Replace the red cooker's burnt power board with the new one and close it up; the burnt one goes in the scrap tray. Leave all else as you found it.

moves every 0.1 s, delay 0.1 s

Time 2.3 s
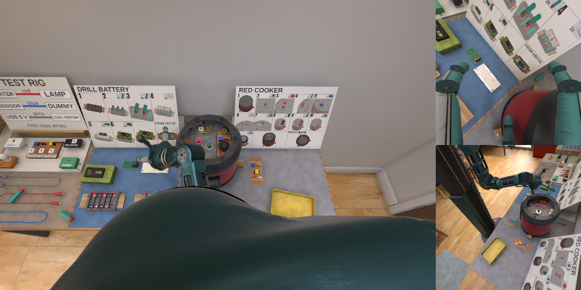C561 R448679343469576557591506541148t500416653i573542653m427542653e494647254 E479561

hold
R500497500
R500491500e500491500
R500485500e500484500
R500485500e500483500
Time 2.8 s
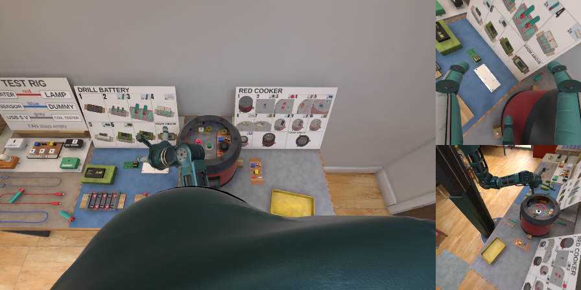C561 R448678343469576557591506541148t500416653i573542653m427542653e494648254 E479561

R500492500e500491500
hold
hold
R496497495498500499500t500501500i499500500m501500500
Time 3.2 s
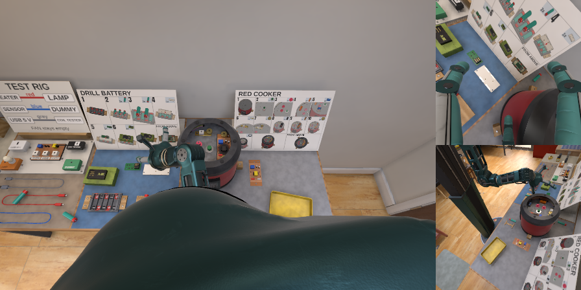C561 R448679343469576557591506541148t500416653i573542653m427542653e494647254 E479561

R491493489495500498500t500507500i494497500m506497500
R483488480491500496500t500512500i490494500m510494500
R477483472488499495500t500511500i490494500m510494500
R473480467485499495500t500508500i492496500m508496500
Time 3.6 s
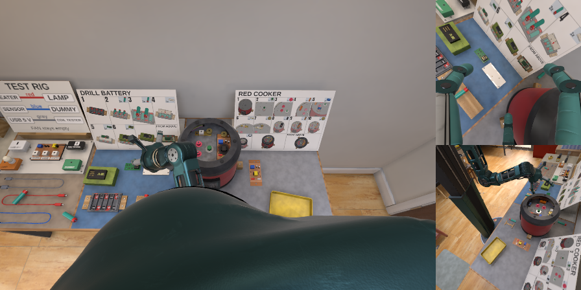C561 R442675337472582550591506540133t500425653i565537653m435537653e493647254 E479561

R472480466484498496500t500505500i497498500m503498500
R471480465486498499500t500498501i495497501m505497501
R471481464488498501500t500513502i476486500m524486500
R471480462491499502500t500499499i500500499m500500499
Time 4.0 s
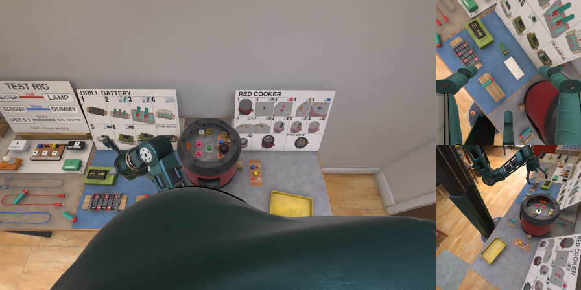C561 R431667322475591532591511540120t500430653i558534653m442534653e489646259 E479561

R471479462494499503500t500508500i492496500m508496500
R470480461495498504500t500495498i512507499m488507499
R470480462495498504500
R471481464496499504500
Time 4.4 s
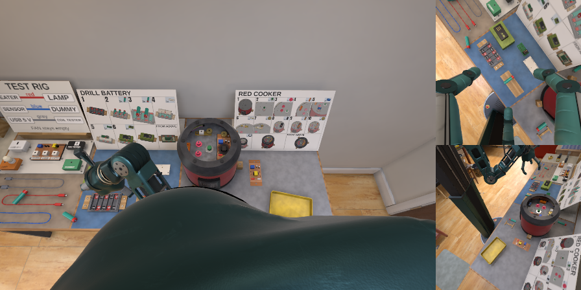C561 R418659306471593523589518541109t500435653i553531653m447531653e486646259 E479561

R474483467496499504500
R481488475
R487491484498499502500
R494495492
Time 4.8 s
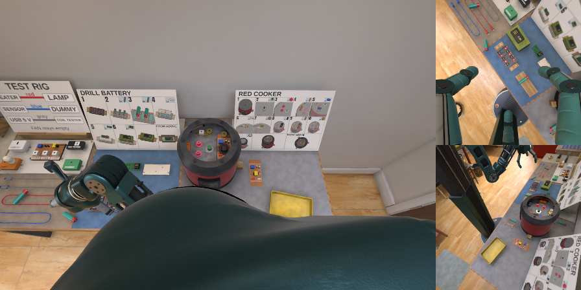C561 R408653294467592519588523541119t500432652i559534653m441534653e482646258 E479561

hold
hold
hold
hold
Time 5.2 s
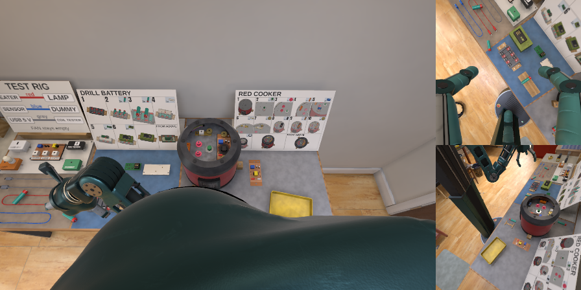C561 R407652292466592518588525541119t500432652i559534653m441534653e481645258 E479561

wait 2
B498500496
B492500484
B483500468
B475501451
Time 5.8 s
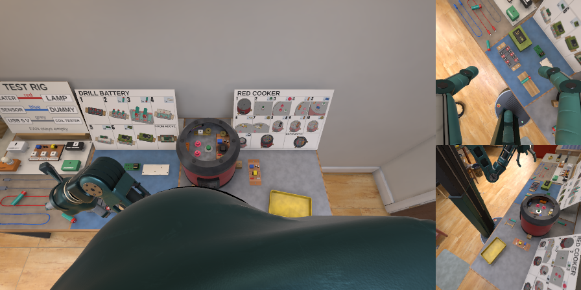C561 R407652292466592518588524541119t500432652i559534653m441534653e482645257 E479561

R502498497500500500500 B468502439
R502499498 B464502431
B463502430
B464502432
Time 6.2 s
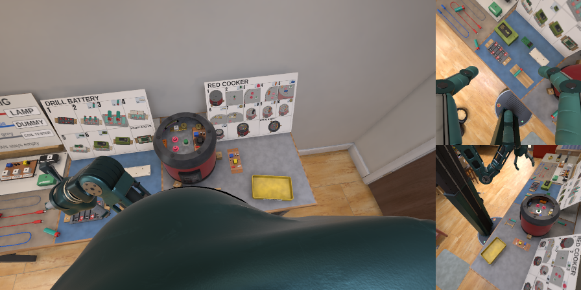C561 R407652293466592518588525541119t500432652i559534653m441534653e481645258 E479561

B468502439
B474501450
B482501465
R499500501 B490500482
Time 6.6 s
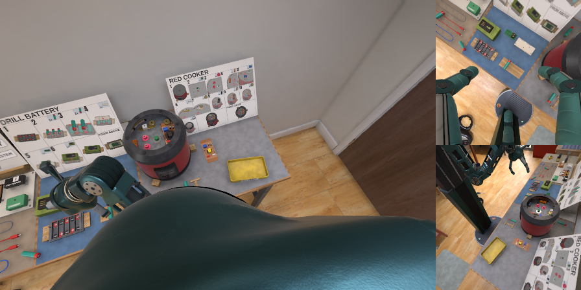C561 R407652293466592518588525541119t500432652i559534653m441534653e481645259 E479561

B498500491
R498501501 B504500487
B509500473
R500501502 B512500458
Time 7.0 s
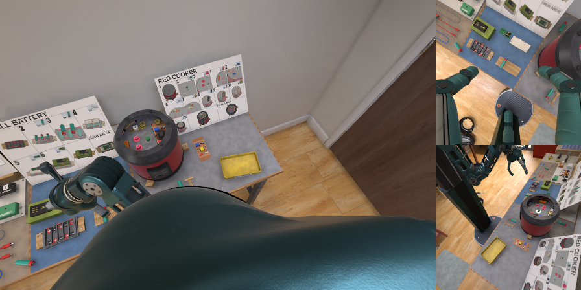C561 R407652293466592518588524541119t500432652i559534653m441534653e481645258 E479561

B515500446
R502500502 B518499436
B520499428
B521499424
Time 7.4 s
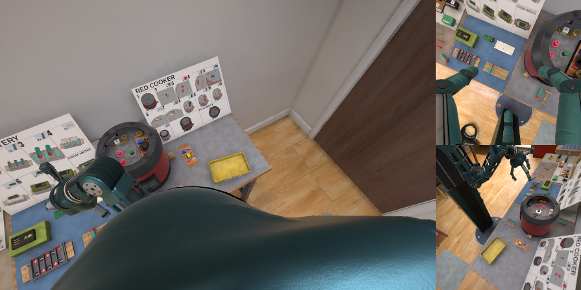C561 R407652293466592518588524541119t500432652i559534653m441534653e481645258 E479561

B521499423
B522499422
B521499425
B519499431
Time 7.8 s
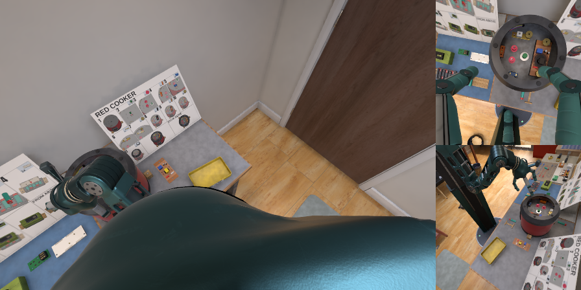C561 R407652293466592518588524541119t500432652i559534653m441534653e482645258 E479561

B516499439
B514499449
B511500462
B507500477
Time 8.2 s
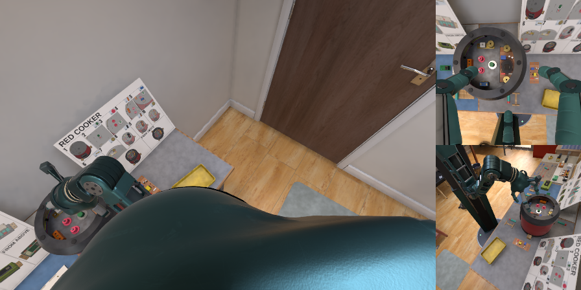C561 R407652293466592518588525541119t500432652i559534653m441534653e481645257 E479561

R499499498
hold
hold
R500500499
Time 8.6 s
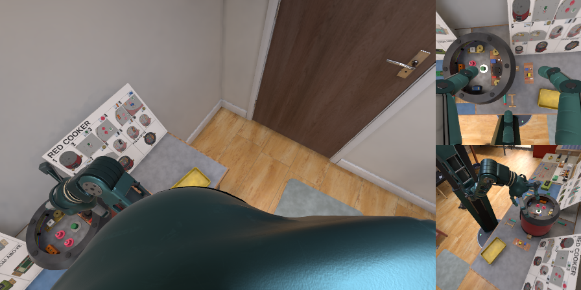C561 R407652292466592518588525541119t500432652i559534653m441534653e481645258 E479561

hold
hold
hold
hold
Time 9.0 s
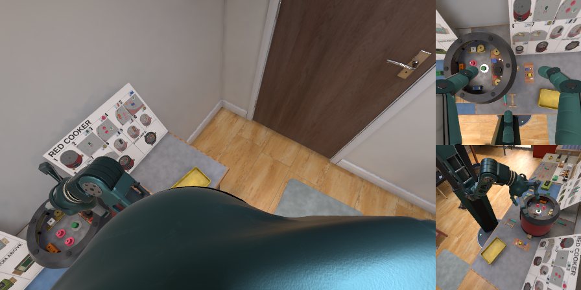C561 R407652293466592518588524541119t500432652i559534653m441534653e481645258 E479561

hold
E508499
E530498
E562495
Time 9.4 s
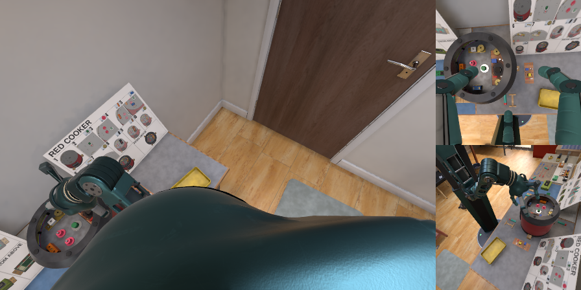C561 R407652293466592518588524540119t500432652i559534653m441534653e481645258 E479561

E596493
E622490
E635489
E632490
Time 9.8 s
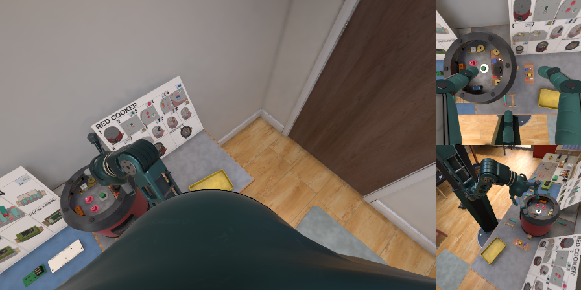C560 R431652320474592528596524510119t500432652i559534653m441534653e490646262 E498560

E613491
E581494
hold
hold
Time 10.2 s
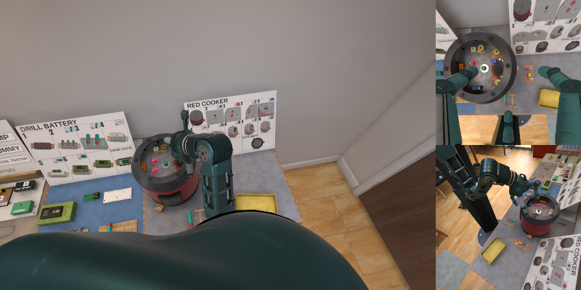C557 R481653341491592537589524462119t500432652i559534653m441534653e505646263 E527557

hold
hold
hold
hold
hold
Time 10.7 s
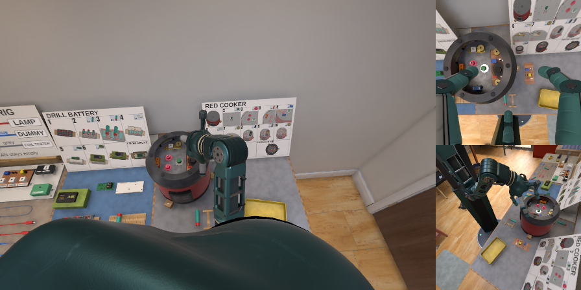C557 R489653342493592538586524456119t500432652i559534653m441534653e507646263 E531557

R494501501499501501500
R486503503497503501500
R473505505495505502500
R463507507493507503500
R458508508491508504500
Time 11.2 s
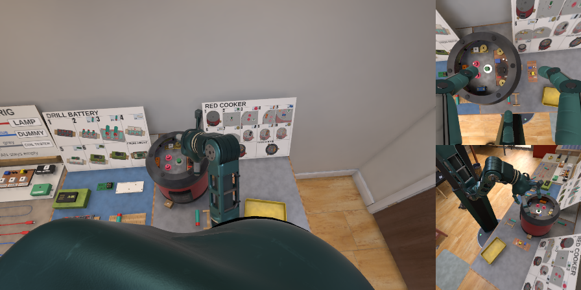C557 R483654344493594534584524451119t500432652i559534653m441534653e505646264 E531557

R460508508492508504500
R469506506494506503500
R480503503496504502500
R491501501
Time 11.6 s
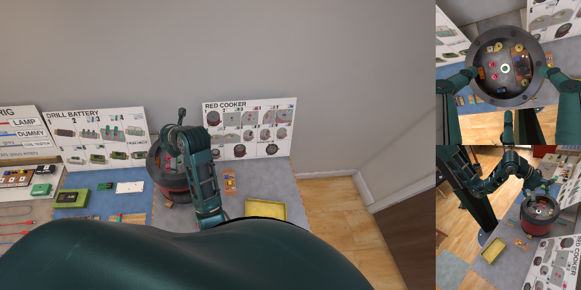C557 R467657346492597524577521440119t500432652i559534653m441534653e500644270 E531557

hold
R500500500
hold
hold
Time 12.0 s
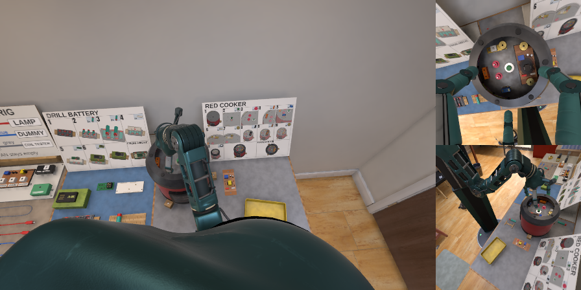C557 R465658347491597523576521438119t500432652i559534653m441534653e498644271 E531557

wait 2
R499503502498500499500
R498507506495500498500
R496513511491500497500
R495518515488500495500
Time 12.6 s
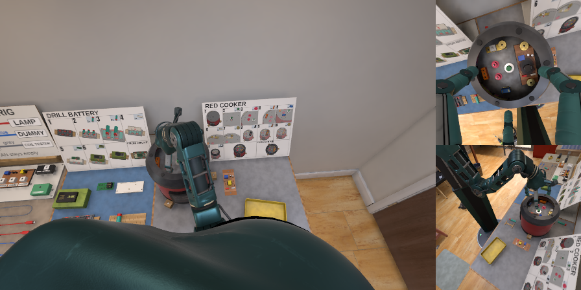C557 R464660349493598518576517437119t500432652i559534653m441534653e498643274 E531557

R494522515487500495500
R495523513489500496500
R497522508494500497500
R499519503498500499500
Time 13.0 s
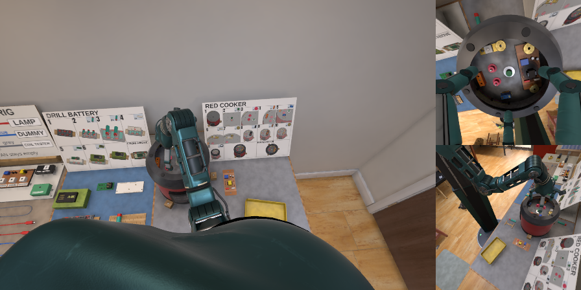C557 R462669354499600501577501436119t500432652i559534653m441534653e495638283 E531557

R500515500
R501510499500500500500
hold
hold
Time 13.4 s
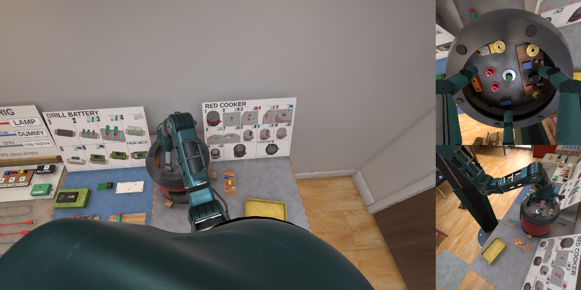C557 R462675354500600500577500436119t500432652i559534653m441534653e494638284 E531557

hold
R500500500
R500500500t500498500i502501500m498501500
Rt500492500i507504500m493504500
Rt500487500i511506500m489506500
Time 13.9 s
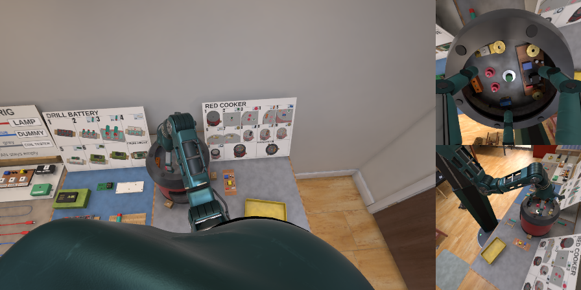C557 R462675354500600500577500436120t500432652i559534653m441534653e494638283 E531557

Rt500490500
Rt500494500
Rt500493498i504503498m494503498
Rt500492498i505503498m493504498
Rt500490497i506503498m492504497
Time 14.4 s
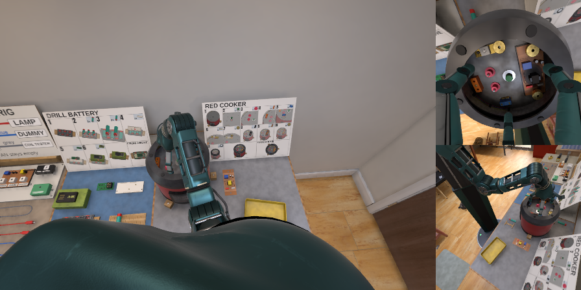C557 R462675354499600500577500436135t500425654i566538654m435538654e494638283 E531557

Rt500489497i507504498m492505497
Rt500488496m491505496
Rt500487496i508505497m490506496
Rt500486495m489506495
Rt500485495i509505496m488507495
R500499500i510506496m487507495
R500498500t500484494i511506495m486508494
R499495500
R499492500i512507494m485509493
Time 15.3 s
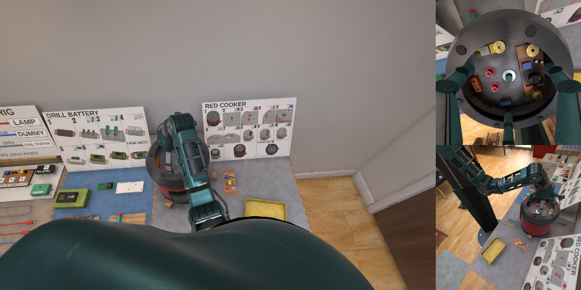C557 R462675354500600500577500436135t500425654i566538654m434538654e495638283 E531557

R499490501i513507494m484509492
R499488501t500484495i514508494m483510492
R499488500i515509494m483510492
R499490499i516509493m482510492
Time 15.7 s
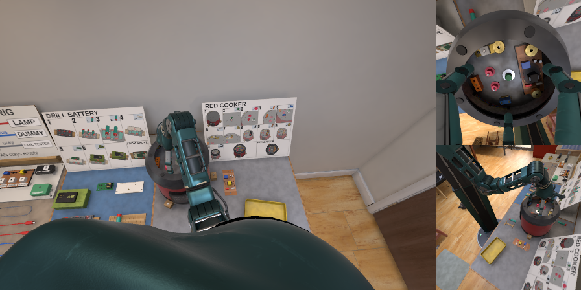C557 R462673354500600500577500436135t500424653i566538654m434538653e494638283 E531557

R500491499i517510493m481511492
R500489501i518510492m481511491
R501489501t500484494m480512490
R501492500i519511491m479512490
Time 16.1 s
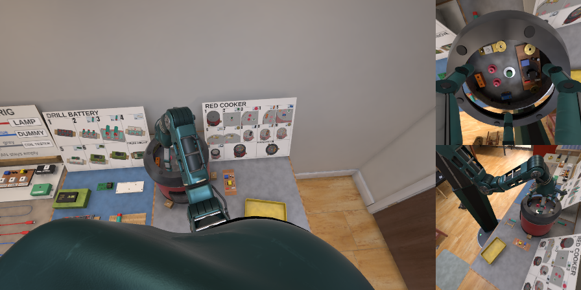C557 R462668354500600500577500436135t500424654i566538654m434538654e494637285 E531557

R500495499i520511490m478512489
R500498499i521512490m478513489
Ri521512489m477513488
Ri522513489
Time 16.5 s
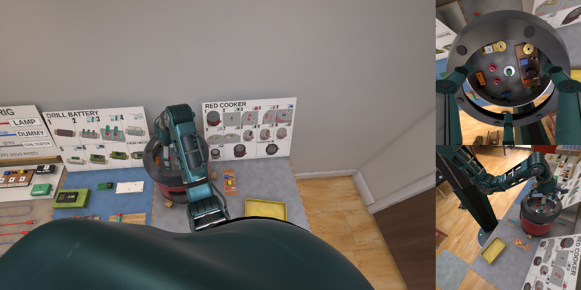C557 R462666354500600500577500436135t500424653i566538654m434538654e494636286 E531557

R501499500i523513488m476514487
R507499497i524514488m475514487
R515500493m475515486
R527500487i525515487m474515486
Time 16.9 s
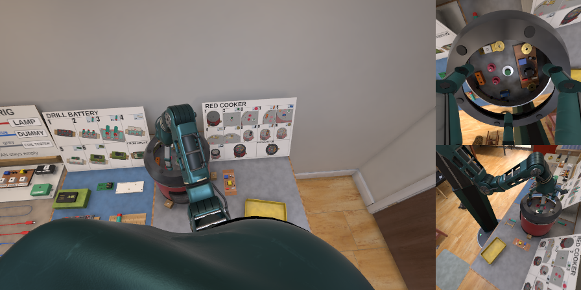C557 R464666353500600500577500436135t500424653i566538654m434538654e494637285 E531557

R538498483t500484495i526515486m473515485
R546496479i527515486m473516485
R548494478i527516485m472516484
R549494478i528516485m471517484
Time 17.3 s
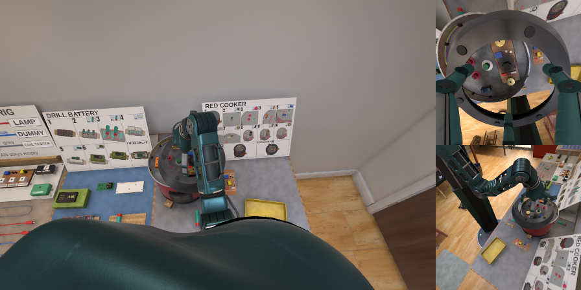C557 R480665346500600500577500436135t500424653i566538654m434538654e501641279 E531557

R549496478i529517484m471517483
R549498478i529517483m470517482
R549501478i530517483
R549506478i531518481m469518481
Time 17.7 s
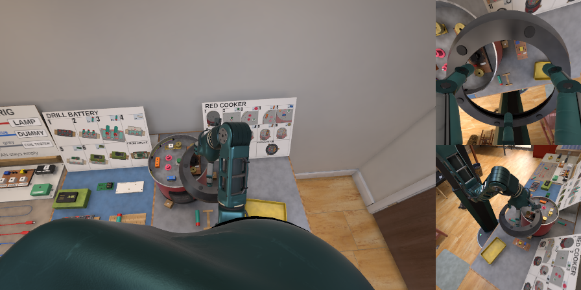C557 R500664336499600500577501436136t500424653i566538654m434538654e508644272 E531557

R548512478
R546518479i532518480m468519480
R543524481i533519480
R540530482i533519479m467519479
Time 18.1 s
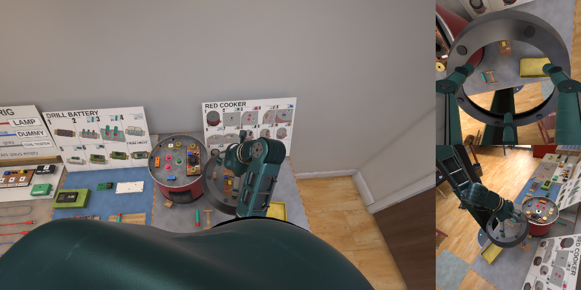C557 R520670327499600500577501436136t500424653i566538654m434538654e513646264 E531557

R537534483i534520478m466519478
R534537484t500483494m466520478
R532539485i535520477m465520478
R531541486i536521477m465520477
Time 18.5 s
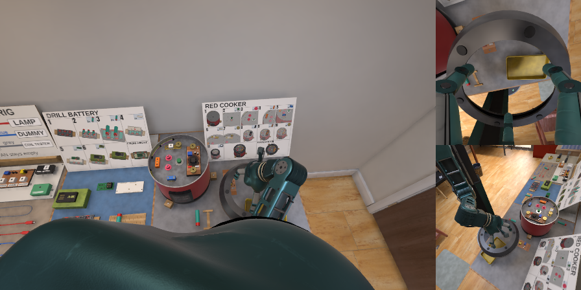C557 R535685320499600500577501436136t500424653i566538654m434538654e515647257 E531557

R530542487i537521476m464521477
R528540487
R526536488i538522475m464521476
R520527491i538522474
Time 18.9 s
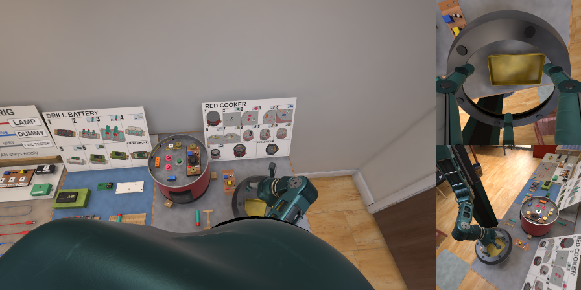C557 R547702314499600500577500436136t500424653i566538654m433538654e516647255 E531557

R513517494m463521474
R506507498
R502502499
Rm462522474
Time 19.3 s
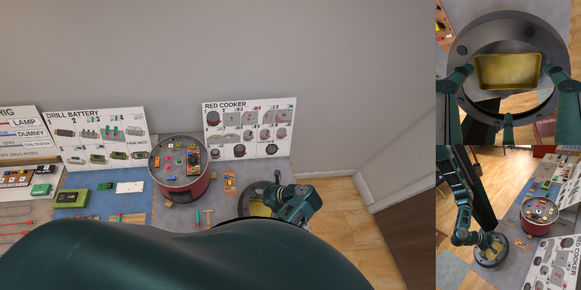C557 R552709312500600500577500436136t500424653i566538654m433538654e518647255 E531557

hold
Rt500482494
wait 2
R500502500
R500505500t500482493
R501510500
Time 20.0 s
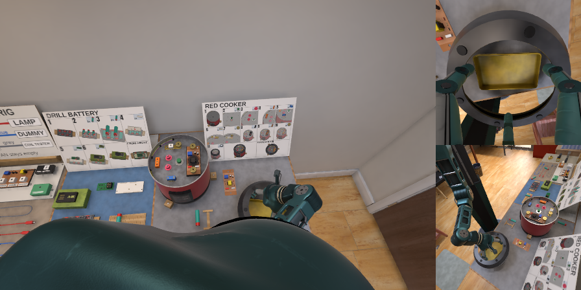C557 R552709312500600500577500436136t500424654i566538654m433539654e518647255 E531557

R501514500
R501517500
R500517499
R500516499
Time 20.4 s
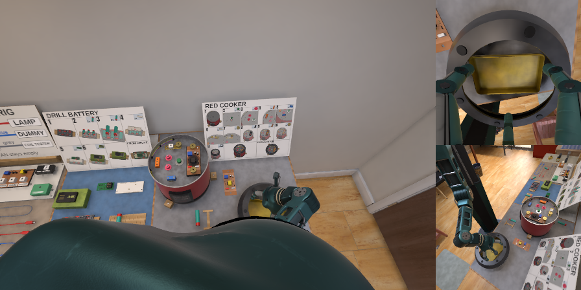C557 R552715312500600500577500436136t500425653i566538654m433539654e519647256 E531557

R500514500
R500511500
R500508501
R500506500
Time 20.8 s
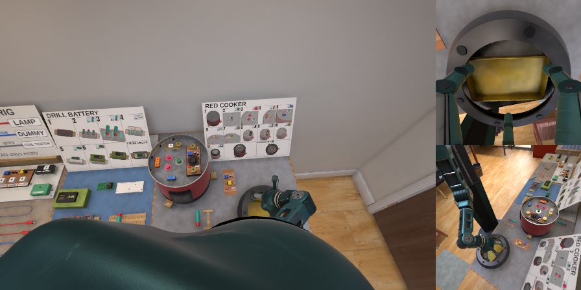C557 R553721312500600500577500436136t500425653i566538654m433539654e520647257 E531557

R500503500t500482494
hold
R499501500
hold
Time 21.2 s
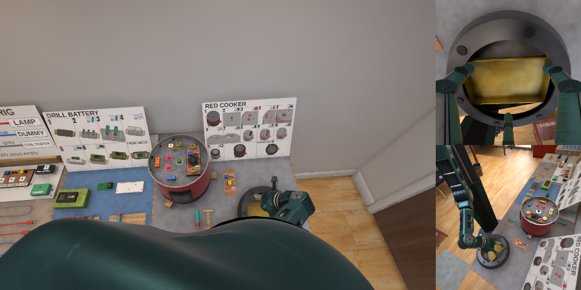C557 R553723312500600499577499436136t500425653i566538654m433539654e520646257 E531557

hold
R500500500t500500499i508505495m491505495
Rt500509499i496498498m504498498
R500499500t500510499i492496499m507496498
R500497499t500510500i489494500m510494500
R500494499t500506500i488493500m511494500
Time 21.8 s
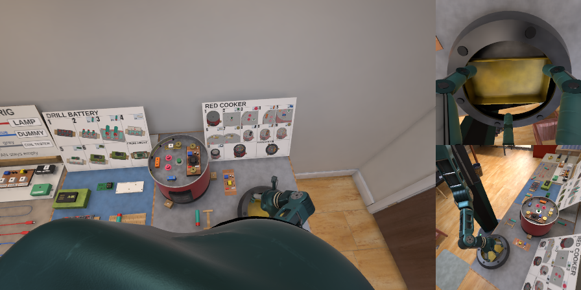C557 R553723312500600500577500436127t500432652i563536652m436537652e520646257 E531557

R499491500t500504500i489494500m511493500
R497482501502500499500t500503500i489494500m511494500
R494474502504499498500t500504500i489493500m511494500
R486467505508498496500t500507500i489494500m511494500
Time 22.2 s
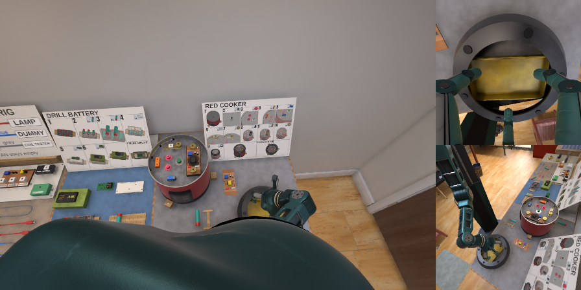C557 R552718312500600501577500436101t500438652i549528652m449529652e519647256 E531557

R477463508511496494500t500508500i489494500m511494500
R468463510512495494500t500509500i490494500m510494500
R463465513512494496500t500508500i490494500m510494500
R461467515510494498500t500511500i490494500m510494500
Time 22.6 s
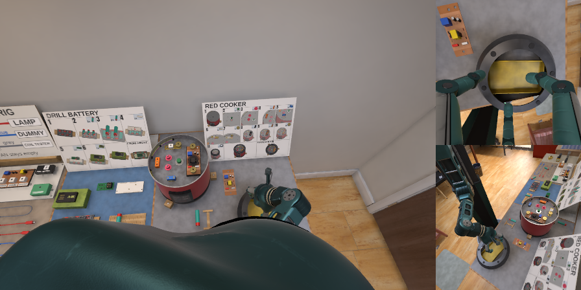C557 R544703316508599515580503440076t500447652i537521652m462522652e509648247 E531557

R460469516508494500500t500512500i490494500m510494500
R458471516506494502500t500512500i491495500m510494500
R457472517504494503500t500512500i496498500m504498500
R456474518503494503500t500512500i497498500m504498500
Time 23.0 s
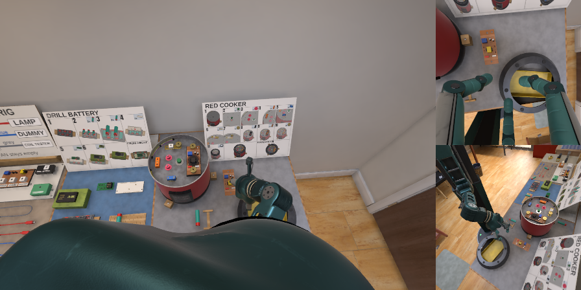C557 R527690322507596527585508448049t500461653i525515652m474515652e505648241 E531557

R456476518503494503500t500506498i492495497m509495497
R454479518500494504500t500520491i472484484m529483484
R453481519496494504500t500503501i500500501m500500501
R452486520490494502500t500508498i494496497m506496497
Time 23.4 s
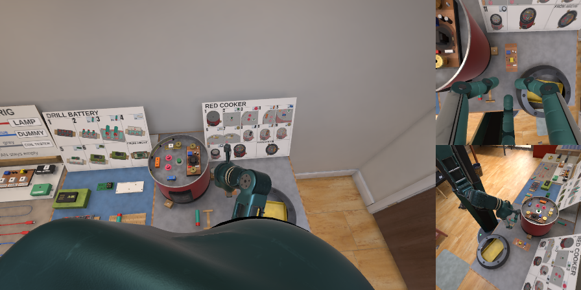C557 R508680330501595530589513455022t500475650i514508648m486508649e507649245 E531557

R452490520486494501500t500494504i515508507m486508507
R452494520484495500500t500496502m491505504
R455497518485495499500
R466499513489496498500t500498501
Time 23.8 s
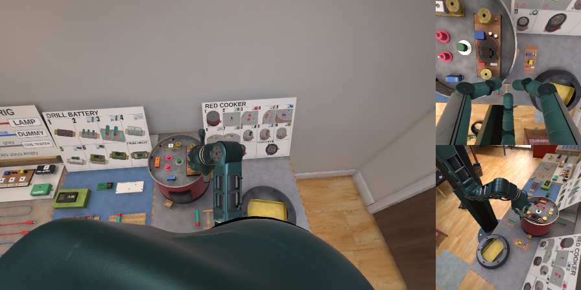C557 R488675338498599512592506461026t500477651i518510651m482510651e506646264 E531557

R478500508493498499500
R490500503496499500500
hold
hold
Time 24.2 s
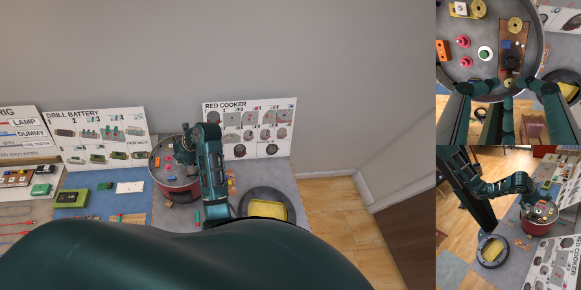C557 R477675342500600500593500464033t500475652i522512652m479512653e502642275 E531557

hold
hold
hold
hold
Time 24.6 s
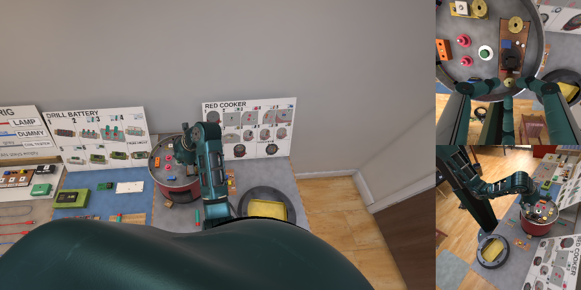C557 R477675342500600500593500464034t500475652i522513652m479512653e502642275 E531557

R501503500
R502508499
R501512499501500500500
R501514500
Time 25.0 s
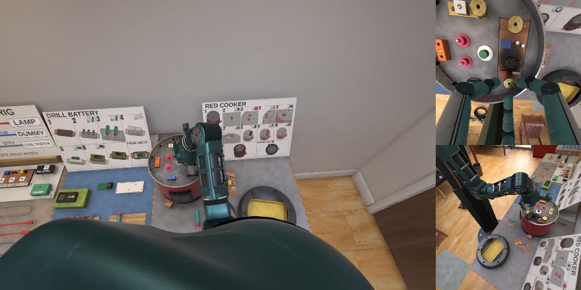C557 R478677342500600500593500464034t500475652i522513652m479512653e502643275 E531557

R500512500
R500509500
hold
R500501500
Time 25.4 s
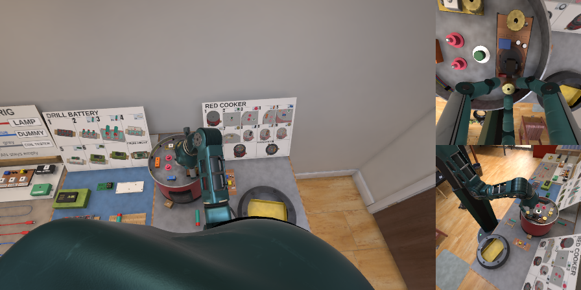C557 R478682342500600500593500464034t500475652i522513652m479512653e503643273 E531557

R500500500
hold
Rt500502500i499499501m503498500
R500500500500499500500t500505500i497498501m505497500
Ri496498500
R500500500500498500500t500505500i495497500m505497500
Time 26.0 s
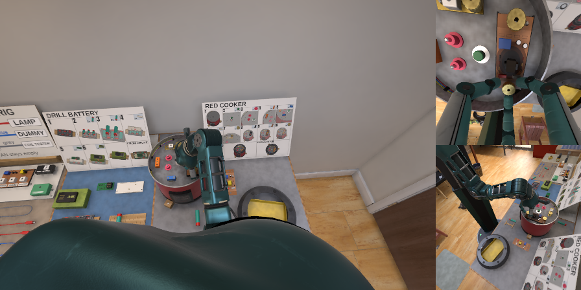C557 R478682342500600501594500465030t500477652i521512653m481511653e503644273 E531557

R500500500500497500500t500505500i495497499m501499499
R500500501500497500500t500505500i495497500
R500500501500496500500t500501500i499499500m502499499
R500500500500485500500t500505497i492495496m511494495
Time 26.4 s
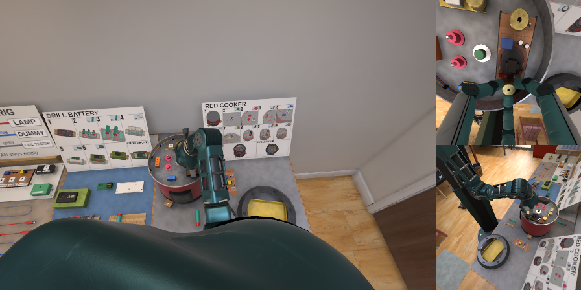C557 R478682342500600501595500468022t500482653i517510653m482510653e503643273 E531557

R501500500500473500500t500511494i485492491m518489491
R501500500500466500500
R500499501500467500500m516491492
R500499501500479500500t500512494i484491491m517490491
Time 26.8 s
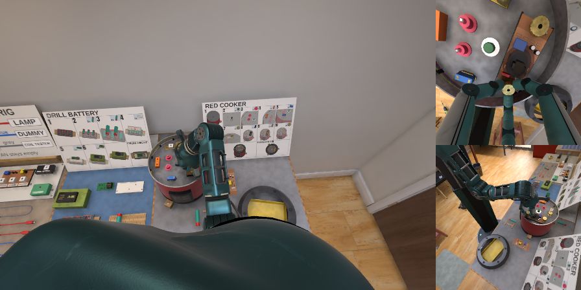C557 R478682342500600501600500500019t500483652i515509652m484509652e503641278 E531557

Rt500513493i483490490m519489489
Rt500515493i481489489m521488488
hold
Rt500511495i485492492m516491491
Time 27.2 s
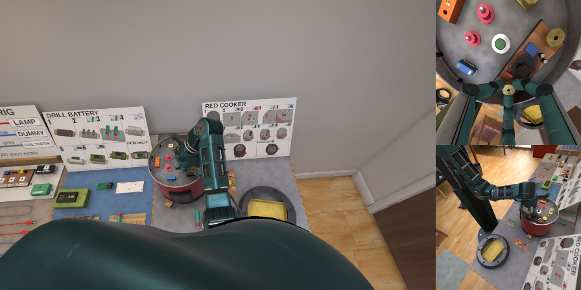C557 R478682342500600501598500519018t500483652i515509652m484509652e503640281 E531557

R501496500t500504499i495497498m506497498
R501492500500500499500t500499500i501500500m499500500
R501490500i501501500m499501500
R501489499t500499499m499501500
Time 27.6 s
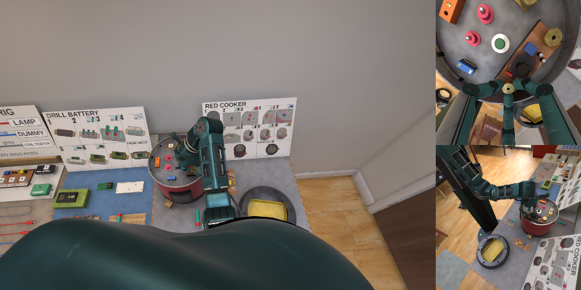C557 R478680341500600501598499519021t500481653i516509652m483510653e503640281 E531557

Ri502501500m499501500
Rt500498500i502501500
R500500500
Rt500498500
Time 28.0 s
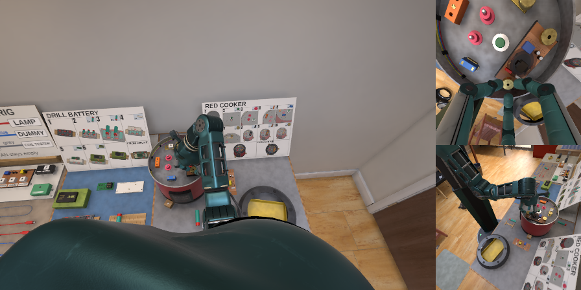C557 R478678341500600501598499519024t500480652i517510652m482510653e502640282 E531557

Rt500501501i498499501m503498500
R500499500500501500500t500504501i496498500m505497500
R500499500500505501500i496497500
R500499500500524500500t500505500i495497500m505497500
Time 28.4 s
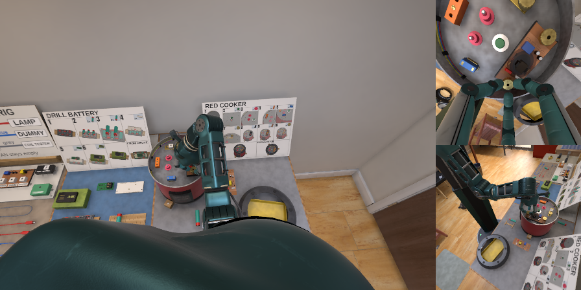C557 R478678342500600501598499517019t500482653i516509653m485509653e502640282 E531557

R501500499500545500500t500506500i495497500m505497500
R500500499500556500500t500506500i495497500
R500500499500558500500t500505498i494497497m506496497
R499500499501558500500t500502500i498499500m502499500
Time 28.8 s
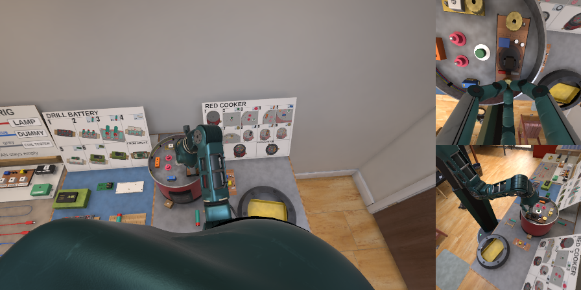C557 R478678341500600499589499455006t500489653i510506653m490506653e503643274 E531557

R499500500501553500500
R499500501501534500500m499501501
R500500501501514500500
R500500500
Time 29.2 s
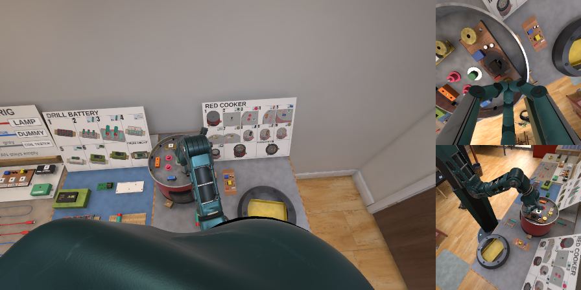C557 R478678342500600500547500412004t500490653i509505653m491505653e501645267 E531557

hold
R500501499500499500500
R500506499500498500500
R500511500500494500500
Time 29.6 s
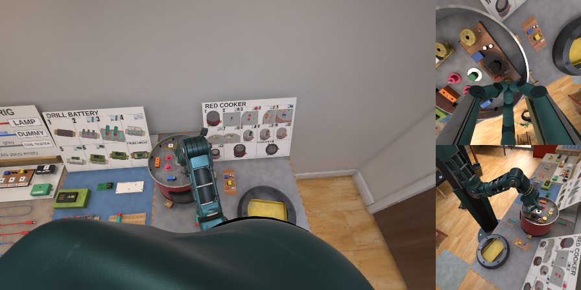C557 R478678341500600500547500412004t500490653i509505653m491505653e501645266 E531557

R500509500500475500500
R501509500499455499500
R501509500498444499500t500499500
R501509500498442499500
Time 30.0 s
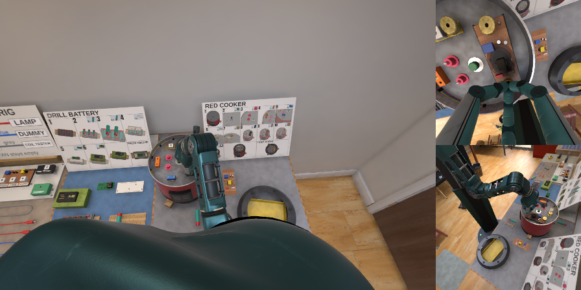C557 R478679343500600501580501440003t500490652i509505652m491505652e502645270 E531557

R501509500499441500500
R501508500499445500500
R501503500499465500500
R501498500498491500500
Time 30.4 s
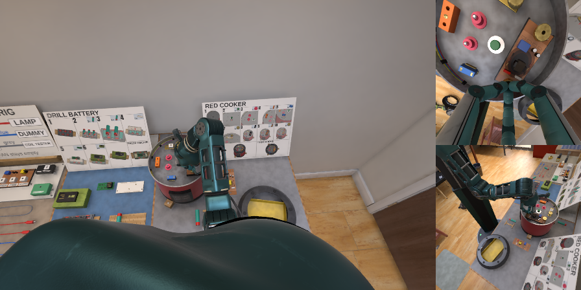C557 R478679342500600502599500513003t500490652i509505652m491505652e502641280 E531557

R501497500499522500500
R500498499500545500500
R500499497500555500500
R500499498500557500500
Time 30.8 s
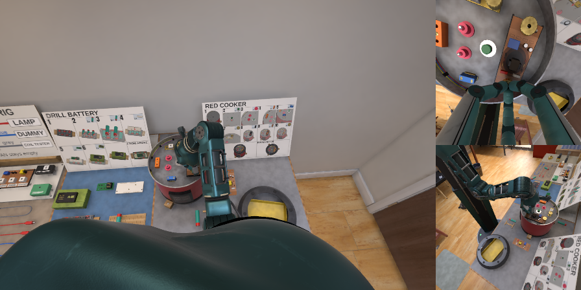C557 R478678341500600500597500475004t500489652i509505653m491505653e503642276 E531557

R500500500501558500500
R499501501501554500500
R499505501501534500500
R499510500501508500500
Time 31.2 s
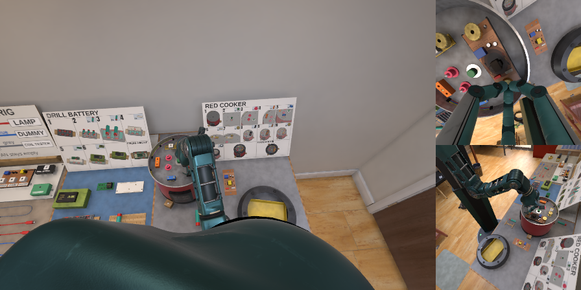C557 R478679341500600500551500414004t500489652i509505653m491505653e502645267 E531557

R500509499500478500500
R501509499499455499500
R500509500498443499500
R500509500498440499500
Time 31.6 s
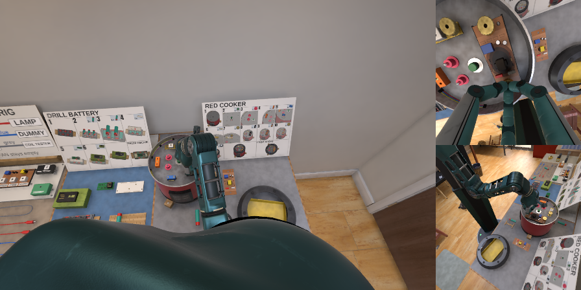C557 R478679343500600502579501439003t500490652i508505652m492505652e502645269 E531557

R501509499499440500500
R501508499499444500500t500500501
R501503499498465500500i502501501m499501501
R501498499498491500500
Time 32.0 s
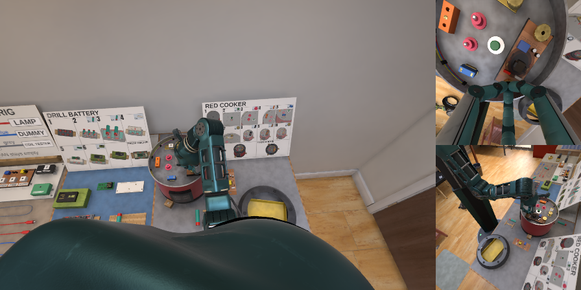C557 R478679342500600502599500513003t500490652i508505652m492505652e503641280 E531557

R501498499499521500500
R501498499500544500500
R501498498500555500500i499500500
R500499498500557500500
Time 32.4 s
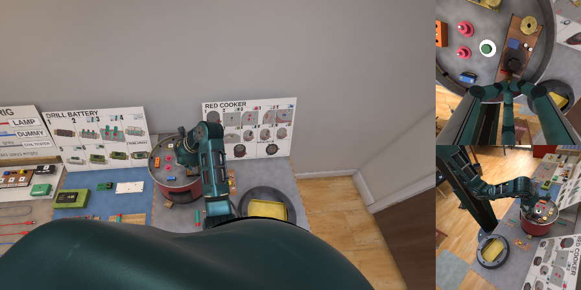C557 R478678341501600500597499475005t500490653i510506653m491505653e503642276 E531557

R499500499501557500500
R499501501501553500500
R499505501501534501500
R499510500501508500500
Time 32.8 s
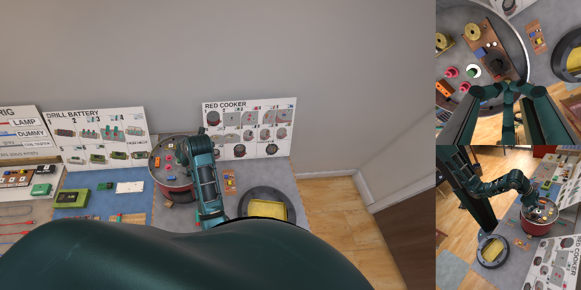C557 R478679341500600500551500414004t500490653i509505653m491505653e502645267 E531557

R500509499500478499500
R500509499499455499500t500499500m501500500
R500509499498443499500
R501509499498440499500
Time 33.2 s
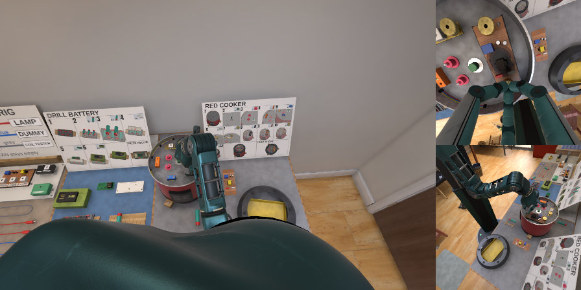C557 R478679343500600502579501439003t500490652i509505652m491505652e502645269 E531557

R501509499498440500500t500499500
R501508499498444500500
R501503499498465500500i501501500
R501498499498490500500
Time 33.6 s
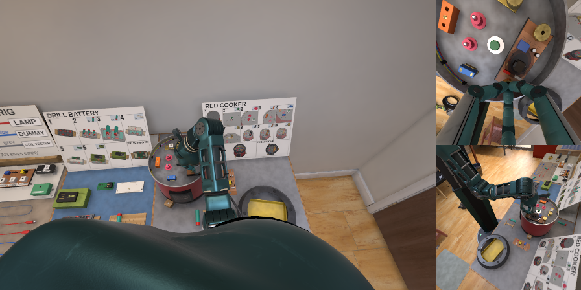C557 R478679342500600502599499513003t500490652i508505652m492505652e503641280 E531557

R501497499499521500500m499501501
R500498499500544501500
R500499498500555501500
R500499498500557500500
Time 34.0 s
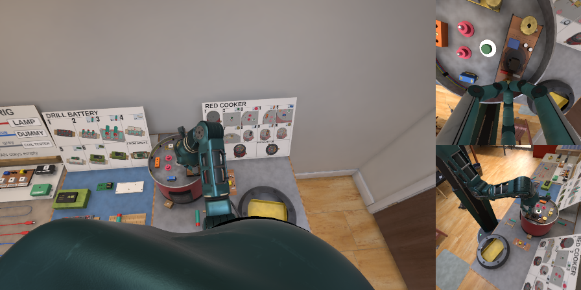C557 R478678341500600500597500475005t500489652i509505652m491505653e503642276 E531557

R499499499501558500500i499500500
R499501501501554500500
R499506501501533500500
R499510500501508500500
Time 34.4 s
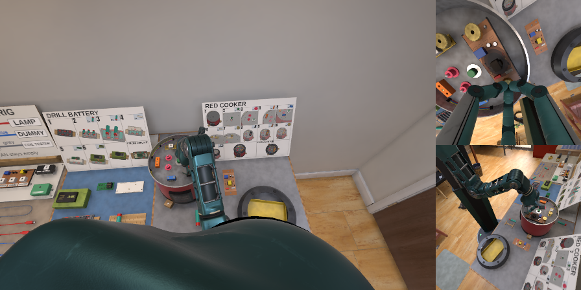C557 R478679342500600500551500414004t500489652i509505652m491505653e502645267 E531557

R500509499500478500500
R501509499499455499500
R501509500499443499500t500501500
R501508500499440500500
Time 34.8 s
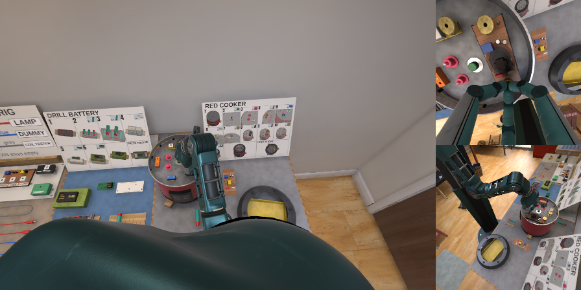C557 R478679342501600501579500439004t500488653i508505652m493504651e502645269 E531557

R501508500498440500500
R500507500498444500500t500502500i501500502m497502502
R500502500499464500500t500503500
R500498500499490500500t500503499
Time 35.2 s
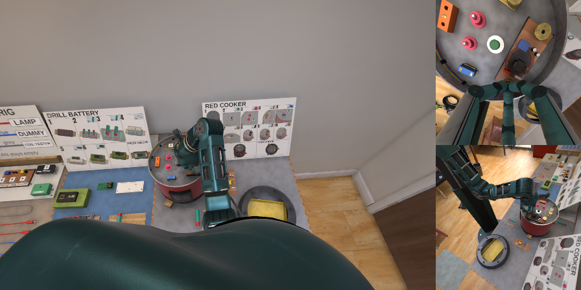C557 R478679342500600501599499513003t500488653i508505652m492504652e502641280 E531557

R500497500499521500500m497502502
R501498499499544501500t500503498i502501501
R501499498500555501500t500501499i501500499m500500499
R500499498501558500500t500499500i500500499m501499499
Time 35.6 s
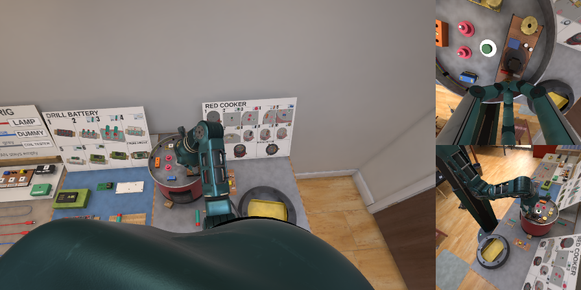C557 R478678341500600500597500475005t500491652i509505653m489506654e503642276 E531557

R499499499501558500500
R499501501501553501500
R499506501501533501500
R499510500500508500500
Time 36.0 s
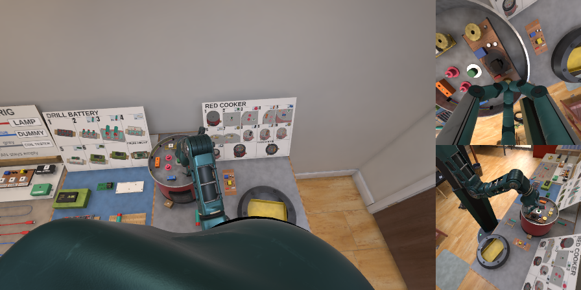C557 R478679342500600500551500414004t500490652i509505652m491505653e502645267 E531557

R500509499500478499500
R500509499499455499500
R500509499499443499500m500500501
R501509500498440499500t500499501
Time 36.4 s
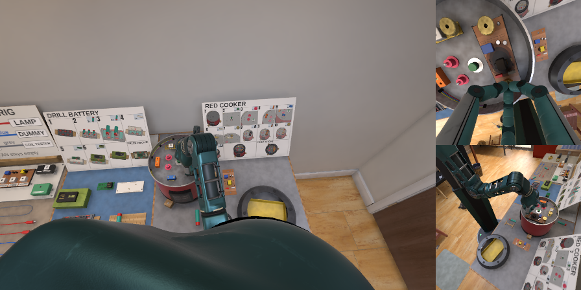C557 R478679343500600502579501439003t500490652i509505652m491505652e502645269 E531557

R501509500498440499500
R501508499498444500500
R501508499499464501500i501500501
R501508499499485500500m499501501
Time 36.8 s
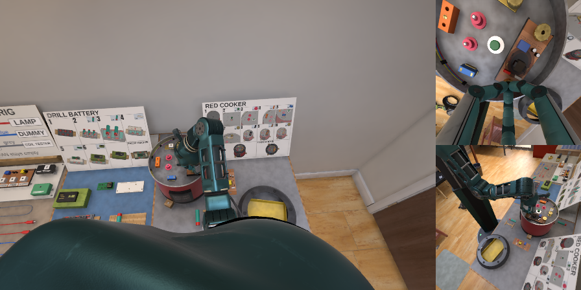C557 R478679342500600502599500513003t500490652i509505652m492505652e503641280 E531557

hold
hold
R501503499498500500500
R501498499498505500500
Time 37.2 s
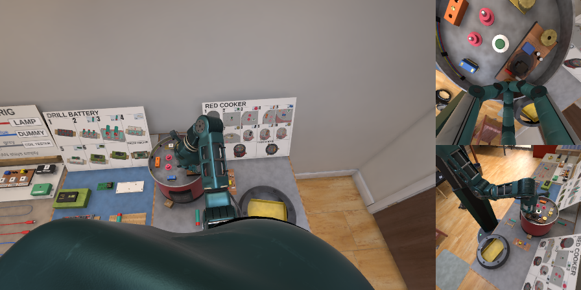C557 R478679342500600502598500518003t500490652i509505652m492505652e502640282 E531557

R501497500499524500500t500498501m499501501
R500498500500544500500t500499501
R500499498500555500500t500501500
R500499497501557500500
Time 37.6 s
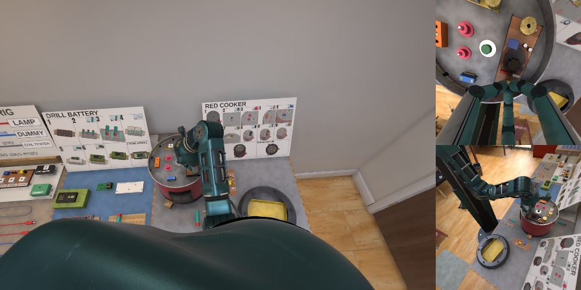C557 R478678341501600499597499475005t500489653i509505653m491505653e503642277 E531557

R499499499501557500500t500501499m501500499
R499501501501553501500
R499506501501534501500
R500510500501508500500
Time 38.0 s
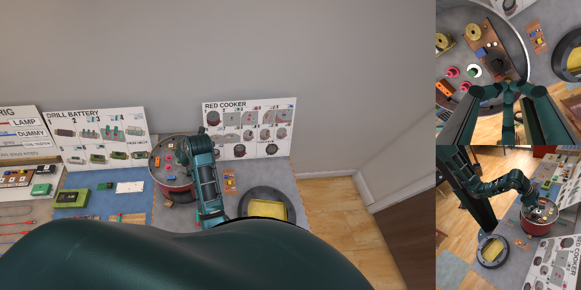C557 R478678342500600500551500414004t500490652i509505653m491505652e502645267 E531557

R500509499500478499500
R500509499499455499500
R500509499498443499500m499500501
R500509499498440499500
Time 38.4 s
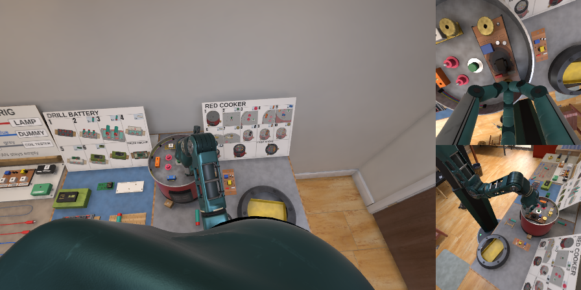C557 R478679343500600502579501438003t500490652i508505652m492505652e502645269 E531557

R500509499498440499500
R501508499498444500500
R501503499498464500500t500499501
R501498499498490500500
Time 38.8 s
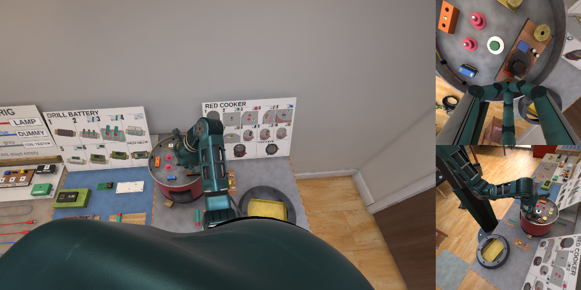C557 R478679342500600502599500513003t500490652i508505652m492505652e503641280 E531557

R501497499499521500500
R501498499500544501500
R500499497500555501500
R499499498500557500500t500501500
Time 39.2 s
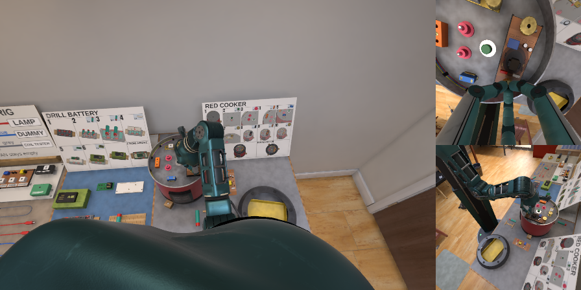C557 R478678341500600500597500475004t500489653i509505653m491505653e503642276 E531557

R499499499501558500500
R499501501501554500500
R499506501501533500500
R500510500500508500500
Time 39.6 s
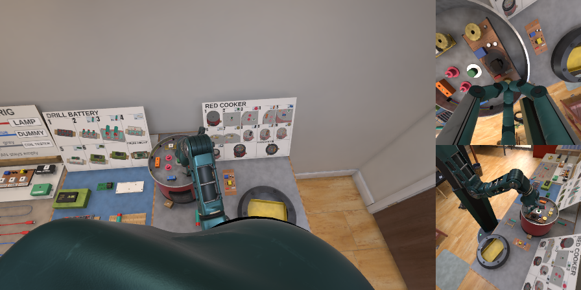C557 R478678341500600500551500414004t500490653i509505653m491505653e502645267 E531557

R501509499500478500500t500499500
R501509499499455499500
R501509499498443499500
R501509499498440499500
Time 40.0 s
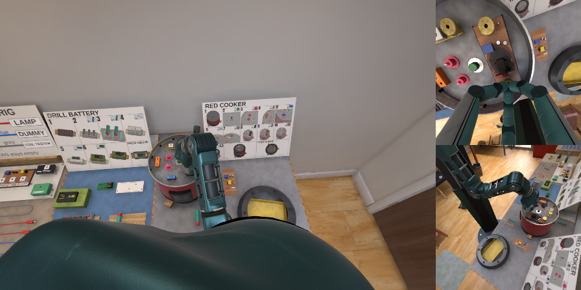C557 R478679343500600502579501439003t500490652i509505652m492505652e502645270 E531557

R501509499499440500500
R501508499499445500500
R501503499498465500500t500499501
R501498499498490500500
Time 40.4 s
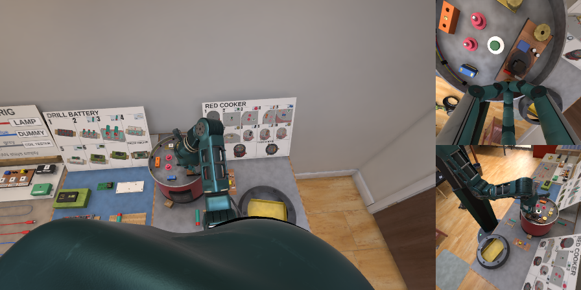C557 R478679342500600502599500512003t500490652i509505652m492505652e503641280 E531557

R501497499499520500500
R501498499500544500500
R500499498500555500500
R500499498500557501500
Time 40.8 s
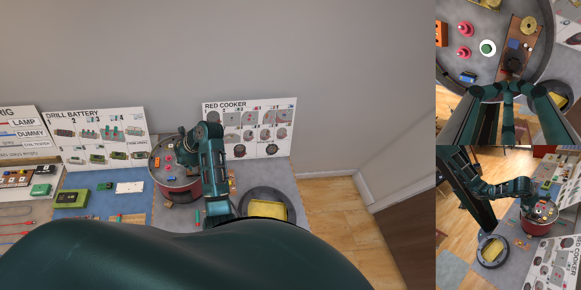C557 R478678341501600500597499475005t500489653i509505653m491505653e503642276 E531557

R499499499501557501500t500501500
R499501501501554500500
R499506501501534500500
R499510500500508500500
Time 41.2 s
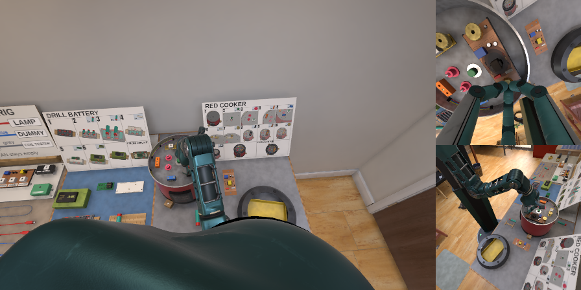C557 R478678341500600500551500414004t500490653i509505653m491505653e502645267 E531557

R500509499500477499500t500499500
R501509499499455499500
R501509499498444499500
R501509499498441499500
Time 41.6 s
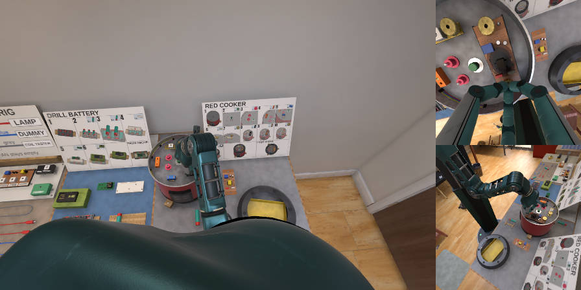C557 R478679343500600502579501439003t500490652i509505652m492505652e502645269 E531557

R501509499498440500500
R501508499498444500500
R501503499499464500500
R501498499499490500500t500499501
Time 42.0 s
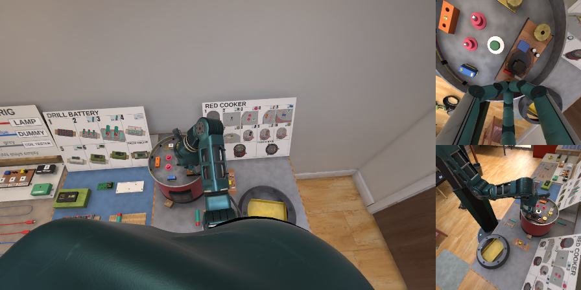C557 R478679342500600502599499512003t500490652i509505652m492505652e502641280 E531557

R501497499499521500500
R501498499499544500500
R500499498500555501500
R500499498501557501500
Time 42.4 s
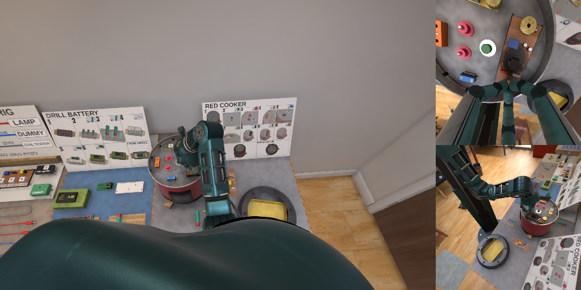C557 R478678341501600500597499475005t500489653i509505653m491505653e503642276 E531557

R499499499501557500500
R499501501500554500500
R499506501501534501500
R499510500501508500500
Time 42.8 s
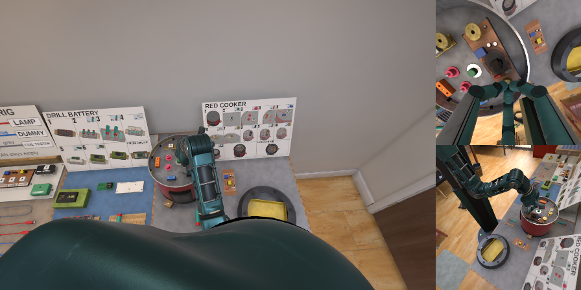C557 R478678342500600500551500414005t500489653i509505653m491505653e501645267 E531557

R500509499500477499500t500501499
R500509499499454499500
R501508500498443499500
R500508500498441500500
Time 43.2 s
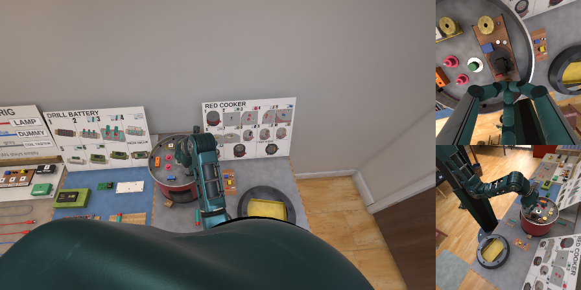C557 R478679342501600502579500439004t500488653i508505652m492504652e502645270 E531557

R500508500498441500500
R500507500499444501500t500502499m498501501
R500502499499464501500
R500498499499490501500t500503499m497501502
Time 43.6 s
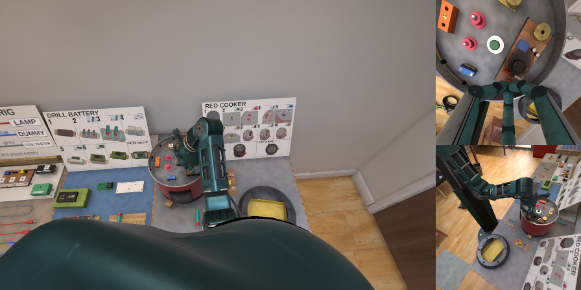C557 R478679342500600502599500513004t500488653i508505652m492504652e502641280 E531557

R500497500499521500500
R501497499499544500500t500503499
R501498498500555501500t500501500m501500500
R500499498501557501500t500499500
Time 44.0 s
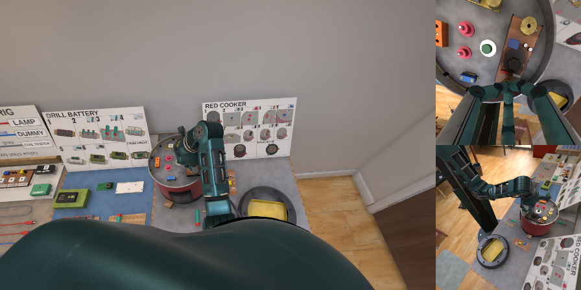C557 R478678341501600500597499475004t500491652i509505653m490506653e503642276 E531557

R499500499500558500500
R499501501500554500500
R499506501501533500500
R499510500501508500500
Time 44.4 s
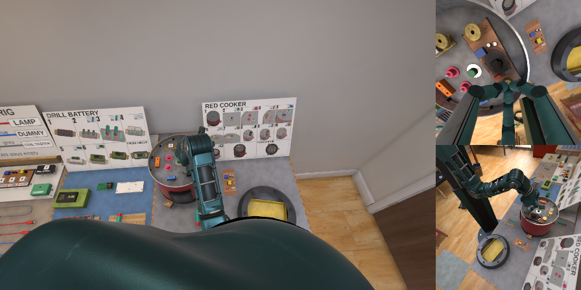C557 R478678342500600500551500414004t500490652i509505653m491505653e501645268 E531557

R500509499500478500500
R500509499499455499500
R500509500499443499500
R500509500498440500500t500500501m498501501
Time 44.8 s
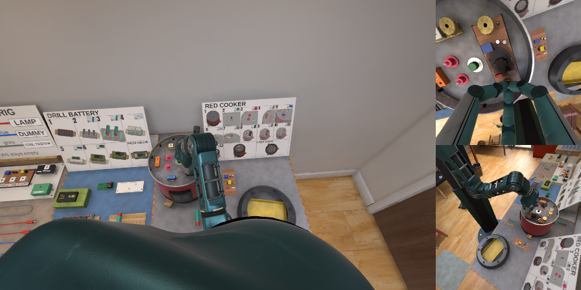C557 R478679342501600502579500439002t500490652i509505652m493504652e502645270 E531557

R500508500498440500500
R500508500499444500500t500499501m497501501
R500508499499464500500
R501508499498485500500
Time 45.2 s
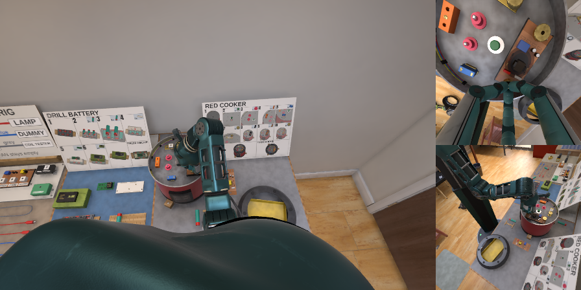C557 R478679342500600502599500513002t500491652i508505652m492505652e502641280 E531557

hold
Rm497502502
R501507499t500498502i502501501
R501503499499500500500
R501498499499505500500t500497502
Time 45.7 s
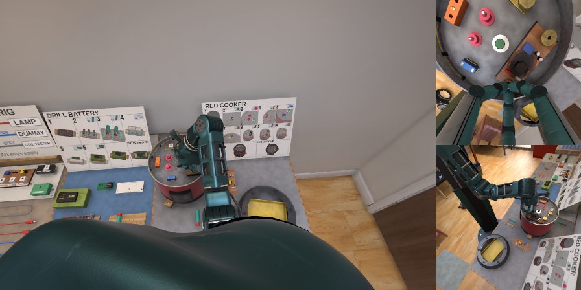C557 R478679342500600501598500518002t500491652i508505652m492505652e502640282 E531557

R501498499499524500500
R500498499500544500500i499500500
R500499498500555500500t500501499m501499499
R500499498501557500500
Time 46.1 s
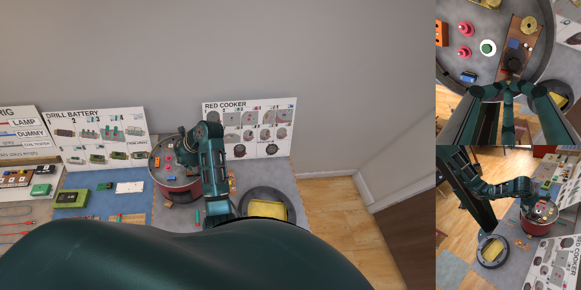C557 R478678341501600500597499475007t500488654i509505653m489506653e503642276 E531557

R499500499501557500500m502499499
R499501501501554501500
R499506501501534501500
R500510500501508500500
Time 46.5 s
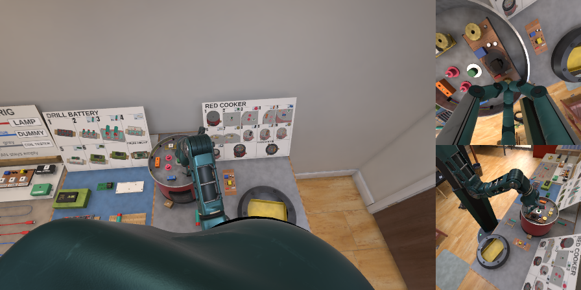C557 R478678342500600500551500414004t500490653i509505653m491505652e502645267 E531557

R500509499500477499500
R500509499499454499500
R500509500498443499500
R501509500498441499500i501501501
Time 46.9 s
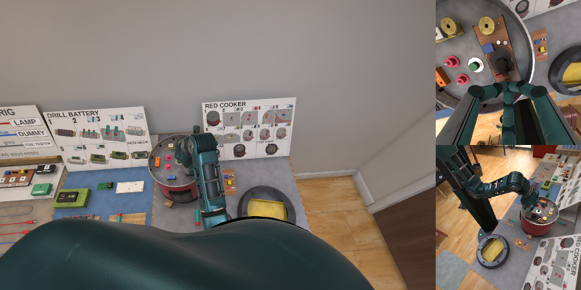C557 R478679343500600502579501439003t500490652i508505652m491505652e502645269 E531557

R501509499498441499500
R501508499499445500500
R501503499498465500500m499500501
R501498499498490500500t500499501i502501501
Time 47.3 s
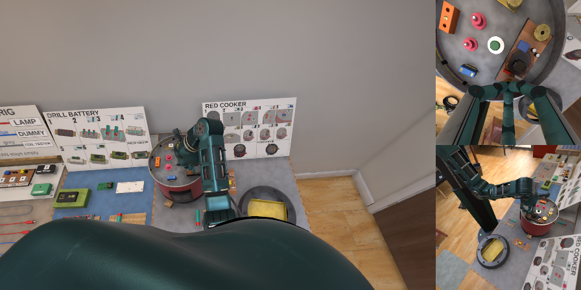C557 R478679342500600502599500512003t500490652i508505652m491505652e503641280 E531557

R501497499499520500500
R501498499500544500500
R500499498500555500500i500500499
R499499498501557501500i499500500
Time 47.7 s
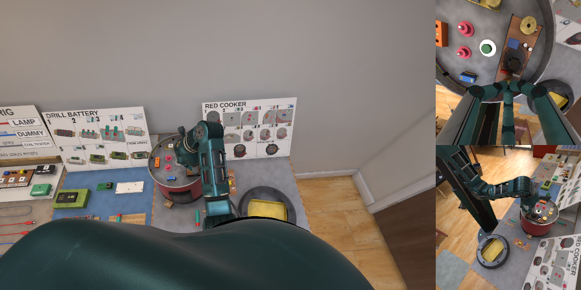C557 R478678341501600500597499475005t500489653i510506653m491505653e503642276 E531557

R499499499501558500500t500501500
R500501501501554500500
R499506502501533500500
R499510500500507500500
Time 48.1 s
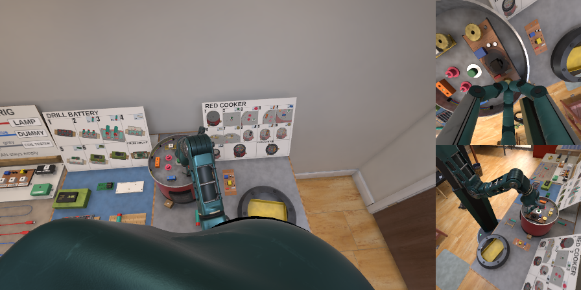C557 R478678341500600500551500414004t500490653i509505653m491505653e501645267 E531557

R500509499499478500500t500499500
R500509499499455500500
R500509499499443499500
R500509499499440499500
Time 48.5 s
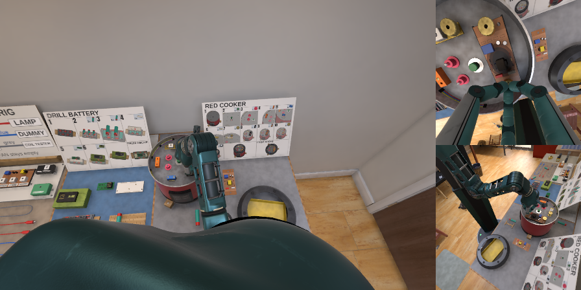C557 R478679343500600502579501439003t500490652i509505652m491505652e502645270 E531557

R501509499498440499500
R501508499498444500500
R501503499498465500500
R501498499498491500500t500499501
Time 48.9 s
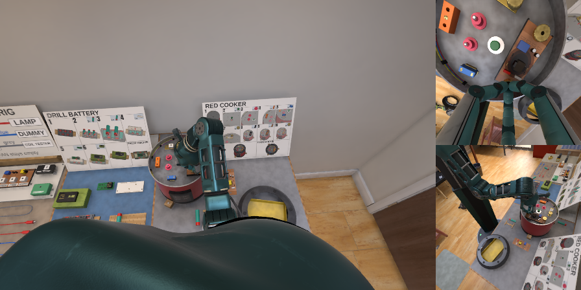C557 R478679342500600502599499513003t500490652i509505652m491505652e503641280 E531557

R501498499499521500500i501501500
R501498499500543501500
R500498497500554501500
R499499498500557500500
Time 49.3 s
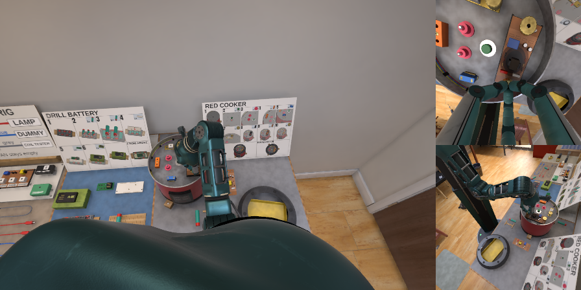C557 R478678341500600500597500475005t500489653i509505652m491505653e503642276 E531557

R499500500501558500500
R499501501501554500500i499500500
R499506501501533500500
R500510500501508500500
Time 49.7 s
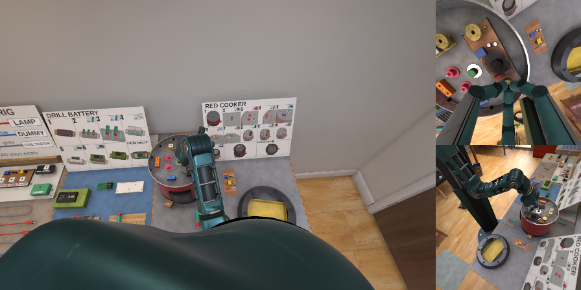C557 R478678341500600500551500414005t500489653i509505652m491505653e502645267 E531557

R501509499500478500500t500501499
R501509499499455499500
R501508500498443499500
R501508500498441499500
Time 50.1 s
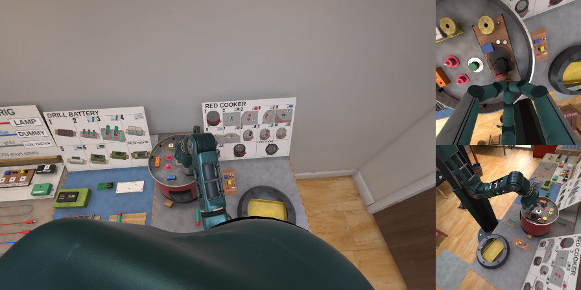C557 R478679342501600501579500439003t500489653i508505652m492504651e502645270 E531557

R501508500499440500500
R501507500499444500500i501501502
R501502500499464501500t500502499m498501502
R501498500498490501500m497502502
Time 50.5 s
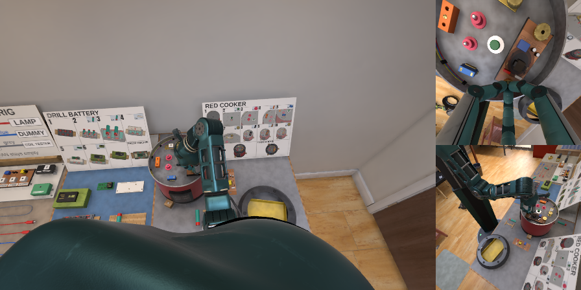C557 R478679342501600502599499512003t500488653i508505652m492504652e502641280 E531557

R501497500499521500500t500503499
R501498499500544500500i502501501
R500498498500555501500t500501500i500500499m501500500
R499499498500557501500t500499500
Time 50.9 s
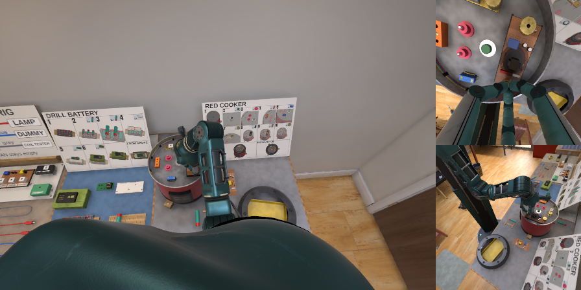C557 R478678341501600500597499475005t500491652i509505653m490506653e503642276 E531557

R499500499500557500500m501499499
R499501500501554500500
R499505501501534500500
R500510500501508500500
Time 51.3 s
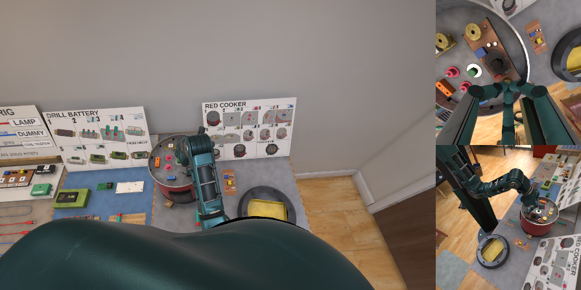C557 R478678341500600500551500414004t500490652i509505652m491505652e501645267 E531557

R501508500500477500500
R501508499499455499500
R501508500499444499500t500503499i495497498m505497498
R501508500499441499500t500507497i490495495m509495495
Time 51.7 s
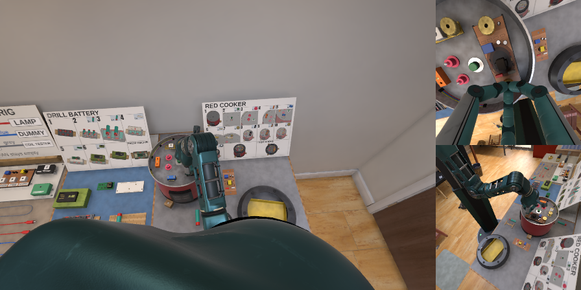C557 R478679342500600501579501439003t500490652i508505652m492505651e502645270 E531557

R501508499499440499500t500510495i487492492m514492492
R501507499498444499500m512493493
R502502498498464500500i490494494m510494494
R503497499498490500500t500507497i491495494
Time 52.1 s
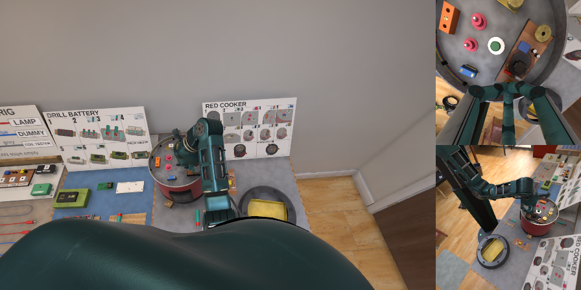C557 R478679342500600502599499513000t500492650i506503651m494504651e503641280 E531557

R502496499499521500500m509495494
R500497499500544500500t500497502i503502502m497501502
R500499498500555501500
R499499498500557501500
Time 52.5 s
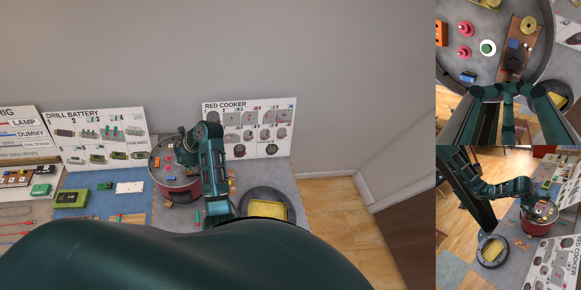C557 R478678341501600500597499475001t500491652i507504652m492504652e502642277 E531557

R499499499501558500500
R499501501501554500500
R500506501501533500500
R500510500500507500500
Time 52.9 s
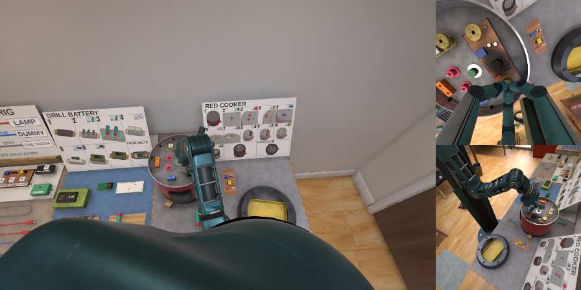C557 R478678342500600500551500414004t500490653i509505653m491505652e501645267 E531557

R500509499500478499500
R500509499499455499500
R501509499498443499500
R501509499498441499500
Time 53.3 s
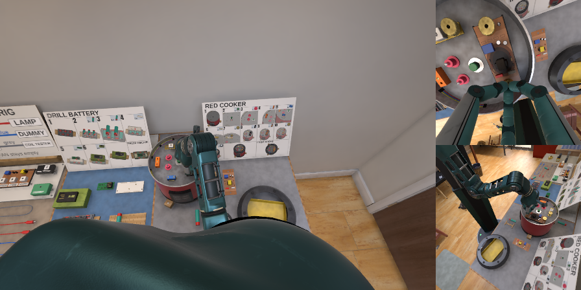C557 R478679343500600502579501439003t500490652i509505652m491505652e502645270 E531557

R501509499498440500500
R501509499498444500500
R501509499499464500500
R501509499499485500500
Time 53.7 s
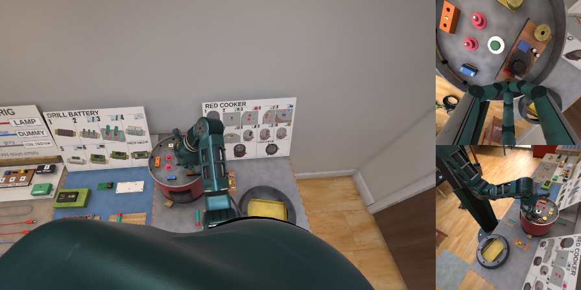C557 R478679342500600502599500513003t500490652i509505652m491505652e502641281 E531557

Ri501501501
hold
R501508499t500499501m499501501
R501503499498500500500
R501498499498505500500
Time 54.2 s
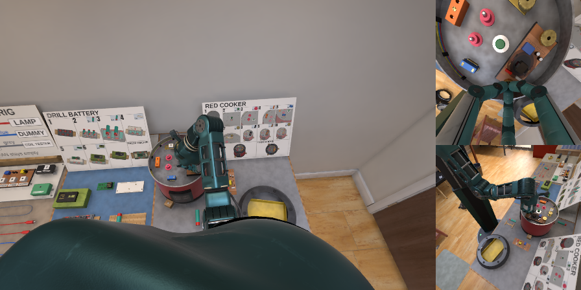C557 R478679342500600502598500518003t500490652i509505652m491505652e502640282 E531557

R501497499499524500500t500499501m499501501
R501498499500544500500
R500499498500555500500
R500499498501557500500t500501499i500500499m501500499
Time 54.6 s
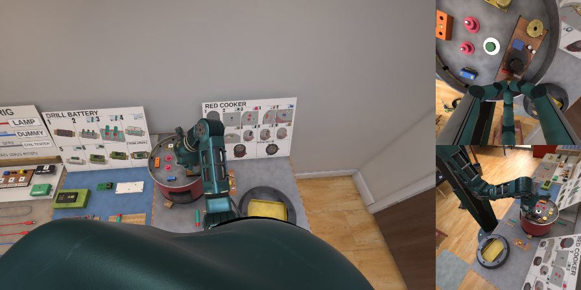C557 R478678341500600500599500485005t500489653i509505653m490506653e503642276 E531557

R499500499501557500500
R499501501501553500500
R499506502501533500500
R500510500500508500500
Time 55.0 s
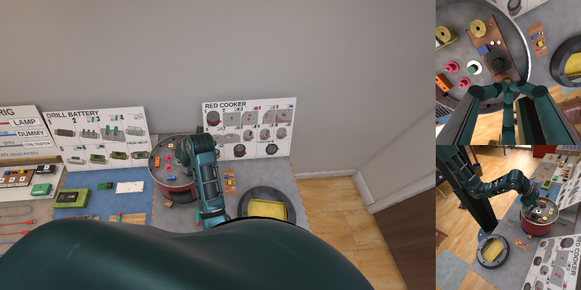C557 R478678342500600500557500418004t500490652i509505652m491505652e501645268 E531557

R501508499500478500500
R501508498499455499500t500499501i500500501m499500501
R501508499499444499500t500499501
R501508499498441499500
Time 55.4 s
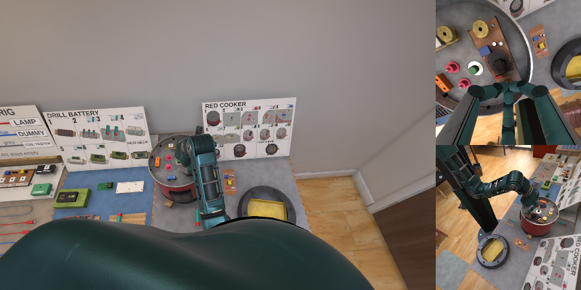C557 R478679343500600502572501431003t500490652i509505652m492505651e502645269 E531557

R501508499498440499500
R501507499498444500500t500498502m499501502
R501503499498464500500
R502498499499490500500i501500502m498501502
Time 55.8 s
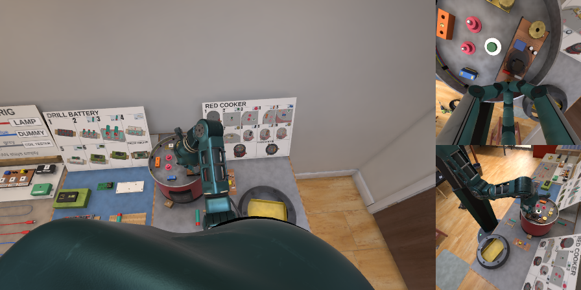C557 R478679342500600502600500506002t500491652i508505652m492505652e503641280 E531557

R502498499499521500500i500500501
R501498499500544500500i500500499m499501500
R500499498500555500500t500500499i500500499m500500499
R499499498500557501500t500501499
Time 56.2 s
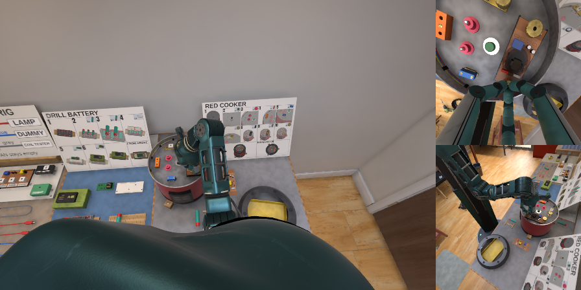C557 R478678341501600500599499485005t500489654i509505653m490506653e503642276 E531557

R499500499501558501500
R499501501501554500500
R499505501501533500500
R499509500500508500500
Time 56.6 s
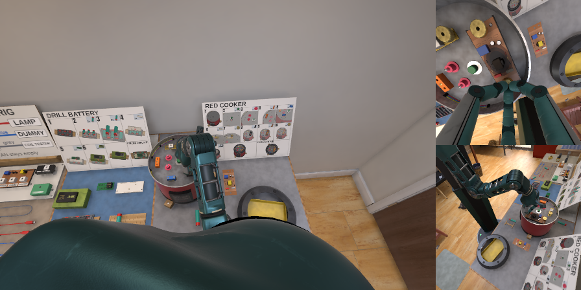C557 R478678341500600500557500418004t500490653i509505652m491505652e501645267 E531557

R501509499500478499500
R501509499499455499500
R501509499498443499500
R501509499498440499500
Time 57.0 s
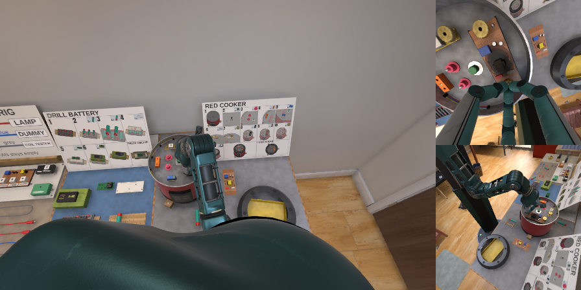C557 R478679343500600502572501431004t500490652i509505652m491505652e502645270 E531557

R501509499499440499500m500500501
R502508499499445500500t500499501
R502503499498465500500
R502498500498490500500i500500501
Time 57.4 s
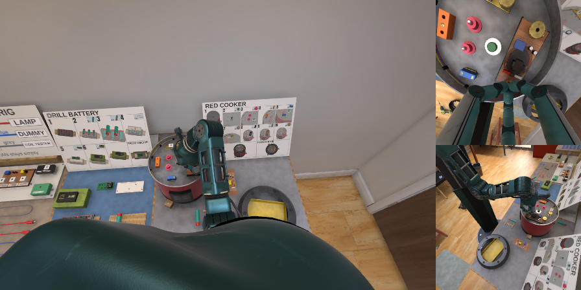C557 R478679342500600502600500505003t500490652i509505652m491505652e503641280 E531557

R501498500499520500500
R501498499500544500500
R500498497500555500500
R499499498500557500500
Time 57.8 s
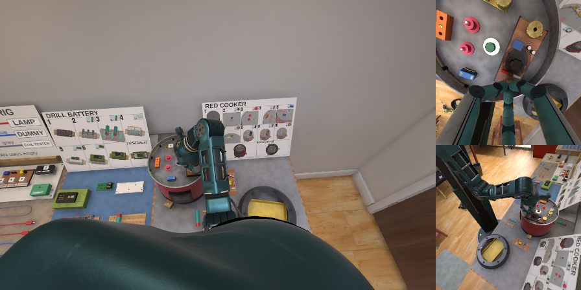C557 R478678341501600500599499485004t500489653i509505653m491505653e503642276 E531557

R499500499501558500500i500500499
R499501501501554501500
R499506501501533501500
R500510500500508500500
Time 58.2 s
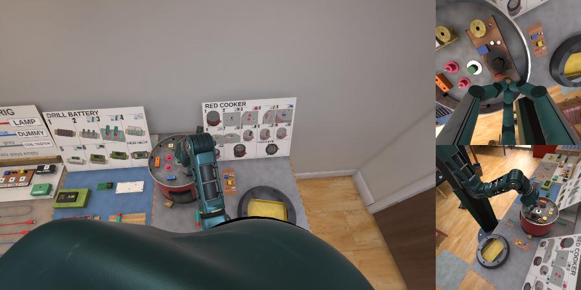C557 R478678341500600500557500418004t500489653i509505652m491505653e502645267 E531557

R501509499500478499500
R501509499499455499500
R501509499499443499500
R501509499498440499500
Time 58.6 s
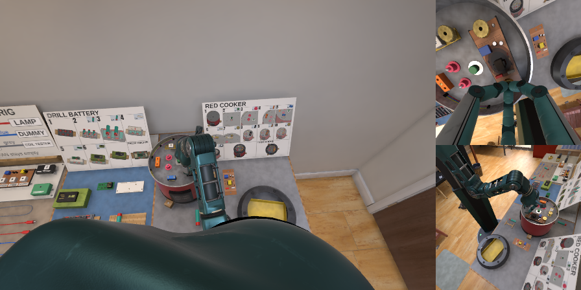C557 R478679343500600502572501431003t500490652i509505652m492505652e502645270 E531557

R502509500498440499500
R502508500498445499500t500499500m499501500
R502503499499465500500
R502498500499490500500m498501501
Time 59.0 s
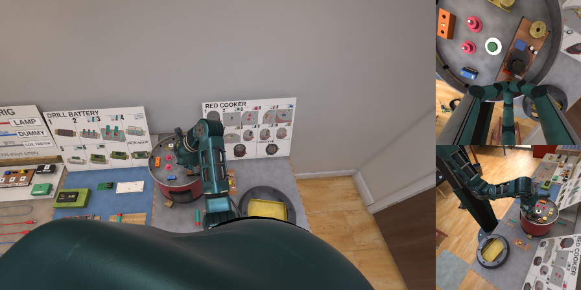C557 R478679342500600501600500506003t500490652i509505652m492505652e503641281 E531557

R502497500499521500500
R501498499500544500500m500500501
R500499497500555500500
R499498498500557500500
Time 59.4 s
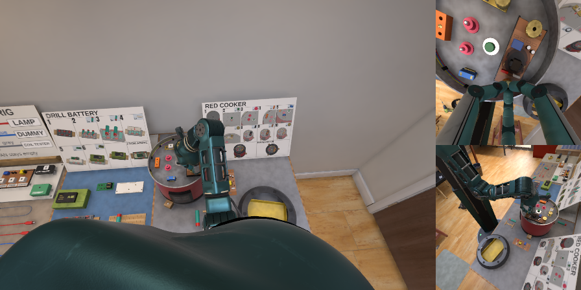C557 R478678341501600500599499485005t500489652i509505652m490506653e503642276 E531557

R499499499501558501500
R499501501501554501500
R499506501501533500500
R499510500500508500500
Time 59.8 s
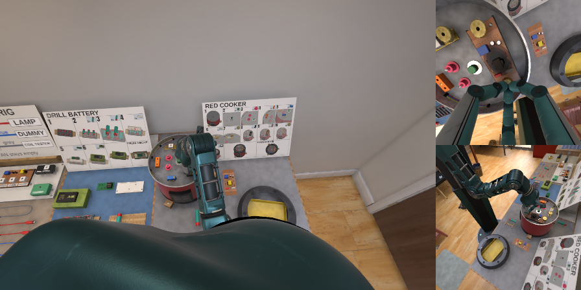C557 R478678341500600500557500418004t500489652i509505652m491505653e502645267 E531557

R500509499500478499500
R501509500499455499500t500501500
R501508500499443499500i500500501
R502508501499440500500m498501501
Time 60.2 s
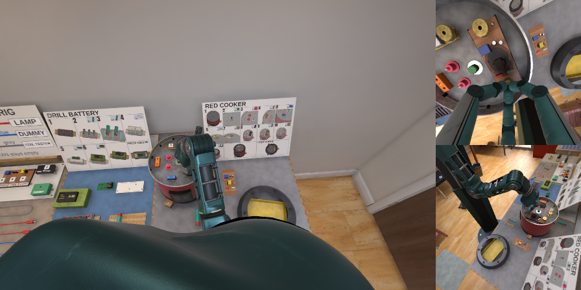C557 R478679343500600501572500431003t500488653i509505652m493504651e502645270 E531557

R501508501499440500500
R501507501499444500500m497502502
R501502500499465500500t500502500i501501502
R501497500498491500500t500503499
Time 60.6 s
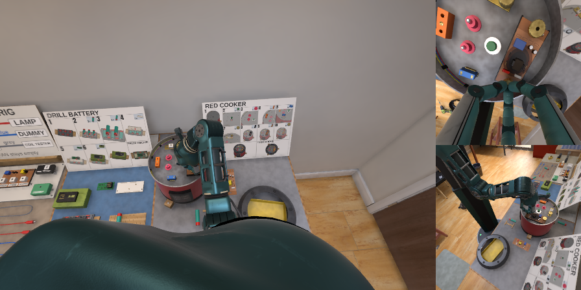C557 R478679342501600502600499506003t500488653i508505652m493504651e502641280 E531557

R501497500499521500500i502501502m496502502
R501498500500544501500i502501501m498501501
R500499498500555501500t500501500i500500499m501500500
R500499498500557501500t500499500
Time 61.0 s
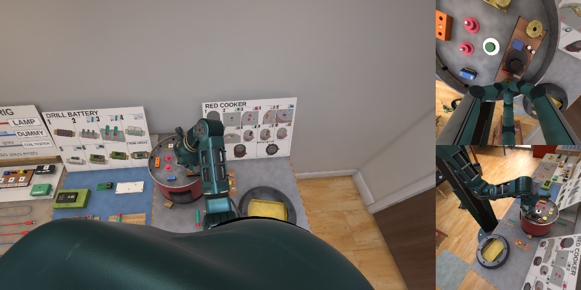C557 R478678341501600500599499485005t500491652i509505653m489506653e503642276 E531557

R499499499501557500500
R499501500501553500500
R498506501501533500500
R499510500500508500500m500500499
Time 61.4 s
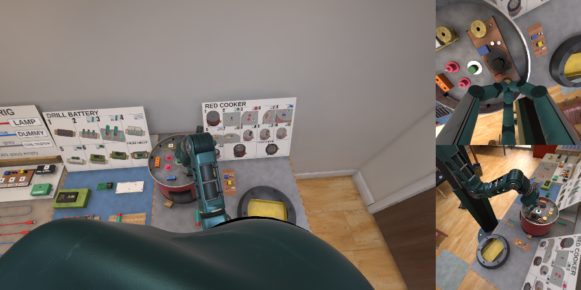C557 R478678341500600500557500418004t500490652i509505652m491505653e501645267 E531557

R501509499500478500500
R501509499499455499500
R501508500499443499500t500500501
R501508500498441499500m499501501
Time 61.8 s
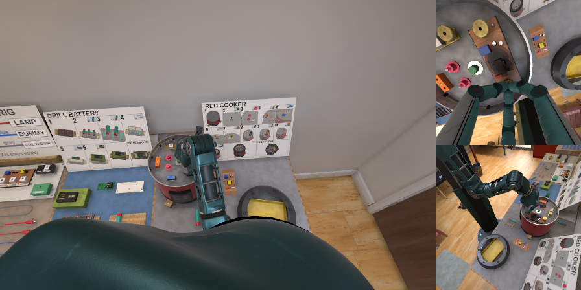C557 R478679343500600502572501431003t500490652i508505652m492505652e502645270 E531557

R501508499498440499500i501501501
R502508499499444499500t500499501
R502508499499464500500t500498501m500500501
R502508499498485500500
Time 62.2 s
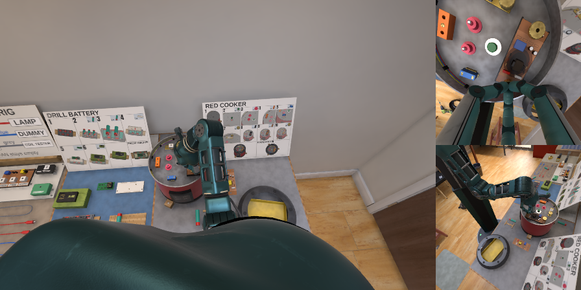C557 R478678342500600502600499506003t500491652i508505652m491505652e503641280 E531557

Rm500500502
Rt500498502i502501502
hold
R501503499499500500500m498501502
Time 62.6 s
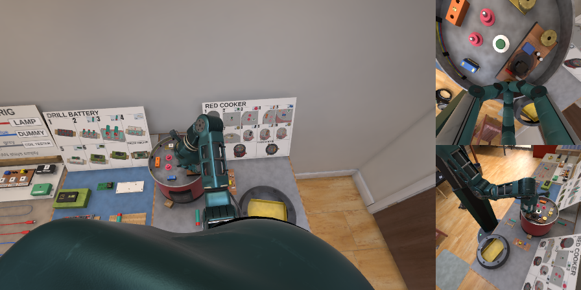C557 R478678342500600501598500518002t500490652i508505652m492505652e502640283 E531557

R502499499499505500500t500497501
R501498500499524500500
R501498500500544500500i502501500
R500499498500554500500t500501499i500500499m499500499
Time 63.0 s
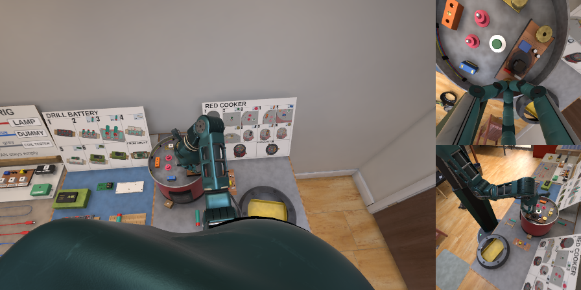C557 R478678341500600500600500503006t500488653i510506654m491505654e503641279 E531557

R500499497501557500500t500502499m500500499
R499500499501558500500i499499499
R499501501501554501500
R499506501501533501500
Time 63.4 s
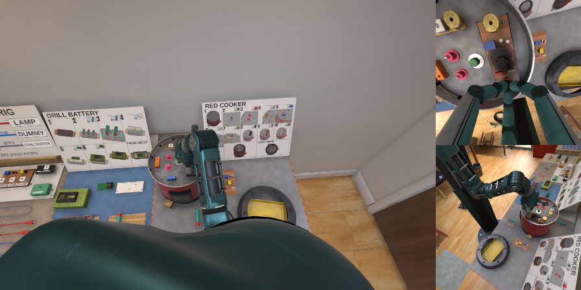C557 R478678342501600500571499430005t500489653i509505653m491505653e502645270 E531557

R500510500501507500500
R500509499500477499500
R501509499499455499500
R501509500498444499500
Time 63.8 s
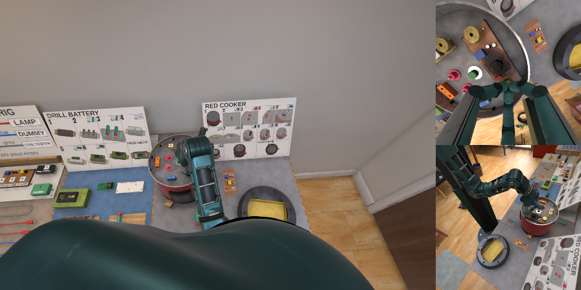C557 R478678342500600502559502419004t500490652i509505652m491505652e501645268 E531557

R501509500498441499500m500500501
R501509500499440499500i500500501
R501508499499444500500t500499501
R501503500499464500500
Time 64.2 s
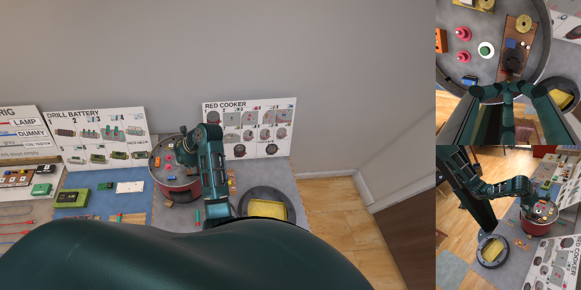C557 R478678342500600502599500486003t500490652i509505652m491505652e503642278 E531557

R501498500498490500500
R501498500499521500500
R501498499500544500500
R500499497500555500500
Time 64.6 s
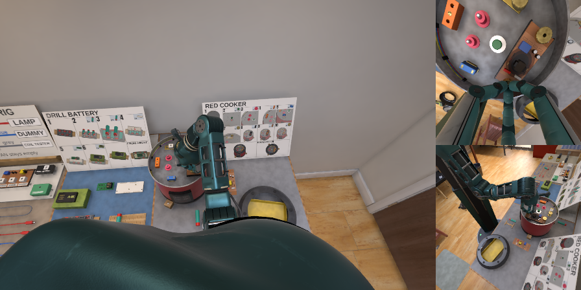C557 R478678341501600500600499504004t500489653i509505653m491505653e503641279 E531557

R499499498500557501500
R499499499501558501500
R499501501501554500500
R499506501501533500500
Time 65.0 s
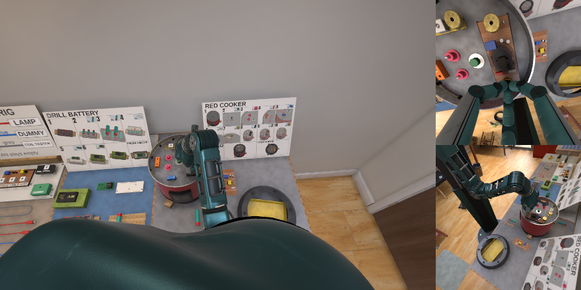C557 R478677342500600500571500430004t500489653i509505653m491505653e502645270 E531557

R500510500501508500500
R501509499500478500500
R501509499499455499500
R500509500498443499500t500501499
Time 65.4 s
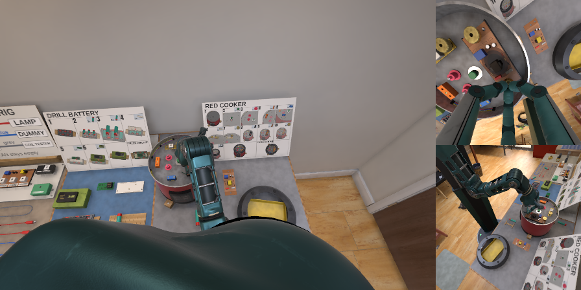C557 R478678342500600502558501419003t500489653i508505652m492504652e502645268 E531557

R500509500498440499500t500502499m498501501
R500508500499440500500i502501501m497501501
R500507500499444500500
R500502500498464501500t500503499
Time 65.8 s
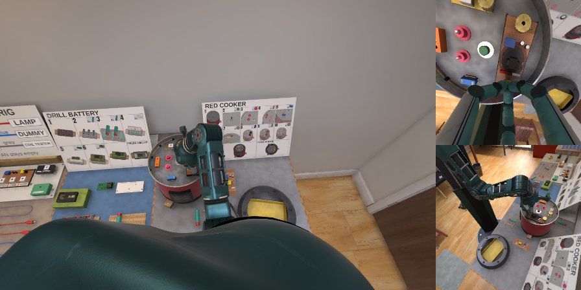C557 R478678342501600502599499486003t500488653i508505652m493504652e502642277 E531557

R500498500498490501500m497502502
R501497500499521500500
R501497499500544500500i502501501
R501498498500555501500t500502499i501500500
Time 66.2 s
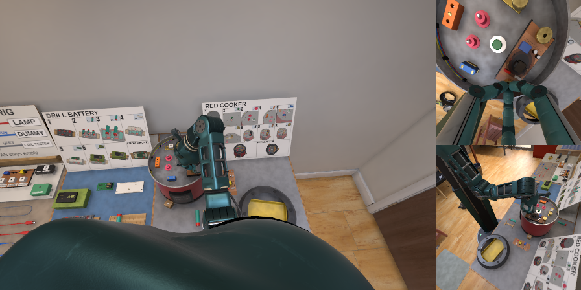C557 R478678341501600500600499504005t500490653i509505653m490506653e503641279 E531557

R500499498500557501500i499500500m501500500
R499500499501558500500t500500499
R499501500501554500500t500499500m501499499
R499506501501533500500
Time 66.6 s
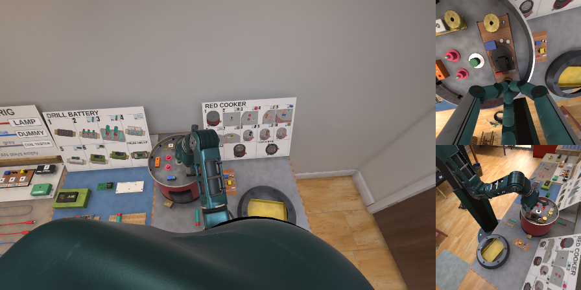C557 R478677342500600500571500430004t500491652i509505653m490506653e502645269 E531557

R499510500500508500500t500499501
R500509499500478500500
R500509499499455499500
R500508499498443499500
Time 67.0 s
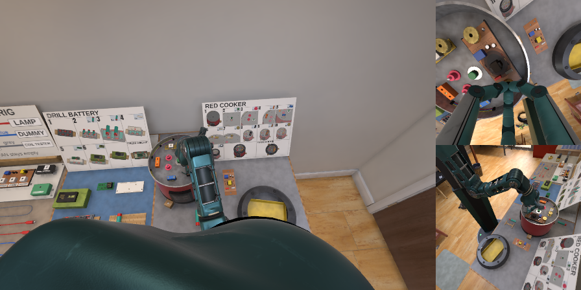C557 R478678342500600501558501419002t500490652i508505652m492505652e501645268 E531557

R500508499498440499500i502501501m499500501
R500508499498440500500t500498501
R500508498498444500500t500497502m499501502
R501508497498463500500
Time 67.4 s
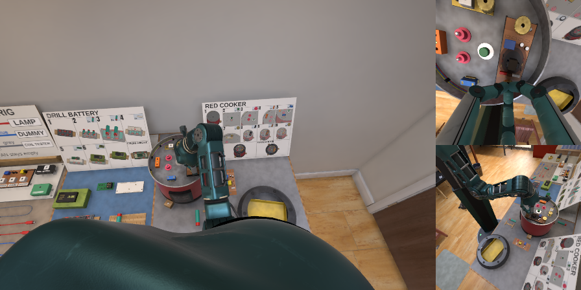C557 R478678342501600502599500486001t500492651i508504652m492505651e503642277 E531557

Rt500496502i503501501m498501502
R501508497498496500500t500496502m497502502
Ri503501501
R501507498t500492503i505503502m493504503
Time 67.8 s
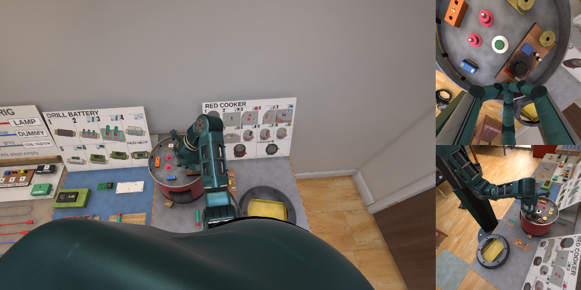C557 R478678342500600502598500518001t500492651i508505652m493504652e502640282 E531557

R501501498t500485503i511506502m487508503
R500495499t500477502i518510501m480512502
R499494500500502500500t500477501i517510501m479512501
R499495500500507500500t500494499i506504500m491505500
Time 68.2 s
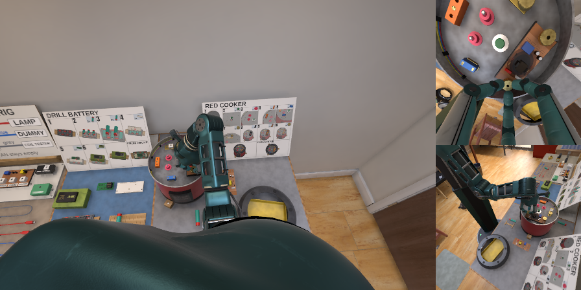C557 R478678342500600500598500518024t500478654i517510653m483510653e502639282 E531557

R500499499500518500500t500504499i499500500m501500499
R500500499500529500500m505497499
R500500499500535501500
R500500500501533501500
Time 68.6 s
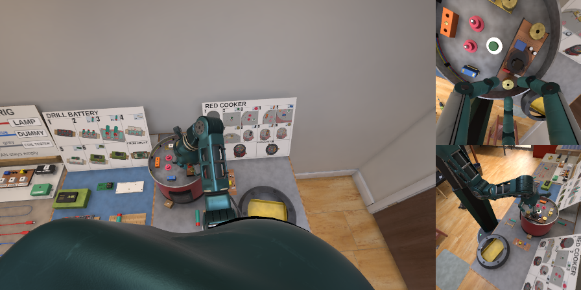C557 R478677342501600500600499494037t500474653i523513653m476514653e503641279 E531557

R500502500501521500500
R500505500
R500509500500501500500
R500512500
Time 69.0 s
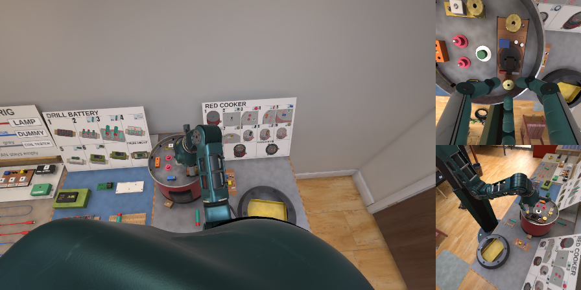C557 R478677342500600501593500462034t500475653i522513653m478513652e503643274 E531557

R500510500
R500507500
hold
hold
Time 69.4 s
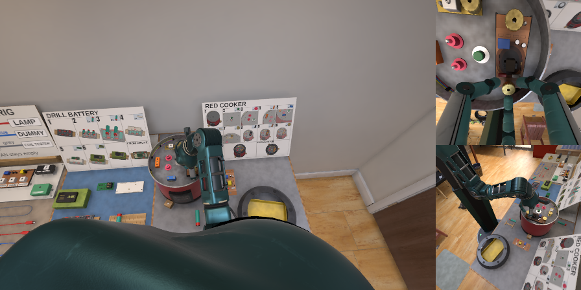C557 R478681342500600500593500462034t500475653i522513653m478513652e503644272 E531557

hold
Rt500505500i495497500m504498500
hold
Rt500505500i495497500m504498500
Rt500505500i495497500m504497500
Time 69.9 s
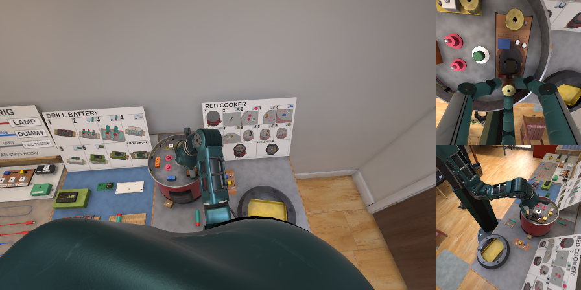C557 R478682342500600500593500463028t500478653i519511653m480511653e503644272 E531557

Rt500505500i495497500m504497500
Rt500505500i499499500m501500500
Rt500504498i494497497m505497498
Rt500510495i486492492m513493493
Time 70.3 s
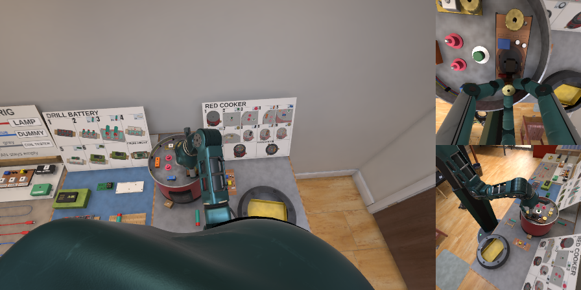C557 R478682342500600501593500463021t500483653i516509654m482510653e503644272 E531557

Rt500515492i479488487m520488488
Rt500516491i478488486m521488487
R500499500500497500500i479488487
R500499500500493500500t500515492
R500498500500488500500m520489488
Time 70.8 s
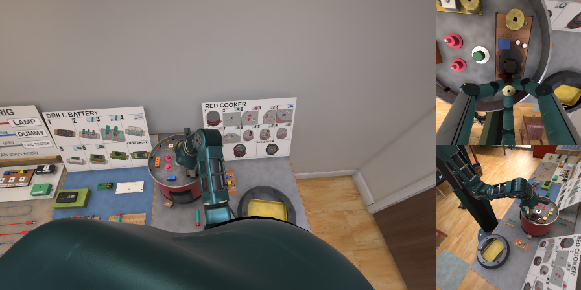C557 R478682342500600500593500464018t500484652i515509652m484509652e503643273 E531557

R500497500500483500500
R500497500500481500500
R500496500500480500500
R500495500500481500500
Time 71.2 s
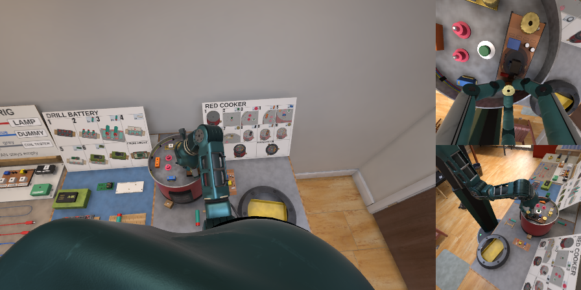C557 R478682342500600500599500485018t500484652i515509652m484510652e503642276 E531557

R500497499500484500500
R501496500500489500500
R500493500
R500490500
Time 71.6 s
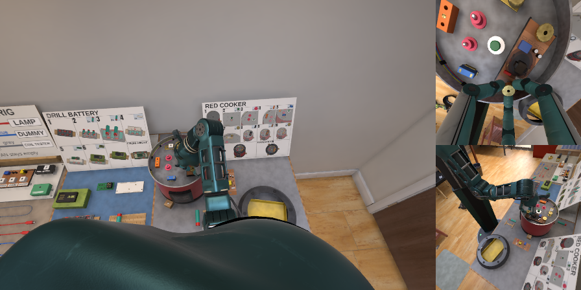C557 R478680342500600501600500508018t500484652i515508652m484509652e503641280 E531557

R500489499
R500491499
R500495500
hold
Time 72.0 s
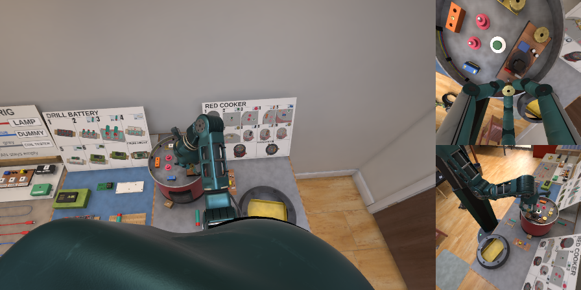C557 R478676342500600501600500509018t500484652i515508652m484509652e502640281 E531557

hold
hold
R506498500501502500500
R514496501502505501500
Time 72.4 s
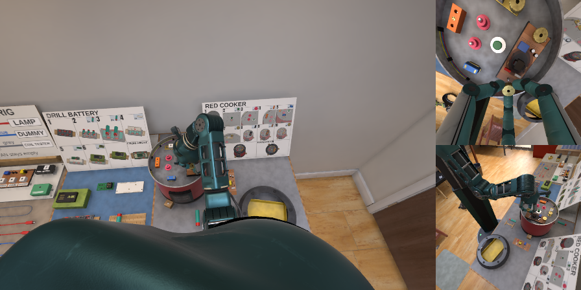C557 R478675342500600501600500509018t500484652i515508652m484509652e502640281 E531557

R525495503504509501500
R534495505507512502500
R541501507509515502500
R542508507509516502500
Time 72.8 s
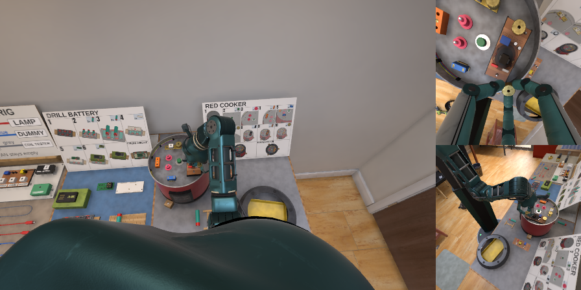C557 R487674343499600507600502497018t500484652i515508652m484509652e506642278 E531557

R540517507509516501500
R537524507509516501500
R534530508507516501500
R532533508505516501500
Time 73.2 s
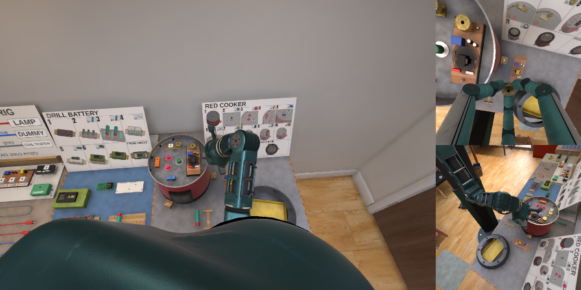C557 R504680346499598520596506474018t500484652i515508652m484509652e511645269 E531557

R531536509501516501500
R530537509497517501500i479489487
R528537510494517502500i479489487
R526538510493516502500i479489487
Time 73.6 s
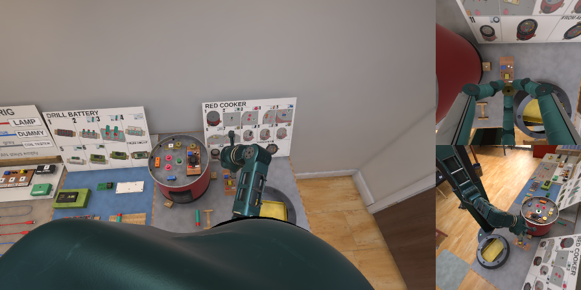C557 R517694350502598521587509452018t500484652i515508652m484509652e513645266 E531557

R525538509492516502500i479490488
R524538508492516502500i479490488
R521539508492515502500i479490488
R516539507493514502500i479490488
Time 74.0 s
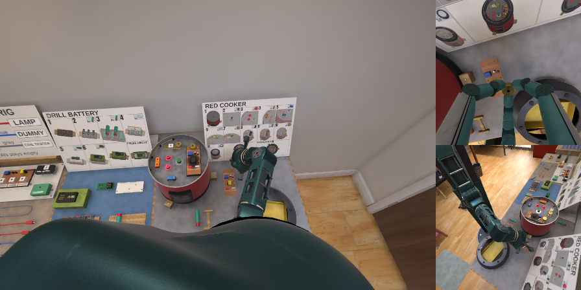C557 R528711353502600509573505432018t500484652i515508652m484509652e518642275 E531557

R510534504495510501500i479490488
R506528502497506501500i479490488
R502520501499503500500i479490488
R500513500i479490488
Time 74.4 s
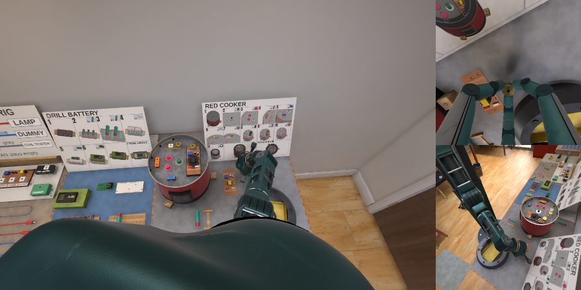C557 R533726354500600501562501422018t500484652i515508652m484509652e523635287 E531557

R499508499i479490488
R500504500i479490488
Ri479490488m521489488
Ri479490488m520489488
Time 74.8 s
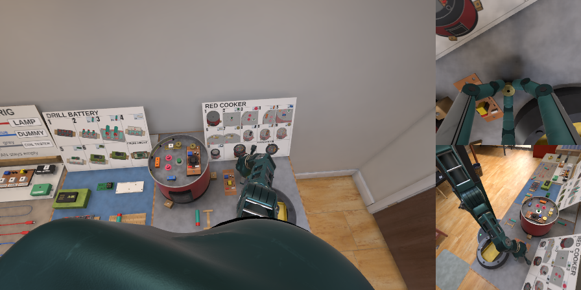C557 R533729355500600501561500421018t500484652i515508652m484509652e525632292 E531557

Ri479490488m520489488
Ri479490488m520489488
Rt500511495i484492492m516492492
Rt500504499i494497498m506497498
R500500500t500499500i501500500m499500500
R500499499t500499500
R500499499t500498499i501501499m499501499
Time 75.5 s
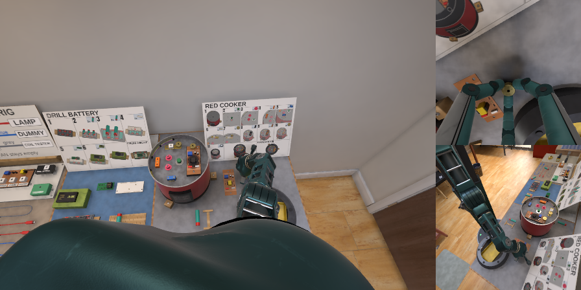C557 R533729355500600501561500421021t500482653i516509653m482510653e525632292 E531557

R500496500t500498499i502501499m498501499
R500491501500499500500t500494500i506503500m495503500
R498482501501497500500
R495475501503495499500
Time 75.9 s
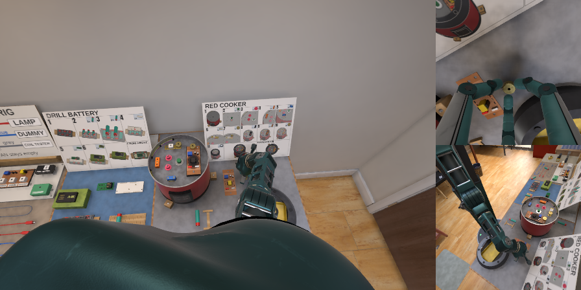C557 R533727355500600501562500422029t500478652i519511652m479512652e524634289 E531557

R491468502505491499500m500500501
R487465503506488498500t500499500
R483463505507485498500m501499500
R480464507508484498500
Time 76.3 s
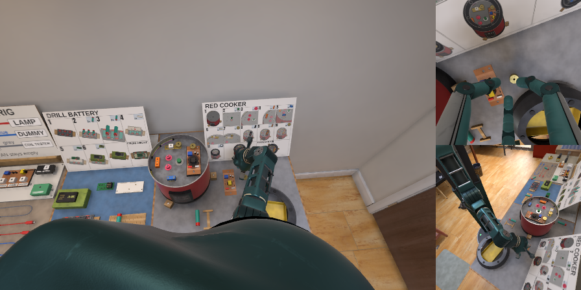C557 R529713356502600509573504431034t500475652i522513653m478513653e520640280 E531557

R478465508508484497500
R477466508508484497500
R476467508507484498500
R476467509507484498500
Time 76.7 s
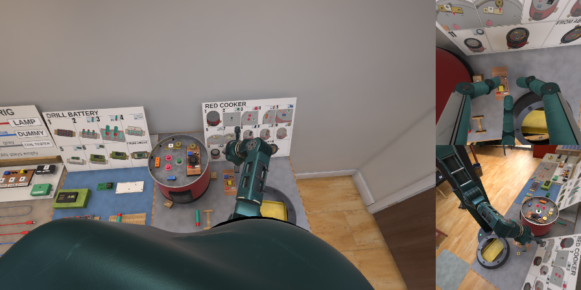C557 R520698360503598521587508451034t500475652i522513653m478513652e516642276 E531557

R475467509504484498500
R473468509500484498500
R472469510496484498500
R470472510493484498500
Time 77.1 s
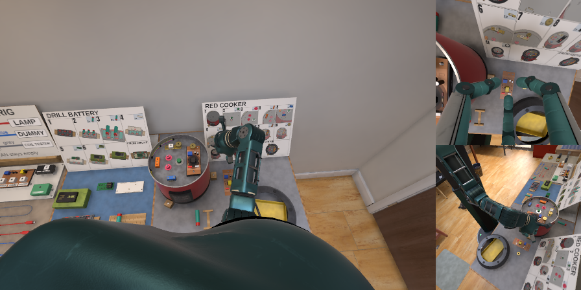C557 R509684364501597525596506473034t500475652i522513653m478513652e514641279 E531557

R467477509492484498500
R464481507492484498500
R461488505491484498500
R460493505491485499500
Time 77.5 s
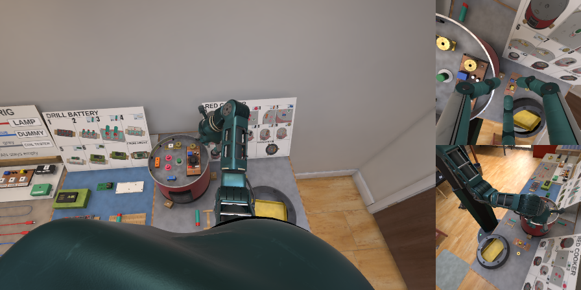C557 R495675367499599514600501495034t500475652i522513653m478513652e510634292 E531557

R461499504492485499500
R464502503493486499500
R473502502494490499500
R483501502496494499500
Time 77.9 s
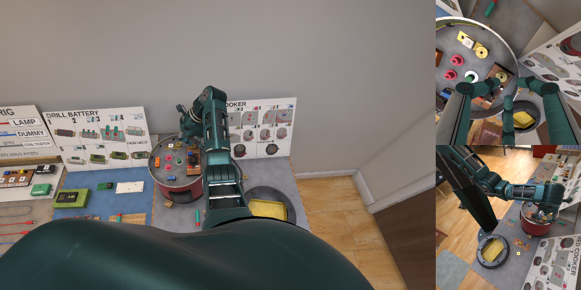C557 R479675368500600502599500516034t500475652i522513653m478513652e503625303 E531557

R492501501499497500500
hold
hold
hold
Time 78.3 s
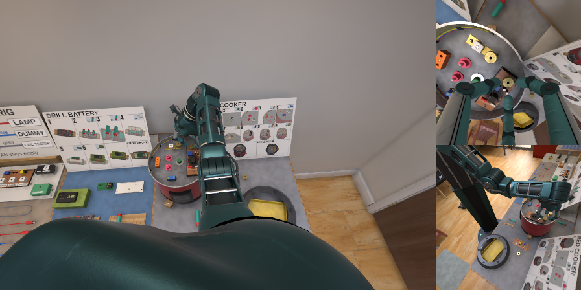C557 R476675369500600500598500520034t500475652i522513653m478513652e500621306 E531557

hold
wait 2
R500503499
R500507499
R500512499499500500500
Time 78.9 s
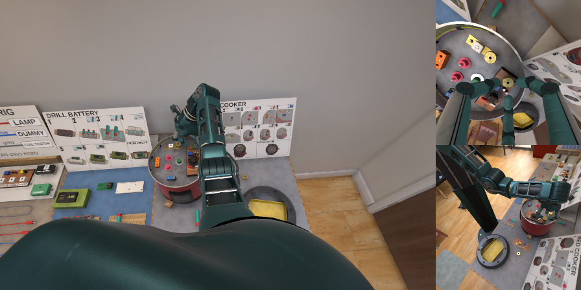C557 R476676369500600501598500520034t500475652i522513653m478513652e500621306 E531557

R500514500
R500512500
R500508500
R500504499
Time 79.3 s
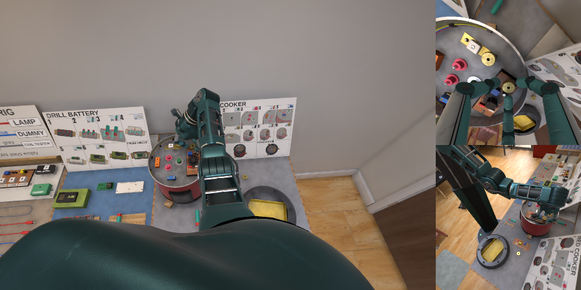C557 R476681368500600500598500520034t500475652i522513653m478513652e500621306 E531557

hold
hold
hold
R500500500500499500500t500505500i495497500m504498500
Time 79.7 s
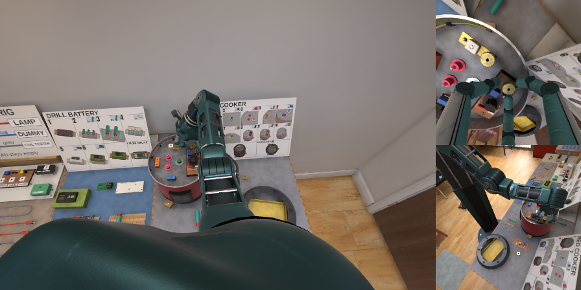C557 R476682368500600500598500520034t500475652i522513653m478512652e500621306 E531557

R500500500500498500500
R500500500500497500500t500505500i495497500m504498500
R500500500500497500500t500505500i495497500m504497500
R500500500500498500500t500505500i495497500m504498500
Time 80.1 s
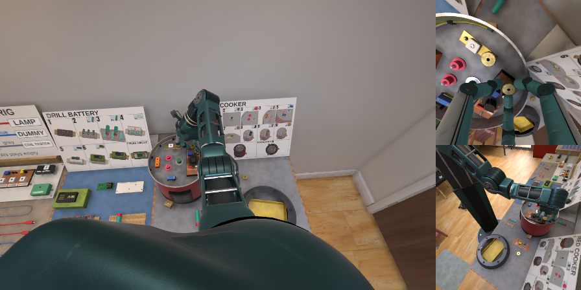C557 R476682368500600500597500523024t500480652i518510653m482510652e500621307 E531557

R500500500500495500500t500505500i499500499m504497500
R500500500500478500500t500504498i494496497m505497497
R500500500500463500500t500509495i486492492m513493493
R500500500500470500500t500514492i480489489m517490489
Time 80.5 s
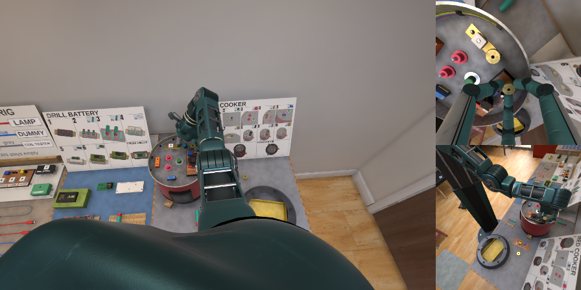C557 R476682369500600500590500543021t500482653i517510653m484509653e499618310 E531557

Rt500512494i483490491m515492492
Rt500510495i485491492m513492493
hold
R500498500t500508497i489494495m510494495
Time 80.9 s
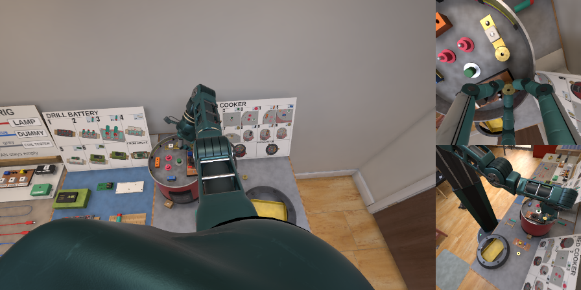C557 R476682368500600500581500559019t500483652i516509652m484509652e498611314 E531557

R500496500t500503499i496498498m504498498
R501492499t500499500i500500499m499500500
R501490499i501500500m499501500
R501490499t500499500i501501500m499501500
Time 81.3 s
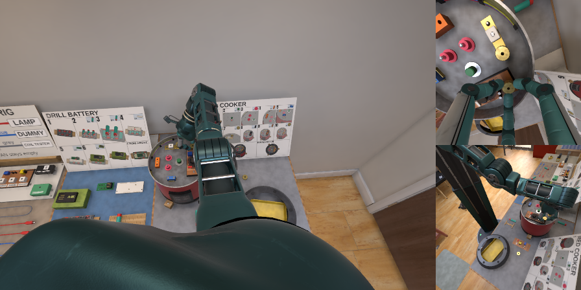C557 R476680368500600500581500559021t500481653i517510653m484509652e498612313 E531557

R501494498t500498500i502501500
Rm499501500
Rt500498500
hold
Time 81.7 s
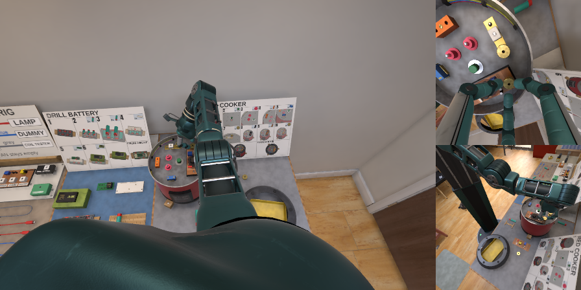C557 R476678368500600500581500559024t500480652i518510652m482510652e498613313 E531557

Rt500503500i498499500m502499500
R500499500500501500500t500505500i496498500m504498500
R500499500500505500500t500505500
R500499501500524500500t500505500i496497500m504498500
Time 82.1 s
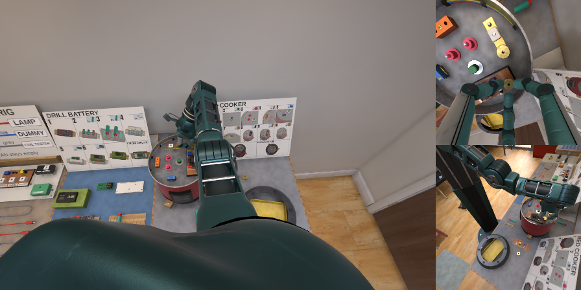C557 R476678368500600500581500558019t500483652i516509653m484509652e498613313 E531557

R501500500500545500500t500505500i496497500m504498500
R501500499500556500500t500505500i496497500m504498500
R500500498500558500500t500501500i499499500m501499500
R500500499500558500500t500505498i494496497m507496497
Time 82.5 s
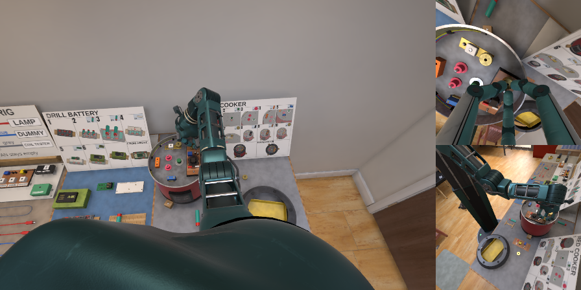C557 R477678368501600499600499498009t500489652i511507653m488507653e500623304 E531557

R499500499501558500500t500501500i498499500m502499500
R499500500501558500500t500504498i494497497m505497497
R499500500501554500500t500509496i489494494m511494494
R499500500501534500500t500499501i501500501m499500501
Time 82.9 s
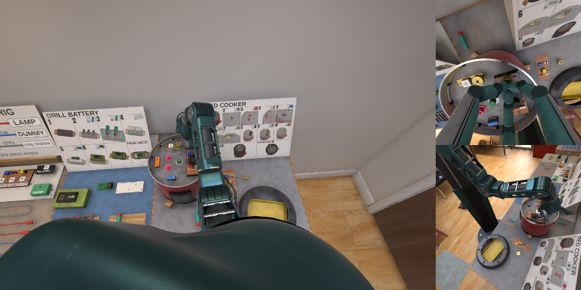C557 R477678368500600500566500425001t500491651i507504651m492504651e499633292 E531557

R499500500500513500500
hold
hold
R501507499500499499500
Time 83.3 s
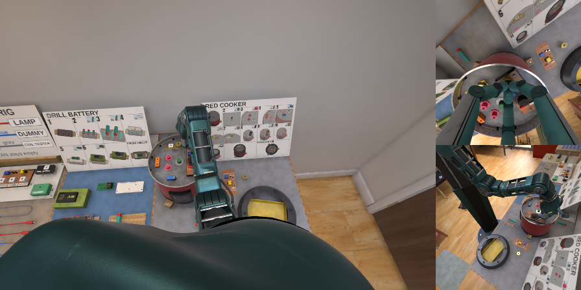C557 R476678368500600500549500413003t500490653i509505652m491505652e498635290 E531557

R500512499500494499500
R500510499500475500500
R501509498499455500500
R501509499498444500500
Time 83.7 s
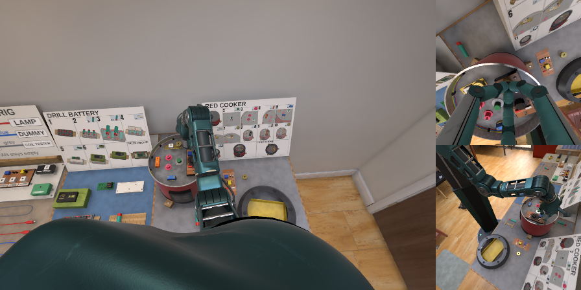C557 R476679370500600501568501426003t500491652i508505652m492505652e498634292 E531557

R501509499498441499500
R501509498498441499500t500498501
R501509498498442500500i501501501
R501509498498443500500m499501501
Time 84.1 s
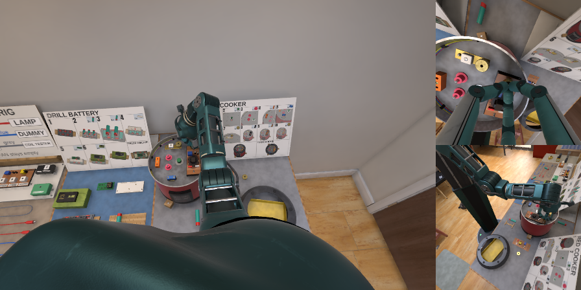C557 R476679369501600502600499500003t500491652i508505652m492505652e500627302 E531557

R501508498498446500500
R501504498498464500500i502501501
R501499498498489500500
R501498498499519499500t500497502m499501502
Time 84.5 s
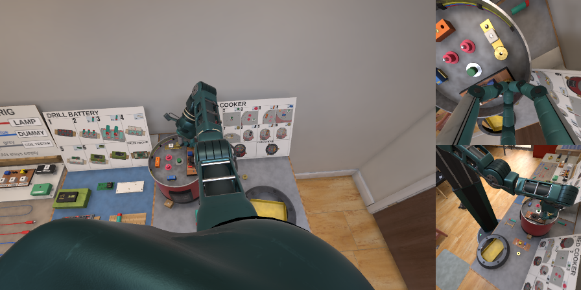C557 R476679369500600501582500557003t500490652i508505652m492505652e499613314 E531557

R502498498499543499500
R501498498500555500500t500499500i499500500m500500501
R500499498500558501500m500500499
R500500499501558500500t500501499
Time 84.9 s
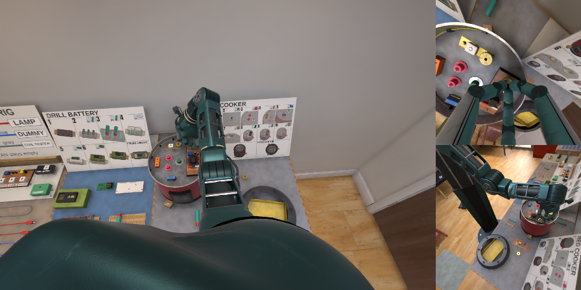C557 R476678368501600500600499500006t500488653i510505653m490506654e500623305 E531557

R500501500501558500500t500501500
R499501500501558500500t500501500
R499501500501555500500
R499504500501535500500
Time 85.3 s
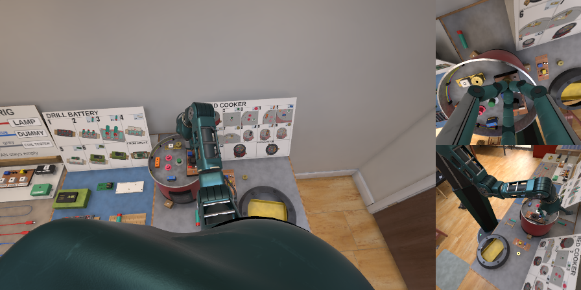C557 R477679368500600499567499426005t500489653i509505653m491505652e499633292 E531557

R499509500500510500500
R500509499499480500500
R501509499499457499500
R501509499499444499500
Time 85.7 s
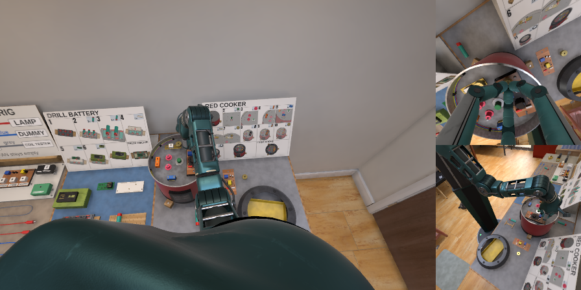C557 R476679369500600501566501425004t500490652i509505652m491505652e498634292 E531557

R501509499498441499500m501500500
R501509499498441500500
R501509498498441500500
R501509498498441500500i501501501m501499501
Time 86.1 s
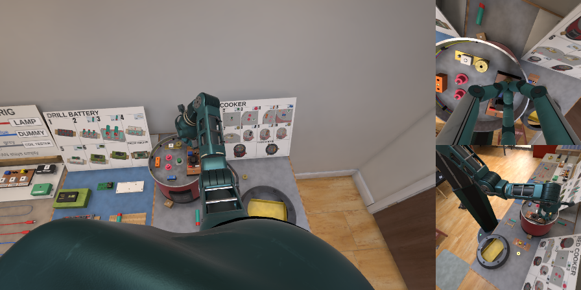C557 R476679370501600501600500497004t500490652i508505652m491505652e500627302 E531557

R501509499498444500500
R501505498498462500500
R501499498498485500500
R501498499499515500500
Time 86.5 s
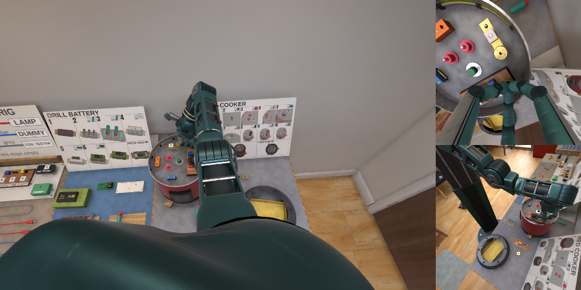C557 R476679369500600501582499557003t500490652i509505653m492505652e499613314 E531557

R501498499499541500500i501501500
R501499497500554500500m499500500
R500499497500557501500i500500499
R499499498501558501500
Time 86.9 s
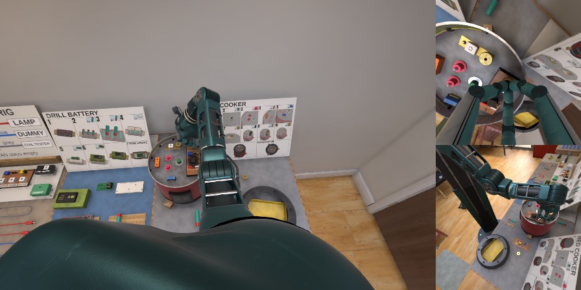C557 R477678368501600500600499502004t500490653i510506653m492505653e500623305 E531557

R499500500501558500500
R499501500500558500500
R499501500500556500500
R499504500501538500500
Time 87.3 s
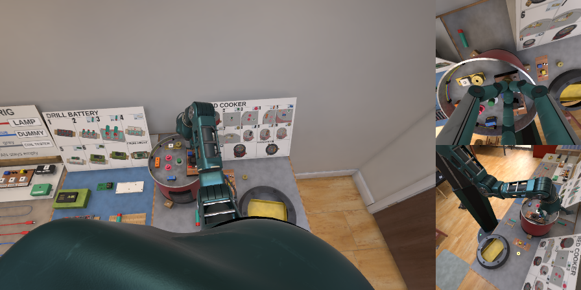C557 R477678368500600499569499427004t500490653i509505652m491505653e499633293 E531557

R499509499501513500500
R500510499500483499500
R501509499499458499500
R501509499498445499500
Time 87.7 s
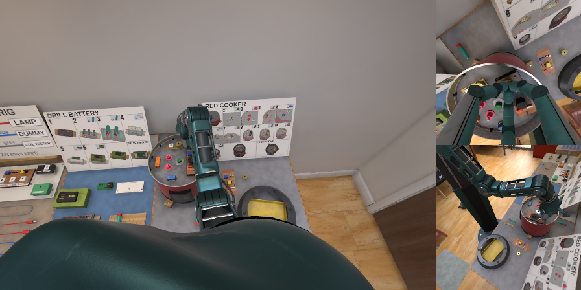C557 R476679370500600501564501423003t500490652i509505652m492505652e498635292 E531557

R501509499498441499500
R501509499498440500500
R501509499498440500500m499501501
R501509499498441500500
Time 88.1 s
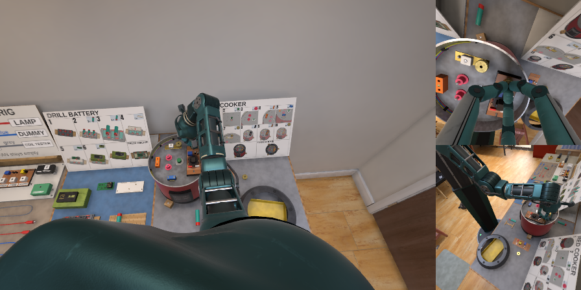C557 R476679369500600501600500496003t500490652i509505652m492505652e500627301 E531557

R501509499498443500500
R501505499498460500500
R501499499
R501498499499513500500m498501501
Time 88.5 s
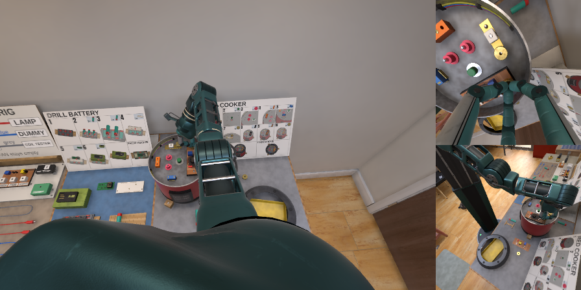C557 R476679369500600501582499557003t500490652i509505652m492505652e499613314 E531557

R501498498500539500500t500499501
R501498497500553500500m499500500
R500499497500557501500m501500500
R500500498500558501500t500501499
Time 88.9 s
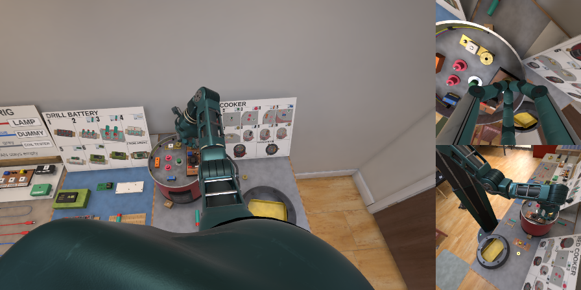C557 R476678368501600500600499504005t500489653i509505652m490506653e500622305 E531557

R499501499500558500500
R499500500500557500500
R499500500501557500500
R499504500501540500500
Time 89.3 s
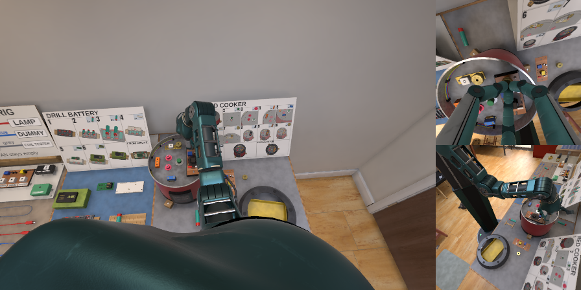C557 R477678368500600499570499429004t500490652i509505652m491505653e500633293 E531557

R499509499
R500510499500486499500
R501509499499460499500
R501509500498445499500i500500501
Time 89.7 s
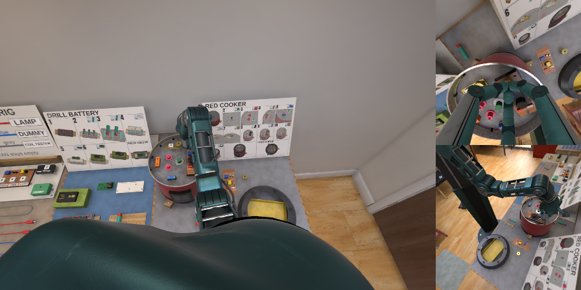C557 R476679369500600501563501422003t500490652i509505652m492505652e498635291 E531557

R501509500498441500500t500499501
R501509500499441500500
R501509499499441500500m498501501
R501509499498441500500
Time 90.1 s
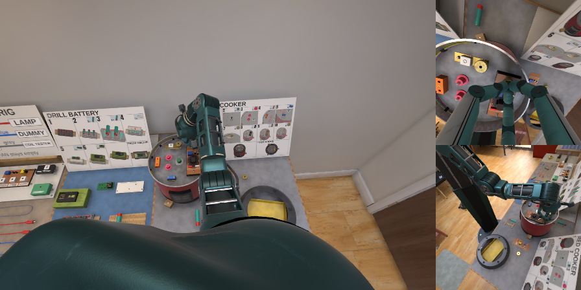C557 R476679369501600501600499493002t500491652i509505652m492505652e500627301 E531557

R501509500498442500500
R501509499498457500500
R501509499498479500500
Rt500498502m498501502
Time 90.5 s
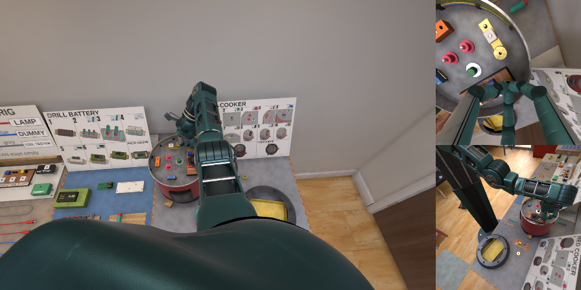C557 R476679370500600501582499557002t500491652i508505652m492505652e499613314 E531557

hold
Rt500497502
R501506499i502501502m497502502
R501500499499501500500
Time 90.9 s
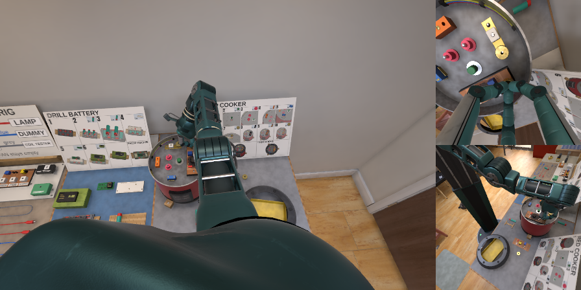C557 R476679370500600501581499559002t500491652i508505652m492505652e498611316 E531557

R501498499499516500500i502501501
R500498499500537500500
R500499497500552500500t500500499m500500499
R500499497500557501500t500501499i500500499m501499499
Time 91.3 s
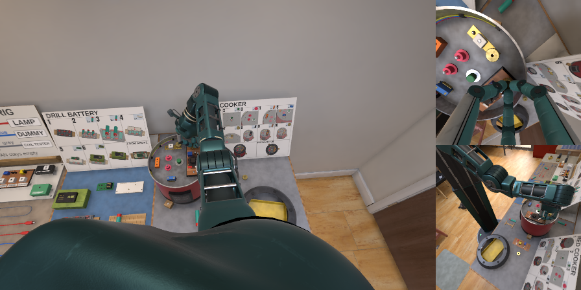C557 R476678368501600500596499527007t500488654i510506653m489506654e500618309 E531557

R500499498500558501500i499500499
R499500499500558500500
R499501500501558500500t500501500
R499501500501557500500
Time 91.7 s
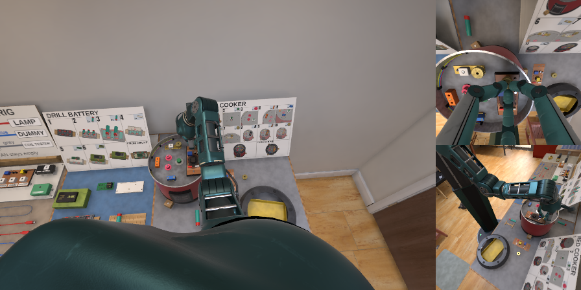C557 R477678368501600499584499446005t500489653i509505653m490506653e500630296 E531557

R499504499501542500500
R499509499
R500510499500489499500
R501509499499463499500
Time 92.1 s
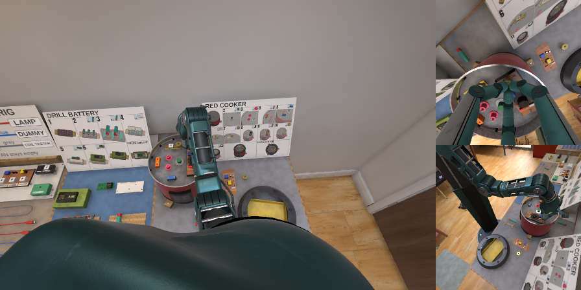C557 R476679369500600501552501414004t500490652i509505652m491505652e498635290 E531557

R501509499498447499500
R501509499498441500500t500499500
R501509499498440500500
R501509499498440500500
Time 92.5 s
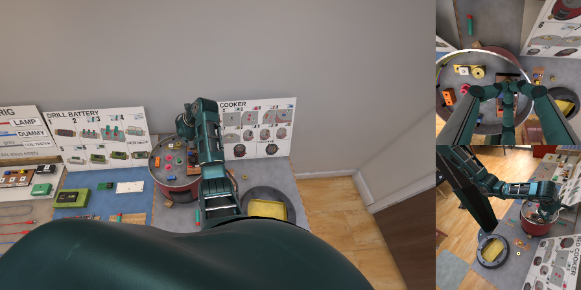C557 R476679369500600501596500471004t500490652i509505652m491505652e500630297 E531557

R501509499498441500500m500500501
R501509499498442500500t500499501
R501506499498456500500i500500501
R501500499498478500500
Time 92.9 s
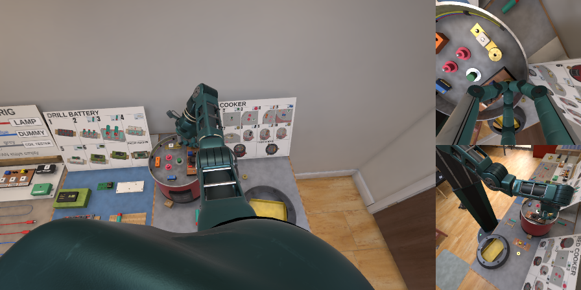C557 R476679370501600501587499549003t500490652i509505652m491505652e499616312 E531557

R501498499499506500500
R501498498499534500500t500499501
R501498497500551501500
R500498497500557501500
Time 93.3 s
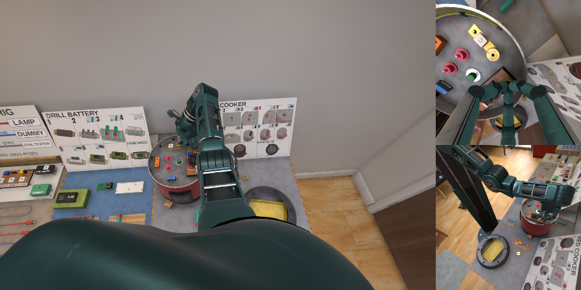C557 R477678368501600500596499529004t500489653i509505653m491505653e499618309 E531557

R499499498500558500500t500501499
R498500499500557500500
R499501500501557500500
R499501500501558500500
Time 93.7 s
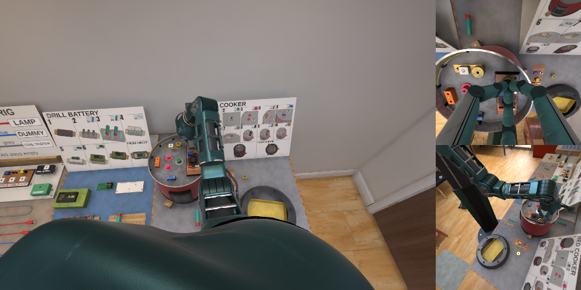C557 R477678368501600499586499449004t500490652i509505653m491505653e500630297 E531557

R499503500501545500500
R499508499501522500500
R500510499500492500500
R501509499499464499500
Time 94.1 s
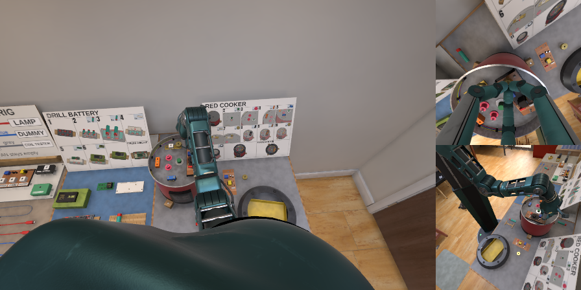C557 R476679369500600501551501414004t500490652i509505653m491505653e498635290 E531557

R501509499498448499500m499500500
R500509500498442500500i501500500
R500509500498441500500
R500509499499440500500t500499501
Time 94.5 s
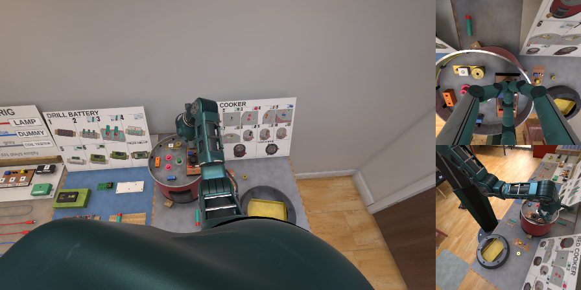C557 R476679369501600501595499468002t500491652i508505652m492505652e500630297 E531557

R501508499498441500500i502501501
R501508499498442500500m498501501
R501506499498453500500t500498502
R501500498498475501500m498501502
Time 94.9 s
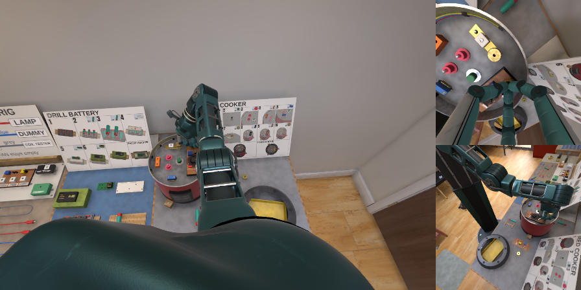C557 R476679370501600502588499547002t500491651i508505652m492505652e499617311 E531557

R501497498498504500500t500497502
R501498498499532500500
R500498498500549500500i499500500m501500500
R500499497500556501500t500500499
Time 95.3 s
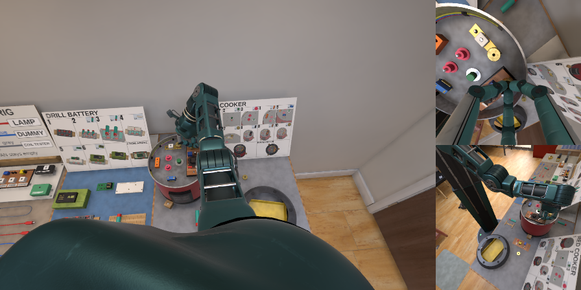C557 R477678368501600500595499531006t500489653i510505653m490506653e499617309 E531557

R500499498500558501500t500501499m501499499
R500500499500558500500
R499501500500558500500
R499501500501558500500
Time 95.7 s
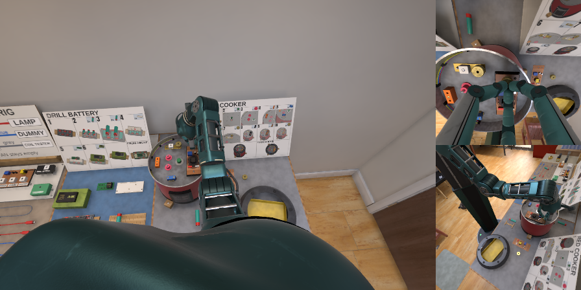C557 R477678368501600499587499450004t500489652i509505652m491505653e500630297 E531557

R499503500501546500500
R499507499501523500500
R500510499500496499500
R500509499499468499500
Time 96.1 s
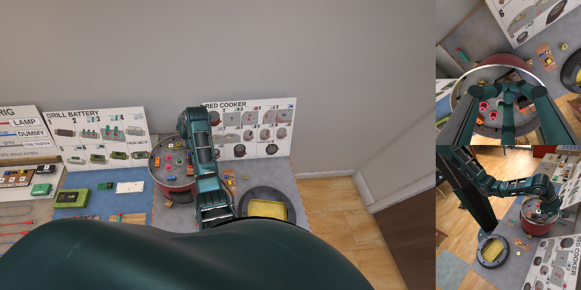C557 R476679369500600501551501414004t500490652i509505652m491505652e498635290 E531557

R500509499498449499500
R500509499498441500500
R500509499498440500500
R501509499498440500500t500500501i501501501
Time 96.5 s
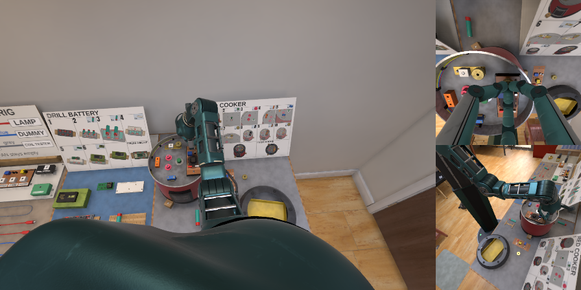C557 R476679369501600501594500467003t500490652i508505652m491505652e500631297 E531557

R501509498498441500500
R501509498498442500500m499500501
R501507498498452500500
R501501498498473500500t500499501
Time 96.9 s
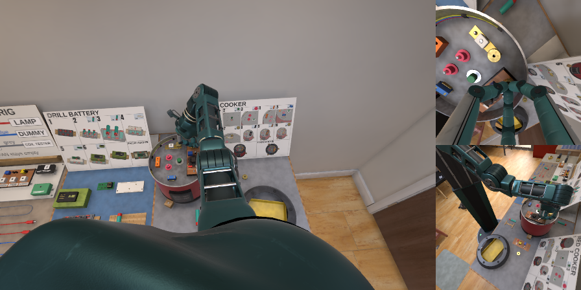C557 R476679370500600501589499546003t500491652i508505652m491505652e500617311 E531557

R501498498498500500500
R501498498499529500500
R501498498500549500500t500499501
R501498497500556500500t500499500
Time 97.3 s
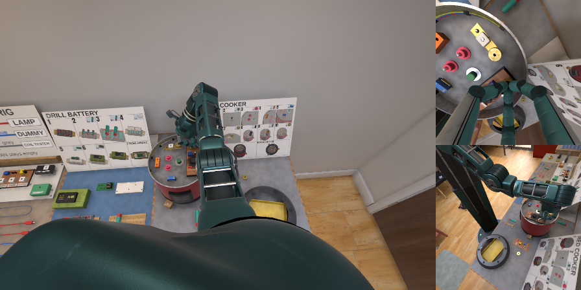C557 R476678368501600500594499533004t500490653i509505653m491505653e499617309 E531557

R500499498500558501500
R499500499500558500500t500500499
R499501500500557500500
R499501500501557500500
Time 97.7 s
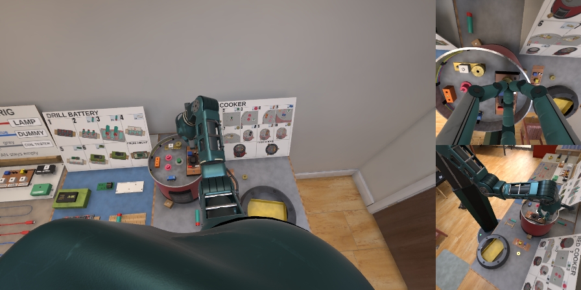C557 R477678368501600499588499452005t500489653i509505653m491505653e500630297 E531557

R499502500501549500500
R499507499501527500500
R500510499500499500500
R500509499499469499500
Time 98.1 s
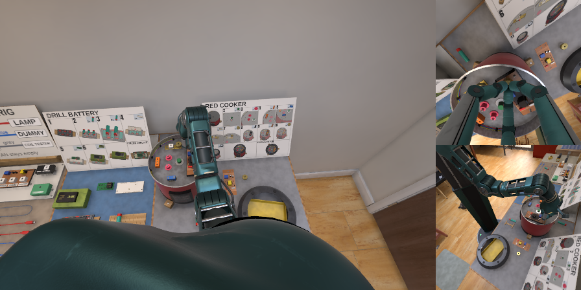C557 R476679369500600501550501414005t500489652i509505653m491505653e498635290 E531557

R501509499499450499500
R500509500499442500500
R500509500498441500500
R500509499498440500500t500500501
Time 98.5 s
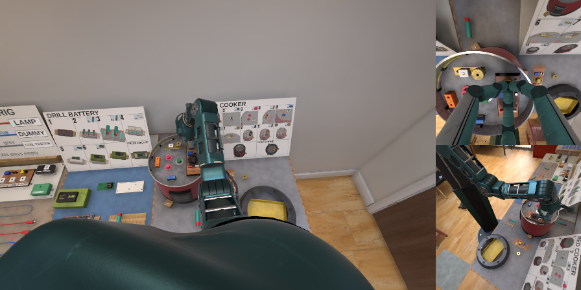C557 R476679369501600501594500465003t500490652i509505652m492505652e500631296 E531557

R500509499498441500500
R500509499498442500500
R501509499498450500500t500500501
R501509498498470500500
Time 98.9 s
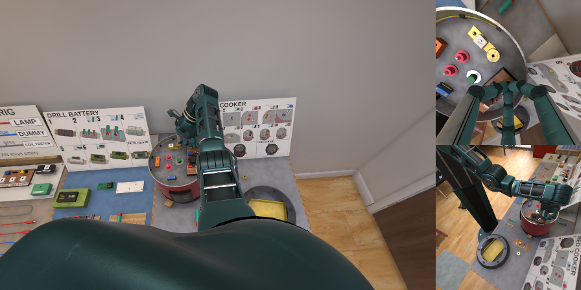C557 R476679370501600501590499544003t500490652i508505652m491505652e499618310 E531557

R501509498498488500500t500499501
hold
hold
R501503498499501500500
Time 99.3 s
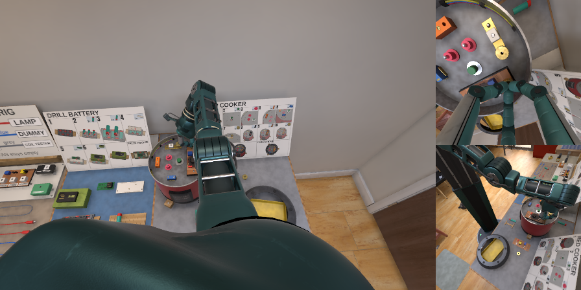C557 R476679369500600501581499559003t500491652i508505652m491505652e498611315 E531557

R501498498499505500500
R501497499499524500500t500498501
R501498499500544500500
R501499497500555500500t500500499
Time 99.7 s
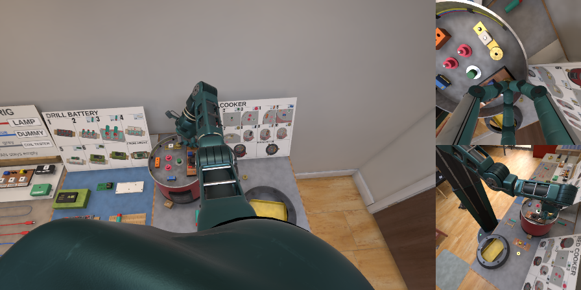C557 R477678368501600500592499538005t500489653i509505653m491505653e499616310 E531557

R500499497500558501500
R499499498501558501500t500501500
R499501500501557500500
R499501500500557500500
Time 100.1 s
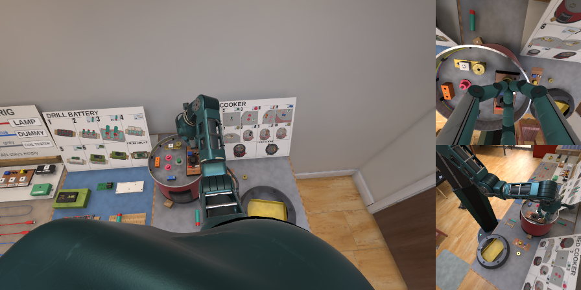C557 R476678368500600500591500458004t500490652i509505653m491505653e500629298 E531557

R499501500500554500500
R499505500501534500500
R499510499501508500500
R500509499500477499500
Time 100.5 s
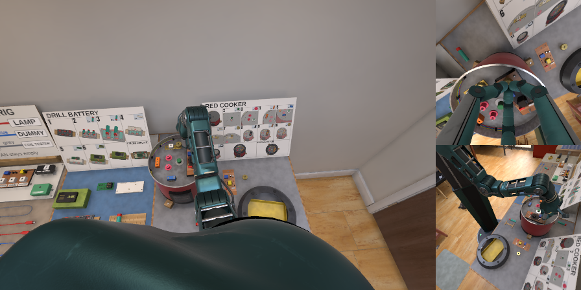C557 R476679369500600500550500414004t500490653i509505653m491505653e498635290 E531557

R501509499498455499500t500499500
R501509499498443499500
R501509499498440500500t500499500
R501509499498440500500
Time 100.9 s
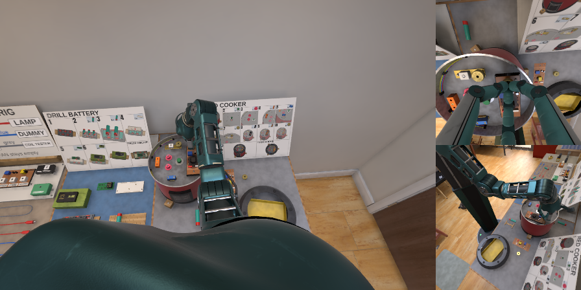C557 R476679369501600501591500459003t500490652i509505652m491505652e500631296 E531557

R501509499498441500500
R501509499498442500500
R501508499498446500500t500499501
R500503498498464501500
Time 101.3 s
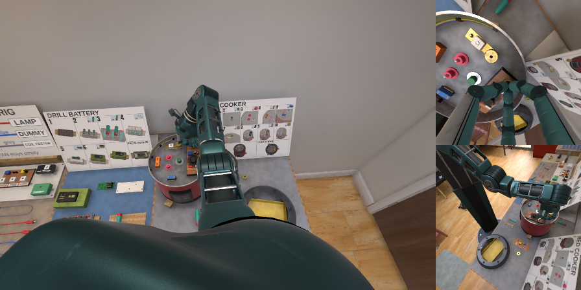C557 R476679370501600502592499539003t500490652i509505652m491505652e500619309 E531557

R501498498498488501500
R501497498498518500500
R501498498499542500500
R500498497500555500500
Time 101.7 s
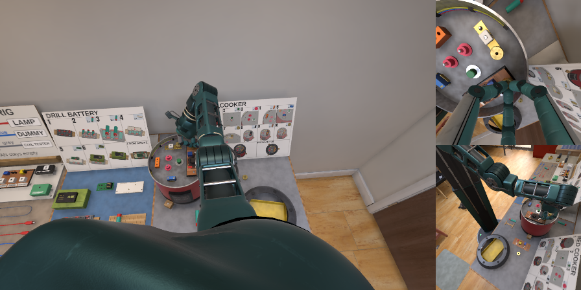C557 R477678368501600500591499540005t500489653i509505653m491505653e499615310 E531557

R500499497501558500500
R499500499501558500500
R499501500500558500500
R499500500500557500500
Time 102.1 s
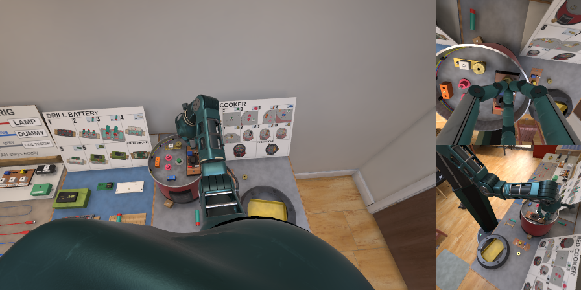C557 R477678368501600500591499459005t500489653i509505653m491505653e500629298 E531557

R499501500501555500500
R499505499501536500500
R499510499501511500500
R500509499500480500500
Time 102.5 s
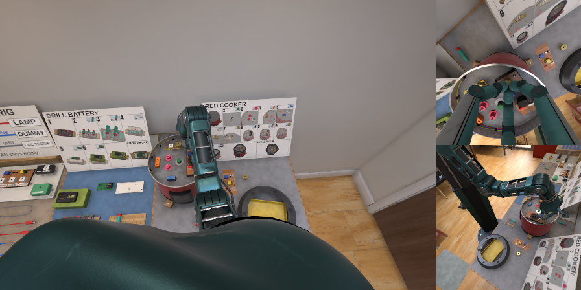C557 R476678369500600500550500413005t500490653i509505653m491505653e498635290 E531557

R501509499499456500500
R501509500498444499500i499500500
R500509500498441499500
R500509499498440500500t500501500
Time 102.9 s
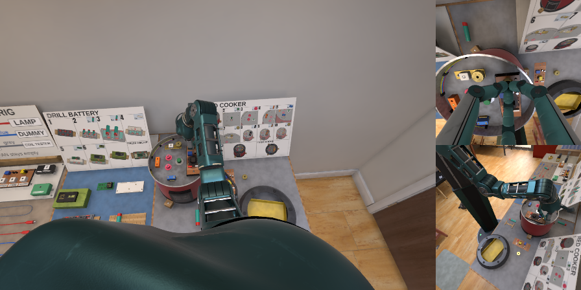C557 R476679369501600501590500457004t500490652i509505652m491505652e500632295 E531557

R501509499498440500500t500499500
R501509499498442500500t500499500i501500500
R501508499498445500500
R501504498498462500500m500500501
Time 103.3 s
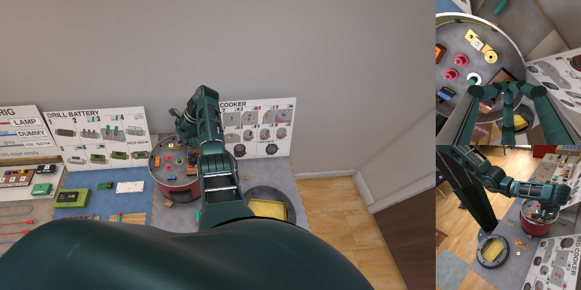C557 R476679370501600501593499537003t500490652i508505652m491505652e500620309 E531557

R501498498498485500500t500499501
R501497499499515500500t500502499i496498498m504498498
R500497499500540501500t500506497i491495495m508495495
R500498497500554501500t500500501i501500500m499500500
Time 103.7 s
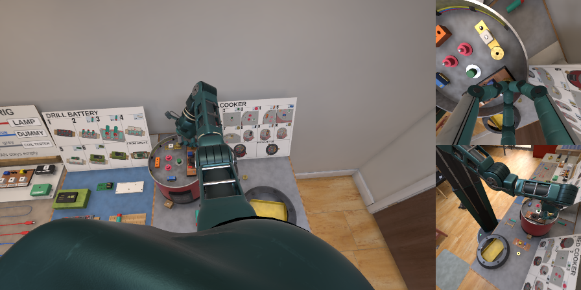C557 R477678368501600500591499542001t500490652i507504651m493504652e499615311 E531557

R500499497500558501500t500499501i502501501
R500500498500558500500
R499501500500557500500
R499501500500558500500
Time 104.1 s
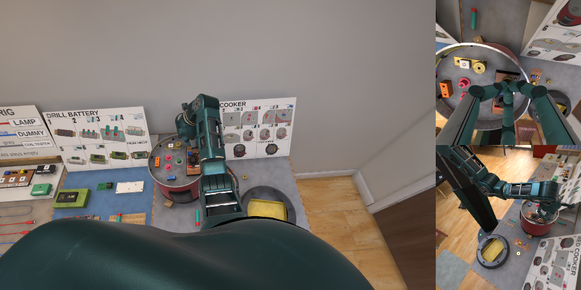C557 R476678368501600500592499462003t500490652i508505652m492505652e500629299 E531557

R499501500501556500500
R499504499501538500500
R500509499501514500500
R500509499500483499500
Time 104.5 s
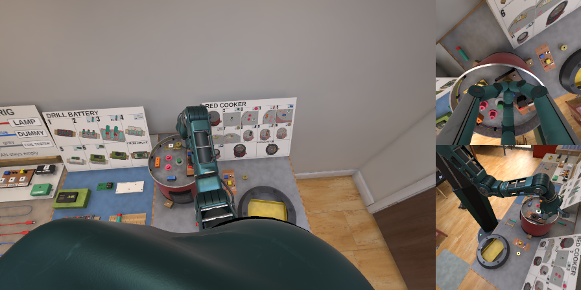C557 R476679368500600500550500414003t500490652i509505652m491505652e498635290 E531557

R501508499499458499500
R501508500498445499500t500499501
R501508499498441500500
R501508499498440500500i501501501
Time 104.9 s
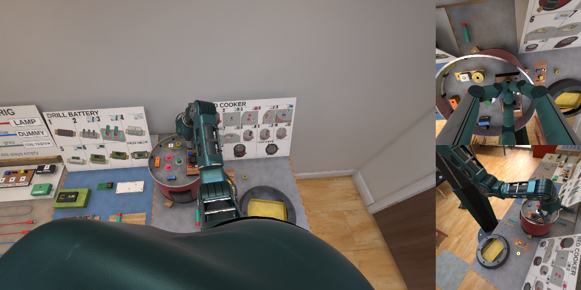C557 R476679369501600501589500455003t500491652i508505652m491505652e499632295 E531557

R501508499498440500500t500498501m499500501
R501508499498442500500
R501508499499444500500
R501504499499460500500t500497502
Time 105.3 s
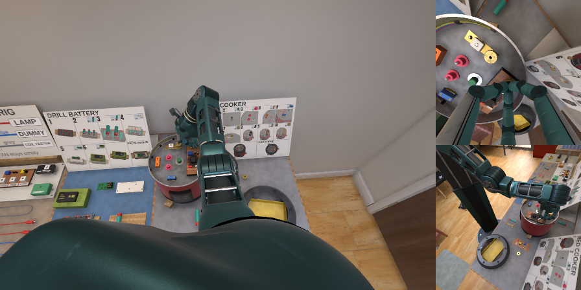C557 R476679370501600501594499535002t500491652i508505652m491505652e500620309 E531557

R501499499m499501502
R501497499498512500500i502501502
R501498498499538500500i500500501
R501498497500553500500i499500500
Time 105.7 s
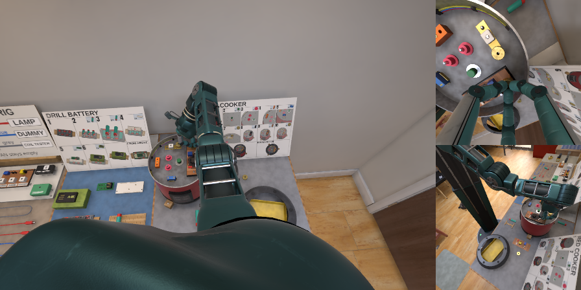C557 R477678368501600500590499544006t500488653i510506653m490506654e499615311 E531557

R500499497500558501500t500501499m501500499
R499499498500558501500
R499500500500557500500i500500499
R499501500501558500500
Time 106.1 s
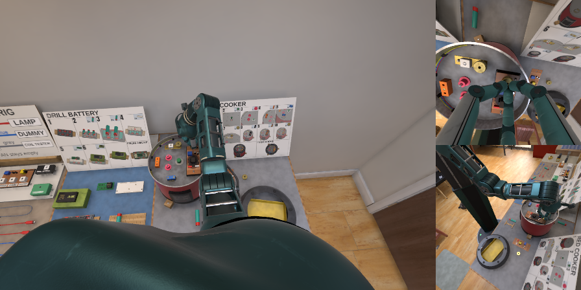C557 R476677368500600499593499464004t500489653i509505653m491505653e500628299 E531557

R499501500501557500500
R499504499501540500500
R499509499
R500510499500486499500
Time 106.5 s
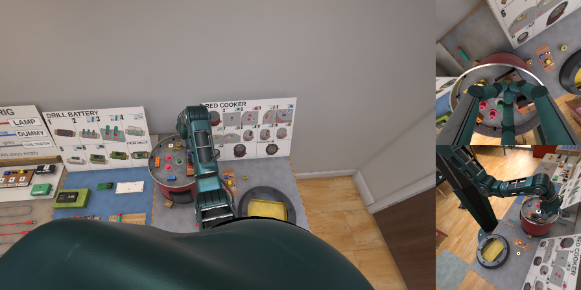C557 R476678368500600500551500414004t500490652i509505652m491505652e498635290 E531557

R501509499499460499500
R501509500498446499500
R501509500498441500500
R501508499498440500500i500500501
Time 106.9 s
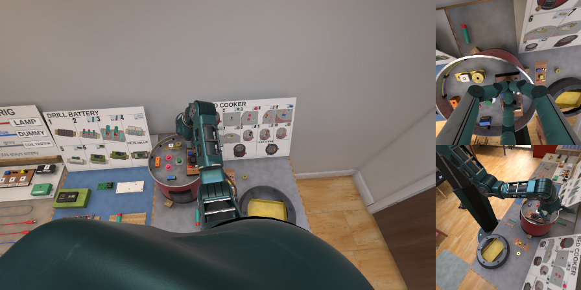C557 R476679369501600501588500453003t500490652i509505652m491505652e499632295 E531557

R501508499498440500500
R501508499498442500500t500499501
R501509499498443500500m499501501
R501508499498457500500
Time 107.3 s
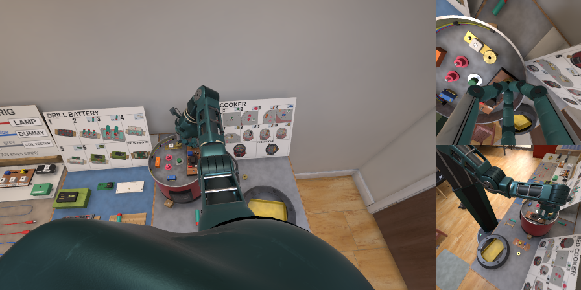C557 R476679369501600501594499534003t500490652i508505652m492505652e500620308 E531557

R501508498498478500500
Ri501501501
hold
Rm498501501
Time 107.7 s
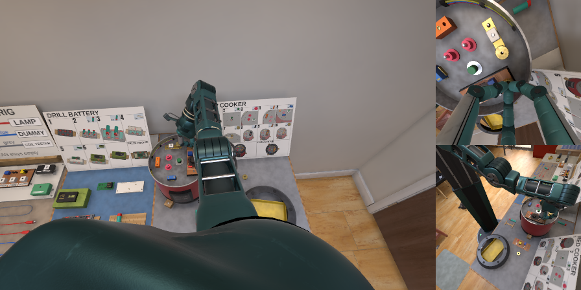C557 R476679369500600501581499559003t500490652i508505652m492505652e498611315 E531557

R501505498499500500500t500499502m498501502
R501499498499501500500
R501497499499516500500i502501501
R501498499500537500500i501500500m498501501
R501499498500552500500t500500499m500500499
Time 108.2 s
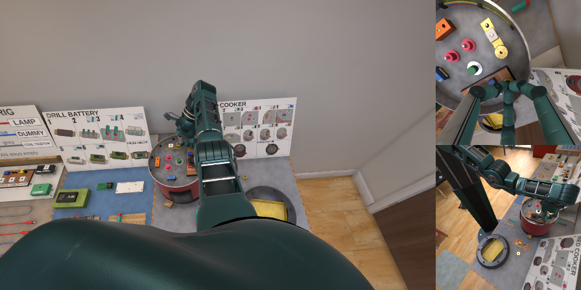C557 R476678368501600500586499551005t500489654i509505653m490506654e499614312 E531557

R500499497500557500500m501499499
R499499498500558501500i499500500
R499500499501558500500
R499501500501558500500
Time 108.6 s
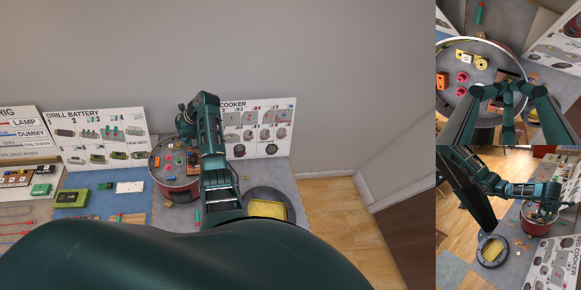C557 R476677368501600499597499475005t500489653i509505653m491505653e500628300 E531557

R499501500501557500500
R499504500500542500500
R499509499
R500510499500489500500
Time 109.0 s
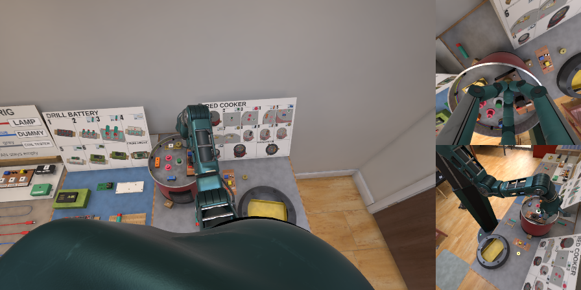C557 R476678368500600500553500415004t500489653i509505653m491505653e498634290 E531557

R501509499500463500500
R501509499499447499500
R501509499498441499500
R501509499498440499500
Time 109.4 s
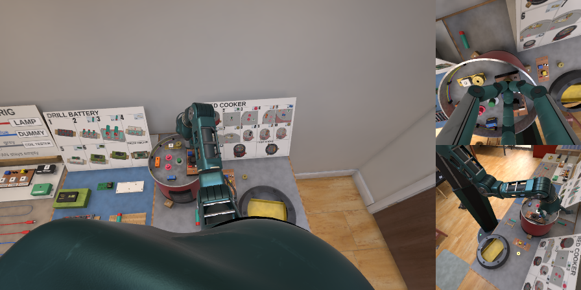C557 R476678369500600501582500442003t500489652i509505652m492505652e499632295 E531557

R501509499498440500500
R501509499498441500500
R501509499498442500500i501501500
R501506499498456500500m499501500
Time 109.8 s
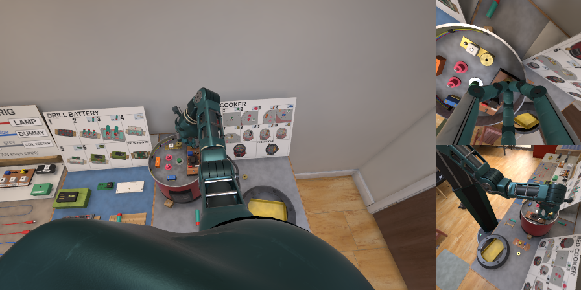C557 R476678370501600502597499522003t500490652i508505652m491505652e500621308 E531557

R501500498498478500500
R501497498498507500500
R501497499499534500500
R501498498500551500500
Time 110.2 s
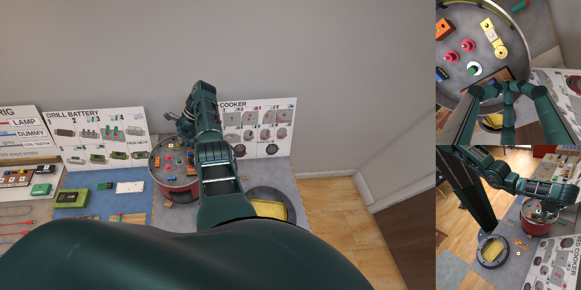C557 R477678368501600500585499552005t500489653i509505652m491505652e499614311 E531557

R500499497500557500500m501500500
R499499498501558500500
R499500500501557500500
R499501500500557500500
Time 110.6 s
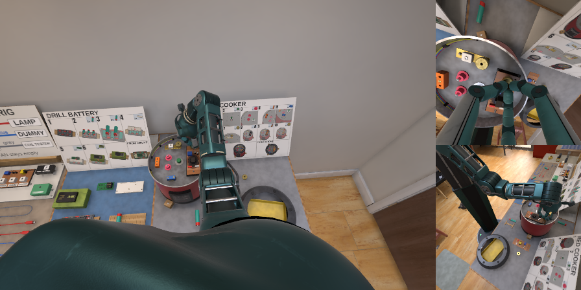C557 R476677369501600500597499477005t500489653i509505652m491505652e500628300 E531557

R499501500500558500500
R499503499501545500500
R499508499501521500500
R500510499500492500500
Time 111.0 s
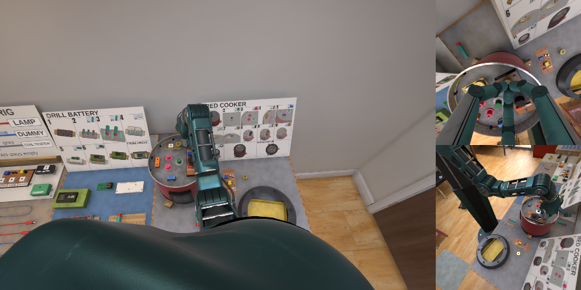C557 R476678368500600499554499416005t500489653i509505652m491505652e498634290 E531557

R501509499499465500500
R501509499499448499500
R501509499499441499500i500500501
R501508499498440500500
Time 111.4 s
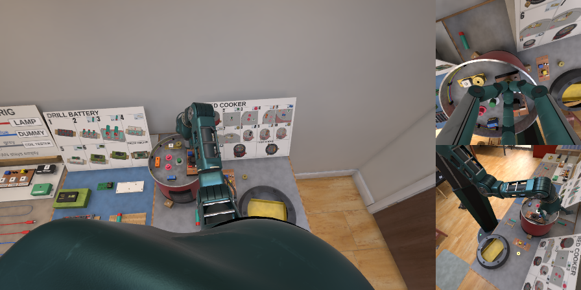C557 R476679369500600501581500441004t500490652i509505652m491505652e499632295 E531557

R501508499498440500500m500500501
R501509499498442500500
R501509499498443500500
R501506498498453500500
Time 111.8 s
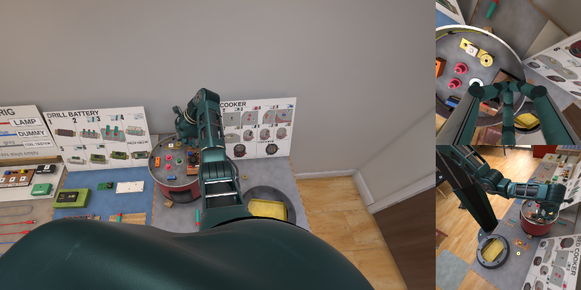C557 R476678370501600502598499520003t500490652i509505652m492505652e500621307 E531557

R501501498498475500500m499501501
R501497498498503500500
R501497498499532500500
R501498498500550500500
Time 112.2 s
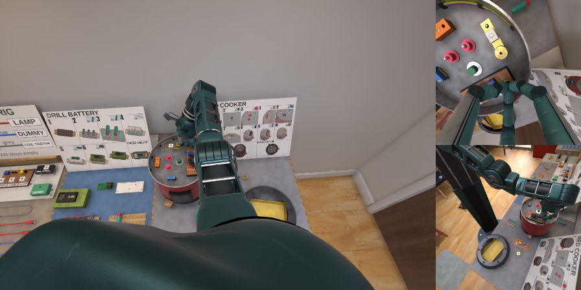C557 R476678368501600500585499553004t500489653i509505653m491505653e499614312 E531557

R501499497500556500500
R500499498500557501500
R499500499500558501500
R499501500500558500500
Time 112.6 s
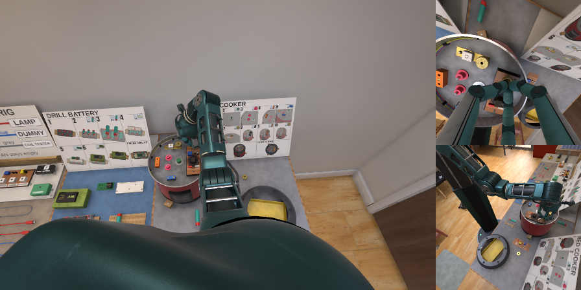C557 R477677368501600500598499480005t500489653i509505653m491505653e500628300 E531557

R499501500500558499500
R499502500501547500500
R499507499501524500500
R500510499500495499500
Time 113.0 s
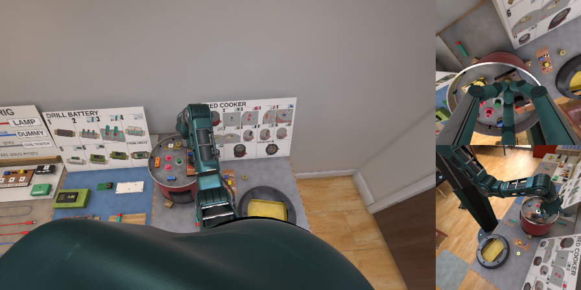C557 R476678368500600499555500416005t500489653i509505653m491505653e498634290 E531557

R500509499500467499500
R500509499499449499500i500500499m500500499
R501509500498442500500
R501509500498440500500
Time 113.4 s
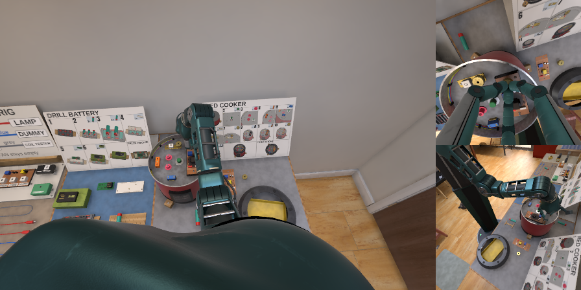C557 R476678369501600501579500439004t500490652i509505653m491505652e499633294 E531557

R501508498498440500500m500500501
R502508498498441500500i501500501
R502508498498441500500
R502505498498451500500
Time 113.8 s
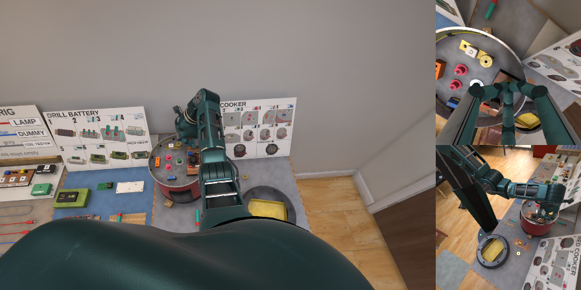C557 R476679369500600501598499518003t500491652i509505652m492505652e500622307 E531557

R501500498498474500500
R501497498498503500500m499501501
R501497498499531500500t500498501
R501498498500550500500t500499500
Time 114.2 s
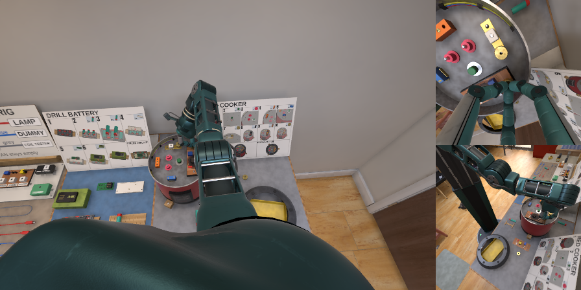C557 R476678368500600500585500553004t500490653i509505652m492505653e499614312 E531557

R501498497500557500500t500501500
R500499498500558500500t500501500
R499500499500558500500
R499501500500558500500
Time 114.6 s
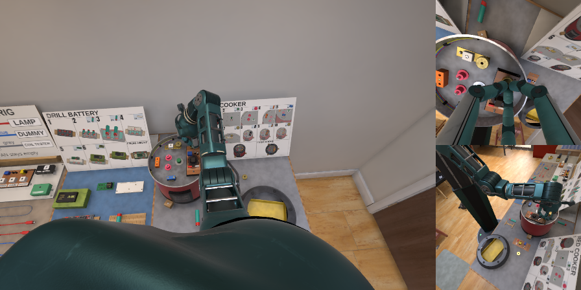C557 R476677369501600499598499479004t500490653i509505652m491505653e500628300 E531557

R499501500501557500500
R499503499501546500500
R499508499501524500500
R500509500500496499500
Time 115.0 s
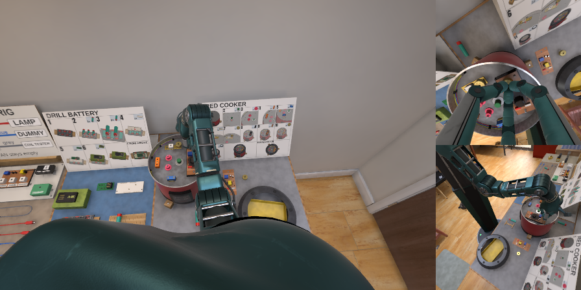C557 R476678368500600500555500417004t500490653i509505652m491505653e498634290 E531557

R501509499499467499500
R501509499499449499500t500499500
R501509499498442500500
R501509499498440500500
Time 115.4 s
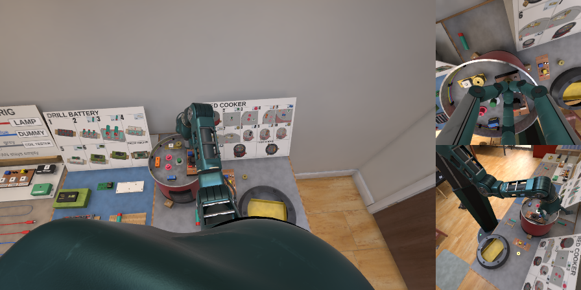C557 R476678369501600501579500439003t500491652i509505652m491505652e499633294 E531557

R501509499498440500500
R501509499499441500500t500499501
R501509499498441500500t500498501
R501508499498451500500
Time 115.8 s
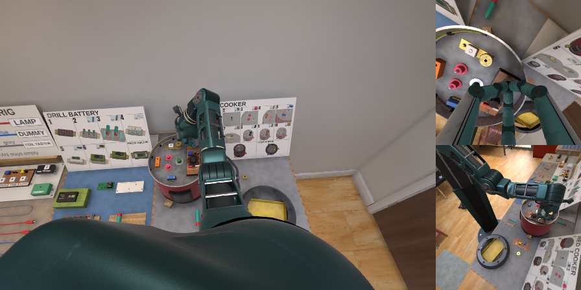C557 R476678369501600501598499518003t500490652i509505652m491505652e500622307 E531557

R501508499498472500500
hold
Ri500500501m499501501
hold
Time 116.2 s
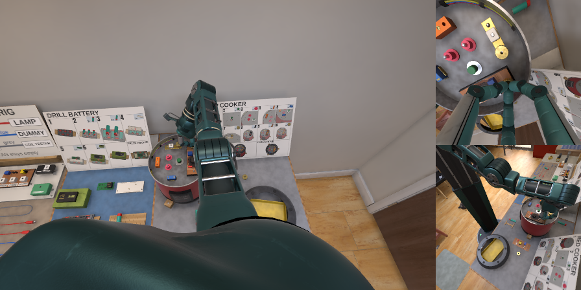C557 R476678369500600501581499559003t500490652i509505652m492505652e498612315 E531557

R500506498t500498502
R500500498498501500500
R500497498499512500500
R501498499500533500500
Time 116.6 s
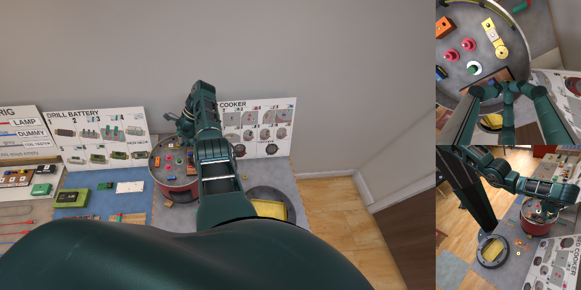C557 R476678369501600500581499558004t500490653i509505653m491505653e498612314 E531557

R501499498500550500500t500500499
R500499497500556501500t500501499
R500499498500557501500
R500500499500558500500
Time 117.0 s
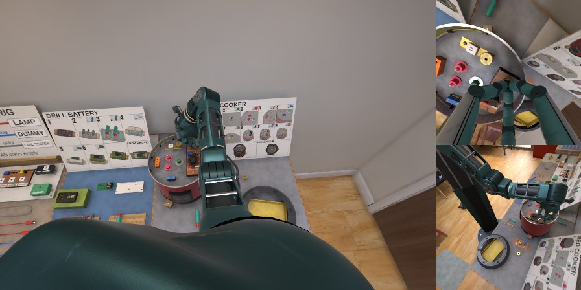C557 R476677368501600500600499500005t500489653i509505653m491505653e500625303 E531557

R499501500500558500500
R498501500501557500500
R499502500501547500500
R499507499501524500500
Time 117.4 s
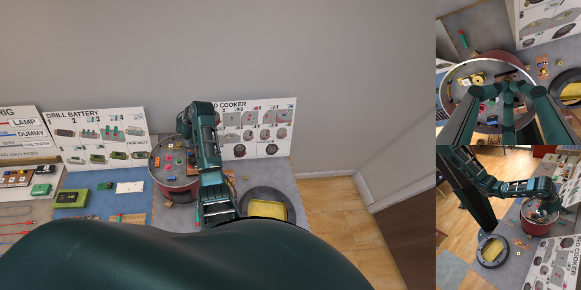C557 R477678368500600499567499426005t500489653i509505653m491505653e499633292 E531557

R500510499500496500500
R500509499499467499500m501500500
R501509499499449499500
R501509500499442500500i501500500
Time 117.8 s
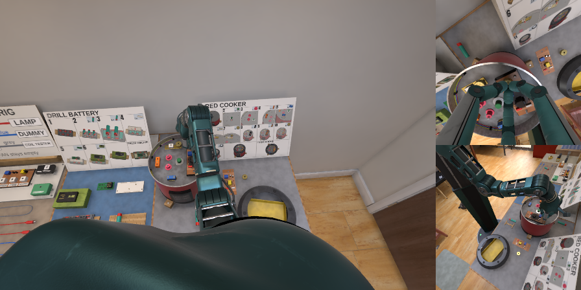C557 R476678369500600501566500425004t500489653i509505653m491505653e498634293 E531557

R501509500498440500500
R501509499498440500500
R501509499498440500500
R501509499498441500500
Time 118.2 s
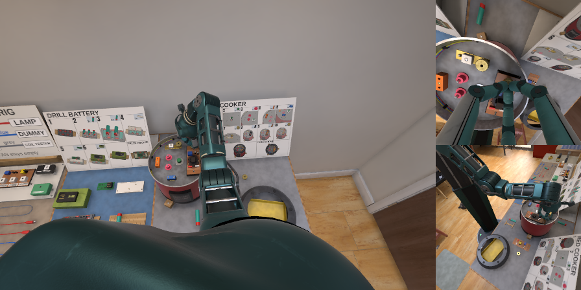C557 R476678369501600501600499498004t500490652i509505652m491505652e500625304 E531557

R500508499498451500500
R500508498498473500500
hold
R501508498499498500500
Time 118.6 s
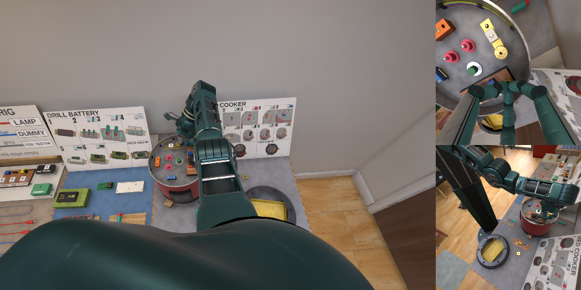C557 R476678369501600501582499558004t500490652i509505652m491505652e498612315 E531557

hold
hold
R500501498t500493501i506503501m495503501
R499496499t500486500i512507500m488507500
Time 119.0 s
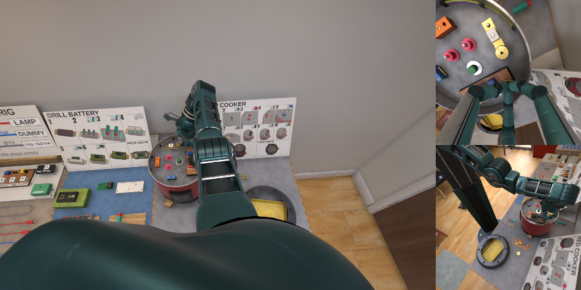C557 R476678369501600501581499559004t500490652i509505652m491505652e498611315 E531557

R498494500499502501500t500480500i517510500m483510500
R499495500500507501500t500489500i510506500m490506500
R500499498500518500500t500497500i504502500m496502500
R500500498500529500500t500502500i499499500
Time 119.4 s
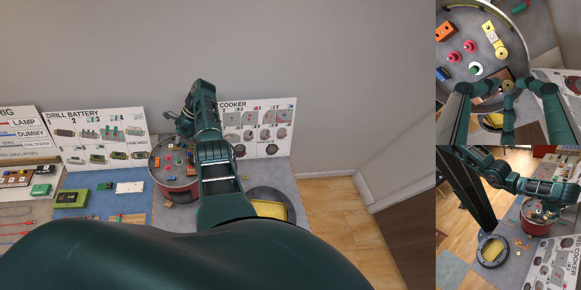C557 R476677368500600500584500555036t500473652i523513652m478513652e498613312 E531557

R500500499500535500500t500502500
R501500500500534500500
R500503501500521500500t500501500
R500506500500508500500
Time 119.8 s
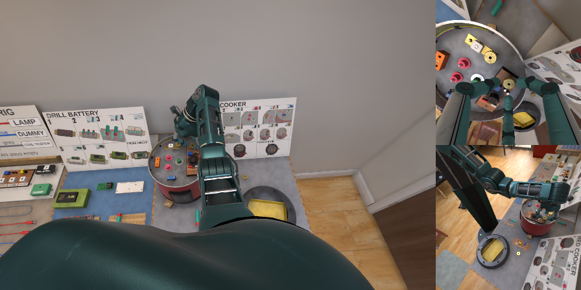C557 R476677368501600499599500513034t500475652i522513652m478513652e500622305 E531557

R500509500
R500511500
R500509500
R500507500
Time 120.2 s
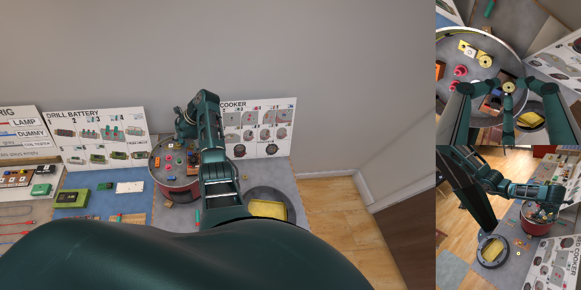C557 R476680368501600499600499506034t500475652i522512652m478513652e500624304 E531557

hold
hold
Rt500503500i498499500m502499500
R500501500t500505500i496498500m504498500
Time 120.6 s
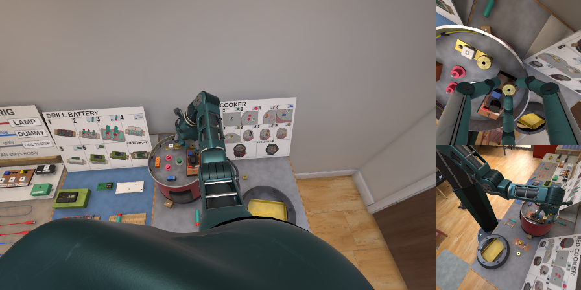C557 R476682368501600499600499506033t500475652i522512652m478513652e500624304 E531557

Rt500505500
Rt500505500i496498500m504498500
Rt500505500i496498500m504498500
Rt500505500i496498500
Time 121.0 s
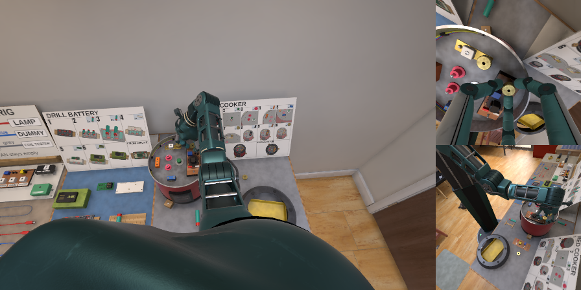C557 R476682368501600499600499506024t500481652i518510652m482510652e500624304 E531557

Rt500502499i497498499m503498499
Rt500508496i489494494m510494495
Rt500514492i482490489m517490490
Rt500516491i480489487m519489488
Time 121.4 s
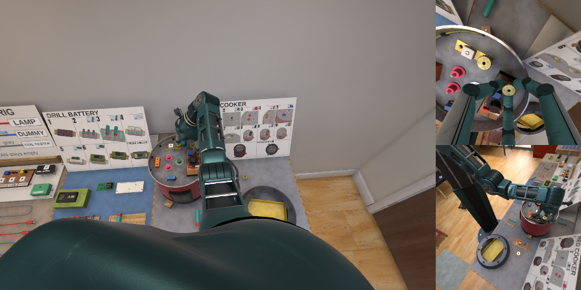C557 R476682368501600499600500506021t500483653i516510653m483510652e500624304 E531557

R500499500500499500500t500515492i481489489
R500499500500495500500
R500498500500490500500
R500498500500485500500
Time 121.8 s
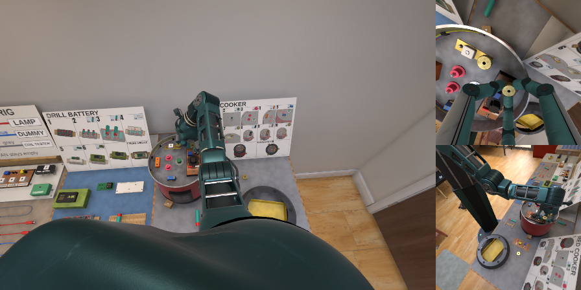C557 R476682368501600499600499509018t500484652i516509652m484509651e500623305 E531557

R500498500500482500500
R500498500500481500500
R500498500500481501500
R500498500500483500500
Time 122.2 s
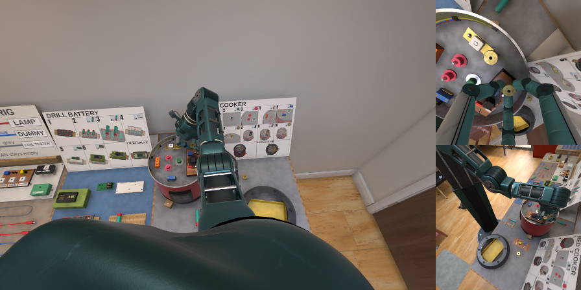C557 R476681368501600500595499532018t500484652i516509652m484509651e499619309 E531557

R501496500500486500500
R500493499500492500500
R500490499
R500489499
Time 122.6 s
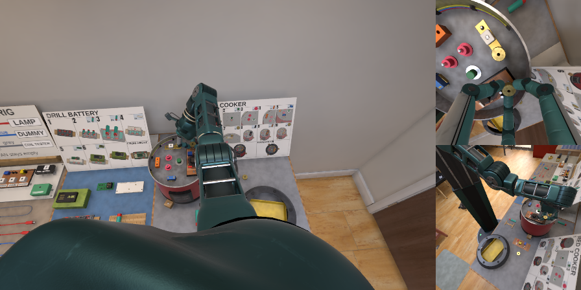C557 R476679368500600500586500550018t500484652i516509652m484509651e499614312 E531557

R500490500
R500494500
hold
hold
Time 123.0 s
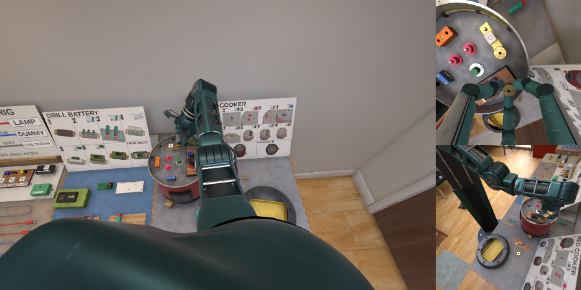C557 R476676368500600500586500550018t500484652i516509652m484509651e499615312 E531557

hold
R502499498500502500500
R505498496501506500500
R511496490503511501500
R517494483506514502500
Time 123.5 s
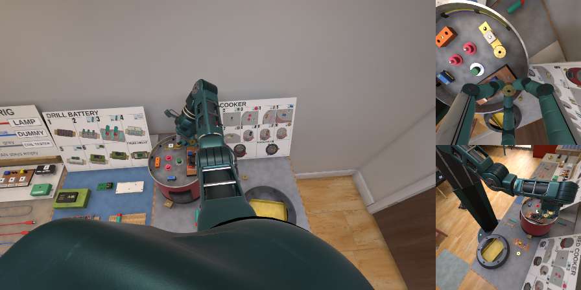C557 R477675368500600501588500547018t500484652i516509652m484509651e499617310 E531557

R524493474508516503500
R529494468509517503500
R533499462509516503500
R534505459510515503500
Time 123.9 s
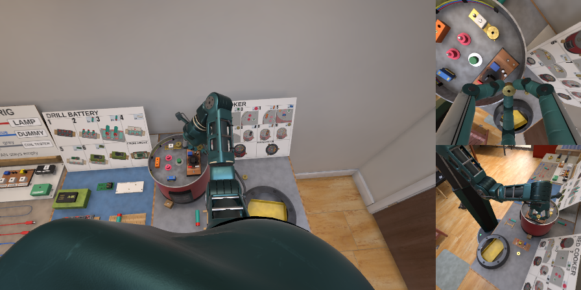C557 R486673358498599511596499526018t500484652i516509652m484509651e505633293 E531557

R532513457510514502500
R529521458510513502500
R524531461507512502500
R519537466503511502500
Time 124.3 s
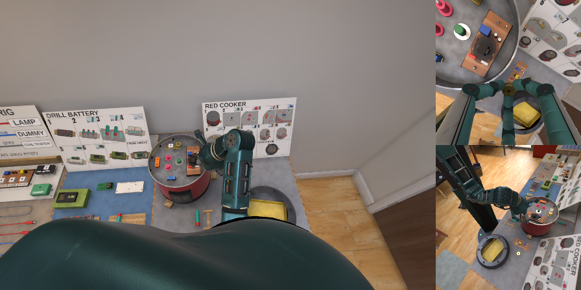C557 R499677341498596527600501506018t500484652i516509652m484509651e509646266 E531557

R514542472497511501500
R510545478490510501500
R506549482486510501500
R504552485485510501500
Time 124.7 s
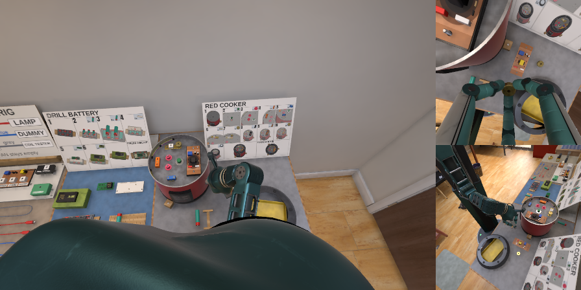C557 R505694329499597524599503490018t500484652i516509652m484509651e508648250 E531557

R502553487487509500500
R501551489489508500500
R501544492492506500500
R501536495495504500500
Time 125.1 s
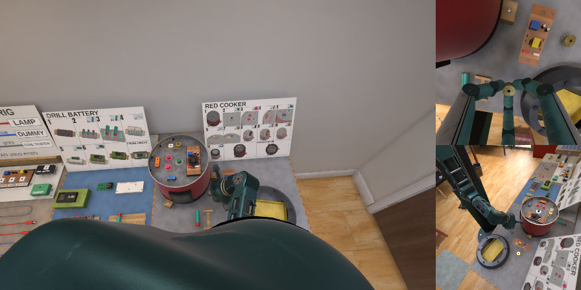C557 R506717322500600504597501476018t500484652i516509652m484509651e508648252 E531557

R501525498
R500516499
R500509500
R500504500
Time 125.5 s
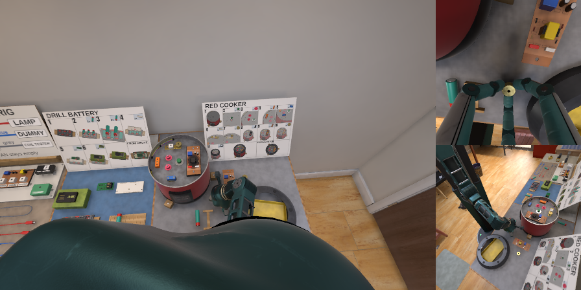C557 R506728321500600500596500473018t500484652i516509652m484509651e509648256 E531557

R500501501
hold
R500500500
hold
Rt500511495i486492492m514492492
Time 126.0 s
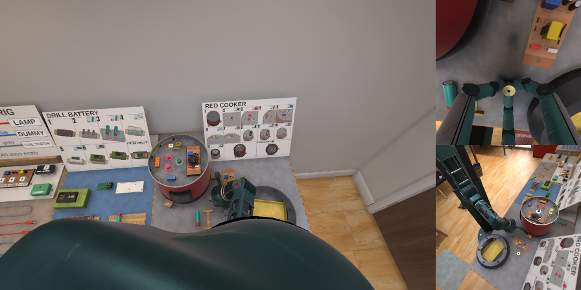C557 R506730321500600500596500473018t500484652i516509652m484509651e509648256 E531557

Rt500504499i495497498m505497498
R500499500t500499500i501500500m499500500
R500498500t500499500
R500498500t500498500i501501500m499501500
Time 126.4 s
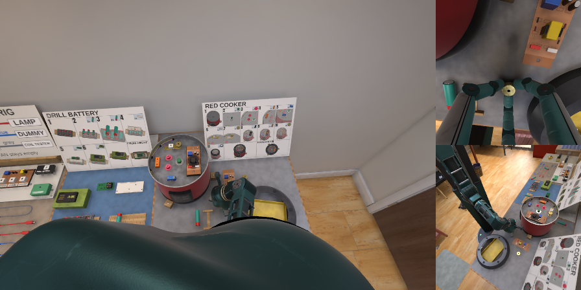C557 R506729321500600500596500473022t500482652i517510652m483510652e509648256 E531557

R500495500t500498499i502501499m498501499
R500491500t500494500i505503500m495503500
R500481500502501500500t500491500i507504500m492504500
R499472501505502500500
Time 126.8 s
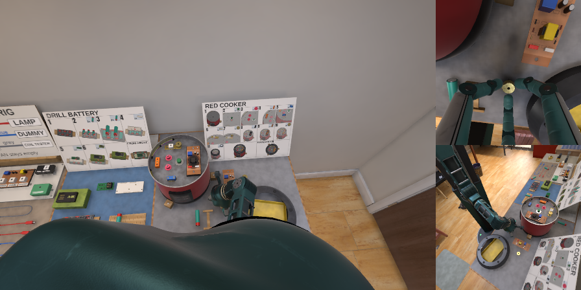C557 R506726321500600500596500473030t500478652i520512652m480512652e509648255 E531557

R499462502509502500500t500495500
R499456504513502501500
R498453505514503501500
R498452507514503501500
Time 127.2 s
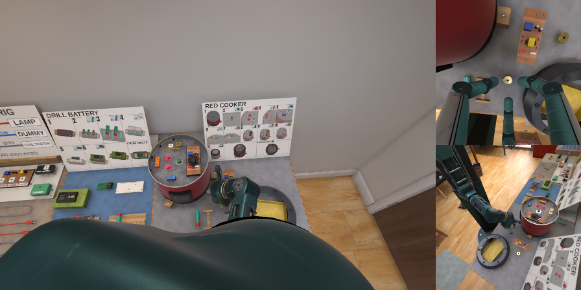C557 R506710323500599515595505470041t500471652i525514652m474515652e507648246 E531557

R496452510512503501500
R493452513509503502500
R488454517506503503500
R484457521504503503500
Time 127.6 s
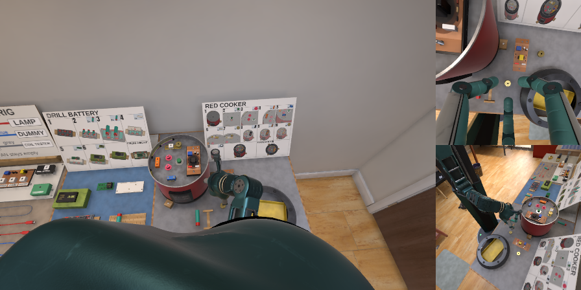C557 R504690328499595530594511467042t500471652i525514652m474515652e506648241 E531557

R478464525498503502500
R472471529493503502500
R467482532488503502500
R464491533485503501500
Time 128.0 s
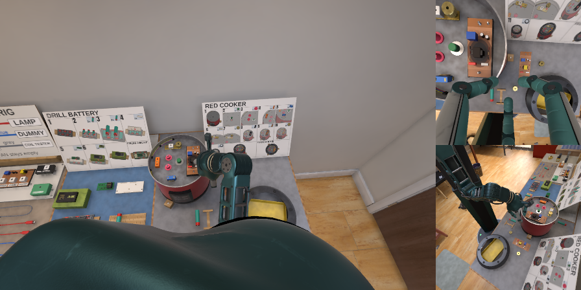C557 R494675339498597526592512462042t500471652i525514652m474515652e507648254 E531557

R463499532484503499500
R466504528485503498500
R475505520489502498500
R484504512494502499500
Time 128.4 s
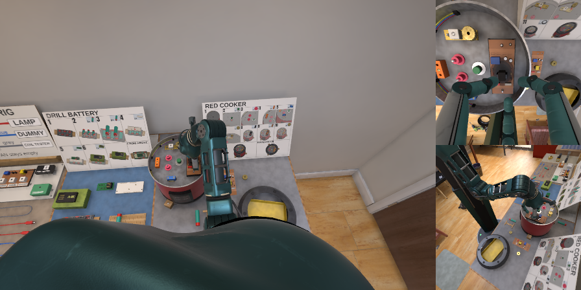C557 R480676350500600503590502457042t500471652i525514652m474515652e503642277 E531557

R493502505498501500500
hold
hold
hold
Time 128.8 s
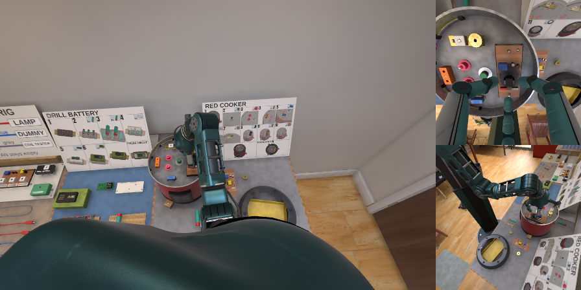C557 R477676353501600500590499456042t500471652i525514652m474515652e501639283 E531557

hold
hold
hold
R500504500
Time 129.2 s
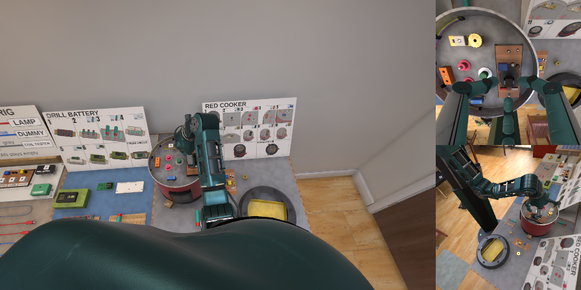C557 R477677353500600500590500456042t500471652i525514652m474515652e501639282 E531557

R501508500
R501512501
R500514501
R500512500
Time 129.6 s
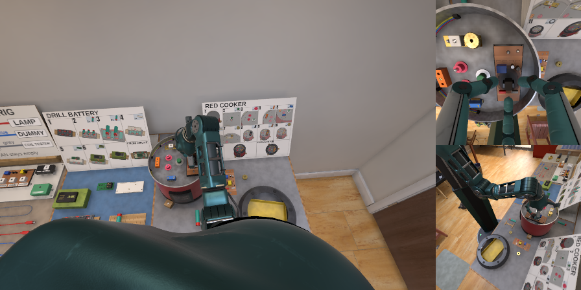C557 R477680353500600500590500456042t500471652i525514652m474515652e501639282 E531557

R500508500
R500504500
hold
hold
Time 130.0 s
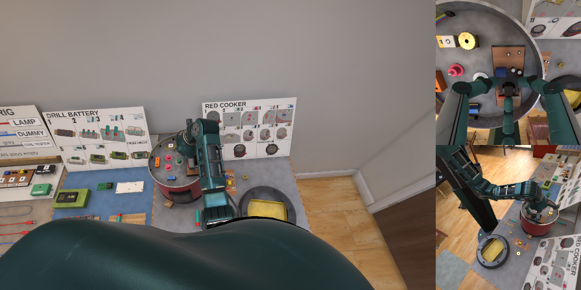C557 R477683353500600500590500456042t500471652i525514652m474515652e501640281 E531557

hold
Rt500504500i497498500m503498500
hold
Rt500504500i497498500
Rt500504500i496498500m503498500
Rt500504500
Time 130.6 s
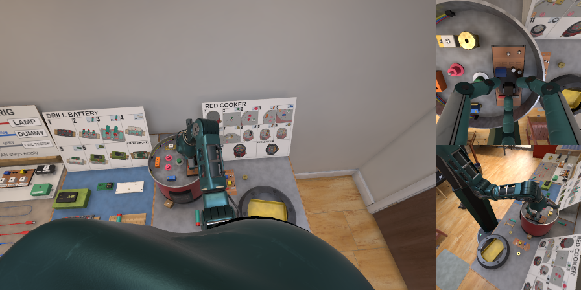C557 R477683353500600500590500456035t500475652i522513652m477513652e501640281 E531557

Rt500504500i496498500m503498500
Rt500504500i496498500m503498500
Rt500504500
Rt500504500i496498500m503498500
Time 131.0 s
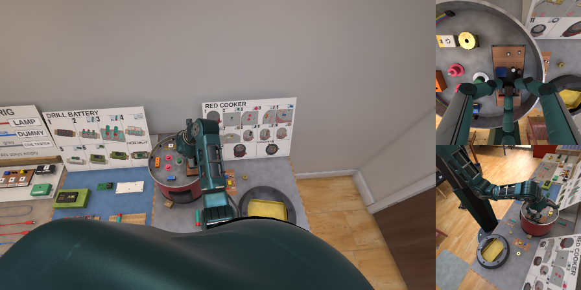C557 R477683353500600500590500456026t500480652i518510652m480512652e501640281 E531557

Rt500504500i496498500
Rt500505500i496498500m503498501
Rt500502499i497498498m503499499
Rt500508496i489494494m511494495
Rt500514492i482490488m518490489
R500499500t500511494i486492492m513492492
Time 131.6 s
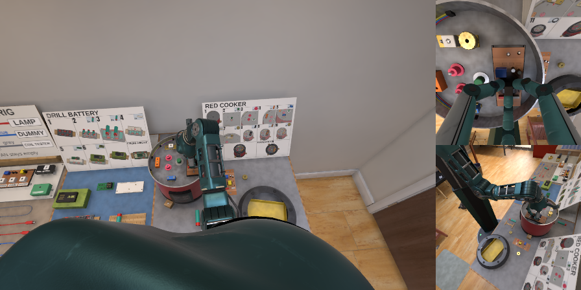C557 R477683353500600500590500456019t500483652i515509652m483510652e501640281 E531557

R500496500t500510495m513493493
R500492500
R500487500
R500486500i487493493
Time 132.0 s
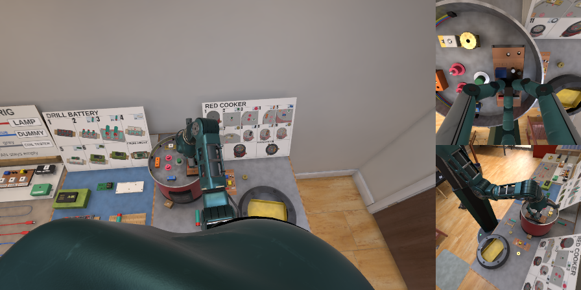C557 R477682353500600500590500456018t500484652i514508651m483510651e501640281 E531557

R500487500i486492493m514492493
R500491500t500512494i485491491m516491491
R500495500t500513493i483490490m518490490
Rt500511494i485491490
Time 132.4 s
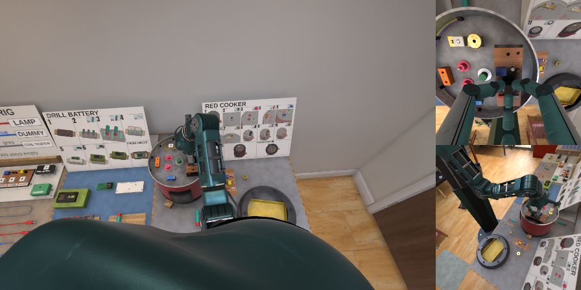C557 R477677353500600500590500456010t500488650i511506650m487507650e501639283 E531557

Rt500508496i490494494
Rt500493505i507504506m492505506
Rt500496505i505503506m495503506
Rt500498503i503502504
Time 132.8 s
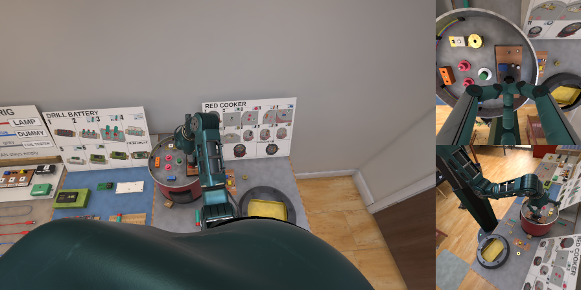C557 R477676353500600500590500456000t500491649i506504648m492504647e501639283 E531557

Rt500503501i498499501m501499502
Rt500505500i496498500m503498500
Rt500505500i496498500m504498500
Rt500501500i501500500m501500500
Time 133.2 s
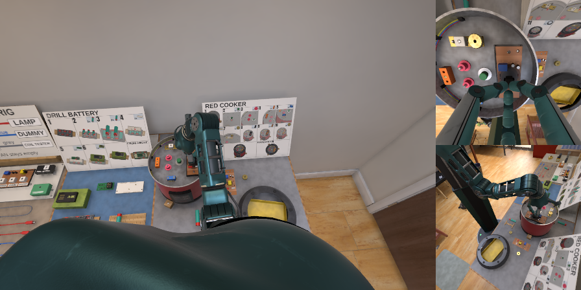C557 R477676353500600500590500456004t500491652i508505652m489506653e501639283 E531557

Rt500491500i507504500m495503500
Rt500485500i512507500m490506500
Rt500481500i515509500m486508500
Rt500486500i512507500m488507500
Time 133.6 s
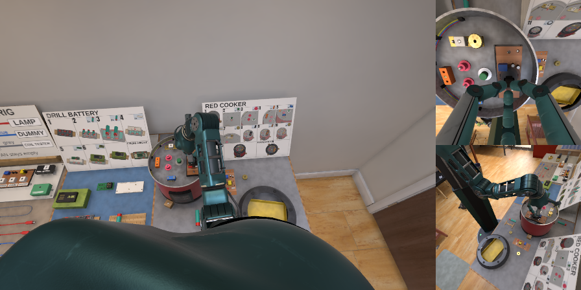C557 R477676353500600500590500456014t500485653i513508652m487508652e501639283 E531557

hold
hold
hold
hold
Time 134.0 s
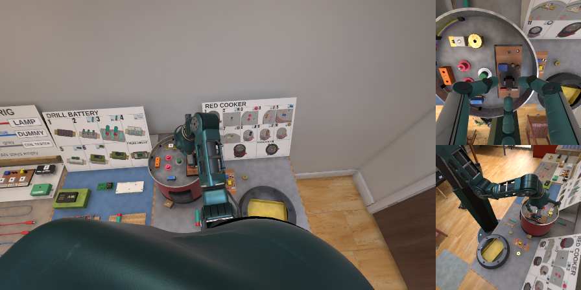C557 R477676353500600500590500456041t500471653i525514653m475514652e501639283 E531557

hold
R501504500
R501509499
R501513499
R500514499
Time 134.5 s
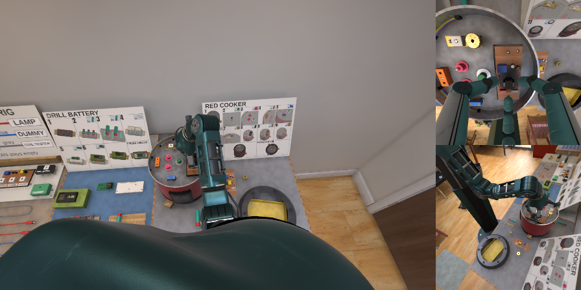C557 R477679353500600500590500456041t500471653i525514653m475515652e501639282 E531557

R500512500
R500509500
R500505500
hold
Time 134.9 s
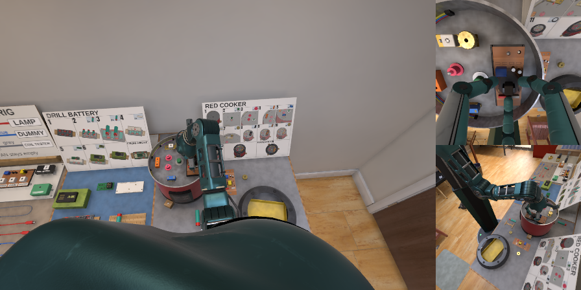C557 R477684353500600500590500456041t500471653i525514653m475514652e502640281 E531557

hold
Rt500506500i496497500m504498501
hold
Rt500506500i496497500m504498500
Rt500506500i495497500m505497500
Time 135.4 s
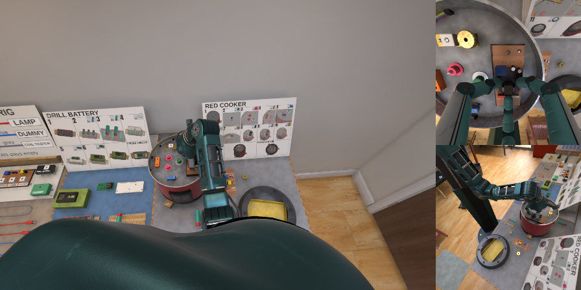C557 R477683353500600500590500456034t500476653i522513653m477513653e502640281 E531557

Rt500506500m505497500
Rt500506500i495497500m505497500
Rt500500499i495497500m505497500
Rt500500499i499500499m506497499
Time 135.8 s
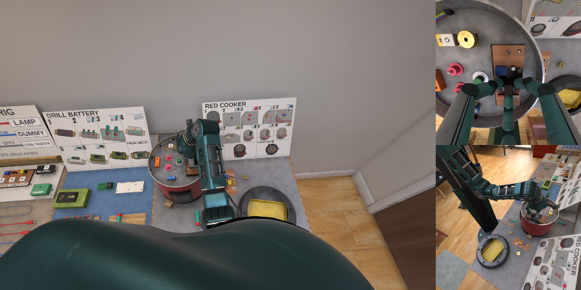C557 R477683353500600500590500456025t500480654i518510653m481511653e502640281 E531557

Ri500500499m506497499
Rm505497500
Rt500505498i492496497m506497497
Rt500513494i482489491m515492491
Rt500519490i475485485m522487484
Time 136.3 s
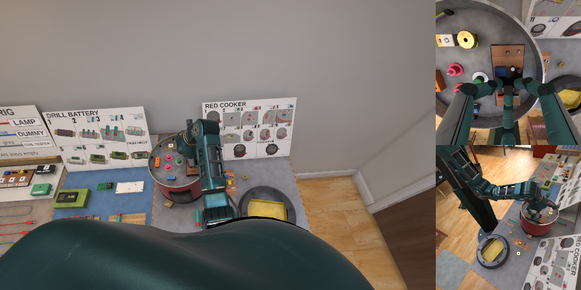C557 R477684353500600500590500456022t500480653i517510652m485508653e502640281 E531557

Rt500515493i481489489m518490489
hold
R500499500
R500498500
R500497500
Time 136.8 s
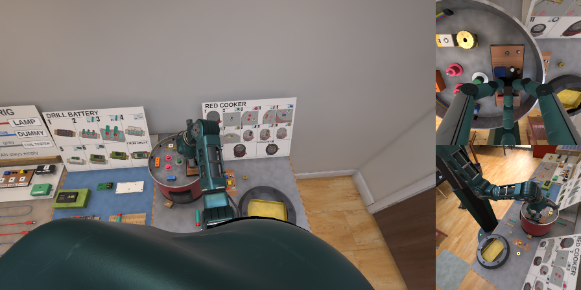C557 R477684353500600500590500456018t500482652i515509652m486508652e502640281 E531557

hold
R500498500
R500498500
R500497500
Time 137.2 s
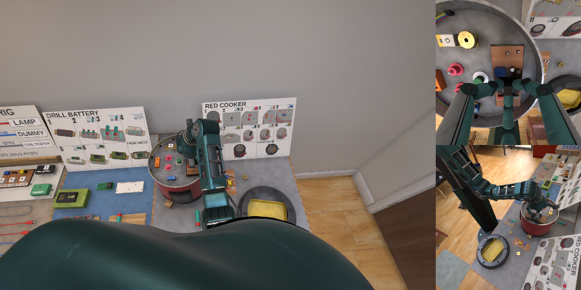C557 R477683353500600500590500456018t500482652i515509652m486508652e502640281 E531557

R500497500
R500496500
R500493500t500515493i481489489m520489488
R500490500t500517492i478487487m522487486
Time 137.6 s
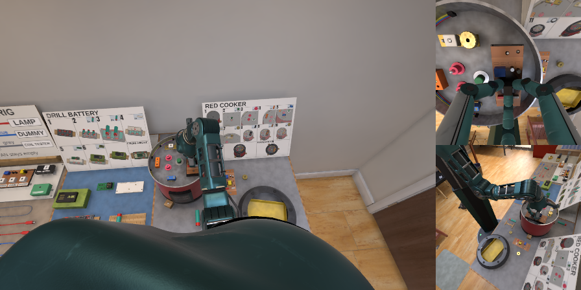C557 R477682353500600500590500456018t500482652i515509652m486508652e502640281 E531557

R500488500t500519490i476486484m524486483
R500489500i475485484m526485482
R500493500t500519490
R500497500
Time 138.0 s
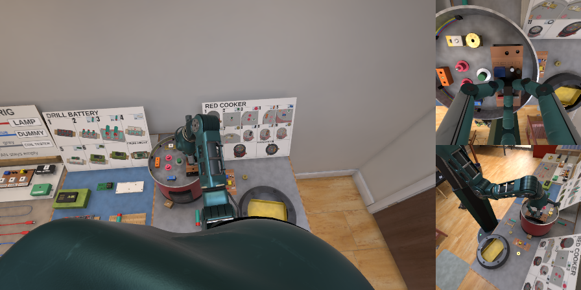C557 R477677353500600500590500456018t500482652i515509652m486508652e501639282 E531557

hold
hold
R504497497501502501500
R510495493502505501500
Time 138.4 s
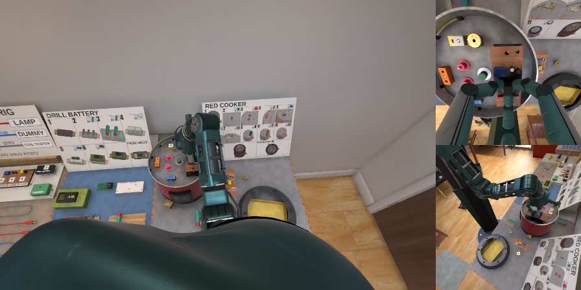C557 R477677353500600500589500455018t500482652i515508652m486508652e501639282 E531557

R519492488504510502500
R525491483506514502500
R531492480508516502500
R533497478508517502500
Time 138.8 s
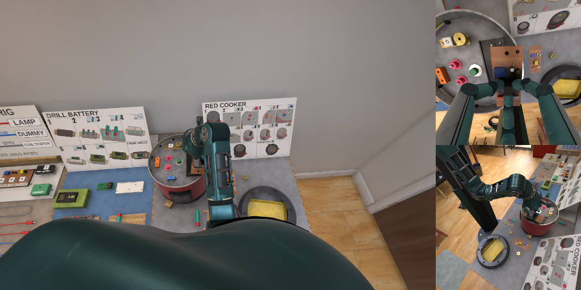C557 R485673347498600508581506442018t500482652i515508652m486508652e504643274 E531557

R533503479508518502500
R533508480507518502500
R532513481508517502500
R531517481508517502500
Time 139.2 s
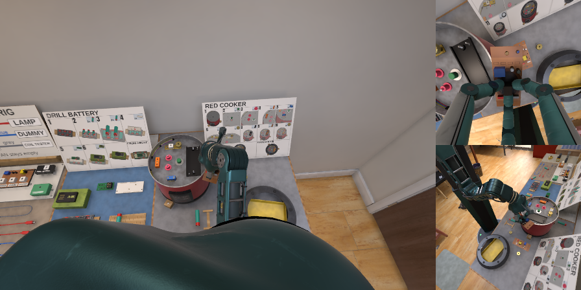C557 R499675339498598520563516424018t500482652i515508652m486508652e507648256 E531557

R531520482507518502500
R531521482506518502500
R531523483505519501500
R530525483503519501500
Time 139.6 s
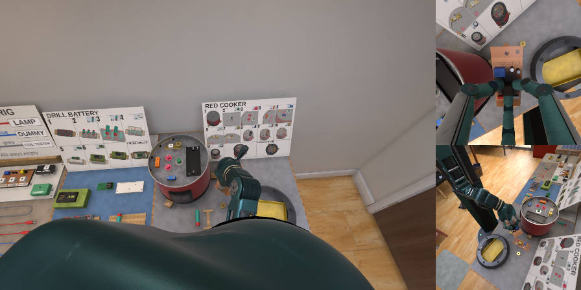C557 R512683331501596529542526413018t500482652i515508652m486508652e505648238 E531557

R530526484499518502500
R529524485496518502500
R528523486493518503500
R527522487491517503500
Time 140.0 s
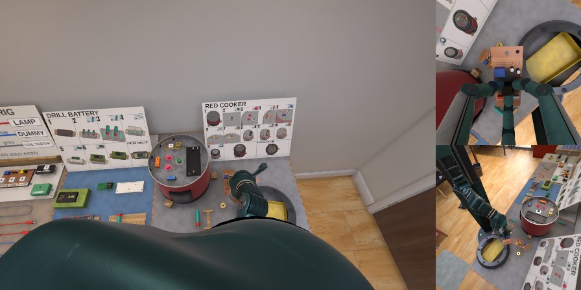C557 R525694324505596526516525405018t500482652i515508652m486508652e502647231 E531557

R528522487491517503500
R528522486491517503500
R528522486492517503500
R529521486492517503500
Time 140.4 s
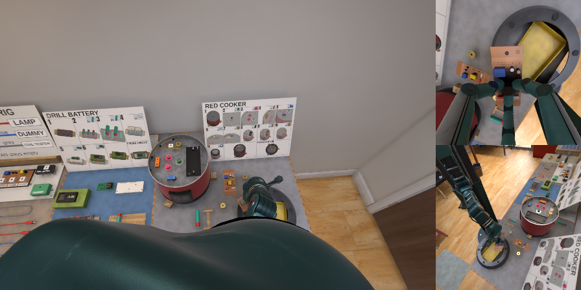C557 R537703318504599512490513401018t500482652i515508652m486508652e502648234 E531557

R528521486493517503500
R526519487493516503500
R520515490495512502500
R514509494497508501500
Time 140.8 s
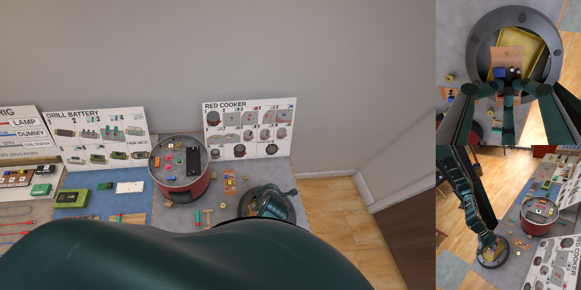C557 R548712312501600502467502406018t500482652i515508652m486508652e504648240 E531557

R506504496
R502501499499501500500t500513494i481491490m520488487
Ri482491490m519489488
Ri482491490
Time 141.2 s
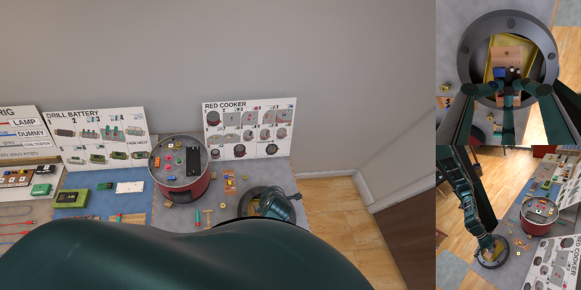C557 R550714311500600500462500407018t500482652i515509652m486508652e505648242 E531557

Ri482491490
Ri482491490
Ri482491490
Ri482491490
Ri482491490
Ri482491490
Ri482491490
R500504500i482491490
R500509500i482491490
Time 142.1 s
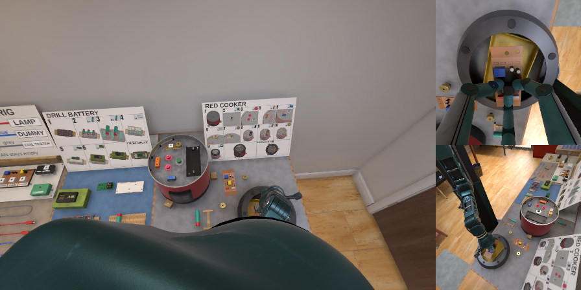C557 R550714311500600500463499407018t500482652i515509652m486508652e505648242 E531557

R501516501501500500500i482491490
R501522501i482491490
R501524500i482491490
R500523500t500515493i479490488m522487486
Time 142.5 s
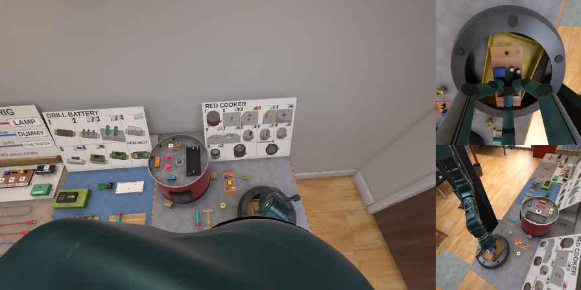C557 R550720311500600500463500407018t500482652i515509652m486508652e506648243 E531557

R500519500t500517491i477488485m524486483
R500514500t500519490i474487484m526485481
R500508500i474487484
R500505500t500513494i481491490m520488487
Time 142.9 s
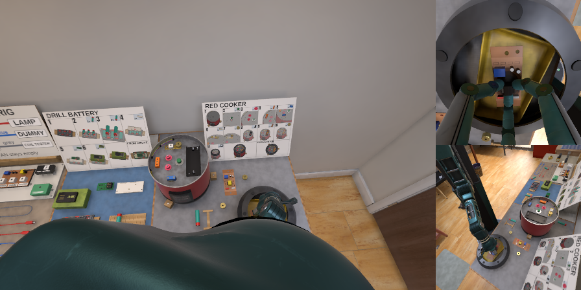C557 R550728311500600500463500407018t500482652i515509652m486508652e507649245 E531557

Ri482491490m519489488
Rt500514493i481491489m520488486
Rt500516492i478489487m523486484
Rt500518491i476488485m525485482
Rt500515493i480490489m521488487
R499501499t500505498i493497497m507496496
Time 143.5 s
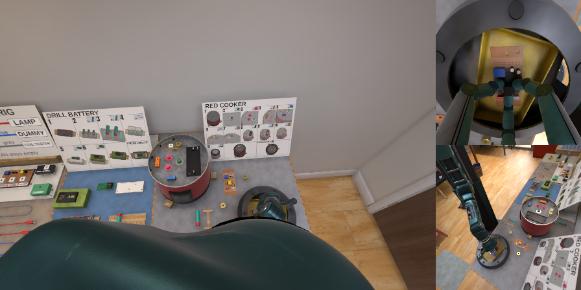C557 R551729311500600501463501407018t500482652i515509652m485509652e507648245 E531557

Rt500499500i501500500m499500500
R499500499t500498500i501501500
R499499499t500498500i501501500m499501500
R499495499t500498500i502501500m498501500
R500490500t500495500i506503500m494503500
R500482500t500492500i508505500m492505500
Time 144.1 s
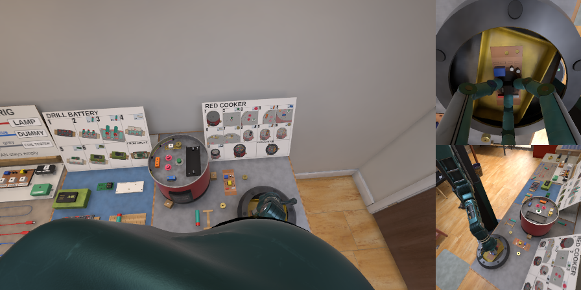C557 R550728311500600500463500407024t500479652i518510652m483510652e507649244 E531557

R500477500
R498475502501497499500
R495476504503493498500
R491480507504488497500
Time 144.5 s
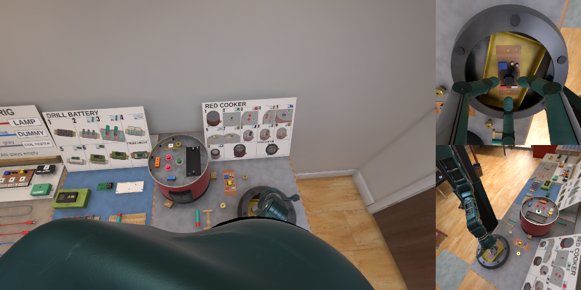C557 R550718312501600502465502406041t500471652i525514652m475514652e505648242 E531557

R488485510505485496500
R486490512507483495500
R485493513508483495500
R484496514508483495500
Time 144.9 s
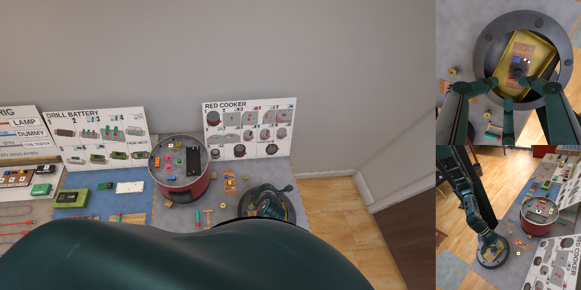C557 R545712316506599511487512402041t500471652i525515652m475514652e503648239 E531557

R484497513508483495500
R484499513508483495500
R485500514508484494500
R484501514508484495500
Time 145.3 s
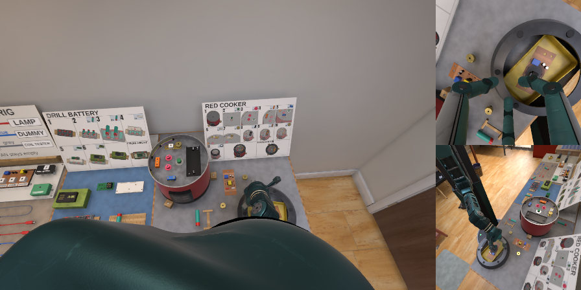C557 R538711322510597524513522403041t500471652i525515652m475514652e502648236 E531557

R483502514506483495500
R484502515502482496500
R484503516497482497500
R485504517494483499500
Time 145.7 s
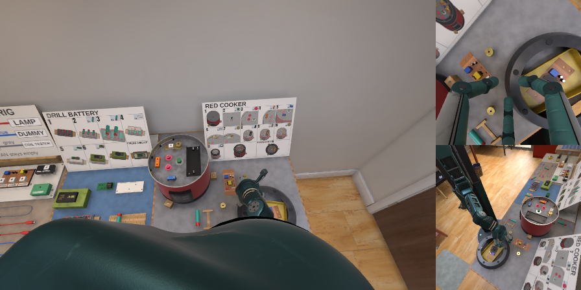C557 R532712329510594532538526411041t500471652i525515652m475514652e503648237 E531557

R485506517492483499500
R485506517491483499500
R486507517491482499500
R486507516491482500500
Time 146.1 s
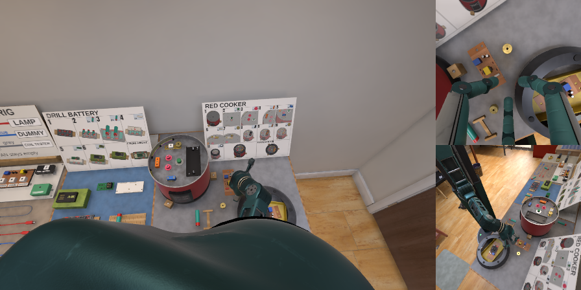C557 R525715336505597522559515421041t500471652i525515652m475514652e508648247 E531557

R487508516492483500500
R487509516492483500500
R487509516492483500500
R488509516492483500500
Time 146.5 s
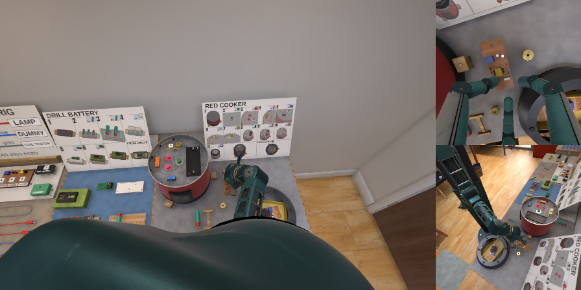C557 R519718342501599511578506437041t500471652i525515652m475514652e512646262 E531557

R489509515492485500500
R492506512494488500500
R495503507496492500500
R497501503
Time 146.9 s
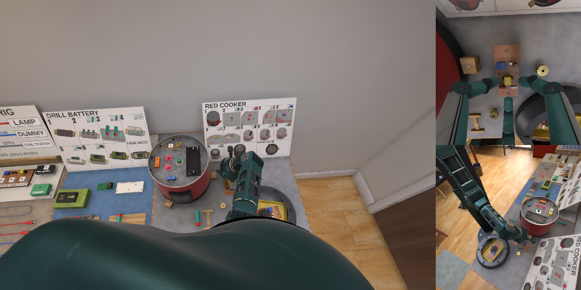C557 R515722347500600501589500454041t500471652i525515652m475514652e515641277 E531557

hold
hold
hold
hold
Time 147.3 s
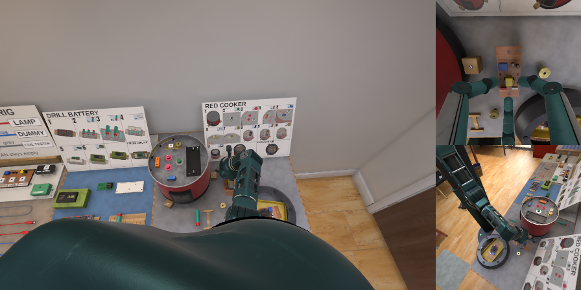C557 R515722348500600500589500455041t500471652i525515652m475514652e516640280 E531557

hold
hold
R500505499
R501510499500499501500
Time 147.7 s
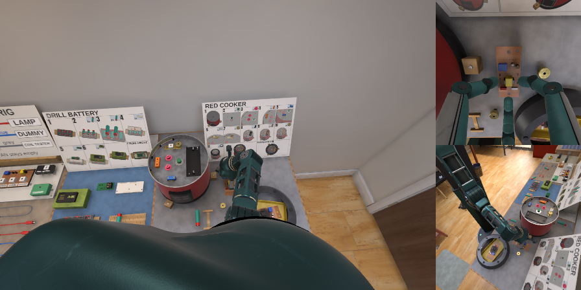C557 R515722348500600500589500455041t500471652i525515652m475514652e516640280 E531557

R501514500
R501514501
R500513500
R500509500
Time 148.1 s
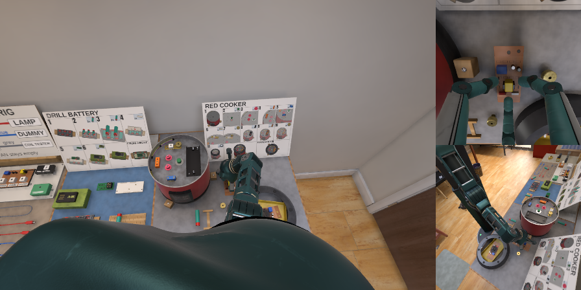C557 R515728348499600500590501456041t500471652i525515652m475514652e517638284 E531557

hold
hold
hold
Rt500504500i496498500m504498500
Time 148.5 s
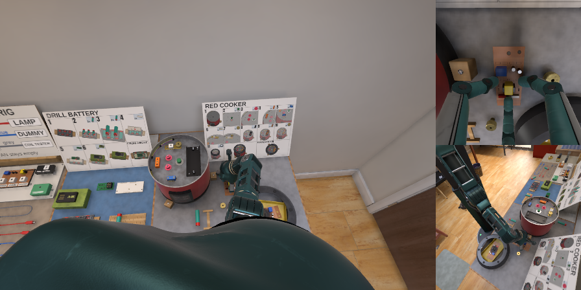C557 R515729348499600500590501456041t500471652i525515652m475514652e517637285 E531557

hold
Rt500504500i496498500m504498500
Rt500504500i496497500m504498500
Rt500504500i496498500m504498500
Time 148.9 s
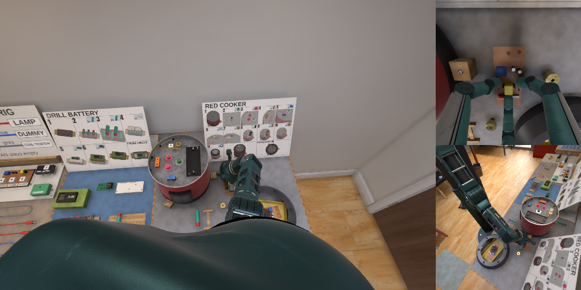C557 R515729348499600500590501456033t500475652i522512652m479512652e517637285 E531557

Rt500504500i496497500m504498500
Rt500504500i496497500m504498500
Rt500504500i496497500m504498500
Rt500504500i495497500m504498500
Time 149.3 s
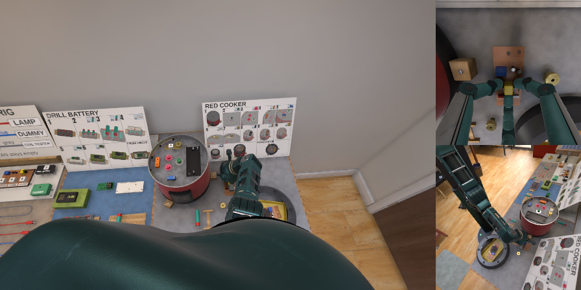C557 R515729348499600500590501456023t500480652i517510653m483510652e517637285 E531557

Rt500500499i498499499m501499499
Rt500505497i491495495m509495495
Rt500512494i484491490m516491490
Rt500515493i480489488m520488488
hold
R500499500
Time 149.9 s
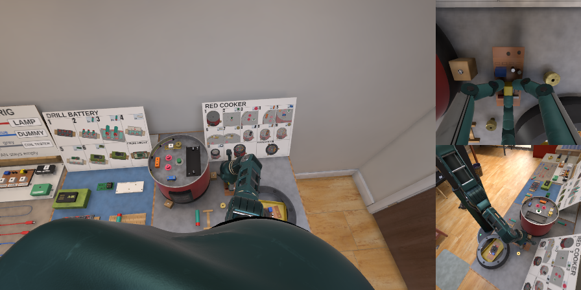C557 R515729348499600500590501456018t500483651i514508652m484509652e517637285 E531557

R500498500
R500496500
R500493500
R500489500
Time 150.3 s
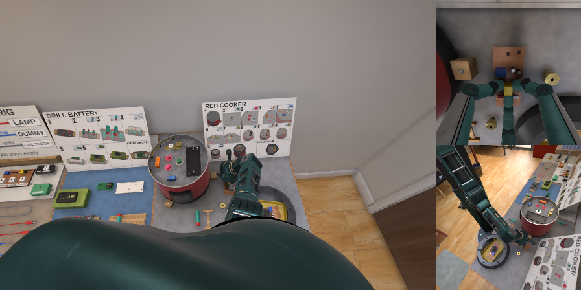C557 R515729348499600500590501456018t500483651i514508652m484509652e517638285 E531557

R500486499
R500486500
R500490500
R500494500
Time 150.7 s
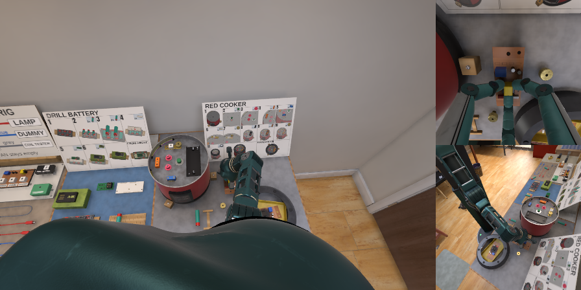C557 R515723348499600500590501456018t500483651i514508652m484509652e516640281 E531557

R500497500499500500500
hold
hold
hold
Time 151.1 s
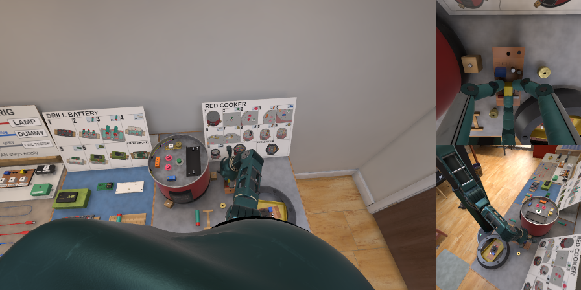C557 R515722348499600500590500456018t500483651i514508652m484509652e516640281 E531557

R500493500503500500500
R499485500505500500500
R498474499509500499500
R497463498513500499500
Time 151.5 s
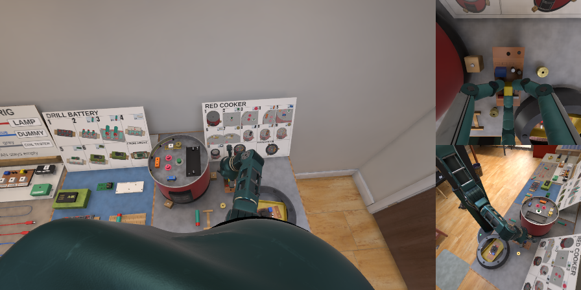C557 R515719348500600503590502456018t500483651i514508652m484509652e515641277 E531557

R495455497516500499500
R493451497517500500500
R490451497515500500500i482491489m520488488
R488451499513500501500i482491489m520488488
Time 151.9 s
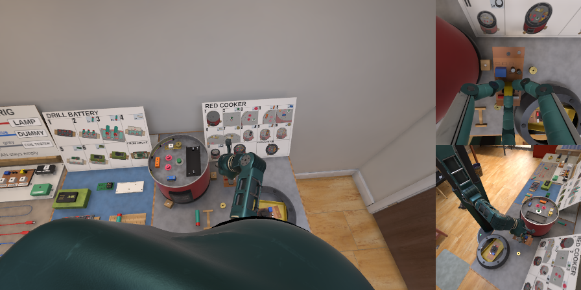C557 R513701348501597524590510457018t500483651i514508652m484509652e511646262 E531557

R484453500i481491489m520488488
R479455501501499502500i482491489m520488488
R473460504495499502500i482491490m520488488
R466468506489499502500i482491490m520488488
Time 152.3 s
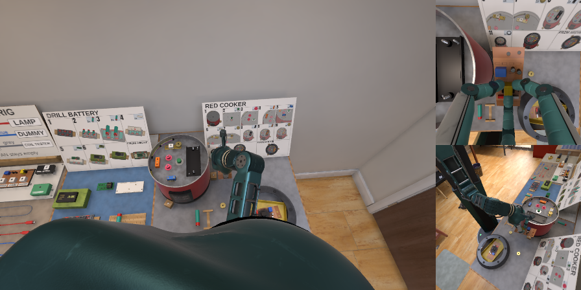C557 R506681348500594535590516459018t500483651i514508652m484509652e509647258 E531557

R460481508485500501500i481491490m520488488
R456493509483500501500i481491490m520488488
R457505510484500500500i481491489m520488488
R461512509486500499500i481491489m520488488
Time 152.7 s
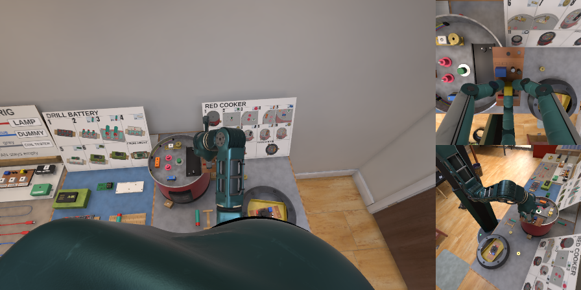C557 R490673350498599517590509457018t500483651i514508652m484509652e507644272 E531557

R472512506489499499500i481491489m520487488
R482508504493499499500i481491489m520487488
R492504502i481491489m520487488
Ri481491489m520487488
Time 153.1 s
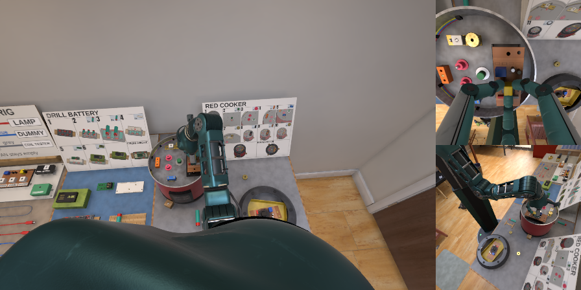C557 R478677353500600499590500457018t500483651i514508652m484509652e502639283 E531557

Ri481491489m520487488
Ri481492489m520487488
Ri481492489m520487488
Rt499513494i481492489m520487488
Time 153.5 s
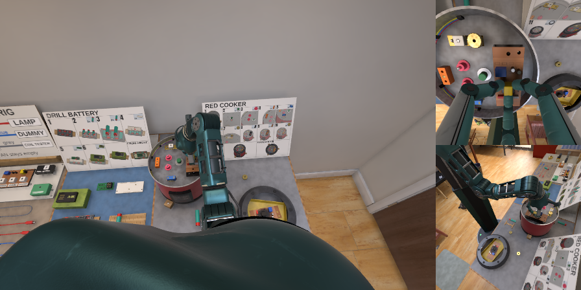C557 R477677353499600500590500457018t500483651i514508652m484509652e502639283 E531557

Rt499513494i481492489m520487488
Rt499513494i481492489m520487488
Rt499513494i481492489m520487488
Rt499513494i481492489m520487488
Rt499513494i481492489m520487488
R500502500t499513494i481492489m520487488
R500504500t499513494i481492489m520487488
R500506500t499513494i481492489m520487488
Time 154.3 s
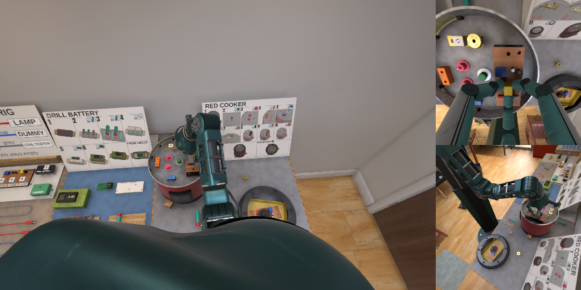C557 R477678353499600500590500457018t500483651i514508652m484509652e502639283 E531557

R500507500500501499500t499513494i481492489m520487488
R500507499t499513494i481492489m520487488
R500507499t499513493i481492489m520487487
R500507500t499513493i481492489m520487487
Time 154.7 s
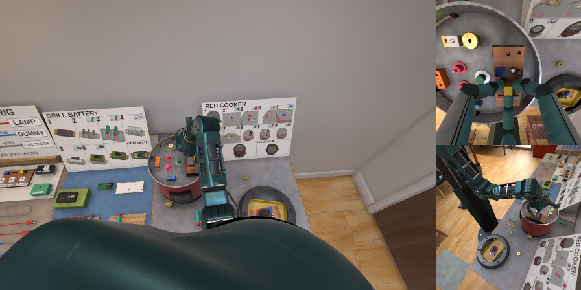C557 R477681353500600499590499456018t500483651i514508652m484509652e501639282 E531557

R500507500t499513494i481492489m520487488
R500505500t499513494i481492489m520487488
R500504500t499513494i481492489m520487488
Rt499513494i481493489m520487488
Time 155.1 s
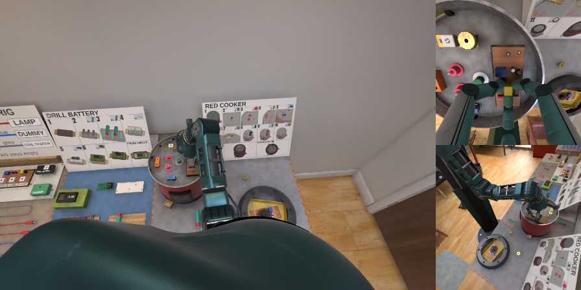C557 R477683353500600500590500456017t500483651i514508652m484509652e501640282 E531557

Rt499513494i481493489m519487488
Rt499513494i481493490m520487488
Rt499513494i481493490m520487488
Rt499509496i485495493m515490492
Rt500503499i495498498m505496498
R500501500t500499500i501500500m499500500
Rt500499500
R500500500t500498500i501501500m499501500
R500496500t500498500i502501500m498501500
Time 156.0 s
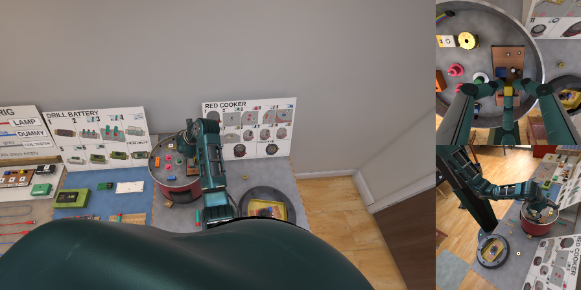C557 R477683353500600500590500456021t500482652i516509652m483510652e501640282 E531557

R501492499t500495500i505503500m496502500
R505484496503499501500t500495500i505503500m496502500
R510479491506499502500t500496501
R520480483509498502500
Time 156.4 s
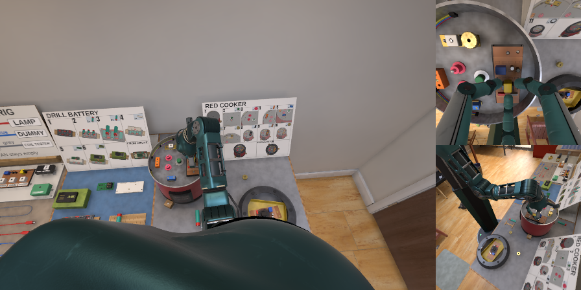C557 R478680352500600501590501456029t500477652i519511652m479512652e502640281 E531557

R529485476512497502500
R534495469515497501500t500499500
R536505466516497500500
R535517467514497499500
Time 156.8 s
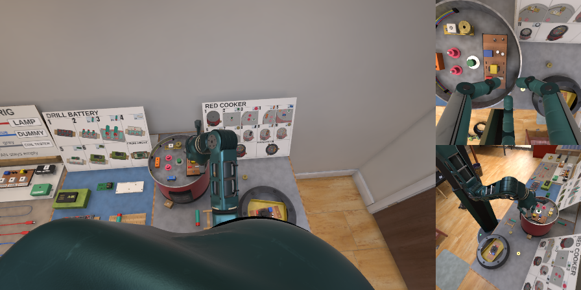C557 R488674344497598518591510460033t500475653i521512652m478513652e506646266 E531557

R531525470510497498500
R524534474504497497500
R519540478499497497500
R513545483494497497500
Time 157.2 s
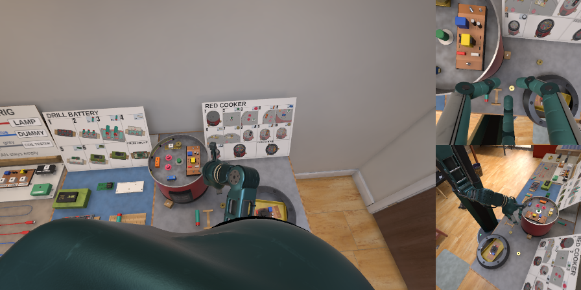C557 R501683331497594533593514467034t500475652i521512652m478513652e507649244 E531557

R509546487491497498500
R506547490488498498500
R504547491486498498500
R503545492485497499500
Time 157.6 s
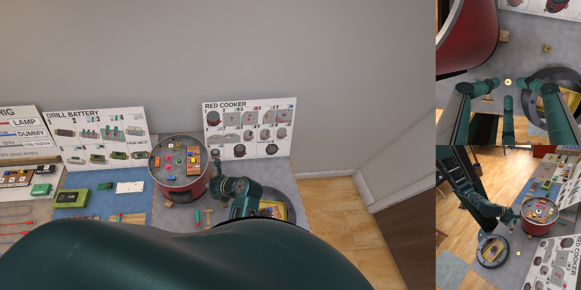C557 R505703325499598522595508469034t500475652i521512652m478513652e506648243 E531557

R503541493486497499500
R502531495490498499500
R501520496494499500500
R501509498497499500500
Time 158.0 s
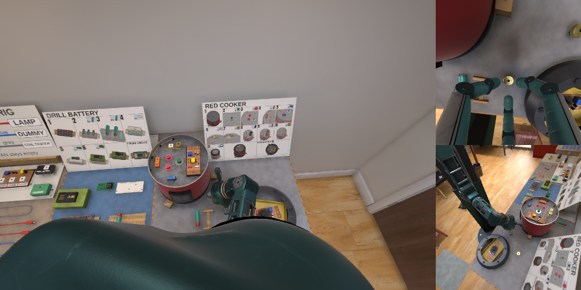C557 R506720321500600502596501472034t500475652i521512652m478513652e508648252 E531557

hold
hold
hold
hold
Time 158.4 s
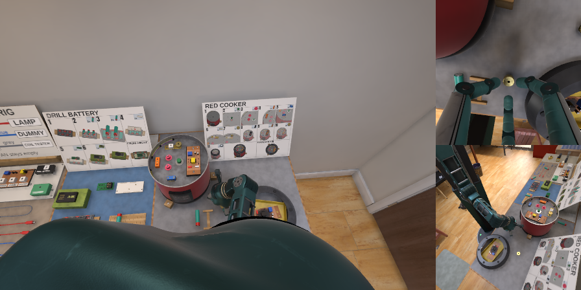C557 R507722320500600500596500473034t500475652i521512652m478513652e509648254 E531557

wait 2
R500504500
R500509500
R500513500
R500515500
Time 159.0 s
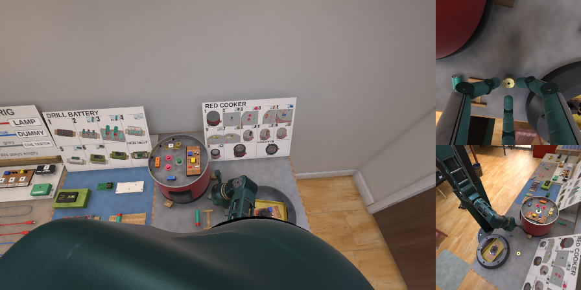C557 R507724320500600500596500473034t500475652i521512652m478513652e509648254 E531557

R500513500
R500509500
R500505500
hold
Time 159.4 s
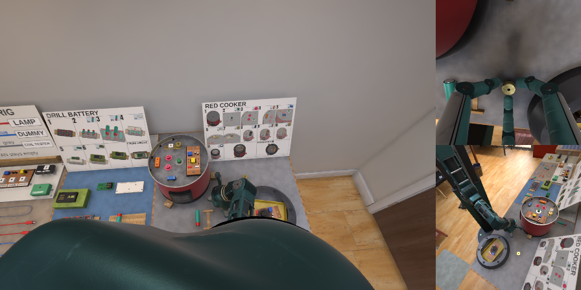C557 R506729320500600500596500473034t500475652i521512652m478513652e509648256 E531557

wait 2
Rt500505500i496498500m504498500
hold
Rt500505500i496498500m504498500
Rt500505500i496498500m504497500
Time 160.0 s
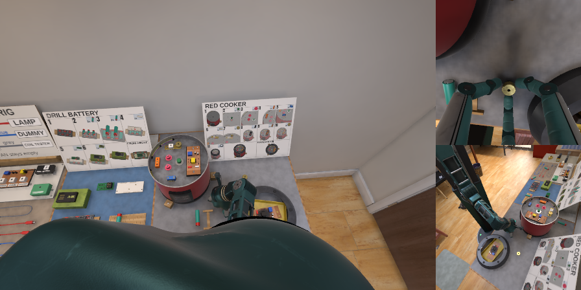C557 R506730320500600500596500473028t500478652i519511652m480511652e509648256 E531557

Rt500505500i496498500m504498500
Rt500502500i498499500m504497500
Ri498499499m502499499
Rt500506497i492495496m507496496
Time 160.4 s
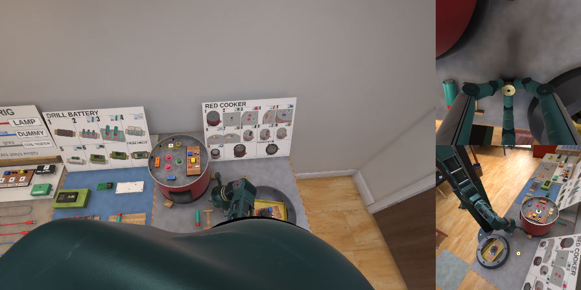C557 R506729320500600500596500473022t500481653i517510653m484509653e509648256 E531557

Rt500511495i486492493m513493493
Rt500510495i488493493m511494494
R500498501i488493494
R500495500t500509496i489493494
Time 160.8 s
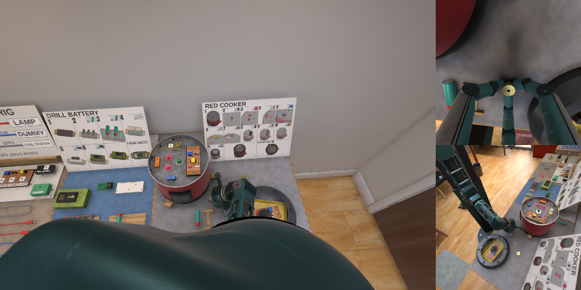C557 R506730320500600500596500473019t500483652i516509652m484509652e509648256 E531557

R500490500
R500485499
R500484500
R500487500
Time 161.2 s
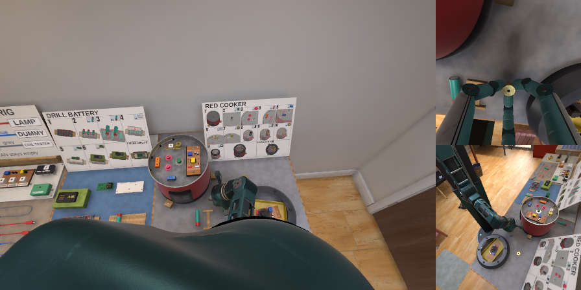C557 R506725320500600500596500473019t500483652i516509652m485509652e509648255 E531557

R500492500
hold
hold
hold
R500493503502499500500
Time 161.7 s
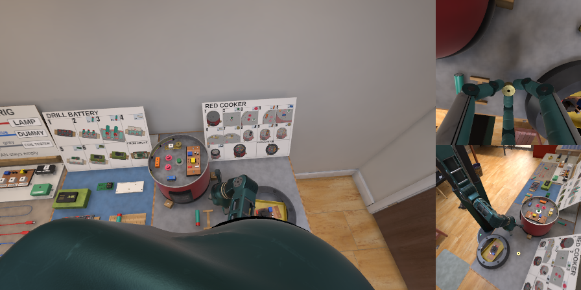C557 R506722320500600500596500473019t500483652i516509652m485509652e509648253 E531557

R500485506504497500500
R500473509507495500500
R500464512510493499500
R500458514513492499500
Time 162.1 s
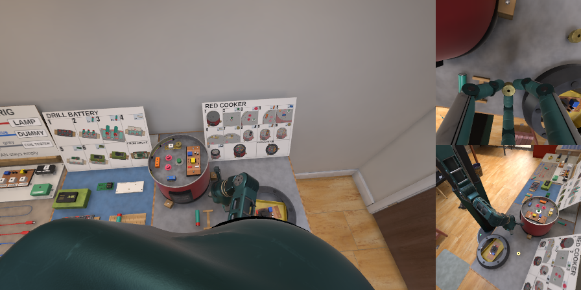C557 R506716323500600506597501477019t500483652i516509652m485509652e509648252 E531557

R499456514515492499500t500510495i487492493m512493493
R498457514515492499500t500512494i486491492m514492492
R497459515514492498500t500513494i484490491m515491492
R494459519511492498500i484490491
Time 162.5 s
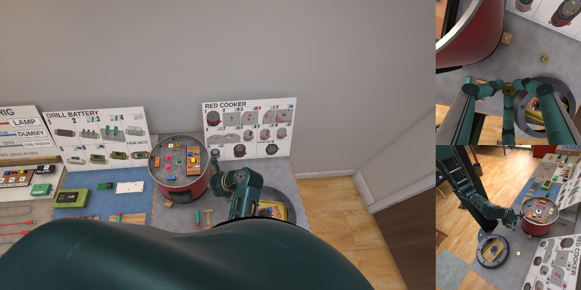C557 R506698329500597526599503489019t500483652i516509652m485509652e508648249 E531557

R489460523507492499500t500509496i489493494m510494495
R484463528501491499500
R479467532496491499500i489493494
R474474536491491498500i489493494
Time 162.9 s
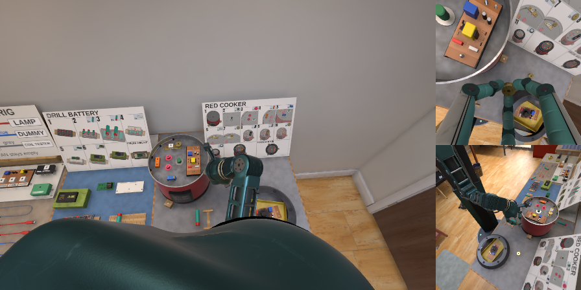C557 R502681339499593536600501501019t500483652i516509652m485509652e509648257 E531557

R470481539488491498500
R467490540487490498500i488492494m511493494
R466496539486490498500t500511495i487491493m513492493
R467502534487491498500t500512494i485490491m514491492
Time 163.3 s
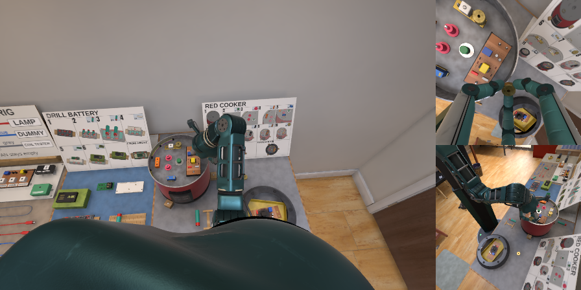C557 R490673354497598521599500514019t500483652i516509652m485509652e508639283 E531557

R469505530488493498500t500513494i484490491m515491492
R477507522491495498500i484490491
R484505515494496499500i484490491
R492504507
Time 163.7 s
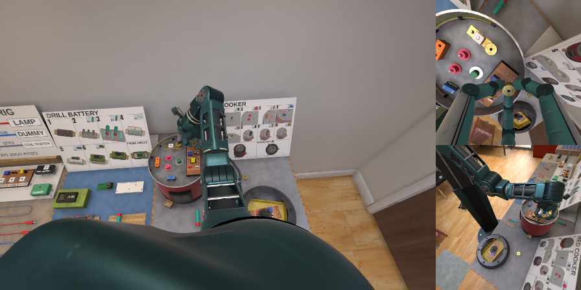C557 R478675367500600502597500525019t500483652i516509652m485509652e501624304 E531557

R498501502500499500500
R501500500t500511495i486491492m513492493
Rt500509496i489493494m510494495
Ri489493494
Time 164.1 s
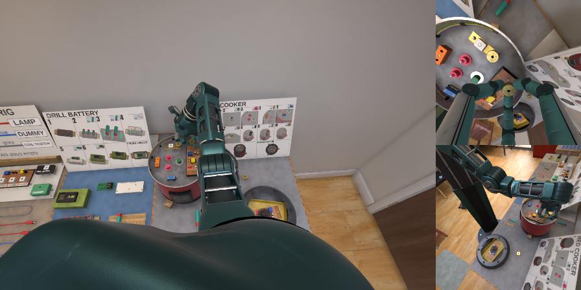C557 R476676369500600500596500527019t500483652i516509652m485509652e500620308 E531557

Ri489493494
Rt500509496i489493494
hold
hold
R500503499
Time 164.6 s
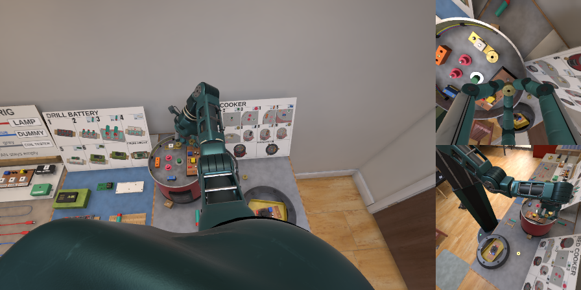C557 R476676369500600500596500527019t500483652i516509652m485509652e500620308 E531557

R500507499
R499510499
R499510499499500500500
R500510499
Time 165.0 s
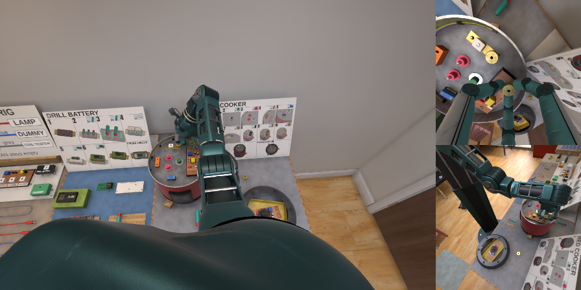C557 R476679368500600500596500527019t500483652i516509652m485509652e500620307 E531557

R500508501
R500505500i489492494
R500504500500501500500i489492494
R500503500500508500500t500510496i488491494m512493494
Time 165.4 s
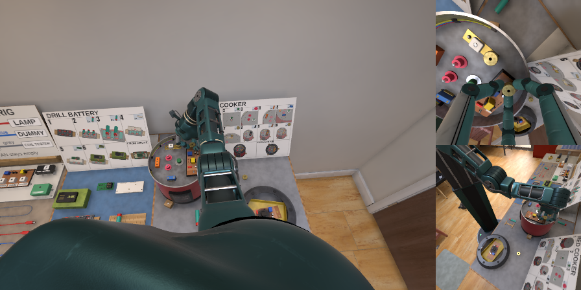C557 R476682368500600499596500527019t500483652i516509652m484509652e500619308 E531557

R499501500500517500500t500509496i489492494m510493494
R499500500501533500500i489492494m512493494
R499500500501547499500i489492494
R499500500501553500500t500511495i487491493m513492493
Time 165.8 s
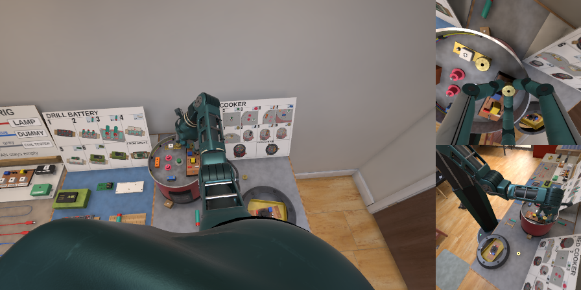C557 R476682368500600500600500493019t500483652i516509652m484509652e500624303 E531557

R499500500500555500500t500512495i485490492m515491492
R499500500500555500500t500512494i485490491m515491491
R496500500501552501500t500515493i488492493
R496501500501533500500t500516492i489492493m514491492
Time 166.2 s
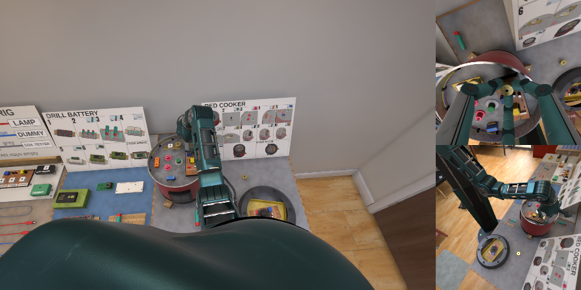C557 R476682368500600499566499425019t500481653i514508651m485509652e498633293 E531557

R497500501501513500500t500515493i489491493m514491493
Ri487491492m514490492
Ri487490492m514490492
Rt500511495i490492494m511492494
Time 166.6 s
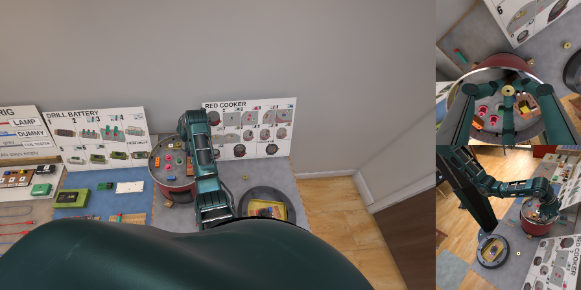C557 R476682369500600500549500413019t500482652i515509652m485509652e497635289 E531557

R498498500500500499500t500504498i497497498m504497498
R498495500t500499500i501500500m499500500
R499492500t500499500i501501500m499501500
R501489499t500498500m498501500
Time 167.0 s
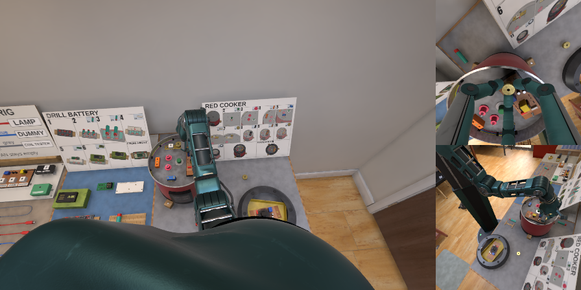C557 R476681368500600500548500413022t500481652i517510652m484509652e497635289 E531557

R502490498t500499500i499500499
R502493498t500499500
Ri501501500
Rt500499500
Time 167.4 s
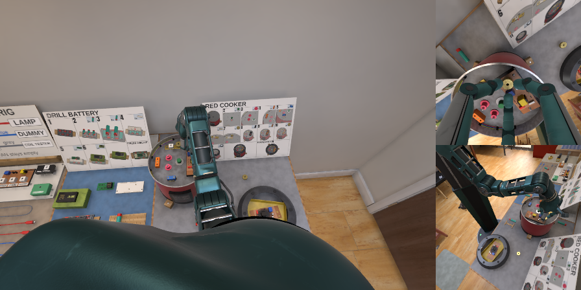C557 R476677368500600500549500413024t500480652i517510652m482510652e497635290 E531557

hold
hold
R500499500500499500500t500503500i499499501m501499501
R500498500500494500500t500505500i497498501m503498501
R500499500499475500500t500505500m504498500
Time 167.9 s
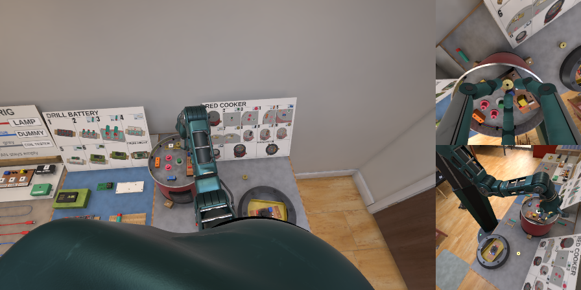C557 R476678368500600500549500413025t500479653i518510652m482510652e498635290 E531557

R500500500499455500500t500505500i495497500m505497500
R500500501500445501500t500505500i495497500m505497500
R500500501500442501500t500505500i495497500m505497500
R501499501500442501500t500502499i497498498m503498498
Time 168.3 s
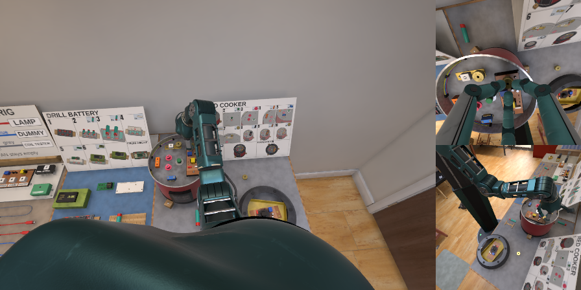C557 R476677368501600499587499451013t500486653i513508653m487507653e500631295 E531557

R500499501500442501500t500506497i492495495m508495495
R500499500499442500500t500502499i496498498m503498498
R499499500499446500500t500506498i492496497m507496497
R499499500499466501500t500509496i488493494m512493494
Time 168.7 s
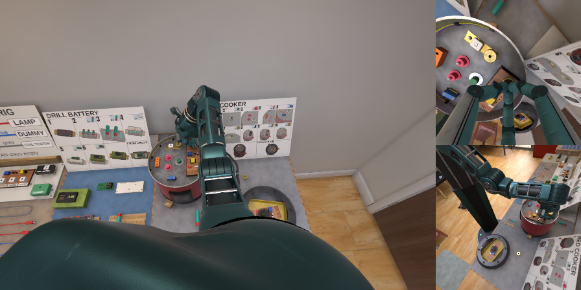C557 R476677368501600500595499532001t500491651i507504650m493504650e500619308 E531557

R500499500500487501500t500511495i487492492m514492492
R501500499500498500500t500498502i503501502m498501502
Rm497502502
R500501500
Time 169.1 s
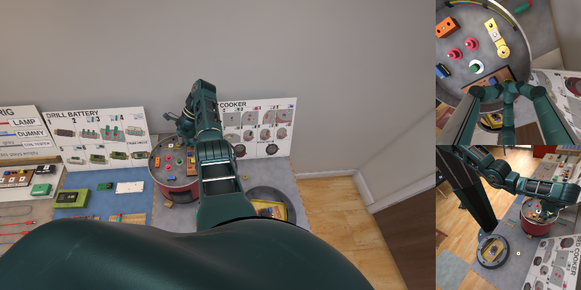C557 R476677368500600500580500560000t500492651i507504651m494504651e499613313 E531557

R500506501500501500500t500499500
R500511501500506500500
R500509500500525500500
R501509500500545499500
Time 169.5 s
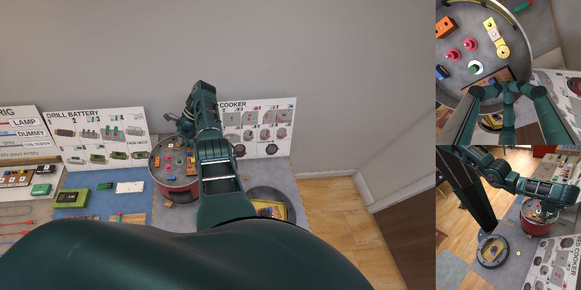C557 R476678368500600499582500557003t500490652i508505652m491505652e499612314 E531557

R501509500500556499500
R501508500500559500500
R501508500500559500500t500499501
R501508500500559500500i502501501
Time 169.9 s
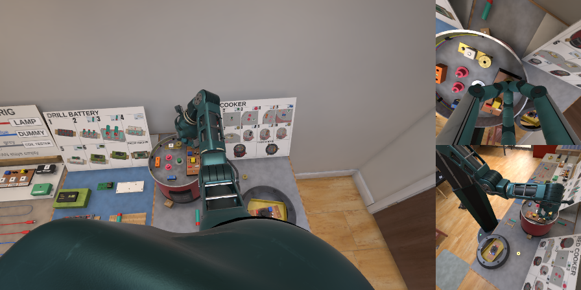C557 R476678369500600500599500489003t500490652i508505652m491505652e500626302 E531557

R502508499500559500500
R502507499500555500500t500498501
R502503500500535499500m499500501
R502498499500509499500
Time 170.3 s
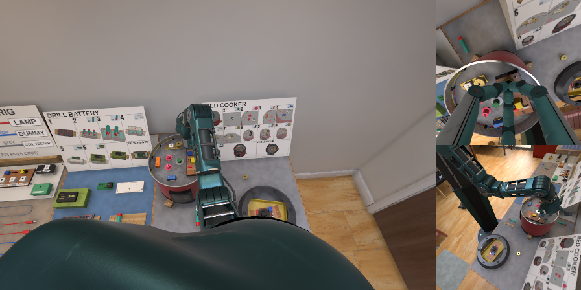C557 R476678369499600500560501420003t500490652i508505652m491505652e498634291 E531557

R502497499499478499500i502501501
R501498500499455500500
R500499501500445500500t500501500i499500500
R500499501500443501500
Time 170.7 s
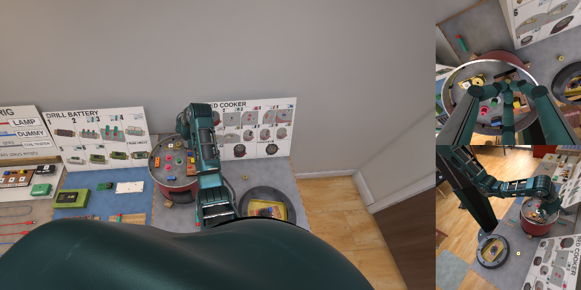C557 R476678368501600499575499434006t500489653i510506653m491505653e499633293 E531557

R500499501500442501500
R500499501500442501500
R500500501500442501500
R500500501499446501500
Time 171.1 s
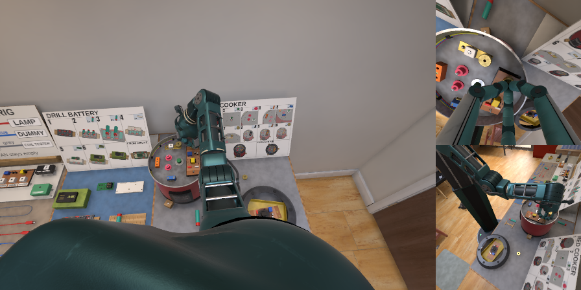C557 R476678368501600500599499511004t500490653i509505653m491505653e500623304 E531557

R499504500499466500500
R499509499500492500500
R500509499500523500500
R501509499500546500500
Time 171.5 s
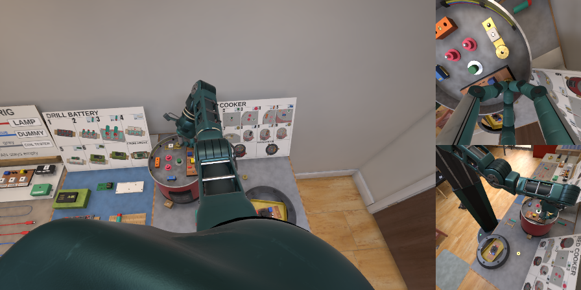C557 R476678368500600500582500557004t500490653i509505653m491505653e498612314 E531557

R501509499499557499500
R500509499499559499500
R500509499500559500500
R501509499500559500500
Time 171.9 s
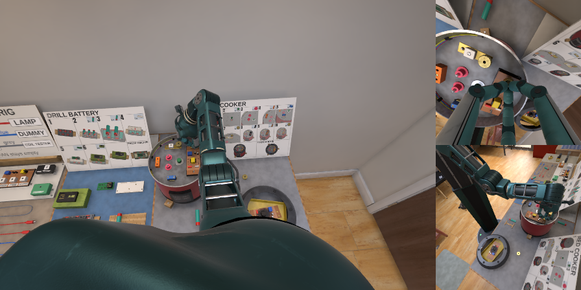C557 R476678369501600500599499489003t500490652i509505652m491505652e500626302 E531557

R501509499500560500500
R501508499500556500500
R501503499500535500500
R501498499500509500500t500499500i501501500
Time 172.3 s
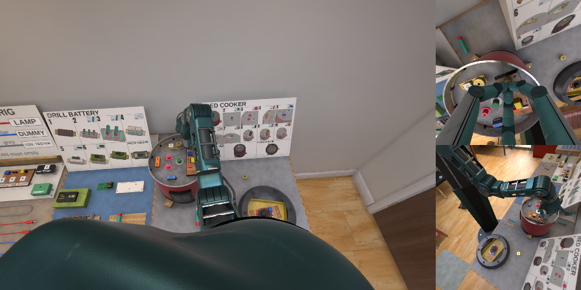C557 R476678369500600500560500420003t500490652i508505652m491505652e498634292 E531557

R501498500500479499500
R501498500500456500500
R501498500500445501500
R500499500500443501500t500501500
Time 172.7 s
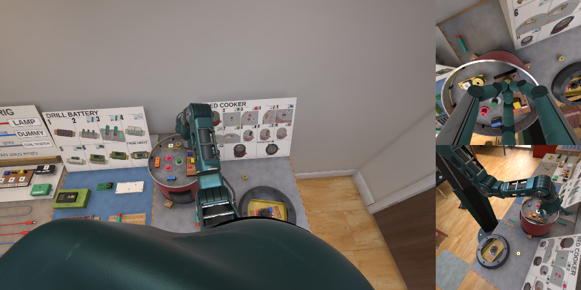C557 R476678368501600499575499434005t500489652i509505652m491505653e499633292 E531557

R500499501500442501500i499500500
R499500502500442501500
R500500502500442501500
R500500500500446500500
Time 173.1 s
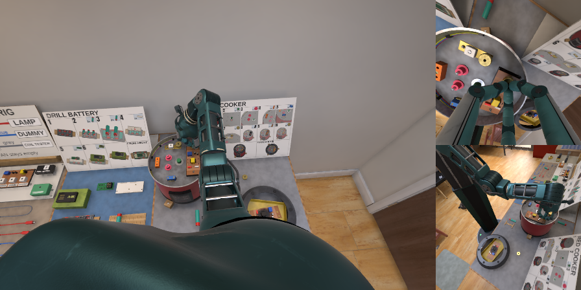C557 R476678368501600500599499512004t500490652i509505652m491505653e500623305 E531557

R500504499500467500500
R499509499499492500500
R500509500500522500500
R500509500500545500500t500499500
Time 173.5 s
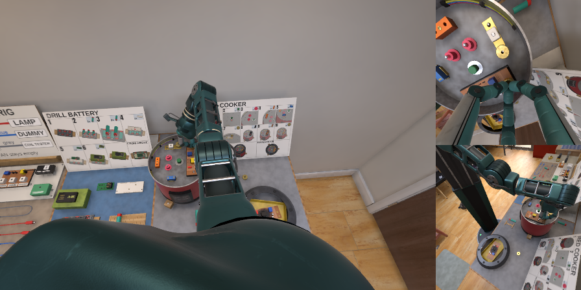C557 R476678368500600500582500557003t500490652i509505652m491505652e498613314 E531557

R501509500500557500500
R500509500499560500500
R500508500499560500500
R501508500500560500500
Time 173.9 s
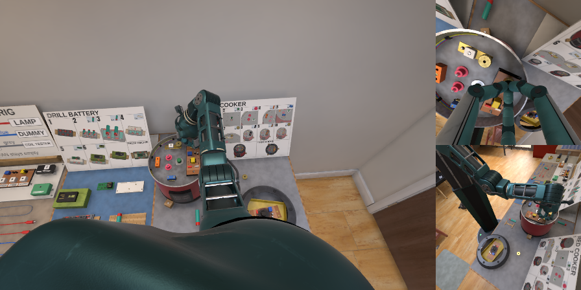C557 R476679369500600500599500489003t500490652i508505652m492505652e500626302 E531557

R501508500500559500500t500499501i501501501
R501507500501555500500
R501502500501535500500
R501498500500510500500
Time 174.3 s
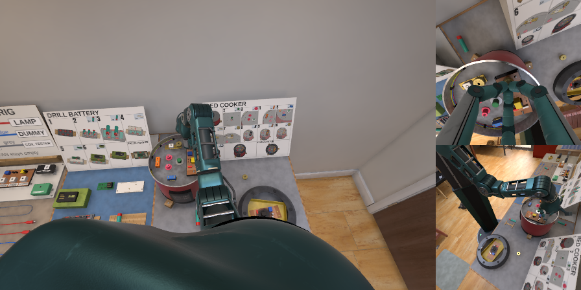C557 R476679369500600499560500420003t500490652i508505652m492505652e498634292 E531557

R501497500500479500500t500500501
R501498500500456500500
R501499500500445500500t500501500
R500499501500442500500
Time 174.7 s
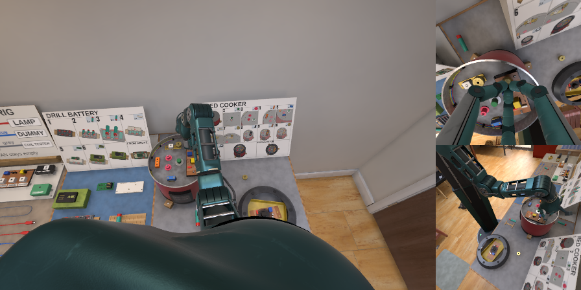C557 R476678367501600499575499434005t500489653i509505653m491505653e499633292 E531557

R500499502500442501500
R499499502500442501500
R500500501500442501500
R500500500500446501500
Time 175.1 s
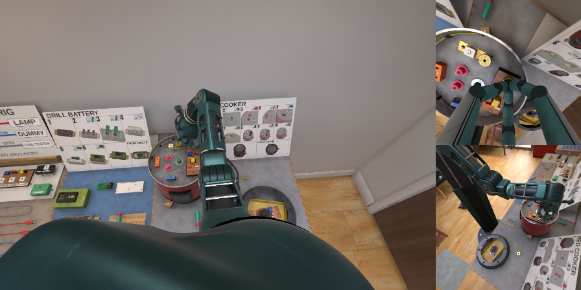C557 R476678368501600500599499512004t500490653i509505653m491505653e500623305 E531557

R500504500499467501500
R499509500499492500500
R500509500500522499500
R501509499500546499500
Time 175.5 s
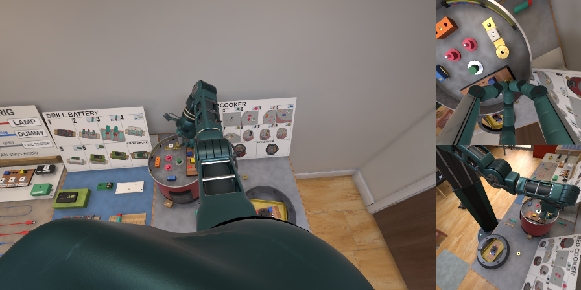C557 R476678368500600499582500557004t500490653i509505653m491505653e498612314 E531557

R501509500500557500500
R501509500500559500500t500499500
R501509500500560500500
R501509499500560500500
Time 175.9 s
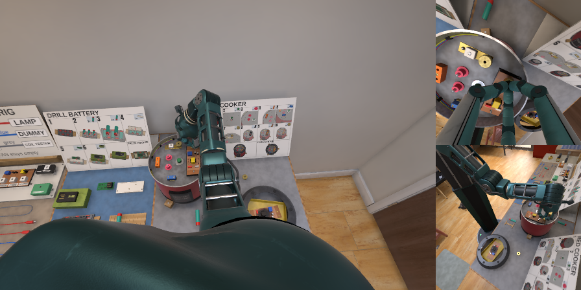C557 R476678369500600500599500490004t500490652i509505652m491505652e501626302 E531557

R501509499500559500500
R501508499500556500500
R501508500500536500500
R501508500500515500500
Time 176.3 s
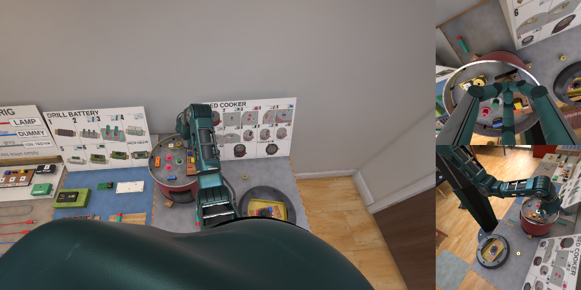C557 R476679369500600500560500420003t500490652i508505652m492505652e498634292 E531557

hold
hold
R502503500500500499500
R502498500499495499500t500499501
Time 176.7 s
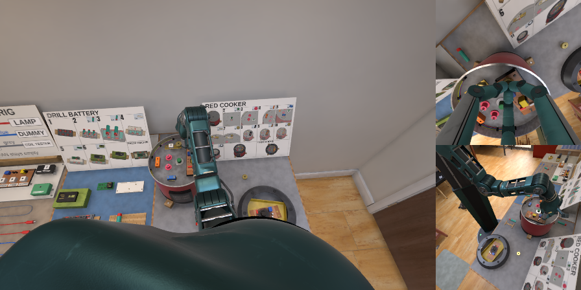C557 R476679369500600500549500413003t500490652i508505652m492505652e497635291 E531557

R501497500499476500500
R500498500500455501500
R501498500501445501500t500501500
R501499500500442501500
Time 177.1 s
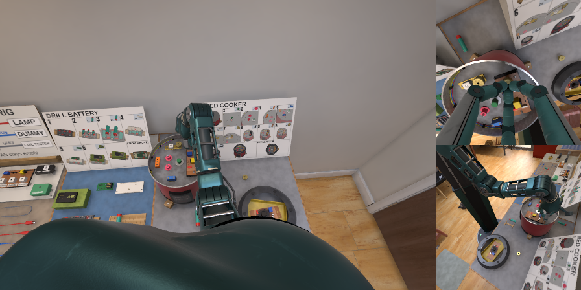C557 R476678368501600499575499434005t500489653i509505653m491505653e499633292 E531557

R500499501500442501500
R499500501500442501500
R499500501500443500500
R500500501499447500500
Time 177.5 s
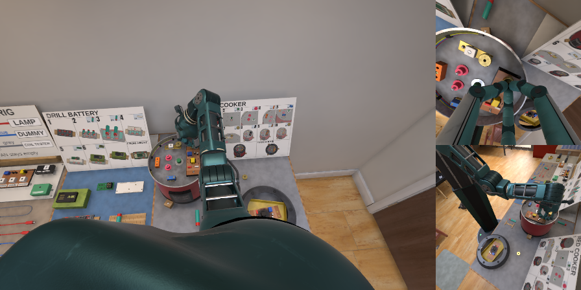C557 R476678368501600500599499512004t500490653i509505653m491505653e500623304 E531557

R500504500499466501500
R500509499500492501500
R500509499500523500500
R501509499500546499500
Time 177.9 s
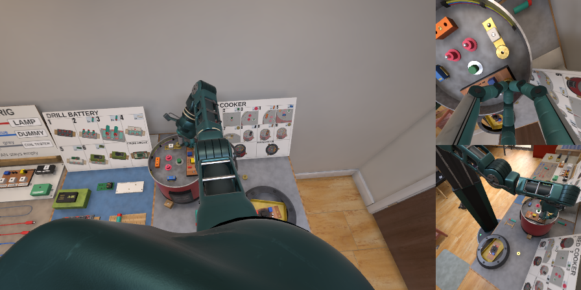C557 R476678368500600500582500557004t500490653i509505653m491505653e499612314 E531557

R501509500499557499500t500499500
R501509500499559500500
R501509499500559500500
R501509499500560500500
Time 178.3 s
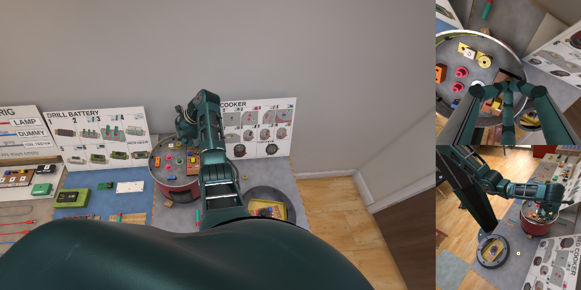C557 R476679369500600499599500489003t500490652i509505652m491505652e501626303 E531557

R501509499500560500500
R501507499500555500500
R501503499500535500500
R501498499500510500500
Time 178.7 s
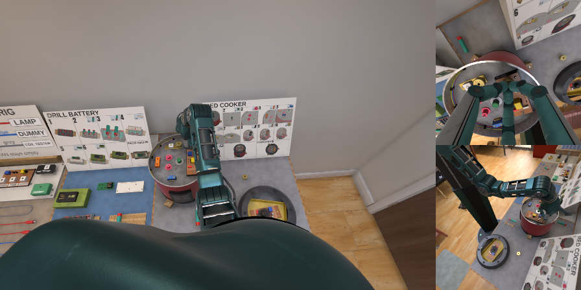C557 R476679369500600500560500420003t500490652i508505652m492505652e498634292 E531557

R501497500500479500500
R501498500500456500500
R501499500500445500500
R500499500500442501500
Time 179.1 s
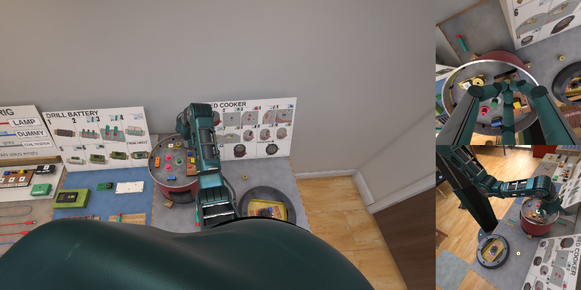C557 R476678368501600499575499434005t500489653i509505653m491505653e499633293 E531557

R499499501500442501500
R499499502500442501500
R500500502500442501500
R500500501500446501500
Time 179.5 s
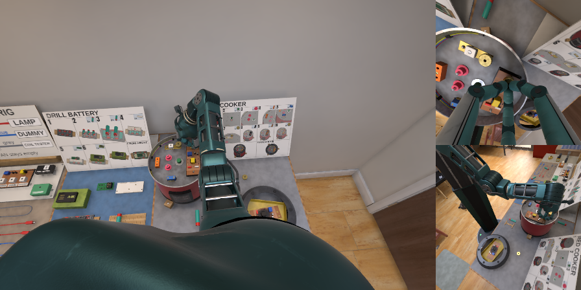C557 R476678368501600500599499512005t500489653i509505653m491505653e500623305 E531557

R500505499500467501500
R500509499500492500500
R500509499500522499500
R501509499499546499500
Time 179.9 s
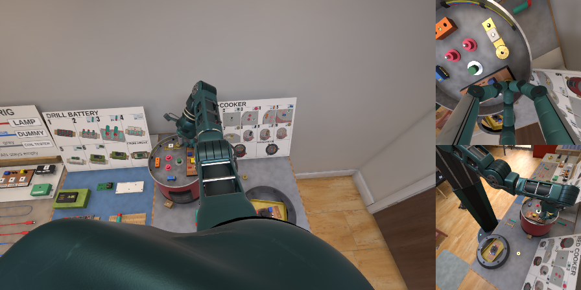C557 R476679368500600500582500557004t500489652i509505652m491505652e499613313 E531557

R501509500499557500500t500501500
R501509499499559500500
R501509499500560500500
R501509499500560500500
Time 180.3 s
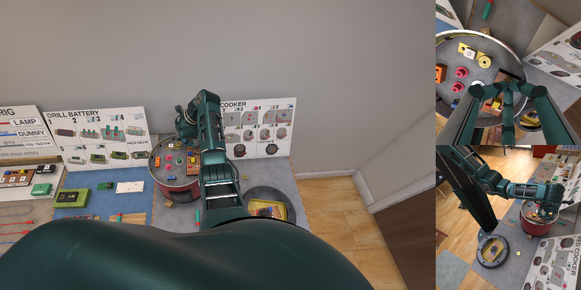C557 R476679369500600500599500490004t500490652i509505652m491505652e500626302 E531557

R501509499500560500500
R501508499500555500500
R501503499500535500500
R501498499500509500500
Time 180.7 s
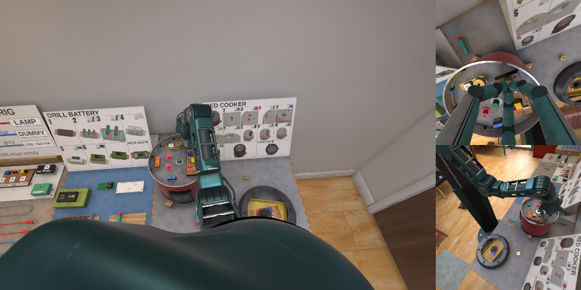C557 R476679369500600500560500420004t500490652i509505652m491505652e498634292 E531557

R501497499500479499500
R501498500500456500500
R501499500500445500500
R500499501500442501500
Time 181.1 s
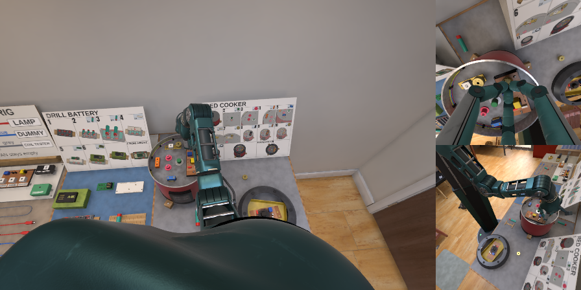C557 R476678368501600499575499434004t500490652i509505653m491505653e499633292 E531557

R499499501500442501500
R499499502500442501500
R500500501499443501500
R500500500499447500500
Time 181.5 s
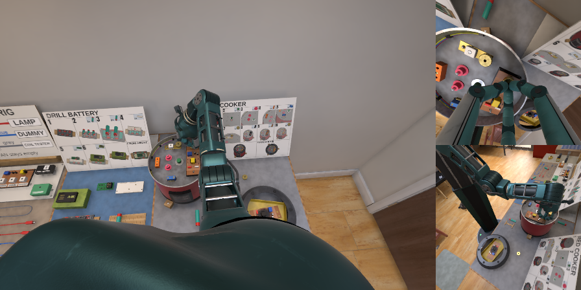C557 R476678368501600500599499512004t500490652i509505653m491505653e500623304 E531557

R500504500500466500500
R500509500500492500500
R501509500500523500500
R501509499500545500500t500499500
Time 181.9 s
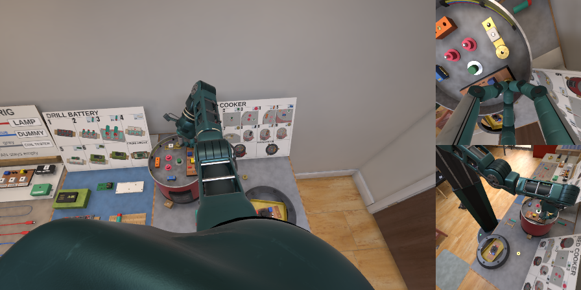C557 R476679368500600500582500557003t500490652i509505652m491505652e498612314 E531557

R501509499499557500500
R500509499499559500500
R500509499500560500500
R501508499500560500500t500499501
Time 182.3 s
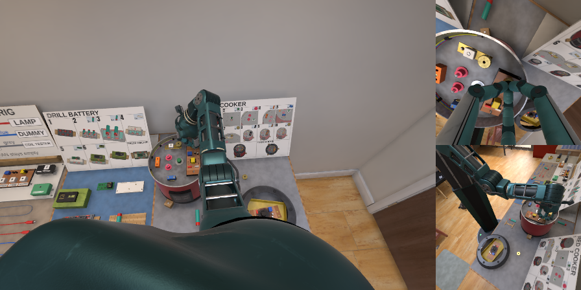C557 R476679369500600500599499489003t500490652i508505652m491505652e500626302 E531557

R501508499500560500500
R501507500500555500500
R501503500500535500500
R501498500500509500500
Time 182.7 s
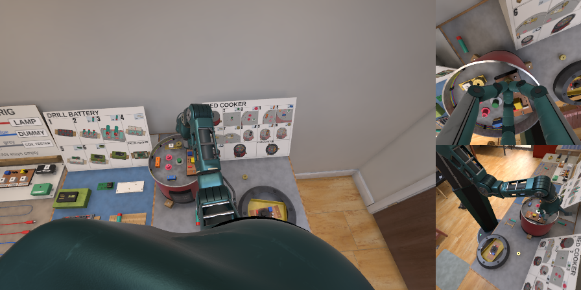C557 R476679369500600499560500420003t500490652i508505652m492505652e498634292 E531557

R501497500500479500500
R501498500500456500500
R500499500501445500500
R500499500501442501500t500501500
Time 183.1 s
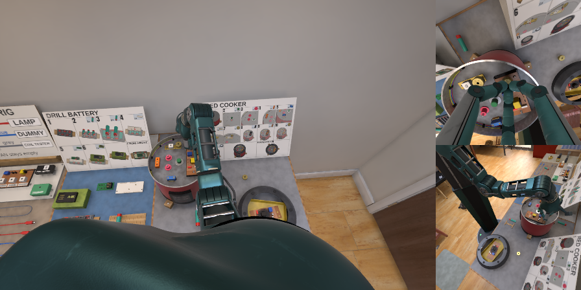C557 R476678368501600499575499434005t500489653i509505653m491505653e499633293 E531557

R500499501500442501500
R500499502499442501500
R500500502499442500500
R500501501500447501500
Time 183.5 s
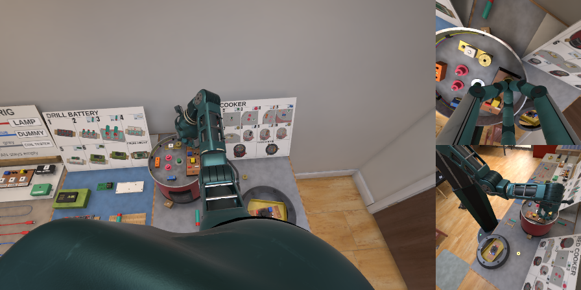C557 R476678368501600500599499512004t500490653i509505653m491505653e500623305 E531557

R499505499500467501500
R499509499500492500500
R500509499500522499500
R500509499500545499500t500499500
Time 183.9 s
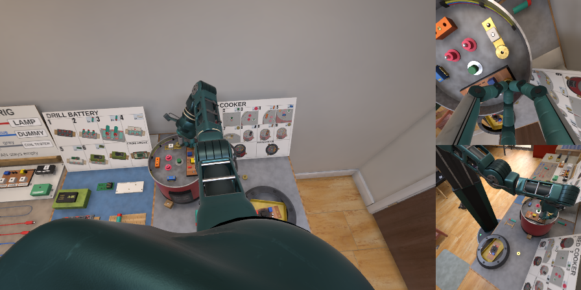C557 R476679368500600500582500557004t500490653i509505653m491505653e498613314 E531557

R501509500499557500500
R501509500499560500500
R501509499500560500500
R501509499500559500500
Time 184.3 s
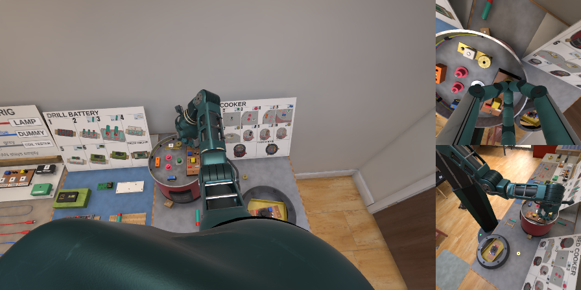C557 R476679369501600499599499489003t500490652i509505652m491505652e500626302 E531557

R501509499500559500500
R501508499500556500500
R501508500501537500500
Rt500499501
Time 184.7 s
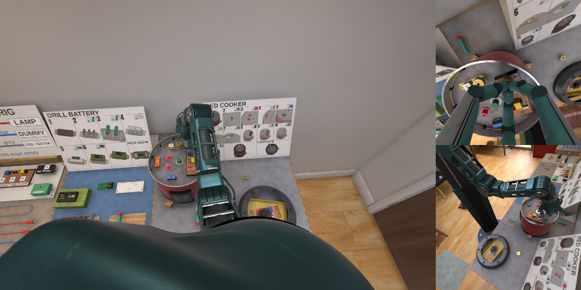C557 R476679369500600499560500420003t500490652i508505652m491505652e498634292 E531557

R501508500
hold
R501507500
R501503500499500500500t500498501
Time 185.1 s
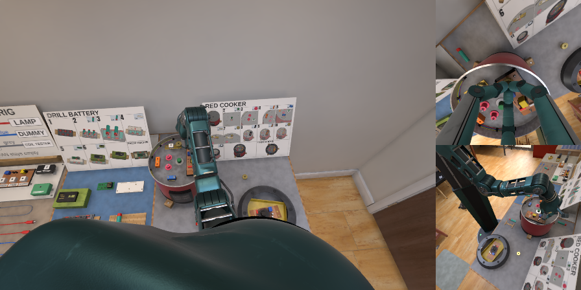C557 R476679369500600500550500413003t500490652i508505652m491505652e497635291 E531557

R501498500499495500500
R501497500499476500500
R501498500500456500500
R501499500501445500500t500501500
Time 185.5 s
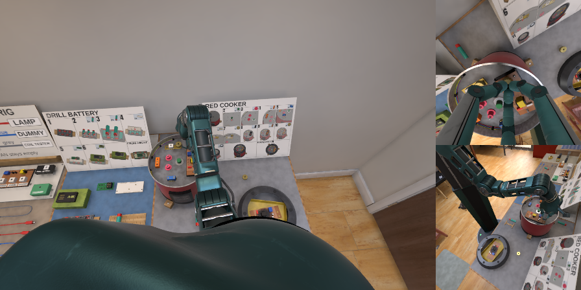C557 R476678368500600499562499421005t500489653i509505653m491505653e498634291 E531557

R500499500500443501500
R500499501500442501500
R500500502500442501500
R500500501500442501500
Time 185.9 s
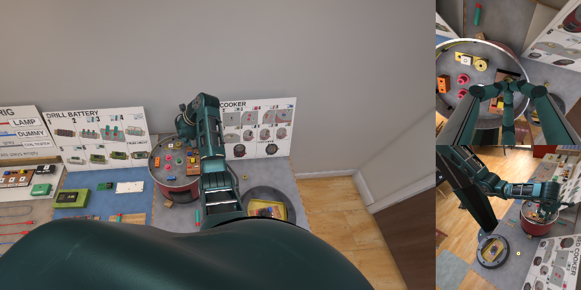C557 R476678368501600500600499491005t500489653i509505653m491505653e500626301 E531557

R499500500499446501500
R499504500499467500500
R500509500500492500500
R501509499500523500500
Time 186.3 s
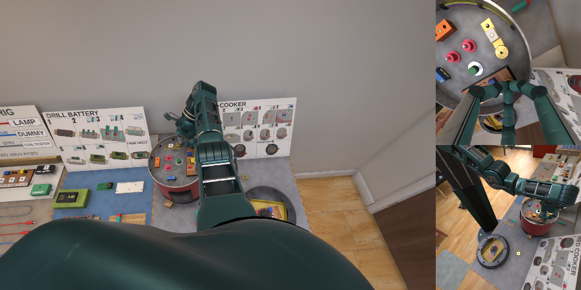C557 R476679368500600499582500557004t500490653i509505653m491505653e498612313 E531557

R501509500500546499500
R501509500499557499500
R501509500500559500500t500500499
R502509499500560500500
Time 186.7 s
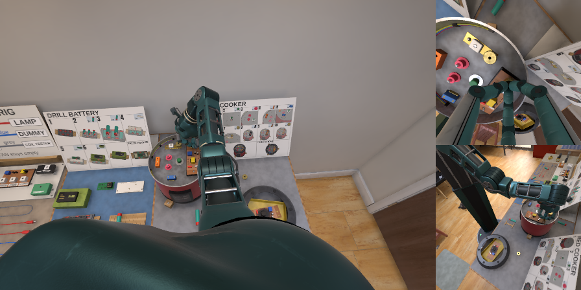C557 R476679369500600500599500510004t500490653i509505653m491505653e500623306 E531557

R502509499500560500500
R501508499500559500500t500499500i501500500m499500500
R500507499500555500500t500499501i501501501
R500502500500535500500m499501501
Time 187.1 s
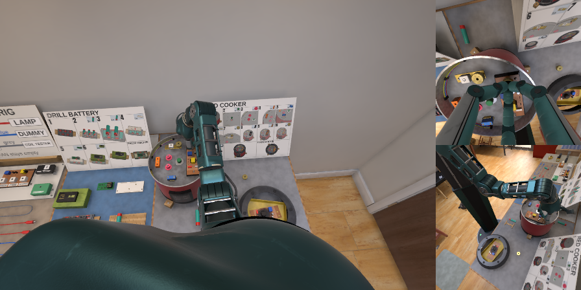C557 R476679369500600499574500433002t500490651i508504652m492505652e499633294 E531557

R500497500500509500500t500501500i498499499m503499499
R501497500500479500500t500506497i492495495m509495495
R501497500500456500500t500500501i501500500m499500500
R501499500501445500500t500499501i502501501m498501501
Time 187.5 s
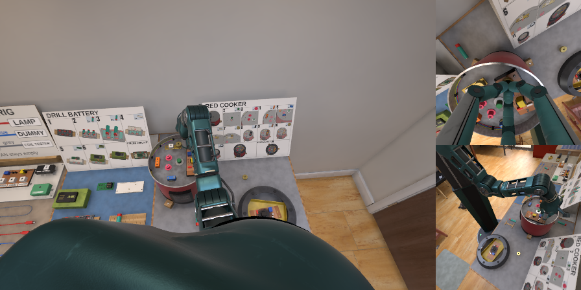C557 R476678368500600499562499421000t500491651i507504651m493504651e499634291 E531557

R500499500501442501500
R500500501500442501500
R499499502499442501500
R500500502499442500500
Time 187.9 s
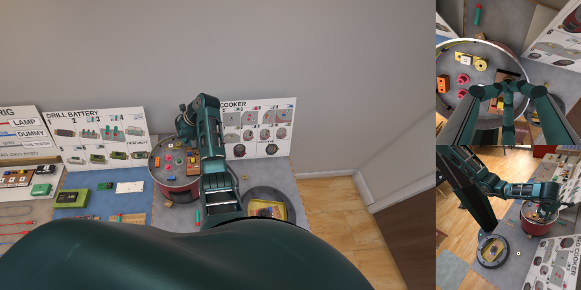C557 R476678368501600500600499491003t500490652i509505652m491505652e500627301 E531557

R500500501500447501500
R499505499500467501500
R500509499500492500500
R501508499500522499500
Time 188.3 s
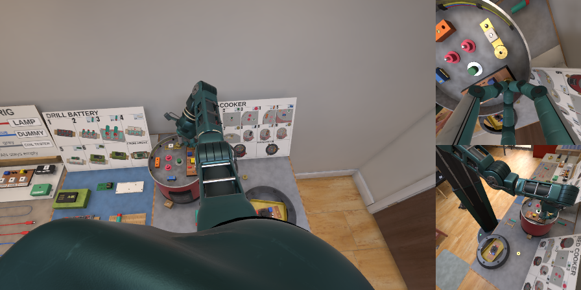C557 R476679368500600500582500557003t500490652i509505652m491505652e499613313 E531557

R501508500500546499500
R501508500499557500500t500499501
R502508500500560500500t500498501i501500501
R502508499500560500500m499501501
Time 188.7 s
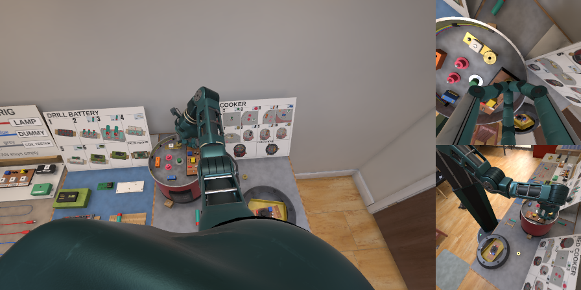C557 R476679369500600500599500511002t500491652i508505652m492505652e500623306 E531557

R502508499500560500500
R502508499500559500500t500498501
R501507499500555499500
R501502499500535500500t500498502
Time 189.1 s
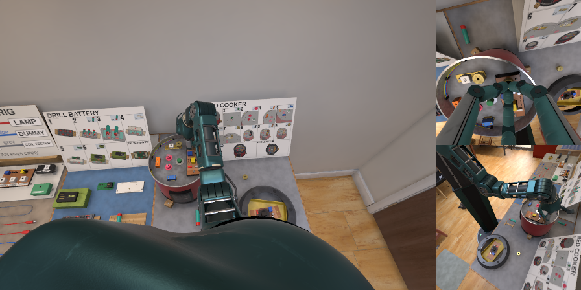C557 R476679369500600500574500433002t500490652i508505652m492505652e499633293 E531557

R501498499500510500500t500498502i502501502m498501502
R501497500500479500500m499501501
R501498500500456500500i500500499
R501499500500445500500t500501499i499500499m501499499
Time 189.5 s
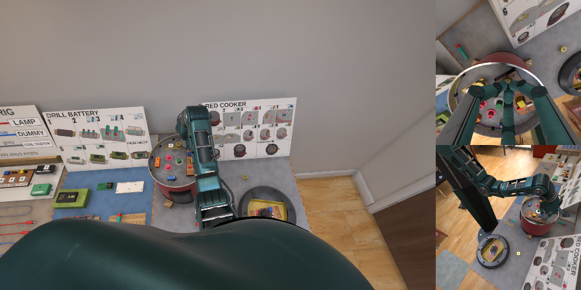C557 R476678368500600499561499421006t500488654i510506654m490506653e498634291 E531557

R500499501500443500500
R500499501500442501500
R500499501500442501500
R500500501500442501500
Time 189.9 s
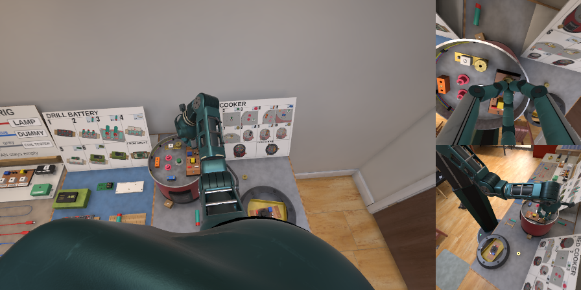C557 R476678368501600500600499491004t500489653i509505653m491505653e500627301 E531557

R499500501499446501500
R499505500499466500500
R500509500500492500500
R501509499500523500500
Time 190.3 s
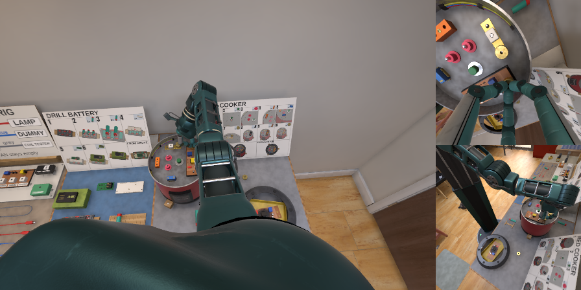C557 R476679368500600500582500557004t500489653i509505653m491505653e498612313 E531557

R501509499500546499500
R501509500499557499500
R501509500499559500500
R502508499500560500500
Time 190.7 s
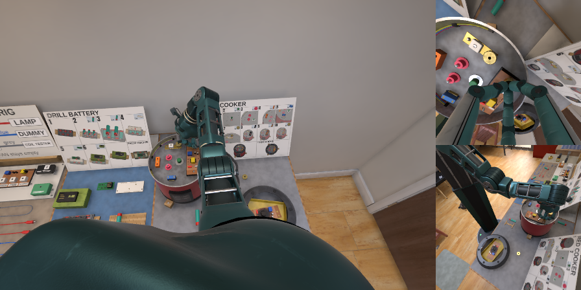C557 R476679369501600500599499510003t500490652i509505652m492505652e500623306 E531557

R501508499500560500500
R501508499500559500500m499501501
R501507499500555499500
R501503499500535500500
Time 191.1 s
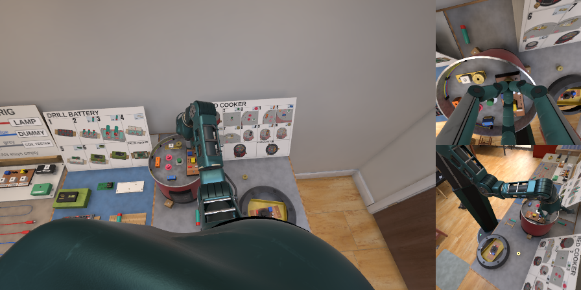C557 R476679369500600500574500433003t500490652i509505652m492505652e499633294 E531557

R502498499500510500500
R502497499500479500500
R501498500500456500500
R500499500500445500500
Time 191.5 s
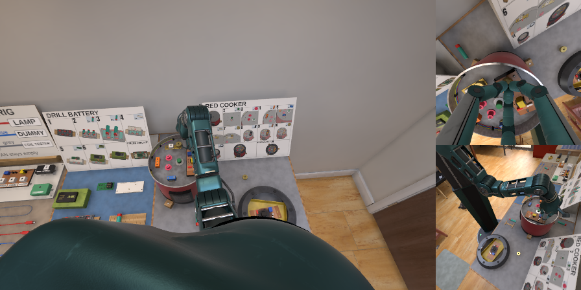C557 R477678368500600499561499421004t500489653i509505652m491505653e499634291 E531557

R500499501500442500500
R500499501500442501500
R499499501500442501500
R500500501500442501500
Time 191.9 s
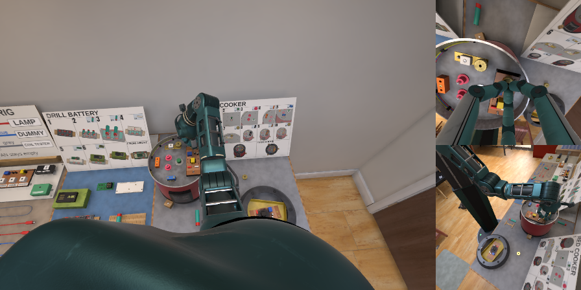C557 R476678368501600500600499491005t500489653i509505652m491505653e500626301 E531557

R500500501499446501500
R500505500499467500500
R500509499500493500500
R500509499500523500500
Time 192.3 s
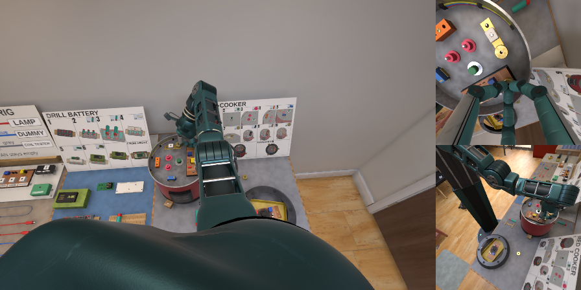C557 R476679368500600500582500557004t500489653i509505652m491505653e498612313 E531557

R500509499500545500500
R500509499499556500500
R500509500499559500500
R501509499500560499500
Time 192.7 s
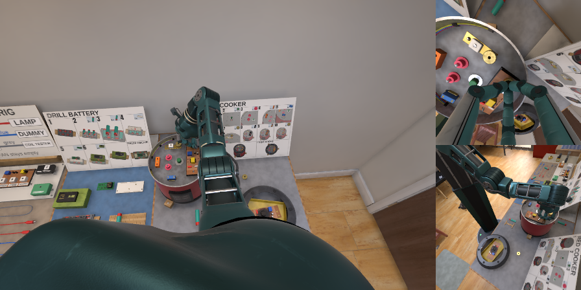C557 R476679369500600500599500511004t500490652i509505652m491505652e500623306 E531557

R501509499500560499500
R501509499500560500500
R501508499500556500500
R501508500500536500500m499500500
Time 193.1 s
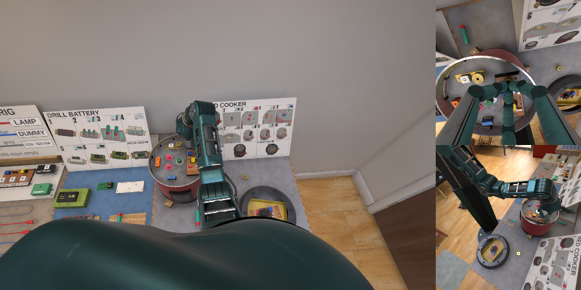C557 R476679369500600500574500433004t500490652i509505652m491505652e499633294 E531557

R501508500500515500500
hold
hold
R501502499499499499500
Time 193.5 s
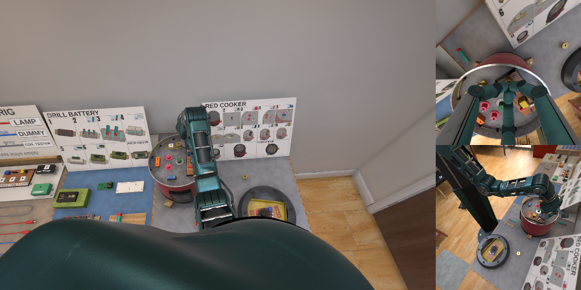C557 R476679369500600500549500413004t500490652i509505652m491505652e498635291 E531557

R501498499499495499500
R501497500499476500500
R501498500500456501500t500501500
R501498500500445501500
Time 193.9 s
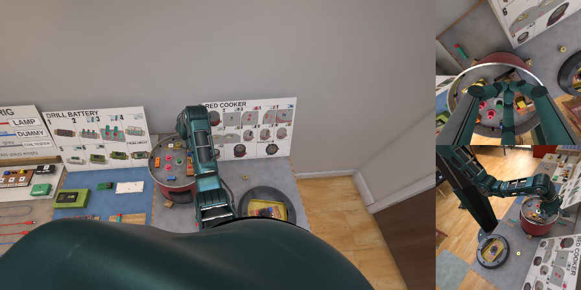C557 R476678368501600499561499421004t500489653i509505652m491505652e498634291 E531557

R500499500500442501500
R500499501500442501500
R500500501500442501500
R500500502500442501500
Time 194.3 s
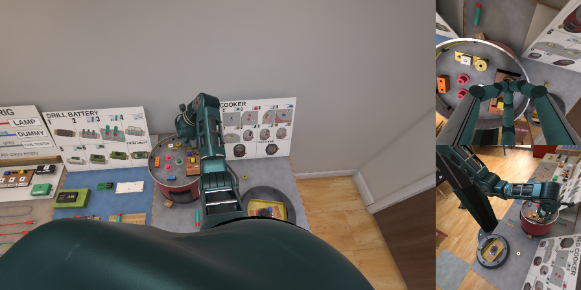C557 R476678368501600500600499491004t500490653i509505652m491505652e500626301 E531557

R499500501500446501500
R499504499499467500500
R500509499499492500500
R501509500500522500500
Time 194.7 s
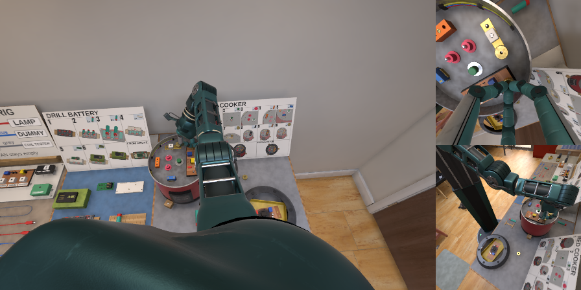C557 R476679368500600500582500557004t500490653i509505652m491505652e498613313 E531557

R501509500500546499500t500499500
R501509500500557499500
R501508500500559500500
R502508499500560500500t500499501m500500501
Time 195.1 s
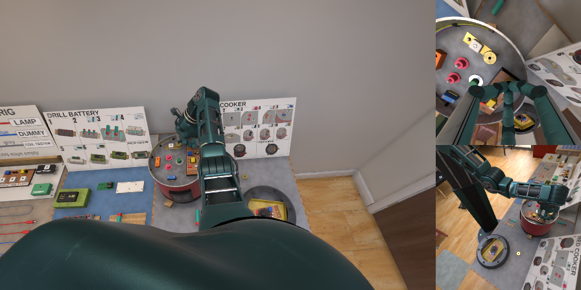C557 R476679369500600500599500511003t500490652i509505652m491505652e500623306 E531557

R502508499500560500500
R502508499500560500500
R501507499500555500500t500499501
R501502499500535500500i501501501
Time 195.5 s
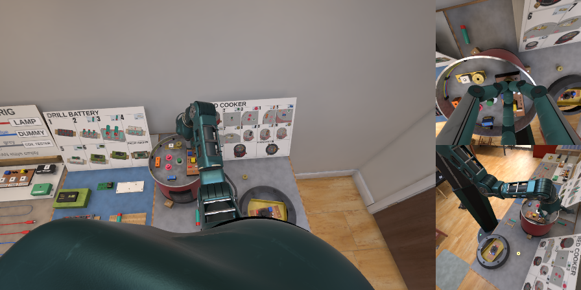C557 R476679369500600500574500433003t500490652i508505652m492505652e499633293 E531557

R502498499500509499500t500499501
R502497500499479499500
R501498500500456500500
R500499501500445501500
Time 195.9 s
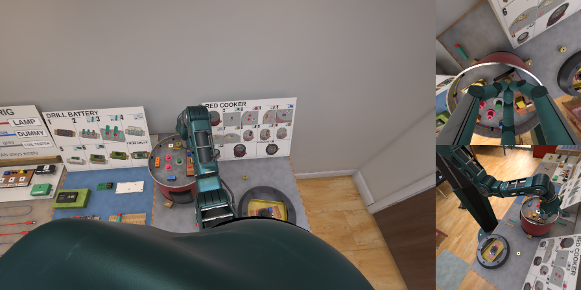C557 R477678368501600499562499421005t500489653i509505653m491505653e498634291 E531557

R500499501500443501500t500501500
R500499501500442501500t500501499
R499500501500442501500
R500500501500442501500
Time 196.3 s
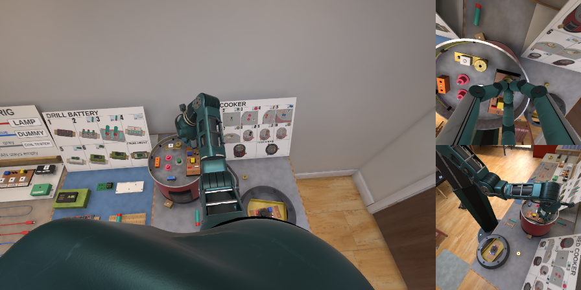C557 R476678368501600500600499491004t500490653i509505653m491505653e500627301 E531557

R500500501500446500500
R499504500499467500500
R499509499499492500500
R500509499500522500500
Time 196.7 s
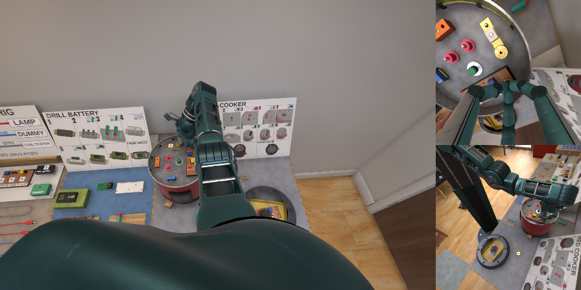C557 R476679368500600500582500557004t500490652i509505653m491505653e498613313 E531557

R501509499500545500500
R501509499500557500500
R501509499499560500500
R500509499499560500500
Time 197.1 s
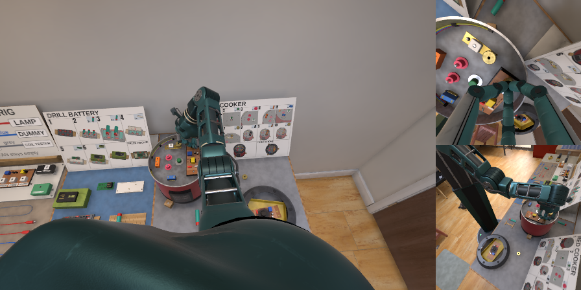C557 R476679369500600500599499510003t500490652i509505652m492505652e500623306 E531557

R501508499500559500500
R501508499500559500500m499501500
R501507499500555500500t500500501
R500503499500535500500
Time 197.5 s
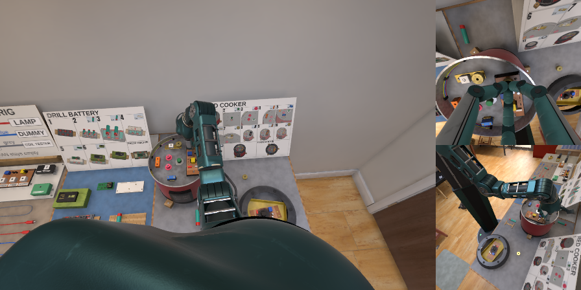C557 R476679369500600499574499433003t500490652i508505652m492505652e499633294 E531557

R501498499500510500500t500499501
R501497499500479500500
R501498500500456500500
R500499501500445500500m501500500
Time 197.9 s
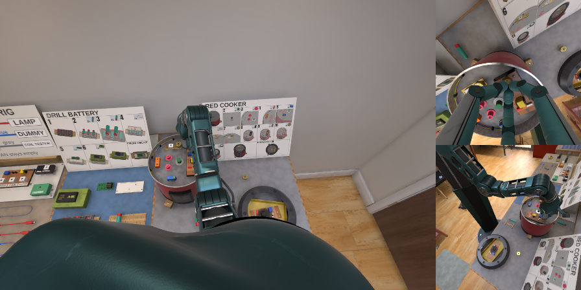C557 R476678368500600499561499421005t500489653i509505653m491505652e498634291 E531557

R500499501500442501500
R500499501500442501500t500501499
R500499501500442501500
R500500501500443501500
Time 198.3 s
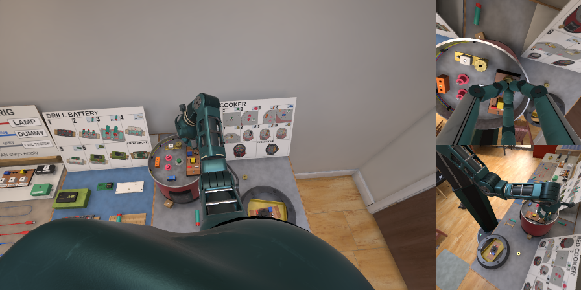C557 R476678368501600499600499491004t500489653i509505653m491505652e500626301 E531557

R500500501500446501500
R499505500499466501500
R499509499499492500500
R500509499500523499500
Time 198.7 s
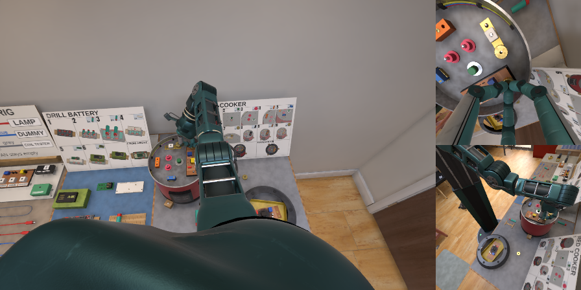C557 R476679368500600500582500557004t500490652i509505653m491505652e498612313 E531557

R501508498500545499500
R501508498500557500500t500499501
R501508499499559500500
R501508499499560500500
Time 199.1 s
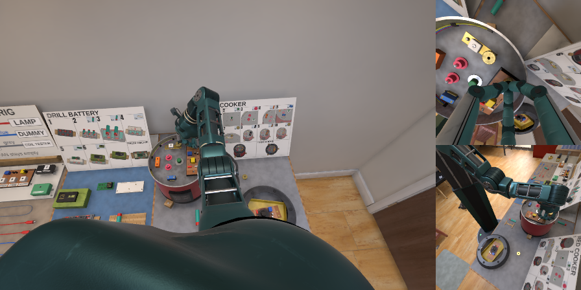C557 R476679369501600500599499510003t500491652i508505652m492505652e500623306 E531557

R501508499500560500500m499500501
R501508498500559500500t500498501
R500507499500555500500
R500502499500535500500
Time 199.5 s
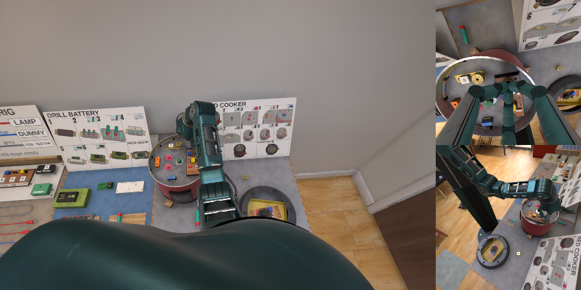C557 R476679369500600500574499433002t500491652i508505652m492505652e499633294 E531557

R501498499500510500500i502501501
R501497500500479500500t500498501
R500498500500456500500t500500501i501500500
R500499500501445501500t500501500i499500500
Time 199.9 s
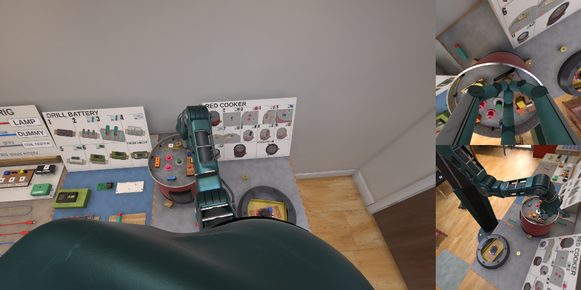C557 R477679368500600499561499421005t500489653i510506653m491505653e498634291 E531557

R500499500500443501500
R500499501500442501500
R500499502500442501500
R500500502500442501500
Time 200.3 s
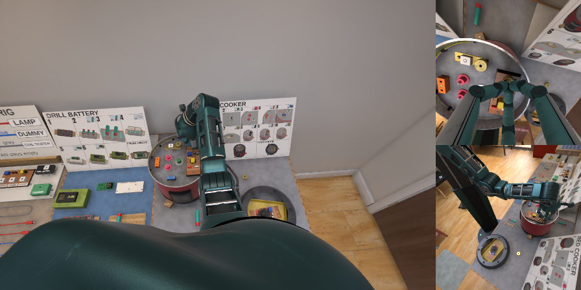C557 R476678368501600500600499491004t500490653i509505653m491505653e500627301 E531557

R500500501500446500500
R499504499500466500500
R500509499499492500500
R501509500500523500500
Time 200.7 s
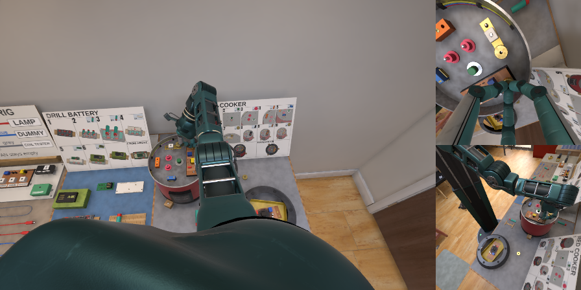C557 R476679368500600500582500558004t500490653i509505653m491505653e498613313 E531557

R501509500500546500500
R501509500500557500500
R501509500499559500500
R501509499499560500500i501500500
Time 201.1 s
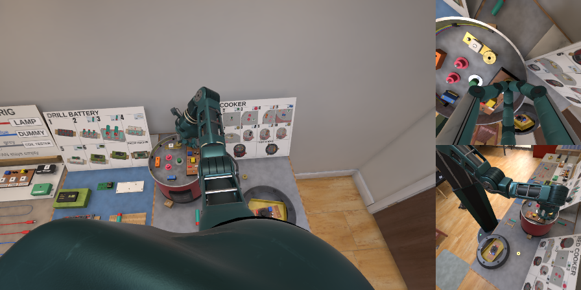C557 R476679369500600500599500510003t500490653i509505653m491505652e500623306 E531557

R501509499500560499500
R501509499500559499500
R501508499500555500500
R501508499500536500500t500499500
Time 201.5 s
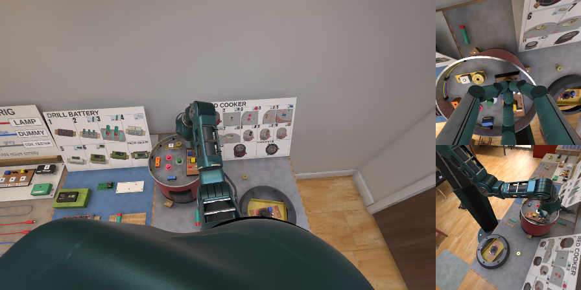C557 R476679369500600500574500433003t500490652i509505652m491505652e499633294 E531557

R502508499500515500500
hold
hold
R501502500t500496501i504502501m496502501
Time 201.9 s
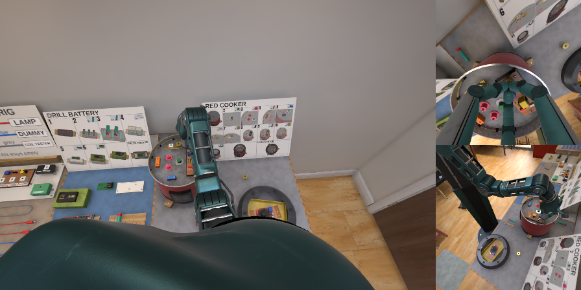C557 R476679369500600500550500413003t500490652i509505652m492505652e498635290 E531557

R500497500499495499500t500489500i510506500m490506500
R500496501500476500500t500481500i517510500m483510500
R500497501500456500500t500486500i511507500m487507500
R500499500500445501500t500495500i505503500m494503500
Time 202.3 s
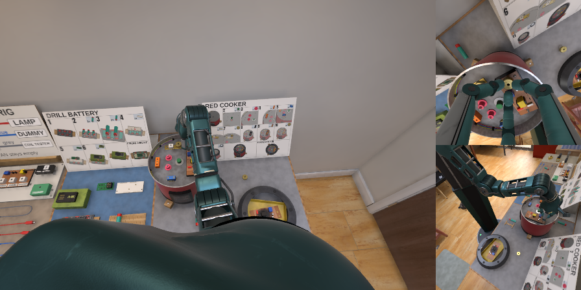C557 R476678368501600499562499421022t500480652i517510652m484509652e498634291 E531557

R500499500500442501500
R500499501500442501500m501499500
R500500501500442501500t500501500
R500500501500442501500t500501500
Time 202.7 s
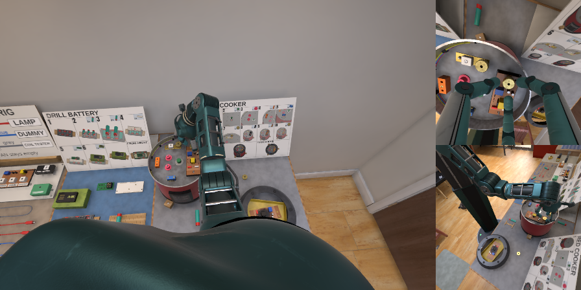C557 R476678368501600500600499491035t500474652i522513652m478513652e500626301 E531557

R500500501499446500500
R499500500499466500500
R499503499500487500500
R500507499500498500500
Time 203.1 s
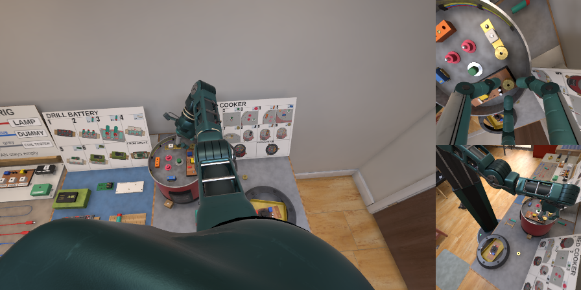C557 R476678368500600500582500558034t500475652i522513652m478513652e498612314 E531557

R501508500
R501507500
R500506500
hold
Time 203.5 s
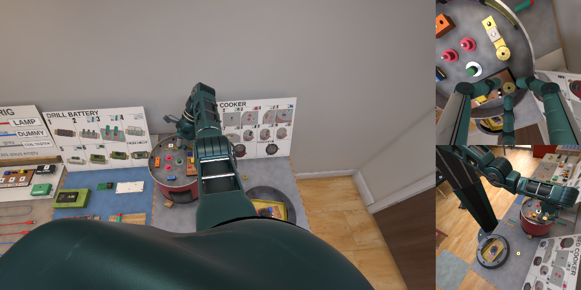C557 R476681368500600500580500559034t500475652i522513652m478513652e498611315 E531557

hold
R500500500
hold
hold
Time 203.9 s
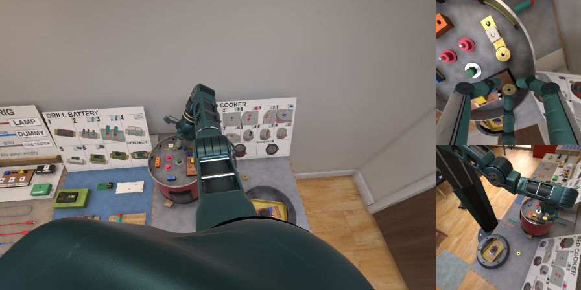C557 R476682368500600500581500559034t500475652i522513652m478513652e498610315 E531557

R500500500500501500500t500502500i498499500m502499500
R500500500500502500500t500504500i496498500m504498500
R500500500500502500500t500504500
R500500500500502500500t500504500i496498500m504498500
R500500500500503500500t500504500i496498500m504498500
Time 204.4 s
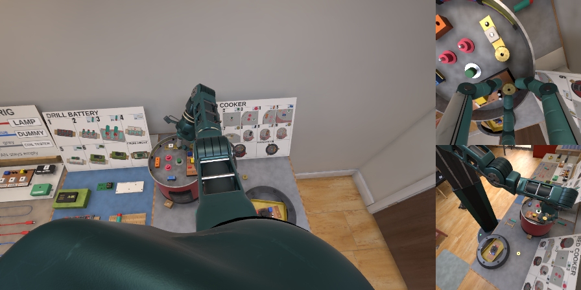C557 R476682368500600499582500558027t500478652i519511652m481511652e498611314 E531557

R500500500500506500500t500504500i496498500m504498500
R500500500500523500500t500504500i501500500m499500500
R501500500501543500500t500503499i496498498m505497498
R501501499501553500500t500509496i488493494m513492493
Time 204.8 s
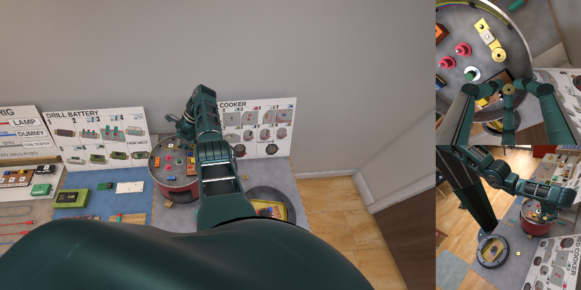C557 R476682368501600499589500545022t500482653i517510653m482510653e499615312 E531557

R501500499500555500500t500514492i481489489m520489488
R500500500500555500500t500515491i480489488m520489488
R500500500501555500500t500515492
R500499499501555500500i481489489
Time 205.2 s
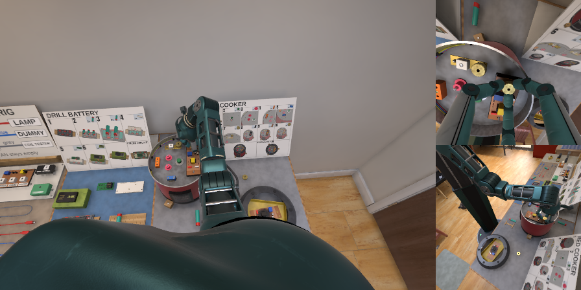C557 R476682368501600499595499469019t500483652i516509652m485509652e500629298 E531557

R500499499501552500500t500514494i484490491m516491491
R500499500501535500500t500515493i481489489m518490490
R500499500501517500500t500516492
R500500500500507500500
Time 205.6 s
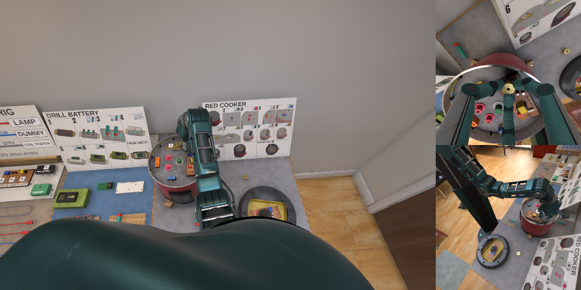C557 R476682368500600500555500416019t500482652i516509652m485508651e498635290 E531557

hold
R500499499500501499500
hold
hold
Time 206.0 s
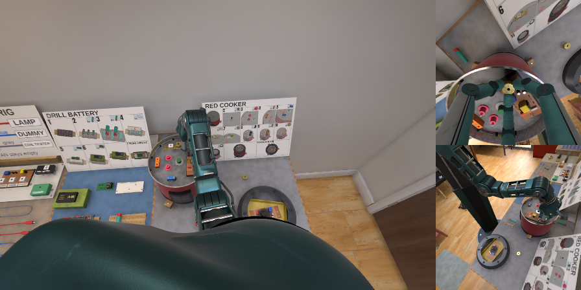C557 R476682368500600500550500413018t500483652i516509652m485509652e497635289 E531557

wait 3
R500499499
hold
Ri482488489m517490490
Ri482488489
Ri482488489
Rt500508496i491494495m509495495
R500498499t500501500i499500500m501500500
R500495499t500499500i501500500m499500500
R500492499500501500500t500499500i501501500m499501500
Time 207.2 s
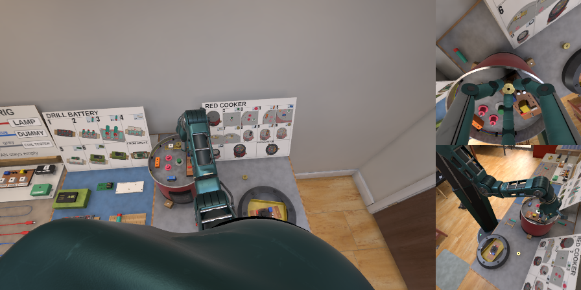C557 R476682368500600500550500413020t500482652i516509652m485509652e497635289 E531557

R504486499502500501500t500499499i501501499m498501499
R510480498504500501500t500498500i502501500m497502500
R522480496508499501500t500495500i504502500m495503500
R535485495513498501500m496503501
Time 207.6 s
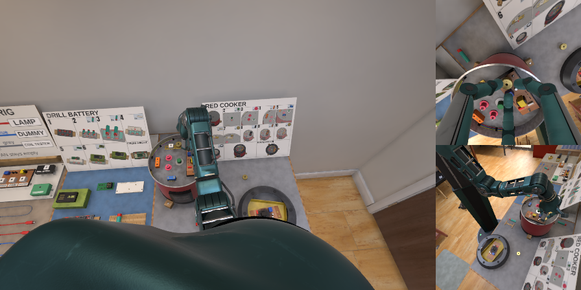C557 R478676368500600503549502413024t500480652i518510652m483510651e499636288 E531557

R545496492516497501500t500497500
R549507491517497500500t500498500i502501501m498501501
R548519490516498498500
R545528490515498497500
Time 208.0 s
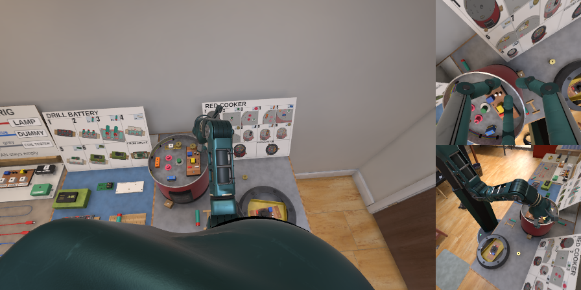C557 R494674365498597524552521418032t500475652i521512652m479512652e506643275 E531557

R540534491511498496500
R536538491505498496500
R532542491498498496500
R529544492491498497500
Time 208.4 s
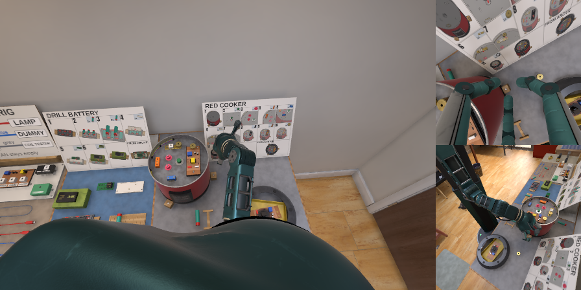C557 R512687362502592538556531423034t500475652i522513653m478512653e510647261 E531557

R527544493486498498500
R527544493483498499500
R526544492482498500500
R525541493483497501500
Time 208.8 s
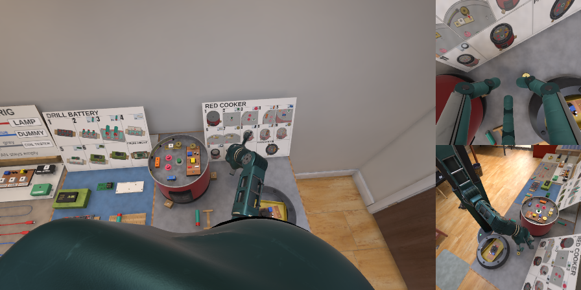C557 R523706358503598522559516421034t500475652i522513653m478512653e514645268 E531557

R522533494486498501500
R516523495490499501500
R509513497494499501500
R504505498
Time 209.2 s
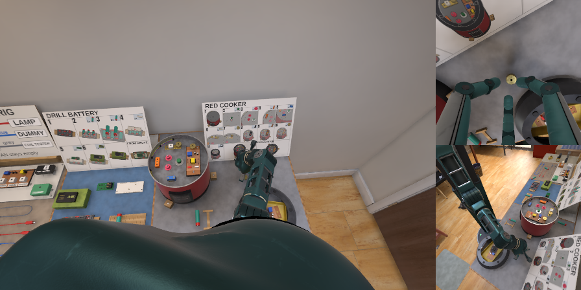C557 R532720354501600502561501421034t500475652i522513653m478512653e521638282 E531557

hold
hold
hold
hold
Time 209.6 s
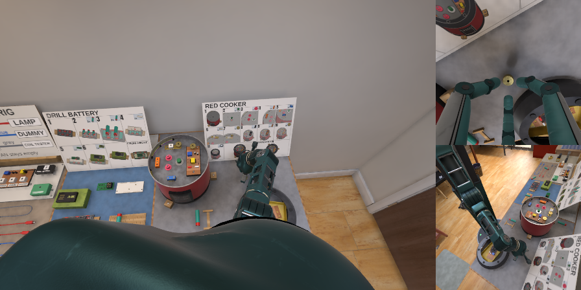C557 R533721354500600500562500421034t500475652i522513653m478512653e522637284 E531557

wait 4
R500500501
hold
R500500501
hold
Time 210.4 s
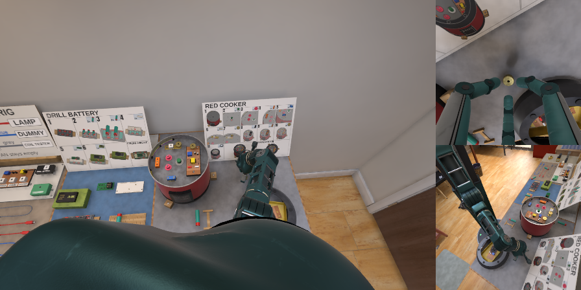C557 R533722354500600500562500421034t500475652i522513653m478512653e522637284 E531557

hold
R500504501
R500509501
R500514501
R500516501
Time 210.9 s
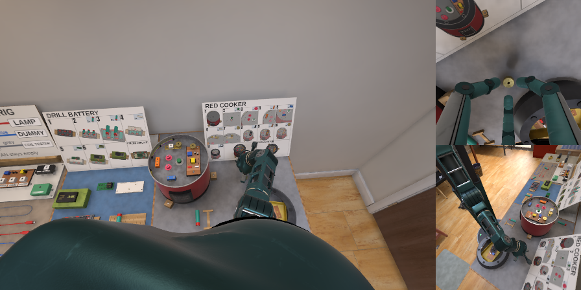C557 R533723354500600500562500421034t500475652i522513653m478512653e523636286 E531557

R500514501
R500510500
hold
hold
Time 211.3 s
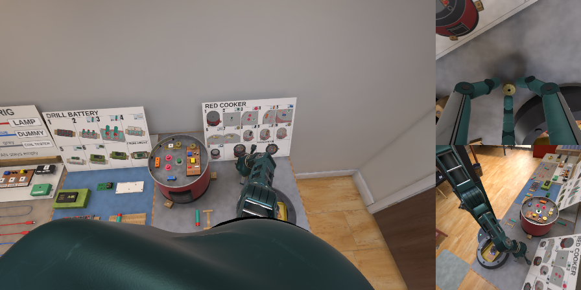C557 R533729354500600499562500421034t500475652i522513653m478512653e525632292 E531557

hold
Rt500504500i495497500m505497500
hold
Rt500504500i495497500
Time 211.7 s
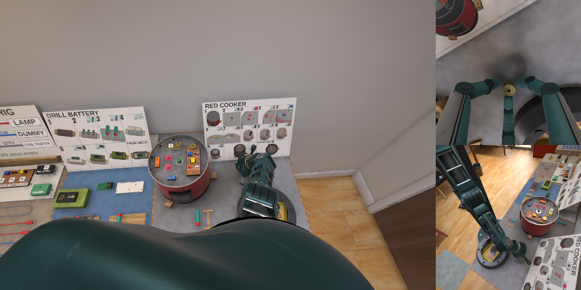C557 R533729355500600500562500421033t500475652i521512653m479512653e525631292 E531557

Rt500504500i495497499m505497499
Rt500504501i495497500m505497500
Rt500504500i499500499m500500499
Rt500505500m500500499
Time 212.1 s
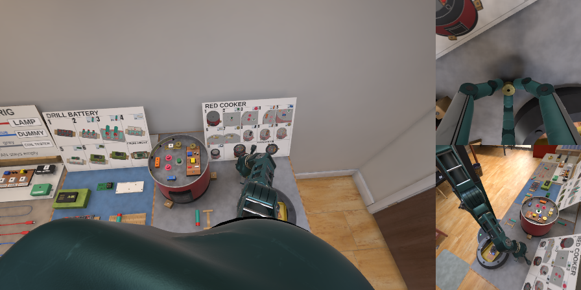C557 R533729355500600500562500421022t500481653i517510653m483510653e525631292 E531557

Rt500505498i492495496m508496496
Rt500508495i485492493m515492493
Rt500512493i480489490m520489490
R500498500i482490490m518490490
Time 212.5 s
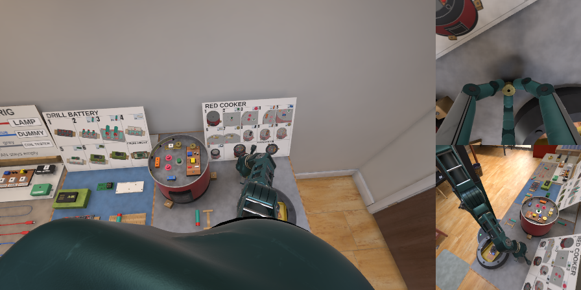C557 R533729354500600500562500421020t500483653i516509652m484509652e525631292 E531557

R500495500
R500491500i482490490
R500485500i482490490
R500484500
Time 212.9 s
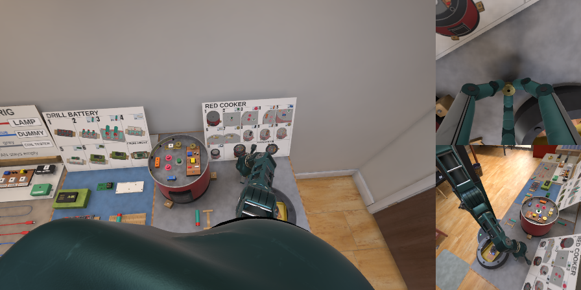C557 R533727355500600500562500421019t500483652i515509652m484509652e524633289 E531557

R500487499
R500492499
hold
hold
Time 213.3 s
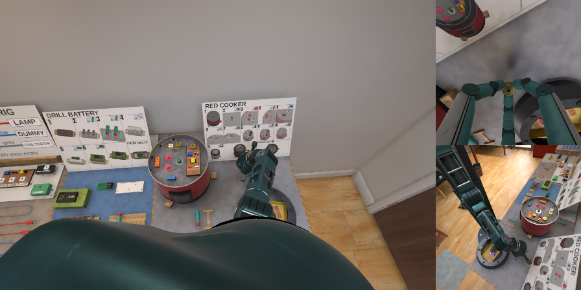C557 R533722355500600500562500421019t500483652i515509652m484509652e522637285 E531557

hold
hold
hold
R497495499501498500500
R493490498503495499500
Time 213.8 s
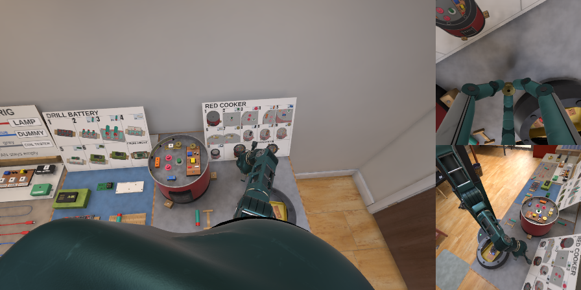C557 R533722354500600500562500421019t500483652i515509652m484509652e522637285 E531557

R488482496505492499500
R484475493506488499500i482491490
R481469492507486498500i482491490m518491490
R479466492507485498500i482491490m518491490
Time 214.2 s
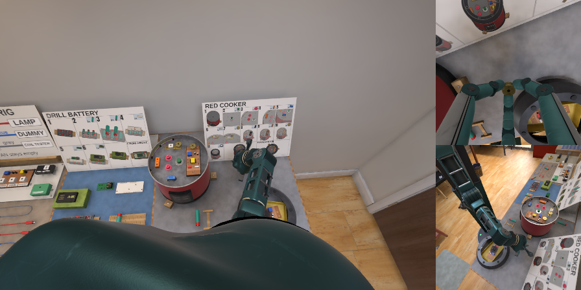C557 R528713353501600507572504431019t500483652i515509652m484509652e519641277 E531557

R478465492507484498500i482491490m518491490
R478466492507484498500i482491490m518491490
R478466492507484497500i482491490m518491490
R477466493507484497500i482491490m518491490
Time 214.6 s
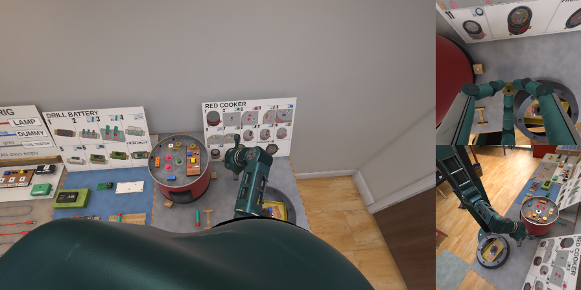C557 R519699350502598519586508450019t500483652i515509652m484509652e514645268 E531557

R476466493504483498500i482491490m518491490
R474467493500483499500i481491490m518491490
R473469494497484499500i481491490m518491490
R472471494494484498500i481491490m518491490
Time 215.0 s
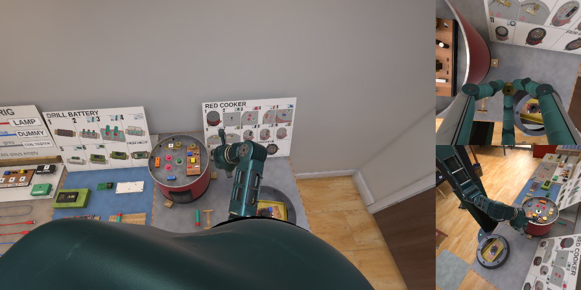C557 R508684347500597524596506472019t500483652i515509652m484509652e512646265 E531557

R469475494492484498500i482492491m518491491
R467479495491484498500i482492490m518492491
R464486494491485499500i481492490m518491490
R462493494491485499500i481492490m518491490
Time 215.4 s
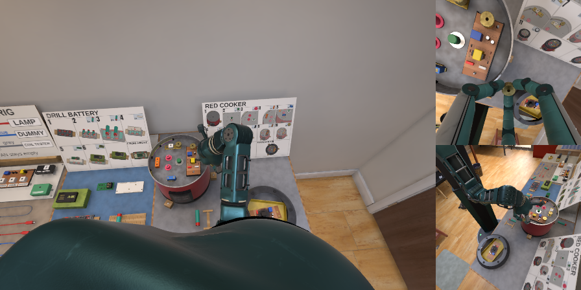C557 R495675344499599513600501495019t500483652i515509652m484509652e509643273 E531557

R462500495492485499500i481492490m518492490
R466504496493486499500i481492490m518492490
R475506497495490499500i481492490m518492490
R484505498497494499500i481492490m518492490
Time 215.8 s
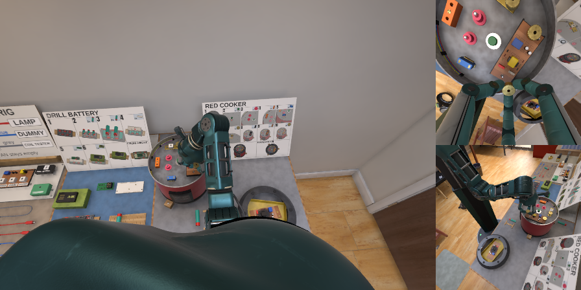C557 R480675342500600502599500515019t500483652i515509652m484509652e504640281 E531557

R493502499498497500500i481492490m518492491
Ri481492490m518492491
Ri481492490m518492491
Ri481492490m518492490
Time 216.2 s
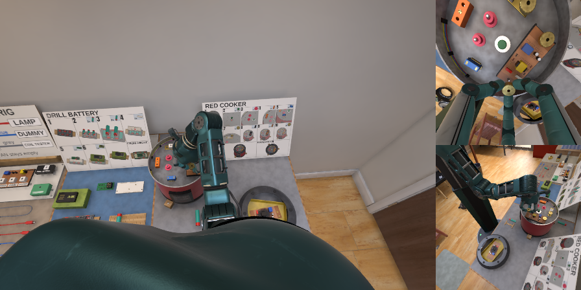C557 R477676342500600500598500519019t500483652i515509652m484509652e502639283 E531557

Ri481492490m518492490
Ri481492490m519492490
Ri481492490m518492490
Ri481492490m518492490
Ri481492490m518492490
Ri481492490m518492491
R500501500i481492490m518492491
R500503500i481492490m518492491
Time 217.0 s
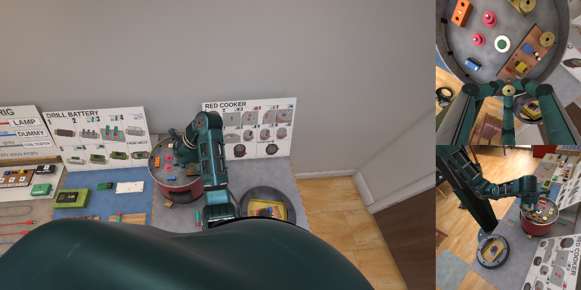C557 R477676342500600500598500519019t500483652i515509652m484509652e502639283 E531557

R500506500i481493490m519492490
R500509500500499500500i481493490m519492490
R501510499i481493490m519492490
R501509499i481493490m519492490
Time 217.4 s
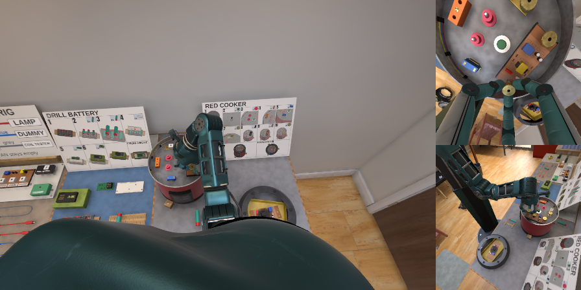C557 R477678342500600500598500519019t500483652i515509652m484509652e502639282 E531557

R500507500i481493490m519492490
R500505501i481493490m519492490
R500504500500501500500i481493490m519493490
R500502500500508500500i481493490m519493491
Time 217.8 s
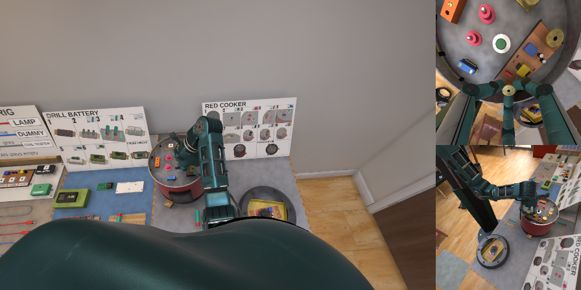C557 R478682342500600500598500520019t500483652i515509652m484509652e502640282 E531557

R499501500501517500500i481493490m519493490
R499501500501532500500i481493491m519493491
R499500500500545500500i481493491m519493491
R499501500500551500500i481493491m519493491
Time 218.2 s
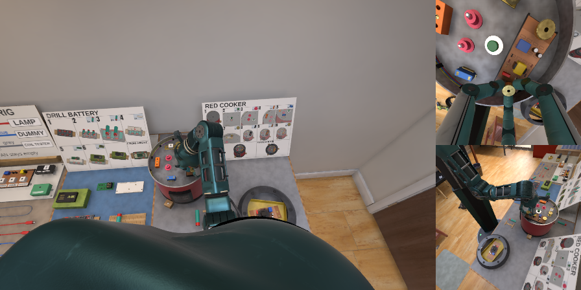C557 R478682342500600500600500495019t500483652i515509652m484509652e503642277 E531557

R499501500500552500500i480493490m519493490
R499500500501552500500i480493490m519493491
R499500500501549500500i480493490m519493490
R499500500501531500500i480493490m519493490
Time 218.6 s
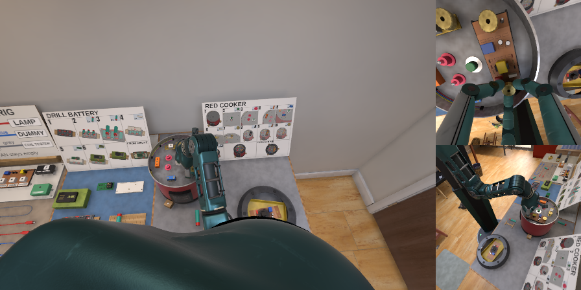C557 R478682342500600499570499428019t500483652i516509653m484509652e502645268 E531557

R499500500501512500500i480493490m519493490
Rt500511495i480493490m519493490
Ri480493490m519493491
Rt500508496i485495493m514495493
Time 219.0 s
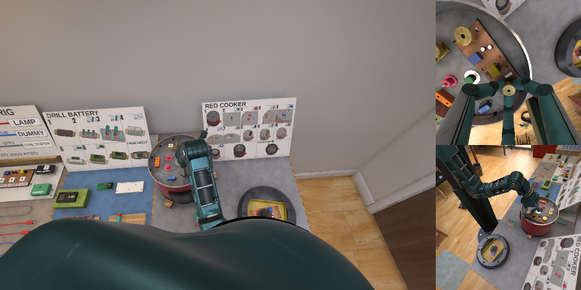C557 R478682342500600500547500412019t500483652i516509653m485509652e501646265 E531557

R499498500t500503499i495498498m505498498
R499496499t500499500i501500500m499500500
R500492499t500499500m499501500
R501489499t500498500i501501500m498501500
R501490499i500500499
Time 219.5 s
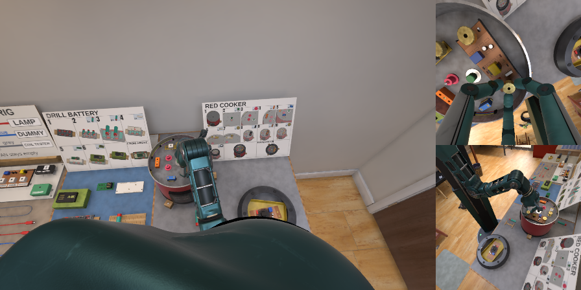C557 R478680341500600501548500412023t500481652i518510653m483510653e501646265 E531557

R501493499i501501500
Rt500499500i501501500
hold
Rt500499500
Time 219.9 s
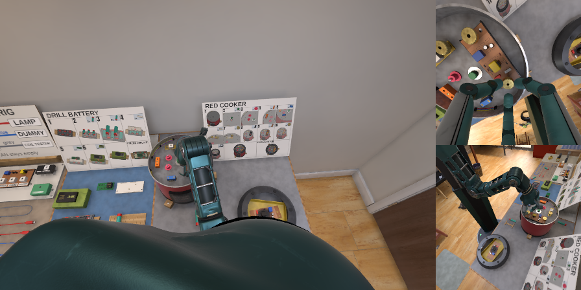C557 R478677341500600501548500412025t500480652i518511653m482510653e501645266 E531557

hold
Rt500502500i497498499m503498499
R500499500t500505500i495497499m505497499
R500498500500495500500i495497500m505497500
R500499500499475500500t500505500i496498500m504498500
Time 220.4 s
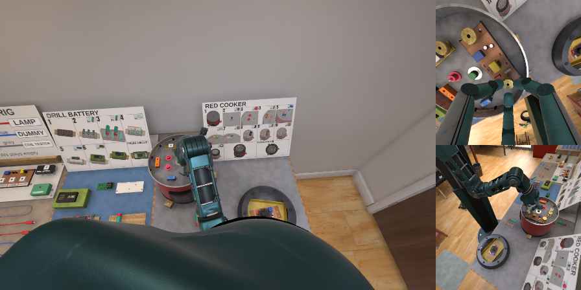C557 R478677341500600500548500412019t500482652i515509652m485509652e501645266 E531557

R501500500499455500500t500505500i496498500m504498500
R501500500500445500500t500505500i495497500m504498500
R500500500500442501500t500501499i498499499m502499499
R500500501500442501500t500505497i493496496m507496496
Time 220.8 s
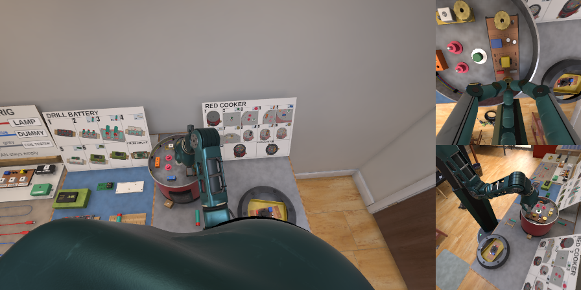C557 R478677341501600500591499458008t500488652i511506653m489506652e502644271 E531557

R500499501500446500500t500501500i498499499m502499499
R500499500499465500500t500505498i493496497m506496497
Rt500508496i489494494m510494494
Rt500511495i486492492m513492492
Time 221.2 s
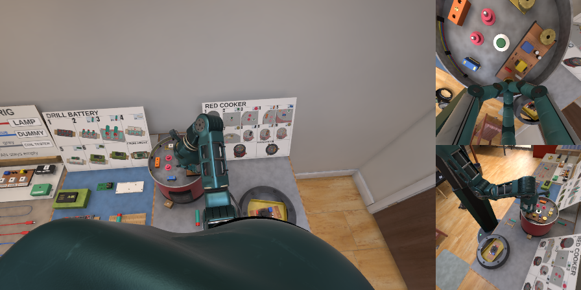C557 R478677341500600500598500520000t500491651i507504651m493504650e502640281 E531557

Rt500507497i491495495m509495495
R500500500500500500500t500500501i499499500m501500500
Rt500497501i502501501m498501501
R500504501500501500500t500497502i503502502m497502502
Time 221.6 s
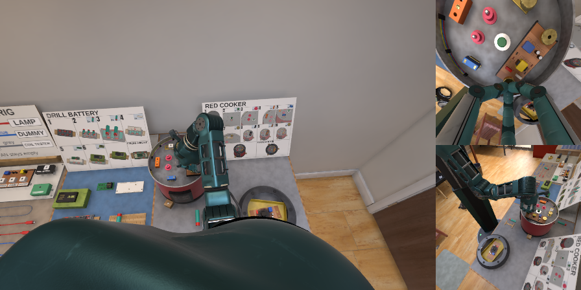C557 R478677341500600500598500520000t500491651i507504651m493504651e502639282 E531557

R500510500500502500500t500499501i502501501m499501501
R501511500500514500500
R501508499500536499500m500500501
R501508499500552499500
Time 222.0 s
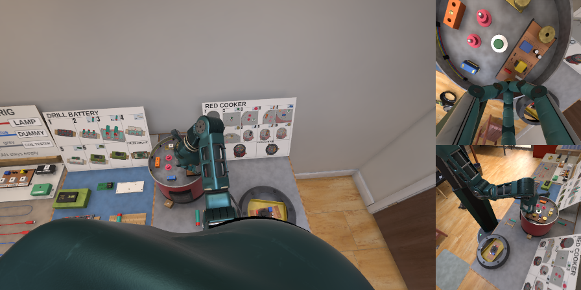C557 R478679342500600501600500506003t500490652i508505652m491505652e502640282 E531557

R501508500499558500500
R502508499499559500500t500499501
R502508499499559500500i501501501m499501501
R501505499500545499500
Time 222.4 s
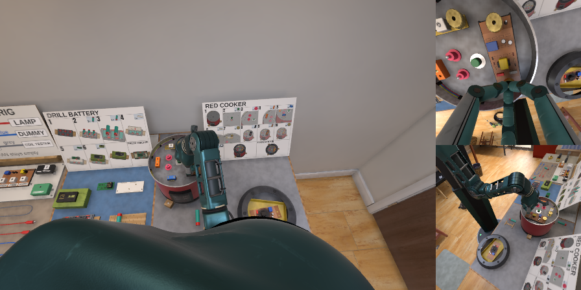C557 R478678342499600500572501431003t500490652i508505652m492505652e502644271 E531557

R501499499500522499500
R502497499500493499500m498501501
R502497500500466499500
R501498500500449500500m499500500
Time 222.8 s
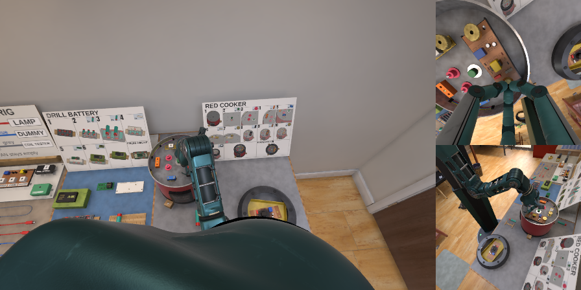C557 R478678341500600500559500420005t500489653i509505653m491505653e501645267 E531557

R500499500499443500500m501500500
R499499501500442500500
R499500501500441500500
R500503501499455501500
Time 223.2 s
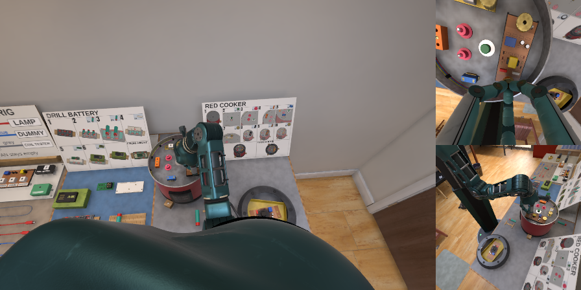C557 R478677341501600501599499488005t500489653i509505653m491505653e503642276 E531557

R500508501499479501500i499500500
R501509500500508500500
R501508499500535499500t500501499
R501508499499552500500
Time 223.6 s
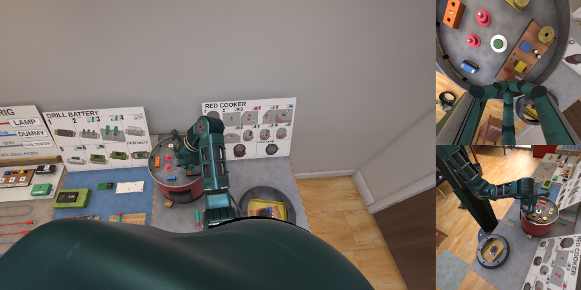C557 R478678342500600501600500506004t500489653i509505652m491505652e502640281 E531557

R500508500499559500500
R500508499499560500500t500502499
R501508499500559500500
R501505499500546500500m499501501
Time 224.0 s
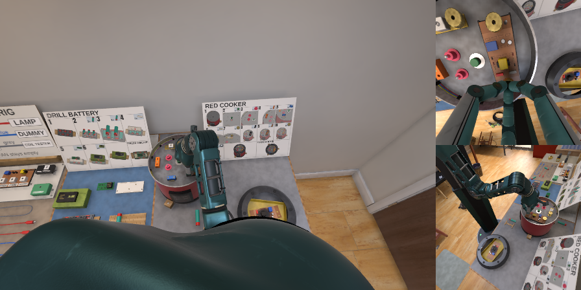C557 R478678342500600500573500431004t500488653i508505652m492505652e502644271 E531557

R500499499500523500500t500503499i501501501
R501497500500494500500
R501497500500466500500
R501498499501449500500
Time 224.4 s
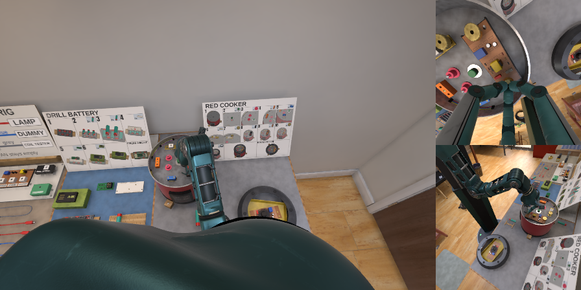C557 R478678341500600499560499420004t500490652i509505653m491505653e502645267 E531557

R500499500501443500500t500499500
R500499501500443500500
R500499502499443500500
R500503502499455501500
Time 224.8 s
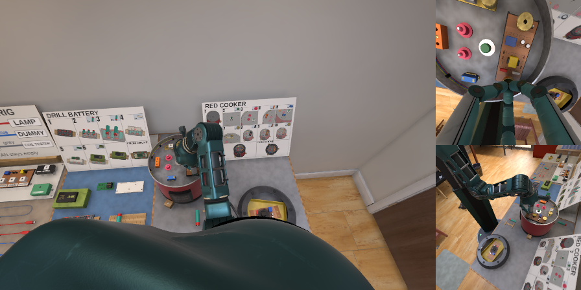C557 R478677341501600500599499488004t500490652i509505653m491505653e502642276 E531557

R500508501500478501500
R500509499500508500500
R500508499500535500500
R500508499499552500500
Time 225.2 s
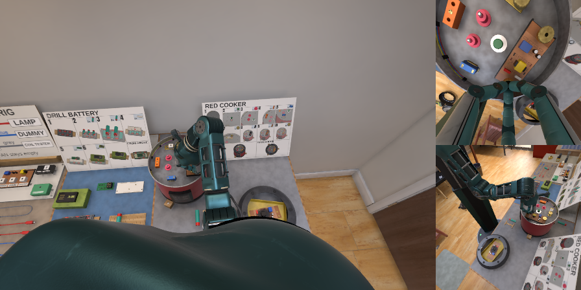C557 R478678342500600501600500506004t500490652i509505652m491505652e502640281 E531557

R500508499499559500500
R500508499499560500500
R501508499500559500500t500500501m500500501
R500505499500546500500
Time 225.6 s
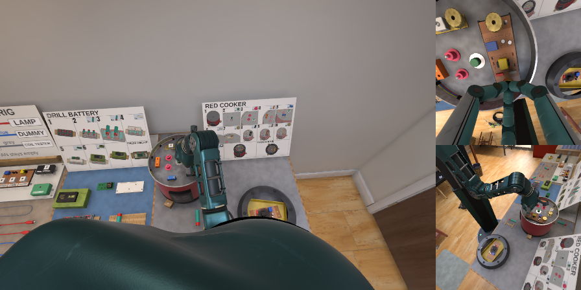C557 R478678342500600500573500431004t500490652i509505652m491505652e502644271 E531557

R500500499500523500500
R501497500500494500500
R501497500500467500500
R501498501500449500500
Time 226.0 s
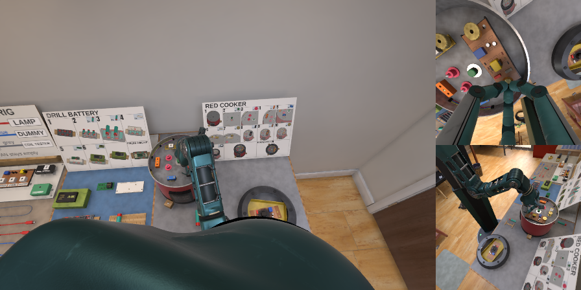C557 R478678341500600500560500420004t500490653i509505653m491505653e502645267 E531557

R500499500500443500500
R500499501500442500500m500500499
R500500501500442500500
R500503502500455501500
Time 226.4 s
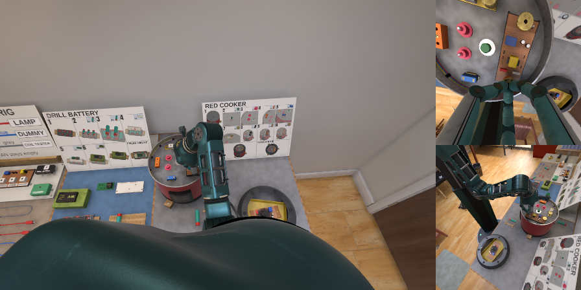C557 R478677341501600500599499489004t500490653i509505653m491505653e502642276 E531557

R500508501
R500509500500508500500
R501508499499536499500t500499500
R501508499499553499500
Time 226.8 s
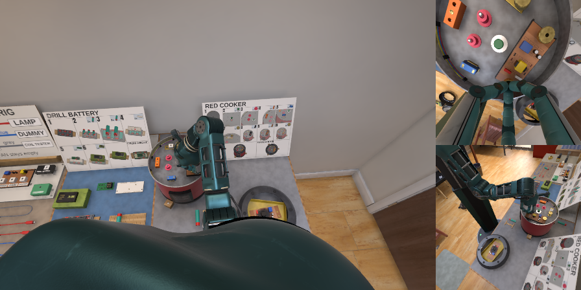C557 R478678342500600501600500506003t500491652i509505652m491505652e502640281 E531557

R501508499499558500500
R501508499499559500500
R501508498499560500500
R501505499500546500500m499500501
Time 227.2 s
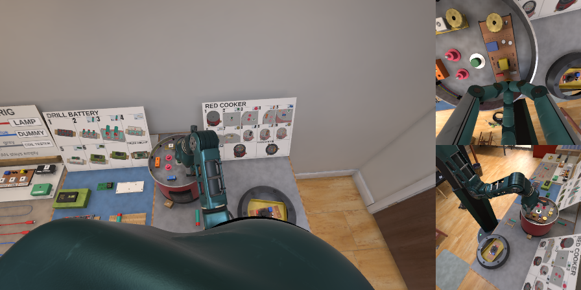C557 R478679342500600500573500432003t500490652i509505652m491505652e502644271 E531557

R501499498500523500500t500499501i500500501
R501497499500494499500
R500497500500467499500
R500498501500449500500
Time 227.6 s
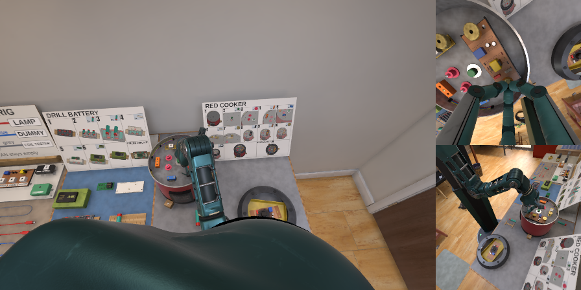C557 R478678341501600500560500420005t500489653i509505653m491505653e502645267 E531557

R501499501500443501500t500501500
R500499501500442501500
R500500501500442500500
R500503501500455500500
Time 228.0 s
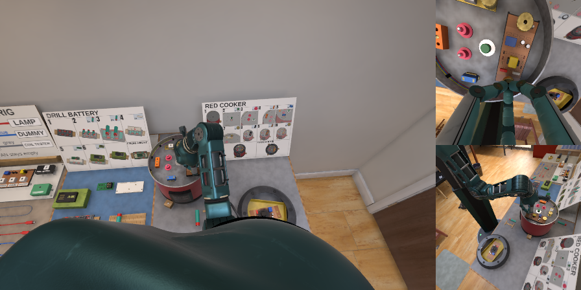C557 R478678341500600500599500489004t500490653i509505653m491505653e503642276 E531557

R500508501
R500509500499508500500
R500509499499535500500t500499500i501500500
R501509500499553500500m501500500
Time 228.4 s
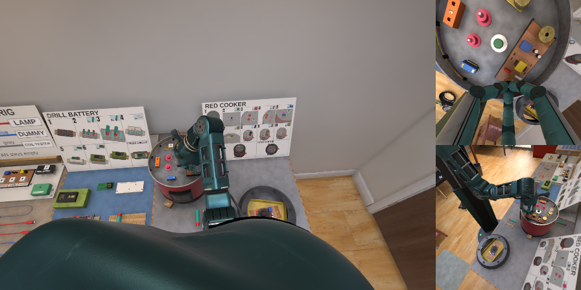C557 R478678342500600501600500506004t500490653i508505653m491505653e502640282 E531557

R500509500499559500500
R500508500500559499500
R501508499500559499500
R501508500500547500500i501501500
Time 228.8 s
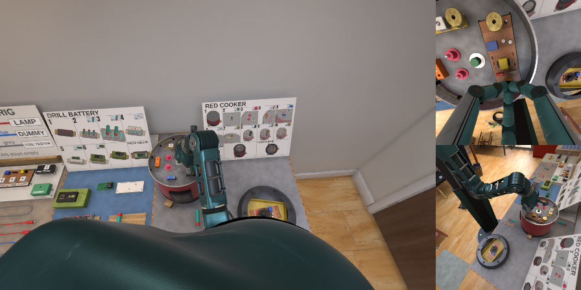C557 R478679342500600500573500432003t500490652i508505652m491505652e502644271 E531557

R501508500500525500500
hold
hold
hold
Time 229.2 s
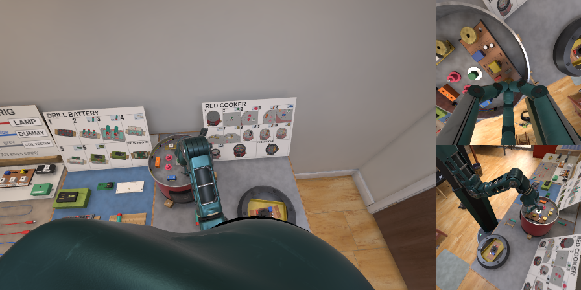C557 R478679342499600501548501412004t500490652i509505652m491505652e501645267 E531557

R501502500499500499500
R501498500499495499500
R501498500500476500500
R501498500500456500500
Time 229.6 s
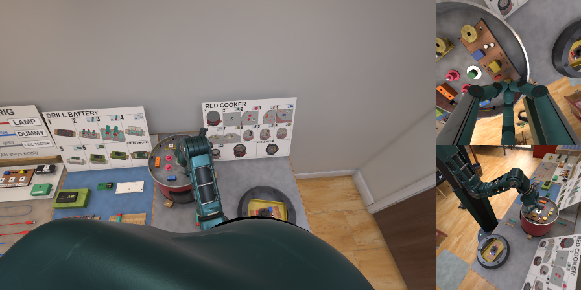C557 R478678341500600499554499416004t500489653i509505652m491505653e501645266 E531557

R501498500500445500500
R500499500500443500500
R500500501500442501500
R500501502500446501500
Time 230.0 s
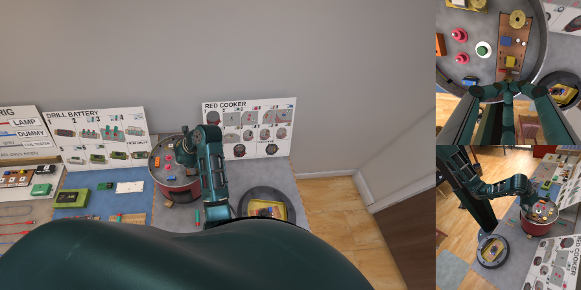C557 R478678341501600500598499478004t500489653i509505652m491505653e502643274 E531557

R499505502500466500500
R500509500500492500500
R501509499499523500500
R501509499499546500500
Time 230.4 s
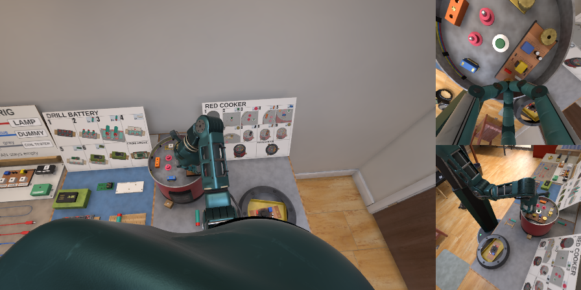C557 R478679342500600501599500514004t500490652i509505652m491505652e502640281 E531557

R500509499499557499500
R501509499499559499500i500500501m499501501
R501509499499560500500
R501507499500556500500m498501501
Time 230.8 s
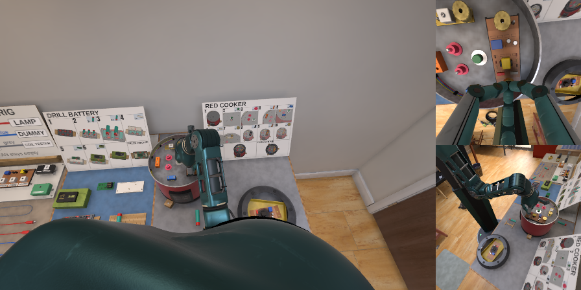C557 R478679342500600500580500440003t500490652i509505652m492505652e502644272 E531557

R501503499500535500500
R501498499500509499500i500500501
R501497499499479499500m498501501
R500498500500456500500m499500500
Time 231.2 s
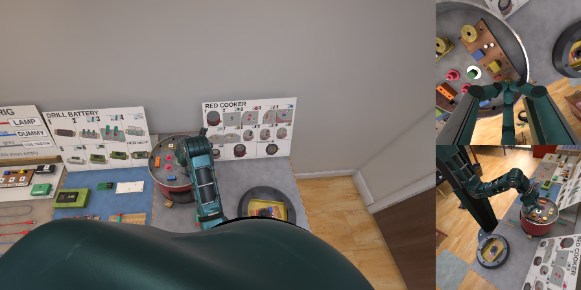C557 R478678341500600500554500416005t500489653i509505653m491505653e501645266 E531557

R500499501500445500500
R500499501500443500500m501500500
R500499501500442501500
R500501501500446501500
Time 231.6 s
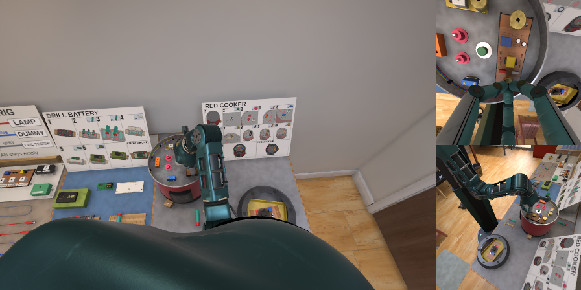C557 R478678341501600500598499478005t500489653i509505653m490505653e502643274 E531557

R500506501500466501500
R500510501500492500500
R501509499499523500500
R501509499499546499500i501500500
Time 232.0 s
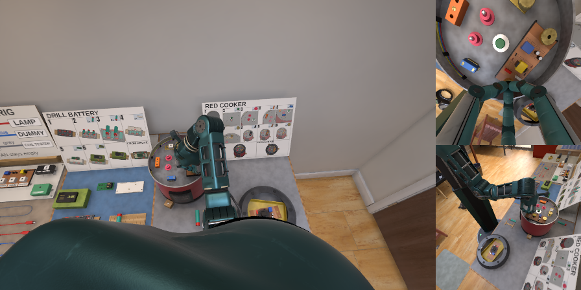C557 R478679342500600501599500514004t500489653i509505653m491505652e502640282 E531557

R501509499499557500500
R501509499499559500500t500501500
R501509499499560500500
R501508499499556500500
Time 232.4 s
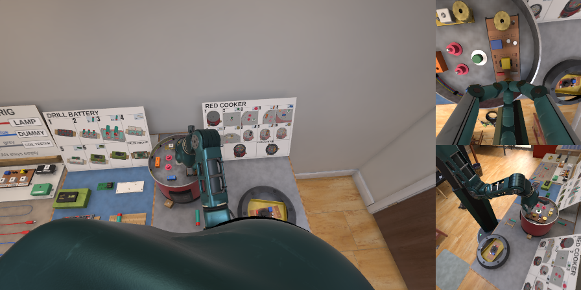C557 R478679342500600500580500440004t500489652i509505652m491505652e503644272 E531557

R501503499500535500500
R501498499500509499500
R501498499500479499500
R501498500500456500500
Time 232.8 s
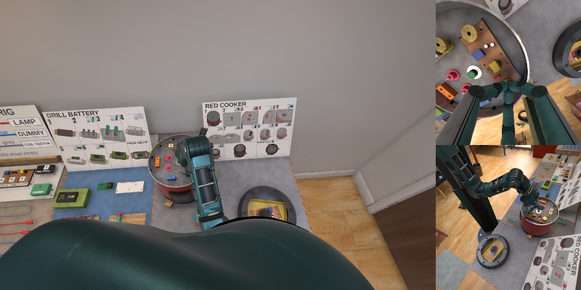C557 R478678341500600500554500416004t500490653i509505652m491505653e502645266 E531557

R501499500500445500500
R500499501500442500500
R499499502500442500500
R499500502500446501500
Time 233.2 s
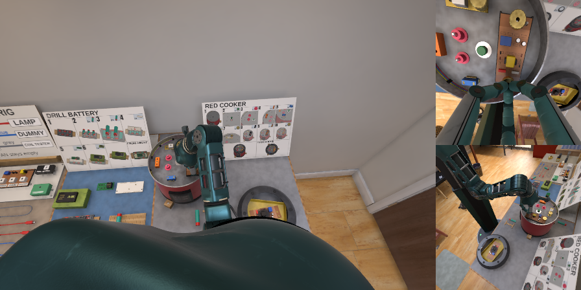C557 R478678341501600500598499479004t500490653i509505652m491505653e502643274 E531557

R500505501500467501500
R500510500500492500500
R501509499500523499500t500499500
R501509499499546499500
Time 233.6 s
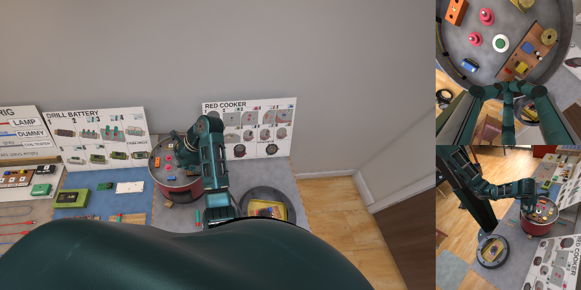C557 R478679342500600501599500514003t500490652i509505652m491505652e502640282 E531557

R501509499499557500500
R501509500499559500500
R501508499499559500500
R501507499500556500500m498501501
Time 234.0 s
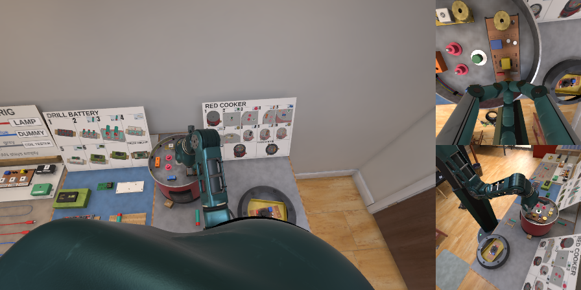C557 R478679342500600500580500440003t500490652i509505652m492505652e502644272 E531557

R501503499500535500500t500499501
R501498499500509500500
R501497500500479499500m498501501
R500498500500457499500
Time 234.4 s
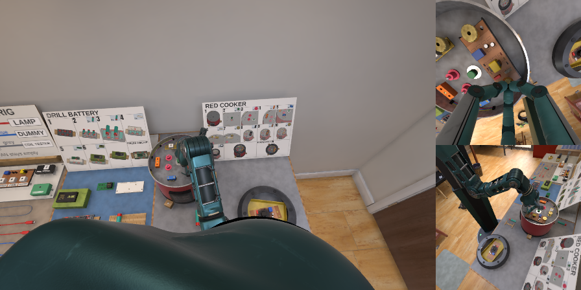C557 R478678341500600500554500416005t500489653i509505652m491505653e501645266 E531557

R500499500500445500500t500501500m501500500
R500499501500442501500
R500499502500442501500
R500501502500447500500
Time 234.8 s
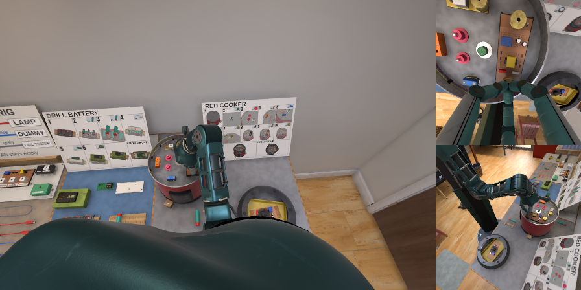C557 R478678341500600500598500479004t500490653i509505652m491505653e503643274 E531557

R500506501500467500500
R500509500499492500500
R501509499499522500500
R501509499499546500500t500499500
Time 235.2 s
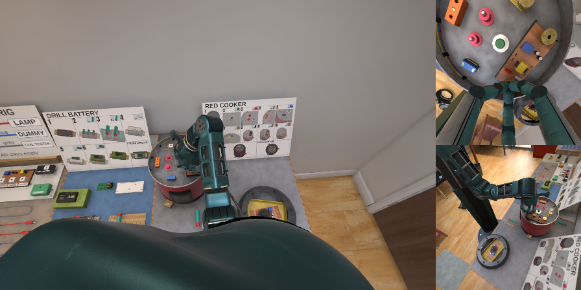C557 R478679342500600501599500514004t500490652i509505652m491505652e502640282 E531557

R501509499499557500500
R501509499499559499500
R501509499500559499500
R501508499500556500500m499501501
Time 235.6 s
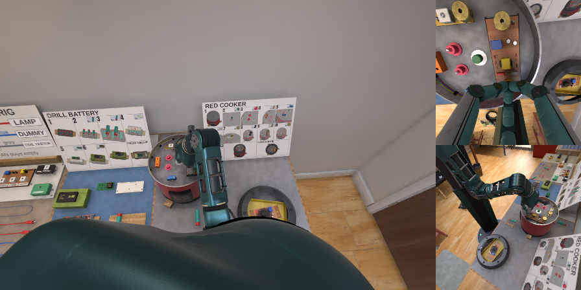C557 R478679342500600500580500440003t500490652i509505652m492505652e502644272 E531557

R501503499500536500500
R501498499500509500500i500500501
R501497499500479499500
R501498500500456500500
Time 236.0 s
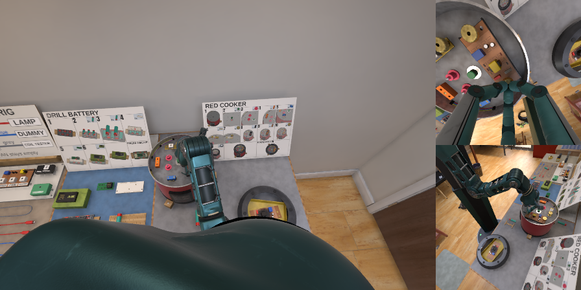C557 R478678341500600500554500416004t500489652i509505653m491505653e501645266 E531557

R500499501500445500500
R500499501500443500500
R500499501500442500500
R500501501500446501500
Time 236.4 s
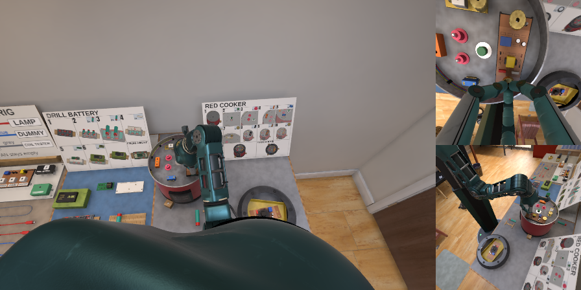C557 R478678341501600500598499478004t500489652i509505653m491505653e502643274 E531557

R500505501500466501500
R500509501499492500500
R500509500499523500500
R500509499499546500500i501500500
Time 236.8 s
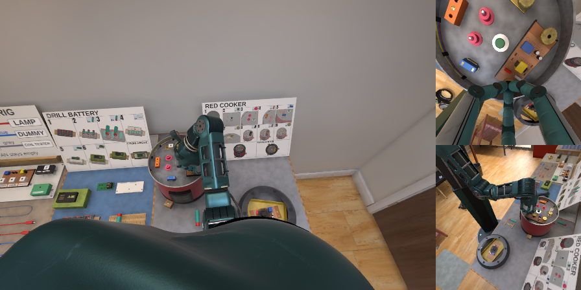C557 R478679342500600501599500514004t500489652i508505652m491505652e502640282 E531557

R500509499499557500500
R500509499499559500500
R500509499500559500500t500501500
R500508499500556500500
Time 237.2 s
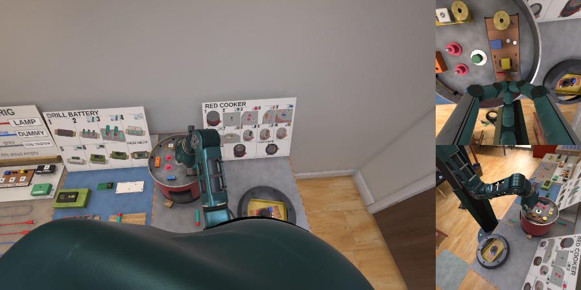C557 R478679342500600500580500439004t500489652i508505652m491505652e502644272 E531557

R500508500500536500500
R501508500500515499500
Ri501501501
R501508500
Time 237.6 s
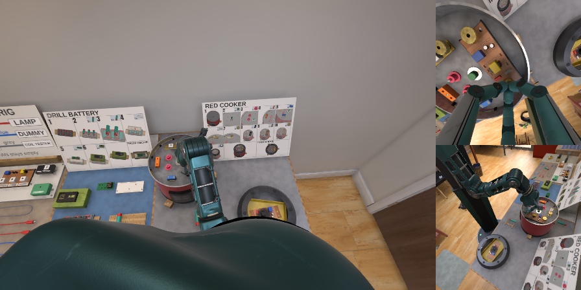C557 R478679342500600501548501412003t500489652i508505652m492505652e501645267 E531557

R501507500
R501503500499500500500
R501498500499495500500i502501501
R501498499499476500500
R501498500500456500500
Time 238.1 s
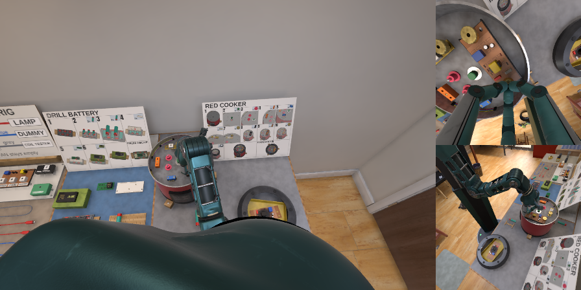C557 R478678341500600500551500414004t500490652i509505653m491505653e501645266 E531557

R501499500500445500500i499500500
R500499501500442500500
R499499501500442500500
R500501502500447501500t500499500
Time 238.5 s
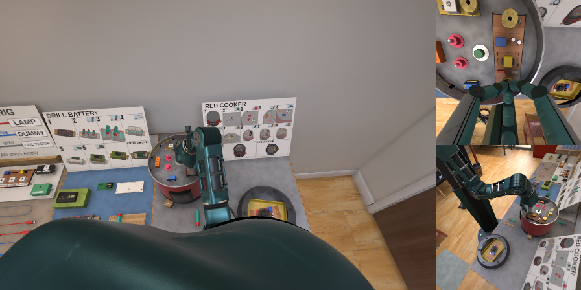C557 R478678341501600500595499469004t500490652i509505653m491505653e502643274 E531557

R500506501500466501500
R500509500500492500500
R500509499500523500500
R500509499499546500500
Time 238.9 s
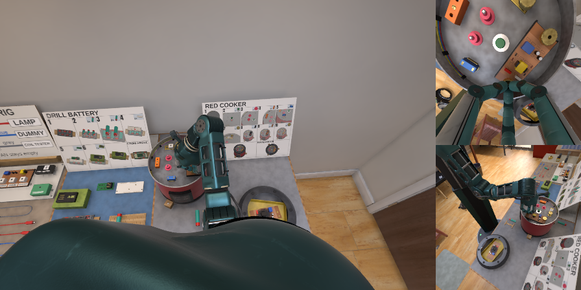C557 R478679341500600501599500517004t500489652i509505653m491505652e502640281 E531557

R500509499498557500500
R500509499499559500500
R500509499500559500500t500501500
R500508499500555500500
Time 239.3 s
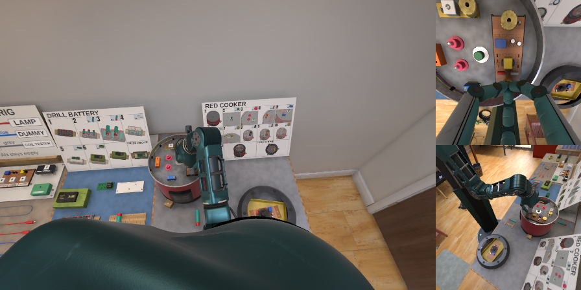C557 R478679342500600500585500448004t500489652i509505652m491505652e502644272 E531557

R500503500500535500500
R500498499500510500500
R501498500500479500500t500501500
R501498500500456500500
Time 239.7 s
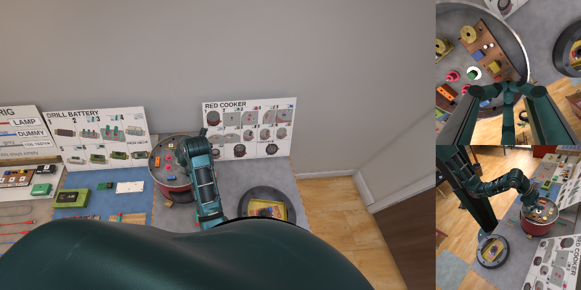C557 R478678341500600500551500414003t500490652i509505653m491505653e501645267 E531557

R501498500500445500500
R500499501500442500500t500499500
R500500502500442501500
R499501502500446501500
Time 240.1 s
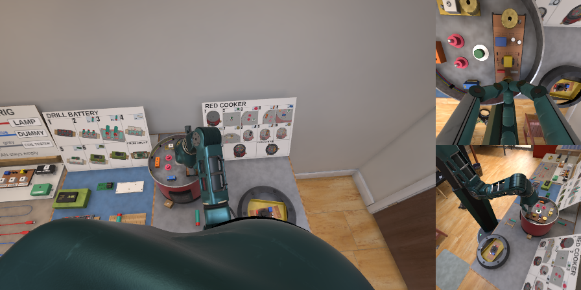C557 R478678341501600500595499469004t500490652i509505653m491505653e502643274 E531557

R499505501500467500500
R500509500500492500500
R501509499500523500500
R501509499499546500500
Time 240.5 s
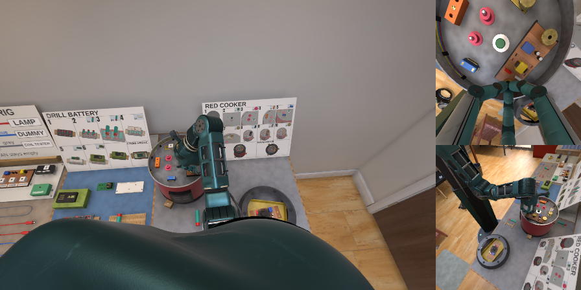C557 R478679341500600501599500517004t500489652i509505653m491505652e502640281 E531557

R501509499499557500500
R500509499499559500500t500501500
R500509499499559500500
R500508499500555500500
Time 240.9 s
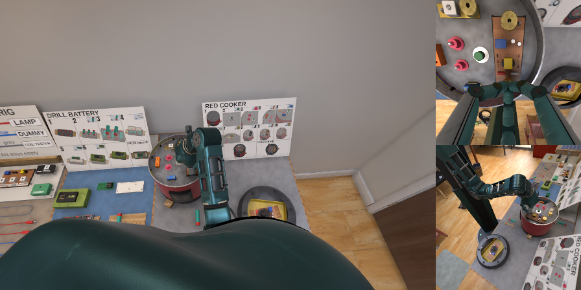C557 R478679342500600500585500448004t500489652i509505652m491505652e502644272 E531557

R500503499500535500500
R501498499500510500500
R501498500499480500500t500501500i501501500
R501498500500456500500
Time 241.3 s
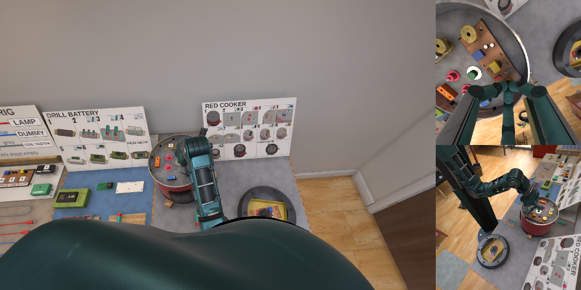C557 R478678341500600500551500414004t500490652i509505653m491505653e501645266 E531557

R500498500501445500500
R500499500501442500500
R500500501500442500500
R500501502499446500500i499500500
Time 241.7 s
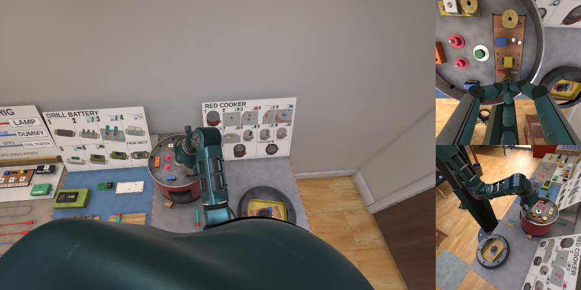C557 R478678341501600500595500468004t500490652i509505652m491505653e502643274 E531557

R499505502499467501500
R500509501500492501500
R501509499500522500500
R501509499499546499500t500499500
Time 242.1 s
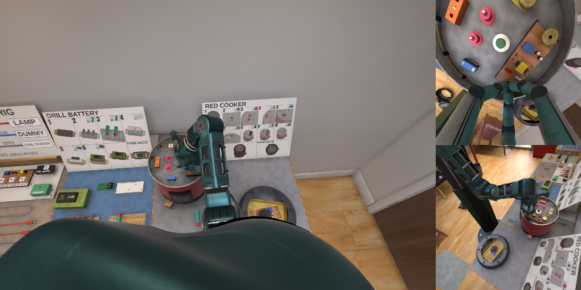C557 R478679341499600500599500517004t500490652i509505652m491505652e502640281 E531557

R500509500499557499500
R500509500499560500500
R501509500500560500500
R501508500500555500500t500499501
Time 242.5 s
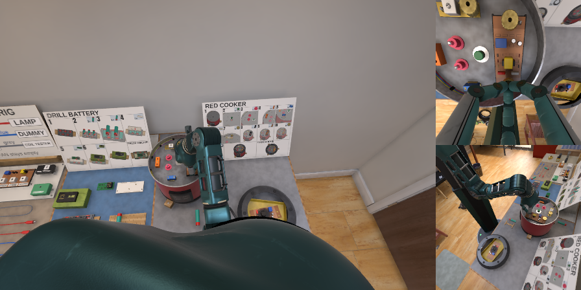C557 R478679342500600500585500448003t500490652i509505652m492505652e502644272 E531557

R501503500500535500500
R501498499500509499500i501500501
R501497500500479499500
R501498500500456500500
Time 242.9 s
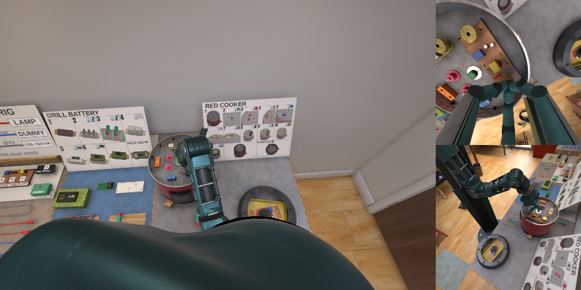C557 R478679341500600500551500414004t500489653i509505652m491505653e501645267 E531557

R501499500500445500500t500501500
R500499500500443500500
R499499502500442501500
R500501502500446501500
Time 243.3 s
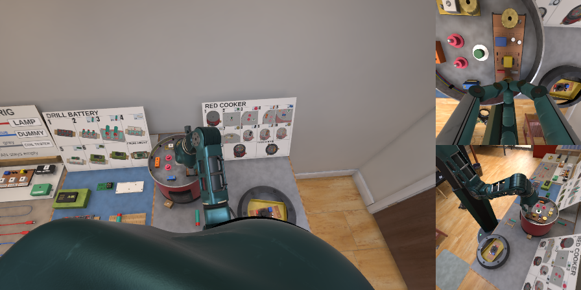C557 R478678341501600500595499468005t500490653i509505653m491505653e502643274 E531557

R500506501500466501500
R500510500500492500500
R501509499500523500500
R501509499499546500500
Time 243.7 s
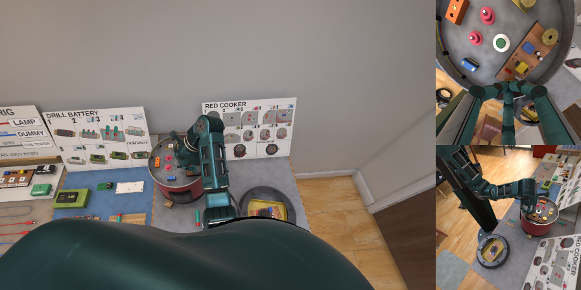C557 R478679341500600501598500517004t500490653i509505653m491505653e502640281 E531557

R501509500498557500500
R500509500499559499500
R501509499499560499500t500499500
R501508499500556500500
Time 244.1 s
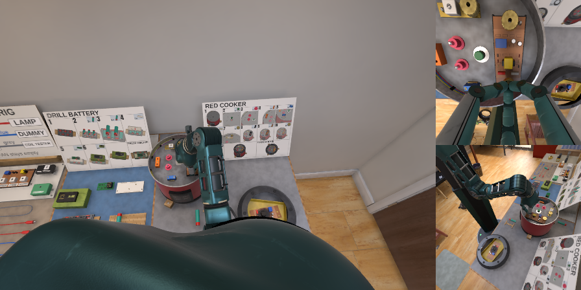C557 R478679342500600500586500448004t500490652i509505652m491505652e502644272 E531557

R501503499500535500500
R501499499500509500500
R501498500500479499500m499500500
R501498500500457500500
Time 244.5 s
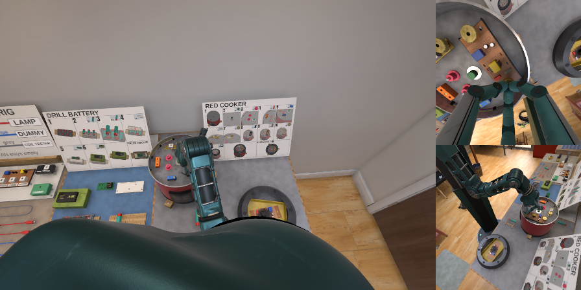C557 R478679341500600500551500414004t500489652i509505653m491505653e502645266 E531557

R500498501500445500500t500501500
R500499501500442500500
R500500501500442500500
R500501501500447501500
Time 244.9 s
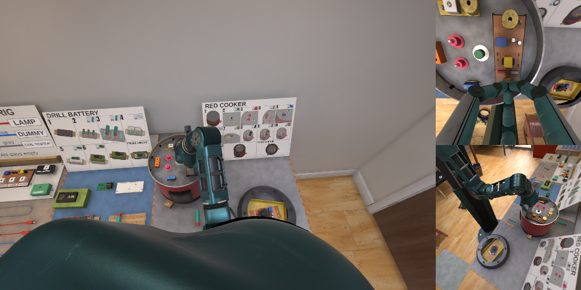C557 R478678341501600500595499469004t500490652i509505653m491505652e502643274 E531557

R500505501500467501500
R500509501500492500500
R500509499499522500500
R501509499499545500500
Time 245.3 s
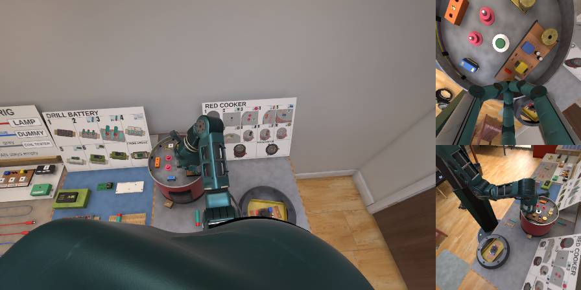C557 R478679341500600501599500517003t500490652i509505652m491505652e502640281 E531557

R501509499499557500500
R501509499499560499500t500499501
R501509499499560500500m500500501
R501509499499556500500
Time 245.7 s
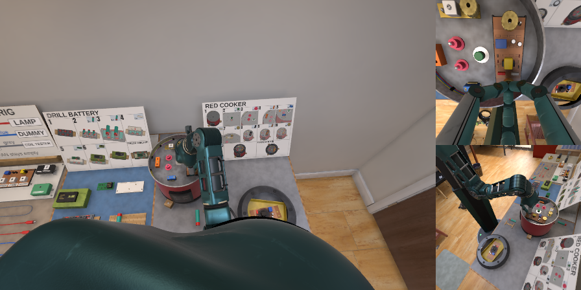C557 R478679342500600501586500448003t500490652i509505652m491505652e502644272 E531557

R501508499500536500500t500498501
hold
hold
hold
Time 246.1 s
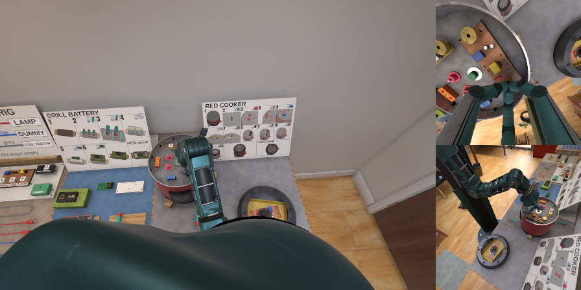C557 R478679342499600501548501413003t500490652i509505652m492505652e501645267 E531557

R501503499
R501498499499496499500
R501498500499476499500m499501501
R500498500500456500500
R500499500500445501500t500501500m500500499
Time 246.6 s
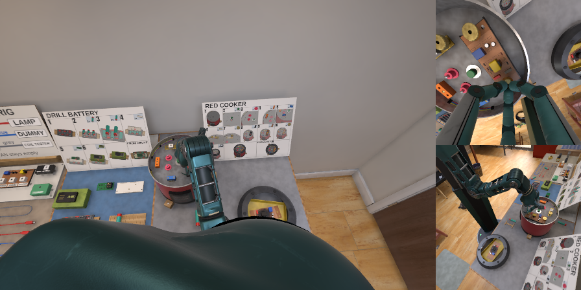C557 R478678341501600500560499420005t500489653i509505653m491505653e502645267 E531557

R500499501500442501500
R500499502500442500500
R500501502500446500500
R500506501500466501500
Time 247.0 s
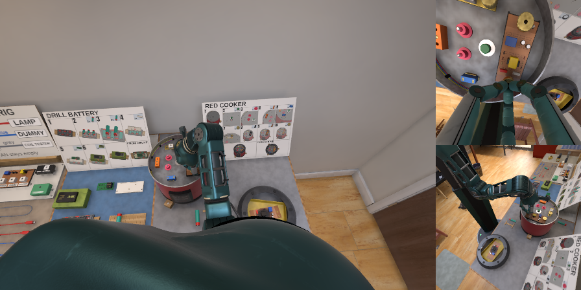C557 R478678341501600500599499489004t500490653i509505653m491505652e502642277 E531557

R500510500500492501500
R501509499499523500500
R501509499499546499500t500499500
R501509499498557499500
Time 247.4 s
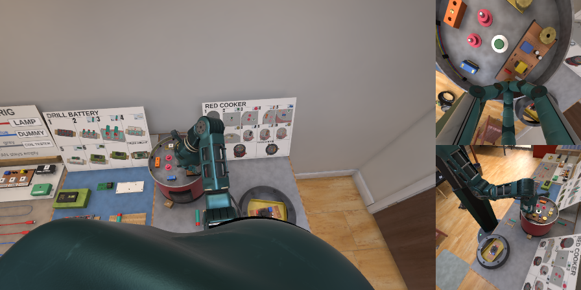C557 R478679342499600501600501506003t500491652i509505652m491505652e503641280 E531557

R501509499499560499500
R501509498499560500500m500500501
R501508498500556500500t500499501
R501503498500535500500
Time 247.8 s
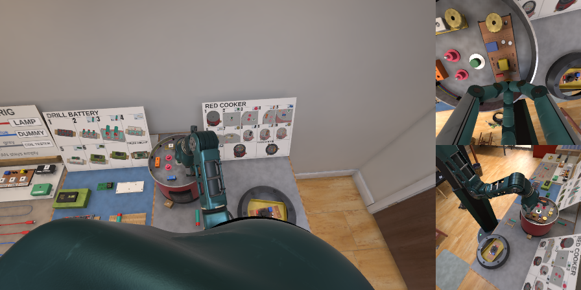C557 R478679342500600500573500431003t500490652i509505652m491505652e502645269 E531557

R501498499500509500500t500499501
R501498499499479500500m499501501
R500498500500456500500m499500500
R500499500500445500500t500501500
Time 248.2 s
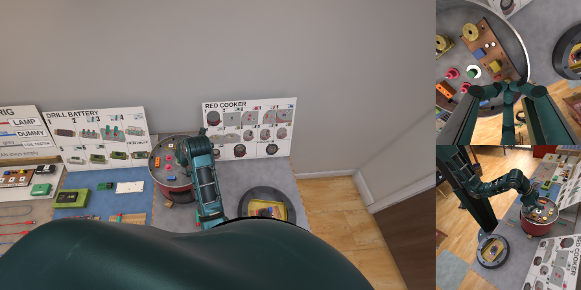C557 R478678341500600500560500420005t500489653i509505653m491505653e502645267 E531557

R500499501500443500500
R500499501500442500500
R500501502500446501500
R500506501500466501500
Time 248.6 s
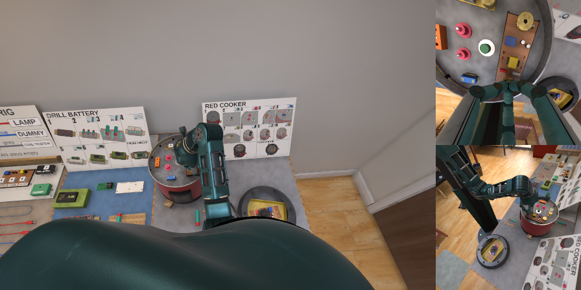C557 R478678341501600500599499488004t500490653i509505653m491505653e503642277 E531557

R500510500500492500500
R501509499500523499500
R501509499499546499500t500499500
R501509500498557500500
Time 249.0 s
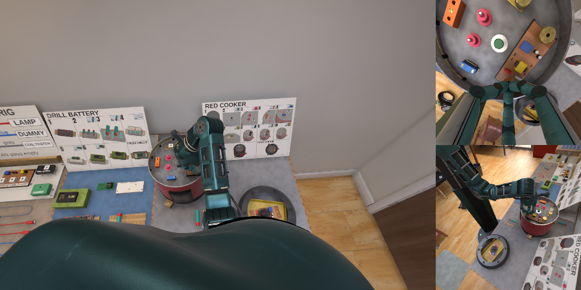C557 R478679342500600501600500506004t500490652i509505653m491505652e502641280 E531557

R501509499499559500500
R501509499500560500500
R501508499500556500500
R501503499500535500500
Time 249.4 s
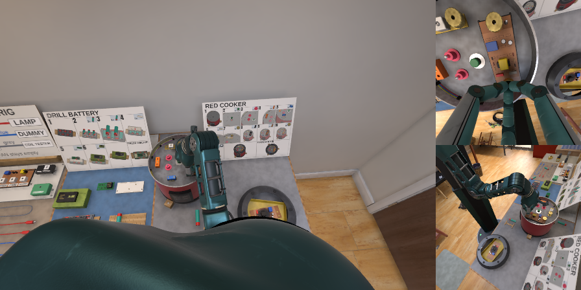C557 R478679342500600500573500431004t500490652i509505652m491505652e502645269 E531557

R501498499500509499500
R501498499500479499500
R500498500500456500500
R500499501500445500500
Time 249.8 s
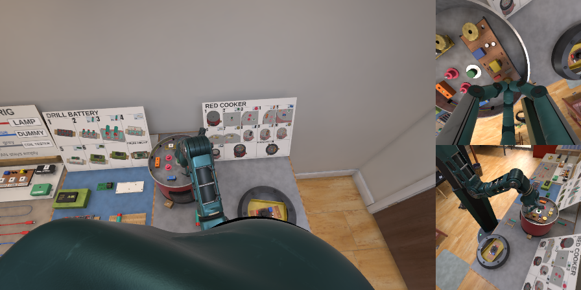C557 R478679341501600500560499420005t500489653i509505653m491505653e502645267 E531557

R500499501500442500500
R500499501500442501500
R500500501500446501500
R500505501500467500500
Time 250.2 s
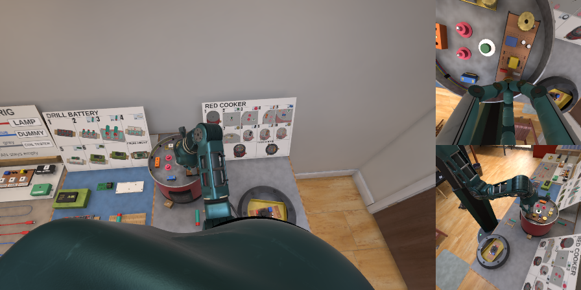C557 R478678341501600500599499489005t500489653i509505653m491505653e503642277 E531557

R500510501499493500500
R500509499499523500500
R501509499499545500500t500501500
R501509499499556500500
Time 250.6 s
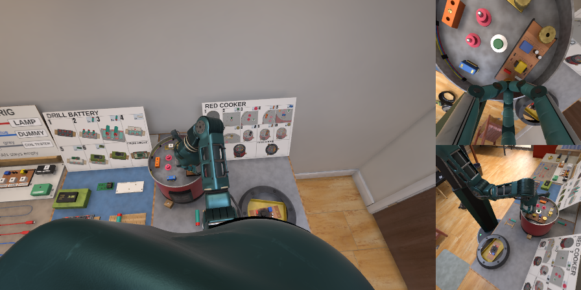C557 R478679342500600501600500506004t500489653i509505652m491505652e502641280 E531557

R500509499499559500500
R500509499499560500500m500500501
R501508499500556500500
R501503499500535500500
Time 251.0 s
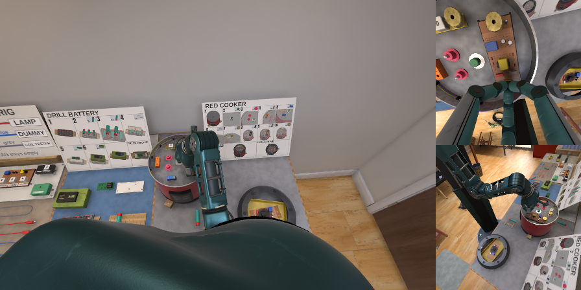C557 R478679342500600500573500431004t500489653i508505652m491505652e502645270 E531557

R501498499500509500500t500502499
R501497500500479500500
R501498500500457500500t500503498
R501499499501445500500
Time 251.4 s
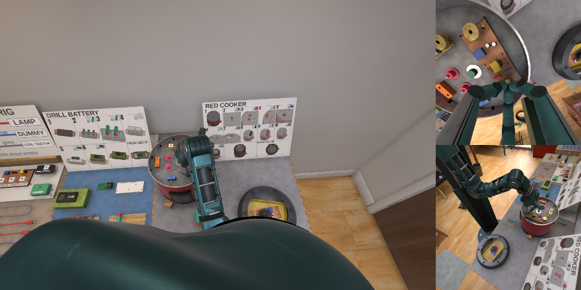C557 R478679341500600499560499420004t500489653i509505653m491505653e502645267 E531557

R500499500501442500500t500499500
R499499501500442500500t500499501
R499500502499446500500
R500505502499466501500
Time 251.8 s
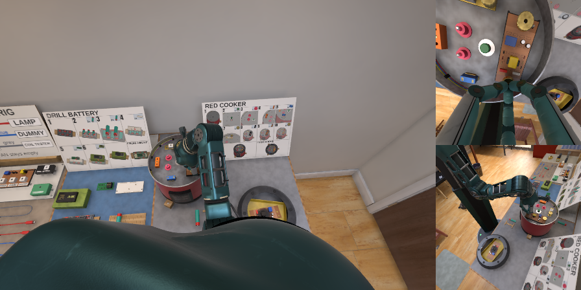C557 R478678341501600500599499489004t500490652i509505653m491505653e502642277 E531557

R500510501500492501500
R501509499500523500500
R501509499499546499500
R501509499499557499500
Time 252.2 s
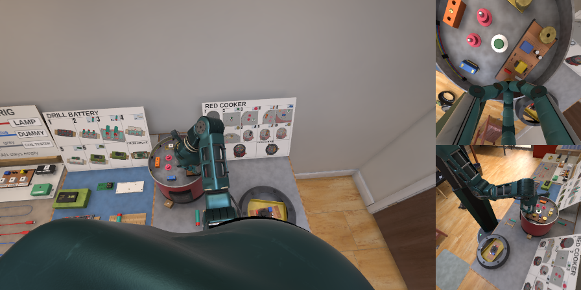C557 R478679342499600501600501506003t500490652i509505652m492505652e502641280 E531557

R501509499499559500500
R501509499499560500500
R501508499499556500500
R501503499500535500500m499501500
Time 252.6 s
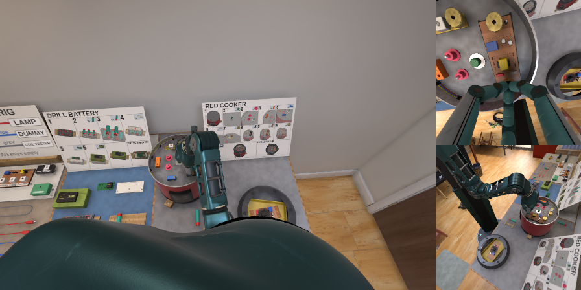C557 R478679342500600500573500431003t500490652i509505652m492505652e502645269 E531557

R501499499500509499500t500499500
R501498499500479499500
R501498500500456500500
R501498500500445500500
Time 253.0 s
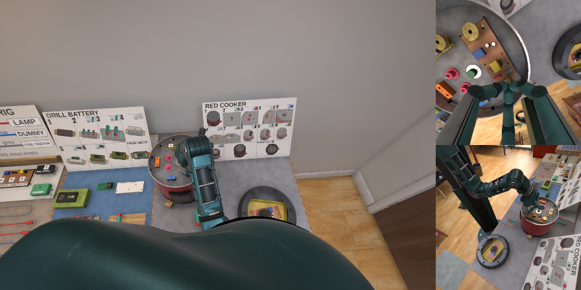C557 R478679341500600500560500420005t500489652i509505653m491505652e502645267 E531557

R500499501500443500500t500501500
R499500501500442500500
R499501502500446501500
R500505501500466501500
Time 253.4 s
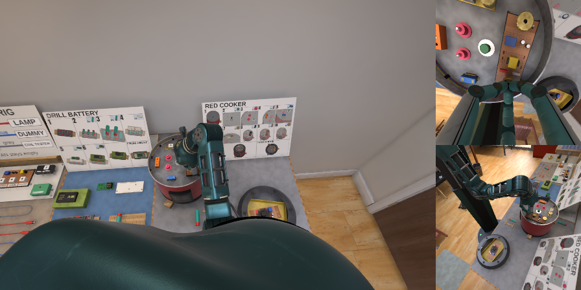C557 R478678341501600500599499488004t500490652i509505653m491505652e502642277 E531557

R501509500500492500500
R501509499499523500500
R501509499499546499500
R501509499498557499500m500500501
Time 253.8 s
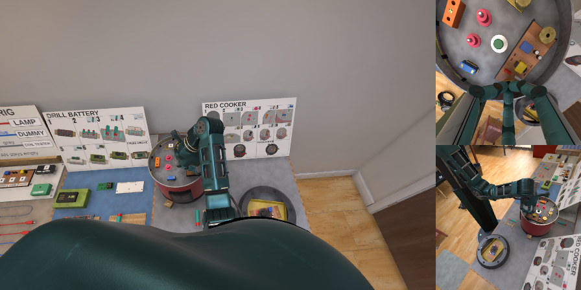C557 R478679342500600501600500506004t500490652i509505652m491505652e503641280 E531557

R501509499499559500500t500499501
R501509498499559500500
R501509498500556500500
R500509499500536500500m500500501
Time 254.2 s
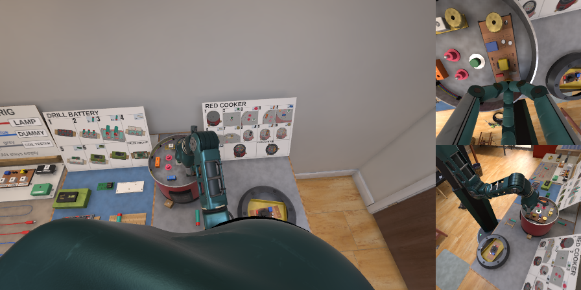C557 R478679342500600500573500432003t500490652i509505652m491505652e502645270 E531557

R500509499500515500500
hold
hold
R500503499499500499500
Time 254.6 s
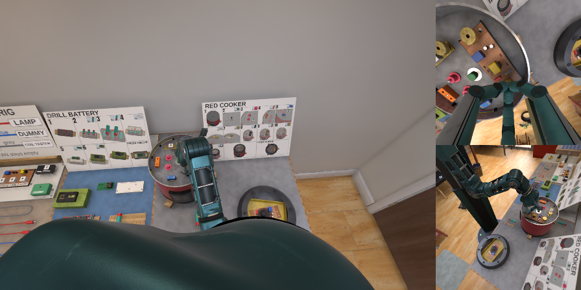C557 R478679342499600501548501412003t500490652i509505652m492505652e501646267 E531557

R501498499499495499500
R500498499499476499500
R500498500500456500500
R501499500500445500500
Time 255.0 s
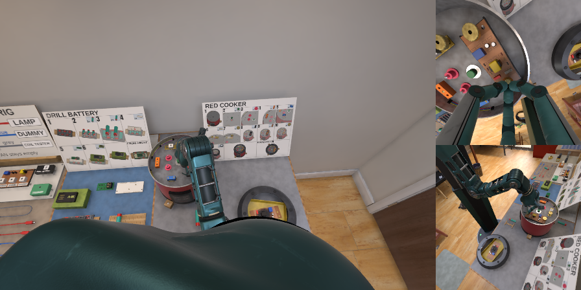C557 R478679341501600500560499420004t500489653i509505653m491505653e502645267 E531557

R501499501500442500500m500500499
R500499502500442501500t500501499
R500501502500446501500
R500506501500467500500
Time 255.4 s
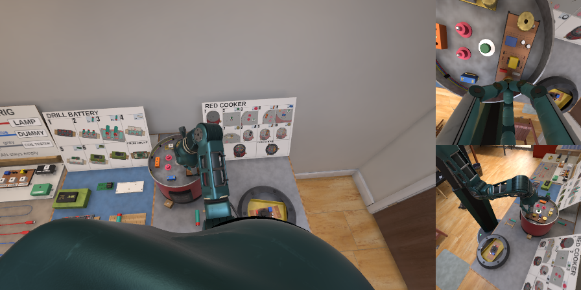C557 R478678341501600500599499489004t500489653i509505653m492505652e502642277 E531557

R500510500499493500500
R500509499499523500500
R500509498499545500500t500499501
R500509499499557500500
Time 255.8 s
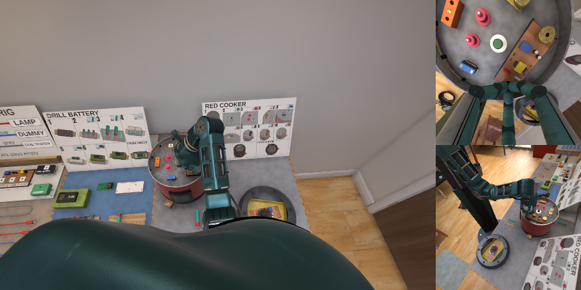C557 R478679342500600501600500506003t500490652i508505652m491505652e502641280 E531557

R500509499499559500500m499500501
R500509499499559500500
R500508499499555500500
R500503499500536500500t500498501
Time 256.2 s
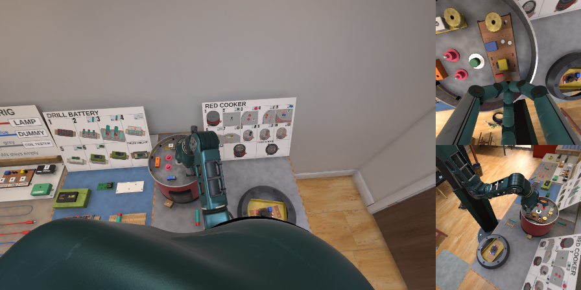C557 R478679342500600500573500432003t500491652i508505652m492505652e502645270 E531557

R500498499500510500500m499501501
R500498499500479499500t500498501m499501501
R500498500500456500500t500499501
R500499500500445500500t500501500
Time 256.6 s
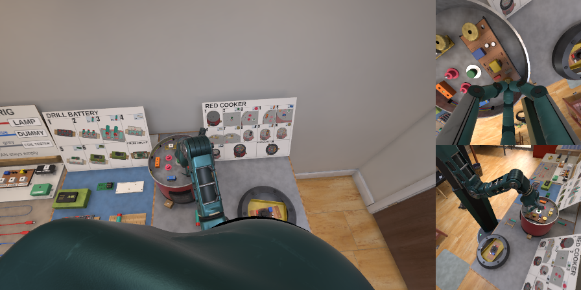C557 R478679341500600500560500420005t500489653i509505653m491505653e502645267 E531557

R501499501500442500500
R500499502500442500500
R500500502500446501500
R500505501500466501500
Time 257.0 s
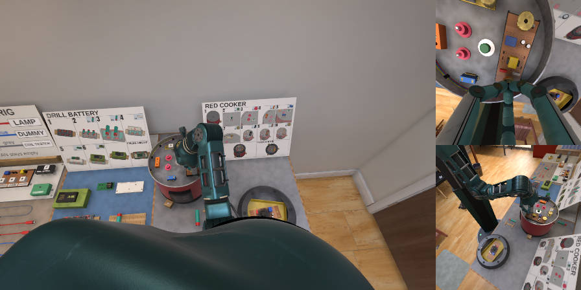C557 R478678341501600500599499489005t500490653i509505653m491505653e502642277 E531557

R500510500499492500500
R500509499499523500500
R501509499499546500500m501500500
R501509499499557500500
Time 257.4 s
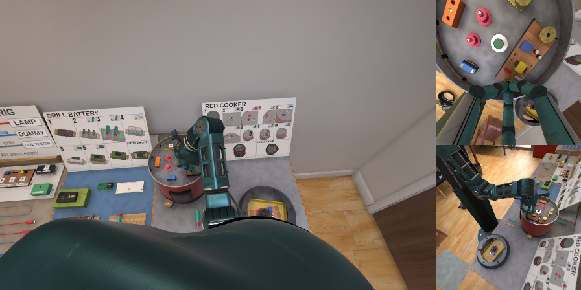C557 R478679342500600501600500506004t500490653i509505653m491505653e502641281 E531557

R500509499499560499500
R501509499499559499500
R501508499500555500500
R501503499500535500500t500499500
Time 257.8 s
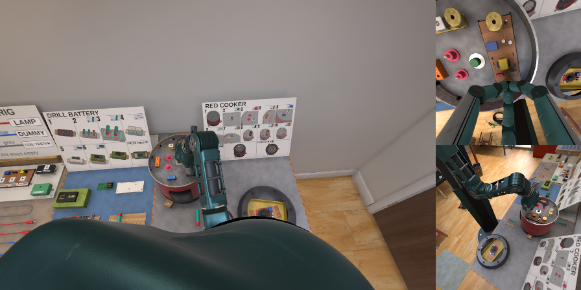C557 R478679342500600500573500432004t500490652i509505652m491505652e502645270 E531557

R501498499500510500500
R501498500500480499500
R501498501500456499500
R500499501500445500500
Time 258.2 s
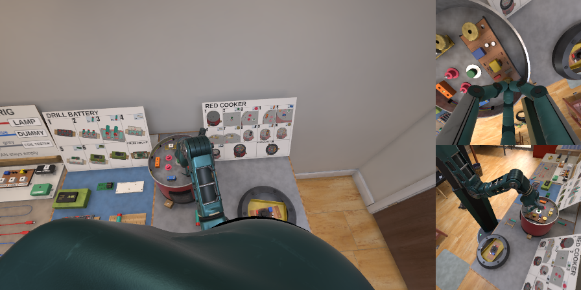C557 R478679341500600500560500420004t500489652i509505653m492505652e502645267 E531557

R500499501500442501500
R500499501500442501500t500501500
R500500501500446500500
R500505501500467500500
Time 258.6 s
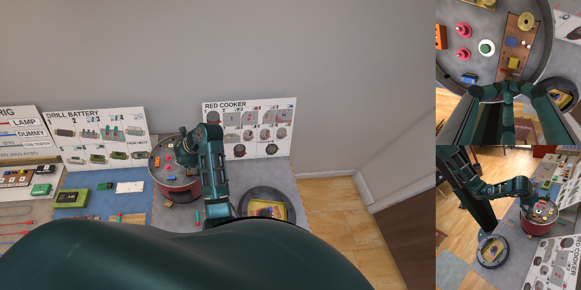C557 R478678341500600500599500489004t500489652i509505653m492505652e503642277 E531557

R500510500499492500500
R500509499499523500500
R501509499499546500500t500499500
R501509499499557500500
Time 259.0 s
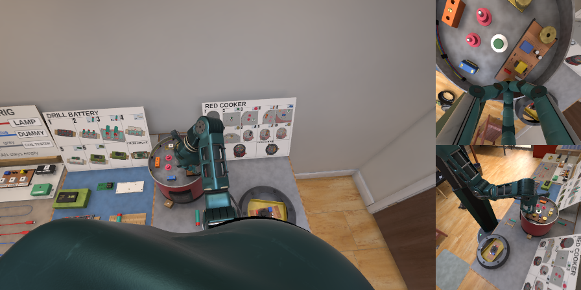C557 R478679342500600501600500506002t500491652i509505652m492505652e502641280 E531557

R500508499499559500500t500498501m498501501
R500508499500560500500
R500508499500556500500
R500508499500536500500t500497502i502501502m497502502
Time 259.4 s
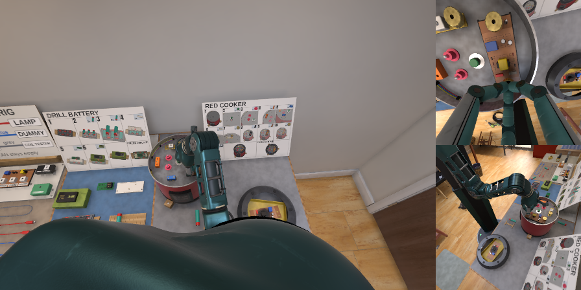C557 R478679342500600500573500432001t500491651i508504651m492504651e502645269 E531557

R500508500500515500500i503502502
hold
Rt500496502
R500507500t500493502i506504502m494504502
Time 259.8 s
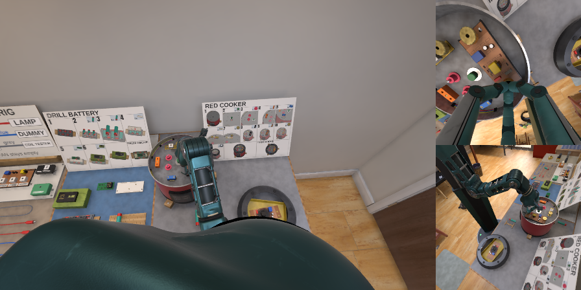C557 R478679342499600501548501412001t500491652i508504652m492504652e501646267 E531557

R500502500499500499500t500486502i512507502m488507502
R499497500499495499500t500478502i519511502m480511502
R499497501500476500500t500477501i520511501m480512501
R500497501500456500500t500493500i509505500m493504500
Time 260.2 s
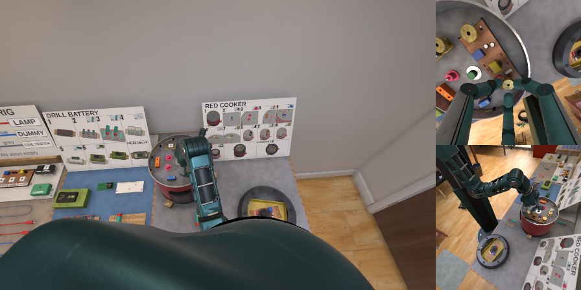C557 R478679341501600500554499416032t500475654i520512653m479512653e501645266 E531557

R501499500500445500500t500503499i500500499m501499499
R501499501500443500500t500507499i495497499m505497499
R500500501500442501500
R500500502500446501500m502499500
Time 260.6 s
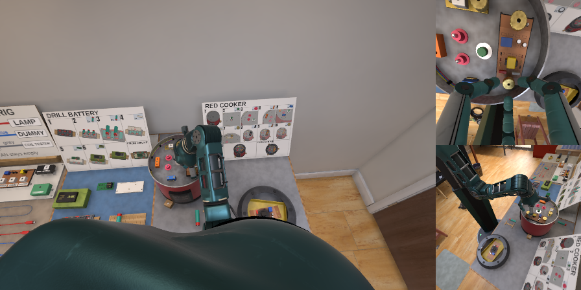C557 R478678341501600500598499478036t500474652i523513652m477513652e502643274 E531557

R499501501499465501500i499499500
R500503501499487500500
R500507499
R501508499
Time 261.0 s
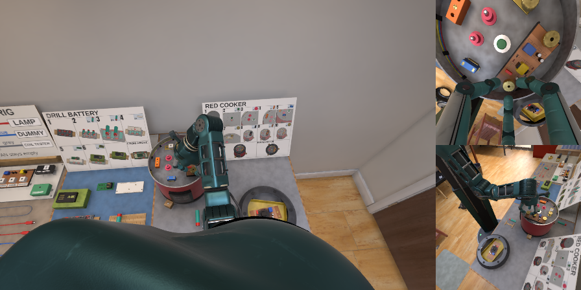C557 R478679341500600500598500520033t500475652i522512652m478513652e502640282 E531557

R500507499
R500505501
R500503501
hold
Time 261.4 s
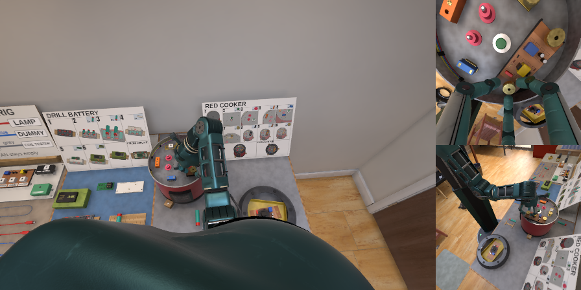C557 R478682341500600500598500519033t500475652i521512652m478513652e502640281 E531557

hold
R500501500500501500500t500502500i499499500m502499500
R500501500500502500500t500504500i497498500m504497500
R500500500500502500500t500504500
R500500500500502500500t500504500i497498500m504497500
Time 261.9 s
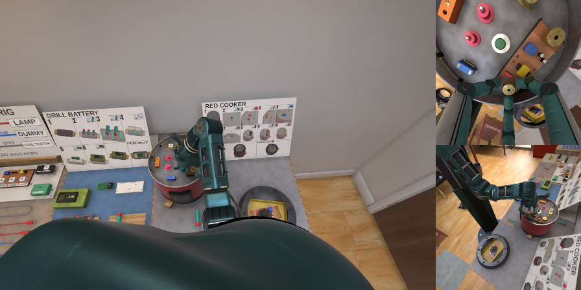C557 R478682341500600500598500518030t500477652i520512652m480512653e502640281 E531557

R500500500500503500500t500504500i496498500m505497500
R500500500500506500500t500504500
R500500500500523500500t500504500i499499500m500500499
R500500500500542500500t500502499i496498498m505497497
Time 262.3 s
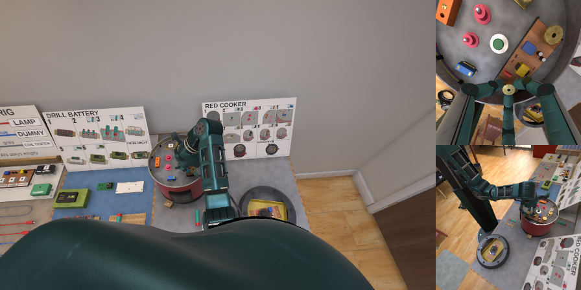C557 R478682341500600500599500513022t500482652i517510653m483510653e502640280 E531557

R500500500501552500500t500508496i489494494m513492493
R500500499501553500500t500513493i482490490m520489489
R500500499501553500500t500516492i480489489m521488488
R499500500501551500500t500514493i483490490m518490490
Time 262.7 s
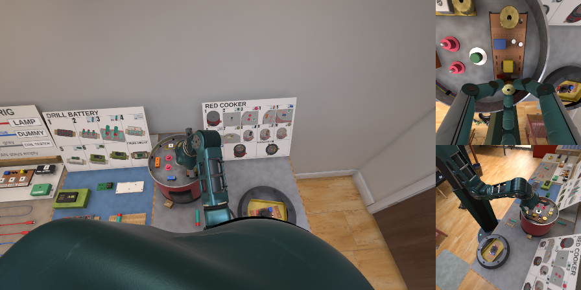C557 R478682341500600500586500448019t500483652i516509652m485509652e503644270 E531557

R499499500501535500500t500515492i481489489m520489489
R499499500500516500500
R499499500500506500500
R499499500500503500500
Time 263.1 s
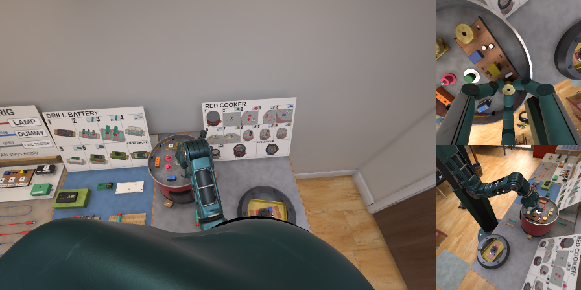C557 R478682341500600500550500413018t500483652i516509652m485509652e501646265 E531557

hold
hold
Rt500511495i485491492m515491492
R500498500t500504499i495497498m505497498
R500494500t500499500i501500500m499500500
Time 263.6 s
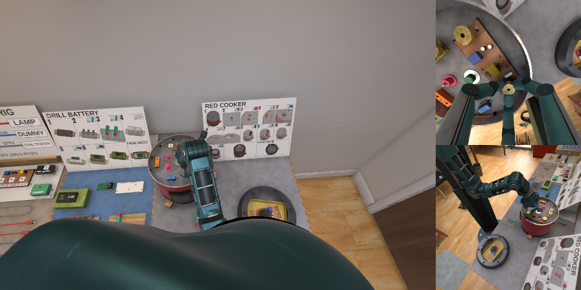C557 R478682341500600500548500412019t500483652i516509652m485509652e501646265 E531557

R501491499t500499500
R506485497503500500500t500499499i501501499m499501499
R514482494505498501500t500497500i502501500m498501500
R526486489509496501500t500492500i507504500m492505500
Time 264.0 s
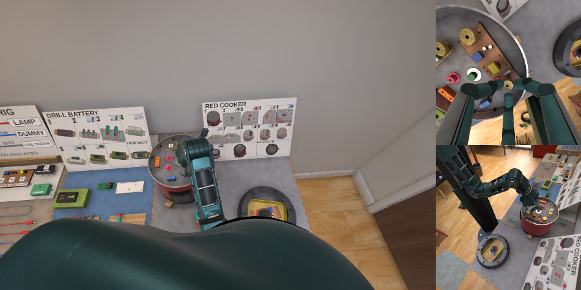C557 R479678341500600503548503412022t500481652i517510652m484509652e502646265 E531557

R536494485512495501500t500486500i512507500m488507500
R542505482514495500500t500483500i515509500m485509500
R545512481515495499500t500482500i517510500m484509500
R544518481513494497500t500482500i517510500m483510500
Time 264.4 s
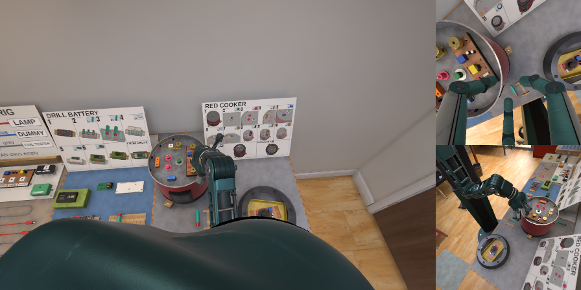C557 R494676335498598520554518418052t500465652i530517652m471517652e506648251 E531557

R544522483509494495500t500482500i517510500m483510500
R543524484503495494500t500482500i516509500m483510500
R543525485499495494500t500482500i516509500m484509500
R542526486497494493500t500487500i512507500m488507500
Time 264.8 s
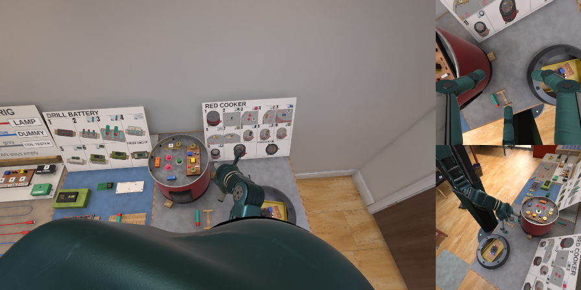C557 R513685328502595530562523425098t500442652i550529652m450529653e504648236 E531557

R542527485496494493500i507504500
R542527485495495494500
R542526485493495496500
R542526485490494498500
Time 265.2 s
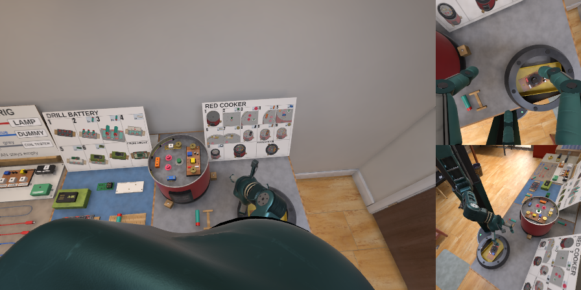C557 R530696321507597525569514429119t500432652i559534652m441534653e503648238 E531557

R542526486487494500500
R540525488486495502500
R536522489486495503500
R527515491489496503500
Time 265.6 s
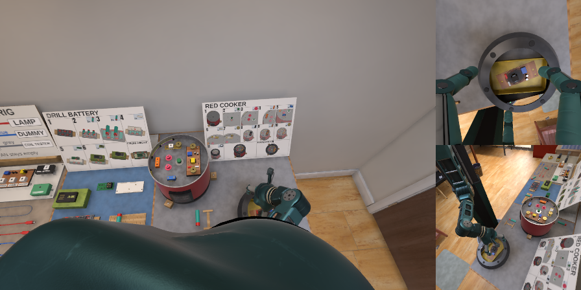C557 R547707315503600509575503434119t500432652i559534652m441534653e511648249 E531557

R517509494493498503500
R508504496
hold
hold
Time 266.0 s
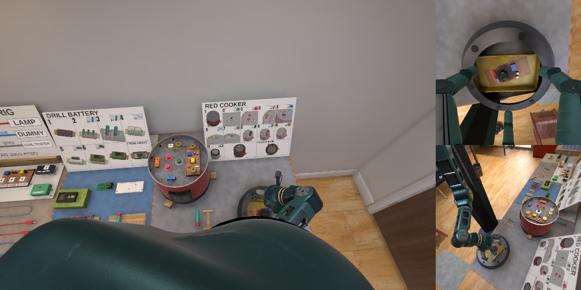C557 R553711312500600500577501436119t500432652i559534652m441534653e519647256 E531557

hold
hold
hold
hold
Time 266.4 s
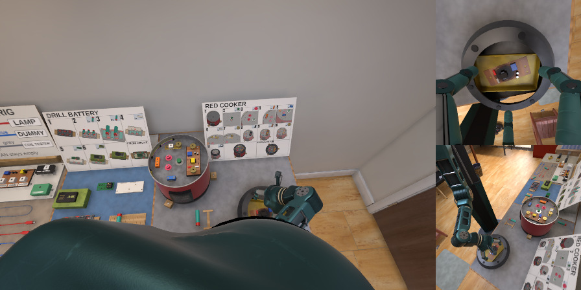C557 R553711312500600500577500436119t500432652i559534652m441534653e519647255 E531557

R500503501
R499508501
R498515501
R498519501
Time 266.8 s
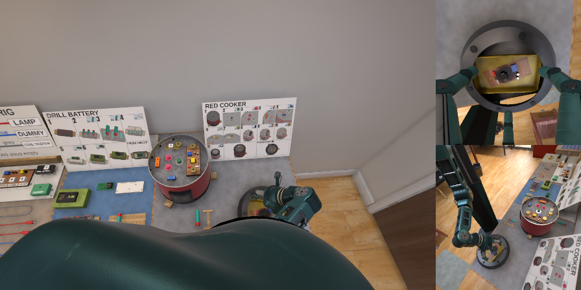C557 R553713312500600500577500436119t500432652i559534652m441534653e519647256 E531557

R499521501
R500520500
R500515500
R500509500
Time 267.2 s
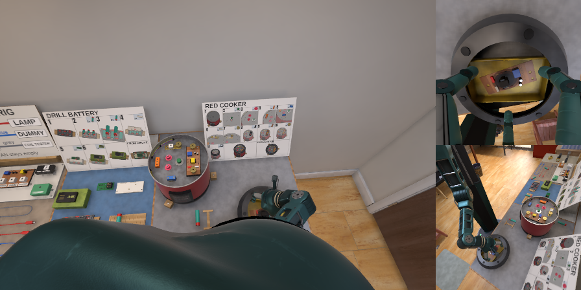C557 R553722312500600500577500436119t500432652i559534652m441534653e520646257 E531557

R500504500
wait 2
Rt500498500i502501500m498501500
Rt500493500i506504500m494504500
Rt500487500i511506500m489506500
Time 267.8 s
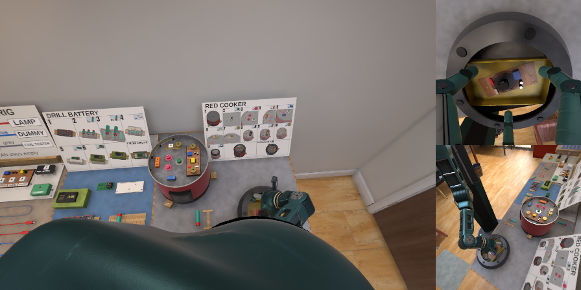C557 R553723312500600500577500436121t500431652i560534652m440534653e521646257 E531557

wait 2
Rt500493499i506504499m496502499
Rt500492498i507504498
R499501500499500499500t500491497i508505497m495503498
Rt500490497i509505497
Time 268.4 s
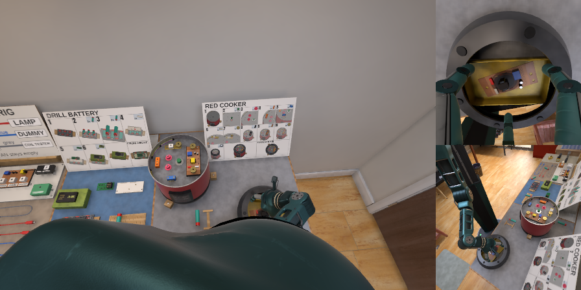C557 R553723312500600501577501436135t500425654i565538654m433539654e521646257 E531557

Rt500489496i510506496m494503497
R500500500t500488496i511506496m493504497
R500498500t500487495i512507495
R500493500t500485495i513507495m492505497
R500486501i514508494
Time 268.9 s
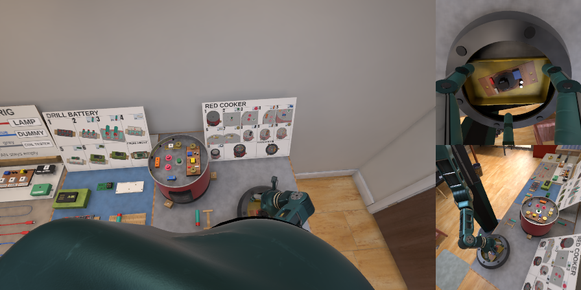C557 R552723312500600500577500436135t500425654i565538654m433539654e520646257 E531557

R500480500i515508493m491505496
R500478500i516509493m490506496
R500479500
R500484500i518510492m489506495
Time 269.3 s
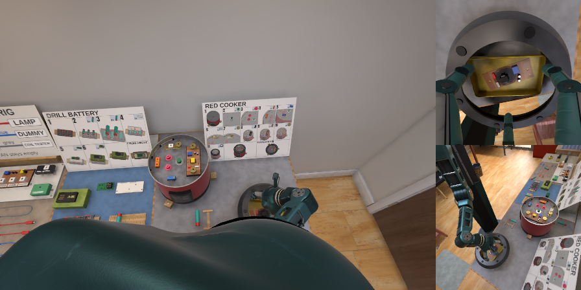C557 R553715312501600500577499436135t500425654i565538654m433539654e519647256 E531557

R500489500i518511491m488507495
Rt500484495i519511491
Ri520512490m487507494
Rt500484494i521512490m487508494
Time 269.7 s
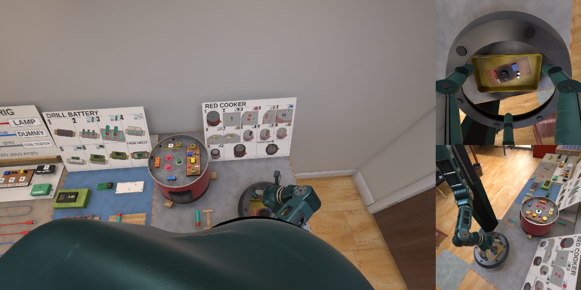C557 R552711312500600500577499436135t500425654i565538654m433539653e518647255 E531557

Ri522513489m486508494
R499498501t500483494i523513489m485508494
R496494502i524514488m485509493
R490487504m484509493
R482477508i525515487
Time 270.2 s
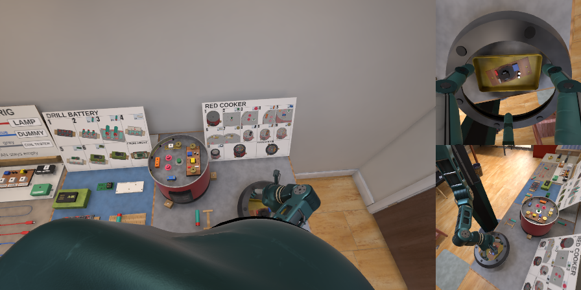C557 R551709313500600500577499436135t500425653i565538654m433539654e518647255 E531557

R475467511t500483494i526515486m483510492
R472460513i527516486
R470457513i528516485m482510491
R470456514i528516484
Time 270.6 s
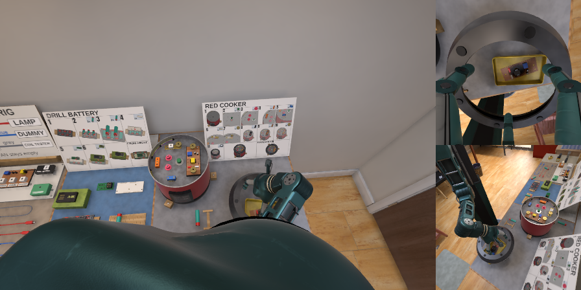C557 R541695318501600500577499436136t500425653i565538654m433539654e515647255 E531557

R470457514i529517483m481511491
R469458514i530517483m481511491
R466460515t500482494i531518482m480511490
R463464517i531518481m480512489
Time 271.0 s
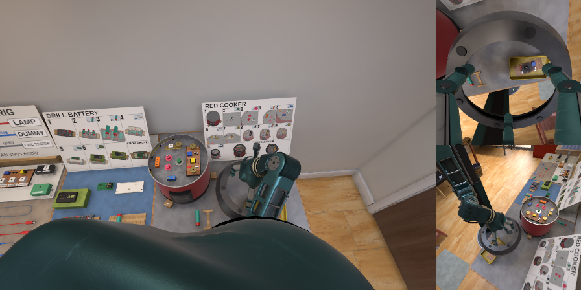C557 R528677324501600500577499436136t500425653i565538654m433539654e514647258 E531557

R461467518i532519481
R458472519i533519480m479512489
R456476520i534519479m478513488
R454482521t500482493
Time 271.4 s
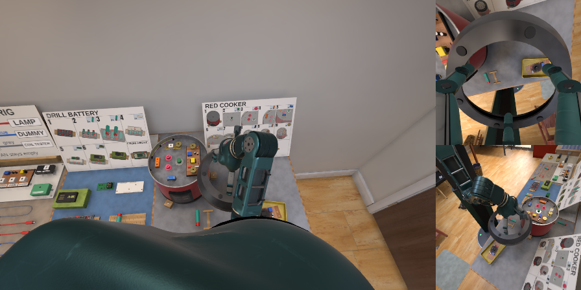C557 R511664332501600499577499436136t500425654i566538654m433539654e513645267 E531557

R452486521i535520478m477513488
R451491521i536521477m477513487
R450495522i536521476m476514487
R450500522i537521476
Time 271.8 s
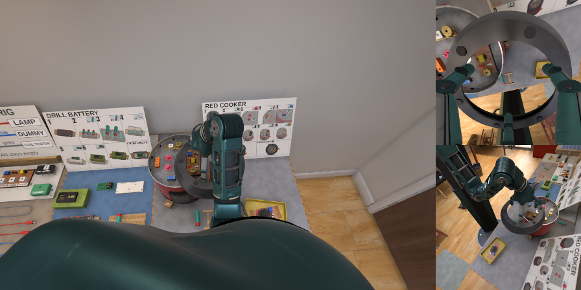C557 R491659341501600499577499436136t500425653i566538654m433539653e507642276 E531557

R451503522i538522475
R453509521t500482494i538522474m475514486
R457514519m475515486
R466520515m474515485
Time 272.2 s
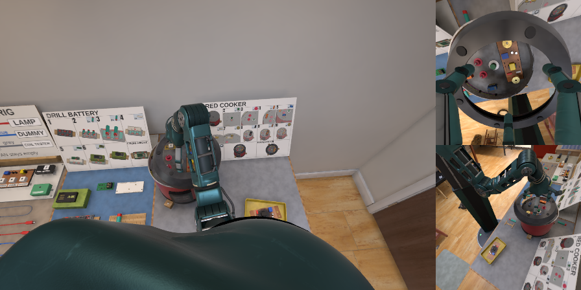C557 R471662350501600499577499436136t500425653i566538654m433539653e498638284 E531557

R477523511i538522474
R489521505t500482494m473515484
R497518502i539522473
R501514500m472516484
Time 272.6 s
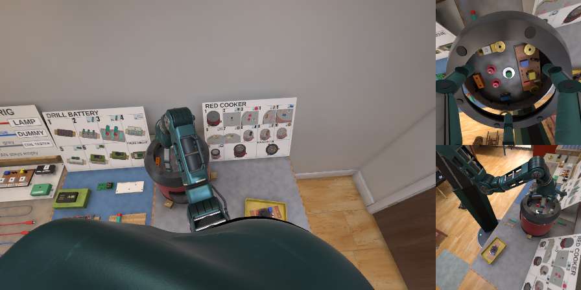C557 R462671354501600499577499436136t500425653i566538654m433539653e494637285 E531557

R502511500m472516484
R501509500t500483494
R501508499m471517483
R501511499t500483495
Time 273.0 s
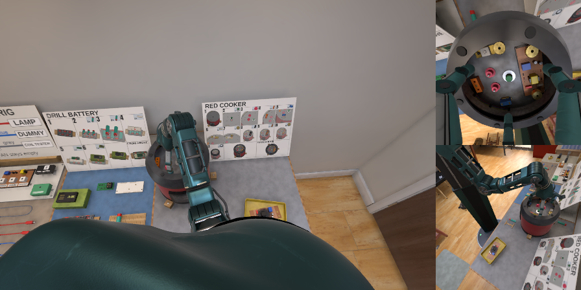C557 R462674355500600500577501436136t500425653i566538654m433539653e494638284 E531557

R501513499m470517482
R501514499i538522474
R502515499
Rm469518481
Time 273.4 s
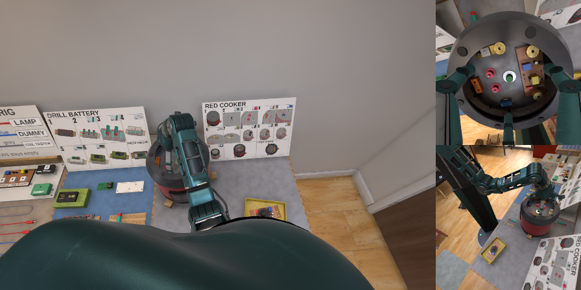C557 R462675356499600501576501435136t500427654i567539653m432539654e494638285 E531557

hold
R501514499t500481494m469518480
Rm468518480
Rm468518479
R501512499
R501510499t500480493m467519478
R501506499
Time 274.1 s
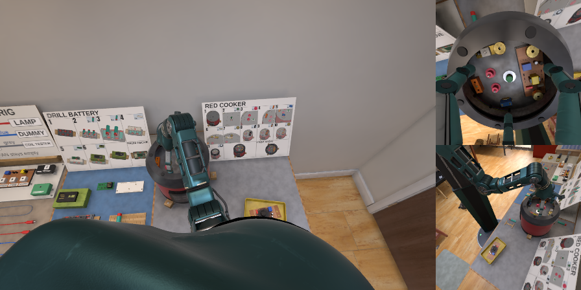C557 R462675356500600501576501435136t500427654i567539653m432539654e494638285 E531557

R501502499
R501499499m466520477
R501497499
Rm465520476
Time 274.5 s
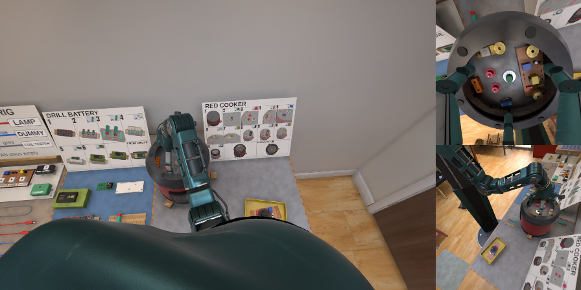C557 R462674354500600501576501435136t500426654i567539654m432539654e495638282 E531557

Rt500479493
hold
Rm464521475
Rt500492497i519511490m481511490
R501498499t500500498i500500497m499500497
R501500499t500501499i494497499m506496499
R501499499t500502499i497498499m507496499
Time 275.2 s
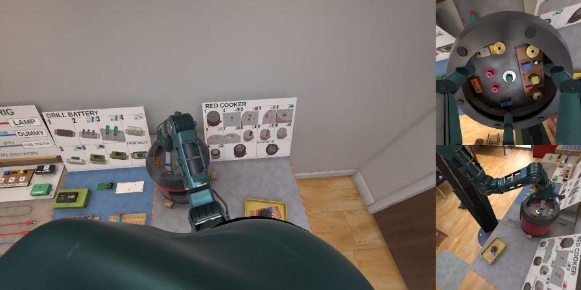C557 R462675354500600501576501435134t500427653i566538652m433538653e495638282 E531557

R501498499t500503500i494497500m505497500
R500496500m504498500
R500494500t500502500
R500487499501500501500t500502500
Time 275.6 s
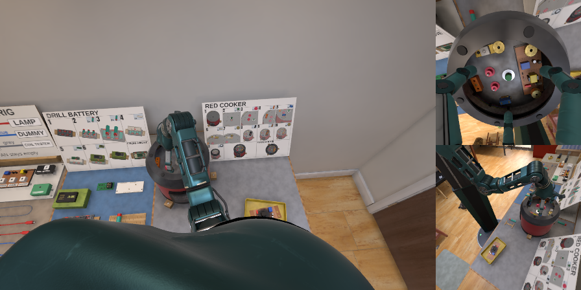C557 R462673354500600500577500436123t500430652i560535652m440535652e494638284 E531557

R502480495502500501500t500506501i489493502m511493501
R506475486506500502500t500521501i470483500m530483499
R510474476509500504500t500499500i501501500m498501500
R515476465513500506500t500494499
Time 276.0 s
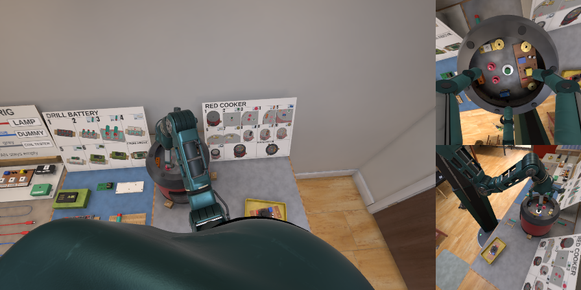C557 R464665350498600506577506436087t500443654i543525653m457525653e495639281 E531557

R518480457515500506500
R518485455515500506500
R517489458513499505500
R513493468509499504500
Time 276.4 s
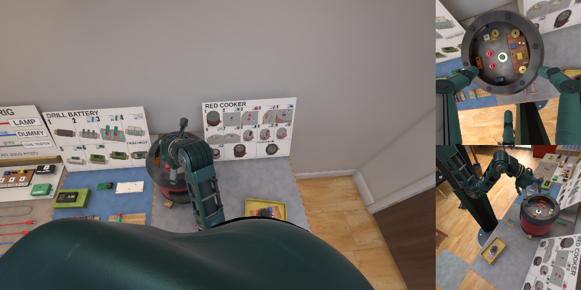C557 R470656334489596527575526439119t500432652i558534652m441534653e502647261 E531557

R508496479506500503500
R504499491
hold
hold
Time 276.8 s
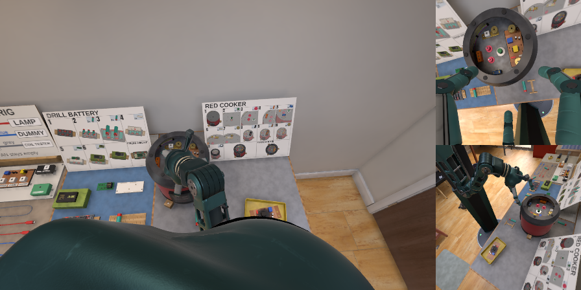C557 R473655327486593535574533442119t500432652i559534652m441534653e506648247 E531557

hold
hold
hold
hold
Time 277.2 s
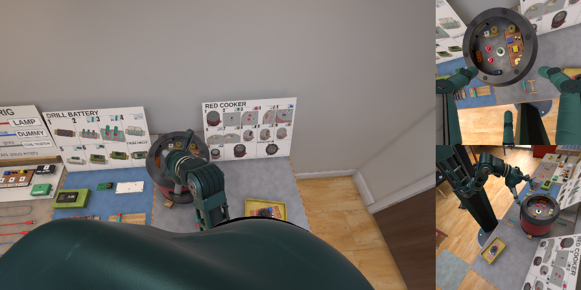C557 R473655327486593534574533442119t500432652i559534652m441534653e506648247 E531557

hold
hold
hold
hold
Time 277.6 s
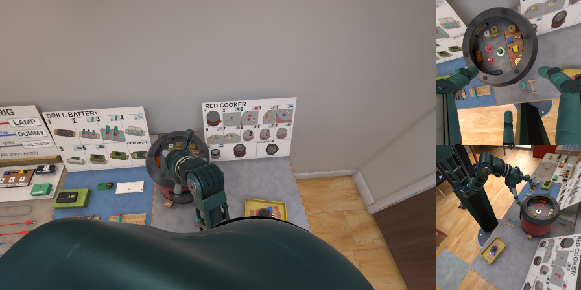C557 R473655327486593534574533442119t500432652i559534652m441534653e506648247 E531557

hold
hold
hold
hold
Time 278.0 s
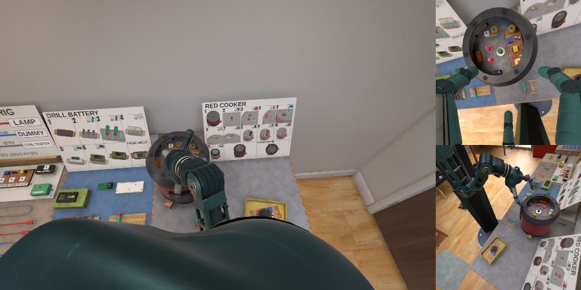C557 R473655327486593534574533442119t500432652i559534652m441534653e506648247 E531557

done
